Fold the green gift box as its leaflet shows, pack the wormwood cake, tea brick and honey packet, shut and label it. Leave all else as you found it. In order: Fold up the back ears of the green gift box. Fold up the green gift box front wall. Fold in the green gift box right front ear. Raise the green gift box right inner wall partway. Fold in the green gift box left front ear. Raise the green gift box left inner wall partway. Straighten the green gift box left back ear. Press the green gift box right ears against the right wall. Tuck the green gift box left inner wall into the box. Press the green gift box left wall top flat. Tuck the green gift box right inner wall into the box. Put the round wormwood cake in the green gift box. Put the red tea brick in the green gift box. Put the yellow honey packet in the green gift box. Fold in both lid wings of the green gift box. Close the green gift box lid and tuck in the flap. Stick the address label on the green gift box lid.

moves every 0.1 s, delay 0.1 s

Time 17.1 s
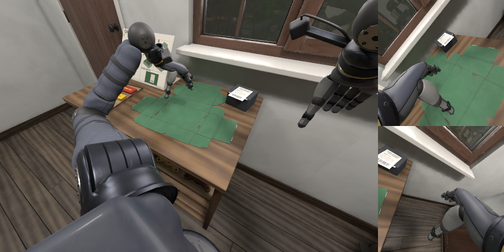C544 R579555311500600500580500559096t515488623i521606624m504606625r487607622l472604602e600521227 L493574370500600500420500441096t515512623i521394624m504394625r487393622l472396602e419579332 E553544

hold
R500498500 L500498500
R500494500e500494500 L500494500e500494500
R500488500e500487500 L500488500e500488500
R500482499e500482500 L500482499e500482500
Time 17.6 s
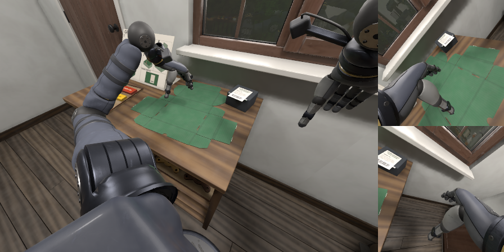C544 R579555311500600500580500560096t515488623i521606624m504606625r487607622l472604602e600522227 L493574370500600500420500441096t515512623i521394624m504394625r487393622l472396602e419579332 E553544

R500478499e500480500 L500478499e500479501
R500475500e499478500 L500475500e501477502
R500477500e499479500 L500477500e501478501
R500480500e500480500 L500480500e500480500
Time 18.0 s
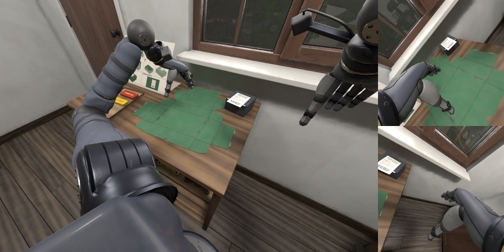C544 R579553311500600500580500560096t515488623i521606624m504606625r487607622l472604602e599521227 L493572370500600500420500441096t515512623i521394624m504394625r487393622l472396602e420579332 E553544

R500481499e500480500 L500480500e500480500
R500480499e500480500 L500479500e500480500
R500479500e500480500 L500479499e500479500
R500480500e500480500 L500480499e500480500
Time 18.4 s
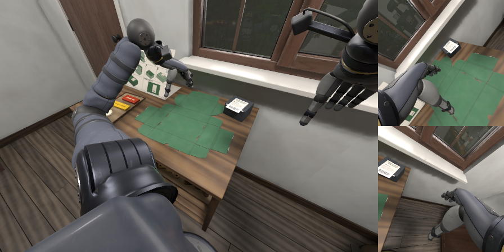C544 R579553311500600500580500560096t515488623i521606624m504606625r487607622l472604602e599521227 L493572370500600500420500440096t515512623i521394624m504394625r487393622l472396602e420579332 E553544

R500480500e500480500 L500481500e500481500
R500480500e500480500 L500480500e500480500
R500480500e500480500 L500480500e500480500
R500481499e500480500 L500480500e500480500
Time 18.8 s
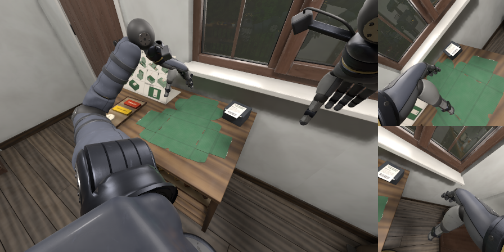C544 R578553311500600500580500560096t515488623i521606624m504606625r487607622l472604602e599521227 L493572370500600500420500440096t515512623i521394624m504394625r487393622l472396602e420579332 E553544

R500480499e500480500 L500480500e500480500
R500480500e500481500 L500480500e500480500
R500481500e500481500 L500481499e500481500
R500482500e501482500 L500482499e500482499
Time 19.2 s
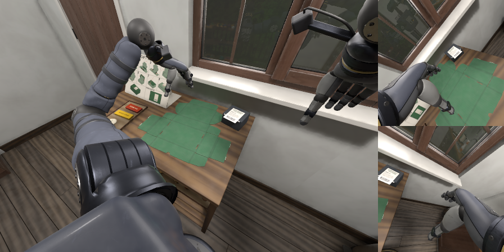C544 R578553311500600500580500560096t515488623i521606624m504606625r487607622l472604602e599521227 L493572370500600500420500440096t515512623i521394624m504394625r487393622l472396602e420578333 E553544

R501484500e502482500 L500484500e499483498
R501488500e502485500 L500488500e499486497
hold
hold
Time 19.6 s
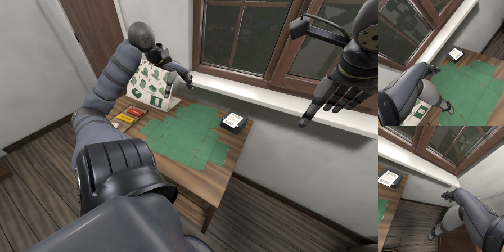C544 R579555311500600500580500559096t515488623i521606624m504606625r487607622l472604602e600522227 L493574370500600500420500440096t515512623i521394624m504394625r487393622l472396602e420579332 E553544

hold
hold
R499498499
hold
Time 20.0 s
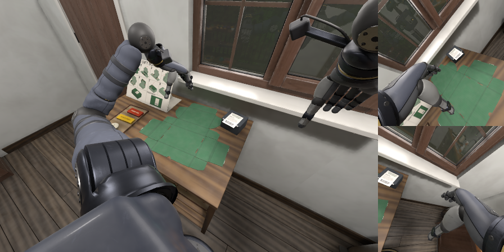C544 R579555311500600500580500559096t515488623i521606624m504606625r487607622l472604602e600521227 L493574370500600500420500441096t515512623i521394624m504394625r487393622l472396602e419579332 E553544

B500500502
B500500506
B500500512
R500500500 L500499500 B500500518
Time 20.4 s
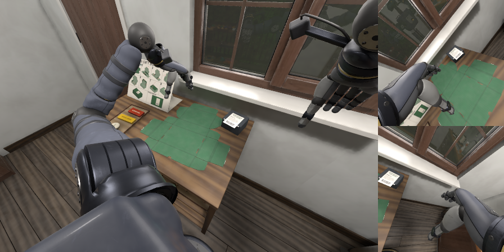C544 R578555311500600500580500560096t515488623i521606624m504606625r487607622l472604602e600521227 L493574370500600500420500440096t515512623i521394624m504394625r487393622l472396602e420579332 E553544

B500500523
R499500500 L499500500 B500500528
L499500500 B500500533
B500500538
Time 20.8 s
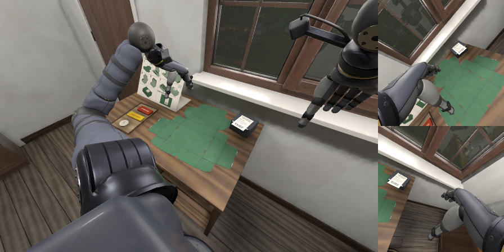C544 R578555311500600500580500560096t515488623i521606624m504606625r487607622l472604602e600521226 L493574370500600500420500441096t515512623i521394624m504394625r487393622l472396602e421579333 E553544

B500500543
B500500548
B500500552
R499499500 L499500500 B500500556
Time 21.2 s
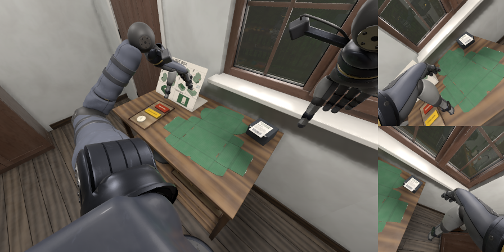C544 R578555311500600500580500560096t515488623i521606624m504606625r487607622l472604602e600521225 L493574370500600500420500440096t515512623i521394624m504394625r487393622l472396602e422579333 E553544

B500500561
L499499499 B500500565
L499499499 B500500568
R500500500 B500500571
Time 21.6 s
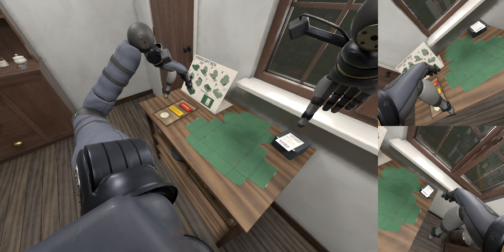C544 R578555311500600500580500560096t515488623i521606624m504606625r487607622l472604602e600521224 L492574370500600500420500440096t515512623i521394624m504394625r487393622l472396602e422579333 E553544

R500500500 B500500574
B500500577
B500500579
B500500581
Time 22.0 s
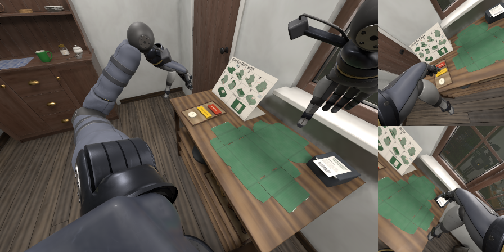C544 R578555311500600500580500560096t515488623i521606624m504606625r487607622l472604602e600521224 L492574370500600500420500440096t515512623i521394624m504394625r487393622l472396602e423579334 E553544

B500500583
B500500584
B500500585
B500500586
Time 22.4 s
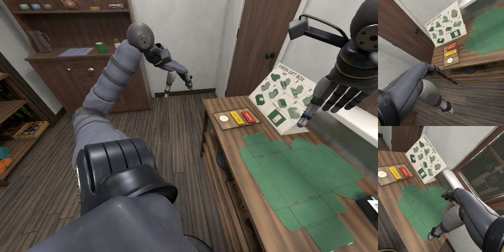C544 R578555311500600500580500560096t515488623i521606624m504606625r487607622l472604602e600521224 L492574370500600500420500440096t515512623i521394624m504394625r487393622l472396602e423579334 E553544

B500500586
B500500586
B500500586
B500500585
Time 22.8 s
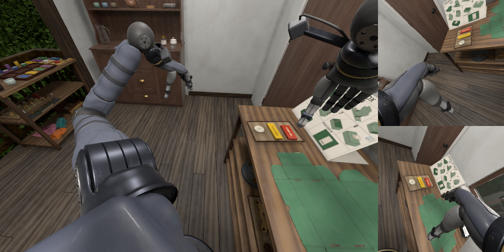C544 R578555311500600500580500560096t515488623i521606624m504606625r487607622l472604602e600521224 L492574370500600500420500440096t515512623i521394624m504394625r487393622l472396602e423579334 E553544

B500500583
B500500582
B500500580
B500500578
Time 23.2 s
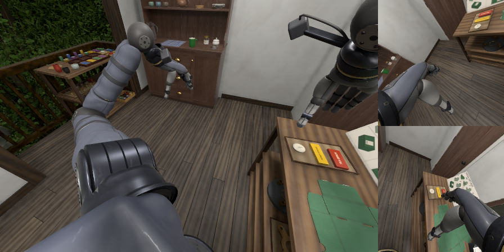C544 R578555311500600500580500560096t515488623i521606624m504606625r487607622l472604602e600521224 L492574370500600500420500440096t515512623i521394624m504394625r487393622l472396602e423579334 E553544

B500500575
B500500573
B500500569
B500500566
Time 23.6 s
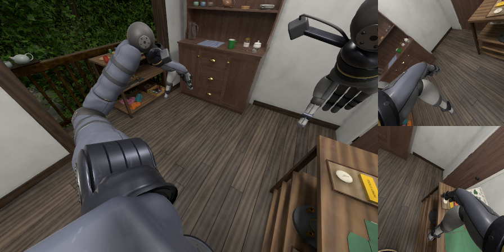C544 R578555311500600500580500560096t515488623i521606624m504606625r487607622l472604602e600521224 L492574370500600500420500441096t515512623i521394624m504394625r487393622l472396602e423579333 E553544

B500500562
B500500558
B500500553
B500500549
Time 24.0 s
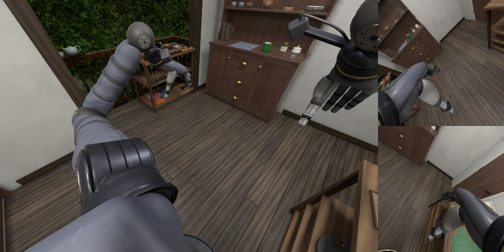C544 R578555311500600500580500560096t515488623i521606624m504606625r487607622l472604602e600521225 L492574370500600500420500441096t515512623i521394624m504394625r487393622l472396602e422579333 E553544

B500500545
B500500540
R501500499 L501500500 B500500535
B500500530
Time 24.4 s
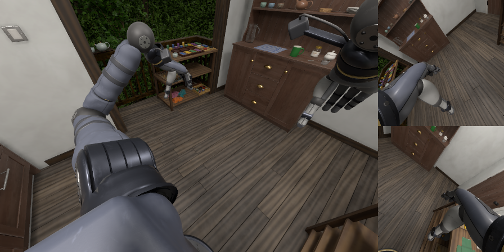C544 R578555311500600500580500560096t515488623i521606624m504606625r487607622l472604602e600521226 L492574370500600500420500441096t515512623i521394624m504394625r487393622l472396602e421579332 E553544

B500500525
B500500519
L501499499 B500500513
R501499499 B500500508
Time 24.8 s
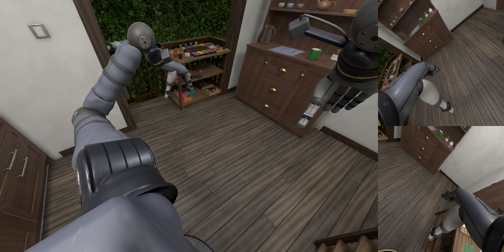C544 R578555311500600500580500560096t515488623i521606624m504606625r487607622l472604602e600521227 L492574370500600500420500440096t515512623i521394624m504394625r487393622l472396602e420579332 E553544

B501500503
L501500500 B509500501
B523500500
R503502502 B537500500
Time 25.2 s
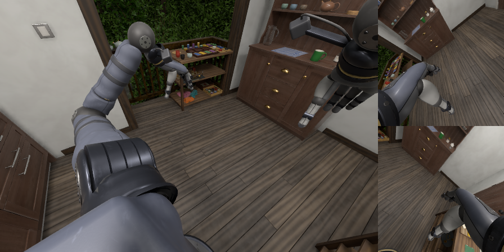C544 R579554311501600500580499560096t515488623i521606624m504606625r487607622l472604602e600521227 L493574370500600500420501441096t515512623i521394624m504394625r487393622l472396602e420579332 E553544

B548500500
B555500500
B558500500
B557500500
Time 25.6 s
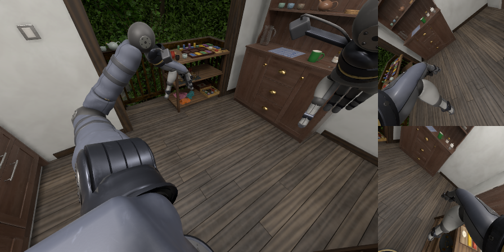C544 R579555311500600500580500559096t515488623i521606624m504606625r487607622l472604602e597521225 L493574370500600500420500440096t515512623i521394624m504394625r487393622l472396602e417579330 E553544

B551500500
B541500500
B527500500
B513500500
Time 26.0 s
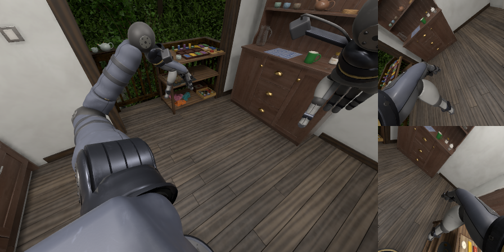C545 R578556311500600500580501560096t515488623i521606624m504606625r487607622l472604602e597521225 L492574370500600500420499440096t515512623i521394624m504394625r487393622l472396602e417579330 E553544

B503500498
B499500492
B499500485
B500500477
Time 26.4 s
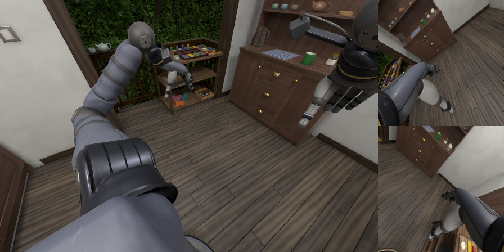C544 R579555311500600500580500560096t515488623i521606624m504606625r487607622l472604602e601521228 L493574370500600500420500441096t515512623i521394624m504394625r487393622l472396602e420579332 E553544

L504500501 B500500471
R502500499 B500500464
L500499498 B500500459
B500500453
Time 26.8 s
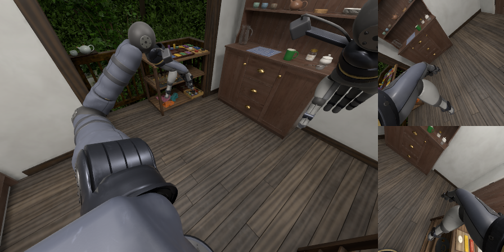C544 R579555311500600500580500559096t515488623i521606624m504606625r487607622l472604602e600521229 L493574370500600500420500440096t515512623i521394624m504394625r487393622l472396602e418579331 E553544

B500500447
B500500442
L501500500 B500500437
R501500499 B500500433
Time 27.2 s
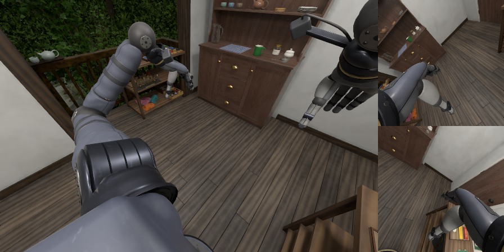C544 R579555310500600500580500560096t515488623i521606624m504606625r487607622l472604602e600521229 L493574370500600500420500440096t515512623i521394624m504394625r487393622l472396602e417579330 E553544

L501499499 B500500429
B500500426
R500500499 B500500423
B500500420
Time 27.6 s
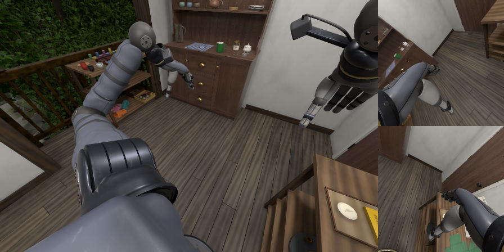C544 R579555311500600500580500560096t515488623i521606624m504606625r487607622l472604602e600521230 L493574370500600500420500441096t515512623i521394624m504394625r487393622l472396602e416578330 E553544

B500500418
B500500416
B500500416
B500500415
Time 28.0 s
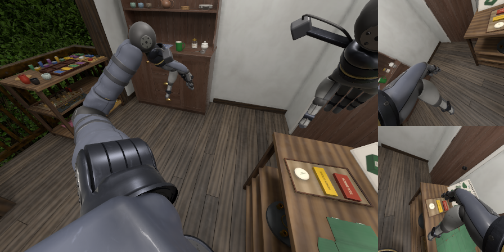C544 R579555310500600500580500560096t515488623i521606624m504606625r487607622l472604602e600521230 L493574370500600500420500441096t515512623i521394624m504394625r487393622l472396602e416578330 E553544

B500500416
B500500416
B500500418
B500500420
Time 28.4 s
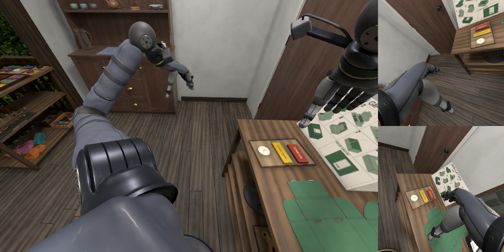C544 R579555310500600500580500560096t515488623i521606624m504606625r487607622l472604602e600521230 L493574370500600500420500441096t515512623i521394624m504394625r487393622l472396602e416578330 E553544

B500500423
B500500426
B500500429
B500500433
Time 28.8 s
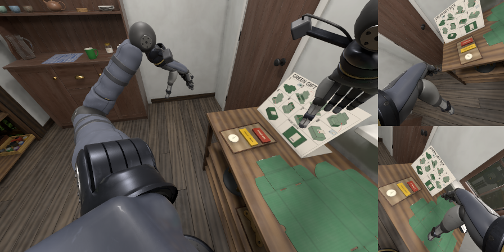C544 R579555310500600500580500560096t515488623i521606624m504606625r487607622l472604602e600521230 L493574370500600500420500441096t515512623i521394624m504394625r487393622l472396602e416578330 E553544

B500500438
B500500443
L499500500 B500500448
B500500454
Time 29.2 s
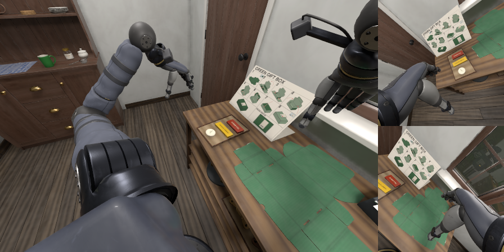C544 R579555310500600500580500560096t515488623i521606624m504606625r487607622l472604602e600521229 L493574370500600500420500441096t515512623i521394624m504394625r487393622l472396602e417578331 E553544

B500500460
L499500499 B500500466
R499500500 B500500472
L499500500 B500500479
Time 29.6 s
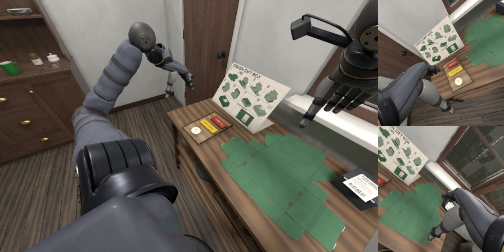C544 R579555310500600500580500560096t515488623i521606624m504606625r487607622l472604602e600521228 L493574370500600500420500441096t515512623i521394624m504394625r487393622l472396602e418579331 E553544

R499500501 B500500486
L498500500 B500500493
hold
R499499500
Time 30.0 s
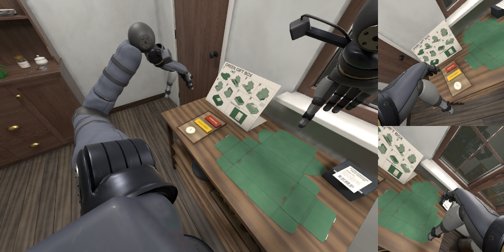C544 R579555311500600500580500560096t515488623i521606624m504606625r487607622l472604602e600521227 L493574370500600500420500440096t515512623i521394624m504394625r487393622l472396602e419579332 E553544

hold
hold
hold
E492502
E469509
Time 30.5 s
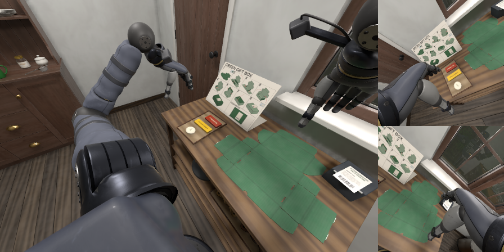C544 R578555311500600500580500560096t515488623i521606624m504606625r487607622l472604602e600521227 L492574370500600500420500440096t515512623i521394624m504394625r487393622l472396602e419579332 E553544

E436518
E404526
E385532
E382532
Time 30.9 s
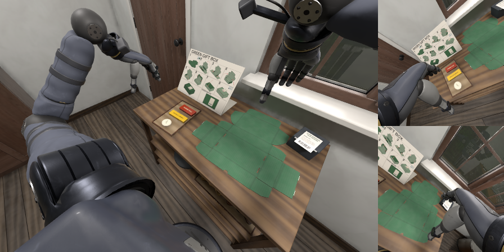C549 R551553329500600500560500580096t515488623i521606624m504606625r487607622l472604602e595519255 L452572362500600500440500420096t515512623i521394624m504394625r487393622l472396602e393577305 E537549

E398528
E429519
hold
hold
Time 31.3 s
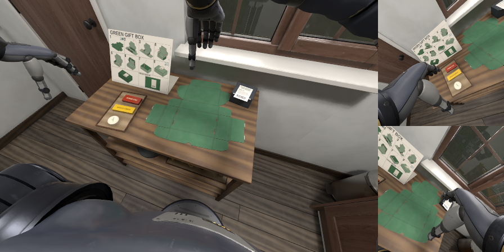C555 R505550342500600500523500597096t515488623i521606624m504606625r487607622l472604602e575516291 L402569332500600500477500403096t515512623i521394624m504394625r487393622l472396602e370574256 E513555

hold
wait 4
Lm500502500
Li498500500m500519499r500511501l500502501
Li496500500m500544485r500542494l502524507
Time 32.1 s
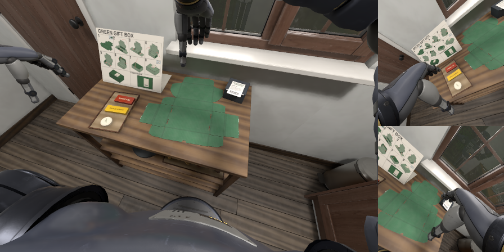C556 R502550342500600500520500598096t515488623i521606624m504606625r487607622l472604602e573516294 L398569329500600500480500402096t515512623i521394624m504394625r487393622l472396602e369574251 E512556

Li495500500m502556462r502564467l506554496
Li496500500m502543456r503553448l507562468
Lm502519467r502525453l504540454
Lm501505486l502513464
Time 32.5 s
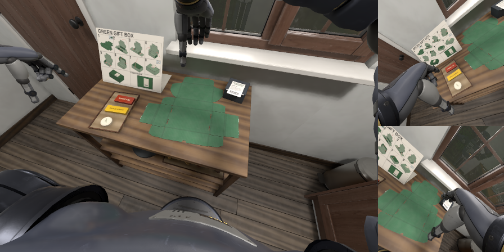C556 R502550342500600500520500598096t515488623i521606624m504606625r487607622l472604602e573516294 L398569329500600500480500402074t515512623i516395624m505452592r489456593l477448599e369574251 E512556

Lm500502493r500500492
Lm500500495
Rm500498500 Lr500500498l501500498
Ri498500500m500481499r500489501l500498501
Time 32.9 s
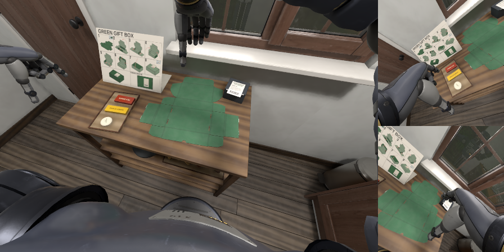C556 R502550342500600500520500598096t515488623i521606624m504606625r487607622l472604602e573516294 L398569329500600500480500402071t515512623i515395624m506457576r490460568l479461563e369574251 E512556

Ri496500500m500456485r500458494l502476507 Ll500500498
Ri495500500m502444462r502436467l506446496 Ll500500498
Ri496500500m502457456r503447447l507438468
Rm502480467r502475452l504460454
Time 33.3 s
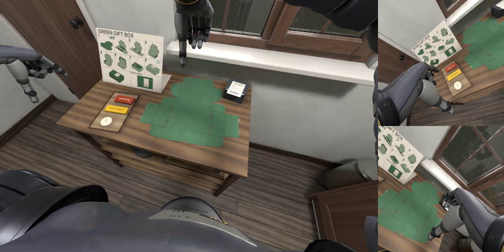C556 R502550342500600500520500598081t515488623i518606624m504563611r488565615l474579609e573516294 L398569329500600500480500402072t515512623i515395624m506456574r490460566l479461561e369574251 E512556

Rm501495486 Ll500500499
Rm500499493l501500485
Rm500500495r500500498l501500497
Rl501500498
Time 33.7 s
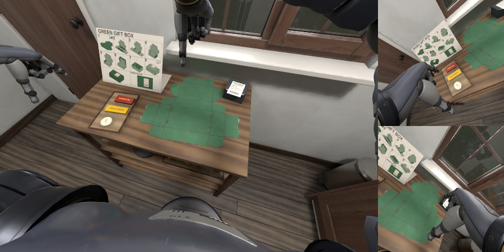C556 R502550342500600500520500598072t515488623i515605624m506543578r490540567l478539564e573516294 L398569329500600500480500402072t515512623i515395624m506456574r490460566l478461560e369574251 E512556

R498502499499499501500
R496504498497499503500l500500498
R493506496495498506500l500500498e503503501
R491507495494497508500e505503500
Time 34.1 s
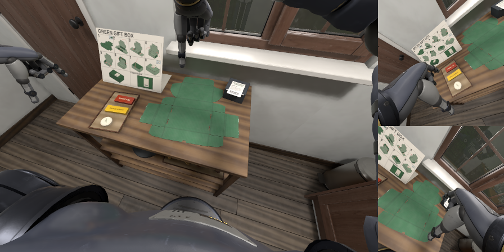C556 R501551341498600498519502598072t515488623i515605624m506543574r490540567l479539562e573517294 L398569329500600500480500402072t515512623i515395624m506456574r490460566l478461560e369574251 E512556

R489509492492496510500e505505501
R485510490490496513500e506507502
R482509489488496515500e507508502
R480507487487496518500e507510503
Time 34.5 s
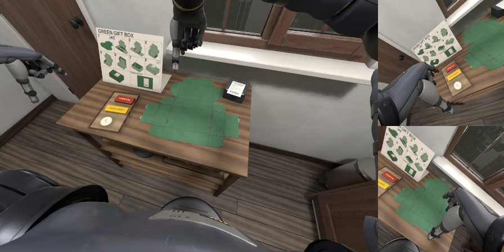C556 R495555338484598486512517598072t515488623i515605624m506543574r490540567l478539560e575519295 L398569329500600500480500402072t515512623i515395624m506456574r490460566l478461560e369574251 E512556

R478504485485496520500e510512502
R476500484484497523500e509514503
R475495484482498526500e511514502
R475488485481500528500e511515502
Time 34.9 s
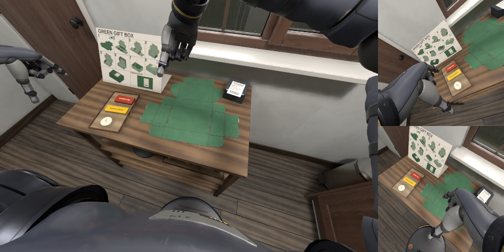C556 R484556331458583464499539592072t515488623i515605624m506543574r490540567l478539560e579524296 L398569329500600500480500402072t515512623i515395624m506456574r490460566l478461560e369574251 E512556

R477481488480502530500e512517502
R480474493478504532500e513518501
R483467499476507534500e512518501
R486462507474510535500e511519501
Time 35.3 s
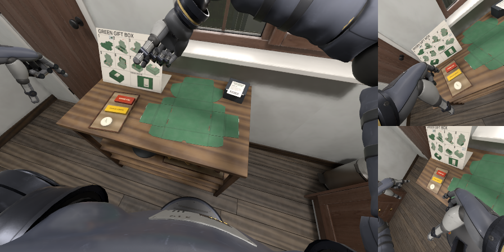C556 R472547325428543446478560577072t515488623i515605624m506543574r490540567l478539560e584531296 L398569329500600500480500402072t515512623i515395624m506456574r490460566l478461560e369574251 E512555

R488459516472513535500e508519501
R491461524469517534500e504518502
R492467530466519531500e500516503
R494476535464519528500e496515504
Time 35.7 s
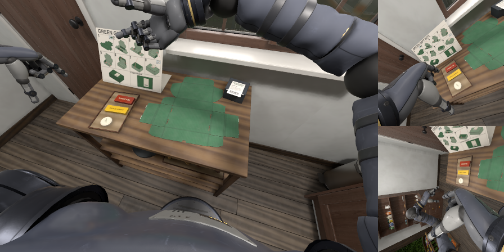C556 R466527331412479458457571555072t515488623i515605624m506543574r490540567l478539560e587538297 L398569329500600500480500402072t515512623i515395624m506456574r490460566l478461560e369574251 E512556

R497486539462519527500e494514504
R501496543460520525500
R506507545460521523500
R513516544461522521500
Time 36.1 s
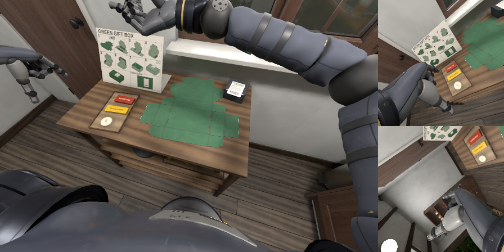C556 R465519350425435509439574529072t515488623i515605624m506543574r490540567l478539560e585544299 L398569329500600500480500402072t515512623i515395624m506456574r490460566l478461560e369574251 E512556

R519524540464523519500e495507502
R527529535467525516500e499510501
R537534531469526512500e504510499 Le500500499
R549541529468527511500e509512498
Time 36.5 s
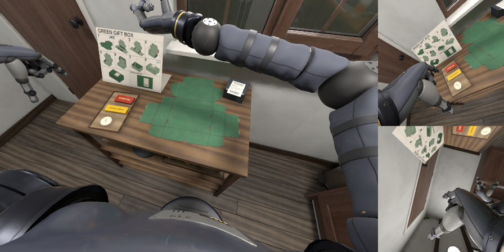C556 R475528370458438566425565514072t515488623i515605624m506543574r490540567l478539560e583548299 L398569328500600500480500402072t515512623i515395624m506456574r490460566l478461560e369574251 E512556

R560553527463527512500e515516495
R566561522460526513500e518519493
R563566512459523514500e517524492
R557567502459521515500e516524491
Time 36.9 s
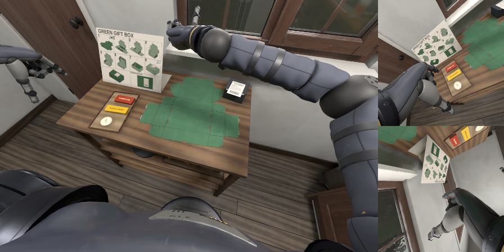C556 R501552383499480598419558511072t515488623i515605624m506543574r490540567l478539560e589554297 L398569329500600500480500402072t515512623i515395624m506456574r490460566l478461560e369574251 E512556

R550567492460518515500e516523490
R543563484462516515500e515524489
R538557480464515516500
R532550478466515518500
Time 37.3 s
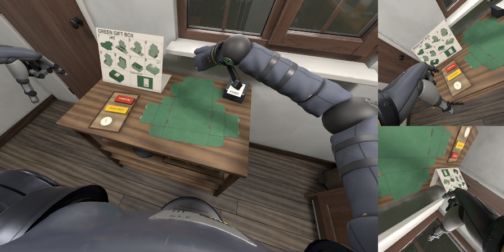C556 R524583380523541588410543504072t515488623i515605624m506543574r490540567l478539560e596565293 L398569329500600500480500402072t515512623i515395624m506456574r490460566l478461560e369574251 E512556

R527544478469514519500
R524537479472513520500
R521531481474513520500
R518526483477512519500
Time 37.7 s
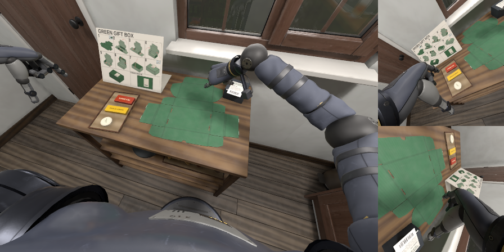C556 R537605369520582553402518509072t515488623i515605624m506543574r490540567l478539560e602574287 L398569329500600500480500402072t515512623i515395624m506456574r490460566l478461560e369574251 E512556

R515521484480511517500
R513516486483510515500
R511512488485509513500
R510510490487508511500
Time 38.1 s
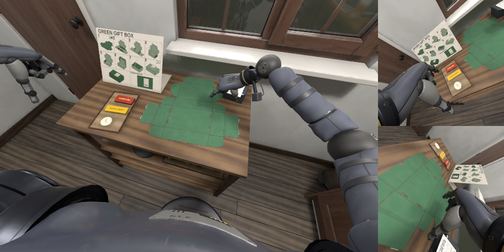C556 R543615361502597523403497523072t515488623i515605624m506543574r490540567l478539560e606581281 L398569329500600500480500402072t515512623i515395624m506456574r490460566l478461560e369574251 E512556

R509507492490506509500
R506505493493504507500
R504503496495503505500
R503502498497502503500
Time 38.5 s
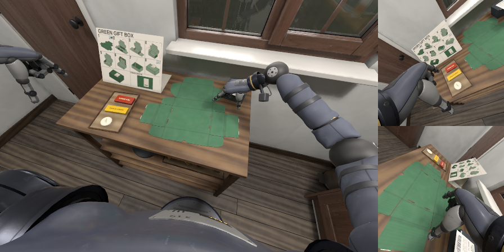C556 R546618357490599508407488533072t515488623i515605624m506543574r490540567l478539560e608585278 L398569329500600500480500402072t515512623i515395624m506456574r490460566l478461560e369574251 E512556

hold
R500500500
R499500500500500500500
hold
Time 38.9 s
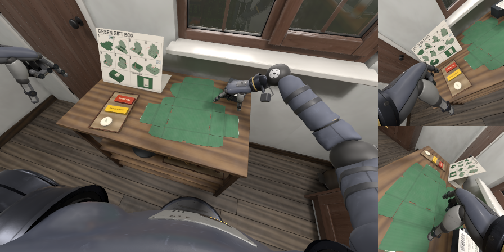C556 R546619356487599505408486535072t515488623i515605624m506543574r490540567l478539560e608585277 L398569329500600500480500402072t515512623i515395624m506456574r490460566l478461560e369574251 E512556

R500500500t500504501i500491501 L501501501t500496501i500509501
R501502502t500512501i500483499 L507507507500503500500t500488501i500510501
R502504505t500511501i500484497 L513512513501506499500t500489501i500509501
Rt500512499i500486488 L510510510t500494500i500507500e502503505
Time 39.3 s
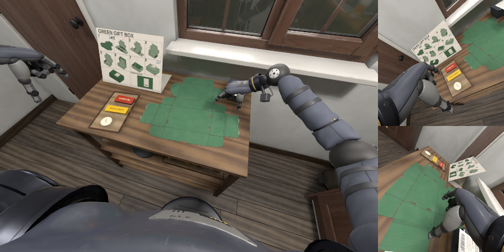C556 R546619356487599505408486535063t515492624i515596625m506543574r490540567l478539560e608585277 L399570330500600500478500402063t515508624i515402625m506456574r490460566l478461560e369574252 E512555

Rt500510494i501488484 Lt500495500e504510508
Rt500512487i500496492 Lt500495501i500506501e506513511
Rt500512484i500497493 Lt500486501i500513501m500500498r500500498l501499498e506513511
Rt501509492i500498497r500500499 Lt500499500i499500500m500500501r501500500l501500500e506512510
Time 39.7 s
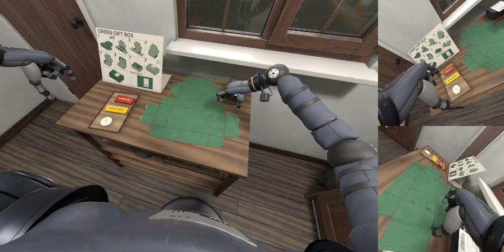C556 R547620357487599505408486535038t516508619i516579610m506543574r490540567l478539560e608586278 L402573332501600501475501403051t515499624i515409625m506456574r490460566l478461560e371577254 E512556

Rt500506503i501490495m500500498r500501498l501500498 Lm500500501r500500501e507513512
Rt500501499i500499499m500500501r500501500l501500499 Lt500505499r500500501e508513513
R501502503t499501498i500498500m501500500r500501500 L508508508500504500500t500498496i500505489e507511511
R502506507t500507494i501495499m500500498r500500498l500501498 L520519519501509500500t501490488i501511482
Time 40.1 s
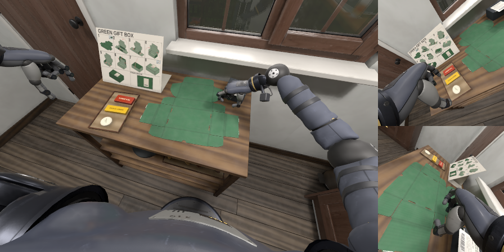C556 R547620357487599505408486535026t516517613i517573606m506543573r490540565l479539559e608585278 L402573332501600501475501403048t515497625i515410625m506456574r490460566l479461560e374583259 E512556

R503509510t500500496i500501501m500500501r500499500l500500501 L527527527501512499500t500488483i501511484
R503509511t500497500i500501500m500500501r500500501l500500501 L529529530502513499500t500491485i500502492e502500508
R503508511t500497498i499505501m500500502 L530529530502513498500t500498492i501503498e505503513
R503508510r500500501 L530528529502512498500t499502501i500499500e506503516
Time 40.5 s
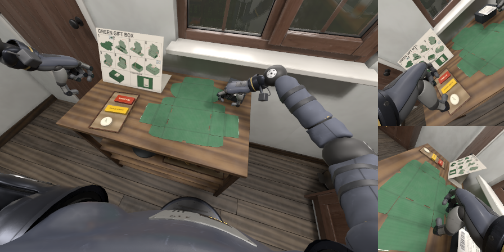C556 R548623361487599505408486536025t516519608i517574607m506543574r490540565l479539559e605586280 L412583343502600502460502409030t516484609i516422608m506456575r490460566l479461560e375583263 E512556

R503508510 L529528529502512498500t500496499i501506498m500500498r500500499l500500499e507503518
R503509510 L529529529502513499500t500499499i500501499m500501500r500499500l500499500e511508521
R503509511 L529529529503513498500t501494497i501505498m500500499r500500499l500500499
R503509511 L530528530503512498500t500500499i500499501m500500501r500500501l500500501
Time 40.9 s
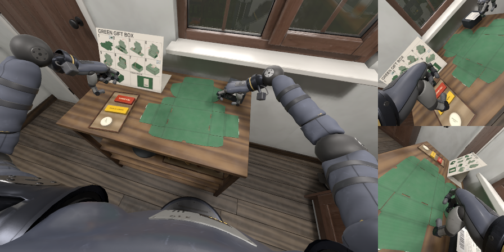C556 R549627366487599505408486535027t516518606i516576607m506543574r490540566l479539560e601586283 L425596355504600503443505418026t516482607i516426607m506456573r490460566l479461559e378585272 E512556

R503509510 L530528530502512498500
R503510509 L529528530502513498500
R502511508 L529529529502513499500
R502511507 L529529529502512499500
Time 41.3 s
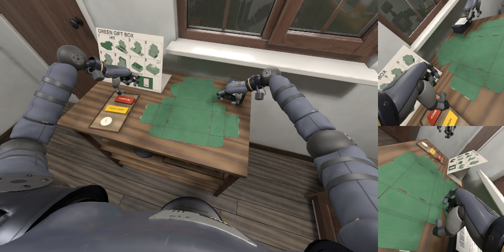C556 R550631370487599505408486535027t516518606i516576607m506543574r490540566l479539560e596586286 L438608368508600504429508430026t516482606i516425608m506456574r490460566l479461560e389592284 E512556

R502512506 L529528529502512499500
R501513504 L529528529503512498500l500500499
R500513503 L529528529503512498500
R500513502 L529529528502512499500
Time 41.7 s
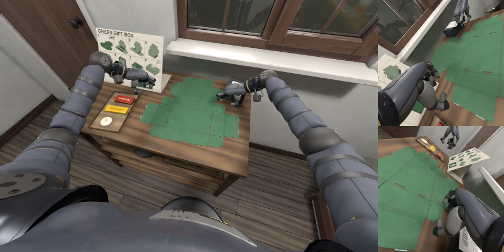C556 R551636373487599505408486535027t516518606i516576607m506543574r490540566l479539560e592586288 L451621381510599505417511445026t516482606i516425608m506456574r490460567l479461560e403597295 E512556

R499513502 L526532525502511499500
R500514502 L521537521502508499500
R499512501 L513538514501505500500
R499510501 L506534507
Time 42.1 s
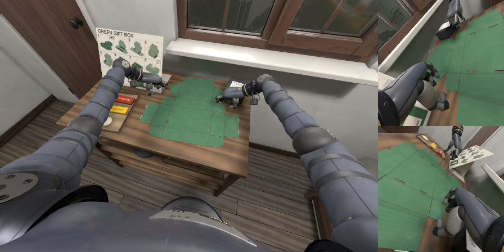C556 R551642374487599505408486535027t516518606i516576607m506543574r490540566l479539560e588587289 L462635392513599505410514460026t516482606i516425608m506456574r490460567l478461559e419597306 E512555

R500506500 L501522503
R500502500 L500509500
L500501500
hold
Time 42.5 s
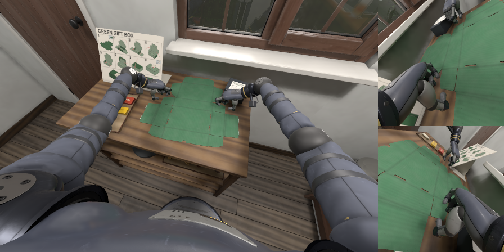C556 R551645374487599505408486536027t516518606i516576607m506543574r490540566l479539560e587588289 L464645394513599505409514462026t516482606i516425608m506456574r490460567l478461559e425597308 E512555

hold
R499504500 L501504499
R498511500 L502511498
R498515499 L502514498
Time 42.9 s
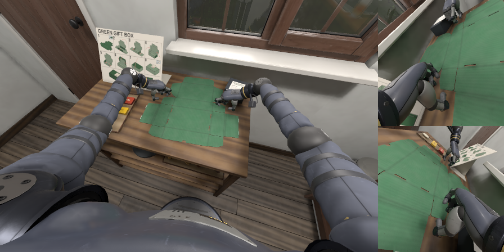C556 R550646374487599505408486535027t516518606i516576607m506543574r490540566l479539560e586588290 L464646394513599505409514461026t516482606i516425608m506456574r490460567l478461559e425597308 E512555

R499513499 L501512500
R500509500 L500509500
R500506500 L500507500
R500506500 L500506500
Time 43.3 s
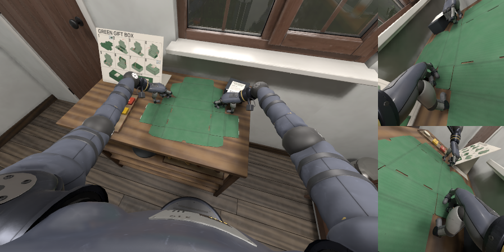C556 R550651374487599505408486535027t516518606i516576607m506543574r490540566l479539560e583589291 L464651394513599506409514461026t516482606i516425608m506456574r490460567l478461559e426598308 E512555

hold
Rt501499501 Lt501501501
hold
hold
R499505496 L500505496t501501501
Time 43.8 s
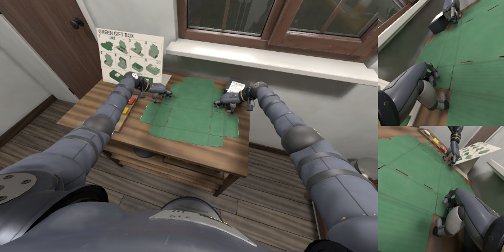C556 R550651375487599505408486536027t516518606i516576607m506543574r490540566l479539560e582589291 L464651395512599506409514461026t516481606i516425608m506456574r490460567l478461559e427598309 E512556

R498502488 L499503489500502499500
R496501478 L497501480500506499500t502502501
R495501469t502499501e534516472 L495501472499509500500
R494501465t502499501 L495502469499511500500t502503501
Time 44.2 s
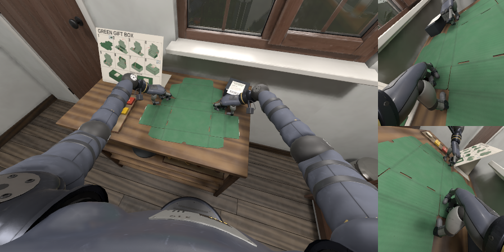C556 R549651368488599505407486535027t515518606i516576607m506543574r490540566l479539560e589593285 L464651388513599505407514467026t516481606i516425608m506456574r490460567l478461559e423601304 E512556

R493502464 L495502469500511499500
R493502464t502499500 L495502469500512499500
R494502464 L494502469499512500500
R494502468 L494502469499512500500
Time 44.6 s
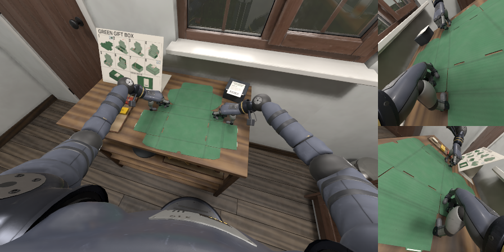C556 R546651353487599506408486535027t516518606i516576607m506543574r490540566l479539560e602598273 L462651375514599503402514483027t516483607i516425608m506456574r490460567l478461559e416605297 E512555

R495502474 L495502468499511500500
R498502491t502499500 L495502472499510500500
R502502512 L496502477499509499500
R504502519 L499502493499506499500t501500500
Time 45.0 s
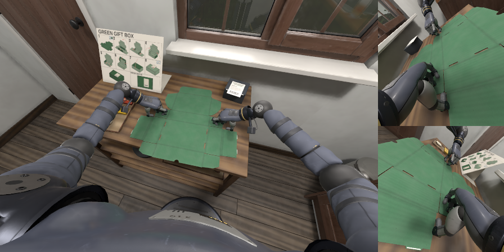C556 R545651347487599505408486535027t518518606i516576607m506543574r490540566l479539560e607600267 L460651363513599501401513498027t516483607i516425608m506456574r490460567l478461559e410607292 E512556

R502502511t499499500 L503502514
L505502520
Rt498499500 Lt499500500
R501502501t497500500
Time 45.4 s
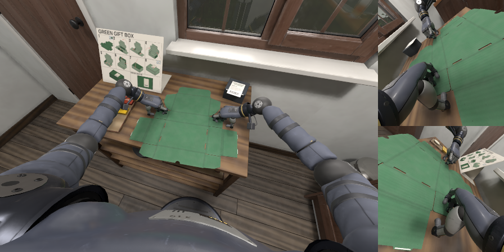C556 R545651350487599505408486535028t519517606i516576607m506543574r490540566l479539560e604600270 L461651367514599500401514502027t518483607i516425608m506456574r490460567l478461559e413605295 E512556

hold
L500502501t499500500
R496503503499500498500t498500500 L501503501500500502500t498500500
R488504506498499496500 L503504500500499505500
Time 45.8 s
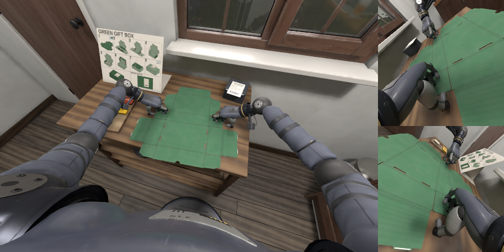C556 R545651350487599505408486536027t516517606i516576607m506543574r490540566l479539560e604600270 L461651367513599500401513502027t518482607i516425608m506456574r490460567l478461559e413605295 E512555

R485504506498499496500t499500501e491495513 L504504500500499504500
R489503503 L503504500
R496501501500500500500 L503501499
R497498500501500502500 L503498499500500498500
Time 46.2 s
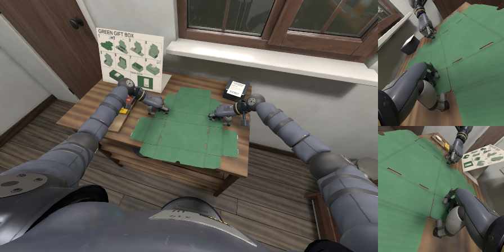C556 R541651352492600503407492535028t515517607i516576607m506543574r490540566l479539560e602598274 L461651367509600500400509501027t516483607i516425608m506456574r490460567l478461559e413605296 E512556

R498492500502500505500t501501500 L502492500500500494500
R498485500503500510500 L501485500500500490500t500498499
R496479499505500514500t501502498 L503479499500500486500
R494475499506500515500t501503498 L506475498500500484500
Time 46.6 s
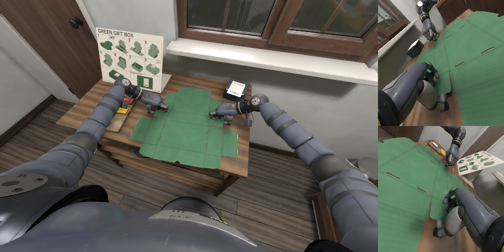C556 R541647352482598506408481535029t515516608i516576607m506543574r490540566l479539560e603598272 L462647366519598500402519501028t515483607i516425608m506456574r490460567l478461559e412605294 E512555

R489474501506500516500 L511475497500500482500
R485475502507500518500 L515476496499500481500t501498499
R481480503506499516500t501502499 L520480496499500484500t501498499
R477485504503499511500 L523485495500500489500
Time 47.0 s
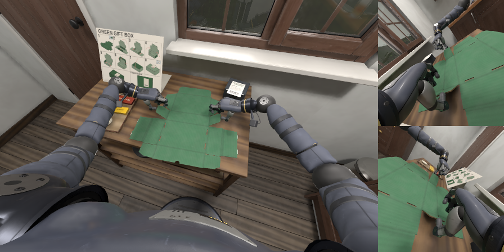C556 R536635353460590515416457532026t516519606i516576607m506543574r490540566l479539560e604602268 L467635366543590500410543501026t515482606i516425608m506456574r490460567l478461559e413607293 E512555

R472490506502500506500 L528491495500500494500
R467496507 L533496496t502500500e510505500
R467502507t500498501 L533502496499500499500t502501501
R471507507 L529507497t501502501
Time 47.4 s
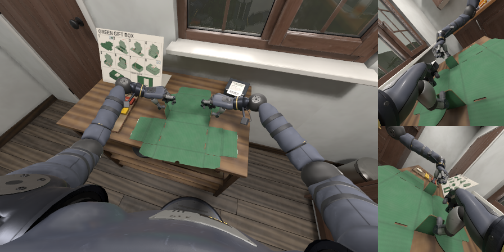C556 R523631356453587518419450530024t516521605i516576607m506543574r490540566l479539560e598605270 L479631364549587500413549501024t517479605i516425608m506456574r490460567l478461559e416610292 E512556

R479512505t500497501 L522512497t500503501
R487516502 L514517497
R490520501500500500500e490505502 L510520497
R489519502 L511519497
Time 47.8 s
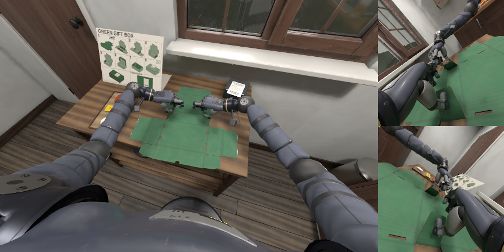C556 R515637357453587517419450530027t517518606i516576607m506543574r490540566l479539560e591607273 L487637362550587500413550500027t517482606i516425608m506456574r490460567l478461559e421613292 E512555

R490517502 L510517498
R493515501 L507515499
R496511500 L504512499t499501500
R498507500 L502508500
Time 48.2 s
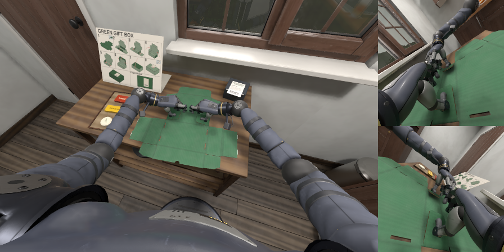C556 R512644358453587517419450530027t516517606i516576607m506543574r490540566l479539560e587608273 L491644361550587500413550500027t517482606i516425608m506456574r490460567l478461559e424615290 E512555

R499497500 L501497500t499500500
R500485500 L500485500
R505472500 L495473502
R512464498t500501500 L487464503
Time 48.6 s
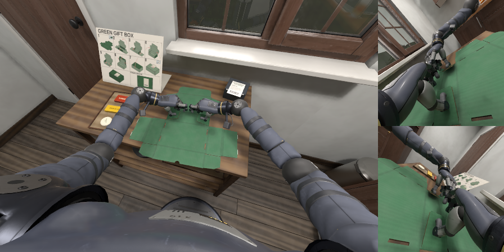C556 R511640358453587517419450530028t516517606i516576607m506543574r490540566l479539560e587608273 L491641361550587500413550500027t516483606i516425608m506456574r490460567l478461559e424615290 E512556

R515460497 L485459502
R512459497e520483503 L488459502
R507470498 L493471501
R503487500 L497487500
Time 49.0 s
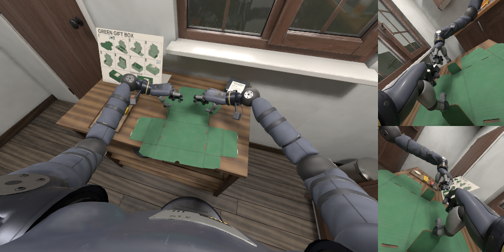C556 R517624357453587518419450530027t516518606i516576607m506543574r490540566l479539560e595602274 L486624363550587500413550500027t516483606i516425608m506456574r490460567l478461559e419611293 E512556

L500498500
hold
hold
hold
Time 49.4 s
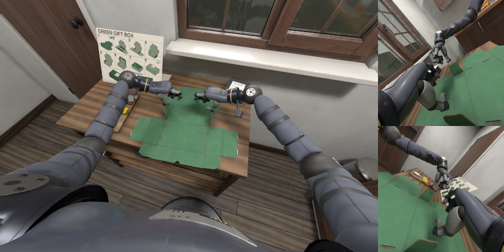C556 R517622357453587517419450530027t516518606i516576607m506543574r490540566l479539560e597601275 L486622363550587500413550500027t516483606i516425608m506456574r490460567l478461559e418610293 E512555

hold
R499500492499505499500 L501499495500500503500t500504503i499495503
R498501483499509498500 L502498491500500507500t499509511i498487515
R498501474498513497500 L503497487500501510500t500512516i499490515
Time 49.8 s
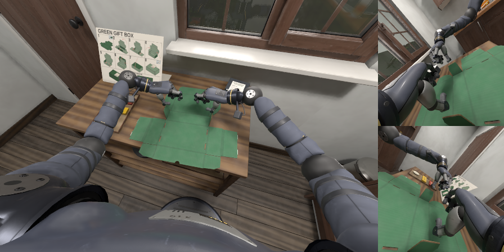C556 R517622354455587519420451535027t516518606i516576607m506543574r490540566l479539560e598601273 L486622361547588500412547500030t516484608i516422610m506456574r490460567l478461559e418610293 E512555

R498500469498516497500 L504497484501501512500
R497500468498517498500 L504497484501500513500i501498503
R495500468497517498500 L503497484500500514500t500501501
R495501468497517497500 L503497484500500514500i500498500
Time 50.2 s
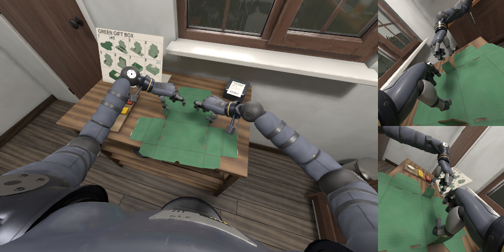C556 R516623342464590526428456554027t516518606i516576607m506543574r490540566l479539560e607602264 L487621355530595500405530501046t516495623i515412624m506456574r490460567l478461559e414608293 E512556

R496501469498517497500 L504497484500500513500
R496502470498517497500 L504497483500500513500
R495504470498518497500 L505499483500500513500
R492507470499518498500 L509505483500501512500
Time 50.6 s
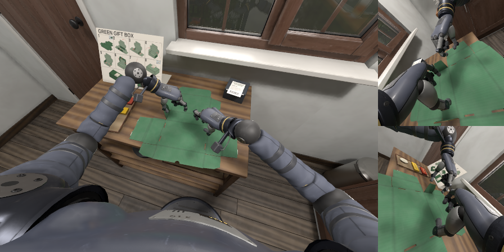C556 R514624328475592530443461572027t516518606i516576607m506543574r490540566l479539560e604612253 L487620348510600500401510501046t515495622i515411624m506456574r490460567l478461559e412605295 E512556

R489510470500518499500 L514512483500501511500
R486514470501518499500 L519520486500500507500
R484516470501518500500 L521527490
R484516470501518500500 L516532494
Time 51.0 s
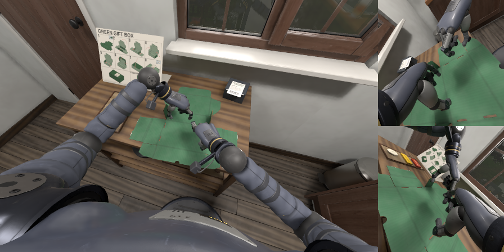C556 R510628315484592536464461585027t516518606i516576607m506543574r490540566l479539560e591625240 L494627341497600500400497502046t515495622i515411624m506456574r490460567l478461559e416606296 E512556

R484516470502517499500 L511535496500500500500
R483517470502517499500 L505534498
R484520472502517500500 L502531499
R489525480502513500500e480502471 L500524500
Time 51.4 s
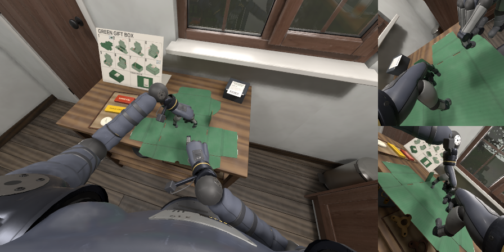C556 R503636302494591540488459590027t516518606i516576607m506543574r490540566l479539560e573633221 L498642340496600500400496502046t515495622i515411624m506456574r490460567l478461559e419611293 E512556

R494530489501508500500 L500517500
R498529497 L500512500
R500523501 L500511500
R501512502 L499511500
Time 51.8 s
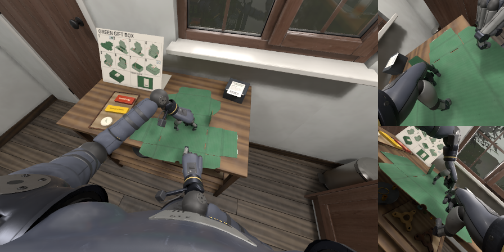C556 R501648298498591542497458591027t516518606i516576607m506543574r490540566l479539560e568633212 L498647340498600501400498502045t516495622i515413623m506456574r490460567l478461559e419613291 E512555

R501504502 Li500497501
hold
Lt499500500i499496501
Li499495501
hold
Li500494501
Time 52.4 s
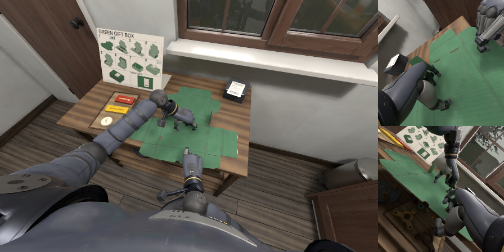C556 R501649299498591542497458591027t516518606i516576607m506543574r490540566l479539560e569633212 L499647340500600501400500502045t515495622i515414624m506456574r490460567l478461559e419613291 E512556

R501501503
Li500493500
hold
L499511500i499492500
hold
R501503503 Li499492500
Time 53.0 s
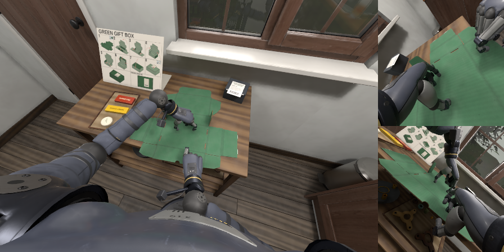C556 R501649299498591542497458591027t516518606i516576607m506543574r490540566l479539560e569633212 L498647340500600501400500502045t515495622i515413624m506456574r490460567l478461559e419613291 E512556

R501509506
R502511510 Li499492500
R503507514 Li499491500
R504500514
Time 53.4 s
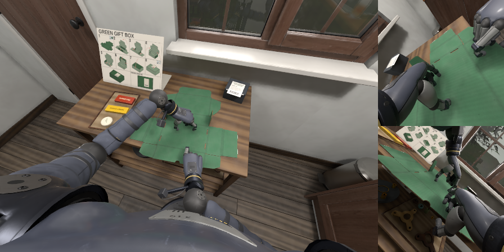C556 R501652302498591542497458591027t516518606i516576607m506543574r490540566l479539560e570633213 L498647340500600501400500502045t515495622i515413624m506456574r490460567l478461559e419613291 E512556

R503496510
R502490507 Li499490499
R502484506500501500500e498501508
R502478508502502500500
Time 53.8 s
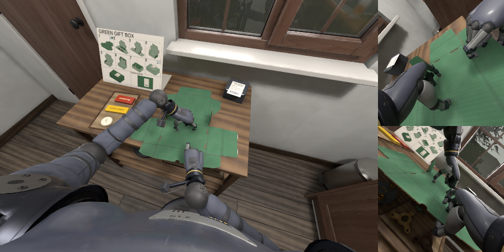C556 R503650305498591542497458591027t516518607i516576607m506543574r490540566l479539560e569633216 L498647341500600501400500502046t515495622i515411623m506456574r490460567l478461559e419613291 E512555

R502473512506503500500 Lt499500501
R505472517507504500500
R509476522505505500500 Li500493500
R512482527502505500500t499502498 Lt499501500
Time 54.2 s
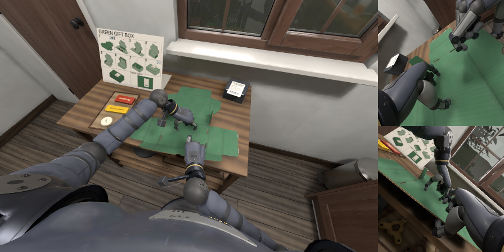C556 R504639310500587549501451587029t517516608i516576607m506543574r490540566l479539560e567634219 L498647341499600501400499501047t514494623i514409623m506456574r490460567l478461559e419613291 E512556

R513488530e498499522
R514496530t498503498e504498522 Lt498503500i502497501
R516505529499501500500t498503498e508498518 Li504500501
R516512525497501500500e509498514 Lt499505500i504503501
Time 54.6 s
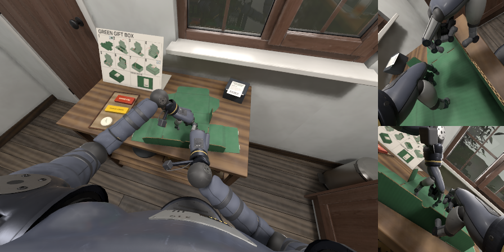C556 R509636321502587550504450587028t517517606i516576607m506543574r490540566l479539560e566634227 L499647341498600501400498501048t512492623i512402623m506456574r490460567l478461559e419613291 E512555

R515516519494500500500t498502499 Li505506501
R512517514494500500500t498501499 Lt501506499i505508501
R507515510494500500500 Lt501506499i505509501
R503512507496500500500 Lt500506499i504510501
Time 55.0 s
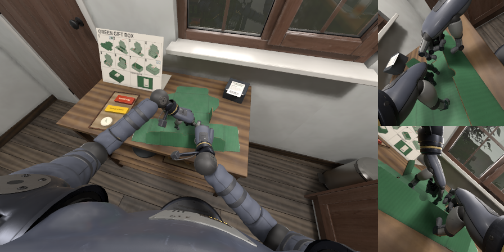C556 R514641328502590543505457590025t516520605i516576607m506543574r490540566l479539560e569633232 L499647341499600501400499501050t512495622i514403623m506456574r490460567l478461559e419613291 E512555

R502509504t498499500 Lt498503500i503511502
R502497499501500499500t499498501 Lt498501500i503512502
R501477490504500499500t499497501 Lt499499500i502512502
R505463482502500500500e501500497 Lt500498500i502512501
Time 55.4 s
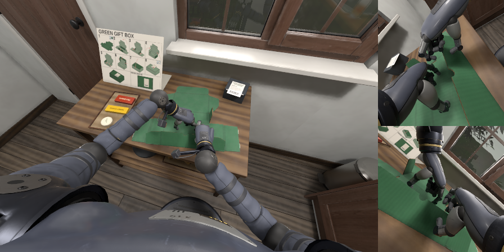C556 R514639327502591542505458590026t515519606i516576607m506543574r490540566l479539560e569633233 L499647341500600501400500501051t510498622i516408623m506456574r490460567l478461559e419613291 E512556

R512462478495500500500e501499503 Lt501497500
R513473484492500500500t500499500 Lt501496500i501512501
R506488493t501500500 Lt501496500
Lt500496500i501512501
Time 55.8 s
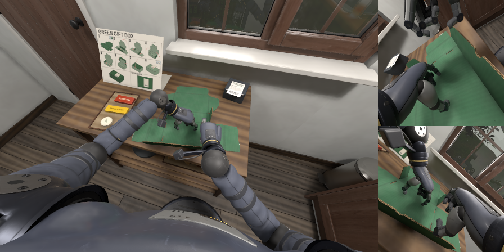C556 R518626319501593538505462592027t515518606i516576607m506543574r490540566l479539560e568633233 L499647341500600501400500501048t511495622i516409623m506456574r490460567l478461559e419613290 E512556

Rt501500500 Lt500496500i501512501
Li501513501
R500501501 Lt500497500
Li501514501
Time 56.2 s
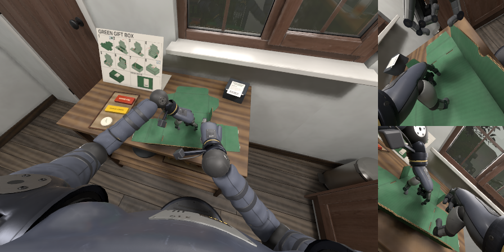C556 R518626319502593537505463593027t516518606i516576607m506543574r490540566l479539560e568633233 L499647340500600501400500501043t511491622i516409624m506456574r490460567l478461559e419613290 E512556

hold
Lt500501500i501514500
R500502501
Lt500502500
R499501501
R500500501t500496503i499504503 Lt500502500
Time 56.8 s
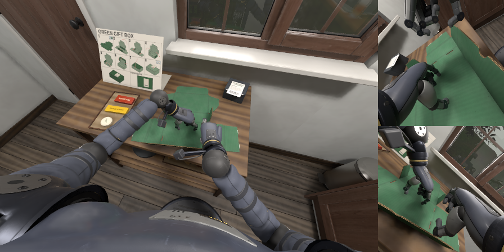C556 R518626319502593537505463593027t516518606i516576607m506543574r490540566l479539560e568633233 L499647340500600501400500502043t511492622i515411623m506456574r490460567l478461559e419613290 E512556

R503500498498496499500t500491511i499512515
R508500494496492498500t500493510i499507510e522496506
R513500490494489498500t499494508i500507509e531493507
R516501487492486497500t499491509i500504506
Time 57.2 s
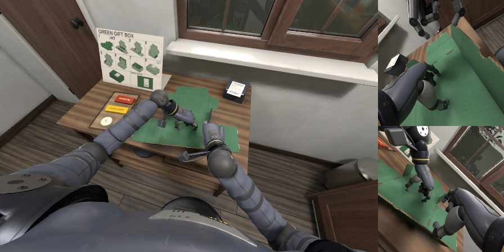C556 R520626316501594534497466594039t516510616i515585619m506543574r490540566l479539560e573632234 L499647340500600501400500502044t510493622i515412623m506456574r490460567l478461559e419613291 E512556

R516500486491485497500t499491508 Lt500500501
R515499487492485497500i500506503 Li501510501
R516500487492485497500t502498501 Lt501501501
R516501487491485497500t502498500 Lt502501500i501509501
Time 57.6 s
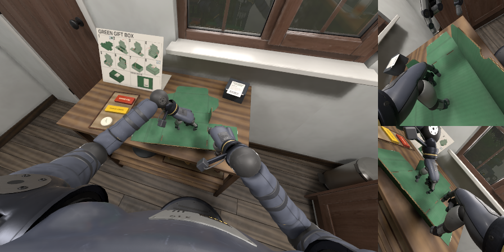C556 R527626309499597523474478594052t515501625i515592625m506543574r490540566l479539560e586628235 L499647340500600501400500502044t511493623i515413623m506456574r490460567l478461559e419613291 E512556

R515500487491485497500t500498500 Lt503502500
R515500487492485497500 Li501508501
R515500486492484497500t499500500
R515500486491484497500 Lt501501500i500507501
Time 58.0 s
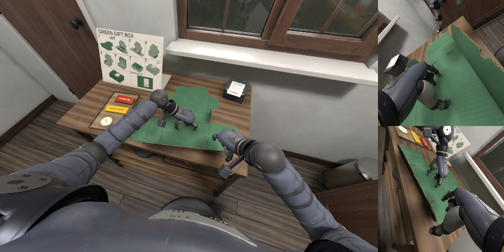C556 R534626302500599510452491587055t515499625i515594625m506543574r490540566l479539560e599622235 L499647340500600501400500502045t513495623i515413624m506456574r490460567l478461559e419613291 E512555

R515501487491485497500 Lt502501500
R515503488492486497500
R513514489493488498500 Lt501500500i501506500
R511526493494490498500
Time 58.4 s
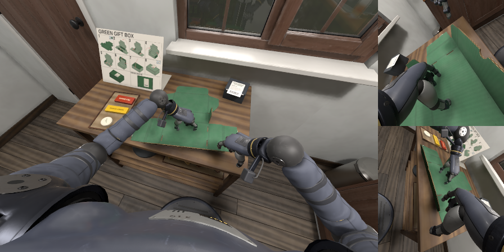C556 R541627296504600499434503575054t515500624i515594625m506543574r490540566l479539560e610615235 L499647340500600501400500502046t515495623i515413624m506456574r490460567l478461559e419613291 E512556

R510530504496494499500 Lt499500500
R509525516 Lt498500500
R506510525500497500500 Li501506501
R502496530500494500500 Li501505501
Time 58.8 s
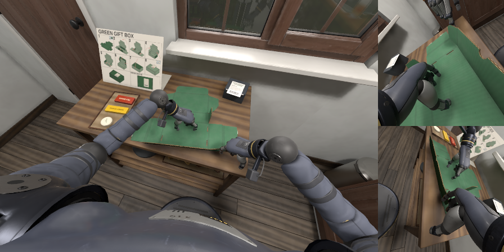C556 R545638298505600495428507569054t515500624i515594625m506543574r490540566l479539560e613613231 L499647340500600501400500502046t514495623i515412623m506456574r490460567l478461559e419613291 E512555

R495490531500493500500
R488490529500493500500
R481492525500493500500
R476494520500493500500 Li501504501
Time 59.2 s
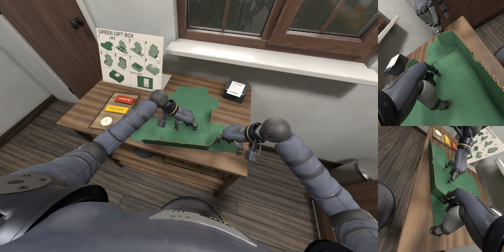C556 R543633311505600495421507561054t515500624i515593625m506543574r490540566l479539560e610612243 L499647340500600501400500502046t513495623i515412624m506456574r490460567l478461559e419613291 E512556

R473497511500493500500i500502500
R472499502500493500500
R473502494500493500500 Lt499500499
R476505489500494500500 Lt498500499
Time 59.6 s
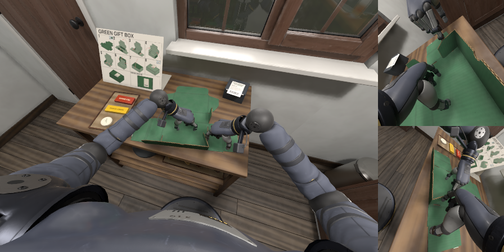C556 R531632314506600496415507552054t515500624i515594626m506543574r490540566l479539560e602613254 L499647340500600501400500502046t513495623i515412624m506456574r490460567l478461559e419613291 E512556

R480508486500495500500i501502500 Lt499500500
R485510486500495500500 Lt502500501i500504501
R491508490
R495504495500498501500 Li500503500
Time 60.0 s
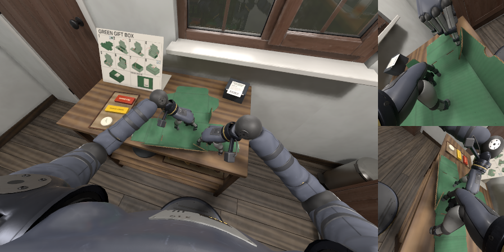C556 R523635307507600497411507546055t515500624i515595626m506543574r490540566l479539560e599616254 L499647340500600501400500502046t512495623i515412624m506456574r490460567l478461559e419613291 E512556

R499489500
R503472505
R510460515499496500500i500499500
R515459520499493499500
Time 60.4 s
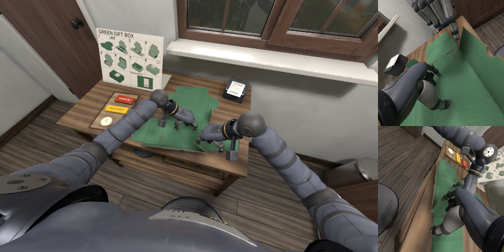C556 R524628308506600497410506544055t515500624i515595626m506543574r490540566l479539560e598615256 L499647340499600501400499502046t513495623i515411623m506456574r490460567l478461559e419613291 E512555

R511474515500495500500 Lt501501499
R504491506500498500500 Li500503501
R501500502
Lt501500500
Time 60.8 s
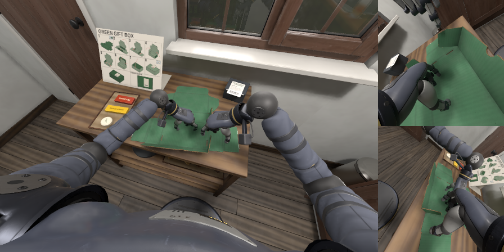C556 R527618312507600497408507538054t515500624i515594626m506543574r490540566l479539560e600609264 L499647340500600501400500502047t514496622i515411623m506456574r490460567l478461559e419613291 E512555

hold
hold
Lt500500501
R502501502t500503500i500497500
R511504507500498502500t501507496i500490491 Li501503502
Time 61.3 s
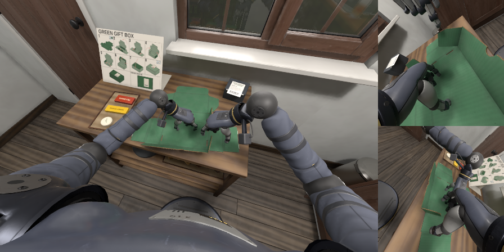C556 R527618313507600497408507538054t515500624i515594626m506543574r490540566l479539560e600609264 L499647340500600501400500502047t514496622i515411623m506456574r490460567l478461559e419613291 E512556

R522508513501495504500t500511489i500489488e511501487
R534511519501492506500t501513483i501488483
R541513523502491508500t500510486i501492489 Lt499500500
R545513525502491509500t500504492i500496494
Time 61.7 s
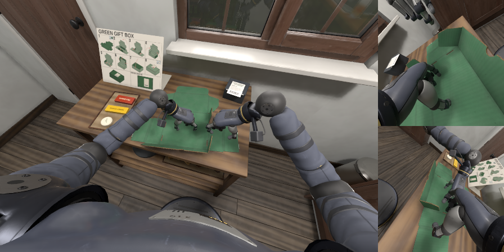C556 R536621317502600499405502532036t516512615i516581614m506543574r490540566l479539560e604608260 L499647340500600501400500502047t514496623i515411624m506456574r490460567l478461559e419613291 E512555

R545514524502490508500t499500499i499500500 Lt501500499i500502500
R542518524502490507500t500501499i500499500
R536524522502491506500t500502499 Lt501500500
R521535515501494504500
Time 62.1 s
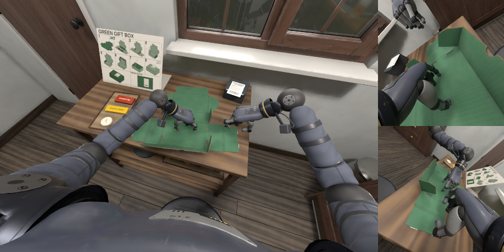C556 R554627327489599501402489518030t516516608i516577609m506543574r490540566l479539560e610606256 L499647340500600501400500502046t515495623i515411624m506456574r490460567l478461559e419613291 E512556

R507544508501498502500 Lt498500500
R498544503 Lt499500500i500502500
R497537502
R498527502
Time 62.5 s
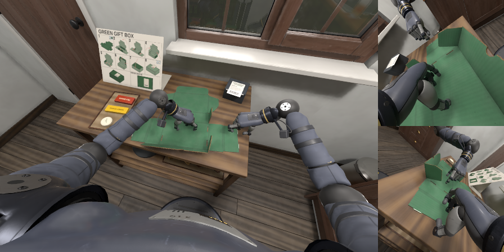C556 R559644331484599502402484512027t516518607i516576608m506543574r490540566l479539560e607609255 L499647340500600501400500502046t514495623i515411624m506456574r490460567l478461559e419613291 E512556

R499517501
R499508501
hold
Li501502501
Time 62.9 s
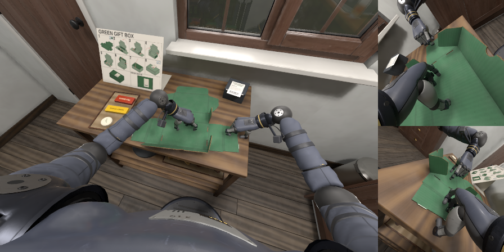C556 R559651332485599503402484513026t516518606i516576608m506543574r490540566l479539560e605611255 L499647341499600501400499502046t514495623i515411623m506456574r490460567l478461559e419613291 E512555

R500505501
R499505501499499500500
R494505501498499497500
R489505502498500494500t500499501
R490503502499500496500 Lt500500499
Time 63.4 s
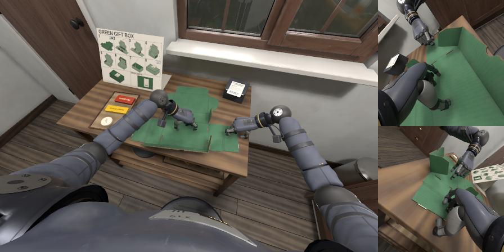C556 R559651332487599502402487512027t516518606i516576608m506543574r490540566l479539560e605611256 L499647341500600501400500502046t514495623i515411623m506456574r490460567l478461559e419613291 E512556

R494501502 Li501502501
R497498501 Lt499500499
R499496501500500502500 Lt501500500
R503496501 Lt501500501
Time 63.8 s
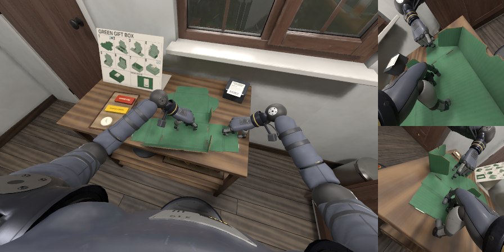C556 R556651332491600501401491512028t516517607i516576608m506543574r490540566l479539560e604611257 L499647340500600501400500502046t514495622i515411623m506456574r490460567l478461559e419613291 E512556

R506499500t500501499
R506504500t500501499 Lt501500501
R503508501499500499500 Lt499501500i500502501
R498507502
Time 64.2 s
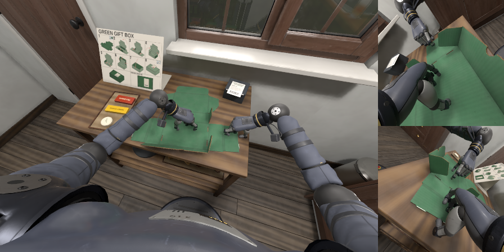C556 R558650331490599501401490512027t516517607i516576608m506543574r490540566l479539560e605611256 L499647341500600501400500502046t514495623i515411623m506456574r490460567l478461559e419613291 E512556

R494503502500500499500
R493503501 Lt501500500
R495503501
R497500501499500501500 Lt499499500
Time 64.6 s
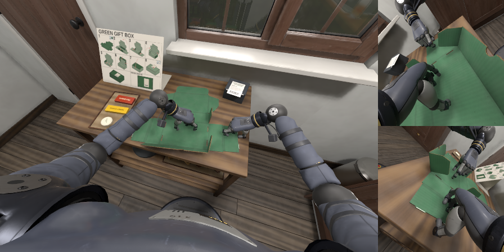C556 R557651332492600502401492512027t516518606i516576608m506543574r490540566l479539560e604611256 L499647340500600501400500502047t513496623i515411624m506456574r490460567l478461559e419613291 E512556

R497496501500500503500 Lt501500500
R498492502500500506500
R499488501501499509500
R498484501501499512500t500502499
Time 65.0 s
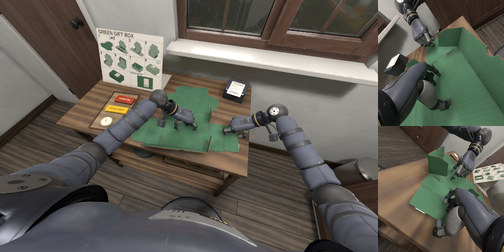C556 R556649332488599501402488513028t516517607i516576608m506543574r490540566l479539560e604611256 L499647340500600501400500502046t514496623i515412624m506456574r490460567l478461559e419613290 E512555

R496480501502500515500
R493476502502500516500
R489471502502500516500
R484467503501500517500t500503499 Li500500501
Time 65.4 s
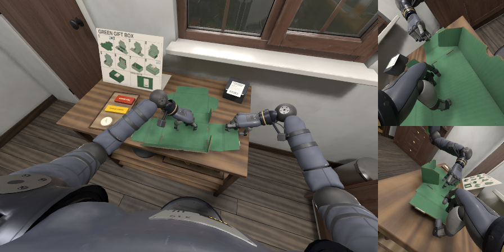C556 R555641332468595504406468512028t516517607i516576608m506543574r490540566l479539560e604612254 L498647340500600501400500502046t515496623i515412624m506456574r490460567l478461559e418613291 E512556

R478466504501499517500
R472467505501500515500t500501500
R467468505501500512500t500499500
R459474506501500507500
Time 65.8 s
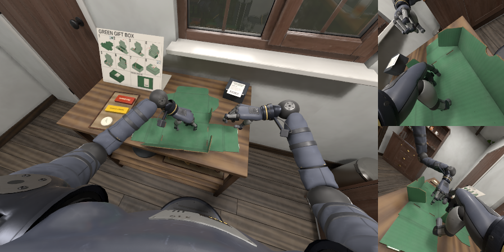C556 R545625333447584506416446511025t516519606i516576608m506543574r490540566l479539560e601614255 L499647340500600501400500502047t515496623i515411624m506456574r490460567l478461559e419613290 E512556

R453480508 L498511500
R448489508500500499500 Li501501500
R450494508499500496500
R469486506499500492500
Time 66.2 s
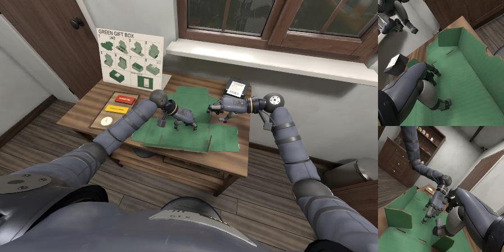C556 R525616335443582507419442510026t516518606i516576608m506543574r490540566l479539560e592615262 L499647340500600501400500502047t515496623i515411624m506456574r490460567l478461559e419613291 E512556

R491475503499500489500 Lt498500500
R502481502499501492500
R502493502
Lt498499500i500501501
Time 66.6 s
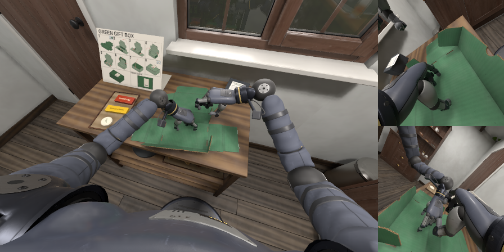C556 R518609336453588506412453511026t516518606i516576608m506543574r490540566l479539560e591610269 L499647340500600501400500502047t514496623i515411623m506456574r490460567l478461559e419613291 E512555

hold
R502502501500499500500
R511507500500499498500
R522512499499500495500
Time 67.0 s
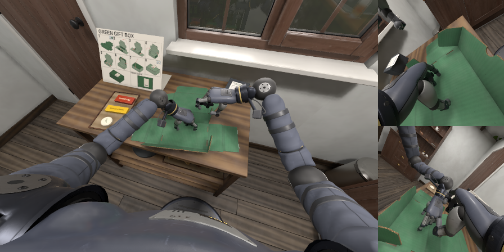C556 R519609336454589506412454511026t516518606i516576608m506543574r490540566l479539560e591610270 L499647340500600501400500502046t513495623i515411623m506456574r490460567l478461559e419613291 E512556

R532517497499500493500
R539520497499500492500 Lt499500500
R542522497498500491500
R542522496498500490500
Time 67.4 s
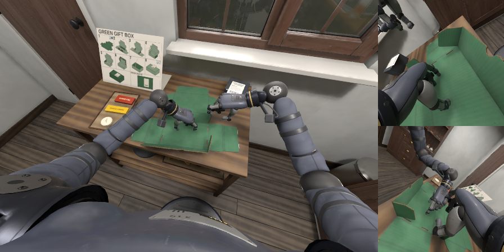C556 R533617334464593505408464511026t516518606i516576608m506543574r490540566l479539560e598609265 L499647340500600501400500502046t513495623i515411623m506456574r490460567l478461559e419613291 E512556

R541522496498500490500 Lt498500500
R541523496499500491500
R539525497499500491500
R535529497499500492500 Lt498499500
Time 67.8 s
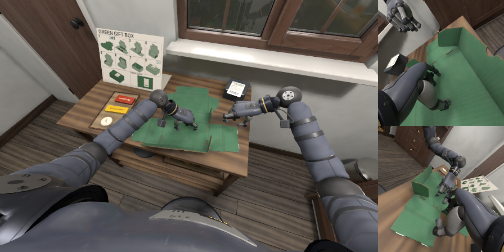C556 R552626332477597503403477512026t516518606i516576608m506543574r490540566l479539560e606607260 L499647340500600501400500502046t513495623i515411623m506456574r490460567l478461559e419613291 E512555

R521537499499500494500 Lt499499500
R508543501499500497500
R500541502
R497535502
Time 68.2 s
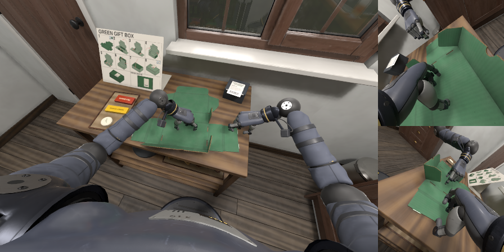C556 R560642331484599502402484512026t516518606i516576608m506543574r490540566l479539560e608608256 L499647340500600501400500502046t512495623i515411624m506456574r490460567l478461559e419613291 E512556

R498525501
R499516501500500499500
R495508502499500496500
R490505502499500493500
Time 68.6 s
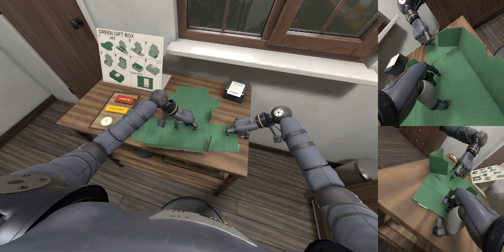C556 R559651331486599502402485512026t516518606i516576608m506543574r490540566l479539560e606611255 L499647341500600501400500502046t512495623i515411624m506456574r490460567l478461559e419613291 E512555

R490504502499500495500t500499501
R494503502 Li501501501
hold
hold
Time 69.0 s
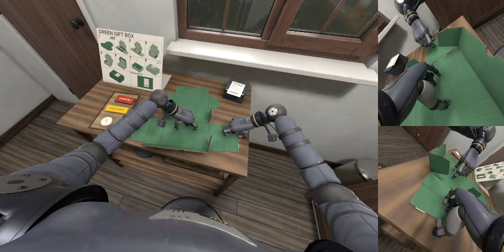C556 R557651332492600501401492513027t516517607i516576608m506543574r490540566l479539560e605610257 L499647341500600501400500502045t512494623i515411624m506456574r490460567l478461559e419613291 E512556

Lt501500501
Lt502501500
hold
R498503501t500501500
R497502502t499501500 L497511500t502501500
R497500502
R497497501500499503500
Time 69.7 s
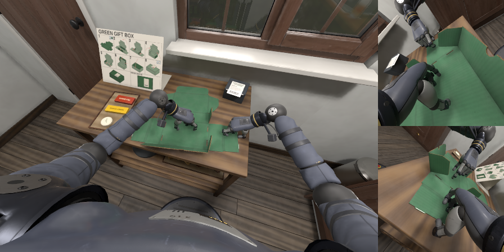C556 R556651332492600501401492513028t517517607i516576608m506543574r490540566l479539560e604610257 L499647341500600501400500502046t514495623i515411624m506456574r490460567l478461559e419613291 E512556

R497494501501499505500t499502499
R498492502501500506500 Li500501500
R498494502500500505500t499503498
Lt499500500
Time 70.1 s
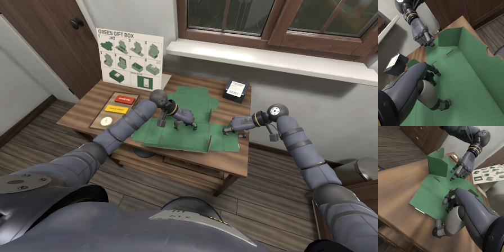C556 R556649332487599502402486512028t517516608i516576608m506543574r490540566l479539560e605611256 L498647341500600501400500502046t514495623i515411624m506456574r490460567l478461559e418613291 E512555

Rt499503498
R496500501500500500500t499503498
Rt499504498
Lt499500499
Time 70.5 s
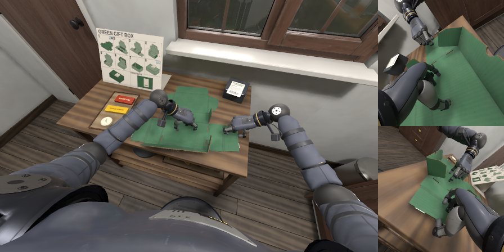C556 R556649332485599502402485512028t517517607i516576608m506543574r490540566l479539560e605611256 L498647340499600501400499502047t514495623i515411623m506456574r490460567l478461559e418613291 E512556

R496498502500500501500t499504498
R496494502500500504500 Li500500501
R495490501501499508500 Lt501500500
R495488501501499510500 Lt502500501
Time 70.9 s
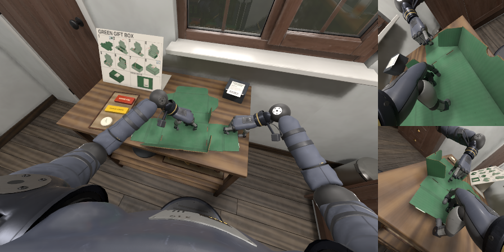C556 R556648332483599502402483513027t516518607i516576608m506543574r490540566l479539560e605611255 L498647340500600501400500502046t513495622i515412623m506456574r490460567l478461559e418613291 E512556

R494487501501500510500 Li501499501
R491480502501500513500t499503498
R488472503501499515500 Lt498500500
R484467503502499516500 Lt497500500
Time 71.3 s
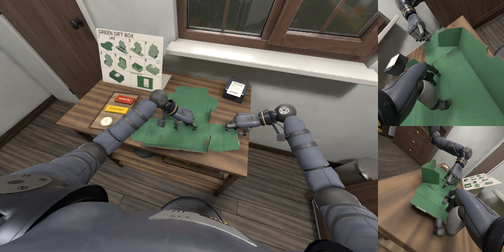C556 R554641332468595504406468512026t516519606i516576608m506543574r490540566l479539560e605612254 L498647341500600501400500502046t515495623i515412623m506456574r490460567l478461559e418613291 E512556

R479465504502500517500
R474466505501500515500t501498501 Li501499501
R469468505501500512500t501497502 L499511500
R460473506501500507500
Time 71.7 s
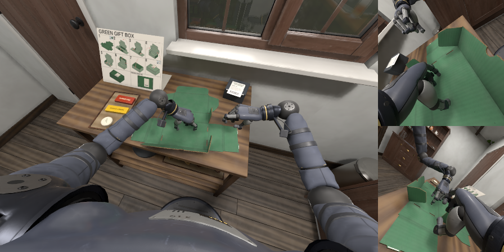C556 R545626333447585506416447510024t515521605i516576608m506543574r490540566l479539560e601614255 L498647341500600501400500501046t513495623i515411623m506456574r490460567l478461559e419613291 E512556

R453480507t500498501 Li500499501
R448489509499500499500
R450494509499500496500
R469486506499500492500 Lt501500500
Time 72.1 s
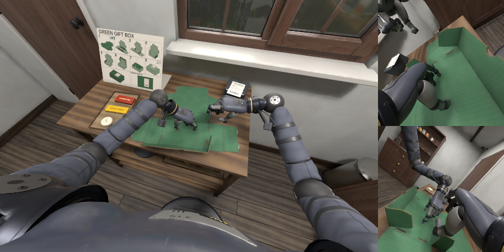C556 R525616335443582507419442510027t516518607i516576608m506543574r490540566l479539560e593615262 L499647341500600501400500502046t512495623i515412624m506456574r490460567l478461559e419613291 E512556

R491475503499501489500 Lt502500500
R502481502499501492500
L498511499
R501500502 Li500498500
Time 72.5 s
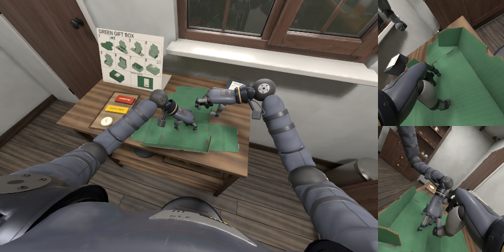C556 R518609337454588506412453511027t516518607i516576608m506543574r490540566l479539560e592610270 L499647341500600501400500502046t513495623i515412624m506456574r490460567l478461559e419613291 E512555

hold
Li500498500
hold
R506504500500500499500
R516509499500500497500
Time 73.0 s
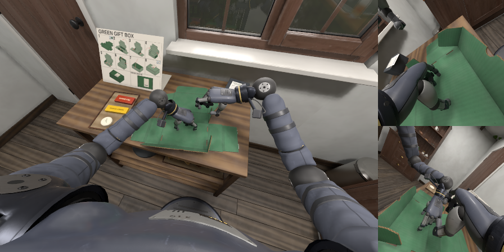C556 R518609337454588506412453511027t516518607i516576608m506543574r490540566l479539560e592610270 L498647340500600501400500502046t514495623i515411623m506456574r490460567l478461559e419613291 E512556

R527515498499500494500 Lt500501500
R536519497498499492500
R540521497499499491500
R541522497499500491500
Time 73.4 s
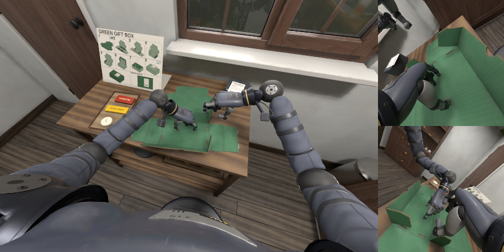C556 R529614335461592505409461511027t516518607i516576608m506543574r490540566l479539560e597609266 L499647340500600501400500502046t514495623i515411623m506456574r490460567l478461559e419613291 E512556

R541522496498500491500 Li501498501
R541522496498500490500
R540524496499500490500
R538527497499500491500
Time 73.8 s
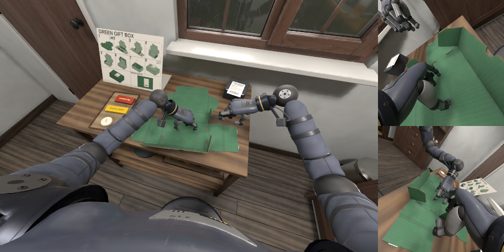C556 R547624333474597503404474512027t516518607i516576608m506543574r490540566l479539560e606607261 L498647340500600501400500502047t514495623i515411624m506456574r490460567l478461559e419613291 E512556

R529533498499500493500 Lt501500500
R514541500499500496500
R503543501499500498500e496507494
R498538502
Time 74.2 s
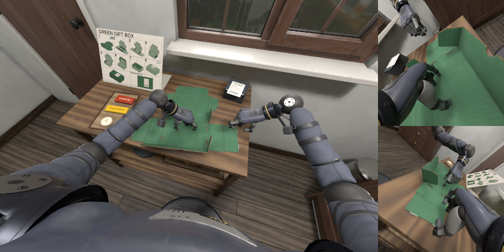C556 R559638331484599502402484512027t516518607i516576608m506543574r490540566l479539560e609607256 L498647341500600501400500501047t514496623i515411624m506456574r490460567l478461559e419613291 E512556

R498529502
R498521501 Li500498500
R497512501500500498500
R493505502499500494500 Lt499500500
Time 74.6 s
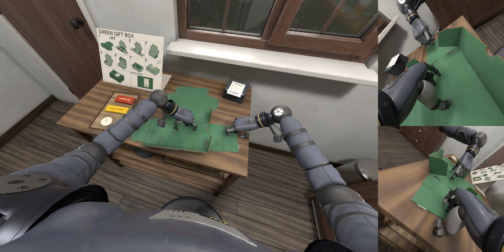C556 R559651331484599502402484512027t516518606i516576608m506543574r490540566l479539560e607610255 L498647341500600501400500501047t514495623i515411624m506456574r490460567l478461559e419613290 E512556

R490505503499500494500
R491503503
R494501501
R496498501500500502500
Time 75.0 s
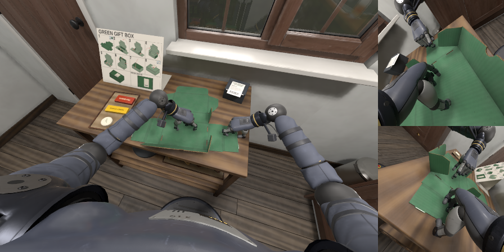C556 R557651332492600501401492512028t516517607i516576608m506543574r490540566l479539560e606609257 L498647340500600501400500501047t514495623i515411623m506456574r490460567l478461559e419613291 E512555

R496494501500500504500
R496490501500500506500t500502499 Li501498501
R496487501501499508500t500503498 Lt499500499
R494484501501499511500
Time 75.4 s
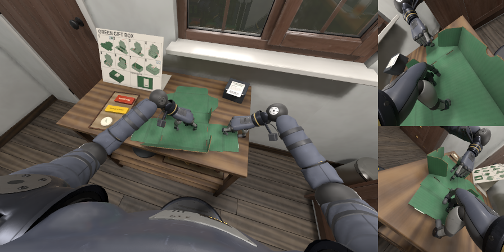C556 R556649332488599502402487513029t516516608i516576608m506543574r490540566l479539560e606610256 L498647340500600501400500502047t514496623i515411623m506456574r490460567l478461559e418613290 E512556

R491482502501500512500t500504498 Lt500499500
R488481502501500512500 Lt502500501
R485483502501500511500t500505498
R485486502500500509500 Lt501500500
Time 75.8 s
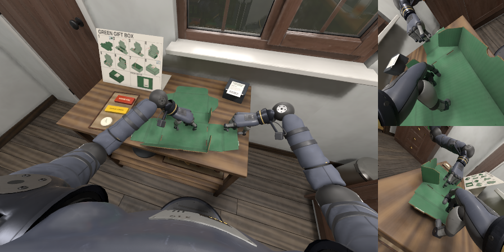C556 R553641332472596504405472512028t516517607i516576608m506543574r490540566l479539560e605610255 L498647341500600501400500501046t514495622i515412624m506456574r490460567l478461559e418613291 E512556

R486490502500499507500 Lt499500500i501496501
R489496502 Lt499500500
R497503501499500499500 Lt501500500
R508511500499500494500t500499500 Lt501500500i501497500
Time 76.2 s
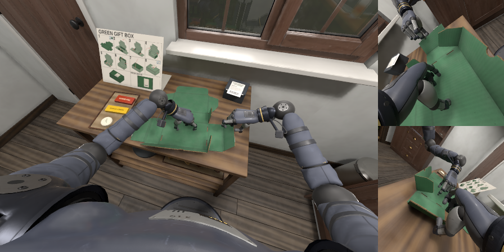C556 R549636333464593505408463511024t516520605i516576608m506543574r490540566l479539560e604611256 L498647341500600501400500501046t514495623i515411624m506456574r490460567l478461559e419613291 E512556

R515517499499500490500t500499501
R518522498498500487500t500498501
R516524499498500487500 Lt498500500
R512526500498500488500
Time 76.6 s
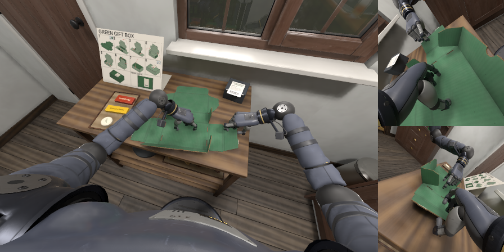C556 R555643332477597503404477512025t516519606i516576608m506543574r490540566l479539560e606610255 L498647341500600501400500501047t515495623i515411624m506456574r490460567l478461559e419613290 E512556

R508523500499500490500t500499500 Li500498500
R504515501499500494500
R501508501 Lt498500500
R500504501500500499500 Lt498500500
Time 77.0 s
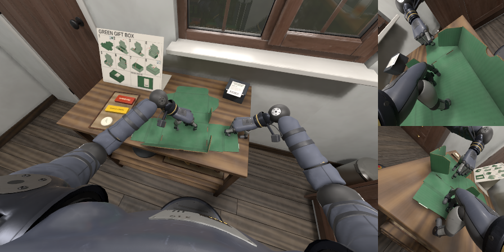C556 R559651331490600501401490512027t517518606i516576608m506543574r490540566l479539560e607609256 L498647341500600501400500501047t514495623i515410623m506456574r490460567l478461559e419613291 E512555

hold
Li501498501
hold
R498503502t499499501i500500499 Li501498501
R496503502 Lt498500499
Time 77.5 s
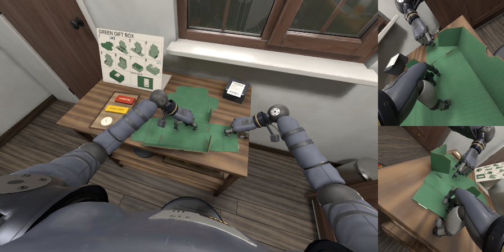C556 R559651331492600501401491512027t516518606i516576608m506543574r490540566l479539560e607609256 L498647341499600501400499501047t513495623i515411623m506456574r490460567l478461559e419613291 E512556

R493503502 Li501498501
R491503502i500501501 Lt500500499
R492501502 Lt503500501
R496498501500500502500 Li501498501
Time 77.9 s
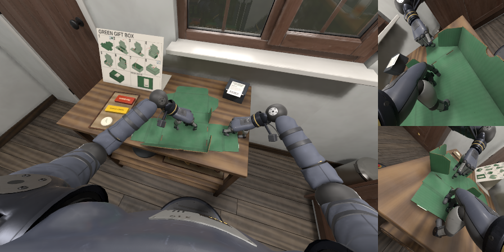C556 R557651332492600501401492512027t516517607i516575607m506543574r490540566l479539560e606610257 L498647341500600501400500501046t511495622i515411624m506456574r490460567l478461559e419613291 E512556

R497495501500500505500t500501500
R497491501500500508500 Lt499500500
R497487501501500511500t501502499
R497483501502500514500 Lt500500499
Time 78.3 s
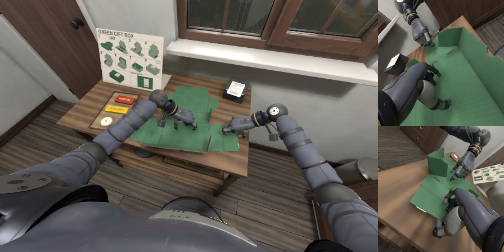C556 R555649332486599502402486512028t516516607i516576608m506543574r490540566l479539560e605610256 L498647341500600501400500501046t514495623i515412624m506456574r490460567l478461559e419613290 E512556

R496478502502500516500t501502499 Lt501500500i501497500
R493473502501500517500
R489469502501500516500 Lt501500500
R485466503502500516500 Lt499500500
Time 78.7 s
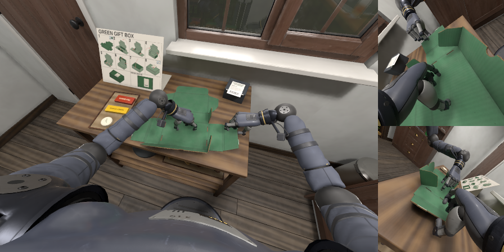C556 R553639332465593504407464512027t516518606i516576608m506543574r490540566l479539560e605611254 L498647341500600501400500501047t514495623i515411624m506456574r490460567l478461559e419613290 E512556

R486473503502500513500
R493488502 Lt501500500
Lt498500501
hold
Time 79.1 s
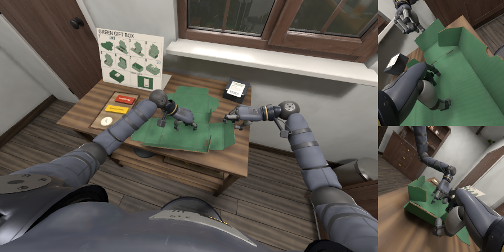C556 R548628332449586507415449510027t517518607i516576608m506543574r490540566l479539560e603613254 L498647341500600501400500501047t514495623i515411623m506456574r490460567l478461559e419613290 E512556

Lt498500500
R492493503500500503500t499501499
R478480504500500507500
R465474506501500508500
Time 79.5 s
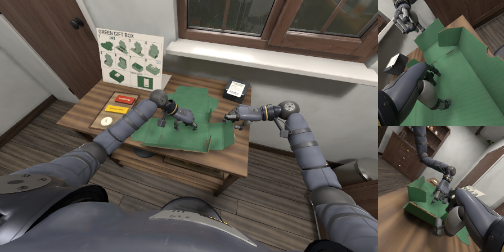C556 R546627333448585507416447511027t517518606i516576608m506543574r490540566l479539560e603613255 L498647341499600501400499501046t513495623i515411623m506456574r490460567l478461559e419613291 E512556

R455476507e485502514 Li500497501
R449484508500500500500
R446494508499500497500
R458492507499500494500t500499501 Lt502500500
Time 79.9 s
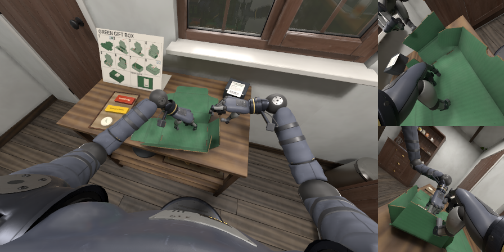C556 R528617335442581507419442510026t516519606i516576608m506543574r490540566l479539560e596614261 L498647341500600501400500501046t512495623i515411624m506456574r490460567l478461559e419613291 E512556

R481479505499501490500
R498476503499501491500
R503488501
hold
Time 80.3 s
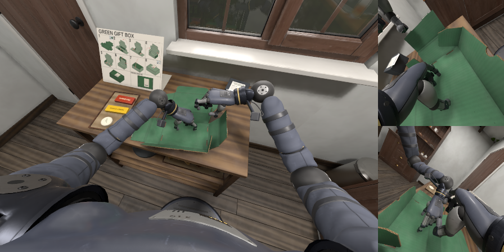C556 R517609337453588506413452511027t516518607i516576608m506543574r490540566l479539560e593609269 L499647341500600501400500502046t514495623i515411624m506456574r490460567l478461559e419613290 E512555

R501501502500500500500
hold
Rt501499501i500501502
Rt502495508i500507510m499501511r500499505l500500501
Rt502486516i501518517m498511532r499501524l502497513 Li501498500
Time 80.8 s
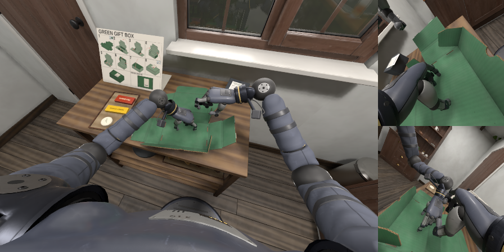C556 R517609336454588506412453511028t516518607i516577609m506543575r490540566l479539560e593609270 L498647341500600501400500502046t514495623i515411624m506456574r490460567l478461559e419613290 E512556

Rt498476515i503524514m498539547r497526550l499509538
Rt498475509i504518507m498559539r498558550l493541547
Rt499484502i504508501m499552519r499559531l491562531
Rt500494499i502504499m500525503r500544506l494555506
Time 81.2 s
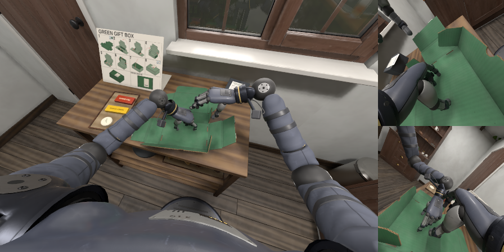C556 R517609336453588506412453511088t515492624i519603625m504587625r487575622l475559606e593609270 L498647341500600501400500501046t514495623i515411623m506456574r490460567l478461559e419613290 E512556

Rt500498499m501511499r500519498l499527495
Rr500509498l501511495
Rt499499500m500504500l500507496
Rr500502500 Lt499501500
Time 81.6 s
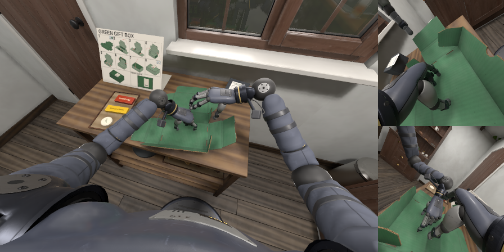C556 R517609336453588506412453511096t516489623i520602626m504606625r488606622l472601604e593609270 L498647341500600501400500501046t514495623i515411623m506456574r490460567l478461559e419613290 E512556

hold
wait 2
R498503501499501497500t500509501i501494500m500491500r500491500l500495503 L494499502t499505502i501492502
R495505500498502493500i501491500m500488500r500488500 L489487505499499504500t499506502i501491502
R492507498498503490500t500508501i500491500m500488500r500489500 L485470510499497502500t501504501
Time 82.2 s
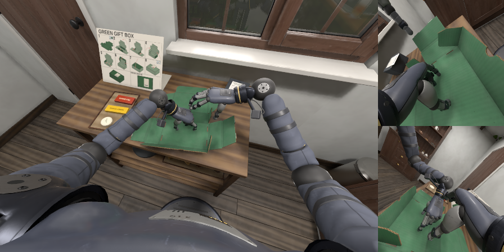C556 R517609336455589506412455512096t515489623i521601626m504605625r488605622l473602604e593608270 L497647340499600500400499502050t513497623i515408624m506456574r490460567l478461559e418612291 E512556

R490508495498504488500t500506500i500498499m500495500r500496500l500496502 L483458510500497501500t502501500i499501500
R489508494497504488500t500504501m500499500r500496500 L480455509500497501500i499504500
R489508495497504488500t500514501i500495500m500497500 L478459504500496501500
R489509496497504487500t500504500i500498500m500499500 L472473492500493501500
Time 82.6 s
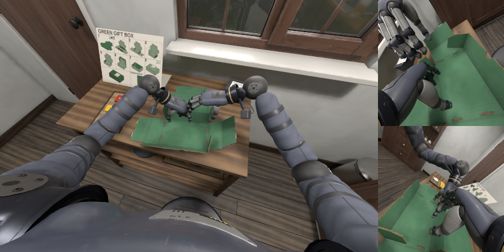C556 R514613335471596504406470518079t515499624i521593625m504594625r488595622l473595607e593606273 L490631344497600500400497497055t515501624i515404625m506456574r490460567l478461559e414606295 E512556

R489509496498504487500t500512500i500493501m500496500 L467487477500491501500
R489510496498504487500t500495499i500502500m500499500 L464498468499490501500
R489512495497504487500 L465503465499489501500
R491520496497504489500m500501500 L467505465499489501500
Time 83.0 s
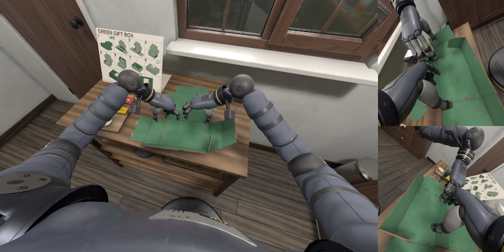C556 R510617333490600502404490525066t515509625i521588626m504591625r488592622l473594607e589603277 L476623336495600500401495485055t515501624i515406625m506456574r490460567l478461559e400603286 E512555

R493530498498503491500 L467505465500490501500
R496537498499502495500 L466505465500489500500
R499538498 L466505465499489500500
R500534499 L470504467499491501500
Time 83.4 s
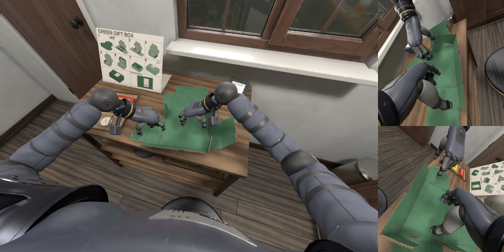C556 R507629331504600498405504530075t515502624i521592625m504592625r488592622l473594607e585604278 L461625321495600499405495468055t515501624i515406625m506456574r490460567l478461559e382595266 E512555

R500529500 L474504471499492501500e487490453
R501526501 L476505474499493501500e502514449
R501523500 L477505476499493501500e507516450
R500518499 L481503482499494501500
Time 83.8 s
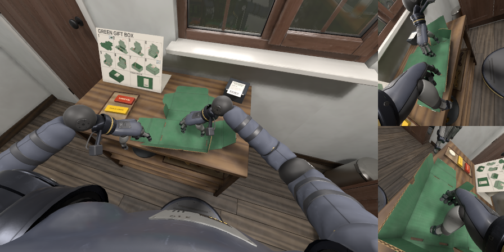C556 R507642331503600498405504530075t515502624i521592625m504592625r488592622l473594607e585609274 L449627308495600498410494457055t515501624i515406625m506456574r490460567l478461559e374589245 E512556

R500513500 L490502490
R501511500
hold
Rm500502501
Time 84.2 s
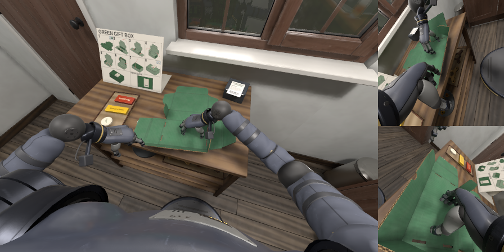C556 R507646332502600500405502530074t515502624i521591625m504590625r488592622l473594607e584611273 L445627303495600497413494452055t515501624i515406625m506456574r490460567l478461559e376591235 E512556

Ri500501500m500503501
hold
Rm500504501
Ri500502500
Rm500504502 L500501503
Rm499505502
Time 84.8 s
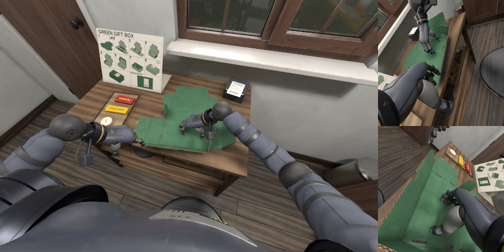C556 R507646332500600500405500530074t515502624i521591625m504590624r488592622l473594607e585611272 L444627303494600497413493452055t515501624i515406625m506456574r490460567l478461559e376591236 E512556

hold
hold
Rm499506502 L499506503500498500500
R501510500i499502500 L498513504500496500500
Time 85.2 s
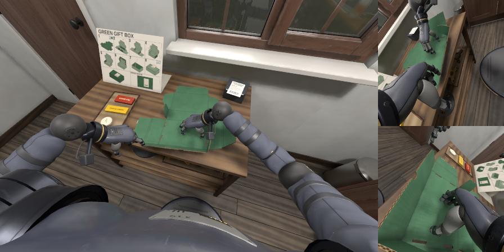C556 R507646332500600500405500530074t515502624i521591625m504590625r488592622l473594607e585611272 L445628304494600497413493452055t515501624i515406625m506456574r490460567l478461559e376591236 E512556

Rm499507502 L499524503
Ri499502500 L499530503
L497524509
Ri500501500m499508502 L496512517
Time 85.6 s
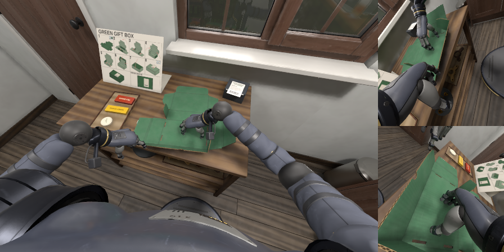C556 R507646332500600500404500530075t515502624i520593626m504590625r488592622l473594607e585611272 L444637305494600496414493449055t515501624i515406625m506456574r490460567l478461559e378594234 E512556

L499498524500503500500
Ri501500500m499509502 L504487527500506500500
L510484526500507500500
Rm499510502 L517485523500507500500
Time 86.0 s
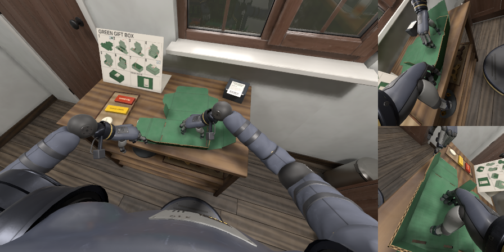C556 R507646332501600501405500530075t515502624i520593626m504590625r488592622l473594607e585611272 L444637313494600497412493453054t515501624i515407625m506456574r490460567l478461559e377593244 E512556

Ri500499499 L523488518500507500500
Rm499511502 L527492512500507500500i499497500
Ri500499500 L528496504500507500500i499495499
L528499496500507499500i500493499
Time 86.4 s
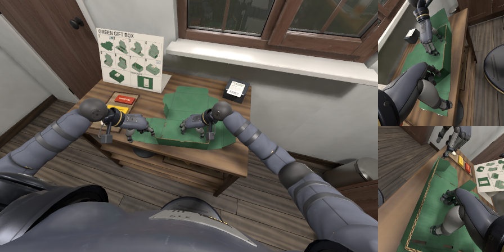C556 R507646332501600501405500530075t515502624i521592625m504590625r488592622l473594607e585611272 L453632320493600497408492463052t515501624i515411626m506456574r490460567l478461559e379594260 E512555

Rm498512502 L526504489500507499500i500492499
Rm498512502 L521509484500507499500i501494499e511515500
Rm498512502 L515512484500506499500e508512495
Rm498513502 L511514486499505500500
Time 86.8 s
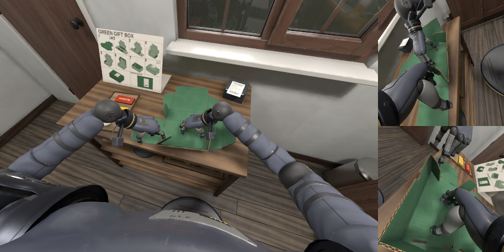C556 R506646332500600501404500530075t515502624i521592625m504591625r488592622l473594607e585611272 L464633316493600499404493473056t515501624i514404625m506456574r490460567l478461559e384600264 E512555

L507512491500503500500i501500500
L503506495
L499489500i501502501
Rm498514501 L497473505
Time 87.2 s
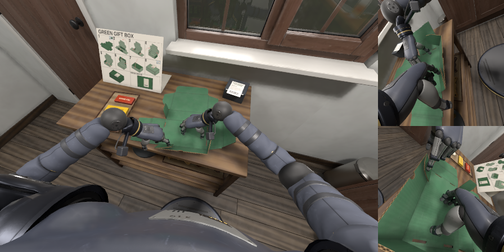C556 R507646332500600501404500530075t515502624i521592625m504591625r488592622l473594607e585611272 L467637311493600499403493477056t515501624i515403625m506456574r490460567l478461559e385602262 E512555

L495469510499502500500i501502501
L494473513499504500500i500502500
L493475514500505500500
Rm498514501 L493477514500505500500
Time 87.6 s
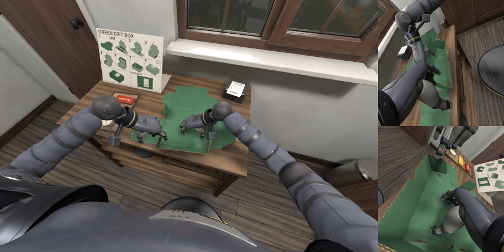C556 R507646332500600501404500530075t515502624i521592625m504591625r488592622l473594607e585611272 L466625314493600499402493480055t515501624i516405626m506456574r490460567l478461559e384598268 E512556

L495486509
Rm498515501 L498496504499501500500
hold
L499502502
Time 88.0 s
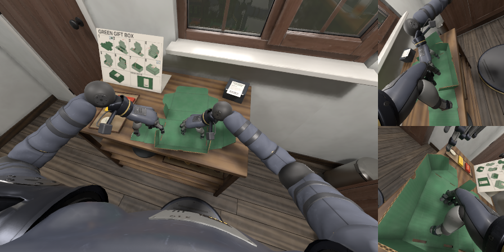C556 R507646332500600501404500530075t515502624i521592625m504591625r488592622l473594607e585611272 L464618317493600499401493485055t515501624i515406625m506456574r490460567l478461559e384595273 E512555

hold
L498502504t500496500i499504499
Rm498516500 L490504511500502498500t501492496i500512488
L480507520500505496500t500488489i500513485
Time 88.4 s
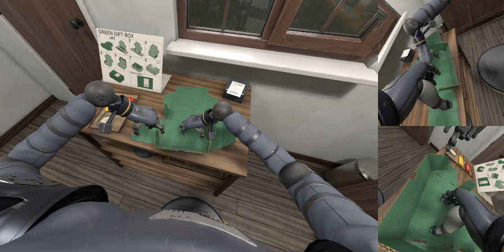C556 R507646332500600501404500530075t515502624i521592625m504591625r488592622l473594607e585611272 L464618317493600499401493485054t515500624i515407625m506456574r490460567l478461559e384595273 E512556

L471511529500508494500t501487483i501511484e497499494
L465513536500509492500t500491486i500503493e501502498
L463514538500510491500t500496492i501504497
Rm499512501 L463514538500510492500t499500500i500501500r500500499
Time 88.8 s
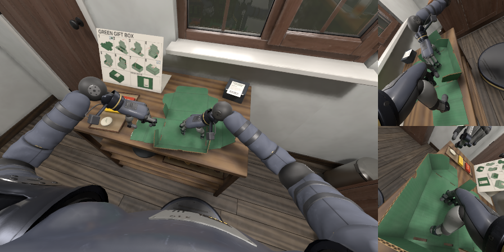C556 R507646332500600501405500530077t515502624i521592625m504595625r488592622l473594607e585611272 L453622328502600499400502495031t516485609i516422608m506456574r490460567l478461559e383595270 E512556

Rm499511501 L464516538500510493500t500494500i501507497m500500498r500500498l501500499
L467522535500509493500t500497499i500502499m500500499r500500499l501500500
Rm499509502 L480535524500506495500t501492497i501506498m500500498r500500498l500500499
L493545512500503498500t500503500i500499501m500500501r500500501l500500501
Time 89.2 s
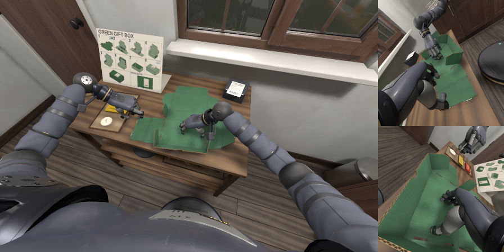C556 R507647332500600501405500530077t515502624i521592625m504595625r488592622l473594607e585611272 L438629344514599498401514510024t516481608i517427607m506456573r490460565l479461559e387597277 E512556

Rm499508502 L500546505t501502500i500497501
L502540502t500504500
Rm499508501 L501529501
Rm499507501 L500519501
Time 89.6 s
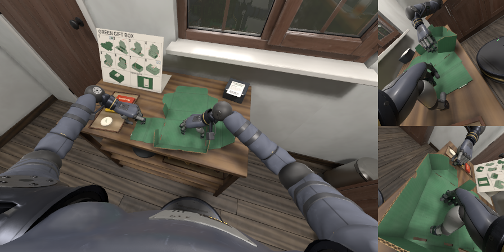C556 R507646332500600501405500530077t515502624i521592625m504594625r488592622l473594607e585611272 L437647347516599498402516512026t516482607i517425608m506456574r490460566l479461560e393603278 E512556

L500509501
L500505501
Rm499506501
Rm499505502
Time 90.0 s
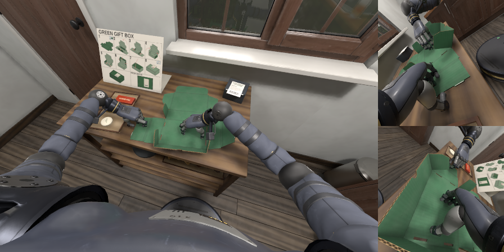C556 R507647332500600501405500530077t515502624i521592625m504595625r488592622l473594607e585611272 L437651347515599498402515512027t516482606i517424608m506456574r490460566l479461560e394604278 E512556

L500505501
Rm500504502 L503505502500501503500
L507505503500501506500
L509505502500501505500
Rm500504501 L508504501
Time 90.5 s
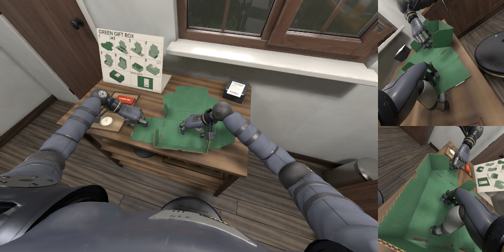C556 R507646332500600501405500530076t515502624i521592625m504594626r488592622l473594607e585611272 L438651347510599499401510513027t516482606i517424608m506456574r490460566l479461560e394603279 E512556

L506504500
Lt499498500
Rm500504502 L505504501t499497500
hold
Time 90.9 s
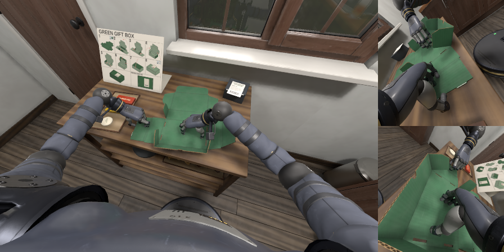C556 R507647332500600501405500530076t515502624i521592625m504593625r488592622l473594607e585611272 L439651347507600499401507513029t517484607i517424608m506456574r490460566l479461560e395603279 E512555

Lt499496499
L504501500499500498500
Rm500503502 L504497500499500496500t498495499
R503510499 L504492501499500494500
R503510499 L505488501499500493500
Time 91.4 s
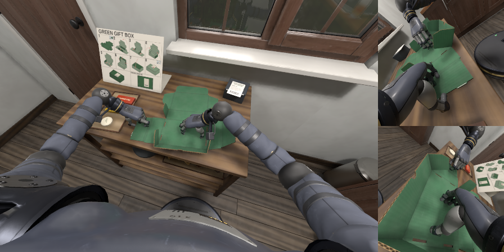C556 R507646332500600501405500530076t515502624i521592625m504592625r488592622l473594607e585611272 L439650347511599499401511513029t517484608i517424608m506456574r490460566l479461560e395603279 E512555

R502510499 L506485500499500491500t498494498
L507483499498500489500
L510482499498501488500t499493497
Rm500506501 L513482499498501488500
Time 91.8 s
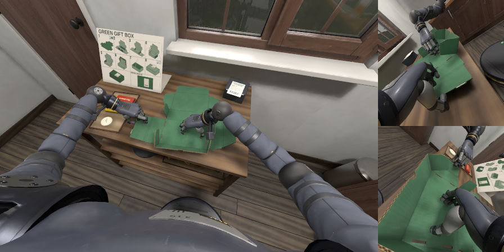C556 R507646332501600501405500530075t515502624i521592625m504590625r488592622l473594607e585611272 L441643347524597497404524512028t515484607i517424608m506456574r490460566l479461560e394603278 E512556

L515484499498500490500
Rm500507501 L515488499498500492500
L512493499t500497499
L506499500t501499500
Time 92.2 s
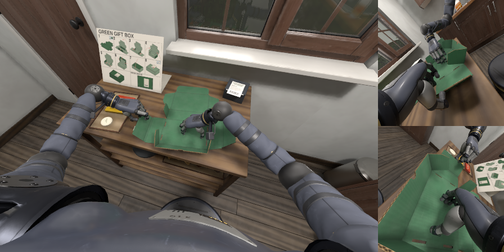C556 R507647332501600501405500530075t515502624i521592625m504591625r488592622l473594607e585611272 L446636346536593496408536512023t515479605i517424608m506456574r490460566l479461560e395605278 E512556

Rm501507502 L496507502500500504500
L487514503501500509500t501501501
L483519503502500512500t500502501
L484523503502500513500t500502501
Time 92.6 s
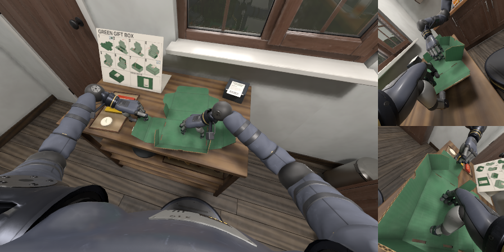C556 R507647332501600501405500530075t515502624i521592625m504591625r488592622l473594607e585611272 L442640346528596497405528512024t516479605i517424608m506456574r490460566l479461560e394604278 E512556

Rm500507502 L487526503501500513500t500502501
L490525502501500511500
Rm500507502 L494518502501500507500
L498511501501500504500t500501500
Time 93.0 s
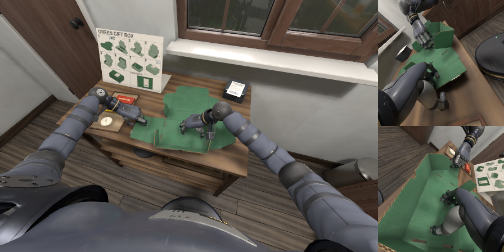C556 R507646332501600501405500530075t515502624i521592625m504592625r488592622l473594607e585611272 L436650347511599499401511513026t516481606i517424608m506456574r490460566l479461560e394603279 E512555

Rm500508502
Li499501500
hold
hold
L504503501
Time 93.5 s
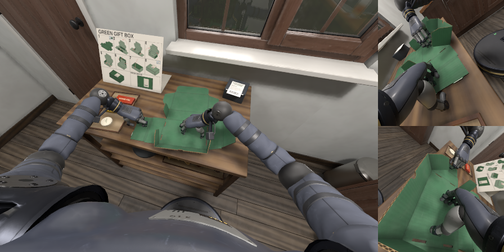C556 R507646332501600501405500530076t515502624i521592625m504592625r488592622l473594607e585611272 L436651347509600500401509513026t516482606i516424607m506456574r490460566l479461560e394603279 E512556

Rm500508502 L508503501499501500500
L510503501t501501501
L509502500
L506500500499500499500
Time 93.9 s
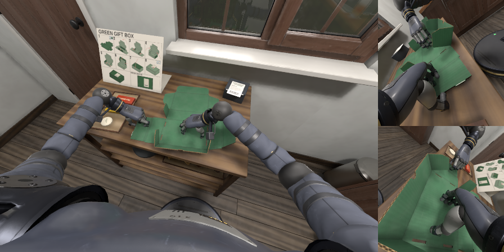C556 R507646332501600501405500530075t515502624i521592625m504592625r488592622l473594607e585611272 L439651348508600499401508514027t516483607i516425607m506456574r490460566l479461560e395604279 E512556

L503497500499500497500
L503492500499500494500i500499500
L504489500499500491500t500498499
Rm499510502 L504485500498500487500
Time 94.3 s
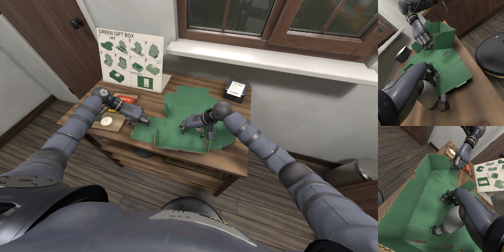C556 R507646332501600501405500530075t515502624i521592625m504591625r488592622l473594607e585611272 L440649347514599499402514514029t517484608i516424608m506456574r490460566l479461560e395604279 E512556

L504481500497500484500
L507477500497500484500t500497499
L510472500497500484500
Rm500510501 L513467499497500483500
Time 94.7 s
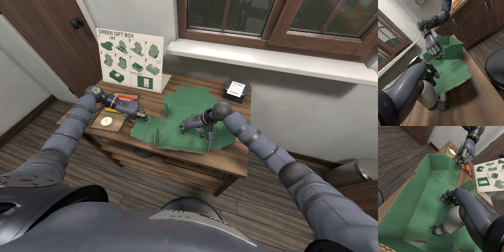C556 R507646332500600501405500530075t515502624i521592625m504591626r488592622l473594607e585611272 L443639347534594496407535513027t517482607i516424608m506456574r490460566l479461560e395604279 E512556

L518465498498500483500
Rm500510501 L525467497498500485500t500499499
L532469497498500488500e507506501
Rm500510501 L541473496498500493500t500499499e508506503
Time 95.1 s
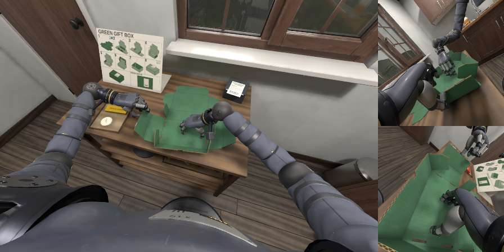C556 R507646332501600501405500530075t515502624i521592625m504592625r488592622l473594607e585611272 L453624345555583493417555511026t516481606i516424608m506456574r490460566l479461560e398607279 E512556

L548479495e511507504
L552489494500500501500t499500500
Rm500510501 L551495494501500504500
L531486497501500508500t499501501
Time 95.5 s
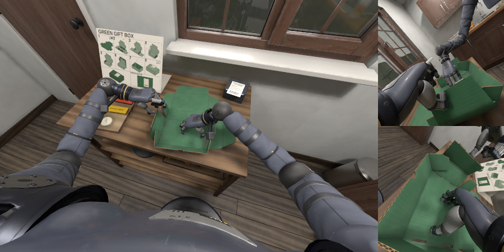C556 R507646332501600501405500530076t515502624i521592625m504592625r488592622l473594607e585611272 L474616342556582492418557511025t516481606i516424608m506456574r490460566l479461560e402609281 E512555

L509475501501500510500
L498482503501499507500t500501501
L497494502t501501500
Rm499510502 L498500502500500500500
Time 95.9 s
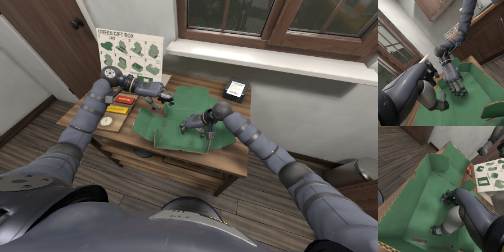C556 R507646332501600501405500530076t515502624i521592625m504592625r488592622l473594607e585611272 L478609342547588494412547512026t515482607i516424608m506456574r490460566l479461560e403606286 E512556

L499501502
Rm499510502
hold
R500505499t500496500i500504500m499515501r500504500l500503499 L498503507501500502500t500495500i500505500
R499495499498502497500 L497506516503500507500
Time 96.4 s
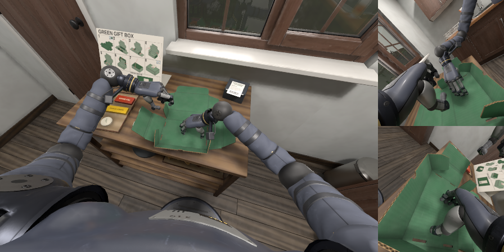C556 R507646332500600501405500530076t515502624i521592625m504592625r488592622l473594607e585611272 L478609342547588494413547512027t516482606i516424608m506456574r490460566l479461560e403606286 E512556

R495490498498507497500m500515500 L496510525504500511500i501505500
R492491497499512498500m500500499 L495512532506499514500i501505500
R491496495499516499500m501492499 L494513535508498516500i501505500
R492498495500517500500m501490499 L495513536508499517500t500502500i500501500
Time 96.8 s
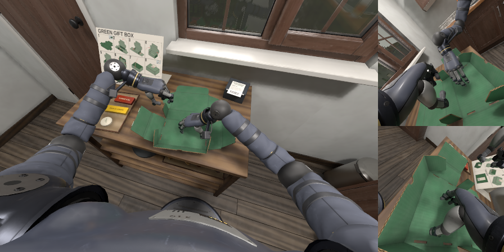C556 R505643330503600499408503539089t515498624i521596625m503607626r488596622l473596607e584611272 L476613351533594499407533514019t516477606i517430608m506456574r490460566l479461560e406602293 E512555

R492499496500517500500 L496516536508499517500t500497499i500504499m500500499r500500499l500500499
R491500496500517500500m500497500 L495520535508498517500t501498500i500501500m500500501r499500500l501500500
R491503496500515500500 L496524527506499513500t501496500r499500500l501500500
R492510496500513500500m500499500 L497528514503499507500t501497499i501504499m501500500r500500499
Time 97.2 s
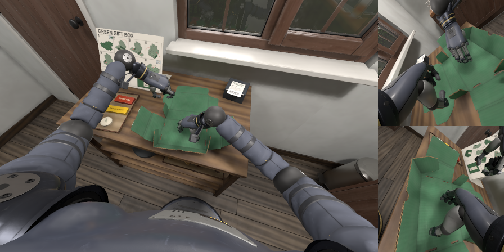C556 R502643329502600498421503562084t515498624i521596625m504597625r488596622l473596607e581615269 L473620368508599511401507514016t516476606i517434607m506456574r490460566l479461559e412596303 E512556

R494514497500509500500 L499524504t501491497i502509496m500500497r500500497l500500498
R497515498 L499512500t500499500i500501500m500500499r501500500l500499500
R501514499 Li499496501m500500501r500500501l500500501
L500501500m500500502
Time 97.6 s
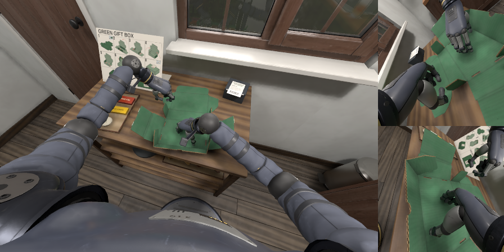C556 R499646328501600499431502572083t515498624i521596625m504594624r488596622l473596607e578618266 L472629372502599513401500513006t518470604i519439605m506456572r490460564l479461558e414597304 E512555

R502512499m501503502 Li499497501
hold
hold
Rm501504502 L498509502t500499500i500501500l500500499
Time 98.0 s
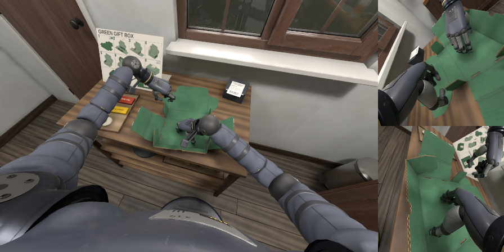C556 R499647329500600500431500572083t515497624i521596625m504594624r488596622l473596607e578618266 L472629372502599514401500513013t517473606i517433607m506456574r490460566l479461560e414597304 E512555

L497517502500501500500t501496499i501504498m500500498r500500498l500500498
Rm501505503 L498519502t500499500i500501500m499500500r500499500l501500500
L499516502500500500500t501494498i501506498m500500498r500499498l500500499
Rt500501501m501506503 L500512501t500499501i500502501m500500501r500500501l500500501
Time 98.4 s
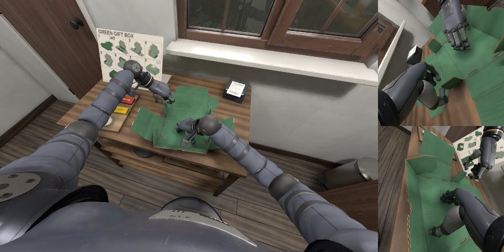C556 R499647329500600501431500572083t515497624i521596625m504594624r488596622l473596607e578618266 L471634372502599514401500514009t518471605i518436607m506456573r490460565l479461559e414598303 E512556

L500509501t500497501i500503501
Rm500507502 Lt500500501i500499501
Lt500495498i501506498m500500499r500500499l501500499
Rt500500499m500508502 Lt500499500i500503500m500500501r500500501l501500500
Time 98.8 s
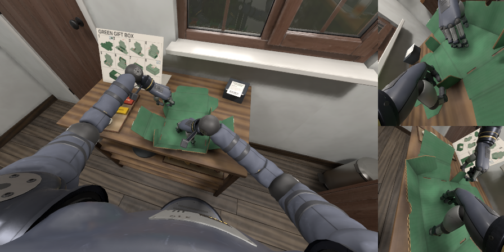C556 R499647329500600501431499572082t515498625i521596625m504594625r488596622l473596607e578618266 L471638372502599514401500514006t518468606i518438608m506457574r490460566l478461560e415600302 E512556

Lt500497501i500504501
Rm500509502 Lt500498501i500503501m500500501r500500501
Li501505500
Rm501510501 Lt500497500i501505500
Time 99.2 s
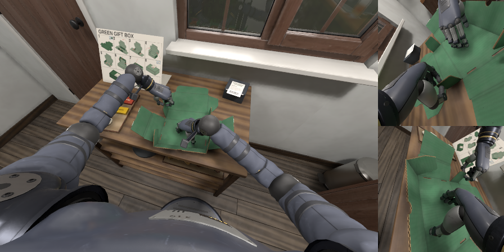C556 R499647329500600501431499572082t515498624i521596625m504594625r488596622l473596607e578618266 L471638372502599514401500514001t518465606i518442608m506457574r490460566l479461559e415600302 E512556

Lt500497500i501505500
Li500504500
Rm500511501 Lt500502499i500501499
Lt501495496i501506496m500500498r500500498l500500499
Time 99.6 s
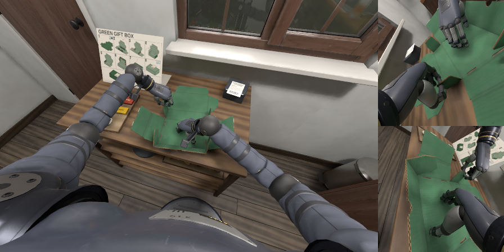C556 R499647329500600501431499572083t515498624i521596625m504595625r488596622l473596607e578619266 L471638372502599514401500514000t518463607i519447609m506457574r490460566l479461560e415600302 E512556

Lt501489493i502511492m500500497r500500497l500500497
Rm500511501 Lt502484490i503514490m500500497
Lm500500497r500500497
Rm500512501 Lt502484491i503515490m500500497r500500497l501499497
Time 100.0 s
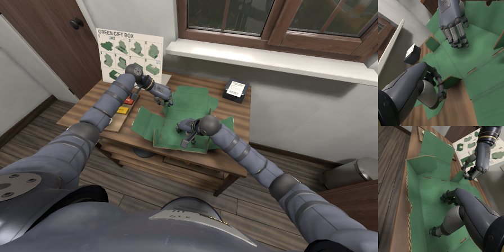C556 R499647329500600501431499572083t515498624i521596625m504595625r488596622l473596607e578619265 L471638372502599514401500514000t518462605i520448607m506457571r490460564l479461557e415600302 E512555

Lm500500497
Lm500500497r500500497
Rm500512501 Lm500500497r500500497l500500498
hold
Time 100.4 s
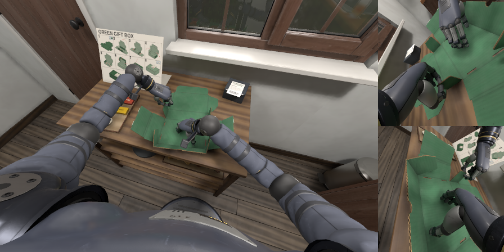C556 R499647329500600501431499572083t515498624i521596625m504595625r488596622l473596607e578619266 L471638372502599514401500514000t518462606i519448608m506457568r490460560l479460554e415600302 E512556

Rm500513501 L500498499m500500497r500499497l500500498
L501495495
L501492489501500500500
L500491484502500500500t502485490i504516488m500499498r499499499l500499499
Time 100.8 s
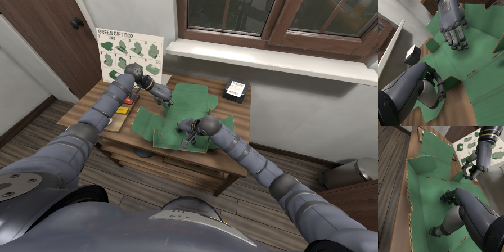C556 R499647328499600501431499572084t515498624i521596625m504597625r488596622l473596607e578619265 L472636370502599514401500514000t518461606i519448608m507456564r490459557l479460552e414600301 E512556

L499492481502499500500
L498495479501498499500
Rm499507501 L499499478501497499500r500498499l500499499
Rm499503501 L500503477502496500500
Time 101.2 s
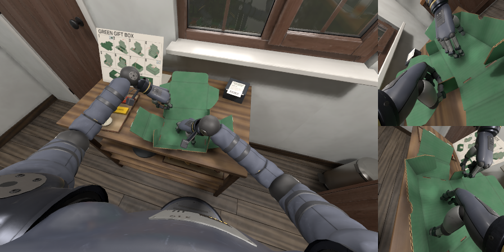C556 R498647328499600501430499572088t515497624i521596625m505604625r488596622l473596607e578619265 L471633362502598518401500512000t517461606i519448609m507456563r490459557l478459551e408601295 E512556

Rt500500501m499500501 L501507478504494500500
Rm499498501 L502510480505492499500
Rm499496502 L503511483506491499500
Rt500505501i500498501m499500501 L503512485508491500500
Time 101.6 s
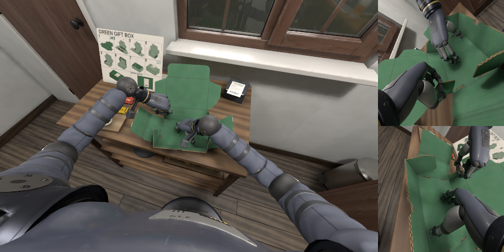C556 R498647329500600501430499572088t515498625i521596625m504604625r488596622l473596607e578618266 L472634354500597525400500501000t517461605i519448609m507456563r490457556l478458551e401604287 E512556

Rt501513501i500493501m500497501 L503513486509491501500
Rt501523500i500488501m500494501 L503513487508491501500
Rt502532499i499484501m500491502 L503513490506492501500
Rt502528499i499486501m500491501 L503512494504493500500t503486492i504516487m500499500
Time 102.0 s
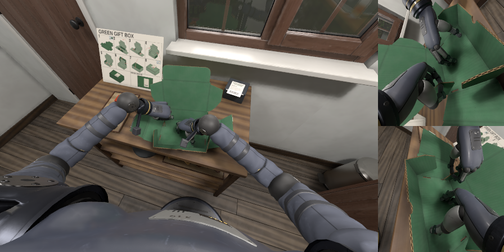C556 R498647329500600500430500572080t515503625i521593626m504604625r488596622l473596607e578618266 L472638348495592538401500488000t517461605i519448609m507456563r490457556l478458551e396607277 E512556

Rt501516500i500491501 L502511497502496500500
Rt500501500i500498500m500489500 L501510500
Rt500492501i500501500m500493500 L500509501
Rt500488500i500502500m500495500
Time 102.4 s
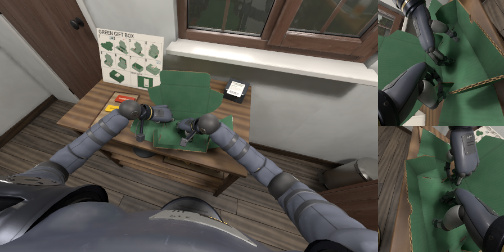C556 R498646329500600499430501572058t515519625i521589626m504596625r488596622l473596607e577618267 L473640347493591541402500483000t518462605i519448608m507455563r490457556l478458551e396609273 E512556

Rt500486500i500503500m500499500
Rt500484500i500505499
R504512499
R503501499t500488499i500506499m500501500r500501500l500502499
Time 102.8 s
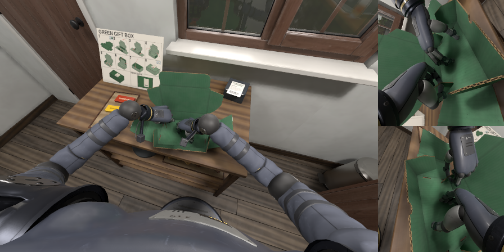C556 R498646329500600499430501572066t516511626i521589626m504595625r488596622l473596607e578618267 L473640347493591541402500483000t518462605i519448608m507455563r490457556l478458551e396609273 E512556

R504488500t500491499l500501499
R505469501500497500500t500485498i500510499m500508500r500509500l499507496
R507456499502495502500t500487498m500510500r500510500l499507497
R511453497503493503500t500490498m500509500l499509496 L499504501
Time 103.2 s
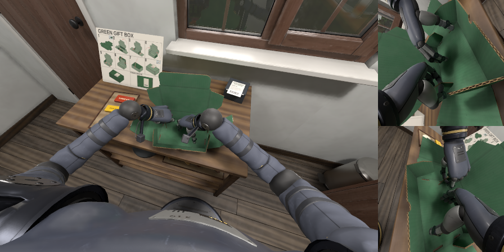C556 R500637327500600499429501570090t515494624i521599625m504600625r488601622l473597606e579616268 L473640346493591540401500483000t518462605i519448608m507455563r490457556l478458551e396609272 E512555

R514456496503491505500i500504500
R521467492502489507500i500504500
R527481488500487508500
R530494486498486508500
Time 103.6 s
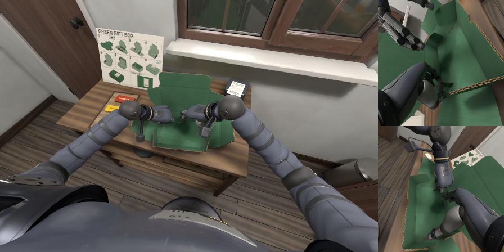C556 R508621325492600503420492559096t515488623i521606624m504606625r488607622l472603603e587612270 L473640346493591540401500483000t518462605i519448608m507455563r490457556l478458551e396609272 E512555

R531502486496485508500
R531506486496485508500
R530506485496486508500
R525505487496489507500
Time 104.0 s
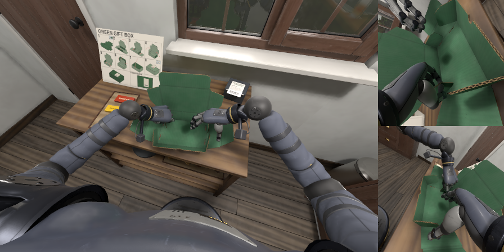C556 R520621318480598495410484540096t515488623i521605625m504606625r488607622l472603603e600610261 L473640346493591540401500483000t518462605i519448608m507455563r490457556l478458551e396609272 E512556

R520504491497491505500
R511503495
Lt501486493i504516487
hold
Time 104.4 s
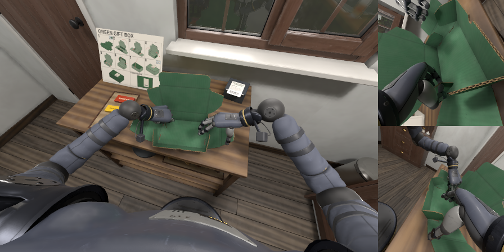C556 R527622314475596490407479531096t515488623i521605625m504606625r488607622l472603603e606610255 L473640346493591540401500483000t518462605i519448608m507455563r490457556l478458551e396609272 E512555

hold
hold
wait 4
Rt515509503i501506498m500503500r500501500
Rt547538497i502517492m500516497r499508497l499503498
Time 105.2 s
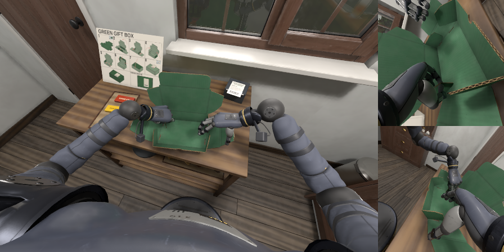C556 R527622314475596490407480531096t515488623i521605625m504606625r488607622l472603603e606610255 L473640346493591540401500483000t518462605i519448608m507455563r490457556l478458551e396609272 E512556

Rt560568480i505531481m500529491r498516494l496505497
Rt541589460i505532477m500538481r496529483l492513491
Rt499583454i504520483m500531481r496526482l489519483
Rm500515488r497520484l492514487
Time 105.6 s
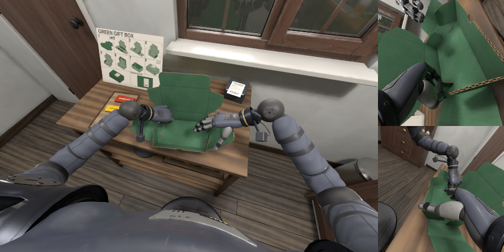C556 R527622314475596490407480531070t578549607i525632609m504635617r486623615l469607601e606610255 L473640346493591540401500483000t518462605i519448608m507455563r490457556l478458551e396609272 E512556

Rt479526485i501503496m500507493r498511490 Li504517486
Rt492507495r499505495l498503496
R500501501500499501500t495503499i500506493r499502498
R497507502501498504500r500501499l499503497
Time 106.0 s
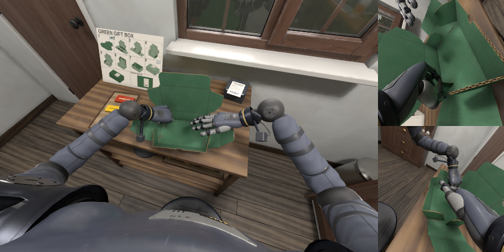C556 R527622314475596490407480531028t558602575i526638603m504652603r483644598l461619590e606610255 L473640346493591540402500483000t518462605i519448608m507455563r490457556l478458551e396609272 E512556

R494513503502497508500
R491519503502496512500t499501499
R489524504503496515500i501500500l499502497
R490530503503497513500l499502497
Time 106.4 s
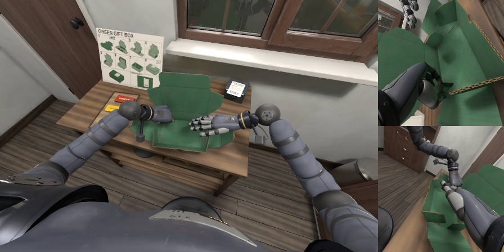C556 R524627315465593491409468527029t556603575i526641600m504653602r482645597l461621588e604613252 L473640346493591540402500483000t518462605i519448608m507455563r490457556l478458551e396609272 E512556

R493532503502498510500
R496530504501498505500i500500499
R498526505l500502497
R500518510500500500500
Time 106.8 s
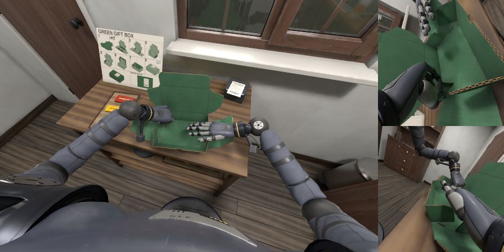C556 R521640316451587492414454522027t555604574i527640602m504653602r482645597l460621588e598619247 L473640346493591541402500483000t518462605i519448608m507455563r490457556l478458551e396609272 E512556

R500510514i500505494
R499507516
R499507516
R500507516
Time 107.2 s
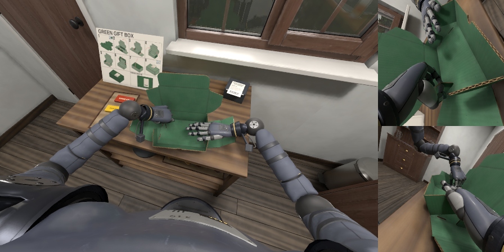C556 R521645321451587492414454522027t555604574i526640602m504653602r482645597l461621588e594620250 L473641347493591540402500483000t518462606i519448608m507455563r490457556l478458551e396609272 E512556

R501509514
R500511511
R500513507
R500514503 Lt500487494i504517485
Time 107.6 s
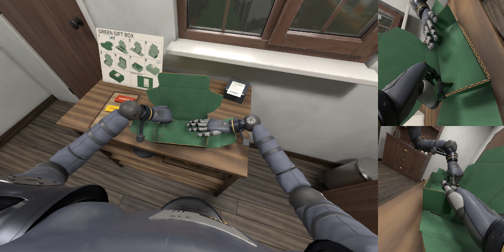C556 R521648328451587492414454522027t555605574i526641601m504653602r482645597l461621588e591619256 L473641347493591540402500483000t518462606i519448608m507455563r490457556l478458551e396609272 E512556

R500515499t502499502l499502498
R500514497
Rt504497502l499502497
Rt505497502
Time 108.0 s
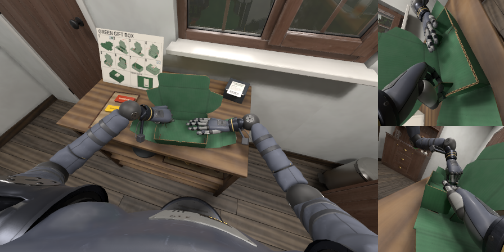C556 R521649330451587492414453522026t552606573i526641601m504653602r482645597l461622586e590619258 L473641347493591541402500483000t518462606i519448608m507455563r490457556l478458551e396609272 E512556

Rt504497502l499501498
R499513495t507496503
hold
R498514496502500499500t508495503l499502496
R496515498504500499500t507496502l499502496
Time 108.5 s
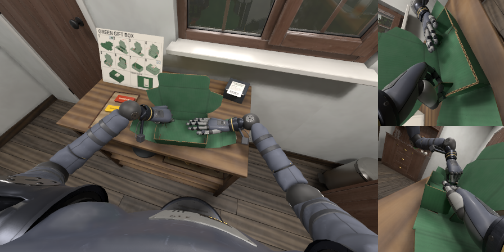C556 R521649330451587492414453522027t553605574i526641601m504653602r482645597l461622587e590619258 L473641347493591540402500483000t518462606i519448608m507455563r490457556l478458551e396609272 E512556

R495515498505500499500t507496502l499502496
R496513498504500499500t507496501l499502495
Rl499503494
Rl499504493
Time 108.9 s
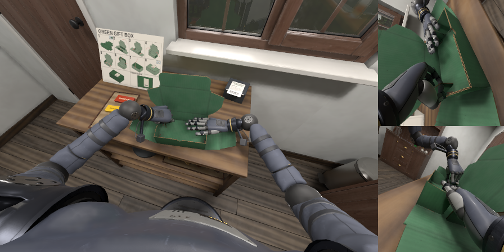C556 R519650331452587496414453519028t555604575i526641601m504653602r482645597l460622586e589619257 L473641347493591540402500483000t518462606i519448608m507455563r490457556l478458551e396609272 E512555

Rt506497501l499504492
Rt507496501l499504492
Rl499504492 L499503501
Rt505497501l499503493 L496501502499505500500
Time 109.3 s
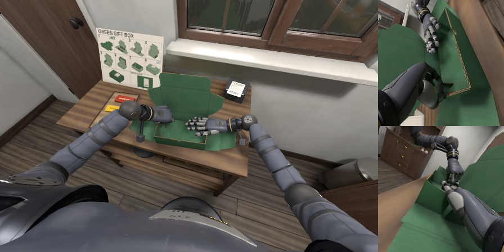C556 R519650331452587496414453520028t555604575i526641601m504653602r482645597l459626582e589619257 L473641347493591540402500483000t518462606i519448608m507455563r490457556l478458551e396609272 E512556

Rt509496501l499503492 L493499503498511500500
R499511496t509496501l499503493 L491498504497514500500
Rt507497501l499502494 L491496505497514500500t500490495i503513489
Rt502499501l499501495 L492496504498512500500t500496499i501505497
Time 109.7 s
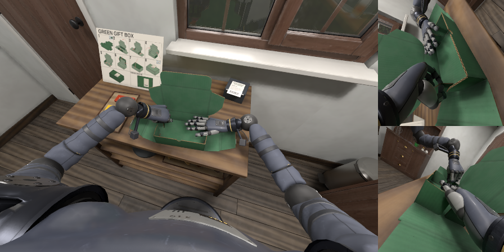C556 R519650331452588497414453519030t560602575i526641600m504653602r482645597l459629577e589619257 L471640347498592539400500496000t518462606i519448608m507455563r490457556l478458551e393605274 E512556

Rt499500501l500501496 L494498503498511500500t500501500i500499500
Rl500500497 L495500503497510500500t501502500i500498500
Rl500500497 L495499503497510500500t500501500i500499500
Rt500500501l500500498 L497497502497507501500t500501500i500499500
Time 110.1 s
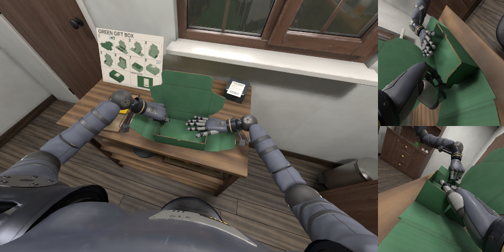C556 R519651331452588498414453519030t560602575i526641600m504653602r482645597l459629576e589619257 L468639348505593535401500513000t518464606i519447608m507455563r490457556l478458551e392602278 E512556

Rt500500501l500500498 L498493501495504501500t500504500i500497500
Rt498500501l500500498 L499479501492501502500t499511500i498486499m500501505r500502504l500501504
R500510497499500500500t498500501l500500497 L497465500489500502500t500504500i499494500m500502507r500501504l500501503
L489462496488499502500t499508501i498489500m500502507r500502507l501502506
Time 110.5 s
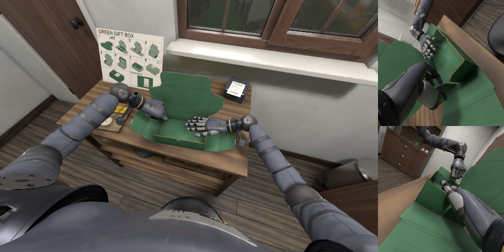C556 R519651331452588498414453519028t556604574i526641600m504653602r482645597l459628578e589619257 L467634348506596528402500520004t518468606i519443608m507455564r490457556l478459551e393599282 E512556

L481465492488499502500t498511501i498487500m500500506l500501503
Rl500499500 L476467489488499502500t498510501m500500505r500500504
Rt503499501l500498502 L475469488489498502500t499507500r500500502l500500502
Rl501498504 L478475489491498502500t500502499r500500502
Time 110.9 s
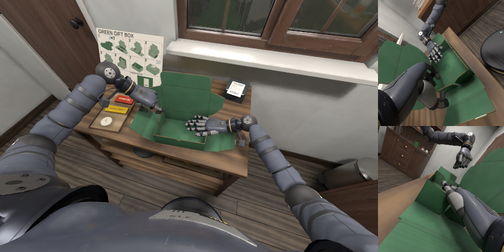C556 R519651331452588498414453519028t554604574i526641600m504653602r482645597l459628575e589619257 L460618343503599511402501519023t516480607i517427608m507456572r490459563l478460556e390592287 E512556

Rt503499500l501498504 L484482492493499502500
Rt503498501l501498504 L492490497r500500502l501500502
Rt503498501l500498504
Rl500498503 L500501501499500500500
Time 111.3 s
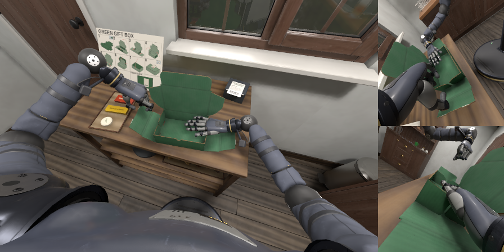C556 R519651331452588498414453519028t556604574i526641600m504653602r482645597l460626579e589620257 L453610339500600501401500517026t516482606i516424608m507457574r490459565l478461558e387587286 E512556

Rl500498503
Rl500498503
Lt501502504i500497506m499500505r500501501
Rl500498503 Lt502510512i500487514m499497520r500504511l501502505
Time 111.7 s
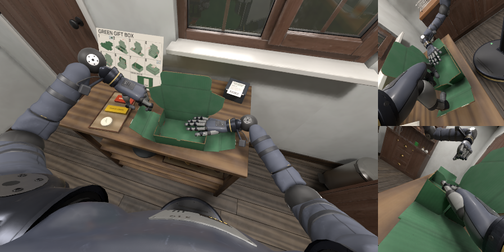C556 R519651331452588498414453519028t555604575i526641600m504653602r482645597l460624583e589619257 L452610339500600500401500517026t516482606i516424608m507457574r490459566l479461559e387587286 E512556

R500510496 Lt501520517i501477516m498477542r498489540l501500525
Rl501498503 Lt497526513i503475510m498445545r497456553l497477546
Rl501498503 Lt498521505i505484503m499447530r497433542l491444541
Lt499511500m500463510r499450519l491441520
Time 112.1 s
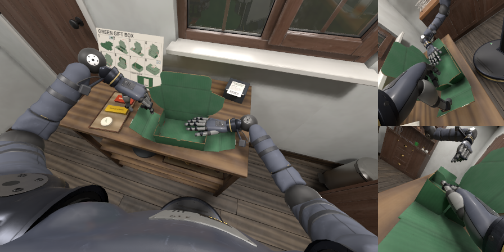C556 R519651331452588498414453519028t555604575i526641600m504653602r482645597l460622586e589619257 L453610339500600500401500517066t517500624i517401625m504437616r489451605l480461585e387587286 E512556

Rt504499500l500500501 Lt500504499m500482500r500470501l495459499
Ri500500499l500501500 Lm500490500r500489498l500482494
Rl500501499 L498500501t499495501i500504501m500503500r500499498l501497499
Rt503498500i500500499l500501499 L488503504i500505501m500504500r500502499
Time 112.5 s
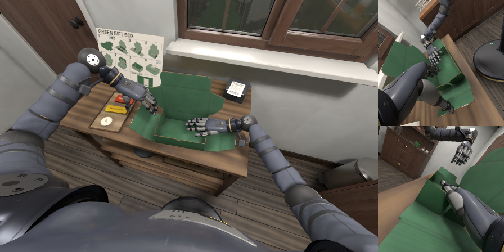C556 R519651331452588498414453518028t557604574i526641601m504653602r482645597l461622587e589620257 L453610339500600500401500517096t515512623i521395624m504396626r487396623l471401605e387587286 E512555

Rt503498501i501504495 L476506508t500495501i500506501r500503499
Rt503498501 L464508512500501500500i500502500m500499499r500504500
Rt502499501l499501499 L456510515t500491502i500504501m500502500
Rt502499501 L454510516500501500500t500498500i500502500m500503500
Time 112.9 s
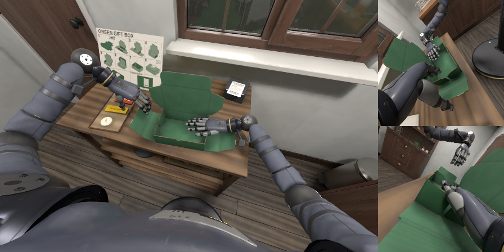C556 R519651331452588498414453519028t556604574i526640602m504653602r482645597l461623585e589619257 L443612342500600500402500517090t515506624i521401626m504400625r487399622l472403606e384585284 E512555

L455512515t500491501i500505501
Ri500503496 L462520513500501501500t500483501i500509501m500505500
Rt504498501l500500499 L471529510500501501500t500499500i501500500m500501500
L486532506t500507499i500497499
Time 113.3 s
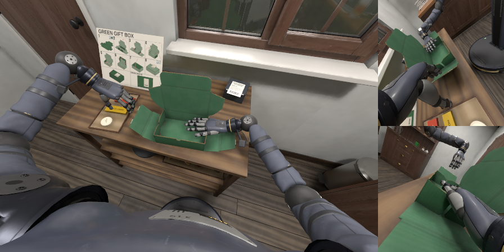C556 R519651331452588498414453518028t556604574i527640601m504653602r482645597l460623585e589620257 L424618348501600500402501518076t515496626i521406626m504403625r487402622l472403606e383583282 E512556

Rl500500499 L499529502m500498500
Rt501499501l500501498 L503518500i500497499
Rt502499501l499501497 L502506500
Rl499501497
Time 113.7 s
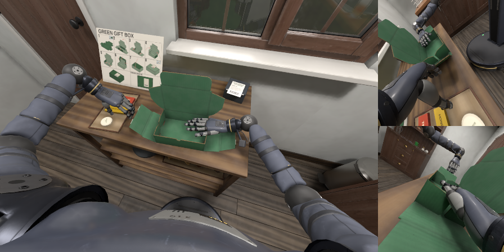C556 R519651331452588498414453519028t557603574i526640601m504653602r482645597l460622587e589619257 L421629349500600500402500519084t515502625i521403626m504403625r487402622l472403606e384586282 E512556

Rl499501496
Rl499502495
Rl500503495
Rl500501496
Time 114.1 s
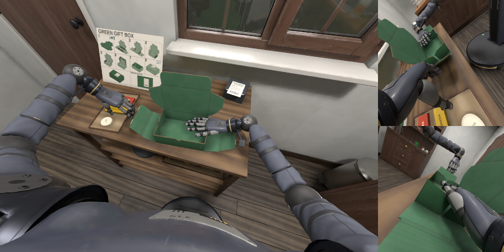C556 R519651331452588498414453519028t556604574i526640601m504653602r482645597l460623585e589619257 L421629349500600500402500519085t515503625i521403625m504403625r487402622l472403606e384587282 E512556

Rl500501497 L501499500
hold
Rl500501500
Rt502499500l500500501 L500501501
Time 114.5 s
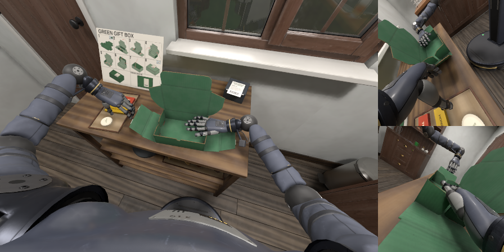C556 R519651331452588498414453519028t556604574i526640601m504653602r482645597l460624580e589619257 L421629349500600500402500519085t515503625i521403625m504403625r487402622l472403606e384586282 E512556

Rl500499502
Rl500499502
R500509496498500500500l500499503
R500509496495500501500t504498501
R500509497494500501500
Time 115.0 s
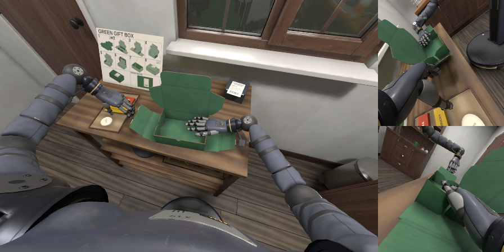C556 R519651331452588497414453519028t555604574i526640601m504653602r482645597l460625582e589619257 L421629349500600500402500519085t515503625i521403625m504403625r487402622l472403606e384586282 E512555

hold
Rl501499502
hold
Rt499500500l501498502
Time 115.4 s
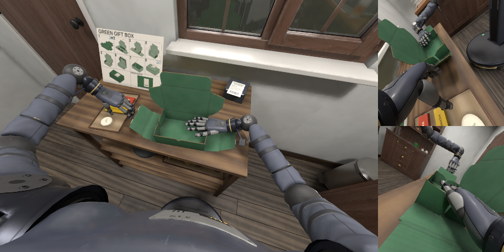C556 R519650331452587496414453520029t558603575i526640601m504653602r482645597l460624583e589619257 L421629349500600500402500519085t515503625i521403625m504403625r487402622l472403606e384586282 E512556

R501509498495500501500l500498503 L510499499t500499500i500502500m500501500r500502500l500501500
R501510497494500501500t499500500l500498503 L526497496t500492501i500506501m500503500
R500510497494500501500 L533493495499500499500t500501500i500501500m500501500r500503500
R501511497494500501500l499499501 L528488496t500491501i500505501m500503500
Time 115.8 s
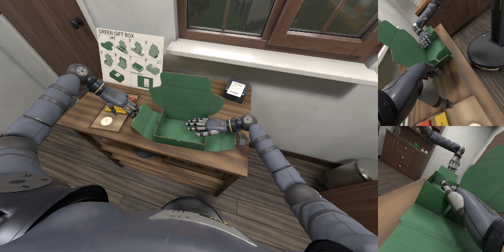C556 R519650330451587495414453520029t556603574i526641601m504653602r482645597l461623586e589619258 L428628348500600500402500519079t515499625i521406626m504405625r487403622l473407608e385587282 E512555

R501511498t502500500l499499501 L525483497500500498500t500484501i500509501m500504500r500504500l499499500
L529482496500500497500t501471499i500515501m500508500
Rt500501500 L534484495499500497500t501480499i500511500m500505500r500504500l499500500e505501507
Rt498501500l500500499 L537488495499500498500t501481496i500511499m500507499l500501500
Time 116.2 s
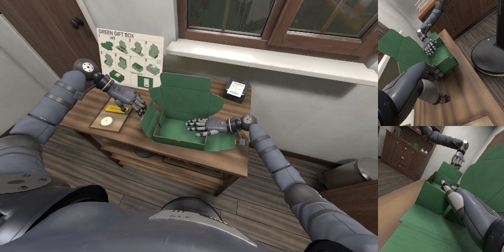C556 R519650330451587494414453521029t558603574i526641601m504653602r482645597l460621587e589619258 L440620346503600500402503519050t515480626i521417627m504411625r487407622l472407608e386588284 E512556

Rt497501500 L538492495499500498500t499513499i500498499m500505500r500508500l500507502
Rl500501498 L539497494499500498500t499521500i500491499m500499500r500503500l500502501
L536503495499500494500t499518500i500493499m500501500r500505500l500505501
Rl499502496 L531511496498500487500t500509500i500496500m500499501r500501500l500501500
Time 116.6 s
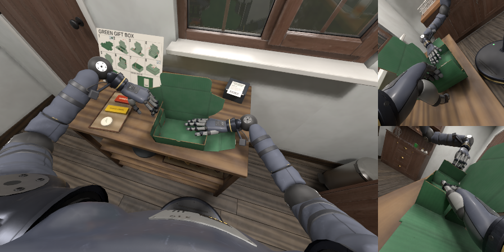C556 R519650330451587495414453521028t554604574i526641601m504653602r482645597l461620589e589619258 L457617342507600499402507519056t515487625i521416626m504416625r487413622l472411609e390591287 E512556

Rl499502496 L525517497496500483500t500499500i500503500m500503500r500504500l500504500
Rl499502495 L518521498496500482500t500498500
R500510498l499503494 L512522500497500481500t500495500
R501507498t501499500l499503494 L507522501499499482500t500499500i500498500m500499500
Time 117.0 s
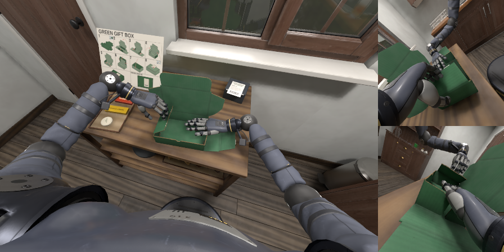C556 R519650330451587494414453521028t554604574i526641601m504653602r482645597l460622586e589619258 L467624340531595494407532518055t515489625i521420625m504418625r487416622l472415609e395599285 E512555

R501505499l499501496 L504520502501499488500t500499500i500499500m499500500r500502500l500501500
R500504499t501499501l499501497 L505516502503499499500
R500504499t503499501 L506513502504498508500t500497500i500502500m500501500r500503500l500503500
R500504498t504499500l500501500 L505513501504499510500t500490499i500506500m500503500
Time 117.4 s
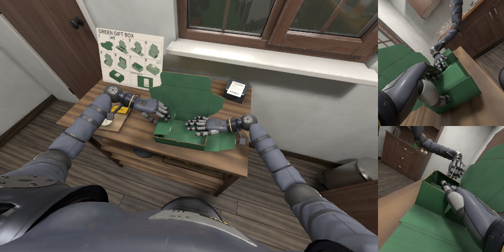C556 R519650330451587493414453522028t555604574i526641601m504653602r482645597l459624581e589619257 L470631341542591497411542518054t515488625i521418625m504418625r487418622l472416609e397605279 E512556

Rt501500500 L504514500504499510500t501482497i500510499m500505499r500503500l500503500
Rt499501500 L503515500503500509500t502474495i499515498m500508499r500505500l500505500
Rt498501500l500499502 L502515500502500508500t502478496i499512498m500506499
Rt499500500 L502516500501500507500t501484497i500512498m500506499r500505500l501505500
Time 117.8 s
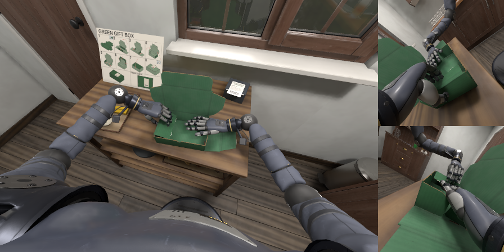C556 R519650330451587492414453522029t557603575i526641600m504653602r482645597l459625581e589619257 L471637341529596502406528519036t515475623i521425625m504424624r487423622l472421609e397605280 E512556

Rl500499502 L502516500500500507500t501489498i500512498m500505500r500507500l501507500
R501505499l501499502 L502515500499501508500t501488498i500510499m500505500r500507500
Rt500501500l501499502 L501514500500501510500t501485496i500508499m500505500r500506500l500506500
Rt499501500l501499502 L501512500501500512500t502483495i500507499m500505499r500505500l500504500
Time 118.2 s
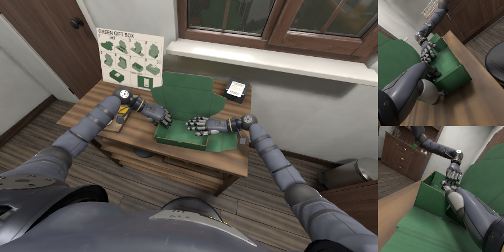C556 R519650330451587492414453522029t556603575i526641600m504653602r482645597l460624583e589619257 L470642341517598502403516519022t515470623i521435624m504430624r487430622l473428609e398604282 E512556

Rl500499502 L501508500502500510500t502483495i500508499m500505500r500504500l500504500
Rt499500500l500499502 L502505499501500505500t501487497m500504500r500504500l500504500
Rt499500500l500499502 Lt501494499i500504499m500501500
Rt501500500 L501504500t500498500i500501499m500499500
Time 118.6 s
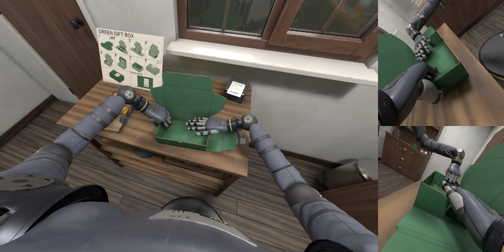C556 R519650330451587493414453522028t555604575i526641600m504653602r482645597l460623585e589619258 L469644341506600505402505519014t515466622i521437624m504436624r487435622l473433609e398603284 E512556

L501504500t500501501i500499500m500498501
R500505499 Lt500503501i500498501m500497501
L501502500500500501500t500499500i500500501m500499501
R500506498t499500500 L500502500500500503500r500501499
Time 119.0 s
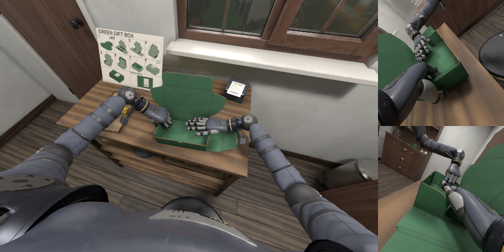C556 R519650330451587493414453522028t556604574i526641600m504653602r482645597l460623586e589619257 L469644341506600505402505519020t515469623i521435625m504433625r487436622l473434609e398603283 E512556

L500502501500500504500t501490497i500506498m500502499r500502499
L500502501501500505500t503480493i499511496m500505498r500504499
R500507499l500500499 L500502501501500505500t503477491i499512496m500506498
Rt499501500 L501501501501500504500t503478491i499513496m500506498l500502500
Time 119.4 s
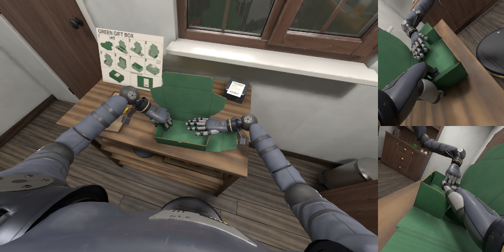C556 R519650330451587493414453522028t555604574i526641600m504653602r482645597l460623586e589619257 L469645341499600506402498519013t515465622i521438624m504436623r487438621l473434609e399603284 E512555

R500506498t501500500 L502501501500500504500m500505499r501504499l500503500
Rt500501500l500500501 L503501500500500504500t503480492i500512497m500505499l500504500
Rl500500501 L503500500501500503500t502482493i500511497l500503500
Rt501500500 Lt502481493m501504500l500503500
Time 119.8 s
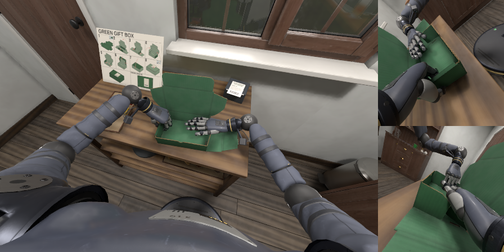C556 R519650330451587493414453522028t556604574i526641600m504653602r482645597l460623585e589619257 L469645341493600507402492519005t515461621i521442623m504441623r488441621l472438609e399603286 E512555

L502501501t502479492i499512496m501504499l500503500
Ri500500499 Lm500505499l500503500
Rt497501500 Lt502478490i499513495m500506498l500503500
Rt497501500i500500499
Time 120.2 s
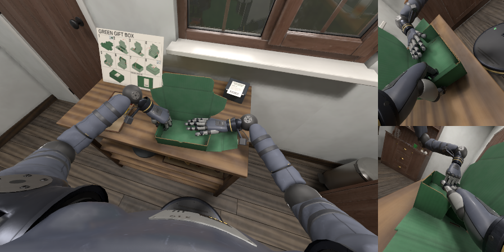C556 R519650330451587493414453522028t557604574i526640601m504653602r482645597l460622587e589619258 L469645341493599507402491519004t515461622i520442624m504442624r488441621l472441609e399602286 E512556

Rt500499500i500504495l500501498
Rt501500500
Rl500501497
Rt501500500
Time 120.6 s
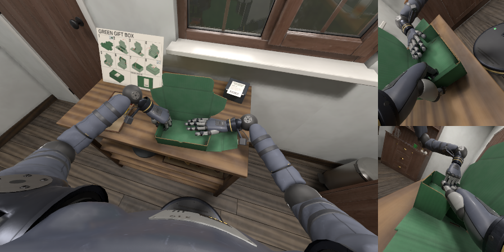C556 R519650330451587493414453522028t555604574i526640601m504653602r482645597l461621588e589619257 L469645341493599507402491519004t515461622i520443624m504442624r488441620l472443609e399602286 E512556

Rl499502496 Lt502483493i500509497m500504498
R501507501499500500500i501503496l499502496 Lt501494498i500503499m500501499
R501508502500500500500l499503495 L501501501501500500500t500500499i499500500m501500500r500499500
R501507502500500500500l499503494 L502500502506500498500t500499500i499500500m500501500r500499500
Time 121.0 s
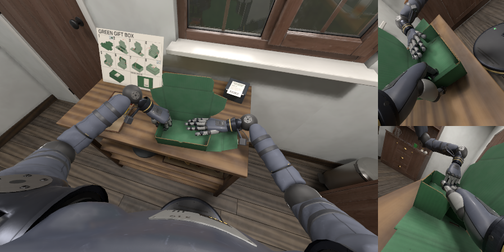C556 R519650331451587495414453521028t556604574i526640601m504653602r482645597l460621587e589619258 L469645341493599507402491519005t515462623i521442624m504442623r488441620l472443609e399602286 E512556

Rl499504493 L502499504512501496500t500499500i500501500m500501500r500499500
Rl499504492 L501498505514501495500t500504501i501496501m499497501r499499501l500495500
Rt499500500l499504492 L502497505515501495500t500498500i501499500m500497501r499503501l500499500
Rl499503493 L502497505515501495500t500494499i500501500m500499501
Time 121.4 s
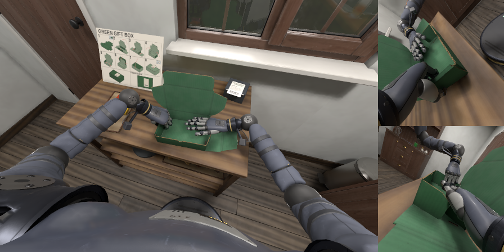C556 R519650331451587496414453520028t556604574i527640601m504653602r482645597l460625583e589619257 L469644343498597524402494518011t516466624i521440625m504441624r488440621l472440609e396603282 E512556

Rl499503493 L501498504515501496500t499500501i500500501m500500501r500498500l500497500
Rl499503493 L501499503513500496500
Rt499500500l499503493 L501500502510500495500
Rl499503493 L500500502509500495500t499500500
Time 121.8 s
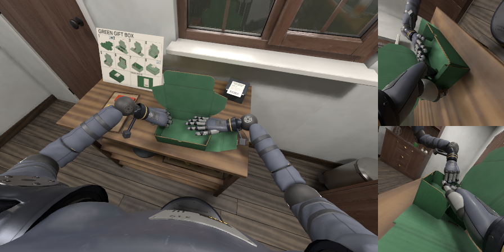C556 R519650331451587496414453520028t555604574i527640601m504653602r482645597l459627579e589619257 L470643345505590544402496518013t515468625i521440626m504440625r487439621l472438609e392603275 E512556

Rl499502494 L500500502509501496500
Rl500502495 L500501502508500496500
Rt501500500l500501496 L500501502508500495500
Rl500501497 L500501502509500495500
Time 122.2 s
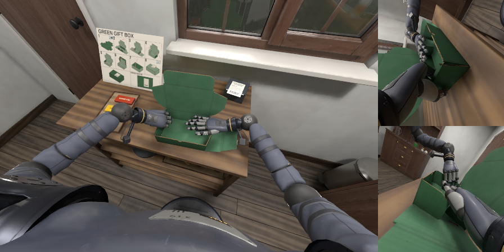C556 R519650331451587496414453520028t553604574i527640601m504653602r482645597l459629577e589619257 L470643346511583555402501518013t515468625i521440626m504440625r487438621l472437609e389603270 E512556

Rl500500497 L500501502510500496500
Rl500500497 L500502502512499494500
Rl500500497 L500503502514499493500t500497500i500502500r500504500l500504500
Rl500500497 L500506502511500494500t501493498i500504499m500502499r500505500l500505500
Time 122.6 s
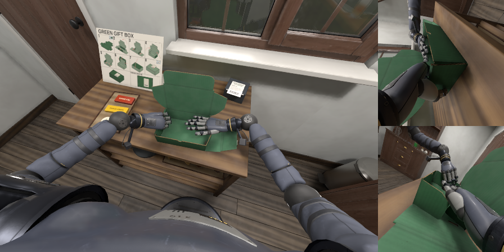C556 R519650331451587496414453520028t554604574i527640601m504653602r482645597l459628577e589619257 L470643347517571568402506518013t515468625i521440626m504440625r487438621l472437609e387603263 E512555

Rl500500497 L500509502507500497500t501488497i500506498m500503499r500507500l500506500
Rl501496503 L501511502t501498500i500501500m500502500r500500501l501499500
Rl501497504 L500515500t500498500r500499500l500498500
R499506499t501500501l501497505 L500519500500500500500i500498501
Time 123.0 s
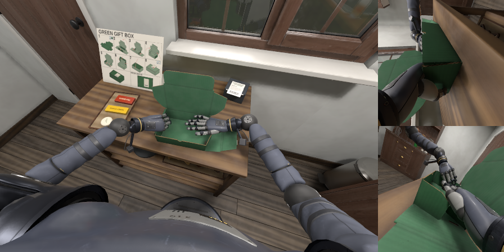C556 R519650331451587496414453520028t554604574i527640601m504653602r482645597l459627576e588619258 L470644348519564574402509518009t514467625i521443625m504442625r487442622l472440610e387604260 E512556

Rl500499503 L500521501l500499500
Rt501500500i500503496l500499503 L499520501t502496499
R499503501t501500500l500499503 L499518501t502495499
R499492502l500499503 L500513501t503495499
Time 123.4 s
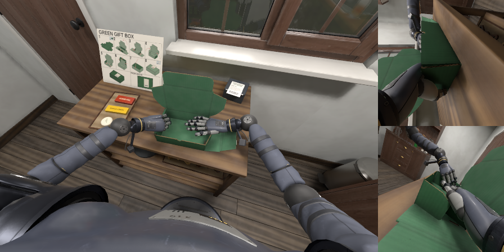C556 R519651331451587496414453520028t556604575i526641601m504653602r482645597l460625580e588619259 L470645349518567572402509516010t513467625i521442626m504442625r487441622l473439610e387605261 E512556

R500478501497500500500t501499500l500499503 L501507500t503497499i500497500m500497500r500498500l500498500
R507462500498500498500t499500500l500499503 L501503500
R516455496498500495500l500498502 L501500500t503499498i500497500m500497500r500497500l500497500
R528458493497500491500 L502500500t502502498i500496500m500497500r500496500l500496500
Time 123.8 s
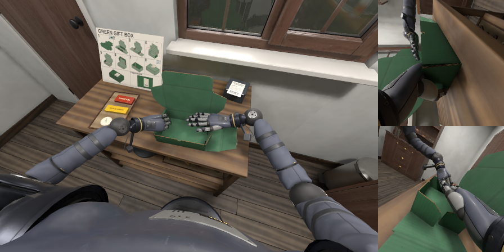C556 R521639330453588494413455521028t556604575i526641601m504653602r482645597l460624584e592617258 L470644348518567572402508517011t516466625i521440626m504439625r487439622l473437610e387604260 E512555

R537466490496500488500 L502500500m500497500
R541469488496500487500 Lt500504499i500496500m500496500r500496500l500497500
R540471488496500488500 Lr500498500
R535476490497500489500l500500501 Lt498503501
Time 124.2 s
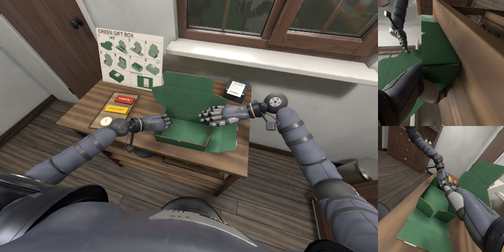C556 R538624325470595490407473523028t555604575i526641601m504653602r482645597l460622585e605609259 L470644348519565574402508518019t517469623i521436626m504436625r487435622l473433610e387604259 E512555

R527482493498500491500
R514490496
R504497499499500499500
hold
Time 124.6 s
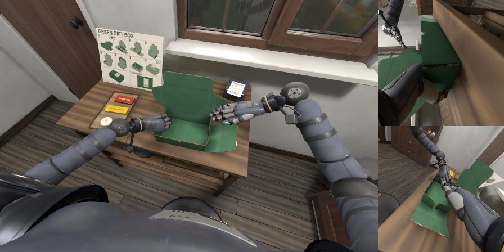C556 R548617322479597487405483524028t555604575i526641601m504653602r482645597l460623586e612602258 L470644348519564574402509518022t515472624i521435626m504435625r487435622l473433610e387604259 E512556

hold
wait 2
R499500500
R499500499
hold
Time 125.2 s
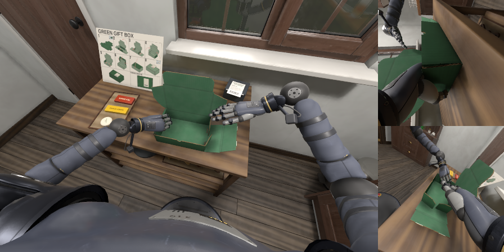C556 R548617322479597487405483524028t555604575i526641600m504653602r482645597l460622586e612602258 L470644348519564574402509518022t515472624i521435626m504435625r487435622l473433610e387604259 E512556

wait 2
Rt503498501i500501498
Rt519481511i499493507m500494506r500498502
Rt522453530i496480517m500481515r502490509l502497503
Rt501424544i495471520m500466520r503481515l505495506
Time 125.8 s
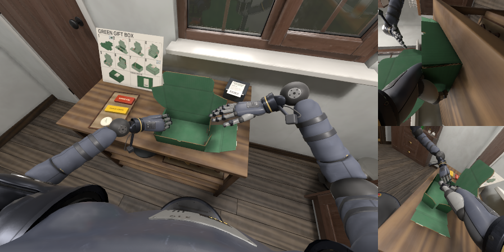C556 R548617322479597487405483524033t566595580i526636605m504650605r483644599l460622586e612602258 L470644348519564574402509518022t515472624i521435626m504435625r487435622l473433610e387604259 E512556

Rt458409541i496479513m500468515r504473518l509488512
Rt445426523i498484507m500475509r503474515l509487512
Rt455460506m500484503r502482509l506490508
Rt480479497r501489504l503496503
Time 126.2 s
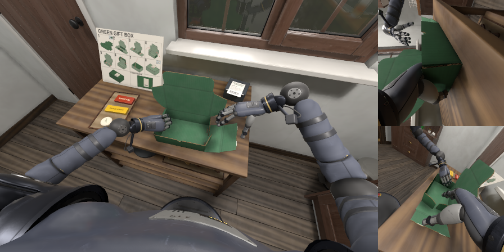C556 R548617322479597487405483524094t532501626i521606624m504613624r487614619l469610598e612602258 L470644348519564574402509518022t515472624i521435626m504435625r487435622l473433610e387604259 E512556

Rt493491498l502496503
Rt494494499
hold
Rt496500500
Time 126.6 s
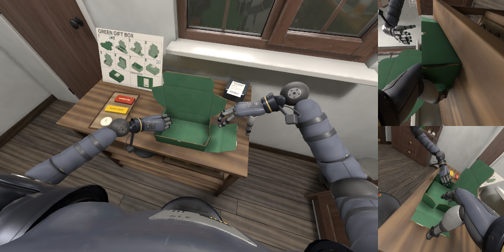C556 R548617322479597487405483524096t518487623i521602626m504606625r487607621l472605602e612602258 L470644348519564574402509518022t515472624i521435626m504435625r487435622l473433610e387604259 E512556

R506500499501500498500t498507502i500498500m500494501r500494500l500496502 Lt500498500i500502500m500501500r500502500l500502500
R517500496502500496500t499508502 Lt501490498i500506498m500503499
R529500493504500494500m500494500r500494500 Lt500496501i500504500m500505500r500504500l500504500
R538501490505500492500t500504500m500496500r500495500 Lt500501500i500501500m501500500
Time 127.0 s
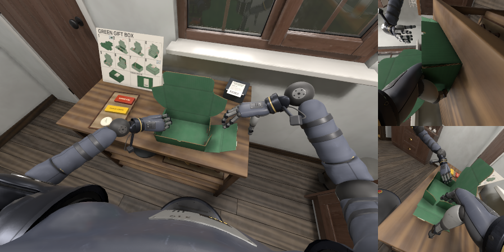C556 R553617321483598489404486524090t515493624i520596627m504601626r487602621l472601604e614601257 L470644348519564574402509518015t516468623i521438625m504436625r487436622l473434610e387604259 E512556

R542503489506500490500m500497500e524485476 Lt500493498i500503499m500501499r500505500l500504500
R542505489506500490500i501506498m499500500l500504498 Lt502480493i500511496m500505498r500501500l500501500
R533516491505500492500t500504501i500504499m500498500 Lt502476491i500513496m500508498r500502500l500502500
R518532495503500495500t500498499i501506498m500499500l500501500 Lt503476490i499512496m500507498r501505498l500504500
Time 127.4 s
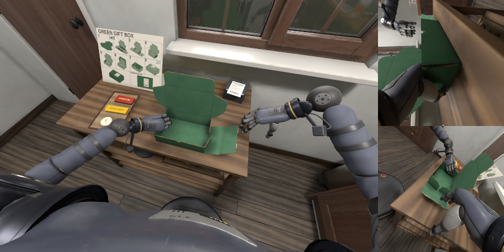C556 R571619317497600498403497524085t515497625i521596627m504599625r487598621l472603603e624595247 L470644348519564574402509518006t515463623i521443623m504440624r487439622l473437610e387604259 E512555

R506538499t500499500i500503499l500497502 Lt502481492i499509497m500504499l500503499
R500534501 Lt502484494i499507498m500503499l500503499
R498523501l501496502 Lt501489496i500504499m500501500r500502499l500503499
R498510500l501497502 Lt501493498i500502500l500501500
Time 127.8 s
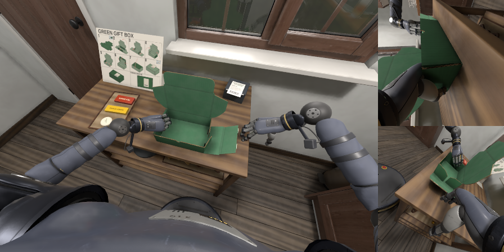C556 R574634316500600500403500524085t515496625i521596627m504597625r487598621l472601604e624598241 L470644348519564574402508518005t515463623i520444624m504441624r488440622l473439609e387604259 E512555

R499502500 Lt501496499i500501500m500499500r500501500
Rt500504501i500506499m500499500 Lt501498499i500499500
Rt501517502i500499500m500495500 Lt500499500m500499501r500501500
Rt500500499i500503499m500500499 Lt500501500i500499500
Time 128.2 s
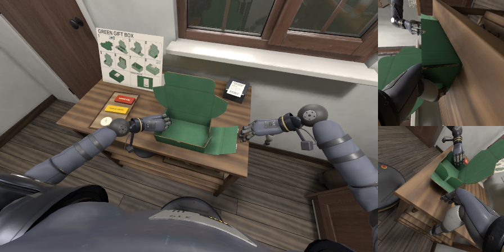C556 R574635316500600500403500524085t515498625i521598627m504597625r487598621l473597606e623599240 L470644348519564574402508518008t515464623i521443624m504440624r487439622l473438610e386604259 E512556

Ri500499499m500501500
R500499501t500501500i500499500m500499500
Rt500495499i500500499m500501500 Lt500499500
Rm500501500 Lt500498500
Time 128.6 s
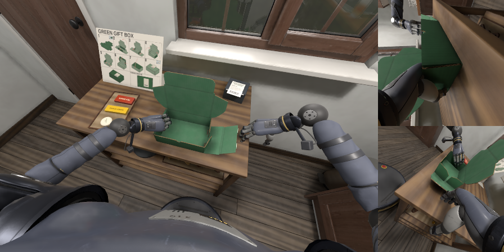C556 R574635316500600500403500524080t515502625i521597626m504595625r487598621l473596606e623599241 L470644348519564574402508518010t515466624i521442624m504440625r487440622l473439610e387604259 E512556

Lr500502499
hold
R496499500t500501500r500498500l499500500 Lt500499500r500501500
R480495498500502500500t500506501i500498501m500498500
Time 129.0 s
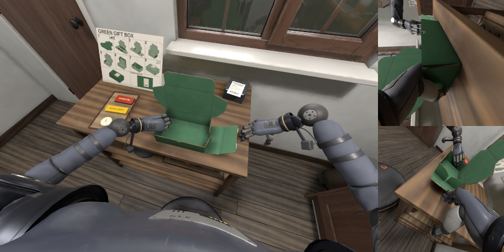C556 R573635316500600500403500524086t515497624i521597625m504597625r487598621l473597606e623599241 L470644348519564574402508518009t515466624i521442624m504440625r487440622l473439610e387604259 E512556

R465490497500504500500t500503500i500497500m500497500r500497500l500499500 Lt501500500
R466484500500503501500t500508501i500496501 Lt500499500i500499501
R473479503t500515500i500491500m500499500r500497500l500499500 Lt501500500i500497501r500498500l500497500
R472475507500499502500t501525499i500487501m500496500l499501500 Lt501499500
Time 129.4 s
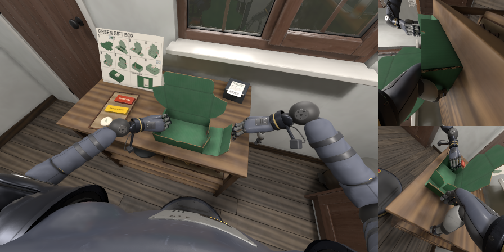C556 R562629316499600500404499528075t515503625i521594626m504591625r488595621l473592608e621600244 L470644348519564574402508518012t514468625i521442625m504440625r487441622l473440609e387604259 E512556

R466474509501499502500t501518499i500490500r500496500l499500500
R461478511501500502500t500490499i500502499m501500500 Lt501498500
R458483512500500502500t499484500i500504499m501500500r500498500l500498501 Lt501497499
R457489512500500502500m500501500 L500500500
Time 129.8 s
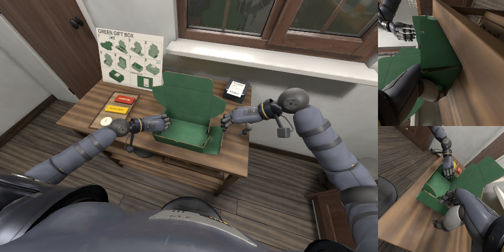C556 R546619320496600501404496527057t516515625i521586626m504588625r488590621l472592608e615601254 L470644348519564574402509518014t515468625i521439626m504440625r487439622l473437609e387604259 E512555

R458496512501500503500t500498500i500498500m500497500r500496500l500496501
R463505511503500509500t500507500i500498500m500499500 Lt501498500
R470513508505500515500t500503500m500497500r500496500 Lt501498500
R479518505505500518500t500503500i500496500m500495500r500496500l500497500
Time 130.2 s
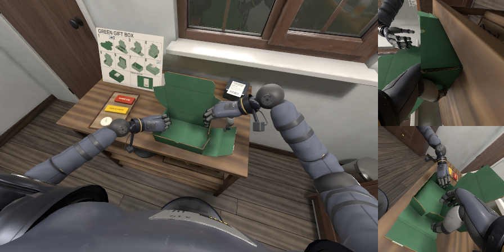C556 R529619325486599503405486527062t515510625i521586626m504587625r488586621l473587609e605604264 L470644347519565574402508518012t515467624i521439626m504440625r487439622l473437609e387604259 E512555

R486520504505500518500t500506500i500496500m500497500r500498500l500498500
R493521504507501517500t500501500i500498500m500497500
R497521502508502515500t500506500i500498500m500498500r500498500l500499500
R498517502505502505500t501511498i500494499m500495499
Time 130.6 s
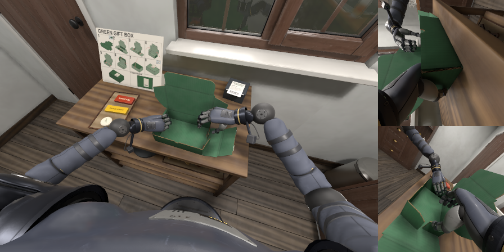C556 R522627327461591512412460525054t515513625i521583626m504583625r488583621l472585609e601614254 L470644348519564574402508518012t515467624i521439626m504440625r487439622l473437609e387604259 E512555

R496513502502501495500t500502500i500499500m500499500r500497500l500497500
R495511503500501491500t500508499i500494500m500496500
R496512502499501490500t499495500i500499500m500498500r500497500l500497500
R497513501499500490500t500496500
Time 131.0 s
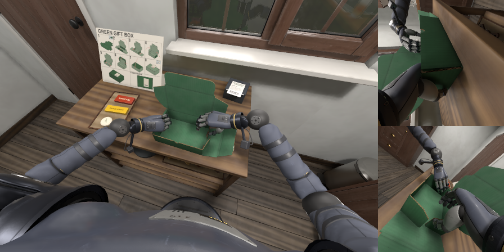C556 R521633328467593515410464525043t515520624i521578626m504579625r488581621l473582609e599616252 L470644348519564574402508518012t515467624i521439626m504440625r487438622l473437609e387604259 E512555

R498513501498500491500t500497500i500499500m500498500r500496500l500497500
R500513500498500492500
R501512500498500494500t500503500i500496500m500497500r500497500l500497500 Lt500499500
R501511499497500494500t500504500i500496500m500495500r500496500l500496500
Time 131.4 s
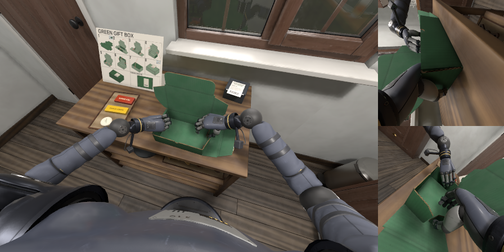C556 R521639328479597513406476526044t515517624i521576625m504577625r488577621l472579609e598615255 L470644348519564574402508518012t515467624i521439626m504440625r487438622l473437609e387604259 E512555

R501510499496500492500t500506500m500499500r500495500l500494500
R501509499496500489500t500502500i500497500m500498500r500498500l500498500
R501508499496500488500t500503500i501496500m500496500r500496500l500496500 Lt500500499
R500505500498500492500t500503500
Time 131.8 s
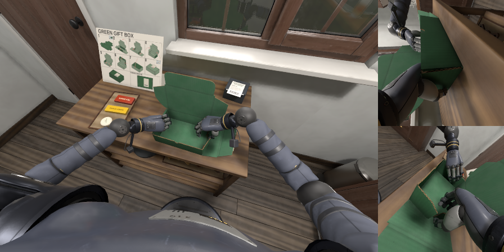C556 R522644328493599507404491527036t515522624i521572625m504574625r488573621l472574609e596614259 L470644348519564574402508518012t515467625i521439626m504440625r487438622l473437609e387604259 E512556

Rt500500501i500499500m499500500
Rt501512498i500493499m500498500
Rt502522494i499488497m500495498
R500498500t502523493i499487497m500493498 Lt500500501
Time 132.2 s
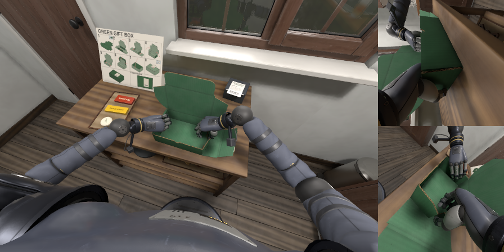C556 R522645328497600506404496527025t516528624i521567625m504571625r488570621l472572609e595613261 L470644348519564574402508518012t515467624i521439626m504440625r487438622l473437609e387604259 E512556

R500486500t499492502i500505501m500500501
R501472500
R502458499t498480505i501510503
R506452496499500500500t499490501i500506500m500503500r500502500l500502500
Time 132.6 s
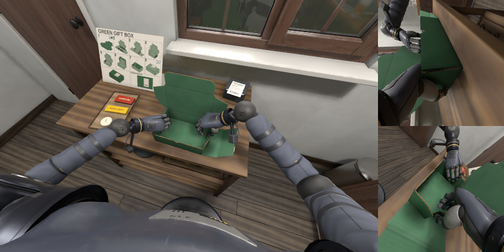C556 R522636328497600507404496527024t515529624i521567625m504569625r488570621l472572609e596612263 L470644348519564574402508518013t515467625i521439626m504440625r487438622l473437609e387604259 E512555

R520459490498501500500t500487500i500511500m500511500r500510500l500510500
R535472483497503501500t500498500i500502500m500502500r500502500l500502500
R545483479497503501500t500492500i500508500m500508500r500508500l500508500
R549490478497503502500t500498500i500502500m500502500r500503500l500502500
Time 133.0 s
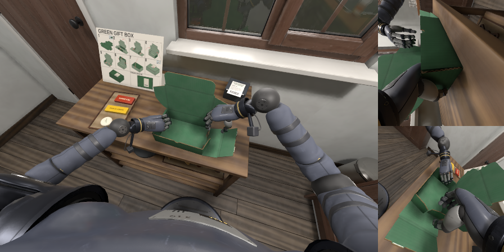C556 R533621322497600504405495530042t515518625i521575626m504575626r488575621l472577610e604606263 L470644348519564574402508518013t515467625i521439626m504440625r487438622l473437609e387604259 E512555

R550498480498502504500t500489500i500511500m500512500r500512500l500512499 Lt500499499
R551504482500501506500t500486500i500514500m500515500r500514500l500513498e529494454
R552508484502500507500e525494452
R550513486502500507500r500507500
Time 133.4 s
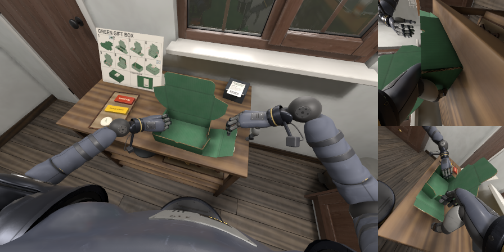C556 R555620314490599503406489532066t515507625i521588626m504588626r488588622l472591609e618603246 L470644348519564574402508518012t515467624i521439626m504440625r487438622l473437609e387604259 E512555

R537527489503500509500
R523541493503500511500
R511542497503500509500
R503535500503500507500 Lt499499500
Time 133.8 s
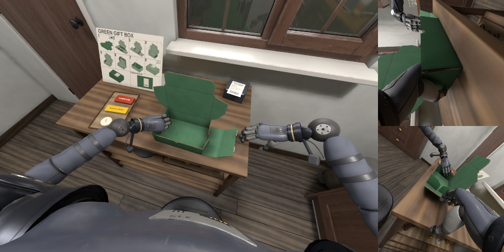C556 R568633310475597508409474532075t515502625i521591626m504592626r488592622l472593608e623602227 L470644348519564574402508518012t515467624i521439626m504440625r487438622l473437609e386604259 E512556

R500520500
hold
R500500500 Lt500499500
hold
R498500501
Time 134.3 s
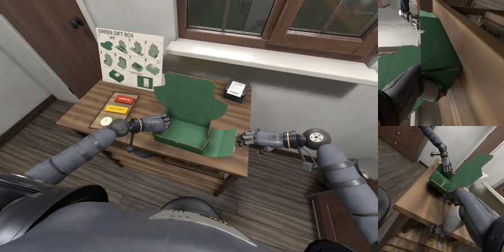C556 R568640310471595510410469531075t515502625i521591626m504592626r488592622l472593608e620606224 L470644348519564574402508518012t514467624i521439626m504440625r487438622l473437609e387604259 E512556

R489499504
R479498507
R476494508m500499500
R477490507m500500499r500499500
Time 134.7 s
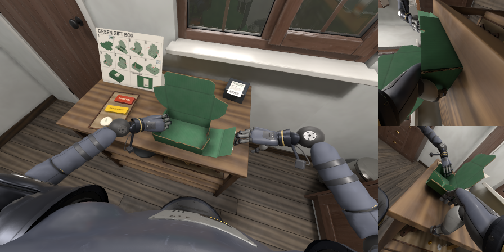C556 R562639312471595510410469531075t515502625i521591626m504592626r488592622l472593608e619608226 L470644348519564574402508518012t514467624i521439626m504440625r487438622l473437609e386604259 E512556

R479484507499500498500t500505500i500498500m500499499 Lt501499500
R478478507498500495500t501512500i500494500m500498499r500498500l500498501
R474473509498500492500t501520499i500490500m500495500
R469473511497500492500t501519499i500489500m500494500r500497500l500497501
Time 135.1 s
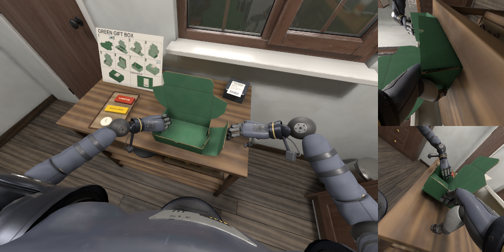C556 R553632315476597508409475532064t515509625i521588626m504589625r488591622l472592608e617608234 L470644348519564574402508518012t515467624i521439626m504440625r487438622l473437609e386604259 E512556

R465476511497500492500t500493500i500502500m500501501
R464481511498500494500t499488500i500504500m500501501r500497500l501498501
R464488511m500502501
R467494509
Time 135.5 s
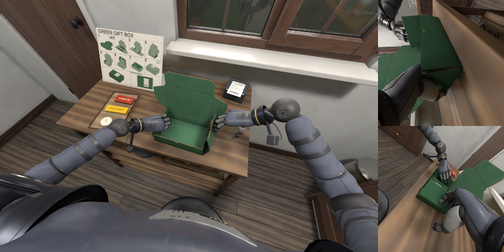C556 R539622320486599504406485532061t515510624i521586626m504586626r488588622l472590609e612607251 L470644348519564574402508518012t515467624i521439626m504440625r487438622l473437609e387604259 E512556

R480498505m500502500r500499500l500501500
R493500502501500501500
R500500500
Rl500499500
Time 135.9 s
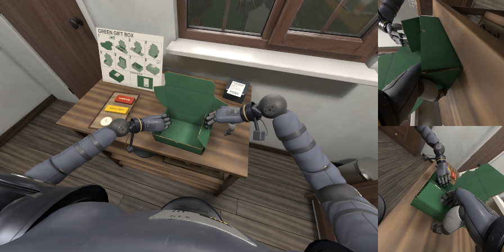C556 R531621322486599505407485532064t515507624i521586626m504586626r488587622l473590609e606608257 L470644348519564574402508518012t515467624i521439626m504440625r487438622l473437609e387604259 E512555

Rl500499500
hold
R493501502500500503500t500503501m500500499r500498500l500498500 Lt500499500
R481502505502500507500t500509500i500497500m500498499 Lt500499500
R475505505504500510500t501517499i500493500m500496500r500496500l500497500 Lt500499500
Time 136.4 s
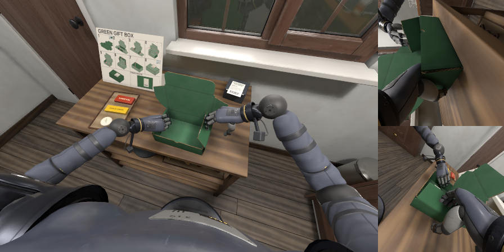C556 R530621322484599505407483532064t515508624i521586626m504586625r488587622l473588609e605609257 L470644348519564574402508518012t515467625i521439626m504440625r487438622l473437609e386604259 E512555

R479510503504500512500t502526496i500488499m500493499l500498500
R488515502506500514500t500496500i500501500m500498501r500498500l500499500
R495519502508501515500i500505500
R498519502507502509500t499485502m500501501r500499500l500499500 Lt500500499
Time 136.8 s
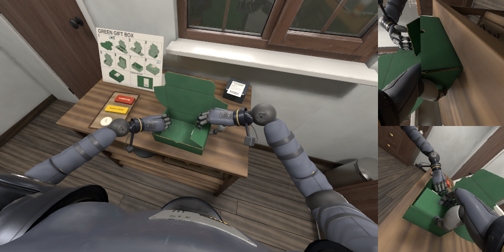C556 R521625324466593512412464530036t516528623i521576625m504581625r488583622l473585609e601615252 L470644348519564574402509518012t515467625i521439626m504440625r487438622l473437609e387604259 E512555

R497516502503502499500
R495513503500501492500t500501500i500499500m500496500r500497500l500497500
R495513503499501489500t500501500i500497500
R497514503498501489500t500502500i500499500m500499500r500497500l500497500
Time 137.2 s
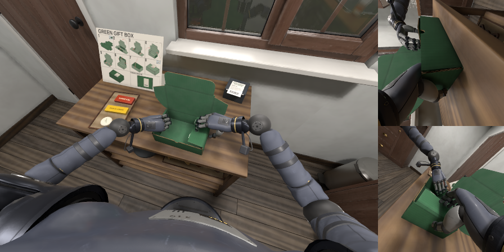C556 R519632325464592518413460530054t515513625i521583625m504581625r488582622l473584609e599619248 L470644348519564574402509518013t515468624i521439626m504440625r487438622l473437609e387604259 E512556

R498515502497500491500t500508499i500497500m500499500r500495500l500496500
R499515500497500492500t500508499r500496500 Lt500499500
R500513500498500493500
R500512499497500493500t500505500i500496500m500497500r500497500l500497500
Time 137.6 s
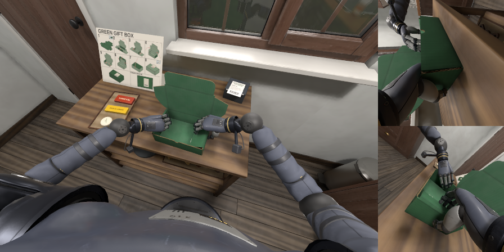C556 R519638326477596515409474532046t515518624i521580625m504580625r488577622l473579609e597618251 L470644348519564574402508518013t515467624i521439626m504440625r487438622l473437609e387604259 E512556

R501512499496500493500i500496500m500497500 Lt500499501
R501511499495500491500t501504500i500496500m500496500r500497500l500497500
R501509500495500489500t501505499i500496499m500496499r500497500l500497500
R501506500496500490500t501505499i500495499r500497500l500497500
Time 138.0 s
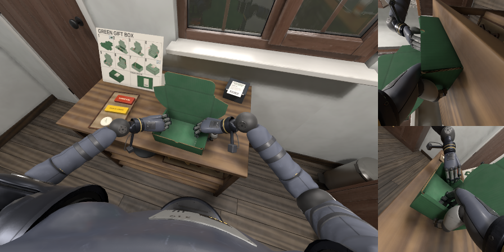C556 R520643325488599510407486533040t515522624i521577625m504577625r488574622l473576609e596617255 L470644348519564574402508518013t515467625i521439626m504440625r487438622l473437609e387604259 E512556

R501503500t500505500m500497500r500497500l500497500
Rt500505499 Lt501499499
Rt500506499i500497500m500498500r500498500l500498500
Rt500508499i500495500m500497500r500497500l500498500
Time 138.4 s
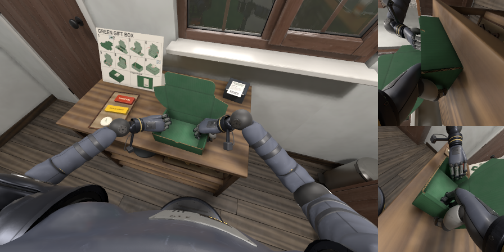C556 R520644325497600506406495533032t516526624i521573625m504573625r488571622l473573609e595616258 L470644348519564574402508518012t515467625i521439626m504440625r487438622l473437609e387604259 E512556

Rt500508499i500495500m500496500r500497500
Rt500509498i500495499r500497500l500498500 Lt500499500
Rt501512497i500494499m500496499r500496500l500497500
Rt501513497i500494499m500496499
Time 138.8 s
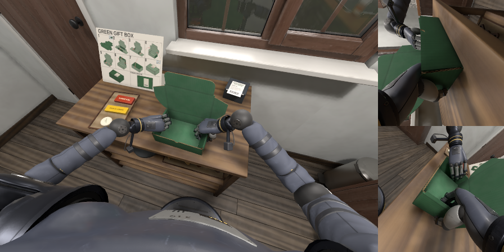C556 R520644325497600506406496533027t515528624i521570625m504570625r488569622l472571609e595616258 L470644348519564574402508518012t515467624i521439626m504440625r487438622l473437609e386604259 E512556

Rt501513496i500494499m500496499l500498500
Rt501512497r500498500l500498500
Rt501507498i500497500r500497499l500498500 Lt500497499
Rt500504499i500499500m500499500r500498499
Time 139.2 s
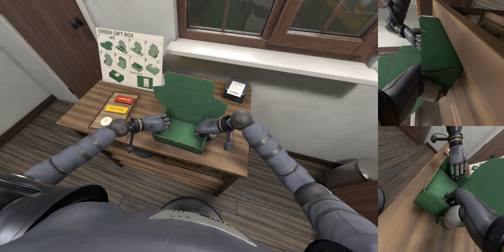C556 R521645325498600506406496533020t515532623i521567624m504567624r488567622l472568609e595616258 L470644348519564574402508518013t515468625i521439626m504440625r487438622l473437609e386604259 E512556

Rt500503499i500500501r500498499
R499500500500500499500t501508498i500498500
R500500500499500497500t501513497i500496499m500498500
R501500500499500496500t502522493i500491497m500495499r500497499
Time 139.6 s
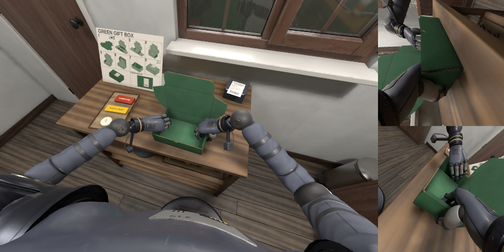C556 R520644325498600506406496533022t515530623i521567625m504567625r488566621l472566609e595616258 L470644348519564574402508518013t515468624i521439626m504440625r487438622l473437609e386604259 E512556

R501501500499500496500t502521492i500490497m500495498
R501501499498500496500t502522492i499488497m500493498l500498500 Lt500497499
R500500500498500496500t503521492i499488497m500493498r500496499
R500500500499500496500t503521492m500493498l500498500 Lt500496499
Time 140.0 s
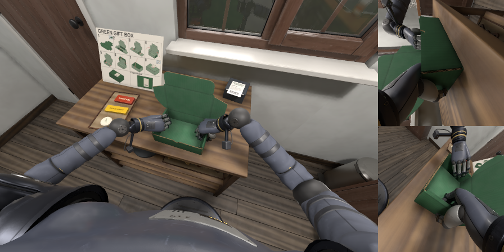C556 R521645324504600504406503533014t515536622i521565624m504565624r488565621l472566609e594615260 L470644348519564574402508518013t515468624i521439626m504440625r487438622l473437609e386604259 E512556

R501501500499500496500t503523491i500487496m500492498l500498500
R501500500499500497500t503523490m500492497r501496499l500498500
R500500500i500486495m500492497
Rm501492497l500498500 Lt501496500
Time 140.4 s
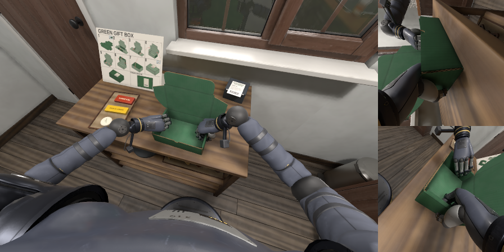C556 R522645324510600502406509533011t515538622i521563624m504563624r488563621l472563609e593614262 L470644348519564574402508518013t515467624i521439626m504440625r487438622l473437609e387604259 E512556

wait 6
Lt501496499
hold
hold
Lt500497498
Rt501514495i499492498m500495498r500498500
Rt500502500i500499500m500499500r500499500
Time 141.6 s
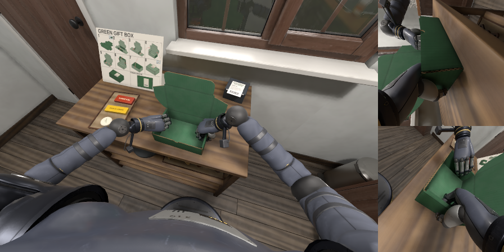C556 R522645324510599502406509533010t516538622i522562624m505563624r488563621l472561609e593614263 L470644348519564574402508518012t515467624i521439626m504440625r487438622l473437609e386604259 E512556

R499500500499500500500t500499500i500501500m500501500r500501500l500501500
R499501498497500501500t500499500i500502500m500502500r500502500l500502500 Lt501496499
R500501498495500502500
R500501498
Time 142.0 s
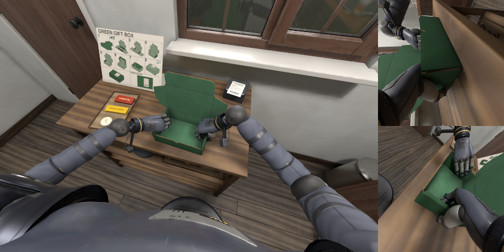C556 R522645324509600499406509532016t515534623i522565625m505565625r488564621l472563609e593614263 L470644348519564574402509518012t515466624i521439626m504440625r487438622l473437609e387604259 E512555

Lt500497500
Rt500496501m499499501l501504500
Rt500495501i499499501r499500500 Lt500498500
R500501500t500495501i499498501
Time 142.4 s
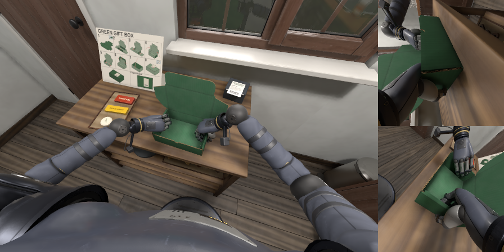C556 R522645324508600497406509532019t515532624i521566625m504565625r488565621l472565609e593614263 L470644348519564574402509518011t515466624i521439626m504440625r487438622l473437609e387604259 E512556

Rl500501500 Lr500501499
R501501500t500499500m500499500
Rm500499500 Lt500499500
Ri500498499
Rt500502500i500496499m500498499r500498500l500498500
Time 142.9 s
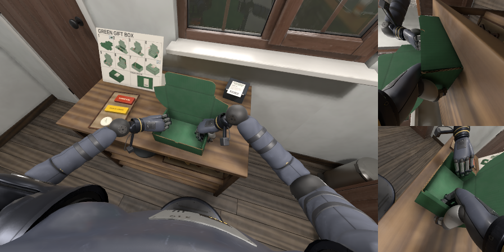C556 R521645324508600497406509532021t515529624i521565626m504565626r487565621l473567609e593614263 L470644348519564574402508518011t515466624i521439626m504440625r487438621l473437609e387604259 E512556

Rt500504499i500495499r500493500l500493500 Lt501500500r501502500
Rt501510498i500492498m500496499l500493500
Rt501516495i500490497m500495498
Rt502518494i500489496m500495498r501497499
Rt503526489i499485494m501494497r501495498
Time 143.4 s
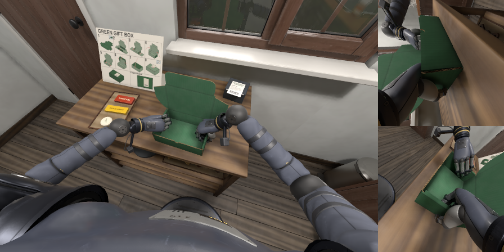C556 R522645324508600497406509532013t515533623i521561625m504562625r487560622l472560609e593614263 L470644348519564574402508518012t516466624i521439626m504440625r488438622l473437609e387604259 E512556

Rt503524490
Ri499485495m501494498l500499500 Lt499500500
Rm500494498l500498500
Rt503523490i500485494m500494498r501495498 Lr499501499
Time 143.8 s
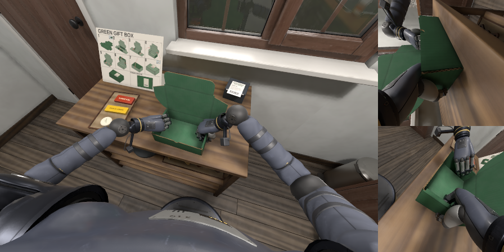C556 R522646323508600497406509532007t515537622i520559624m505560624r487559621l472560609e593614263 L470644348519564574402508518012t515467624i521439626m504440625r488439622l473437609e386604259 E512556

Ri500484494m500493498l500498500
Rt503524490
Rm500494498r500496499
hold
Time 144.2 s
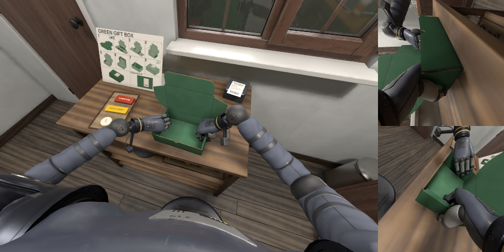C556 R522646324508600497406509532006t516537623i522558625m504558624r488558621l472557609e593614263 L470644348520564574402509519013t515467625i521439626m504440625r487439621l473437609e386604259 E512556

Lt500499500
Rt502520492i498487495m500495498
Rt501509497i499495498m500498499r500499499 Lr501500500
Rt500499500i500501500m500501500r500501500l500501500
R500498502506500498500 Lr501500501
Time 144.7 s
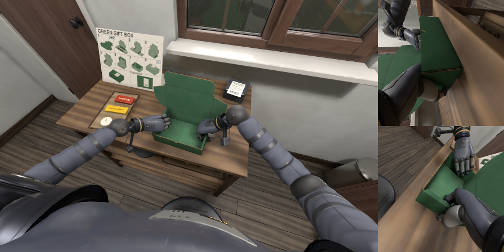C556 R522645324508600497406509532007t515537623i521558625m504559624r487558621l472557609e593614263 L470644348520564574402509519013t515468625i521439626m504440625r487439621l473437609e386604259 E512556

R502497504513500497500 Lt501499499
R503497504517499496500
R503497505518499496500 Lr499500500
R502497505518499496500t500504499
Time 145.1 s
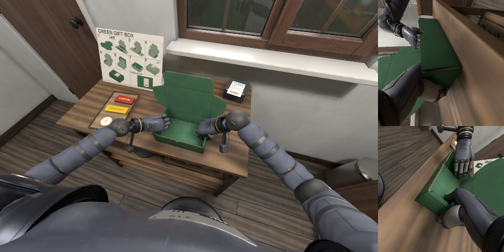C556 R522644326513598516406507533011t516534623i522560625m504560625r487560622l472558609e595614261 L470644348519564574402508518013t515468624i521439626m504440625r488439622l473437609e387604259 E512556

R503497505517499496500i500498499m500498499r500498499 Lt500498500
R502498504515499497500t500501500i499500500m500501500r500499500
R502499502512500498500t500502500i499498500m500499500l501498500
R502500501511500499500t500506499i499497499e501506486 Lt501497500
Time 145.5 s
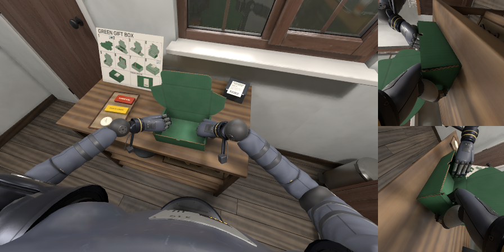C556 R523643329517591539405504532012t516534623i521560625m504561625r487560622l472559610e597616256 L470644348519565574402508518013t515468625i521439626m504440625r487439622l473437609e387604259 E512556

R502500501510500499500t500509497i500495498m500497499r500497499
R502500501510500500500t500507498i500496499m500498499
R502500501510500500500t500505499i500497500l500496499
R502501501510501500500i500498500 Lt501497499
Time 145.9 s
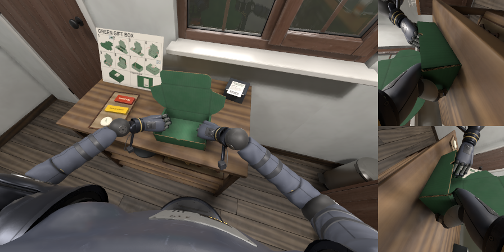C556 R524643329517584552405500532009t516535623i521558625m504560625r487560622l472560610e598618250 L470644348519565574402508518013t515468625i521439626m504440625r487439622l473437609e387604259 E512556

R502501502511501500500t500504499i500499500m500499500r501497499l500497499
R502501502514501499500t500503499i500501500r501498499
R502501503517501499500l501496499
R502504502514501500500t500510497i500497499m500498500r500497499
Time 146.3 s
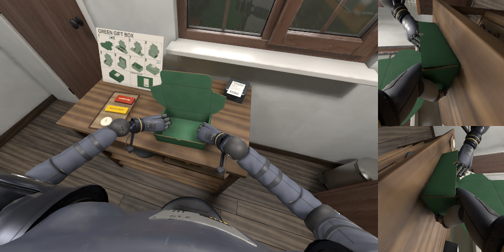C556 R524642330519573566405495532010t516534624i521558625m504560625r488560622l472560610e598620244 L470644348518565574402508517012t515467624i521439626m504440625r487439622l473437609e387604259 E512555

R502508502509501500500t500518494i499492497m500496499l500496499
R501511502505501500500t501521492i499490496m500495498r500497499
R501514501i499492497r500497499l499496499
R501518501i500495499
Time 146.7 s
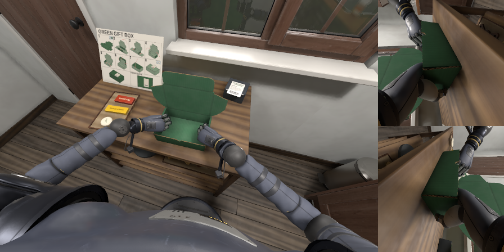C556 R524644332519565573406491532006t516535624i520555624m504557624r487559621l473559610e597623238 L470644348518565574402508517012t515467624i521439626m504440625r487439622l473437609e387604260 E512556

R501520501t502518494i500494498l500496499 Lt500498499
R502520501t502517494
Rt502515495i500496498
R502513500t503513496i500497499m500499500 Lt499497499
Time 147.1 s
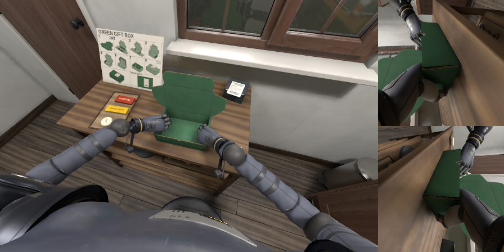C556 R524645332519568571406492533005t514535623i521554624m504557624r487559621l473559610e597623239 L470644348518565574402508517013t516468624i521439626m504440625r487439622l473437609e387604260 E512556

R502507500t502511497r500499500l500497499
R502503501t501505499i500499500l500499500
R502500501t500499500i500499500m500500499r500501500l500501500
R501499501t500498500i500501500m500502500r500502500l500502500 Lt499497500
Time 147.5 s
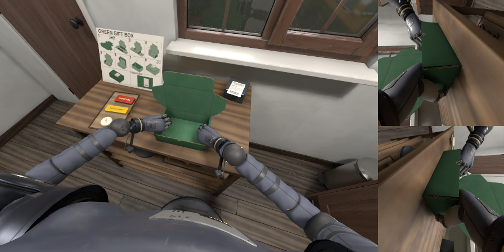C556 R524644331519568571406492533007t514535624i521555624m504557625r487559622l473560610e597622239 L470644348518565574402508517013t515467624i521439626m504440625r487439622l473437609e387604259 E512555

R501500501t499500500i500499500m500500499r500500499l500499500
R501500500t499500500i500500499m500501500r500501500l499501500 Lt499497500
Rt500496500i500504500m500504500r500504500l500504500
Ri500505499l500503500
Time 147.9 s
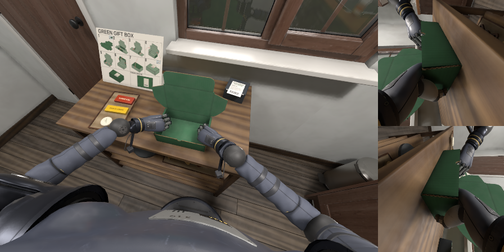C556 R524643331520565573406492533010t514533624i521556624m504559624r487560621l473561610e597623237 L470644348518565574402508517012t515467625i521439626m504440625r487439622l473437609e387604259 E512555

R500502500l500504500
Ri500504500m500502500r500502500l500506499 Lt500498499
Ri500504501m500502500r500502500l499505499
Rt501499500m500502500l499503499
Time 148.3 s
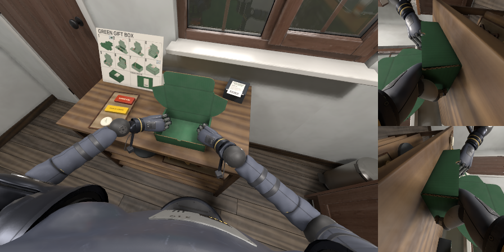C556 R524643331520565574406491533018t514529624i521562624m504563624r487565622l473567610e597623237 L470644348518565574402508517012t515467624i521439626m504440625r487439622l473437609e387604259 E512556

Ri500502501m500502501
Ri500501501l500499500
hold
Ri500501500 Lt500500499i500498500m500497500r500497500l500498500
R500499500 L500500500t500501500i500497500
R500495500t500498501i500502500m500501500r500501500l500502500 L500499500t500501500
R500491500 L500497500t501504500i500497500m500497500r500497500l500497500
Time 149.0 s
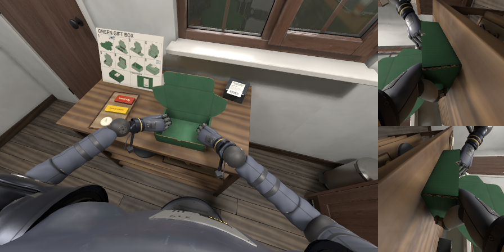C556 R524643331520565574406491533022t515528624i521565625m504565625r487566622l473568609e597623237 L470644348518565574402508517014t515468624i521438625m504438625r487437622l473435609e387604259 E512556

R500488500t500498500i500502500m500503500r500503500l500503500 L500494500
R500484500i500502500 L500491500t500505500i500497500m500497500r500497500l500497500
R500480500t500499500 L500489500
R501476498496499500500t500497500i500503500m500502500r500502500l500502500 L501484501t500503500i500497500m500497500r500497500l500497500
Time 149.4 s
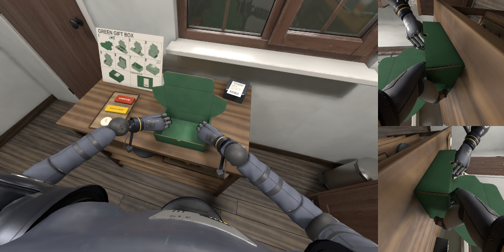C556 R525638331520564574406491532026t515526624i521567625m504568625r487568622l473570609e598622239 L470642347519564574402508518021t515471624i521435625m504435625r487434622l473432609e386603259 E512556

R503474495491498501500 L500479500
R504472494489498502500 L497476497497501501500t500503500i500497500m500497500r500497500l500496500
R504472494489497501500t500498500i500502500m500502500r500502500l500502500 L495473494492501503500
R507479491494492500500t500497500i500503500m500503500r500503500l500503500 L494472492490502504500m500498500
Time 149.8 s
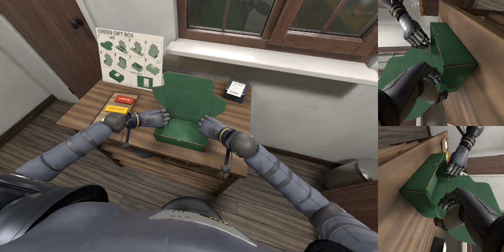C556 R525627329517572567405493531031t515524624i521570625m504570625r487570622l473572609e601617246 L470633347519566573402508518027t515474624i521432625m504432625r487431622l473429609e383600261 E512555

R511487488501486500500 L493473491489502504500t500503500i500498500m500498500r500498500l499498500
R514491486505484501500 L487475486488496502500t500511500i500490500m500490500r500490500l500491500
R514491485507483501500 L479478481488489499500t500518500i500482500m500482500r501484500l500482499
R513491486507483501500 L471487487489486498500t500521501i500479500m500483501r501484501l500480498e480466484
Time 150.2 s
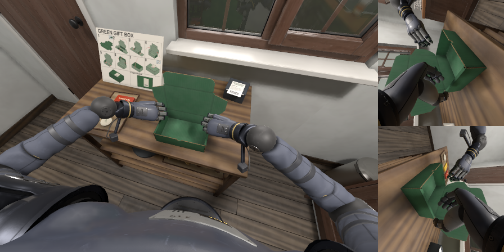C556 R529620324505573568401494514036t514521624i521573625m504572625r487573622l473575609e612608246 L466622342515578561402506517035t515479624i521428626m504428625r487427622l472425610e378590264 E512555

R513491487506483501500 L464494499489485497500t500515500m500485500r500485500e484469485
R515492492506482500500 L460499508488485497500e488474488
R517493498506482500500 L459500510488486498500e492482489
R520494508506483500500 L459499510489486498500r500498499
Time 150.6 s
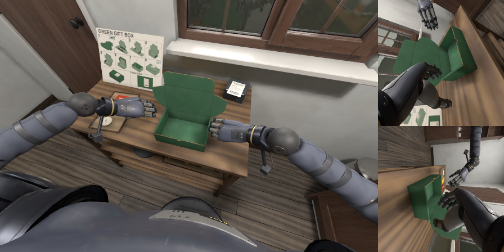C556 R535616319486566574401493487037t514521624i521573625m504572625r487573622l473575609e626594240 L451619340507587549401511493076t515499624i521408626m504408626r487408622l473407608e371576258 E512556

R522494518506483501500e507486502 L459499510489485498500
R524494525506483501500 L459500511488485498500
R524494528506483501500 L459500511488485498500
R524494529506482500500 L460500511489485498500
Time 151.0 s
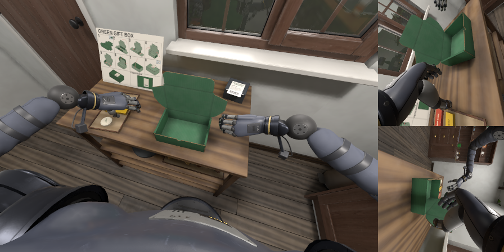C556 R544613326467559574408495462037t514521624i521573625m504572625r487573622l473575609e630587241 L432619344501594534405512470077t515500624i521407626m504407626r487406621l473407608e370574254 E512556

R523493529507482500500 L460500511489485498500
R520494525506485501500 L459500511488485498500
R517496520504489500500 L458501511488485498500e498488507
R510498512503493499500 L460511510489486498500e498486508
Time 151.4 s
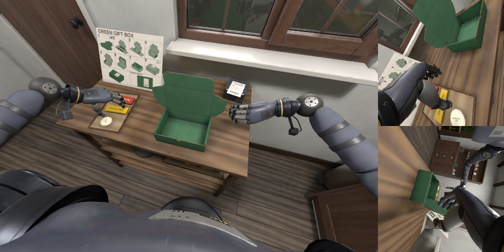C556 R553610338448552568420498440037t514521624i521573625m504572625r487573622l473575609e625590250 L414619348499599517415508447077t515500624i521407626m504407626r487406621l473407608e369573254 E512556

L462522509490487498500e499488511
R500500500500500500500 L469527506492489498500e500492511
L478528504494492499500e501497508
L488519502497496500500e501500505
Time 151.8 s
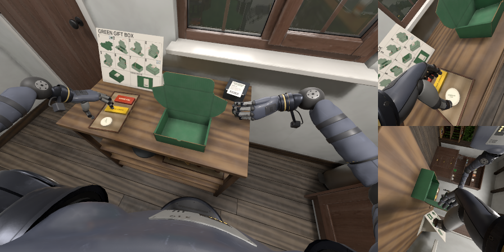C556 R555610341444550566424500435037t514521624i521573625m504572625r487573622l473575609e624590253 L399627351501600501427502431077t515500624i521407626m504407626r487406621l473407608e369569258 E512556

L496507501
hold
hold
hold
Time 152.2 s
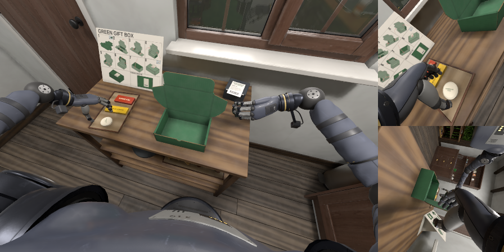C556 R555610341444550566424500435037t514521624i521573625m504572625r487573622l473575609e624590253 L395632351501600499430500429077t515500624i521407626m504407626r487406621l473407608e369569260 E512556

hold
R500501499
hold
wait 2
L499510500
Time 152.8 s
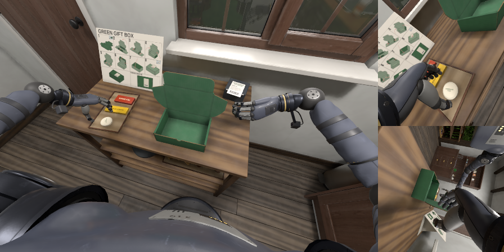C556 R555610341444550566424500435037t514521624i521573625m504572625r487573622l473575609e624590253 L395632351501600499430500429077t515500624i521407626m504407626r487406621l473407608e369569260 E512556

L499521501500501500500
L500525501
L500523501t500495500i500503500m500504500r500505500l500502501
L500519500i500504500m500505500
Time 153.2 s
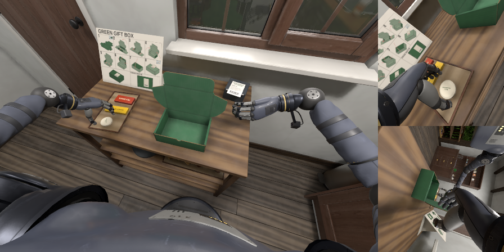C556 R555610340444550566424500435037t514521624i521573625m504572625r487573622l473575609e624590253 L395639351501600499429500429077t515500624i521407626m504407626r487406621l473407608e371574260 E512556

L500514499i500504500
L500508500t500495501m500501500
L500503500t500499500m500501500
hold
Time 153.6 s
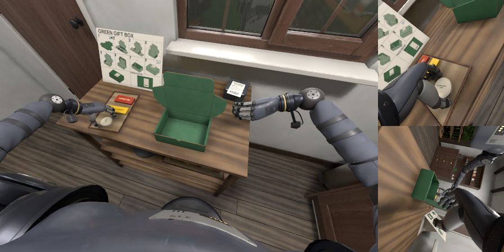C556 R555610341444550566424500435037t514521624i521573625m504572625r487573622l473575609e624590253 L395645352501600499429500429068t515494624i521411626m504412625r487411621l473409608e372579261 E512556

Lt500498500i500503500m500504500r500504500l500504501
Lt500496500i500504500m500505500r500505500l500505501
Lt500495500i500504500r500505500l500505500
Lt500496500i500504500m500505500r500505500l499504500
Lt500496500i500504500m500505500r500505500l499504500
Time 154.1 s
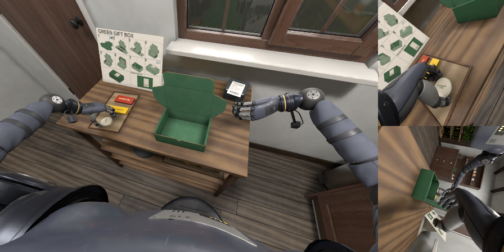C556 R555610340444550566424500435037t514521624i521573625m504572625r487573622l473575609e624590253 L395645352501600499429500429060t515491624i521415626m504415625r487415621l473414609e372579261 E512556

Lt500496500i500504500m500505500r500505500l499505500
Lt500496500i500505500m500505500r500505500
Lt500501500i500505500m500501500r500505500l500504500
Lt500498500i500501500r500502500
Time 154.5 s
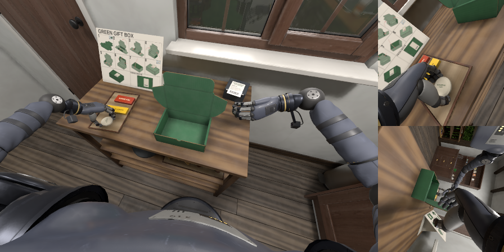C556 R555610341444550566424500435037t514521624i521573625m504572625r487573622l473575609e624590253 L395645352501600499429500429054t515488625i521419626m504418625r487421621l472420609e372579261 E512556

Lt500493500i500502500m500501500r500501500
Lt501488499i500503500m500502500
Lt501487499i500505500m500503500
Li500507499m500505499r500501500l500501500
Li500508499r500502500l500502500
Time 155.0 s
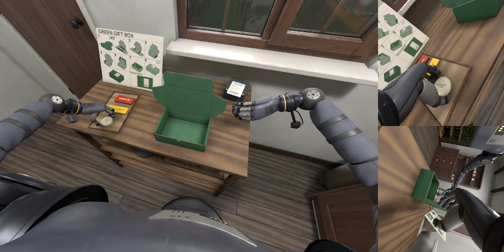C556 R555610341444550566424500435037t514521624i521573625m504572625r487573622l473575609e624590253 L395645352501600499429500429052t515486625i521419626m504418625r488424621l472422609e372578261 E512556

Lm500506499
hold
hold
hold
Le502507498
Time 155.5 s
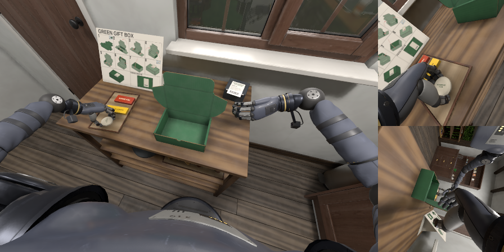C556 R555610341444550566424500435037t514521624i521573625m504572625r487573622l473575609e624590253 L395645352501600499429500429051t515486625i521420626m504419625r488426621l472423609e372578261 E512556

Le505515497
L500497500e505515497
L500490500e502507497
L501478500
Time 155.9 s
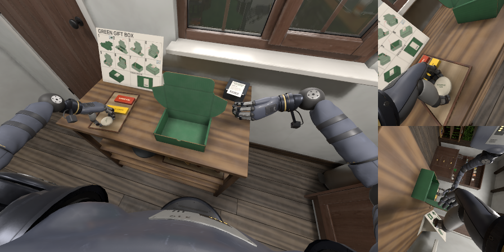C556 R555610340444550566424500435037t514521624i521573625m504572625r487573622l473575609e624590253 L395644351501600499429500429051t515486625i521420626m503419625r488426621l472424609e374583260 E512555

L502463499
L506454499
L513452497
L524458494500499500500
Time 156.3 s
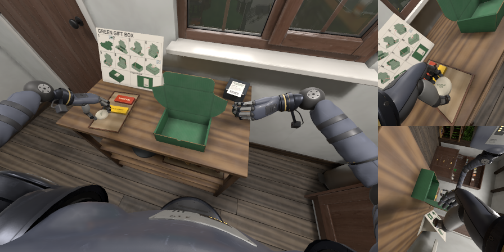C556 R555610341444550566424500435037t514521624i521573625m504572625r487573622l473575609e624590253 L397628351501600499429500429051t515486625i521420626m503419625r488426621l472424609e371577259 E512556

L539475491t500488498
L549491489499498500500
L553498488
L553499488500498499500e498485507
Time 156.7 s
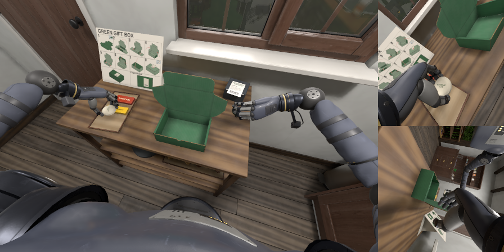C556 R555610341444550566424500435037t514521624i521573625m504572625r487573622l473575609e624590253 L414619347500600498431499428051t515486624i521420626m503419625r488426621l472424609e369572258 E512556

L553500489e498478513
L552500488500498499500e502497514
L552500488e510527515
L553500488500498499500e517544518
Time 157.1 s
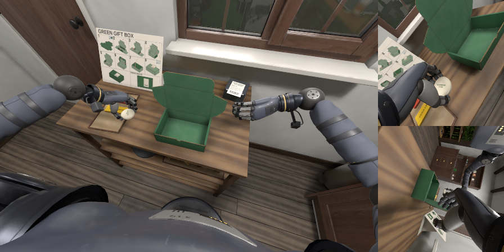C556 R555610341444550566424500435037t514521624i521573625m504572625r487573622l473575609e624590253 L437619342501600498433499426051t515486624i521420626m503419625r488426621l472424609e369567263 E512556

L554500488500498500500
L554500488500498500500
L554499489501498499500
L554499488500498499500
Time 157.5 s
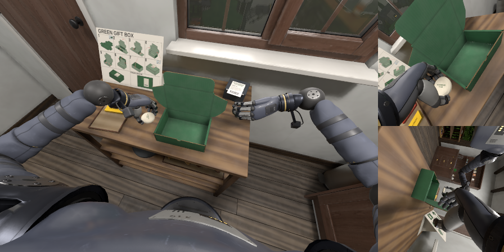C556 R555610340444550566424500435037t514521624i521573625m504572625r487573622l473575609e624590253 L461619336501600499435500424051t515486624i521420626m503419625r488426621l472424609e379586272 E512556

L554499487500498500500
L554500488
L554500488500499500500
L554500487500498500500
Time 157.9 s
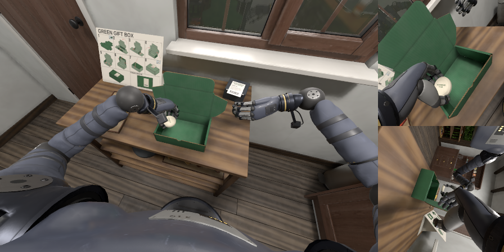C556 R555610340444550566424500435037t514521624i521573625m504572625r487573622l473575609e624590253 L484619331501600499437500422051t515486624i521420626m503419625r488426621l472424609e397601285 E512556

L553501487500498500500
L550503488
L541507491500499500500
L529508493
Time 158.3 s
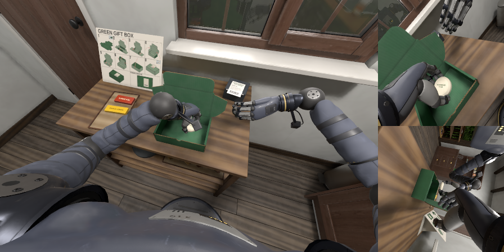C556 R555610340444550566424500435037t514521624i521573625m504572625r487573622l473575609e624590253 L507620326501600499439500421051t515486624i521420626m503419625r488426621l472424609e419610294 E512556

L514505496500499499500
hold
hold
L500500500t500488499i499507499m501504500
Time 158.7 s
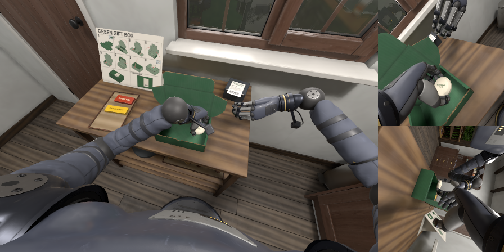C556 R555610340444550566424500435037t514521624i521573625m504572625r487573622l473575609e624590253 L512621325502600499440500420051t515486624i521420626m503419625r488426621l472424609e427612295 E512556

L501503501
L502510505
L502518508
L501527507
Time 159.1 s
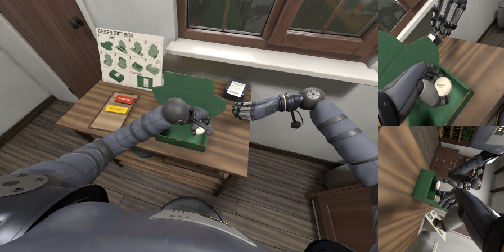C556 R555610341444550566424500435037t514521624i521573625m504572625r487573622l473575609e624590253 L513624326502600499440500420051t515486624i521420625m504419626r488426621l472424609e427613294 E512556

L501532504
L500533502
L500530500
L500524500
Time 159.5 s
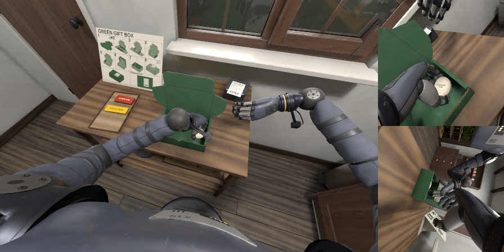C556 R555610340444550566424500435037t514521624i521573625m504572625r487573622l473575609e624590253 L513638328502600499440500420051t515486624i521420625m504419626r488426621l472424609e424616289 E512556

L500518500
L500513500
L500508500t500492499i500505499m500503499
L499504500t500498500i500501500m500501500
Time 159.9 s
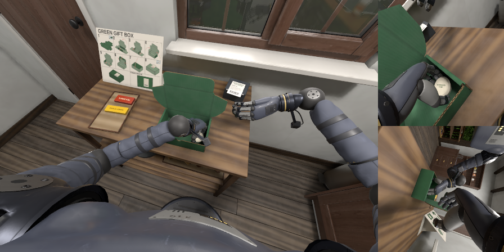C556 R555610340444550566424500435037t514521624i521573625m504572625r487573622l473575609e624590253 L513645328502600499440500420051t515486624i521420625m504419626r488426621l472424609e423618286 E512556

Lt500501500i500499500m500499500r500499500l500499500
Lt500502500i500497500m500497500r500497500l500497500
Lt500503500i500496500m500496500r500496500l500496500
Lt500503500m500496500r500496500l500496500
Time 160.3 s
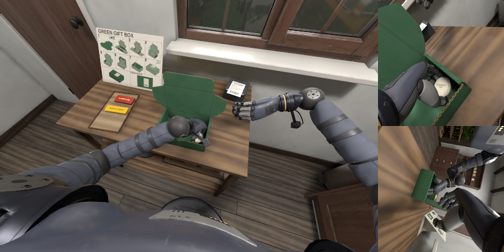C556 R555610341444550566424500435037t514521624i521573625m504572625r487573622l473575609e624590253 L513646328502600499440500420056t515488624i521418625m504417625r488424621l472422609e423618285 E512556

Li500499500m500497500
hold
Lm500498500
Lm500499500
hold
Lm500501500
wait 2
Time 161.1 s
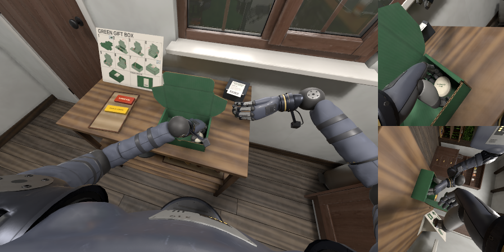C556 R555610340444550566424500435037t514521624i521573625m504572625r487573622l473575609e624590253 L513646328502600499440500420061t515491624i521416625m504413625r487421621l472419609e423618285 E512556

hold
L500499499
hold
L500500499t500501500m500501500r500494500l500495500
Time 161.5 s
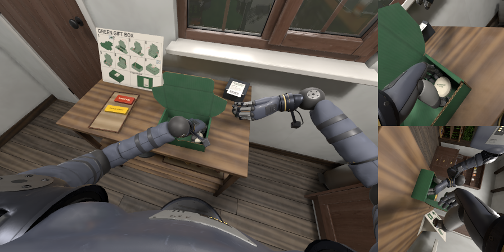C556 R555610340444550566424500435037t514521624i521573625m504572625r487573622l473575609e624590253 L513646328502600499440500420061t515491624i521416625m504414625r487421621l472419609e423618285 E512556

hold
Ll500496500
Lt500499500m500501500
Rt508504501i500506500m500502501 Ll500499500
Rt534520496i501523499m500517503r500508501l499502500
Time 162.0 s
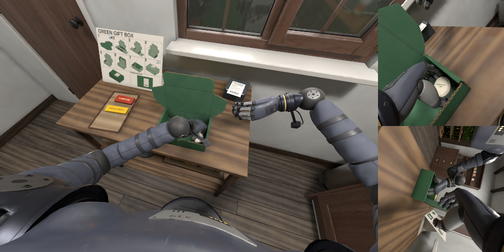C556 R555610340444550566424500435037t514521624i521573625m504572625r487573622l473575609e624590253 L513646327502600499440500420061t515491624i521416625m504415625r487415621l472413609e423618285 E512556

Rt551540482i503548489m500539501r499525501l496510499
Rt545558465i505556478m501568484r497555489l491530491
Rt515563455i504543477m501558480r496556481l489539483
Rt491548464i502521486r497540481l491535479
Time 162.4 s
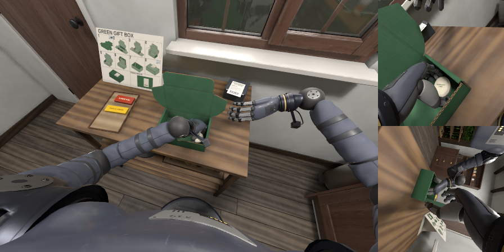C556 R555610340444550566424500435044t565555610i524617617m503612627r486599623l469586608e624590253 L513646327502600499440500420060t515491624i521416625m504415625r487415621l472413609e423618285 E512556

Rt491524481i501508494l496518486
Rt493507496i498496504m500499500l499508492
Rt498491507i492471520m499474513r501486509l500499501
Rt490477513i490439526m500423509r503443516l503472515
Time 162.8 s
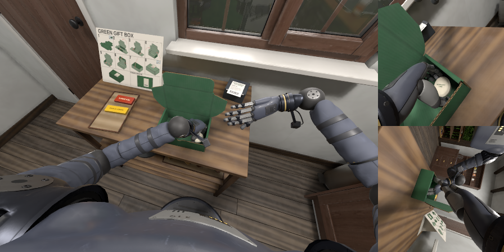C556 R555610340444550566424500435027t562601576i526638603m504646609r483639604l461620588e624590253 L513646327502600499440500420060t515491624i521416625m504415625r487415621l472413609e423618285 E512556

Rt479463510i494421517m501407478r506409489l512432507
Rt467455499i499437504m502427453r506419458l515423477
Rt472464493i501466497m502469456r506457447l512447461
Rt482477496m501493479l506482467
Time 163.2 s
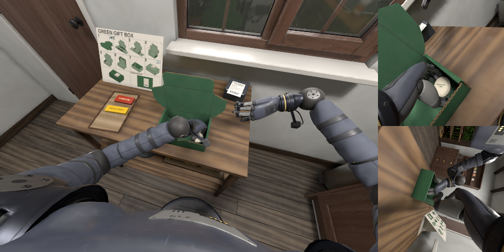C556 R555610340444550566424500435000t541568588i517561628m505551597r488550599l471556596e624590253 L513646327502600499440500420060t515491624i521416625m504415625r487415621l472413609e423618285 E512556

Rt491490498i500495499m501499493l504499484
Rt497498497i500496499
Rt499499498l501500496 L500493500
Rt499500497 L500483500
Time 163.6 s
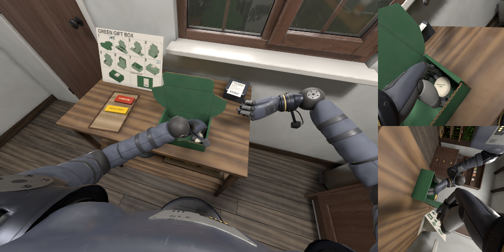C556 R555610340444550566424500435000t522545583i517548625m506544575r490540566l478539561e624590253 L513646327502600499440500420060t515491624i521416625m504415625r487415621l472413609e423618285 E512556

L500471500
Rt499500499 L500461500t500502500i500498500m500499500r500498500l500499500
L495454497500499501500t500505500i500495500m500496500r500496500l501498500
L489452494i500496500r500496500
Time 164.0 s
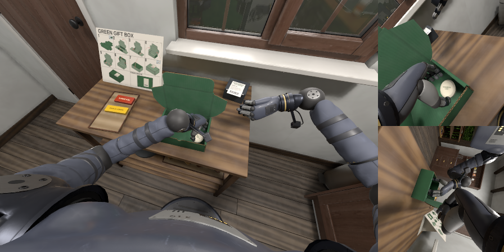C556 R555610340444550566424500435000t521545580i517548625m507544574r490540566l478539560e624590253 L513634328502600499440500420060t515491624i521416625m504415625r487415621l472412609e425616290 E512556

R499500497497502500500 L475463498500498501500t500503500l500498499e487485511
R497500494494504500500 L460481505501496501500
R494500490490506501500 L450493509501495502500
R493501487487508501500 L448498511500496502500
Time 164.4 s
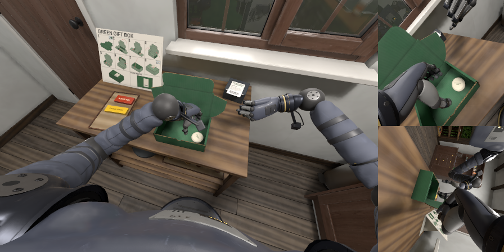C556 R555610339446553565422497437000t521545580i517548625m507544574r490540566l478539560e624590252 L502619327501600500443500418068t515495624i521412625m504412625r487411621l473412609e419610293 E512555

R493501486486509501500 L449500512500496502500
R494501486485510501500 L449501512501495502500l499496499
R494501486485510501500e508490494 L449500512501495502500
R493500487485509501500 L448500512501496502500
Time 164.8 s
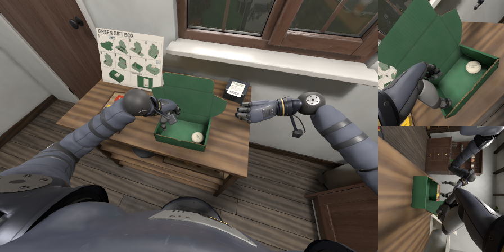C556 R552611333453565559415484450000t521544580i517548625m507544574r490540566l478539560e627588249 L480619332498600501449500414068t515495624i521412625m504412625r487411621l473412610e399603285 E512556

R493500487486509501500 L448500513500496502500
R493501487486509501500 L449500513500495502500
R493502487485509501500 L451500517501495502500
R493502488485509501500 L453500521501495502500
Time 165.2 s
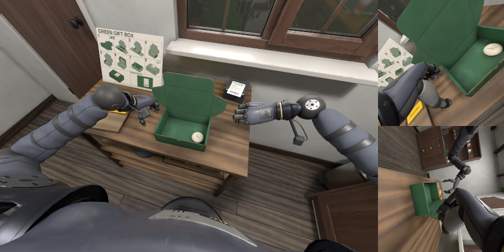C556 R550612327460577550409474468000t521544580i517548625m507544574r490540566l478539560e630584246 L458619338495600501455499411068t515495624i521412625m504412625r487411621l473409609e383591274 E512555

R490502492485509501500 L458500529501495502500
R487502496486509501500 L463500537501495502500
R484503500486509501500 L468500542501495502500
R482505503485510501500 L471500544501495502500
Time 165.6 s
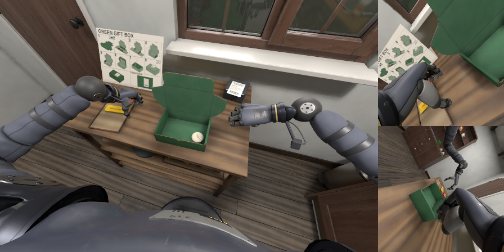C556 R545613323465586537406467487000t521544580i517548625m507544574r490540566l478539560e630583248 L439619351492600502461499408068t515495624i521412625m504412625r487411621l473409609e377582271 E512556

R481505504485510501500 L473500545501495501500
R481504504485509501500 L473500545501496502500
R480504504485509501500e492498518 L473501545502496502500
R480505504486510501500 L473501545502495502500
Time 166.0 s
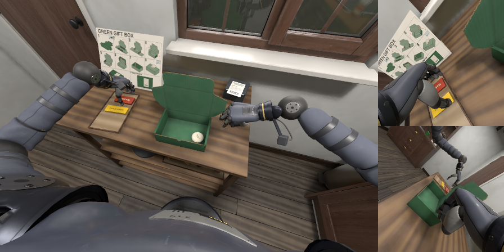C556 R537615324468592521406466508000t521544580i517548625m507544574r490540566l478539560e627583255 L426619370490599502468499405068t515495624i521412625m504412625r487411621l473409609e382586279 E512555

R480507505486510501500 L473510540501495502500
R480511505486509501500 L474522533501496502500
R482517504490506501500 L478530523501497502500
R487523503495503501500 L483529514
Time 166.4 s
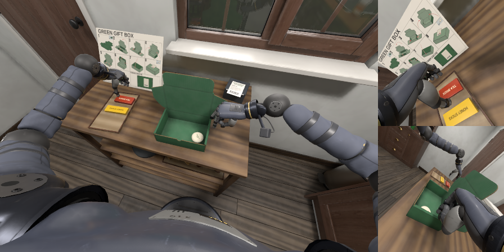C556 R528619325469595505409468529000t521544580i517548625m507544574r490540566l478539560e622584262 L414623387488599502474499403068t515495624i521412625m504412625r487411621l473409609e390589288 E512556

R492518501 L490520506501499501500
R498508500
R500501499
hold
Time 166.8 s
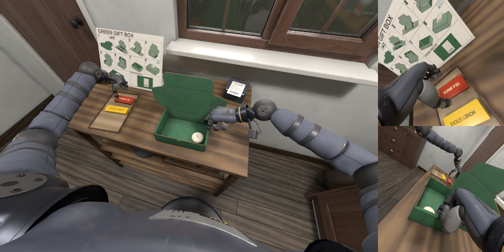C556 R525626326468595502411469532000t521544580i517548625m507544574r490540566l478539560e619588264 L409632391487599503476499403068t515495624i521412625m504412625r487411621l473409609e392591289 E512555

L500500500
R499503501 L499508500500501500500
R498506502 L499518499500502500500
R498508502 L499523499
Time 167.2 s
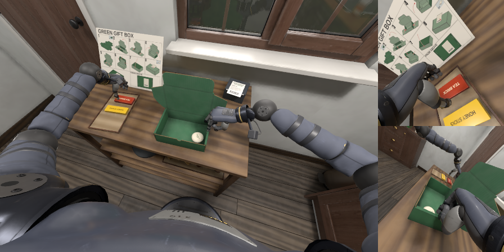C556 R524626326468595502411469532000t521544580i517548625m507544574r490540566l478539560e618588264 L409633391486599503476500403068t515495624i521412625m504412625r487411621l473409609e392591289 E512555

R499508501 L500524500t500499500i500502500m500502500r500502500l500502500
R500507500 L500521500t500497500m500501500r500503500l500503501
R500506500 L500516499t500499500r500501500l500501500
L500509499t500498500i500502500m500501500r500501500l500501500
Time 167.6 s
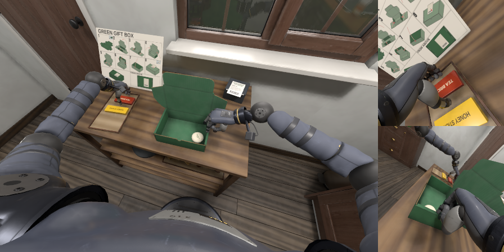C556 R524630327468595502411469532000t521544580i517548625m507544574r490540566l478539560e617589264 L409643391487599503474500403066t515494624i521413625m504413625r487412621l473411609e394594288 E512556

Lt500499500i500501500
Lt500497500i500502500
Lt500492500i500505500m500502500r500506500l500503500
Lt500489499i500507500m500503499l500506500
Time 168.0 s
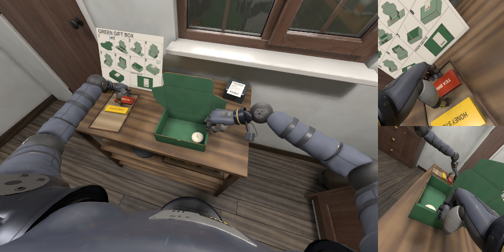C556 R524630327468595502411469532000t521544580i517548625m507544574r490540566l478539560e617590264 L409645391487599504474500403064t515493624i521414625m504413625r487413621l473412609e394595288 E512556

Lt500489499i500508500m500504499r500506500l500506500
Lt501491499i500509500m500505500r500505500l499506500
Lt501492499i500508500m500506500r500506500l499505500
Lt500493499i500508499m500505500r500506500l500505500
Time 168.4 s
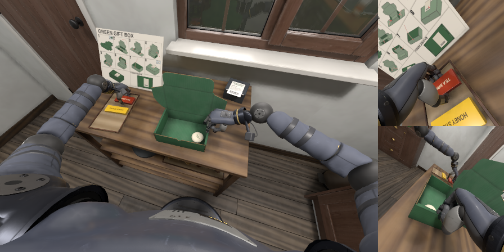C556 R524630327468595502411469532000t521544580i517548625m507544574r490540566l478539560e617590264 L409645391487599504474500403048t515482624i520419625m504417625r487420622l473419609e394595288 E512556

Lt500492499i500508499m500504500r500501500l500504500
L499502500t499491499i500508499m500504500r500501500l500503500
hold
Lt499490499
hold
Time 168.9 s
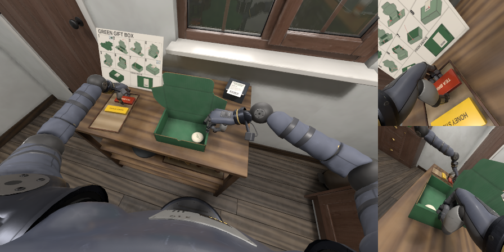C556 R524630327468595502411469532000t521544580i517548625m507544574r490540566l478539560e617590264 L409645391487599504474500403046t516482624i520421625m504421625r487422622l472425609e394595288 E512556

R500503500i500499500
R500506500
R500510500
R500514500
R501518499
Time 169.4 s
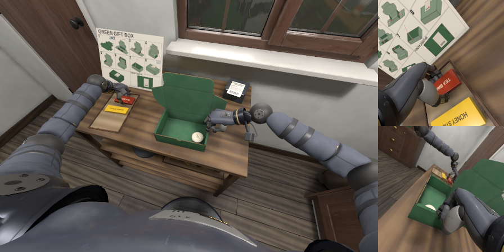C556 R524630327467594503411468532000t521544580i517546624m507544574r490540566l478539560e617590265 L409645391486599504474500403046t515482624i520421625m504421625r487422622l472425609e394595289 E512555

R502520499i500502501
R502521499
R502521499498500498500i499502501
Ri499502501
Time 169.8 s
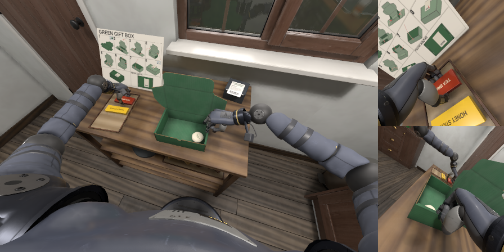C556 R524631328466594504411467532000t521544580i518547624m507544574r490540566l478539560e617591265 L409645391486599504474500403046t515482624i520421625m504421625r487422622l472425609e395595289 E512556

R502516499e500500500
R502510499
R502506499
R501502499
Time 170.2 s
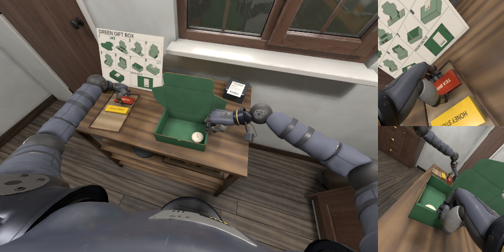C556 R524631327467594503411468532000t521544580i517549625m507544574r490540566l478539560e617590265 L409645391486599504474500403046t515482624i520422625m504421625r487422622l472425609e394595289 E512555

R500500500i500499500
hold
hold
R500489500 L500493501
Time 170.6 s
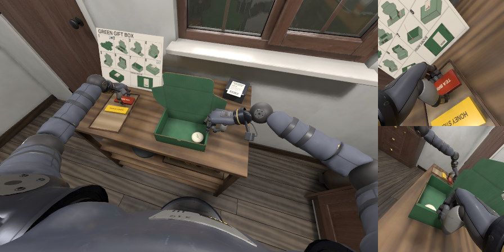C556 R524630327468595502411469532000t521544580i517548625m507544574r490540566l478539560e617589265 L409645391486599503474500403046t515482624i520422625m504421625r487422622l472425609e394595288 E512556

R502477499501499500500 L501483501
R510474498507496499500 L501467500501501500500
R519479495512493499500 L503456497500502500500
R522484494514491499500 L507450491500504500500
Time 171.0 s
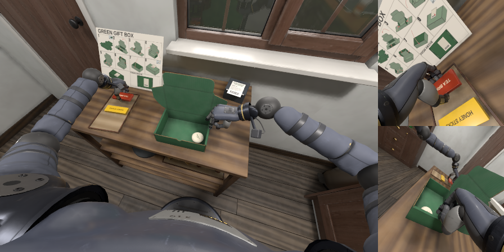C556 R527622326469595507409468527000t521544580i517547624m507544574r490540566l478539560e620586264 L409635390486599504473500404046t515482624i521422625m504421625r487422622l472425609e393593288 E512555

R523489495515490499500 L513454485500507500500
R523492495515490499500 L518470475500512500500
R522492495514491499500 L523487465500517500500
R522492495514491499500 L526497460499519500500
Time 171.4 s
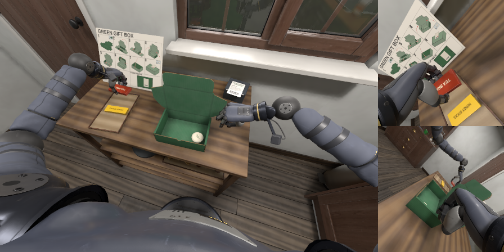C556 R537617325468592524406466506000t521544580i517547624m507544574r490540566l478539560e625584256 L415619382487599506460500408046t515482624i521422625m504421625r487422622l472425609e387587285 E512555

R522492495515490499500 L527499460499519499500
R521494497515490499500e508496485 L527500461500519499500
R518495500514490499500e506497489 L526501461500518499500e484485480
R514496505514491499500e502500494 L526501461499518499500e486483483
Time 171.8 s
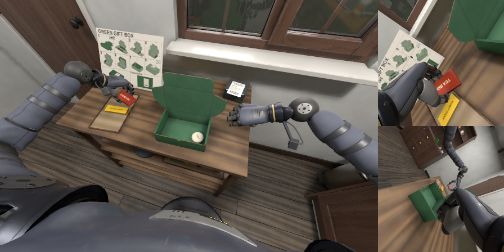C556 R546613324465585539406468485000t521544580i517547624m507544574r490540566l478539560e630583248 L427618365489599510436500423046t515482624i521422625m504421625r487422622l472425609e379583276 E512555

R511497509515491499500 L527501461499519500500
R509499511515491499500 L528501462500519500500
R507499511514490499500 L529500465500519499500
R507499511514490499500 L532500470499519499500
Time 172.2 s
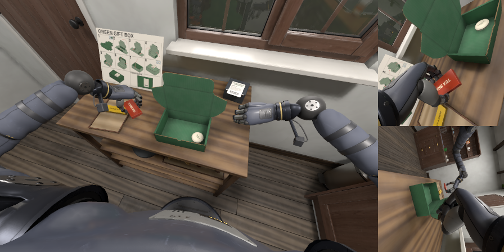C556 R550612328459576551410475466000t521544580i517547624m507544574r490540566l478539560e630584246 L439619348492599512417500444046t515482624i521422625m504421625r487422622l472425609e374576269 E512555

R507499512515491499500 L535500475499518500500t501489498i500506500l500501500
R508500513515491499500 L540500481500518500500
R508499512515491499500 L543500486500519500500
R507499512515491499500 L545500489499519500500
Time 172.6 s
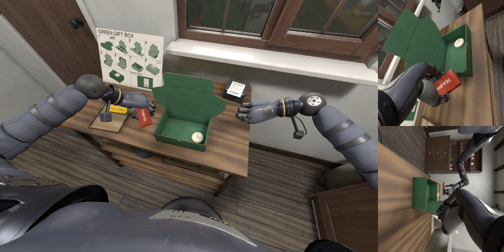C556 R553611334452564560416485448000t521544580i517547624m507544574r490540566l478539560e628587248 L455619339495599514405500469046t515482624i521421625m504421625r487422622l472426609e376581272 E512556

R507499512514491499500 L545500490499518499500
R506500510512492499500 L545500490500518499500
R505500508509494499500 L545500490500518500500
R503500504505497499500 L545501490500518500500
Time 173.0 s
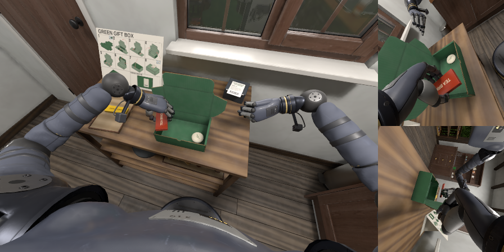C556 R556610338445552565423498436000t521544580i517547624m507544574r490540566l478539560e625590251 L475619334499599514400500497046t515482624i521421625m504421625r487422622l472426609e389592283 E512555

R502499501502499500500 L544502489500518500500
Re502497500 L537506489500515499500
L528508490500512499500
R499500500 L515506494
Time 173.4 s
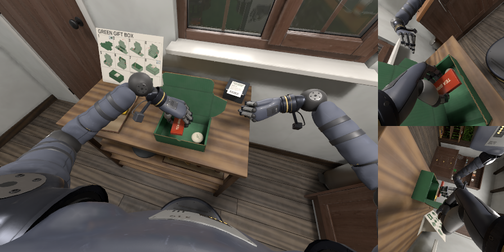C556 R556610339444550566424500435000t521544580i517547624m507544574r490540566l478539560e625590251 L492621329503599513402500521046t515482624i521421625m504421625r487422622l472426609e403599294 E512555

L504502498500502500500
hold
hold
L503504509
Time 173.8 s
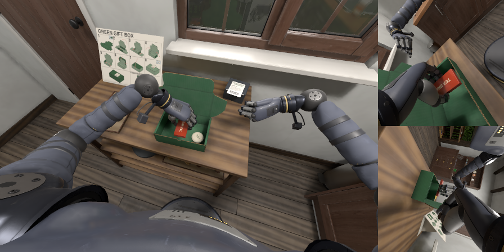C556 R556610339444550566424500435000t521544580i517547624m507544574r490540566l478539560e625589252 L495622328503599513403500525046t515482624i521421625m504421625r487422622l472426609e406600295 E512556

L506511518
L507519522
L506526522
L503533514
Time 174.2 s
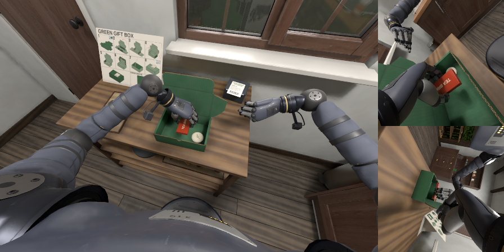C556 R556610339444550566424500435000t521544580i517547624m507544574r490540566l478539560e625589252 L497628336503599513403500525046t515482624i521421625m504421625r487422622l472426609e410601297 E512556

L501536504
L500531499
L500524499
L500516500
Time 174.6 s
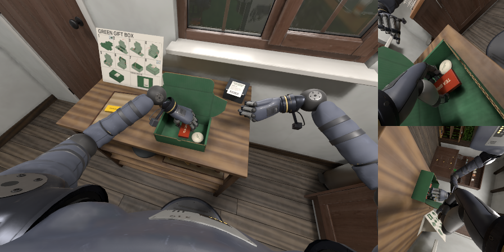C556 R556610339444550566424500435000t521544580i517547624m507544574r490540566l478539560e625589252 L498642338503599513403500525046t515482624i521421625m504421625r487422622l472426609e412605294 E512556

L500511500t500492499i500505499
L500505500t500497500i500502500m500501500
Lt500501500i500499500m500499500r500499500l500499500
Lt500502500i500497500m500497500r500497500l500497500
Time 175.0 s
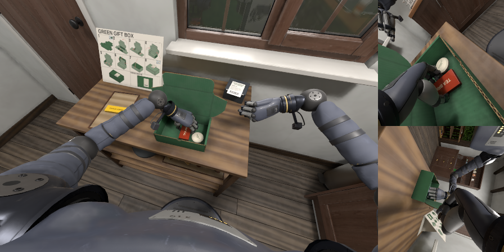C556 R556610339444550566424500435000t521544580i517547624m507544574r490540566l478539560e625589252 L498646338503599513403500525047t515483624i521421625m504421626r487422622l472426609e413607293 E512555

Lt500503500i500496500m500496500r500496500l500496500
Lt500503500i500496500m500496500r500496500l500496500
Lm500499500
Li500497500
hold
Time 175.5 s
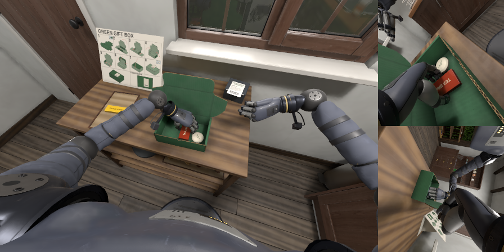C556 R556610339444550566424500435000t521544580i517547624m507544574r490540566l478539560e625589252 L498646338503599513403500525054t515486624i520417625m504417626r487418622l472421609e413607293 E512556

Li500498500
Li500498500
hold
hold
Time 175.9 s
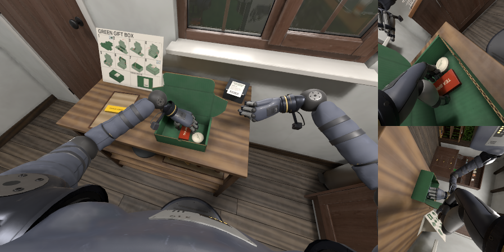C556 R556610339444550566424500435000t521544580i517547624m507544574r490540566l478539560e625589252 L498646338503599513403500525055t515487624i520416625m504417626r487417622l472421609e413607293 E512556

L500491500
L500480500
L500467500t500502500i500502500l500494500
L499458498500499500500t500505500i501500500m500497500r500497500l500493500
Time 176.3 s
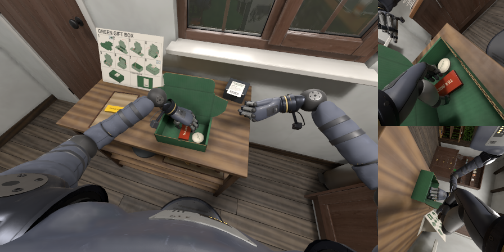C556 R556610339444550566424500435000t521544580i517547624m507544574r490540566l478539560e625589252 L498642338503599513403500525055t515487624i520415625m504417626r487417622l472421609e412606294 E512556

L494455488500494500500
L487459478500488500500i500499500
L477470481500485500500l500498500
L468481492500483500500
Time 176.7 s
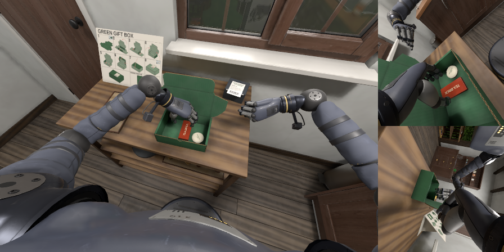C556 R556610339444550566424500435000t521544580i517547624m507544574r490540566l478539560e625589251 L495624333502599514401500516061t515491624i521415625m504415626r487415622l472414609e407601295 E512555

L463491502499482500500
L460498507499482500500
L459500509500482500500
L459500509500482500500
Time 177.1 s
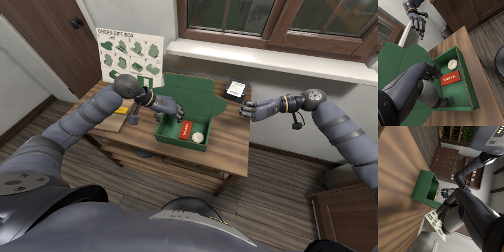C556 R556610339444550566424500435000t521544580i517547624m507544574r490540566l478539560e625589252 L480619333498599514401500489061t515491624i521415625m504415626r487415622l472412609e393595286 E512556

L459500509500483500500e473482474
L459500510500483500500
L459500510500482500500
L459500511500482501500
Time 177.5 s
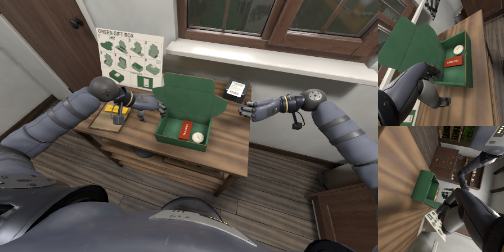C556 R556610339444550566424500435000t521544580i517547624m507544574r490540566l478539560e625589252 L461619337495599513407500463061t515491624i521415625m504415626r487415622l472412609e381587275 E512556

L461500513500482501500
L462500516500482500500
L464501520500482500500
L465501523500482501500
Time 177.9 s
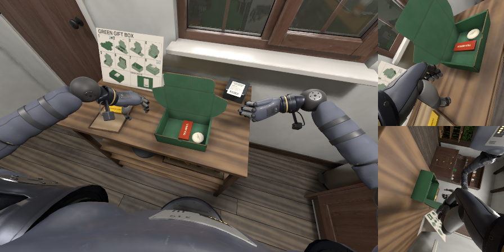C556 R556610339444550566424500435000t521544580i517547624m507544574r490540566l478539560e625589252 L444619343492599511420500440061t515491624i521415625m504415626r487415622l472412609e373575267 E512556

L467500525500483501500
L467499527500483500500
L468500528501482500500
L468500528501482501500
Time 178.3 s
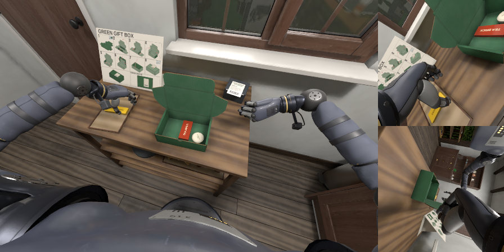C556 R556610339444550566424500435000t521544580i517547624m507544574r490540566l478539560e625589252 L429619353489599508439500421061t515491624i521415625m504415626r487415622l472412609e372573267 E512556

L468501527500482501500
L468503526500482500500
L468514524500483500500
L469525520500485501500
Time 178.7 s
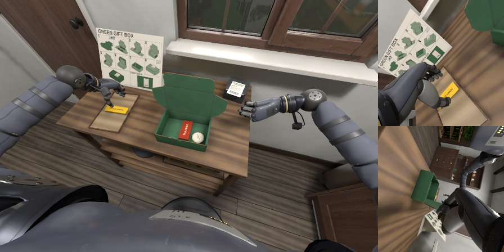C556 R556610339444550566424500435000t521544580i517547624m507544574r490540566l478539560e625589252 L415619365488599505463500407061t515491624i521415625m504415626r487415622l472412609e375578270 E512556

L475529513501488501500
L483526507501492500500
L492516502500496500500
L498506500
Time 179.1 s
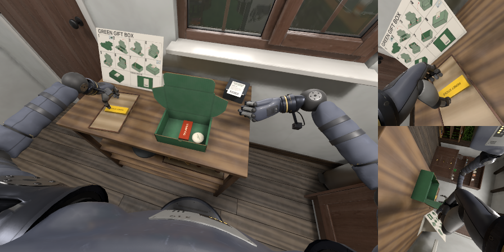C556 R556610339444550566424500435000t521544580i517547624m507544574r490540566l478539560e625589252 L404630371487599503481500402061t515491624i521415625m504415626r487415622l472412609e378584271 E512555

hold
hold
L499510500500501500500
L498520500500502500500
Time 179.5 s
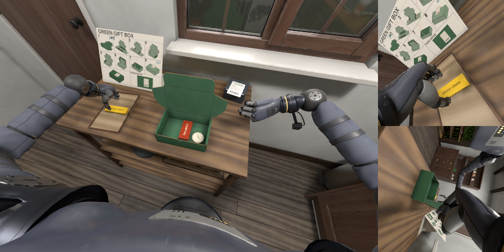C556 R556610339444550566424500435000t521544580i517547624m507544574r490540566l478539560e625589252 L403632372487599502482500402061t515491624i521415625m504415626r487415622l472412609e378584271 E512556

L499525499
L500523500t500496500i500504500m500504500r500504500l500504500
L500519500t500495500i500502500m500501500
L500515499t500496500i500503500m500503500r500503500
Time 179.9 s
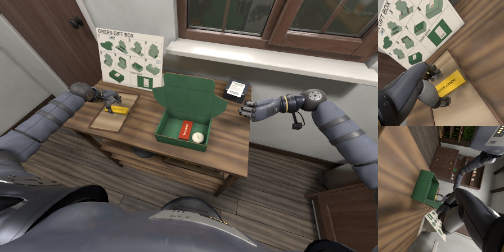C556 R556610339444550566424500435000t521544580i517547624m507544574r490540566l478539560e625589252 L403641372487599502480500402060t515491624i521416625m504415626r487415622l473413609e380588271 E512556

Lt500497500i500502500r500501500l500501500
L500502500t500493500i500504500m500503500
Lt500488499i500507500m500504499
Lt500491499r500506500l500506500
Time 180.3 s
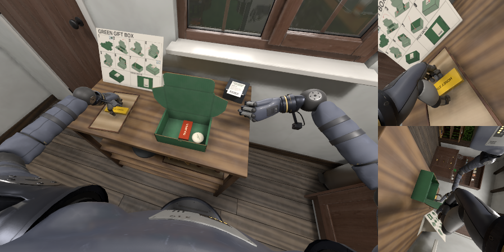C556 R556610339444550566424500435000t521544580i517547624m507544574r490540566l478539560e625589252 L402645372487599503480500402052t515486624i521418625m504418626r487418622l473416609e380590271 E512556

Lt500492499i500508500m500505500r500508500l500508500
Lt500494499i500508499m500505500r500509500l500508500
Lt500494499i500508499l500505500
Lt500492499i500508499m500504499r500502500l500504500
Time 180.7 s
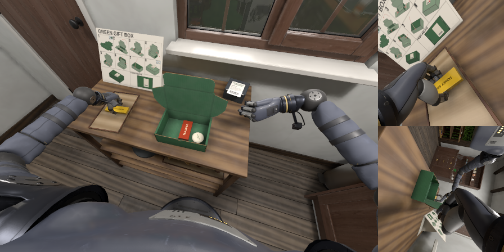C556 R556610339444550566424500435000t521544580i517547624m507544574r490540566l478539560e625589252 L403645372487599503480500402039t515477624i520423625m504423625r487425622l473424609e380590271 E512556

hold
Lr500502499
Lt500491499m500504500l500501500
Lt500491498l500501500
L500497499
L500489499r501500500l500501500
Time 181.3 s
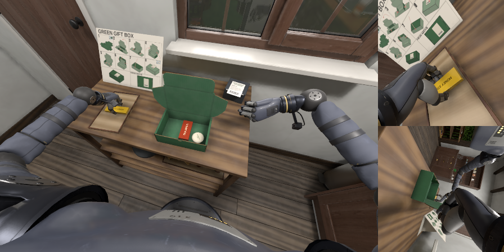C556 R556610339444550566424500435000t521544580i517547624m507544574r490540566l478539560e625589252 L402645372487599503480500402037t515477624i520424625m504424625r487426621l473428609e380590271 E512556

L500475500t500492498m500503499
L501460499501501500500t500494499i500505500
L506452496500504500500m500502499r500501500
L512450492500507500500t500493499
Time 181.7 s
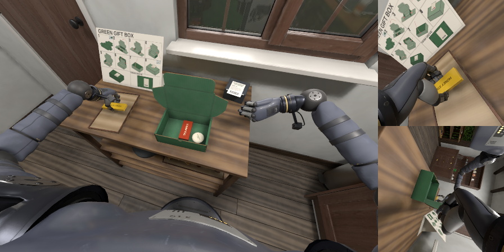C556 R556610339444550566424500435000t521544580i517547624m507544574r490540566l478539560e625589252 L403635371487599503480500402038t515477624i520425625m504425625r488426621l473429609e378585270 E512555

L519461486500512500500t500491498
L525479481500516500500t500490498i500505499m500503499
L528493478499518500500i500506499
L529499477499519500500t501489498i500507499m501504500l500501500
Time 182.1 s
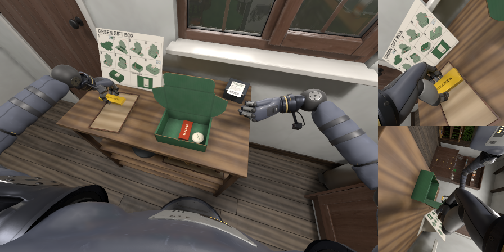C556 R556610339444550566424500435000t521544580i517547624m507544574r490540566l478539560e625589252 L410619366487599506463500407038t515477624i520425626m504425625r488426621l473429609e373576269 E512555

L529500478500519500500
L529500478500519499500t500491498i500506499
L529500477500519499500t500490498m500504499r500501500
L529500477500519500500t500489498i500507499
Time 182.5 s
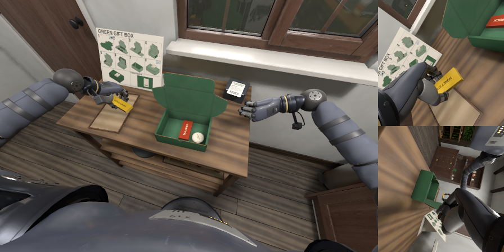C556 R556610339444550566424500435000t521544580i517547624m507544574r490540566l478539560e625589252 L423619356489599509438500421037t515477624i521425626m504425626r488426621l473429609e371571266 E512555

L528500478500519500500t500491499i500506500
L529500479499518499500t500492499i500505499m500503499
L530500480499518499500t500493499
L531499481500519500500
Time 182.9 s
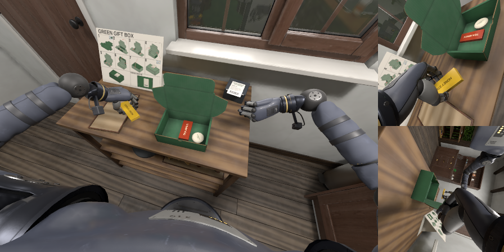C556 R556610339444550566424500435000t521544580i517547624m507544574r490540566l478539560e625589252 L436619346492599511419500442037t515478624i521425626m504425626r488427621l473430609e371571266 E512555

L532500484500519500500
L533500487500519500500
L534500489500519500500
L535500492500519500500
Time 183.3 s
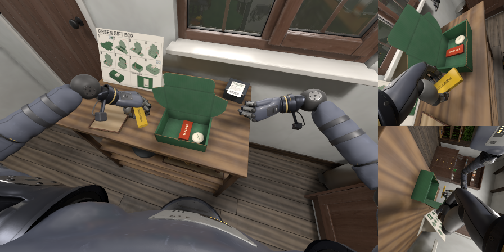C556 R556610339444550566424500435000t521544580i517547624m507544574r490540566l478539560e625589252 L450619339495599514406500467038t515478624i521425625m504425626r488427621l473430609e375579270 E512556

L535500493499519500500
L535499493499518499500
L535501493500518499500
L536503492500519500500
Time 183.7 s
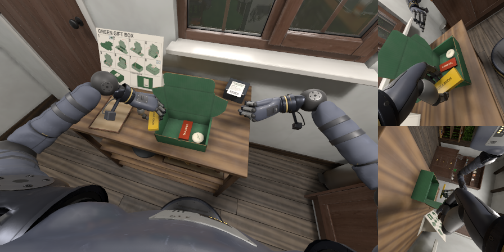C556 R556610339444550566424500435000t521544580i517547624m507544574r490540566l478539560e625589252 L466619336499599514400500495038t515478624i521425625m504425626r488427621l473430609e385590280 E512556

L532505491500517500500
L526507492500514500500t501491498
L516506494500509500500
L507503497
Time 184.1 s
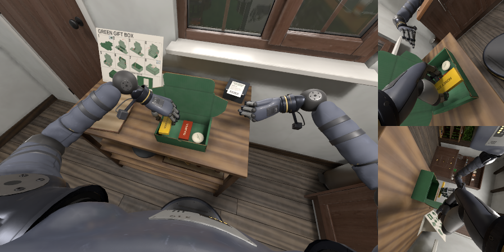C556 R556610339444550566424500435000t521544580i517547624m507544574r490540566l478539560e625589252 L479621332503599514402500521038t515478624i521425625m504425626r488427621l473430609e395596289 E512555

hold
L499500500500500499500
hold
L500500500
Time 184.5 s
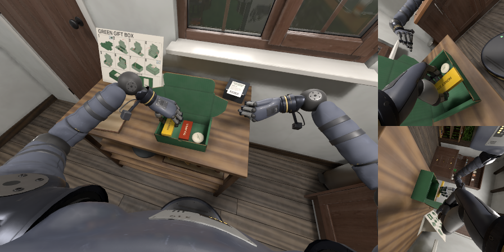C556 R556610339444550566424500435000t521544580i517547624m507544574r490540566l478539560e625589252 L481622332504599513403500524037t516478624i521425625m504425626r488427621l473430609e397597289 E512556

L501503504
L503508511
L504517516
L505526516
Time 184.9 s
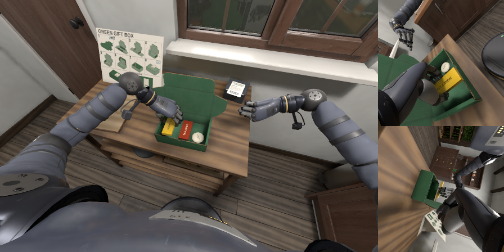C556 R556610339444550566424500435000t521544580i517547624m507544574r490540566l478539560e625589252 L482624334504599513403500524037t516478624i521425625m504425626r488427621l473430609e398597290 E512556

L503532512
L502535505
L500532500t501490498m500504499
L500525499t501489498i500506500
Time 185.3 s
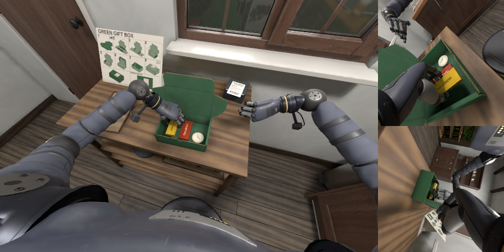C556 R556610339444550566424500435000t521544580i517547624m507544574r490540566l478539560e625589252 L483637339504599513403500524037t516478624i521425625m504425626r488427621l473430609e402602289 E512555

L500517500t501490498i500505500
L500512500t500493499m500503499
L500507500t500496499i500502499m500502499
L500505499500500501500t499500500i500500499m500499501
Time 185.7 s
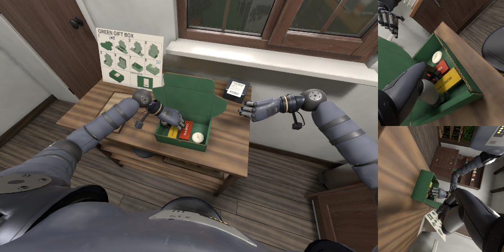C556 R556610339444550566424500435000t521544580i517547624m507544574r490540566l478539560e625589252 L483645339504599514403501524037t516478624i521425626m504426625r488427621l473430609e403604287 E512556

Lt500501500i500498500m500497501r500498500l500498500
L500503499t500501500i500496500m500495501r500497500l500497500
Lt500502500i500495501m500494501r500495500l500495500
Li500497500m500495500
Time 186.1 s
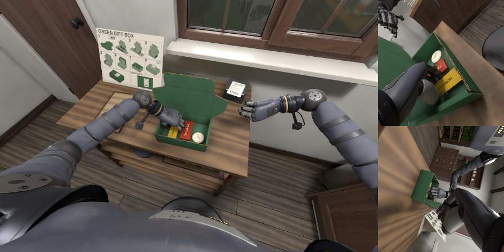C556 R556610339444550566424500435000t521544580i517547624m507544574r490540566l478539560e625589252 L483646339504599514403501524041t516480624i521423625m504425625r488426621l473428609e403605287 E512556

Lt500502500i500499500m500495500
hold
Lm501497501
hold
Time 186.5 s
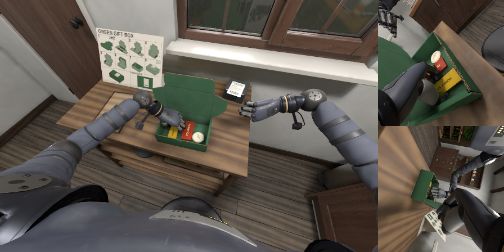C556 R556610339444550566424500435000t521544580i517547624m507544574r490540566l478539560e625589252 L483646339504599514403500524046t516482624i521421625m504420625r488422621l473425609e403605287 E512556

Lm501500500
Lm500501500
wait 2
Rt500500502i500504501m500500501 Lm500501500
Rt499498516i499515504m499500512r500499505l500500501
Rt497482537i500538504m498511532r500501524l501497514
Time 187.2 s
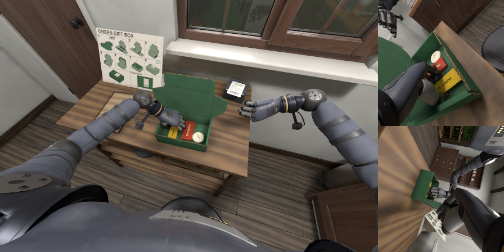C556 R556610339444550566424500435000t521544581i517548624m507544574r490540566l478539560e625589252 L483646339504599513403500524047t516482624i521421625m504420626r488422621l473425609e403605287 E512556

Rt495454541i502547502m498539547r498527550l498510539 Li500501500
Rt495449527i503543497m498559538r497554550l494542547
Ri504525496m499552519r496564530l492563530
Rt499481499i503515496m500525503r500544507l496553507
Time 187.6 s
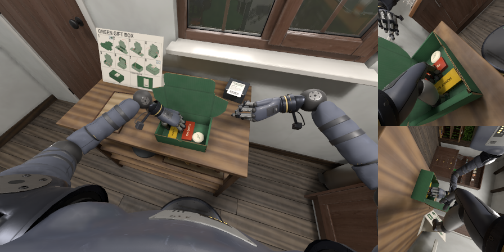C556 R556610339444550566424500435061t516508625i518590628m504576622r488561615l476547598e625589252 L483646339503599513403500524046t516482624i521421625m504420626r488422621l473425609e403605287 E512556

Rm500510499r501517498l500527495
Rt500496499r501507499l501510496
Rm500504500l500506497
hold
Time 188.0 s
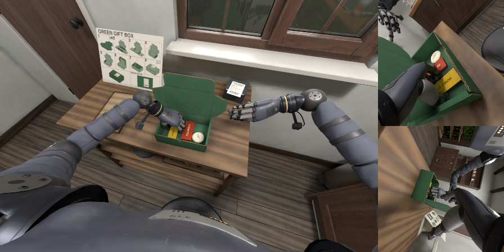C556 R556610339444550566424500435096t515489623i521601626m504605625r488604622l472600604e625589252 L483646339503599513403500524046t516482624i521422625m504420626r488422621l473425609e403605287 E512556

Li500499500
hold
hold
hold
hold
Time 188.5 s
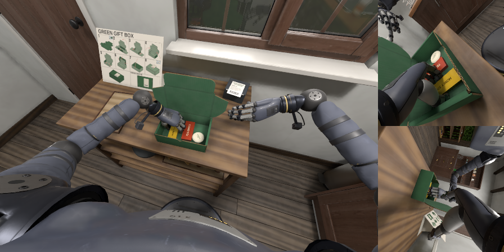C556 R556610339444550566424500435096t515488623i521601626m504607625r487607622l472604602e625589252 L483646339503599513403500524046t516482624i521421625m504420626r488422621l473425609e403605287 E512556

R495500501t500506501i500501500m500497500r500497500l500498501 L500491500
R490500502t500516502i500492500m500489500r500489500l501492504 L500480500
R488499503t500516501i500491500m500488500r500488500 L500466501t500502500r500499500l500494500
R489499503t500513500i500490499m500488500r500489500l500494503 L499458499t499497500i500504500m500505500r500504500l499500500
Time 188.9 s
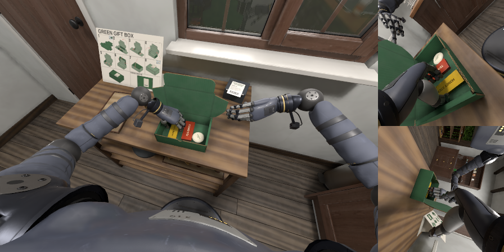C556 R553610340444550566424500435086t515498625i521597626m504600625r487600622l472599605e624590253 L483640339503599513403500524047t516482624i521421625m504420626r488422621l473424609e402603288 E512555

R493500501t500511500i500491499m500488500r500489500l500494503 L496456490501501499500i500505500m500506500r500505500
R498500500t500514500i500489500m500488500r500489500l500493503 L490460482502503498500i500505500
Rt500510500i500487500m500488500r500489500l500492502 L481471486505507495500t500497500i500501500m500501500
Ri500488500m500488500r500489500l500488501 L475484495507510493500t501489498i500505499m500503499
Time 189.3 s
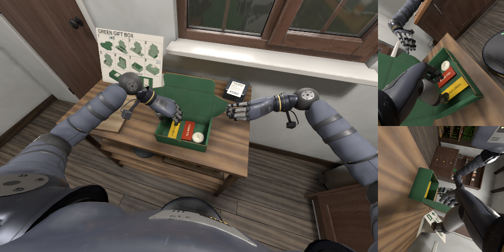C556 R551610340444550566424500435056t515514625i521584625m504585625r487586622l472591608e623591254 L480622334506598516404501527039t515480624i521426625m505426626r488426621l472424609e397597290 E512555

Rt500503500i500495500m500489500r500489500l500488500 L472492501509512492500t500498500i500502500m500502500
Ri500495500m500495500r500495500l500489500 L472495503509512492500t500492498i500506499m500504499
Rt500502500m500497500r500495500l500495500 L473496503509512492500t499506501i500499500m499500500
Rt500503500l500497500 L473495503509512492500
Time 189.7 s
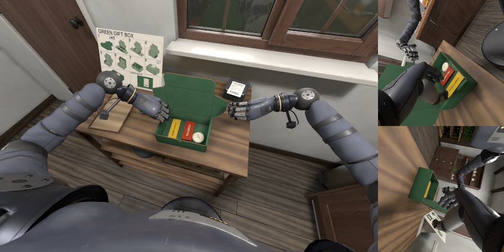C556 R551610340444550566424500435042t515518625i521575625m504574625r488576622l472577609e623591254 L469618335522594527411508544029t515473623i521430625m505429625r488427621l472424609e387592281 E512555

Rm500498500 L473495504509512492500
Rt501511498i500494499m500496499 L474496505509512491500m500499500
Rt500503500i500498500m500499500 L477496507510512491500
Rt500499500i500501500m500501500 L481496511510512492500
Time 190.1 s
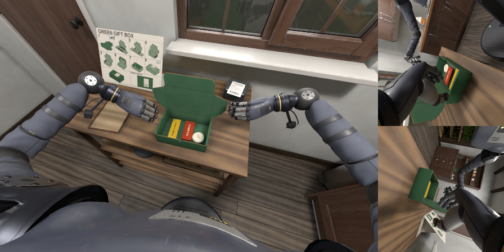C556 R551610340444550566424500435032t516524624i521570625m504571625r488573622l472575609e623591254 L458616337539585534422512561036t515479624i521427625m504428625r488427621l472424609e381589274 E512556

L488496517509512493500
L494496522509512492500
L496497525510512492500
L497497526510512492500
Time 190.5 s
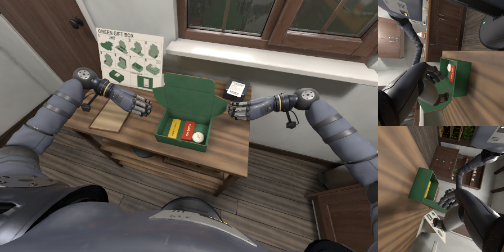C556 R551610340444550566424500435037t515521624i521573625m504573625r488573622l472575609e623591254 L454614345556574537435511576037t515479624i521427625m504427625r488427621l472424609e384592276 E512556

L498496526510512492500
L498496526509512492500
L498497526509512493500
L498497526510511493500
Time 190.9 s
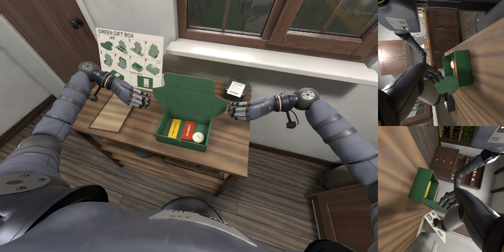C556 R551610340444550566424500435037t515521624i521573625m504573625r488573622l472575609e623591254 L453612356571561535452507587037t515479624i521427625m504427625r488427621l472424609e393595287 E512556

L499497522508509493500
L499497516506507495500
L499498509504504498500
hold
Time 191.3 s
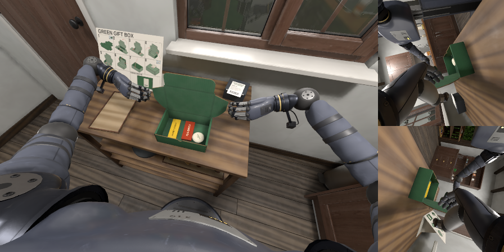C556 R551610340444550566424500435037t515521624i521573625m504573625r488573622l472575609e623591254 L453610365581550531464500593037t515479624i521427625m504427625r488427621l472424609e402593297 E512556

hold
hold
R486500503t500503500i500499500m500499500r500498500l500497500 L513500498500500500500t500497499r500503500l500503500
R473500505500501500500t500510498i500495499m500497499r500495500l500495500 L525500496500501500500t501489498i500503500m500502500r500505500l500505500
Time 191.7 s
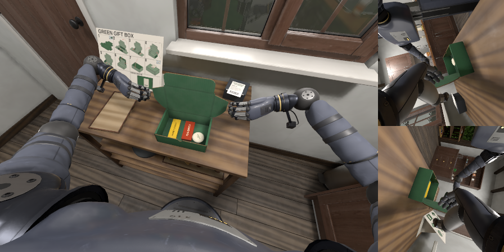C556 R551610341444550566424500435037t515521624i521573625m504573625r488573622l472575609e623591254 L453610365581550531464500593037t515479624i521427625m504427625r488427621l472424609e403593298 E512555

R472500506t500504500i500495500m500495500 L527500496t500495500m500505500l500505500
R479500506t500503500r500494500l500495500e493500512 L521500496i500503500r500505500l500505500
R488500503t500501501i500497501m500496501r500494500l500495500 L513500496t500500501i500503500m500505500r500505500l500505500
R495499500i500496500m500496500r500494500l500495500 L505500498t500498500i500503500m500505500r500505500l500505500
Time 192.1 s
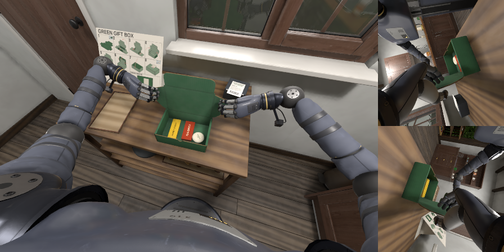C556 R540610343444550566423500436027t515526624i521568625m504568625r488567622l472569609e619592259 L464610363581550530465500594027t515473624i521430625m504432625r488433621l472430609e405596298 E512556

R497500498t500503500i500495500m500495500r500494500l501495500 L501500497t500496500i500503500m500505500r500505500l500505500
R498500496t500504500i500494500m500495500r500494500l501495500 L500500496t500496500i500503500m500505500r500505500l500505500
R497500494500504500500i500495500m500495500r500494500l500495500 L499499494500496500500i500503500m500505500r500505500l500505500
R496500493500508500500t500499500i500495500m500495500r500494499l500495500 L500499492500492500500t500497500i500503500m500505500r500505500l500505500
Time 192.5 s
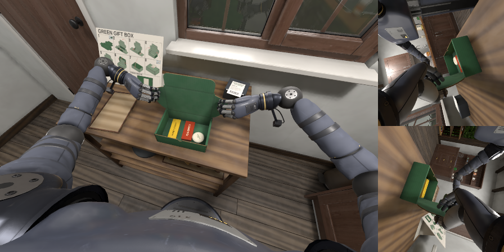C556 R539610342445550567423500436018t515530624i521562626m504563625r488559622l473563609e619592259 L464610362581550531465500594019t515470624i521434625m504438625r488439622l472437609e405597297 E512556

R494500491500511500500i500495500m500495500r500499499l500495500 L501500489500489500500t500501500i500503500m500505500r500505500l500505500e482506477
R493500491500514500500i500495500m500495500l500495500 L501500489500486499500i500503500m500505500r499500500l500505500
R492500491500515500500i500494500m500495500l500495500 L503500487500485499500i500503501m500505500r500499500l500506500
R490501490500516500500i500494500m500495500l500495500 L504501486500484500500i500503501m500505500
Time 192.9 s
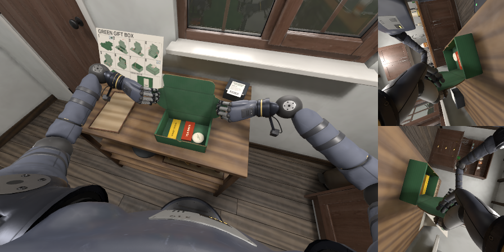C556 R537610339458550576413500451016t515526625i521556626m504557625r487557621l472557609e622592254 L465610358574550545448500585017t515473625i521438625m504444625r487442622l472443609e398599288 E512555

R488501489500517500500i500495500m500495500 L505501485500483500500i500504500m500505500
R486502489500518500500t501512498i500496498m500499499l500499500 L507502485500482500500i500506500m500499500l501500500
R484502490500518500500t502523494i499492496m500497498r500498500l500499500 L509502485500482500500i500506500m500498500
R483502491500517500500t503532489i499489493m501496496r500497499l500498499 L510502486500482500500i500506500
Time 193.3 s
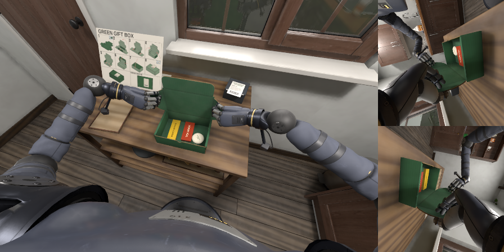C556 R532611335479550584403501475009t515527624i521550625m504552625r487558621l473553609e625590251 L466611353559550563428499569015t515475625i521443626m504447625r488441622l473446609e391602274 E512556

R484502494500518500500t503527489i499491495 L511503486500482499500t500494499m500501499r500501500e488499474
R484503495500519500500t502523491i499490495m501494497r500497499 L511504487500482499500t501484496i500506497m500504498r500502499l500501500
R484504497500520500500i499488495l501499500 L512505488500482500500t502474492i500510495m501507497r500503499
R485504498501519500500i499487494 L513505489500482500500t503470489i499511494m501507497r500504499l500502499
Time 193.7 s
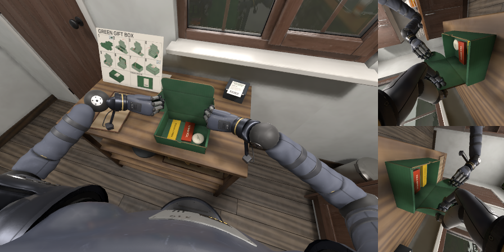C556 R526611332502550587400500502000t516537622i520549624m505551623r487554620l472552609e615605250 L470611348540550577412500547005t515469624i521450624m504448624r488442621l473446609e386602263 E512556

R486506499501519500500i499486494 L513505490501483499500r500502499
R487507499502517500500m500496499 L512506491503484499500i499511495m500506497r500502499
R488509497503511499500 L510507491504490499500t503480492i500513495m500507498
R491510496503505498500i501485493 L506509491504496499500i500514494
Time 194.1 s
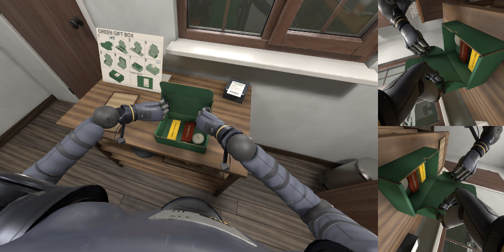C556 R521613331523547585404499526000t515537622i518549624m505549624r487553620l473551609e596620248 L474613344521547586403500524000t515462622i521450624m504450624r488445620l473447608e387606256 E512555

R494514493504502498500 L502514490504498499500t502479492
R496518490506501498500i502483492 L499519488505499499500t501477491m500504498
R497522489506500497500 L498522488506500499500
R497523491505500497500 L498523491506501499500
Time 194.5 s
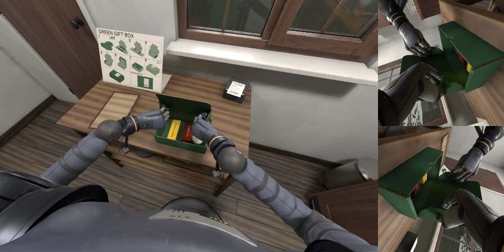C556 R519617328526539588404498529000t515537622i519550625m505548623r487553620l473551609e591625241 L474617339520539590402501521000t516465623i527452624m504453623r488446620l473447608e389609247 E512556

R498524493505500498500 L499524494505501499500t503475489i493513493m500502499
R499524495505500498500 L499523495505501500500
R501521496504500498500t502520492m499499499 L499520497504501500500
R502519497502500498500 L497517498503500500500t504477490
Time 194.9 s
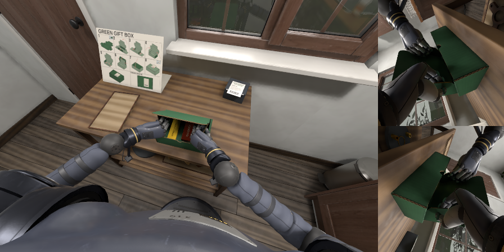C556 R518625324527530591404498529000t516537622i520550625m505548623r487553620l474551609e591627230 L474625336522530593403501522000t514463623i521450625m504452624r488446620l473447608e385605241 E512555

R502514500501500498500 L497512500
Ri500482491m500499500l497501500
Lt505478491m501504498l497499501
Rl496501501
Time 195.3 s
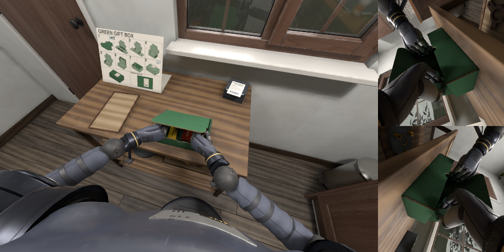C556 R518628323527527592404498529000t515537622i519550625m504549623r487553620l475551608e590628225 L473628336521527594402501522000t514463623i520450624m503452624r488446620l474448608e382602243 E512556

hold
R501504501498499500500t502516495i500486494l497501501 L500503500499501501500
R504504496497496499500t501505499i500495498m500499500l499500500 L498502497499504501500t506478491i499516492l496500500
R507504491497494498500t500499500i499501500m500501500r500501500l500500499 L494502494499507502500
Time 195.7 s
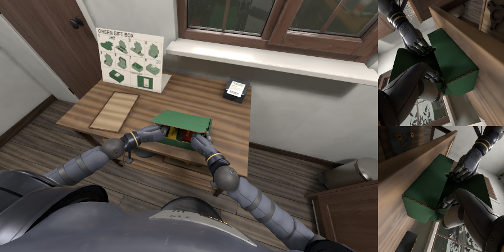C556 R519628323526527593404498527000t515536623i521549625m504549624r487553620l475552609e591627225 L473628335523527594403501523000t514463623i520450624m504452624r488446620l474447609e382601243 E512556

R508504492498496498500t500499499i499503500m500502500r500502500l500502499 L490502496
R507503496t501502499i499500500m500500499r500501500l501500499 L490503500e487467522
R504501498t501501499i500501500m500501499r500501500l500501500 Le495484513
R502501497500500500500t500496500i499505500m500505499r500505500l499505500 L497503501m501507496e498494505
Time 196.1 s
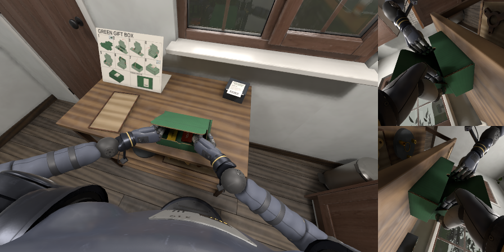C556 R521628320522529593403501522002t515535622i519552625m504552625r487555620l475553608e597624224 L470628334527528592404500529000t514463623i523451624m504450625r488446620l474447609e373583255 E512556

R500501488t500490501i500515499m500514499r500509501l498516501 L497503501499500501500e500499501
R497500478t500496501i501515500m500511500r500506501l499510501
R496498466498500501500t500490502i502517500m501516501r500510501l499515501
R501495461497499503500t500484501i502516500m501516501r500513501l500514501 Lt507478491l496500501
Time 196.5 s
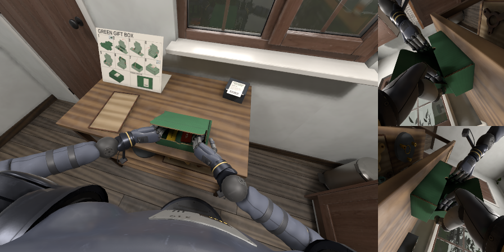C556 R520628313521529593403500522021t515529623i519566625m503564624r487562621l474565609e597624220 L470628333528528592404499529000t514463623i523451624m505450624r488446620l474448608e372582256 E512556

R519487473494499507500t500476501i501520500m500522501r500521501l498524500
R535480492490498511500t500473500i500523500m500524501r500525501l499522498
R539478514488497513500t501477499i500524500m500525500r500525501l500520494 Lt508478491i496516492l496501500
R534477526488497513500t501484499i500517500m500520500r500523499l501513494
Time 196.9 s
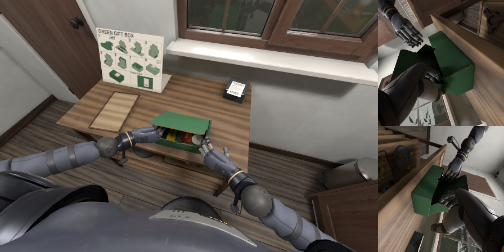C556 R529622304514542590402490520073t514502625i521591625m504590626r487587623l472591609e609617212 L470628334528528592404499529000t514463623i523451624m505450624r488446620l474448609e372582257 E512556

R523476525489498513500t500489498r500515499 L499503502
R512476517489498513500t500494499i500504499r500509499
R505476510488497513500l499506497
R502476506488497513500
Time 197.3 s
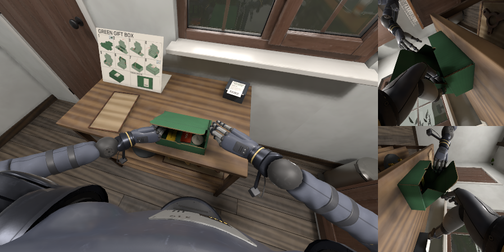C556 R538613313501558582405475519096t515488623i521603625m504606625r487606622l474598606e625601224 L470628334528528592404499529000t514463623i522451624m505450624r488446620l474449609e372582256 E512556

R500477503488497514500l498506497
R498477500488497514500
R498477497488498513500
R496478495489497513500
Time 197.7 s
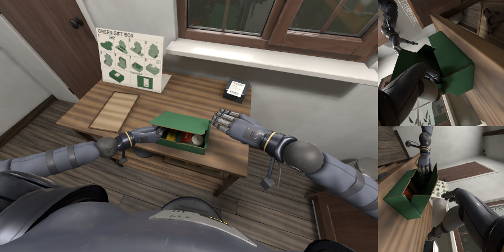C556 R537603313485570570411460521096t515488623i521606624m504606625r487607622l472604602e631590231 L469628334528528592404499529000t514463623i522451624m505450624r488446620l474449609e372582256 E512556

R491479494489497513500
R484480495488497513500e500494514 Lt509478491i498516491m500506497l496501500
R471485496488497513500e489512524
R459490499489498512500e476529534
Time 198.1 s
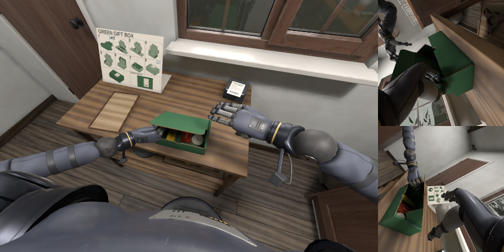C556 R531594310468576556419447526096t515488623i521606624m504606625r487607622l472604602e633585235 L469628334528528592404499529000t514463623i520451624m504450624r488446620l473449609e372582256 E512555

R453492507490498511500 Li500514492
R453492515491498511500
R453494518491498511500
R455494517491498511500
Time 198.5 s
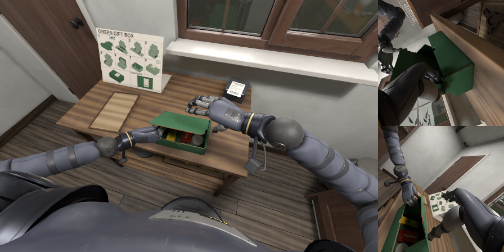C556 R510591313453577543428438532096t515488623i521606624m504606625r487607622l472604602e619598252 L469628334527528592404499529000t514463623i519451624m504450624r488446620l473449609e372582256 E512556

R461495514493498509500
R470496512495498507500
R484497507497499504500
hold
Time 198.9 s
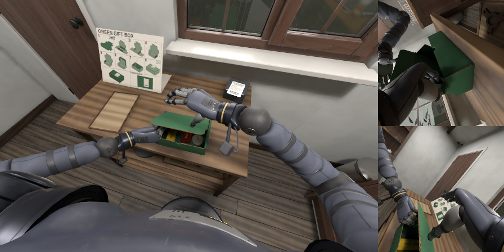C556 R495589318442575533435433537096t515488623i521606624m504606625r487607622l472604602e604605264 L469628334527528592404499529000t515463623i519451624m504450624r488446620l473449609e372582256 E512556

hold
hold
hold
R498503495 Lt507484494i500511495m501505498l498500500
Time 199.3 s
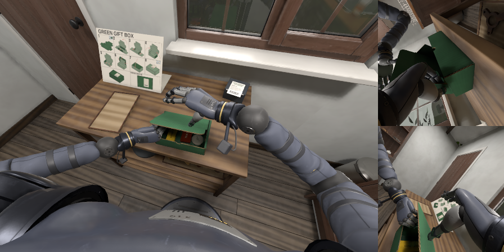C556 R494588319442574533435433537096t515488623i521606624m504606625r487607622l472604602e603605265 L469628334527528592404499529000t515463623i519451624m504450624r488446620l473450609e372582256 E512556

R497505490 Lt503494498i500504498m500502499l499500500
R497503492 Lt500501500i500499500m500499500r500499500l500499500
Lt500502500i500498500m499498500r500498500l500498500
Lt500503500i500497500m500497500r500496500l502499499
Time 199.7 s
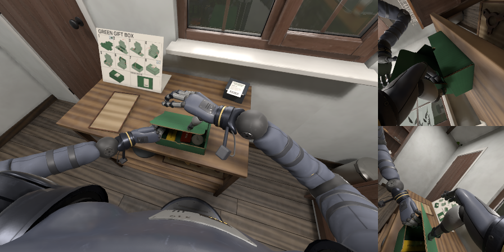C556 R493589316442574533435433537096t515488623i521606624m504606625r487607622l472604602e602607263 L469628334527528592404499529001t514465623i519450624m504449624r488445620l473449609e372582256 E512556

Lt500503500i500497500m500497500r500497500l500496500
hold
Lt501503500i501493500m500491500r500496501l498491501
L500500499t501501501i501492501m500491501r500495501l499488500
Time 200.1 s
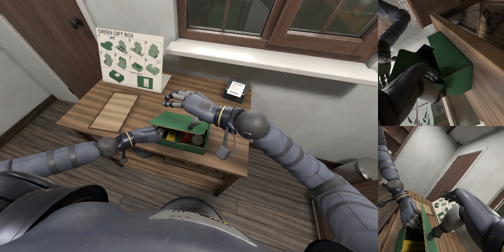C556 R493590316442575533435433537096t515488623i521606624m504606625r487607622l472604602e602607263 L469629334527529592404499529007t514468623i519447624m504446624r488442620l473445609e373582256 E512556

L499500497t501502501i501491502m500491501r500494501l500493500
L497500488t500503501i501492502m500493501r500494501l500492500
L494499477t500504500i501494500m500495500r500495501l500494500
L488499464500499500500t500508500i501491500m500492500r500492500l500490500e489469492
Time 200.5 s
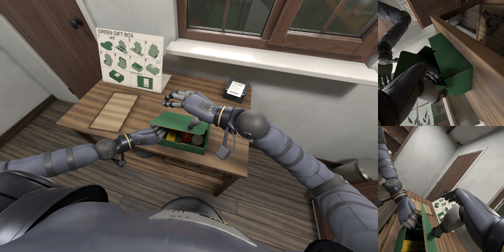C556 R493590316442575533435433537096t515488623i521606624m504606625r487607622l472604602e602607263 L468629330527529592404499529020t515471624i520436626m504435625r488435621l473434609e372581255 E512555

L485498459499498501500r500494500e488457500
Rt501500500 L490499473499498501500e494474500
L497500491e498499489
Le501513480
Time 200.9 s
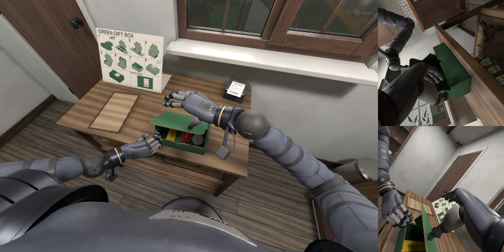C556 R493589316442574533435433537096t515488623i521606624m504606625r487607622l472604602e602607263 L464628317525530592404499527034t515478624i521429625m504428625r488428621l473426609e368567253 E512556

Rt501499500 Le502515477
R500500499 Le503515478
Le503514480
L500500500e503512483
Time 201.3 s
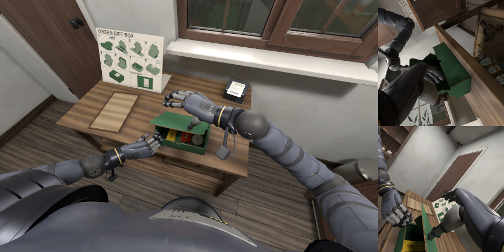C556 R494590316442574533435433537096t515488623i521606624m504606625r487607622l472604602e602607263 L464628317525530592404499527034t515478624i521428625m504428625r488428621l473426609e369573244 E512555

L495497501499497501500t500509500i500492500m500491500r500491500l500493500e507516469
Rt501498499 L485492501496490504500t500517500i500483500m500485500r500483500l499483500e518529441
L476488503494485506500t500524500i500476500m500480500r500481501l499478497e533541427
L473487507493485507500t501522500i500474499m500475500r500475501l499479493e543547439
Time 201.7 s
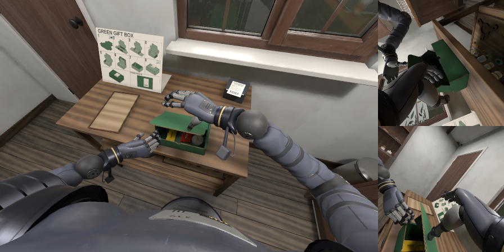C556 R494589316442575533435433537096t515488623i521606624m504606625r487607622l472604602e602607263 L459626318515534593402496517056t515489624i521417626m504418626r487417622l472413610e373581229 E512555

L472488515493485507500t501516499i500482498m500479499r500481500l501489495e541544466
L467490525492484507500t500512498m500486499r500487499l500493496
Rt500499500 L470490528491485506500r500495499l499495497
L479490525489487505500i500497499l499496498
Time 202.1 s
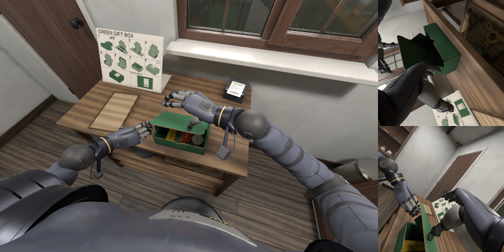C556 R493589316442574533435433537096t516487623i521606624m504606625r487607622l472604602e602607263 L444621326490545589401486495096t515510623i521398625m504394625r487395622l473399604e388599213 E512555

L492490518486492504500t500501500
L506492510483497502500e491506552
R500504498t501500500 L512495511482500501500e489499559
R499511494 L510496520482502500500e488490566
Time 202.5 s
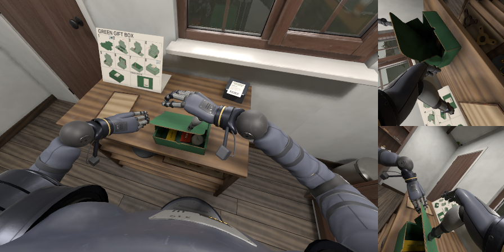C556 R494590316442575533435433537096t515487623i521606624m504606625r487607622l472604602e602607263 L443618332479562576403480490096t515512623i521396625m504393625r487394622l472396602e388606231 E512555

R497519491 L507496528481502499500e490484568
R496525488 L506495530481502499500e498484565
R497529487 L506495530482503499500
R497530487 L508495530483503498500
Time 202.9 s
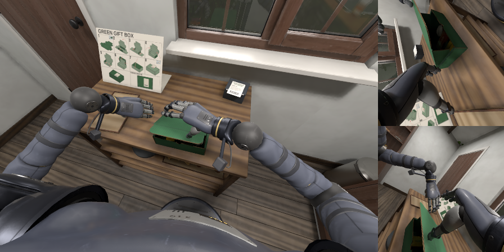C556 R492598311442575533435433537096t515488623i521606624m504606625r487607622l472604602e602611257 L446618343481581556402478499096t515512623i521395625m504393625r487394622l472396602e384601259 E512555

R497531489 L513496527483503498500
R497531490 L521499523483503497500
R498528492 L530502518483503495500
R499524494 L537504513483504494500
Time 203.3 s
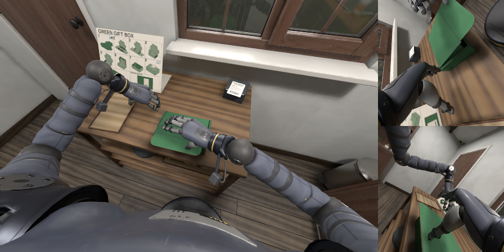C556 R491612306442575533435433537096t515488623i521606624m504606625r487607622l472604602e602616248 L453618353486593533402483508096t515512623i521395625m504393625r487394622l472396602e393599282 E512556

R500516496 L541504510484505494500
R500507498 L542505509484505494500
L544507506486504495500
Rt501498499 L547508501489503496500
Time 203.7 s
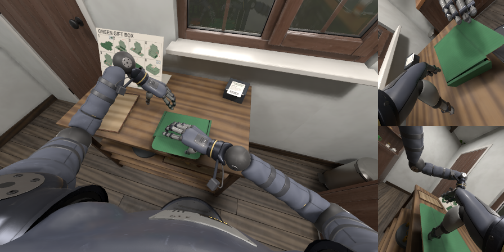C556 R491617305442574533435433537096t515488623i521606624m504606625r487607622l472604602e603617244 L471620356496600509402495518096t515512623i521395625m504393625r487394622l472396602e409600297 E512556

L550508494493501497500
L550509487497500498500
L545508485
Rt500499500 L536506487
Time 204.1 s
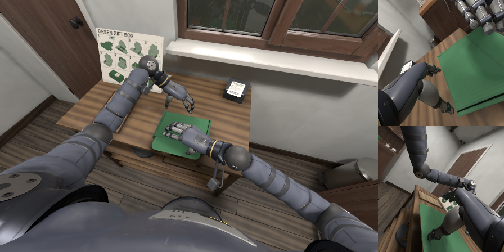C556 R491617305442575533435433537096t516487622i521606624m504606625r487607622l472604602e602617244 L493624353500600500402500520096t515512623i521395625m504393625r487394622l472396602e424603303 E512555

Rt500501500 L524504491
L510502496500500500500
Rt500502500
Rt500501501
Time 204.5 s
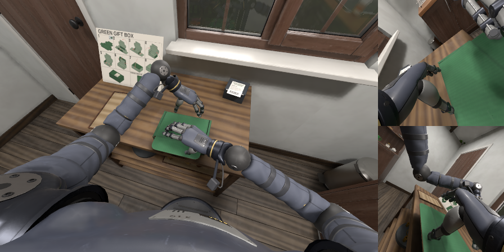C556 R491617305442574533435433537096t516488623i521606624m504606625r487607622l472604602e602617244 L501626350500600500402500520096t515512623i521395625m504393625r487394622l472396602e430605303 E512556

Rt500500501
hold
Rt499499500
Rt499498499
hold
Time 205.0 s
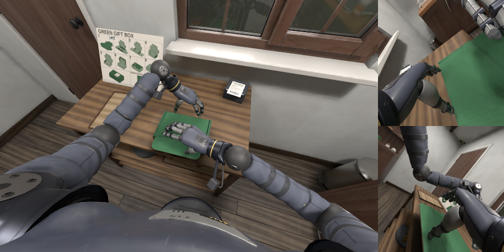C556 R491617305442574533435433537096t516489623i521606624m504606625r487607622l472604602e602617244 L501626350500600500402500520096t515512623i521395625m504393625r487394622l472396602e430605303 E512556

hold
hold
Rt500499500
hold
hold
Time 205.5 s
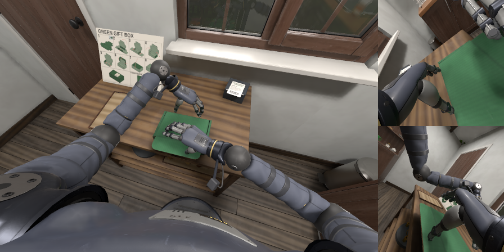C556 R491617305442574533435433537096t515488623i521606624m504606625r487607622l472604602e602617244 L501626350500600500402500520096t515512623i521395625m504393625r487394622l472396602e430605303 E512556

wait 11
Rt501500500
hold
hold
hold
hold
hold
Rt500501500
hold
hold
hold
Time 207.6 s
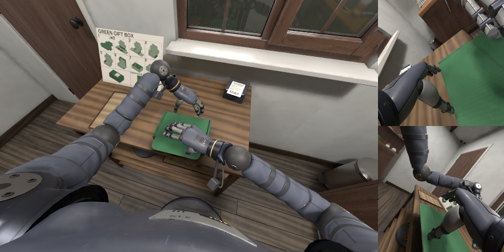C556 R491617305442575533435433537096t515488623i521606624m504606625r487607622l472604602e603617244 L501626350500600500402500520096t515512623i521395625m504393625r487394622l472396602e430605303 E512556

Rt500499500
hold
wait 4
Rt499499499
hold
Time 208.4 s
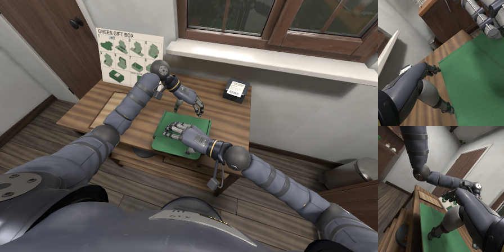C556 R491617305442574533435433537096t515488623i521606624m504606625r487607622l472604602e602617244 L501626350500600500402500520096t515512623i521395625m504393625r487394622l472396602e430605303 E512556

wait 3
Rt500501500
Rt500502501
hold
Rt500500501
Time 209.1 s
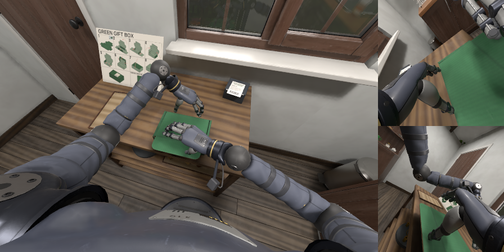C556 R491617305442575533435433537096t515488622i521606624m504606625r487607622l472604602e602617244 L501626350500600500402500520096t515512623i521395625m504393625r487394622l472396602e430605303 E512556

hold
Rt501499500
Rt501498499
hold
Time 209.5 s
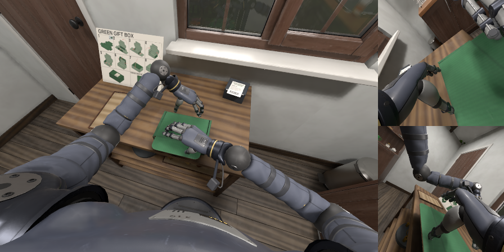C556 R491617305442574533435433537096t515489623i521606624m504606625r487607622l472604602e603617244 L501626350500600500402500520096t515512623i521395625m504393625r487394622l472396602e430605303 E512556

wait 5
Rt501500500
Rt501501500
hold
Rt500501500
Rt499499500
hold
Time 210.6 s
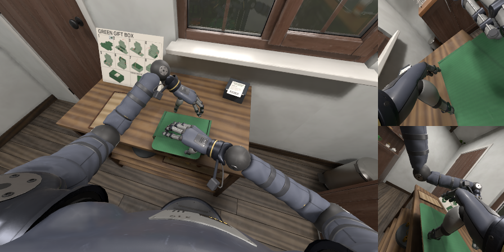C556 R491617305442575533435433537096t516489623i521606624m504606625r487607622l472604602e603617244 L501626350500600500402500520096t515512623i521395625m504393625r487394622l472396602e430605303 E512556

Rt499499501
Rt499498500
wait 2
Rt500498499
hold
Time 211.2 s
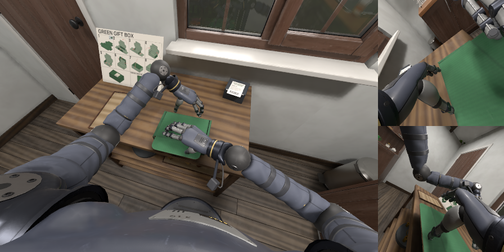C556 R491617305442574533435433537096t515489623i521606624m504606625r487607622l472604602e602617244 L501626350500600500402500520096t515512623i521395625m504393625r487394622l472396602e430605303 E512556

Rt500498499
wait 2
Rt500498499
hold
Rt500499499
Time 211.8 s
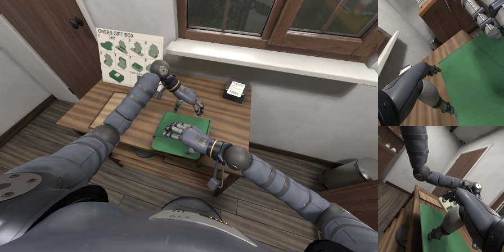C556 R491617305442575533435433537096t515488623i521606624m504606625r487607622l472604602e602617244 L501626350500600500402500520096t515512623i521395625m504393625r487394622l472396602e430605303 E512556

Rt500501500
hold
R499505500t501502501 L500503500
R499513500t500501501 L500509499500501500500
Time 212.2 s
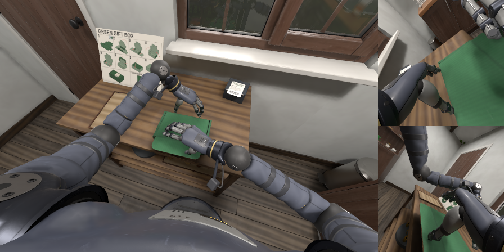C556 R491617305442574533435433537096t515489622i521606624m504606625r487607622l472604602e602617244 L501626350500600500402500520096t515512623i521395625m504393625r487394622l472396602e430605303 E512556

R499518499500501500500 L500513499
R499517498 L500513500
R498517498 L500509500
R498520497t503498499 L500505500
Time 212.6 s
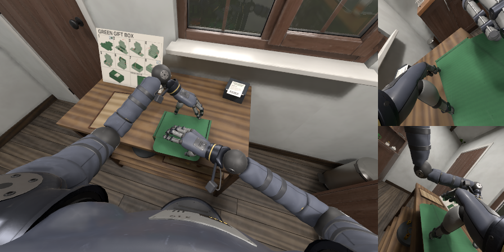C556 R491623305443575534435433537096t512491624i521606624m504606625r487607622l472604602e602619242 L501630350500600500402500521096t515512623i521395624m504393625r487394622l472396602e429607302 E512556

R498523497t504497499
R499523498t504496499
R500518499500500501500t502495499 Li501498499
R500511501t499496499
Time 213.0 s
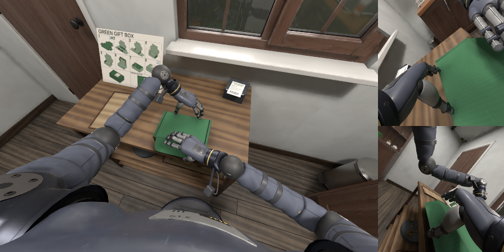C556 R490632303443575533435434538096t519491623i521606624m504606625r487607622l472604602e602619239 L501630350501600500402501521096t515513623i520395624m504393625r487394622l472396602e430607302 E512556

R501501503t497500500
R501493506t496502500 Lt501499500
R502488509t495503500 Li501497499
R503487512t494504500 Li502496499
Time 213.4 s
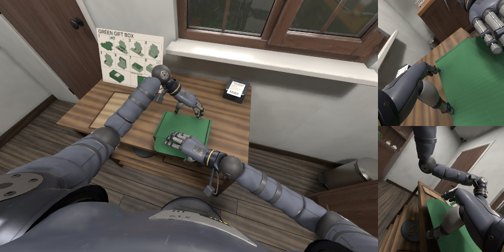C556 R490631304442575533436433538096t521488623i521606624m504606625r487607622l472604602e602619239 L501630350501600500402501521096t514513622i520396625m504393625r487394622l472396602e430607302 E512556

R504486514t492504501
R504483515t490504501 Lt503498500i503498499
R504482516t487505501 Lt504498500
R503481517t486507501 Lt505497501m503501501
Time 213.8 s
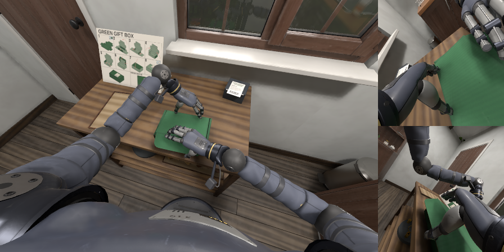C556 R491626308442575533436434539096t524487622i521606624m504606625r487607622l472604602e603618243 L501630351500600501402500520096t512513622i520391623m502393625r487394622l472396602e430606302 E512556

R503482517t484507501 Lt507495502i503502501
R504485517t484507500 Lt508495502i504503502
R504490517t486506500 Lt508495502i504504502
R504496517t489505500 Lt509495502m499500500
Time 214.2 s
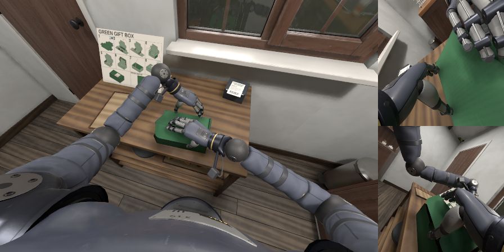C556 R493619314442575533436433539096t515490623i521606624m504606625r487607622l472604602e604614250 L501629351501600501402501520096t512513622i520391623m505394626r487394622l472396602e430606303 E512556

R503498513 Li505505502
R502499508 Lt509496501
Rt494504500 Lt509496501i505506502
Rt495504500 Lt509496501i504507502
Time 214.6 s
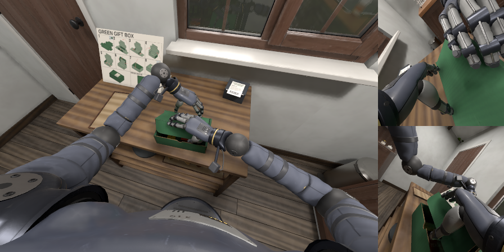C556 R494619318442574534436433538096t511490623i521606624m504608625r487607622l472604602e605612253 L501628351502600501402501521096t514513622i521391623m504394626r487394622l472396602e430606303 E512556

Rt496503500 Li504507503
Li504508503
Rt497503500m500498500 Lt509496501i504509503
Rt498503500m500497500 Li504510503
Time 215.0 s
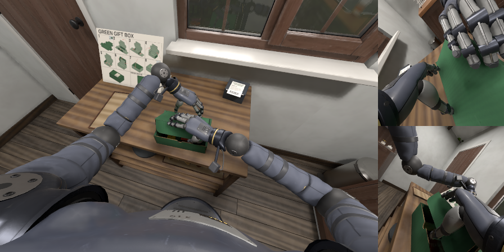C556 R494619318442574534436433538096t511491623i521606624m504608625r487607622l472604602e605612253 L501628351501600501402501521096t514513622i521391623m504394626r487394622l472396602e430606303 E512556

hold
Rt498502501m500497501 Li503511504
Rt498501501 Lt509496501
Rt499502501 Li503512504
Li503512503
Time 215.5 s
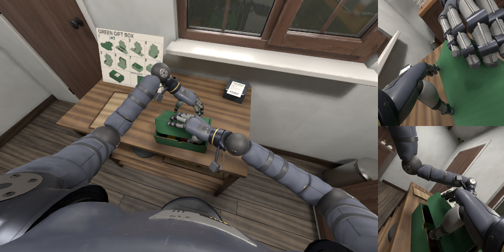C556 R494619318442574534436433538096t514490623i521606624m504606625r487607622l472604602e605611253 L501628351502600501402501521096t515513622i521392623m504394626r487394622l472396602e430606303 E512556

Rt499503500 Li503512503
Li503513504
Li503514504
Li502516504
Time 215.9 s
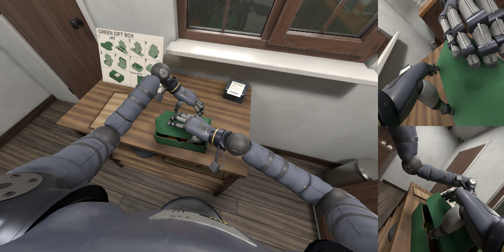C556 R494619318442574533436433538096t516491623i521606624m504606626r487607622l472604602e605611253 L502628351502600501402502521096t515513622i521392623m504394626r487394622l472396602e430606303 E512556

Lt508495501i502516504
Rt496502500m501499500 Li502516504
Rm501500500 Lt507495501
hold
Rt495502500 Lt506495501i503516504
hold
Lt506495501
Lt506495501
hold
Lt506495501
Rm500501500 Lt505495501
hold
Rt495502500
hold
Rt495502500
hold
hold
Rt494502500
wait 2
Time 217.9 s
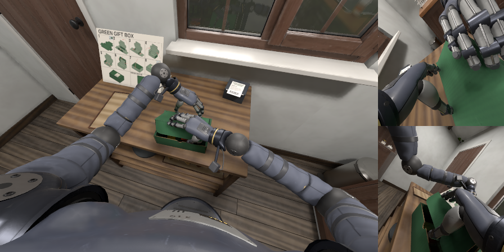C556 R494619318442574533436433538096t516491623i521606624m504607626r487607622l472604602e605611253 L502628351502600501402502520096t513512622i521393624m504394626r487394622l472396602e430606303 E512556

hold
Li504516504
hold
Rt495502500
hold
hold
Rt496502500
hold
hold
hold
hold
hold
hold
hold
hold
Rt496502500
hold
hold
Rt497502500
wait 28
R501500505499498498500
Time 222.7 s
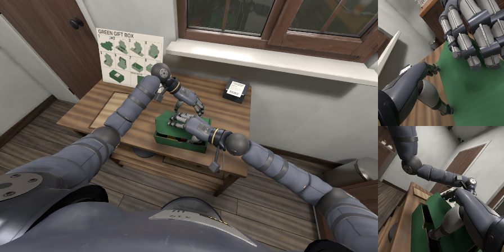C556 R494619318442574533436433538096t516492623i521606624m504607626r487607622l472604602e605611253 L502628351502600501402502520096t513512622i521393624m504394626r487394622l472396602e430606303 E512556

R502501509498496496500
R501504509495497491500
R498506506493499486500
R497508504491500482500m500498500 Li504515504
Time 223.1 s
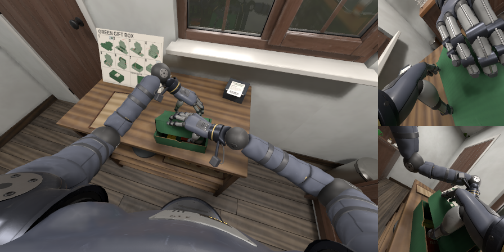C556 R494620319447580527429441539096t517492623i523607624m504609625r487607622l472604602e606607259 L502628351502600501402502520096t513511622i521394624m504394626r487394622l472396602e430606303 E512555

R497509505491500481500m500497500
R497510505491500482500i496499500m500496500
R498510503491501484500i495499500
R499511500492502486500i492499500
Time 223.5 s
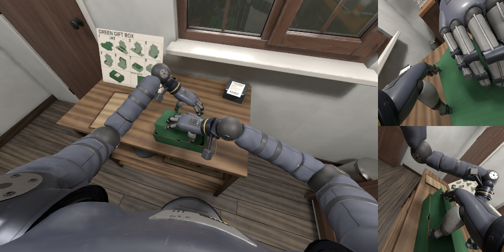C556 R493622319467593517418463543096t516493623i526607624m503608624r487607622l472604602e601604269 L502629351502600501402502521096t511510622i522397625m504394626r487394622l472396602e430606303 E512555

R498516497493502487500i493497501m501495502 Lt508497501
R497522494494501489500i493495502m502493503
R496527492494501491500t500498501i493493502m503490504 Li503510502
R496532494t502496501i494491503m504488505
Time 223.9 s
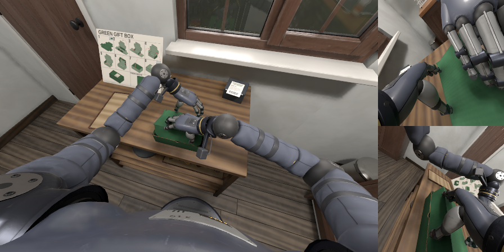C556 R492623317475595516416470545096t513494623i521612622m498614622r487607622l472604602e597603273 L501629351502600501402502520096t512510622i522399625m504394626r487394622l472396602e429606303 E512556

R497536496t502496500i496488504m507484505
R497537498t502497499i497485505m509480506 Lt507497501
R497538499i498483506m510477506r501498500 Li503510502
Ri499480507m511474507r502497500
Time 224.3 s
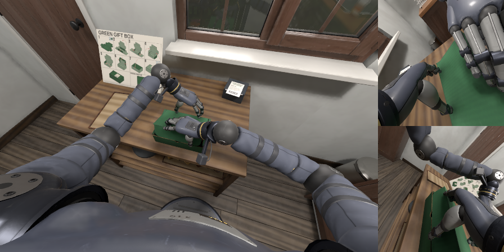C555 R492624316471594519418465545096t515489623i518616620m496619621r486609621l472604602e597606270 L501629351502600501402502520096t513510622i521400626m504394626r487394622l472396602e429607304 E512556

Rt500499500i499478508m512471507
Ri499475508m512469507r502496501 Li503510502
Ri500473509m513466507
Ri500472508m512464506
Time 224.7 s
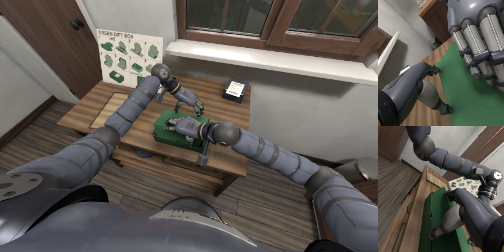C555 R492625317470593521419463545096t515488623i519615620m497618621r487608621l472604602e598606269 L501628351502600501402502520096t513510622i521400626m504394626r487394622l472396602e429607304 E512556

R497536498487498485500i500471509m513462506r502497501 Lt508497501
R497536497i499470508m512461505
Ri499469508m513460504r501498501
Ri499469508 Li502510502
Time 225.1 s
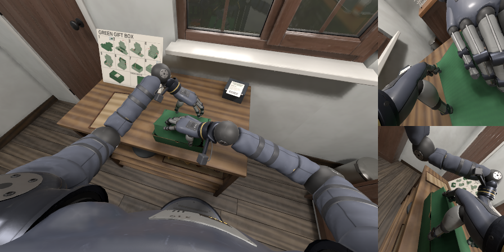C556 R491624317469593520419463545096t515488623i521612622m498616623r488606622l472604602e598606269 L501628351502600501402502520096t513510622i521400626m504394626r487394622l472396602e429606304 E512556

Rm513460503
hold
Ri498470507r499500500
Ri497470507m513460502r499502500
Ri497469507m513460501
Ri497468507m513459501
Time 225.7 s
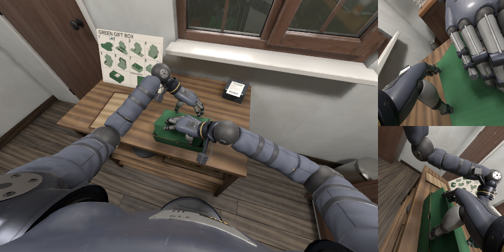C556 R491624317469593520419463546096t515488623i522610622m499614623r488606622l472604602e598606269 L501628351502600501402501521096t513510622i521400626m504394626r487394622l472396602e429606304 E512556

hold
Ri497468507r500500499
Ri497467507
hold
Ri497466506
hold
Ri497465506
hold
Ri497464506
hold
Ri497463506
hold
hold
hold
hold
hold
Ri496463506
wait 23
Li502510502
hold
hold
hold
hold
Ri496463506
Lt507497501
hold
hold
hold
hold
hold
hold
hold
hold
hold
hold
hold
hold
hold
Ri495463506
hold
hold
Rm515460501
hold
hold
hold
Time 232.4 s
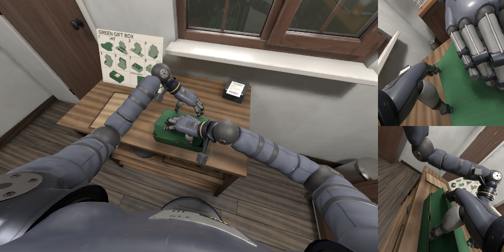C556 R491623317469593520419463545096t515488623i521609623m499613623r488606621l472604602e598606269 L501628351502600501402501521096t513510622i521400626m504394626r487394622l472396602e429606304 E512556

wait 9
R497526498491500490500
R495514502495502496500
R498506503498501500500m513462500
R503503502500500502500i495473502
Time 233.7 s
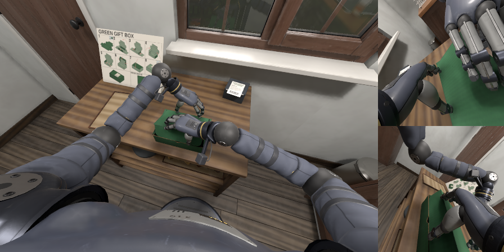C556 R490621317464590523423457547096t515488623i522596627m508602626r488607621l472604602e598608267 L502628350501600501402501521096t513509622i521399625m504394626r487394622l472396602e430606303 E512555

R506505504499499501500i495483501m503475498 L497512499
R506507508498500498500i497499500m501483499
R505509512i499517497m500490499
R505509514497501495500i498522496m495508501
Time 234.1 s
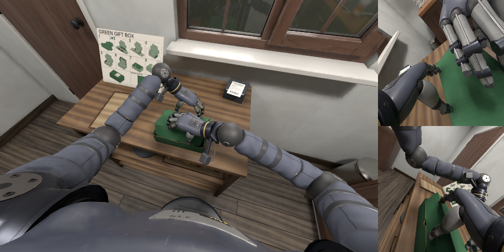C556 R491619319458588525425452545081t515488623i521581629m513587626r488607621l472604602e600608265 L502628351501600501402501521096t513509622i521399626m504394626r487394622l472396602e430606303 E512555

R505509513497501495500i497526494m492513500
Ri496521494m493515500
Rt492500500i500507498m496513499
R500503503t491500500i501502500m498508499 L496512498
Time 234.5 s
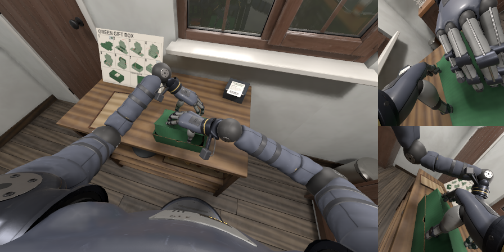C556 R492621321462590522423456547096t522488623i519607624m505600626r488607621l472604602e600606267 L502628351501600501402501521096t513509622i521400626m504394626r487394622l472396602e430606303 E512555

Rt489500499i502498501 L496512498
Rt489500499
Rt488500499
Rt487500499
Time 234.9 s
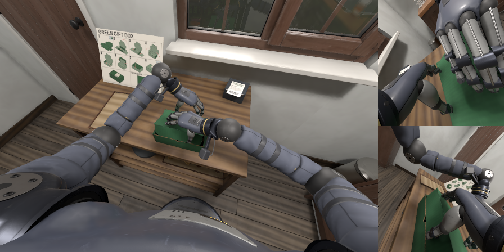C556 R492621321462590522423457547096t520488623i521606624m504606625r488607621l472604602e600606267 L502628351501600501402501521096t513509622i521400626m504394626r487394622l472396602e430606303 E512555

Rt487500499
Rt488500499
hold
Li501510502
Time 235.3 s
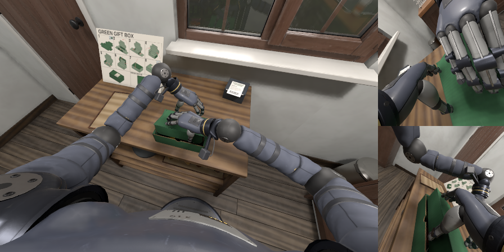C556 R492622321462590522423456547096t514488623i521606624m504606625r488607621l472604602e600607267 L502628350501600501402501521096t514509622i521400626m504394626r487394622l472396602e430606303 E512555

hold
Rt493500499 Lt505498500
hold
Rt494499499
Rt495499499 Lt505498501
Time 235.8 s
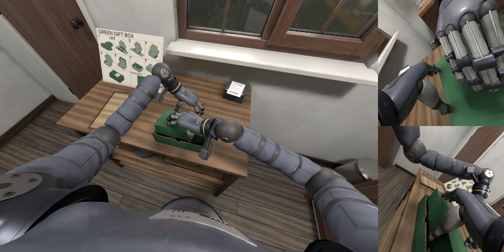C556 R492622321462590522423456547096t513488623i521606624m504606625r488607621l472604602e600607267 L502628350501600501402501521096t514509622i521399626m504394626r487394622l472396602e430606303 E512556

hold
Li500510502
Rt495499499
Rt496499499
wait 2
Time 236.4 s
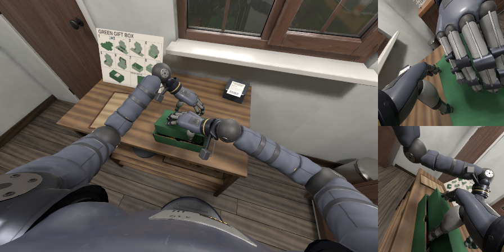C556 R492622321462590522423456547096t514488623i521606624m504606625r488607621l472604602e600607267 L502628350501600501402501521096t514509622i521400626m504394626r487394622l472396602e430606303 E512556

hold
Rt494500499
hold
Rt494501499
hold
Rt494502499
hold
Rt494503500
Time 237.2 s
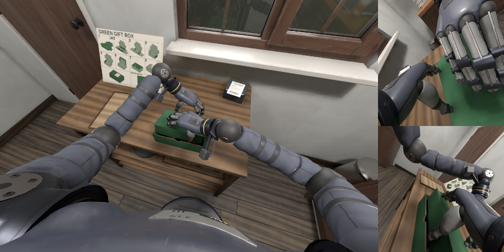C556 R492622321462590522423456547096t514488622i521606624m504606625r488607621l472604602e600607267 L502628350501600501402501521096t514509622i521400626m504394626r487394622l472396602e430606303 E512556

Rt496503500
Rt495504500
Rt500504500
Rt498503500
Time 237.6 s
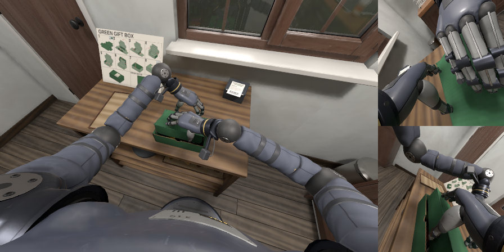C556 R492622321462590522423456547096t514489622i521606624m504606625r488607621l472604602e600607267 L502628350501600501402501521096t514509622i521400626m504394626r487394622l472396602e430606303 E512556

hold
Rt498503501
hold
Rt495503501
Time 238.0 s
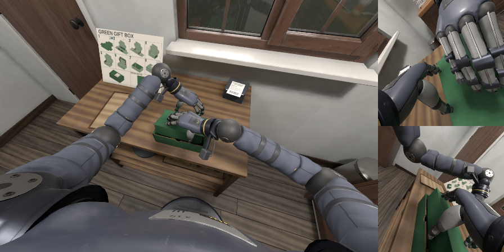C556 R492622321462590522423456547096t517489622i521606624m504606625r488607621l472604602e600607267 L502628350501600501402501521096t514509622i521400626m504394626r487394622l472396602e430606303 E512556

Rt494503500
Rt494503500
hold
hold
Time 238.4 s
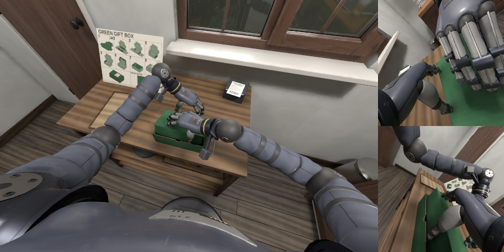C556 R492622321462590522423456547096t517489622i521606624m504606625r488607621l472604602e600606267 L502628350501600501402501521096t514509622i521400626m504394626r487394622l472396602e430606303 E512556

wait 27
R500500503500499499500
R499503503498499495500
R498505504495500490500
R497506504493500488500
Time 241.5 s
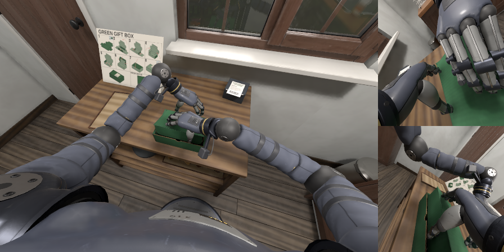C556 R492623321467592520421461548096t517490623i521606624m504606625r488607621l472604602e599606268 L502628350501600501402501521096t514509622i521400626m504394626r487394622l472396602e430606303 E512556

R498507503493499488500
R499507502493499488500
R499506501494500489500
R499504501497500493500i500498501
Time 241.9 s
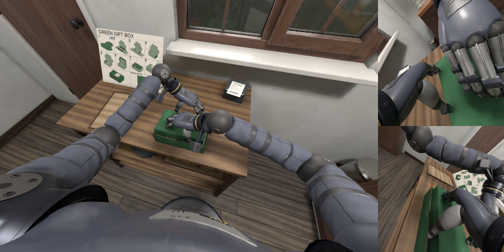C556 R492626321482598510416480551096t519490623i521607624m504607625r488607621l472604602e594602276 L502629350501600501402501521096t514509622i521400626m504394626r487394622l472396602e430606303 E512556

R500502503499499497500t494502500
R501501503i499498501
hold
hold
Rm500499500
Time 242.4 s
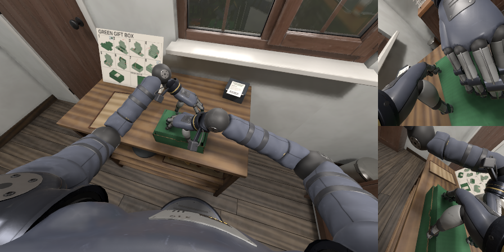C556 R492627320485599508416483551096t520490623i521606624m504607625r488607621l472604602e593601278 L502629350501600501402501521096t514509623i521400626m504394626r487394622l472396602e430606303 E512556

hold
hold
hold
Ri500498501
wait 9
Rm500499501
Li500510502
hold
hold
hold
hold
hold
Rm500498500
hold
hold
Ri500497501m500499500
hold
hold
hold
Li499509502
hold
hold
Rm500498500
Ri500498501
hold
Rm500499500 Li500508502
hold
hold
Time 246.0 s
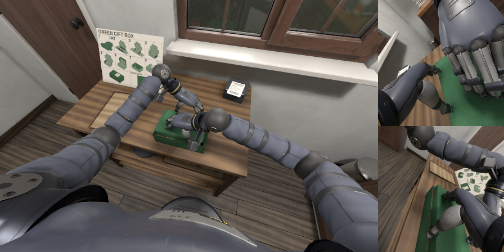C556 R492627320485599508416483551096t520490623i521605624m504606625r488607621l472604602e593601278 L502629350501600501402501522096t514509623i520400626m504394626r487394622l472396602e430606303 E512556

hold
Li500507501
Li501506501
Rm501500500 Li501505501
hold
Ri500499500m500501500
hold
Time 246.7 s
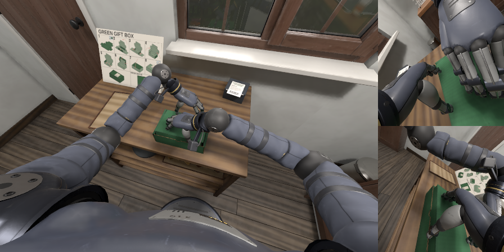C556 R492627320485599508416483551096t520490623i521605624m504606625r488607621l472604602e593601278 L502629350501600501402501521096t514509623i521399626m504394626r487394622l472396602e430606303 E512556

Li500506501
hold
Ri500501500
Li500508502
Li500509502
Li500510502
Li500509502
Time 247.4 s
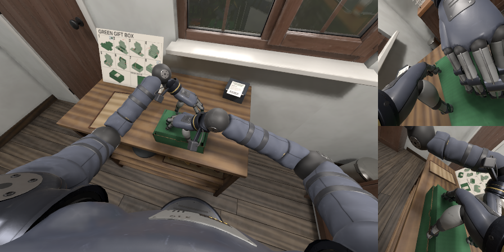C556 R492627320486599508416483551096t520490623i521606624m504606625r488607621l472604602e593601278 L502629350501600501402501521096t514509623i521400626m504394626r487394622l472396602e430606303 E512556

hold
Li500509502
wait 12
R499501496
R498502490501499501500i499499500
R498506488501499502500
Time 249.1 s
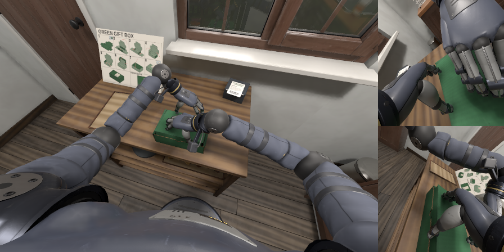C556 R492627319485599509416483551096t516491623i521606624m504607625r488607621l472604602e593601277 L502629350501600500402501521096t515509623i521400626m504394626r487394622l472396602e430606303 E512556

R498509490502499503500t501499501
R498511494t503496500i501503499
R499512499t502496500
R499511501t499497499i501505498
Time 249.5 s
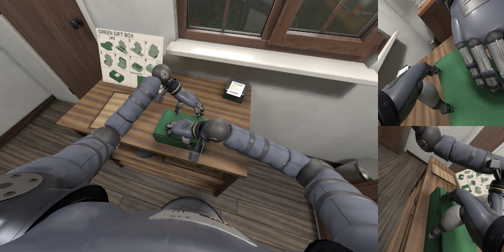C556 R491631315482598511416479550096t516490623i520602625m504607625r488607621l472604602e594605273 L502630350501600500402501521096t515509623i521400626m504394626r487394622l472396602e430607302 E512556

R499509501t499499500i501505498
Ri501505498 Lm500500499
Ri501506498 Li500507501
Ri500503499 Li500506501
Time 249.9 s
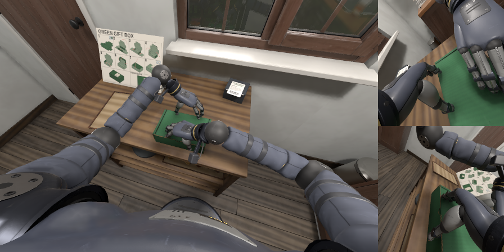C556 R491633315482598511416479550096t515488623i521604625m504607625r488607621l472604602e594606272 L502630350501600500402501521095t517508623i521402626m504394625r487394622l472396602e430607302 E512556

hold
Lt501499500i500506501
Ri500499500
R500501501
Rm500499501
hold
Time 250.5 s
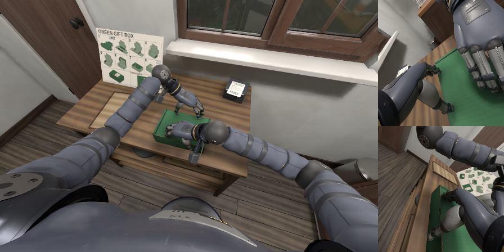C556 R491633315482598511416479550096t515488623i521605624m504607625r488607621l472604602e594606272 L502630350501600500402501521095t517508623i521401626m504394625r487394622l472396602e430607302 E512556

hold
Li500507502
hold
hold
Lt501499501
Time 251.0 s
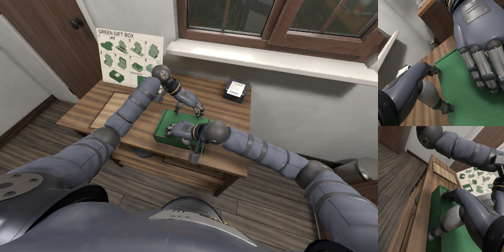C556 R491633315482598511416479550096t515488623i521606624m504606626r488607621l472604602e594606272 L502630350501600500402501521095t517508623i521402626m504394625r487394622l472396602e430607302 E512556

Rm500499500 Li500506501
Lt500499500i500505500
Li500503500
Lt500499500
R500501501m500499500 Li500506502
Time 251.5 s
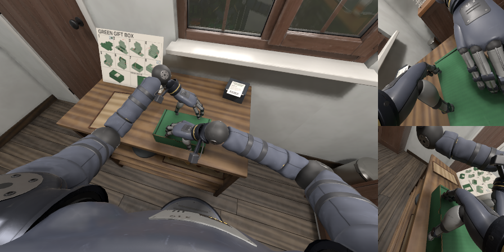C556 R491633315482598511416479550096t515488623i521606624m504606626r488607621l472604602e594606272 L502630350501600500402501521095t517508623i521401626m504394625r487394622l472396602e430607302 E512556

Li500507502m500500501
Li500506501
Li500504500
Li500503500
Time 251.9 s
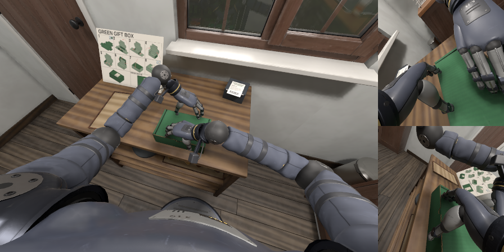C556 R491634316482598511416479550096t515488623i521606624m504606625r488607621l472604602e594606272 L502630350501600500402501521095t517508623i521402626m504394625r487394622l472396602e430607302 E512556

Li500505501
Rm499499500 Li500506502m501500500
hold
hold
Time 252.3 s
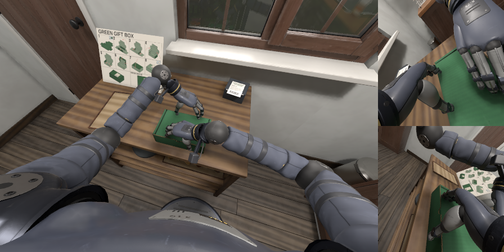C556 R491634316482598511416479550096t515488623i521606624m504606625r488607621l472604602e594606272 L502630350501600500402501521095t517508623i521402626m504394625r487394622l472396602e430607302 E512556

Li500503500
hold
Li500502500
Li500504501m501500500
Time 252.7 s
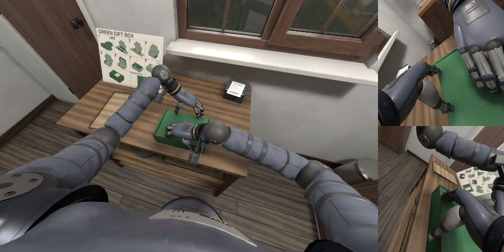C556 R491634315482598511416479550096t515488623i521606624m504606625r488607621l472604602e594606272 L501630350501600500402501521095t517508623i521402626m504394625r487394622l472396602e430607302 E512556

Rm500499500 Li500505501
Lt499500500
Li500504501
Li500505501
hold
Li500504501
Li500505501
Lt499499500
Li500504501
hold
Li499504501
Li499503500
hold
Rm500499501
Li499505501
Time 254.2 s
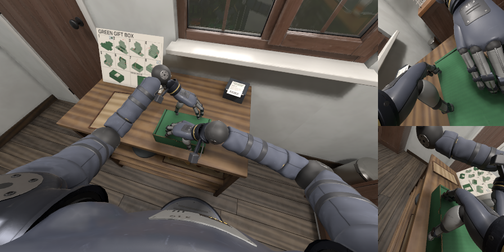C556 R491634316482598511416479550096t515488623i521606624m504606625r488607621l472604602e594606272 L501630350501600500402501521095t517508623i521402626m504393625r487394622l472396602e430607302 E512556

Li499506502
Lt499499500
Rm501500500
Li500504500
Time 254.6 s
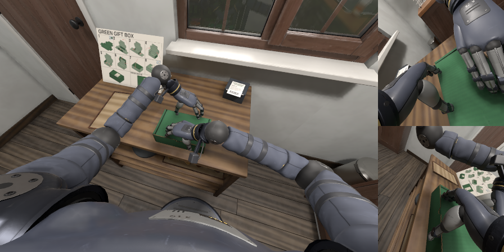C556 R491633316482598511416479550096t515488623i521606624m504606626r488607621l472604602e594606272 L501630350501600500402501521095t516508623i521402627m504393625r487394622l472396602e430607302 E512556

Li500503500
Li500502500
hold
Lt498499500
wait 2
Li500504501
Lm502501500
Rm500499500
hold
Li499504501
Li499505501
hold
Lm501501501
hold
Li499505501
Rm499500500 Li499505501
hold
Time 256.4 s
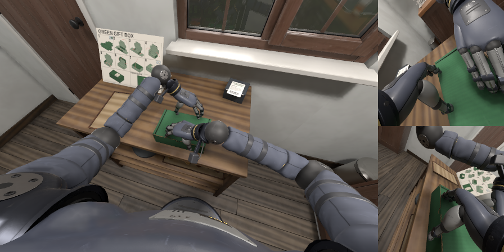C556 R491634315482598511416479550096t515488623i521606624m504607625r488607621l472604602e594606272 L501630350502600500402502521095t515508623i521402626m504394626r487394622l472396602e430607302 E512556

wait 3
Rm500499500 Lm501501500
Li499504501
hold
hold
Lt500499501i500503500
Rm501499500 Li500502500m502501500
hold
hold
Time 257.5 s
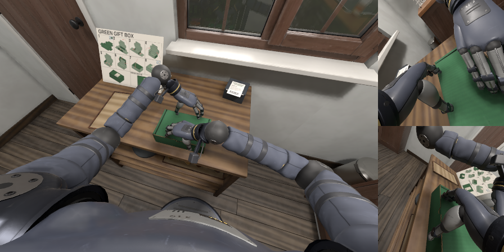C556 R491634316482598511416479550096t515488623i521606624m504606625r488607621l472604602e594606272 L501630350501600500402501521094t516507623i521402626m504394625r487394622l472396602e430607302 E512556

R500490500 L498495500
R500478501500501500500t500502500i500496501m500496500r500496500l500498501 L497483500t499496502i499505502m501503500r500502500l500502501
R506472506503504502500t500510501i500484501m500489500r500488500l501492504 L486475504500501501500t499485502i500510500m499511500r500510500l500508504
R515474512506508503500t500513501i500484501m499487500r500487500 L471476507501502502500t500485501i500508499m499512500r500511500l500508504
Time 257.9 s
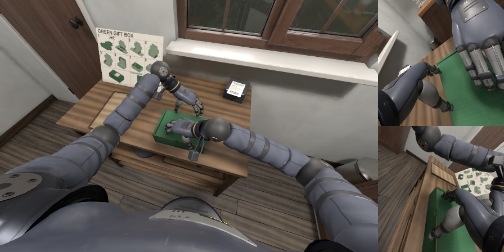C556 R491627316482598511417479551096t515489623i521603624m504604625r488604621l472603603e594605273 L500625350500600500402500521090t515505624i520405627m505395625r487395622l472397603e429605303 E512555

R522483516509511504500t500515501i500487500m500487500r500487500l500494503 L460482510501502503500t500491499i501504498m499512500r500511500
R523493518510513504500t500513500i500487500m500488500r500487500l500494503 L455489512500502503500t500495499i501504499m500512500r500511500l501505503e480490501
R524497519510514504500t500513500i500487500m500488500r500487500l500493503 L453493513500503502500i500508499m500512500r500511500l501512503
R524498520511513504500t500513500i500487500m500488500r500488500l500492503 L454494513501503502500t500495500i500504500m500511500r500511500l500511503
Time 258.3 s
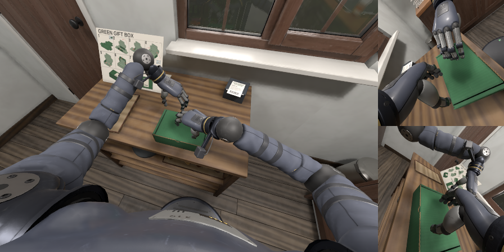C556 R500621324480594527428467561064t515506624i521584625m504587625r488587621l472595607e599605268 L482618354497600501403497524064t515492624i521414626m504411625r487410622l472405607e422600304 E512556

R524498520511513504500t500512500i500488500m500488500r500488500l500489501 L459494511501502503500t500496500i500504500m500505500r500504500l500508501e475481500
R524498519510513504500t500510500i500490500m500488500r500488500l500488500 L468495508i500502500m500503500r500504500l499499499e479482501
R524498519511513505500t500509500i500495500m500489500r500490500l500490499 L481497505500501502500t500500499i500502500l499500498
R524498520511514505500t500507500i500497500m500495500r500495500l500489500 L493500502t500495500i500504500m500503500l499499498
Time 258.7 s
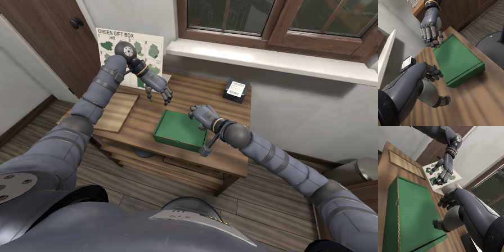C556 R511619333481587546443452567036t515520624i521569625m504572625r488572621l473580609e602610259 L466616359494600502404494527053t515488625i521419625m504419625r488417622l473418611e412594304 E512555

R525498520510514504500t500502500m500496500r500497500l500494500 Lt499500500i500501500m500501500l499498498
R524499520510513504500t500503500l500494500 L501500500500500500500t500499500l499499499
R525500522511513504500t500503499i500498500l500496500e490514481 Li500499500m500499500
R528501524511514504500t500501500i500499500l500499500e487515482 Li500499500l500501500
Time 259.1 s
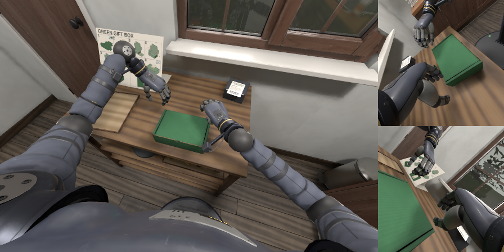C556 R522618343486577562461438568027t515525624i521567625m504567625r488568621l473572609e600617249 L466616359493600502404493527051t515486624i521421625m504421625r488419622l472417609e411593304 E512556

R531502527511514504500t500501500l500499500e484516483 L500500499
R533503529511513505500i500501500
R534504530511513505500
R534505530511514504500
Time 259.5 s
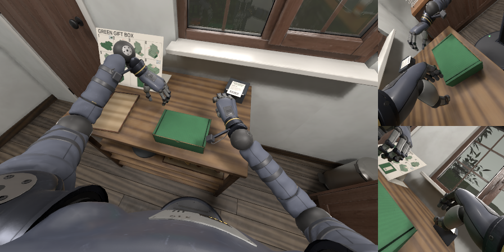C556 R536619355495565575479425563025t515526624i521567625m504567625r488567621l473570609e594623242 L465616359493600502404493527051t515486624i521420625m504420625r488419622l472417609e411593304 E512556

R534505530511514504500
R534505530510514504500e454513500
R527506524508512503500e458508504
R518505518507509503500e455506503
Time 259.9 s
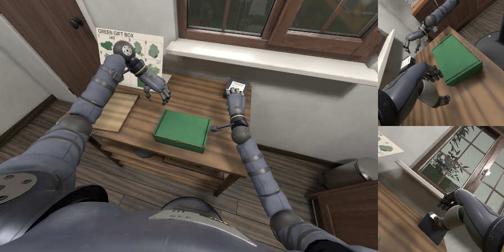C556 R551621369507553584496416554026t515527624i521567625m504567625r488567621l473570609e577630240 L466616359493600502404493527051t515486624i521420625m504420625r488419622l472417609e411593304 E512556

R512508513506507502500e452505503 L500500500
R509510512504506502500e492499509
R509514511504507502500e526493515
R510517509507508502500e525492516
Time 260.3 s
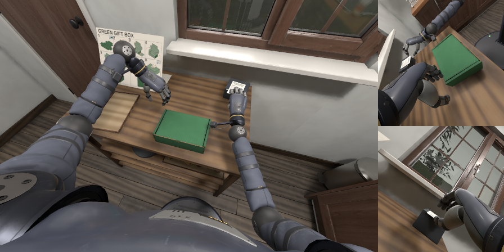C556 R557624375514548587504412547026t515527624i521567625m504567625r488567621l473570609e564631242 L466616359493600502404493527051t515486624i521420625m504420625r488419622l472417609e412593304 E512556

R505515505506506502500
R500506502
hold
hold
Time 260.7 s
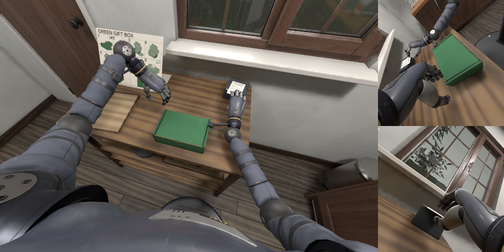C556 R559629377519542589509409541026t515527624i521567625m504567625r488567621l473570609e570629247 L466616359493600502404493527051t515486624i521420625m504420625r488419622l472417609e412593304 E512555

hold
hold
hold
R500499499
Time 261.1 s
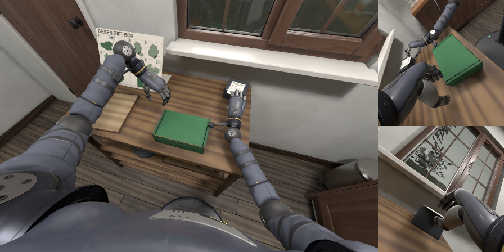C556 R559629377519543588509410542026t515527624i521567625m504567625r488567621l473570609e570629247 L465616359493600502404493527051t515486624i521420625m504420625r488419622l472417609e411593304 E512556

hold
hold
hold
hold
R501500501500496500500e515497502
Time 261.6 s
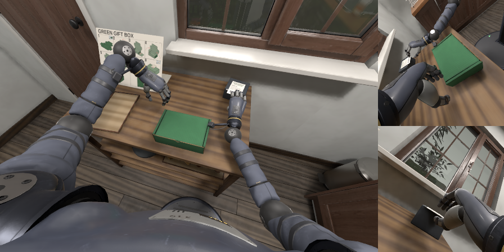C556 R559629377519543588509410542026t515527624i521567625m504567625r488567621l473570609e570629247 L465616359493600502404493527051t515486624i521420625m504420625r488419622l472417609e411593304 E512556

R502500502500492500500e529493504
R504499503500490500500
R504500504500490500500
R506502509500494500500
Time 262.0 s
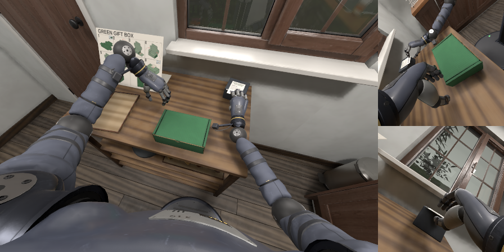C556 R559629378509543590504409542026t515527624i521567625m504567625r488567621l473570609e579627248 L465616359493600502404493527051t515486624i521420625m504420625r488419622l472417609e411593304 E512556

R508505515t500502500i500498500m500498500r500498500l500497500
R509505518t500504499m500499500
R509503517t500503500i500497500m500497500r500498500
R507501512i500499500m500499500r500497500l500497500
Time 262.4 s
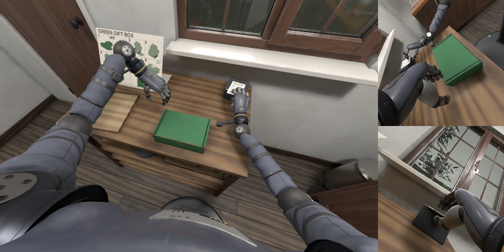C556 R563631384506543590503409542022t515529624i521566625m504566625r488566621l473568609e584622254 L466616359493600502404493527051t515486624i521420625m504420625r488419622l472417609e412593304 E512556

R504500507t500505499i500497499m500498499
Rt500499500i500499500m499500500
R500499501t500503499i500498500m500499500
Rt500500501m500498501r500497500l500497500
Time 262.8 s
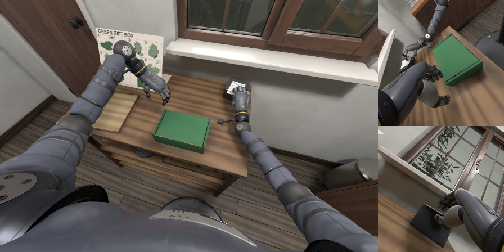C556 R564631387506543590503410543018t515531624i521564625m504564625r488563621l473565609e585620258 L465616359493600502404493527051t515486624i521420625m504420625r488419622l472417609e411593304 E512556

Rt500502500i500496500m500496500r500496500l500496500
Rt500502501i500496500m500495500r500496500l500496500
Rt500504500i500496500m500495500r500496500l500496500
Ri500496500m500495500r500496500l500496500
Rt500504500i500496500m500495500r500496500l500496500
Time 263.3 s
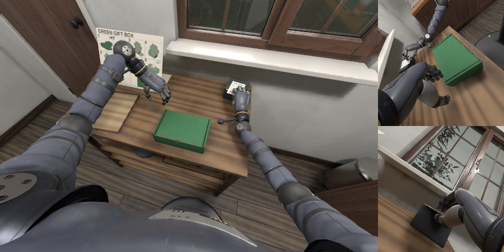C556 R564631387506543590503410543011t515534624i521559625m504559625r488559621l473561609e585620258 L465616359493600502404493527051t515486624i521420625m504420625r488419622l472417609e411593304 E512556

Rt500504500i500496500m500495500r500496500l500495500
Rt500504500i500495500m500495500r500496500l500495500
Rt500504500i500495500m500496500r500496500
Rt500501500i500498500m500499499r500495500l500496500
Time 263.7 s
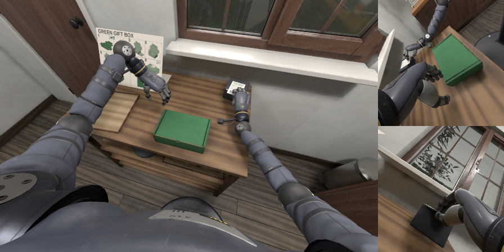C556 R564631387506543590503410542002t515538624i521555625m504554626r488554621l473555609e585620258 L465616359493600502404493527051t515486624i521420625m504420625r488419622l472417609e411593304 E512555

Rt500505498i500499499m500498498l500497500
Rt501510496i500497498m500497498r500498500
Rt501512495i499496497
Ri499495498m501496499r500498499
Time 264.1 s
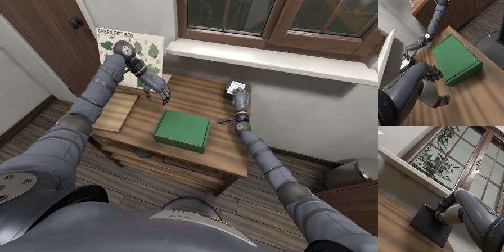C556 R564631387506542590503409542000t515539624i521554625m504553625r488551622l473551609e585620258 L466616359493600502404493527051t515486624i521420625m504420625r488419622l472417609e412593304 E512556

Rt501510497m501496498r500497499l500499500
Rt501509497m501495498
hold
R500501499r501496498
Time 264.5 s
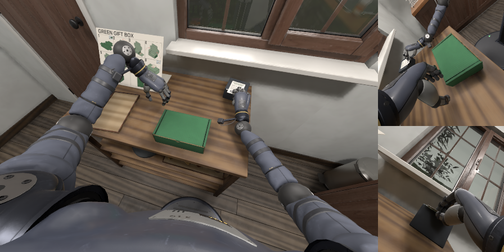C556 R564631387506542590503409542000t515540624i521554625m504553625r487551622l473550609e585620258 L466616359493600502404493527051t515486624i521420625m504420625r488419622l472417609e411593304 E512556

R499496498i500495498
R498489496
R496481493
R495474490
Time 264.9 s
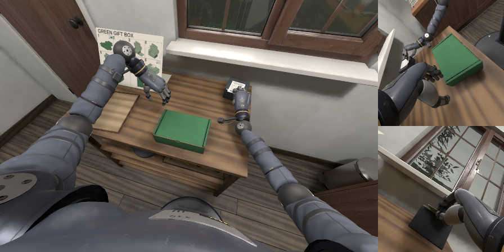C556 R564629387506543590503410543000t515541623i521553625m504552625r488549621l473550609e584621257 L465616359493600502404493527051t515486624i521420625m504420625r488419622l472417609e411593304 E512555

R492467484t501507498m500497499r500501500
R488462478e491511480
R484461475501499500500e504505484
R480466474
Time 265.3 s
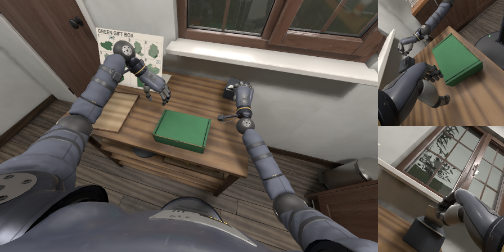C556 R560615380506543590503410543000t515541623i521553625m504552625r488548620l473550609e581625250 L465616359493600502404493527051t515486624i521420625m504420625r488419622l472417609e412593304 E512556

R473481472500498500500
R466494470500496500500
R463499469500496499500
R462499468500496500500e493507483
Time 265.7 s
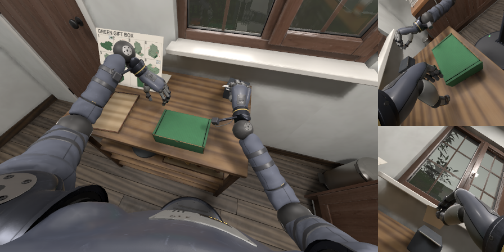C556 R549606368502542591502409542000t515541624i521553625m504552626r488549621l473550609e582627244 L465616359493600502404493527051t515486624i521420625m504420625r488419622l472417609e411593304 E512556

R462500468500496500500e492506483
R463500468500496500500e489507483
R462500469500496500500e488506484
R462500469500496500500e491504487
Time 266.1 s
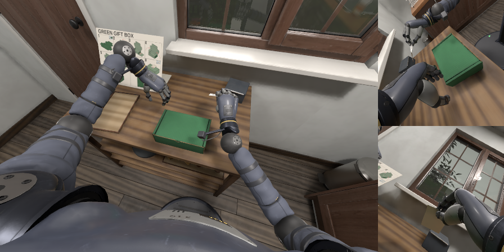C556 R532606354497543590499409543000t515541624i521553625m504552626r488549621l473550609e578630236 L465616359493600502404493527051t515486624i521420625m504420625r488419622l472417609e411593304 E512555

R463499468500496500500e490504486
R463500468500495500500e486505484
R462500469500495500500e484505484
R463501469500496500500e483504484
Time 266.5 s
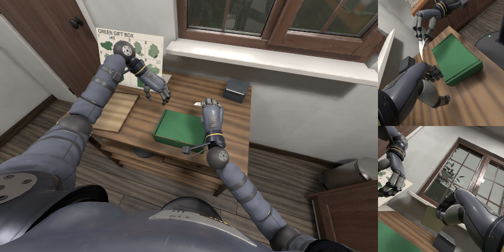C556 R515606340492543590496410542000t515541624i521553625m504552626r488549621l473550609e573632230 L465616359493600502404493527051t515486624i521420625m504420625r488419622l472417609e411593304 E512555

R468507473500497500500e486503484
R475516479500497500500
R485524487
R494529492m500496498r500501500
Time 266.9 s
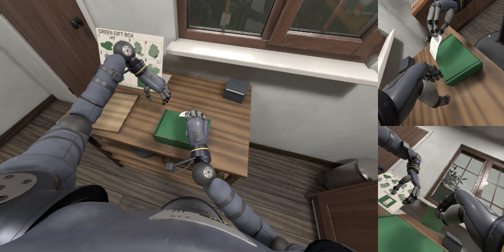C556 R501609328487543590494410542000t515541624i521553625m504552626r488549621l473550609e567634223 L466616359493600502404493527051t515486624i521420625m504420625r488419622l472417609e412593304 E512556

R497529491
R497526488
R497522488
R498517491
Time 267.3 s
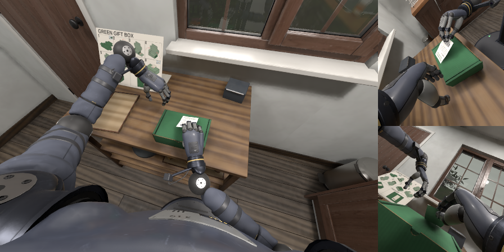C556 R499621324487542590494409542000t515541624i521553625m504552625r488550621l473550609e568634218 L465616359493600502404493527051t515486624i521420625m504420625r488419622l472417609e411593304 E512555

R499509496
hold
hold
hold
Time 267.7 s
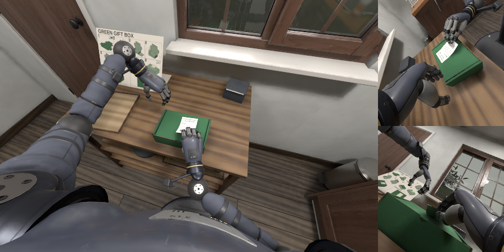C556 R498626321487542590494409542000t515541624i521553625m504552625r488550621l473550609e570633217 L465616359493600502404493527051t515486624i521420625m504420625r488419622l472417609e411593304 E512556

R499500500500502500500 L511501494
R497500499500504500500 L524503488500500501500
R496500499500504500500 L535505483501500503500
R496500499500504500500 L542505480501500503500
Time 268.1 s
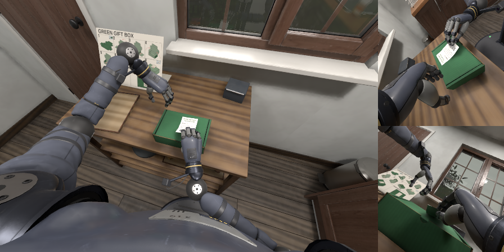C556 R498626321489542590495409542000t515541624i521553625m504552625r488550621l473550609e568634217 L470617356493600502404492527051t515486624i521420625m504420625r488419622l472417609e413595304 E512556

R498500499500503500500 L545505478501500502500
L543507478501500502500
R500500500 L536514480501500502500
L527520483500500502500
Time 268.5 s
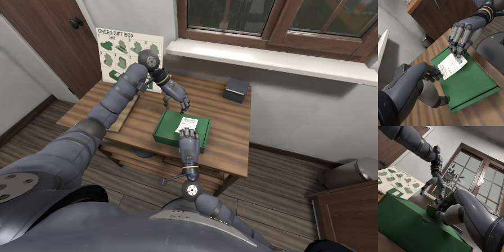C556 R497626321493542590497409542000t515541624i521553625m504552625r488550621l473550609e564634217 L489619347488599504405488527051t515486624i521420625m504420625r488419622l472417609e421599305 E512555

L514522490
L504520497
L499514500
L498509500
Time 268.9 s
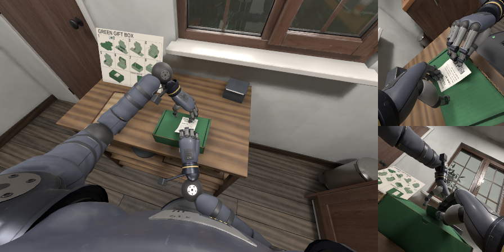C556 R497626321493543590497409542000t515541624i521553625m504551625r488550621l473550609e564634217 L496628343486599504405486527051t515486624i521420625m504420625r488419622l472417609e425603303 E512556

L498509500
hold
L497508501i500498500m499497501
Li500497501
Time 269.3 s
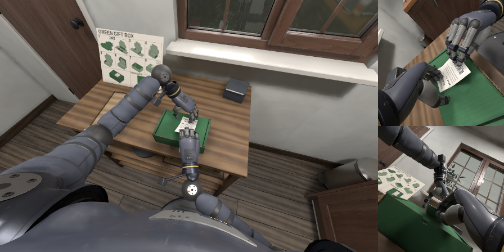C556 R497626321493542590497409542000t516541624i521553625m504551625r488550621l473550609e564634217 L496629343488599504405488527049t515486624i521422625m504422625r488419622l472417609e424604303 E512556

Li500497501
R501499504 Li500497501m500496501
R502497506t501506498i500496499m500498499 Lm500496501
R501498506t500502500i500498500m500499500 Li500496500
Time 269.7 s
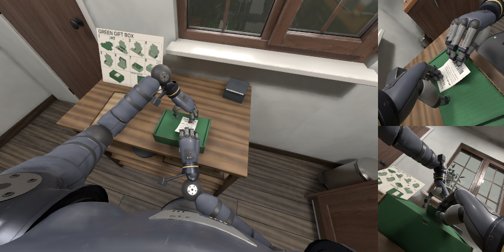C556 R497625322493542590497409542000t516541624i521554625m504551625r488550621l473550609e564634218 L496629343489599504404488527050t515486624i521421625m504421625r488419622l472417609e424604303 E512555

Rt500499500i500500499m500501500r500501500l500501500 Li501496501
Rt500498500i500501499m500503500r500503500l500503500 Lm500496502
Rt500496500i500503499m500505500r500504500l500504500
Rt500495500i500504500m500505500r500505500l500505500 Li500495501m500496502
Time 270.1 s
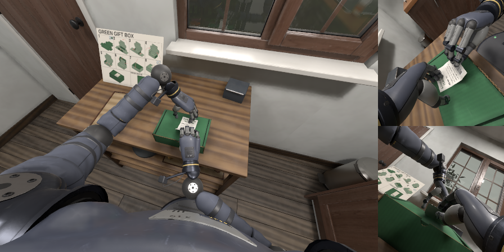C556 R497625323493542590497409542000t516540624i521555625m504551625r488551621l473551609e564634218 L496629343489599504404488527050t515486624i521421625m504421625r488419622l472417609e424604303 E512556

Rt500491500i500507500m500509500r500508500l500509500
Rt500491500i500505500r500509501l500507500 Lm500495501
Rt499492500l500507500
Rt499494501i500501501l499505500
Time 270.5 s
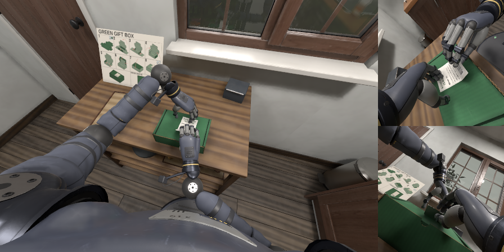C556 R497625323493542590497409542014t516532624i521561625m504560625r488559621l473560609e564634218 L496628343489599504404488527050t515486624i521421626m504420625r488419622l472417609e424604303 E512556

R501500501l499504500 Li500495500
R500498501t498497501r500501500
R499496501
R498497500t498500500
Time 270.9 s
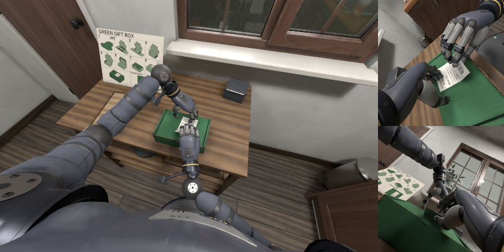C556 R497624323493542590497409542020t516527625i521562626m504562625r488562621l472565609e564634218 L496628343489599504404488527051t515486624i521420626m504420625r488419622l472417609e424604303 E512556

R498499498t499502500
R498500496t500504499 Li500495500
R498499495t500505499
R498499494t501507499 Lm499495502
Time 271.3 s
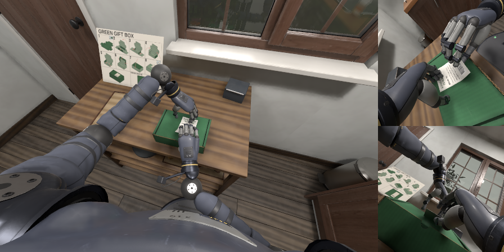C556 R496624322493542590497409542023t514524625i521562626m504562625r488563621l472565609e563634217 L496628343489599504404488527051t515486624i521420625m504420625r488419622l472417609e424604303 E512556

R498499493t501508499
R497498491t502509498
R496498489t502509498 Li500495500
R495498487t504510498
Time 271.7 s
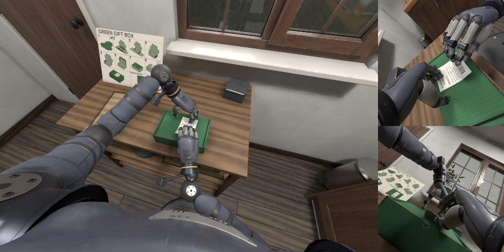C556 R496624320494542590497409542022t512525625i521562626m504562625r488563621l472565609e563634216 L496628343489599503405488528051t515486624i521420625m504420625r488419622l472417609e424604303 E512555

R495499487t503505499
R495501489t501499501
R496500490 Li500496501
R498500494t499498501
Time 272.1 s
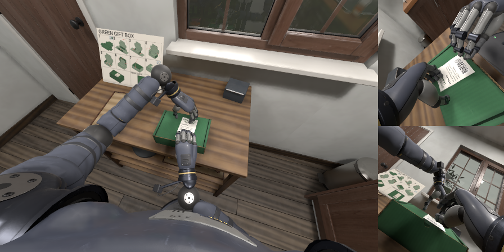C556 R494623315493542590497409542014t516534624i521562626m504562625r488563621l472565609e563634213 L496629343489599504405488527052t515486624i521419625m504420625r488419622l472417609e424604303 E512556

Li499496501
hold
R500501502 Li499497500
hold
Lm500495502
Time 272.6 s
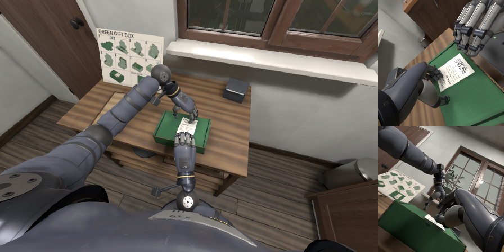C556 R493623313493542590497409542016t515531625i521562626m504562625r488563621l472565609e563634212 L496628343489599504405488527052t515486624i521419626m504420625r488419622l472417609e424604303 E512556

R500501503
R500502503
hold
Li499498500
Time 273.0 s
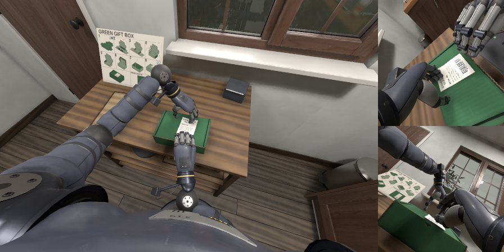C556 R493623313493542590497409542016t515531625i521562626m504562625r488563621l472565609e563634212 L496628343489599504405488527052t515486624i521419625m504420625r488419622l472417609e424604303 E512556

Li500499501m499494502
hold
R505499499 Li500500501
R514497491500501500500
R525495483500503500500t500493500i500507500m500507501r500507500l500507500 L498509498
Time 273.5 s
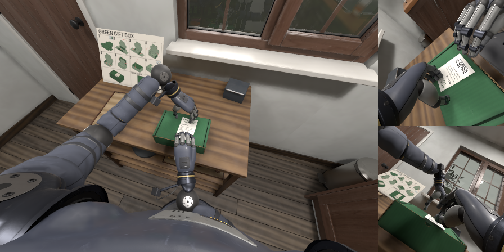C556 R494623313493542590497409542016t515531625i521562626m504562625r488563621l472565609e564634212 L496628343489599504405488527052t515486624i521418626m504420626r488419622l472417609e424604303 E512556

R535492478500505500500t500490500i500509500m500510501r500509500l500509500 L496509492i500501500
R542492478500506500500 L494509484500499503500
R545493480500507500500m500504500 L492509476m501494501
R546494482500508500500 L491508472
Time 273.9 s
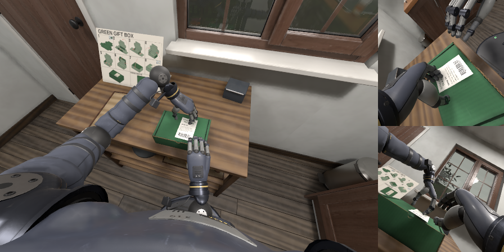C556 R508620303499542591499409542032t515523625i521570626m504571626r488571621l472573609e574630201 L495628340489599504404488526051t515486624i520420626m502420626r488419622l472417609e422605301 E512555

R546494483500508500500 L491509471i502499500
R543495485500507500500 L493508472499500503500m502498501
R535496488500506500500 L497507472i502499500
R524497492500504500500 L504506481m502498502
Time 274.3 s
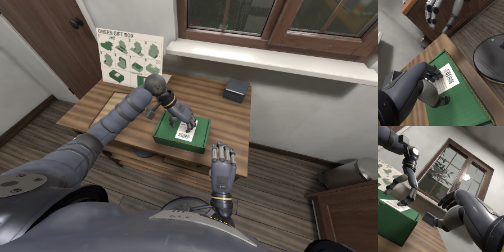C556 R528618296508543590504410542035t515522625i521571626m504571626r488572621l472574609e588623192 L493629329489599505404488525052t515486624i521421626m503418625r488419622l472417609e416607295 E512556

R511499496 L512506501
L516505520i501497500
R501501502500501500500 L514505533i500496500m500493502
R501501502 L508505537i499496500m499492502
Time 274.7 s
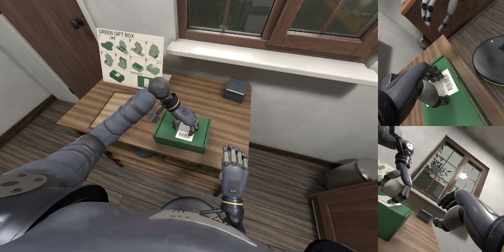C556 R535617293511542590506409542035t515522625i521571626m504571626r488572621l472574609e593620191 L497629328488599504404487525049t515486624i522422625m506422625r488419622l472417609e420608297 E512556

L499505536
L488506529
L474506516i499500500m498494502
L469507500i499501500
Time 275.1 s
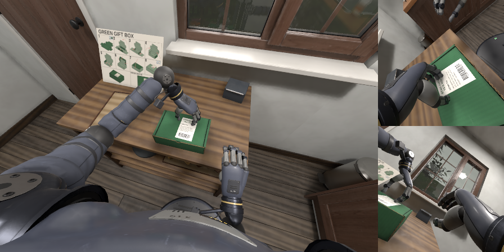C556 R535617293512542590506409542035t515522625i521571626m504571626r488572621l472574609e592621190 L498628341488599504404488526054t515486624i522418625m506417625r488419622l472417609e424604303 E512556

L475508481i500502500m498502501
L482509468
L486508462m501505501
L488501465m501504501
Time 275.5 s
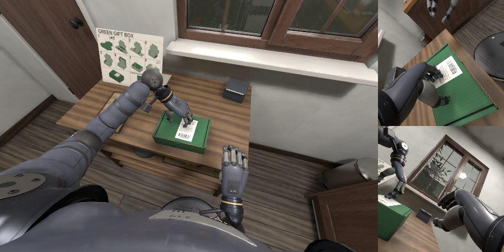C556 R535617293512542590506409542035t515522625i521571626m504571626r488572621l472574609e592620190 L489628335489599505404488525054t515486624i521420625m502415625r488419622l472417609e415605296 E512555

L489487476m502503501
L484476489499499500500e488494497
L470474500498496496500
L457478506498495493500m500500499
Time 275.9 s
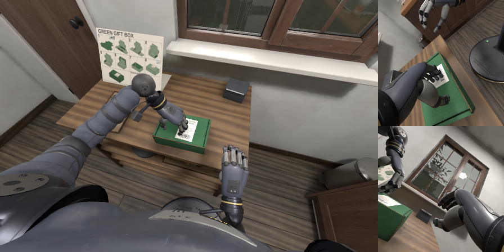C556 R535617293512543590506409542035t515522625i521571626m504571626r488572621l472574609e592620190 L483623324488599504404487524051t515486624i521420625m504420626r488419622l472417609e408604292 E512555

L450481509498494492500
R499500500 L448484509498494491500
L448486510498493491500
L452487509499494492500e475486474
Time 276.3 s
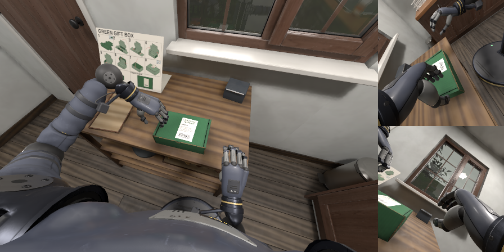C556 R535617293512543590506409542035t515522625i521571626m504571626r488572621l472574609e592620190 L464615327500600501401500516051t515486624i521420625m504420625r488419622l472417609e392598282 E512556

L460489507499495494500
L473493505499497496500
L488497503
hold
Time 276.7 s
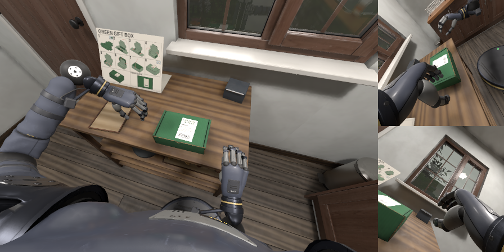C556 R535617293512542590506409542035t515522625i521571626m504571626r488572621l472574609e592621190 L447610331511599500401511509051t515486624i521420625m504420625r488419622l472417609e383593273 E512555

L501500500
hold
hold
hold
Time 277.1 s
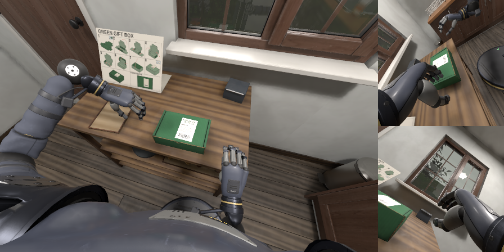C556 R535617293512543590506409542035t515522625i521571626m504571626r488572621l472574609e592621190 L446610331510599499401510509051t515486624i521420625m504420625r488419622l472417609e383593273 E512556

R500500499 L500500500
R500500498
hold
hold
hold
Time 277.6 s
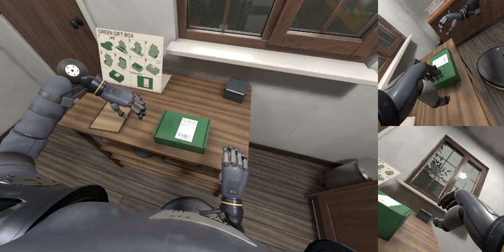C556 R535617293512543590506409542035t515522625i521571626m504571626r488572621l472574609e592620189 L446610331510599499401510509051t515486624i521420625m504420625r488419622l472417609e383593273 E512556

hold
hold
hold
hold
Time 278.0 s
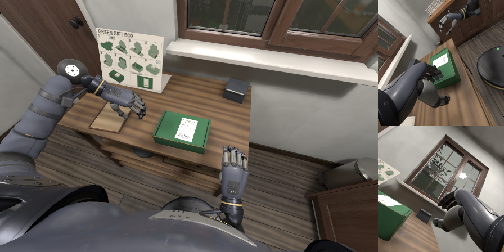C556 R535617293512543590506409542035t515522625i521571626m504571626r488572621l472574609e592620189 L446610331510599499401510509051t515486624i521420625m504420625r488419622l472417609e383593273 E512556

hold
hold
hold
hold
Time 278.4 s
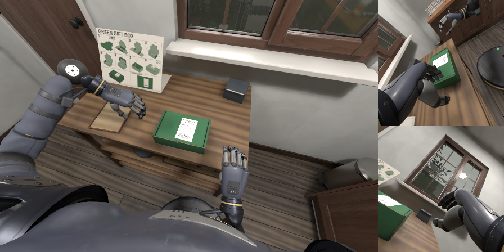C556 R535617293512543590506409542035t515522625i521571626m504571626r488572621l472574609e592620189 L446610331510599499401510509051t515486624i521420625m504420625r488419622l472417609e383593273 E512556

done
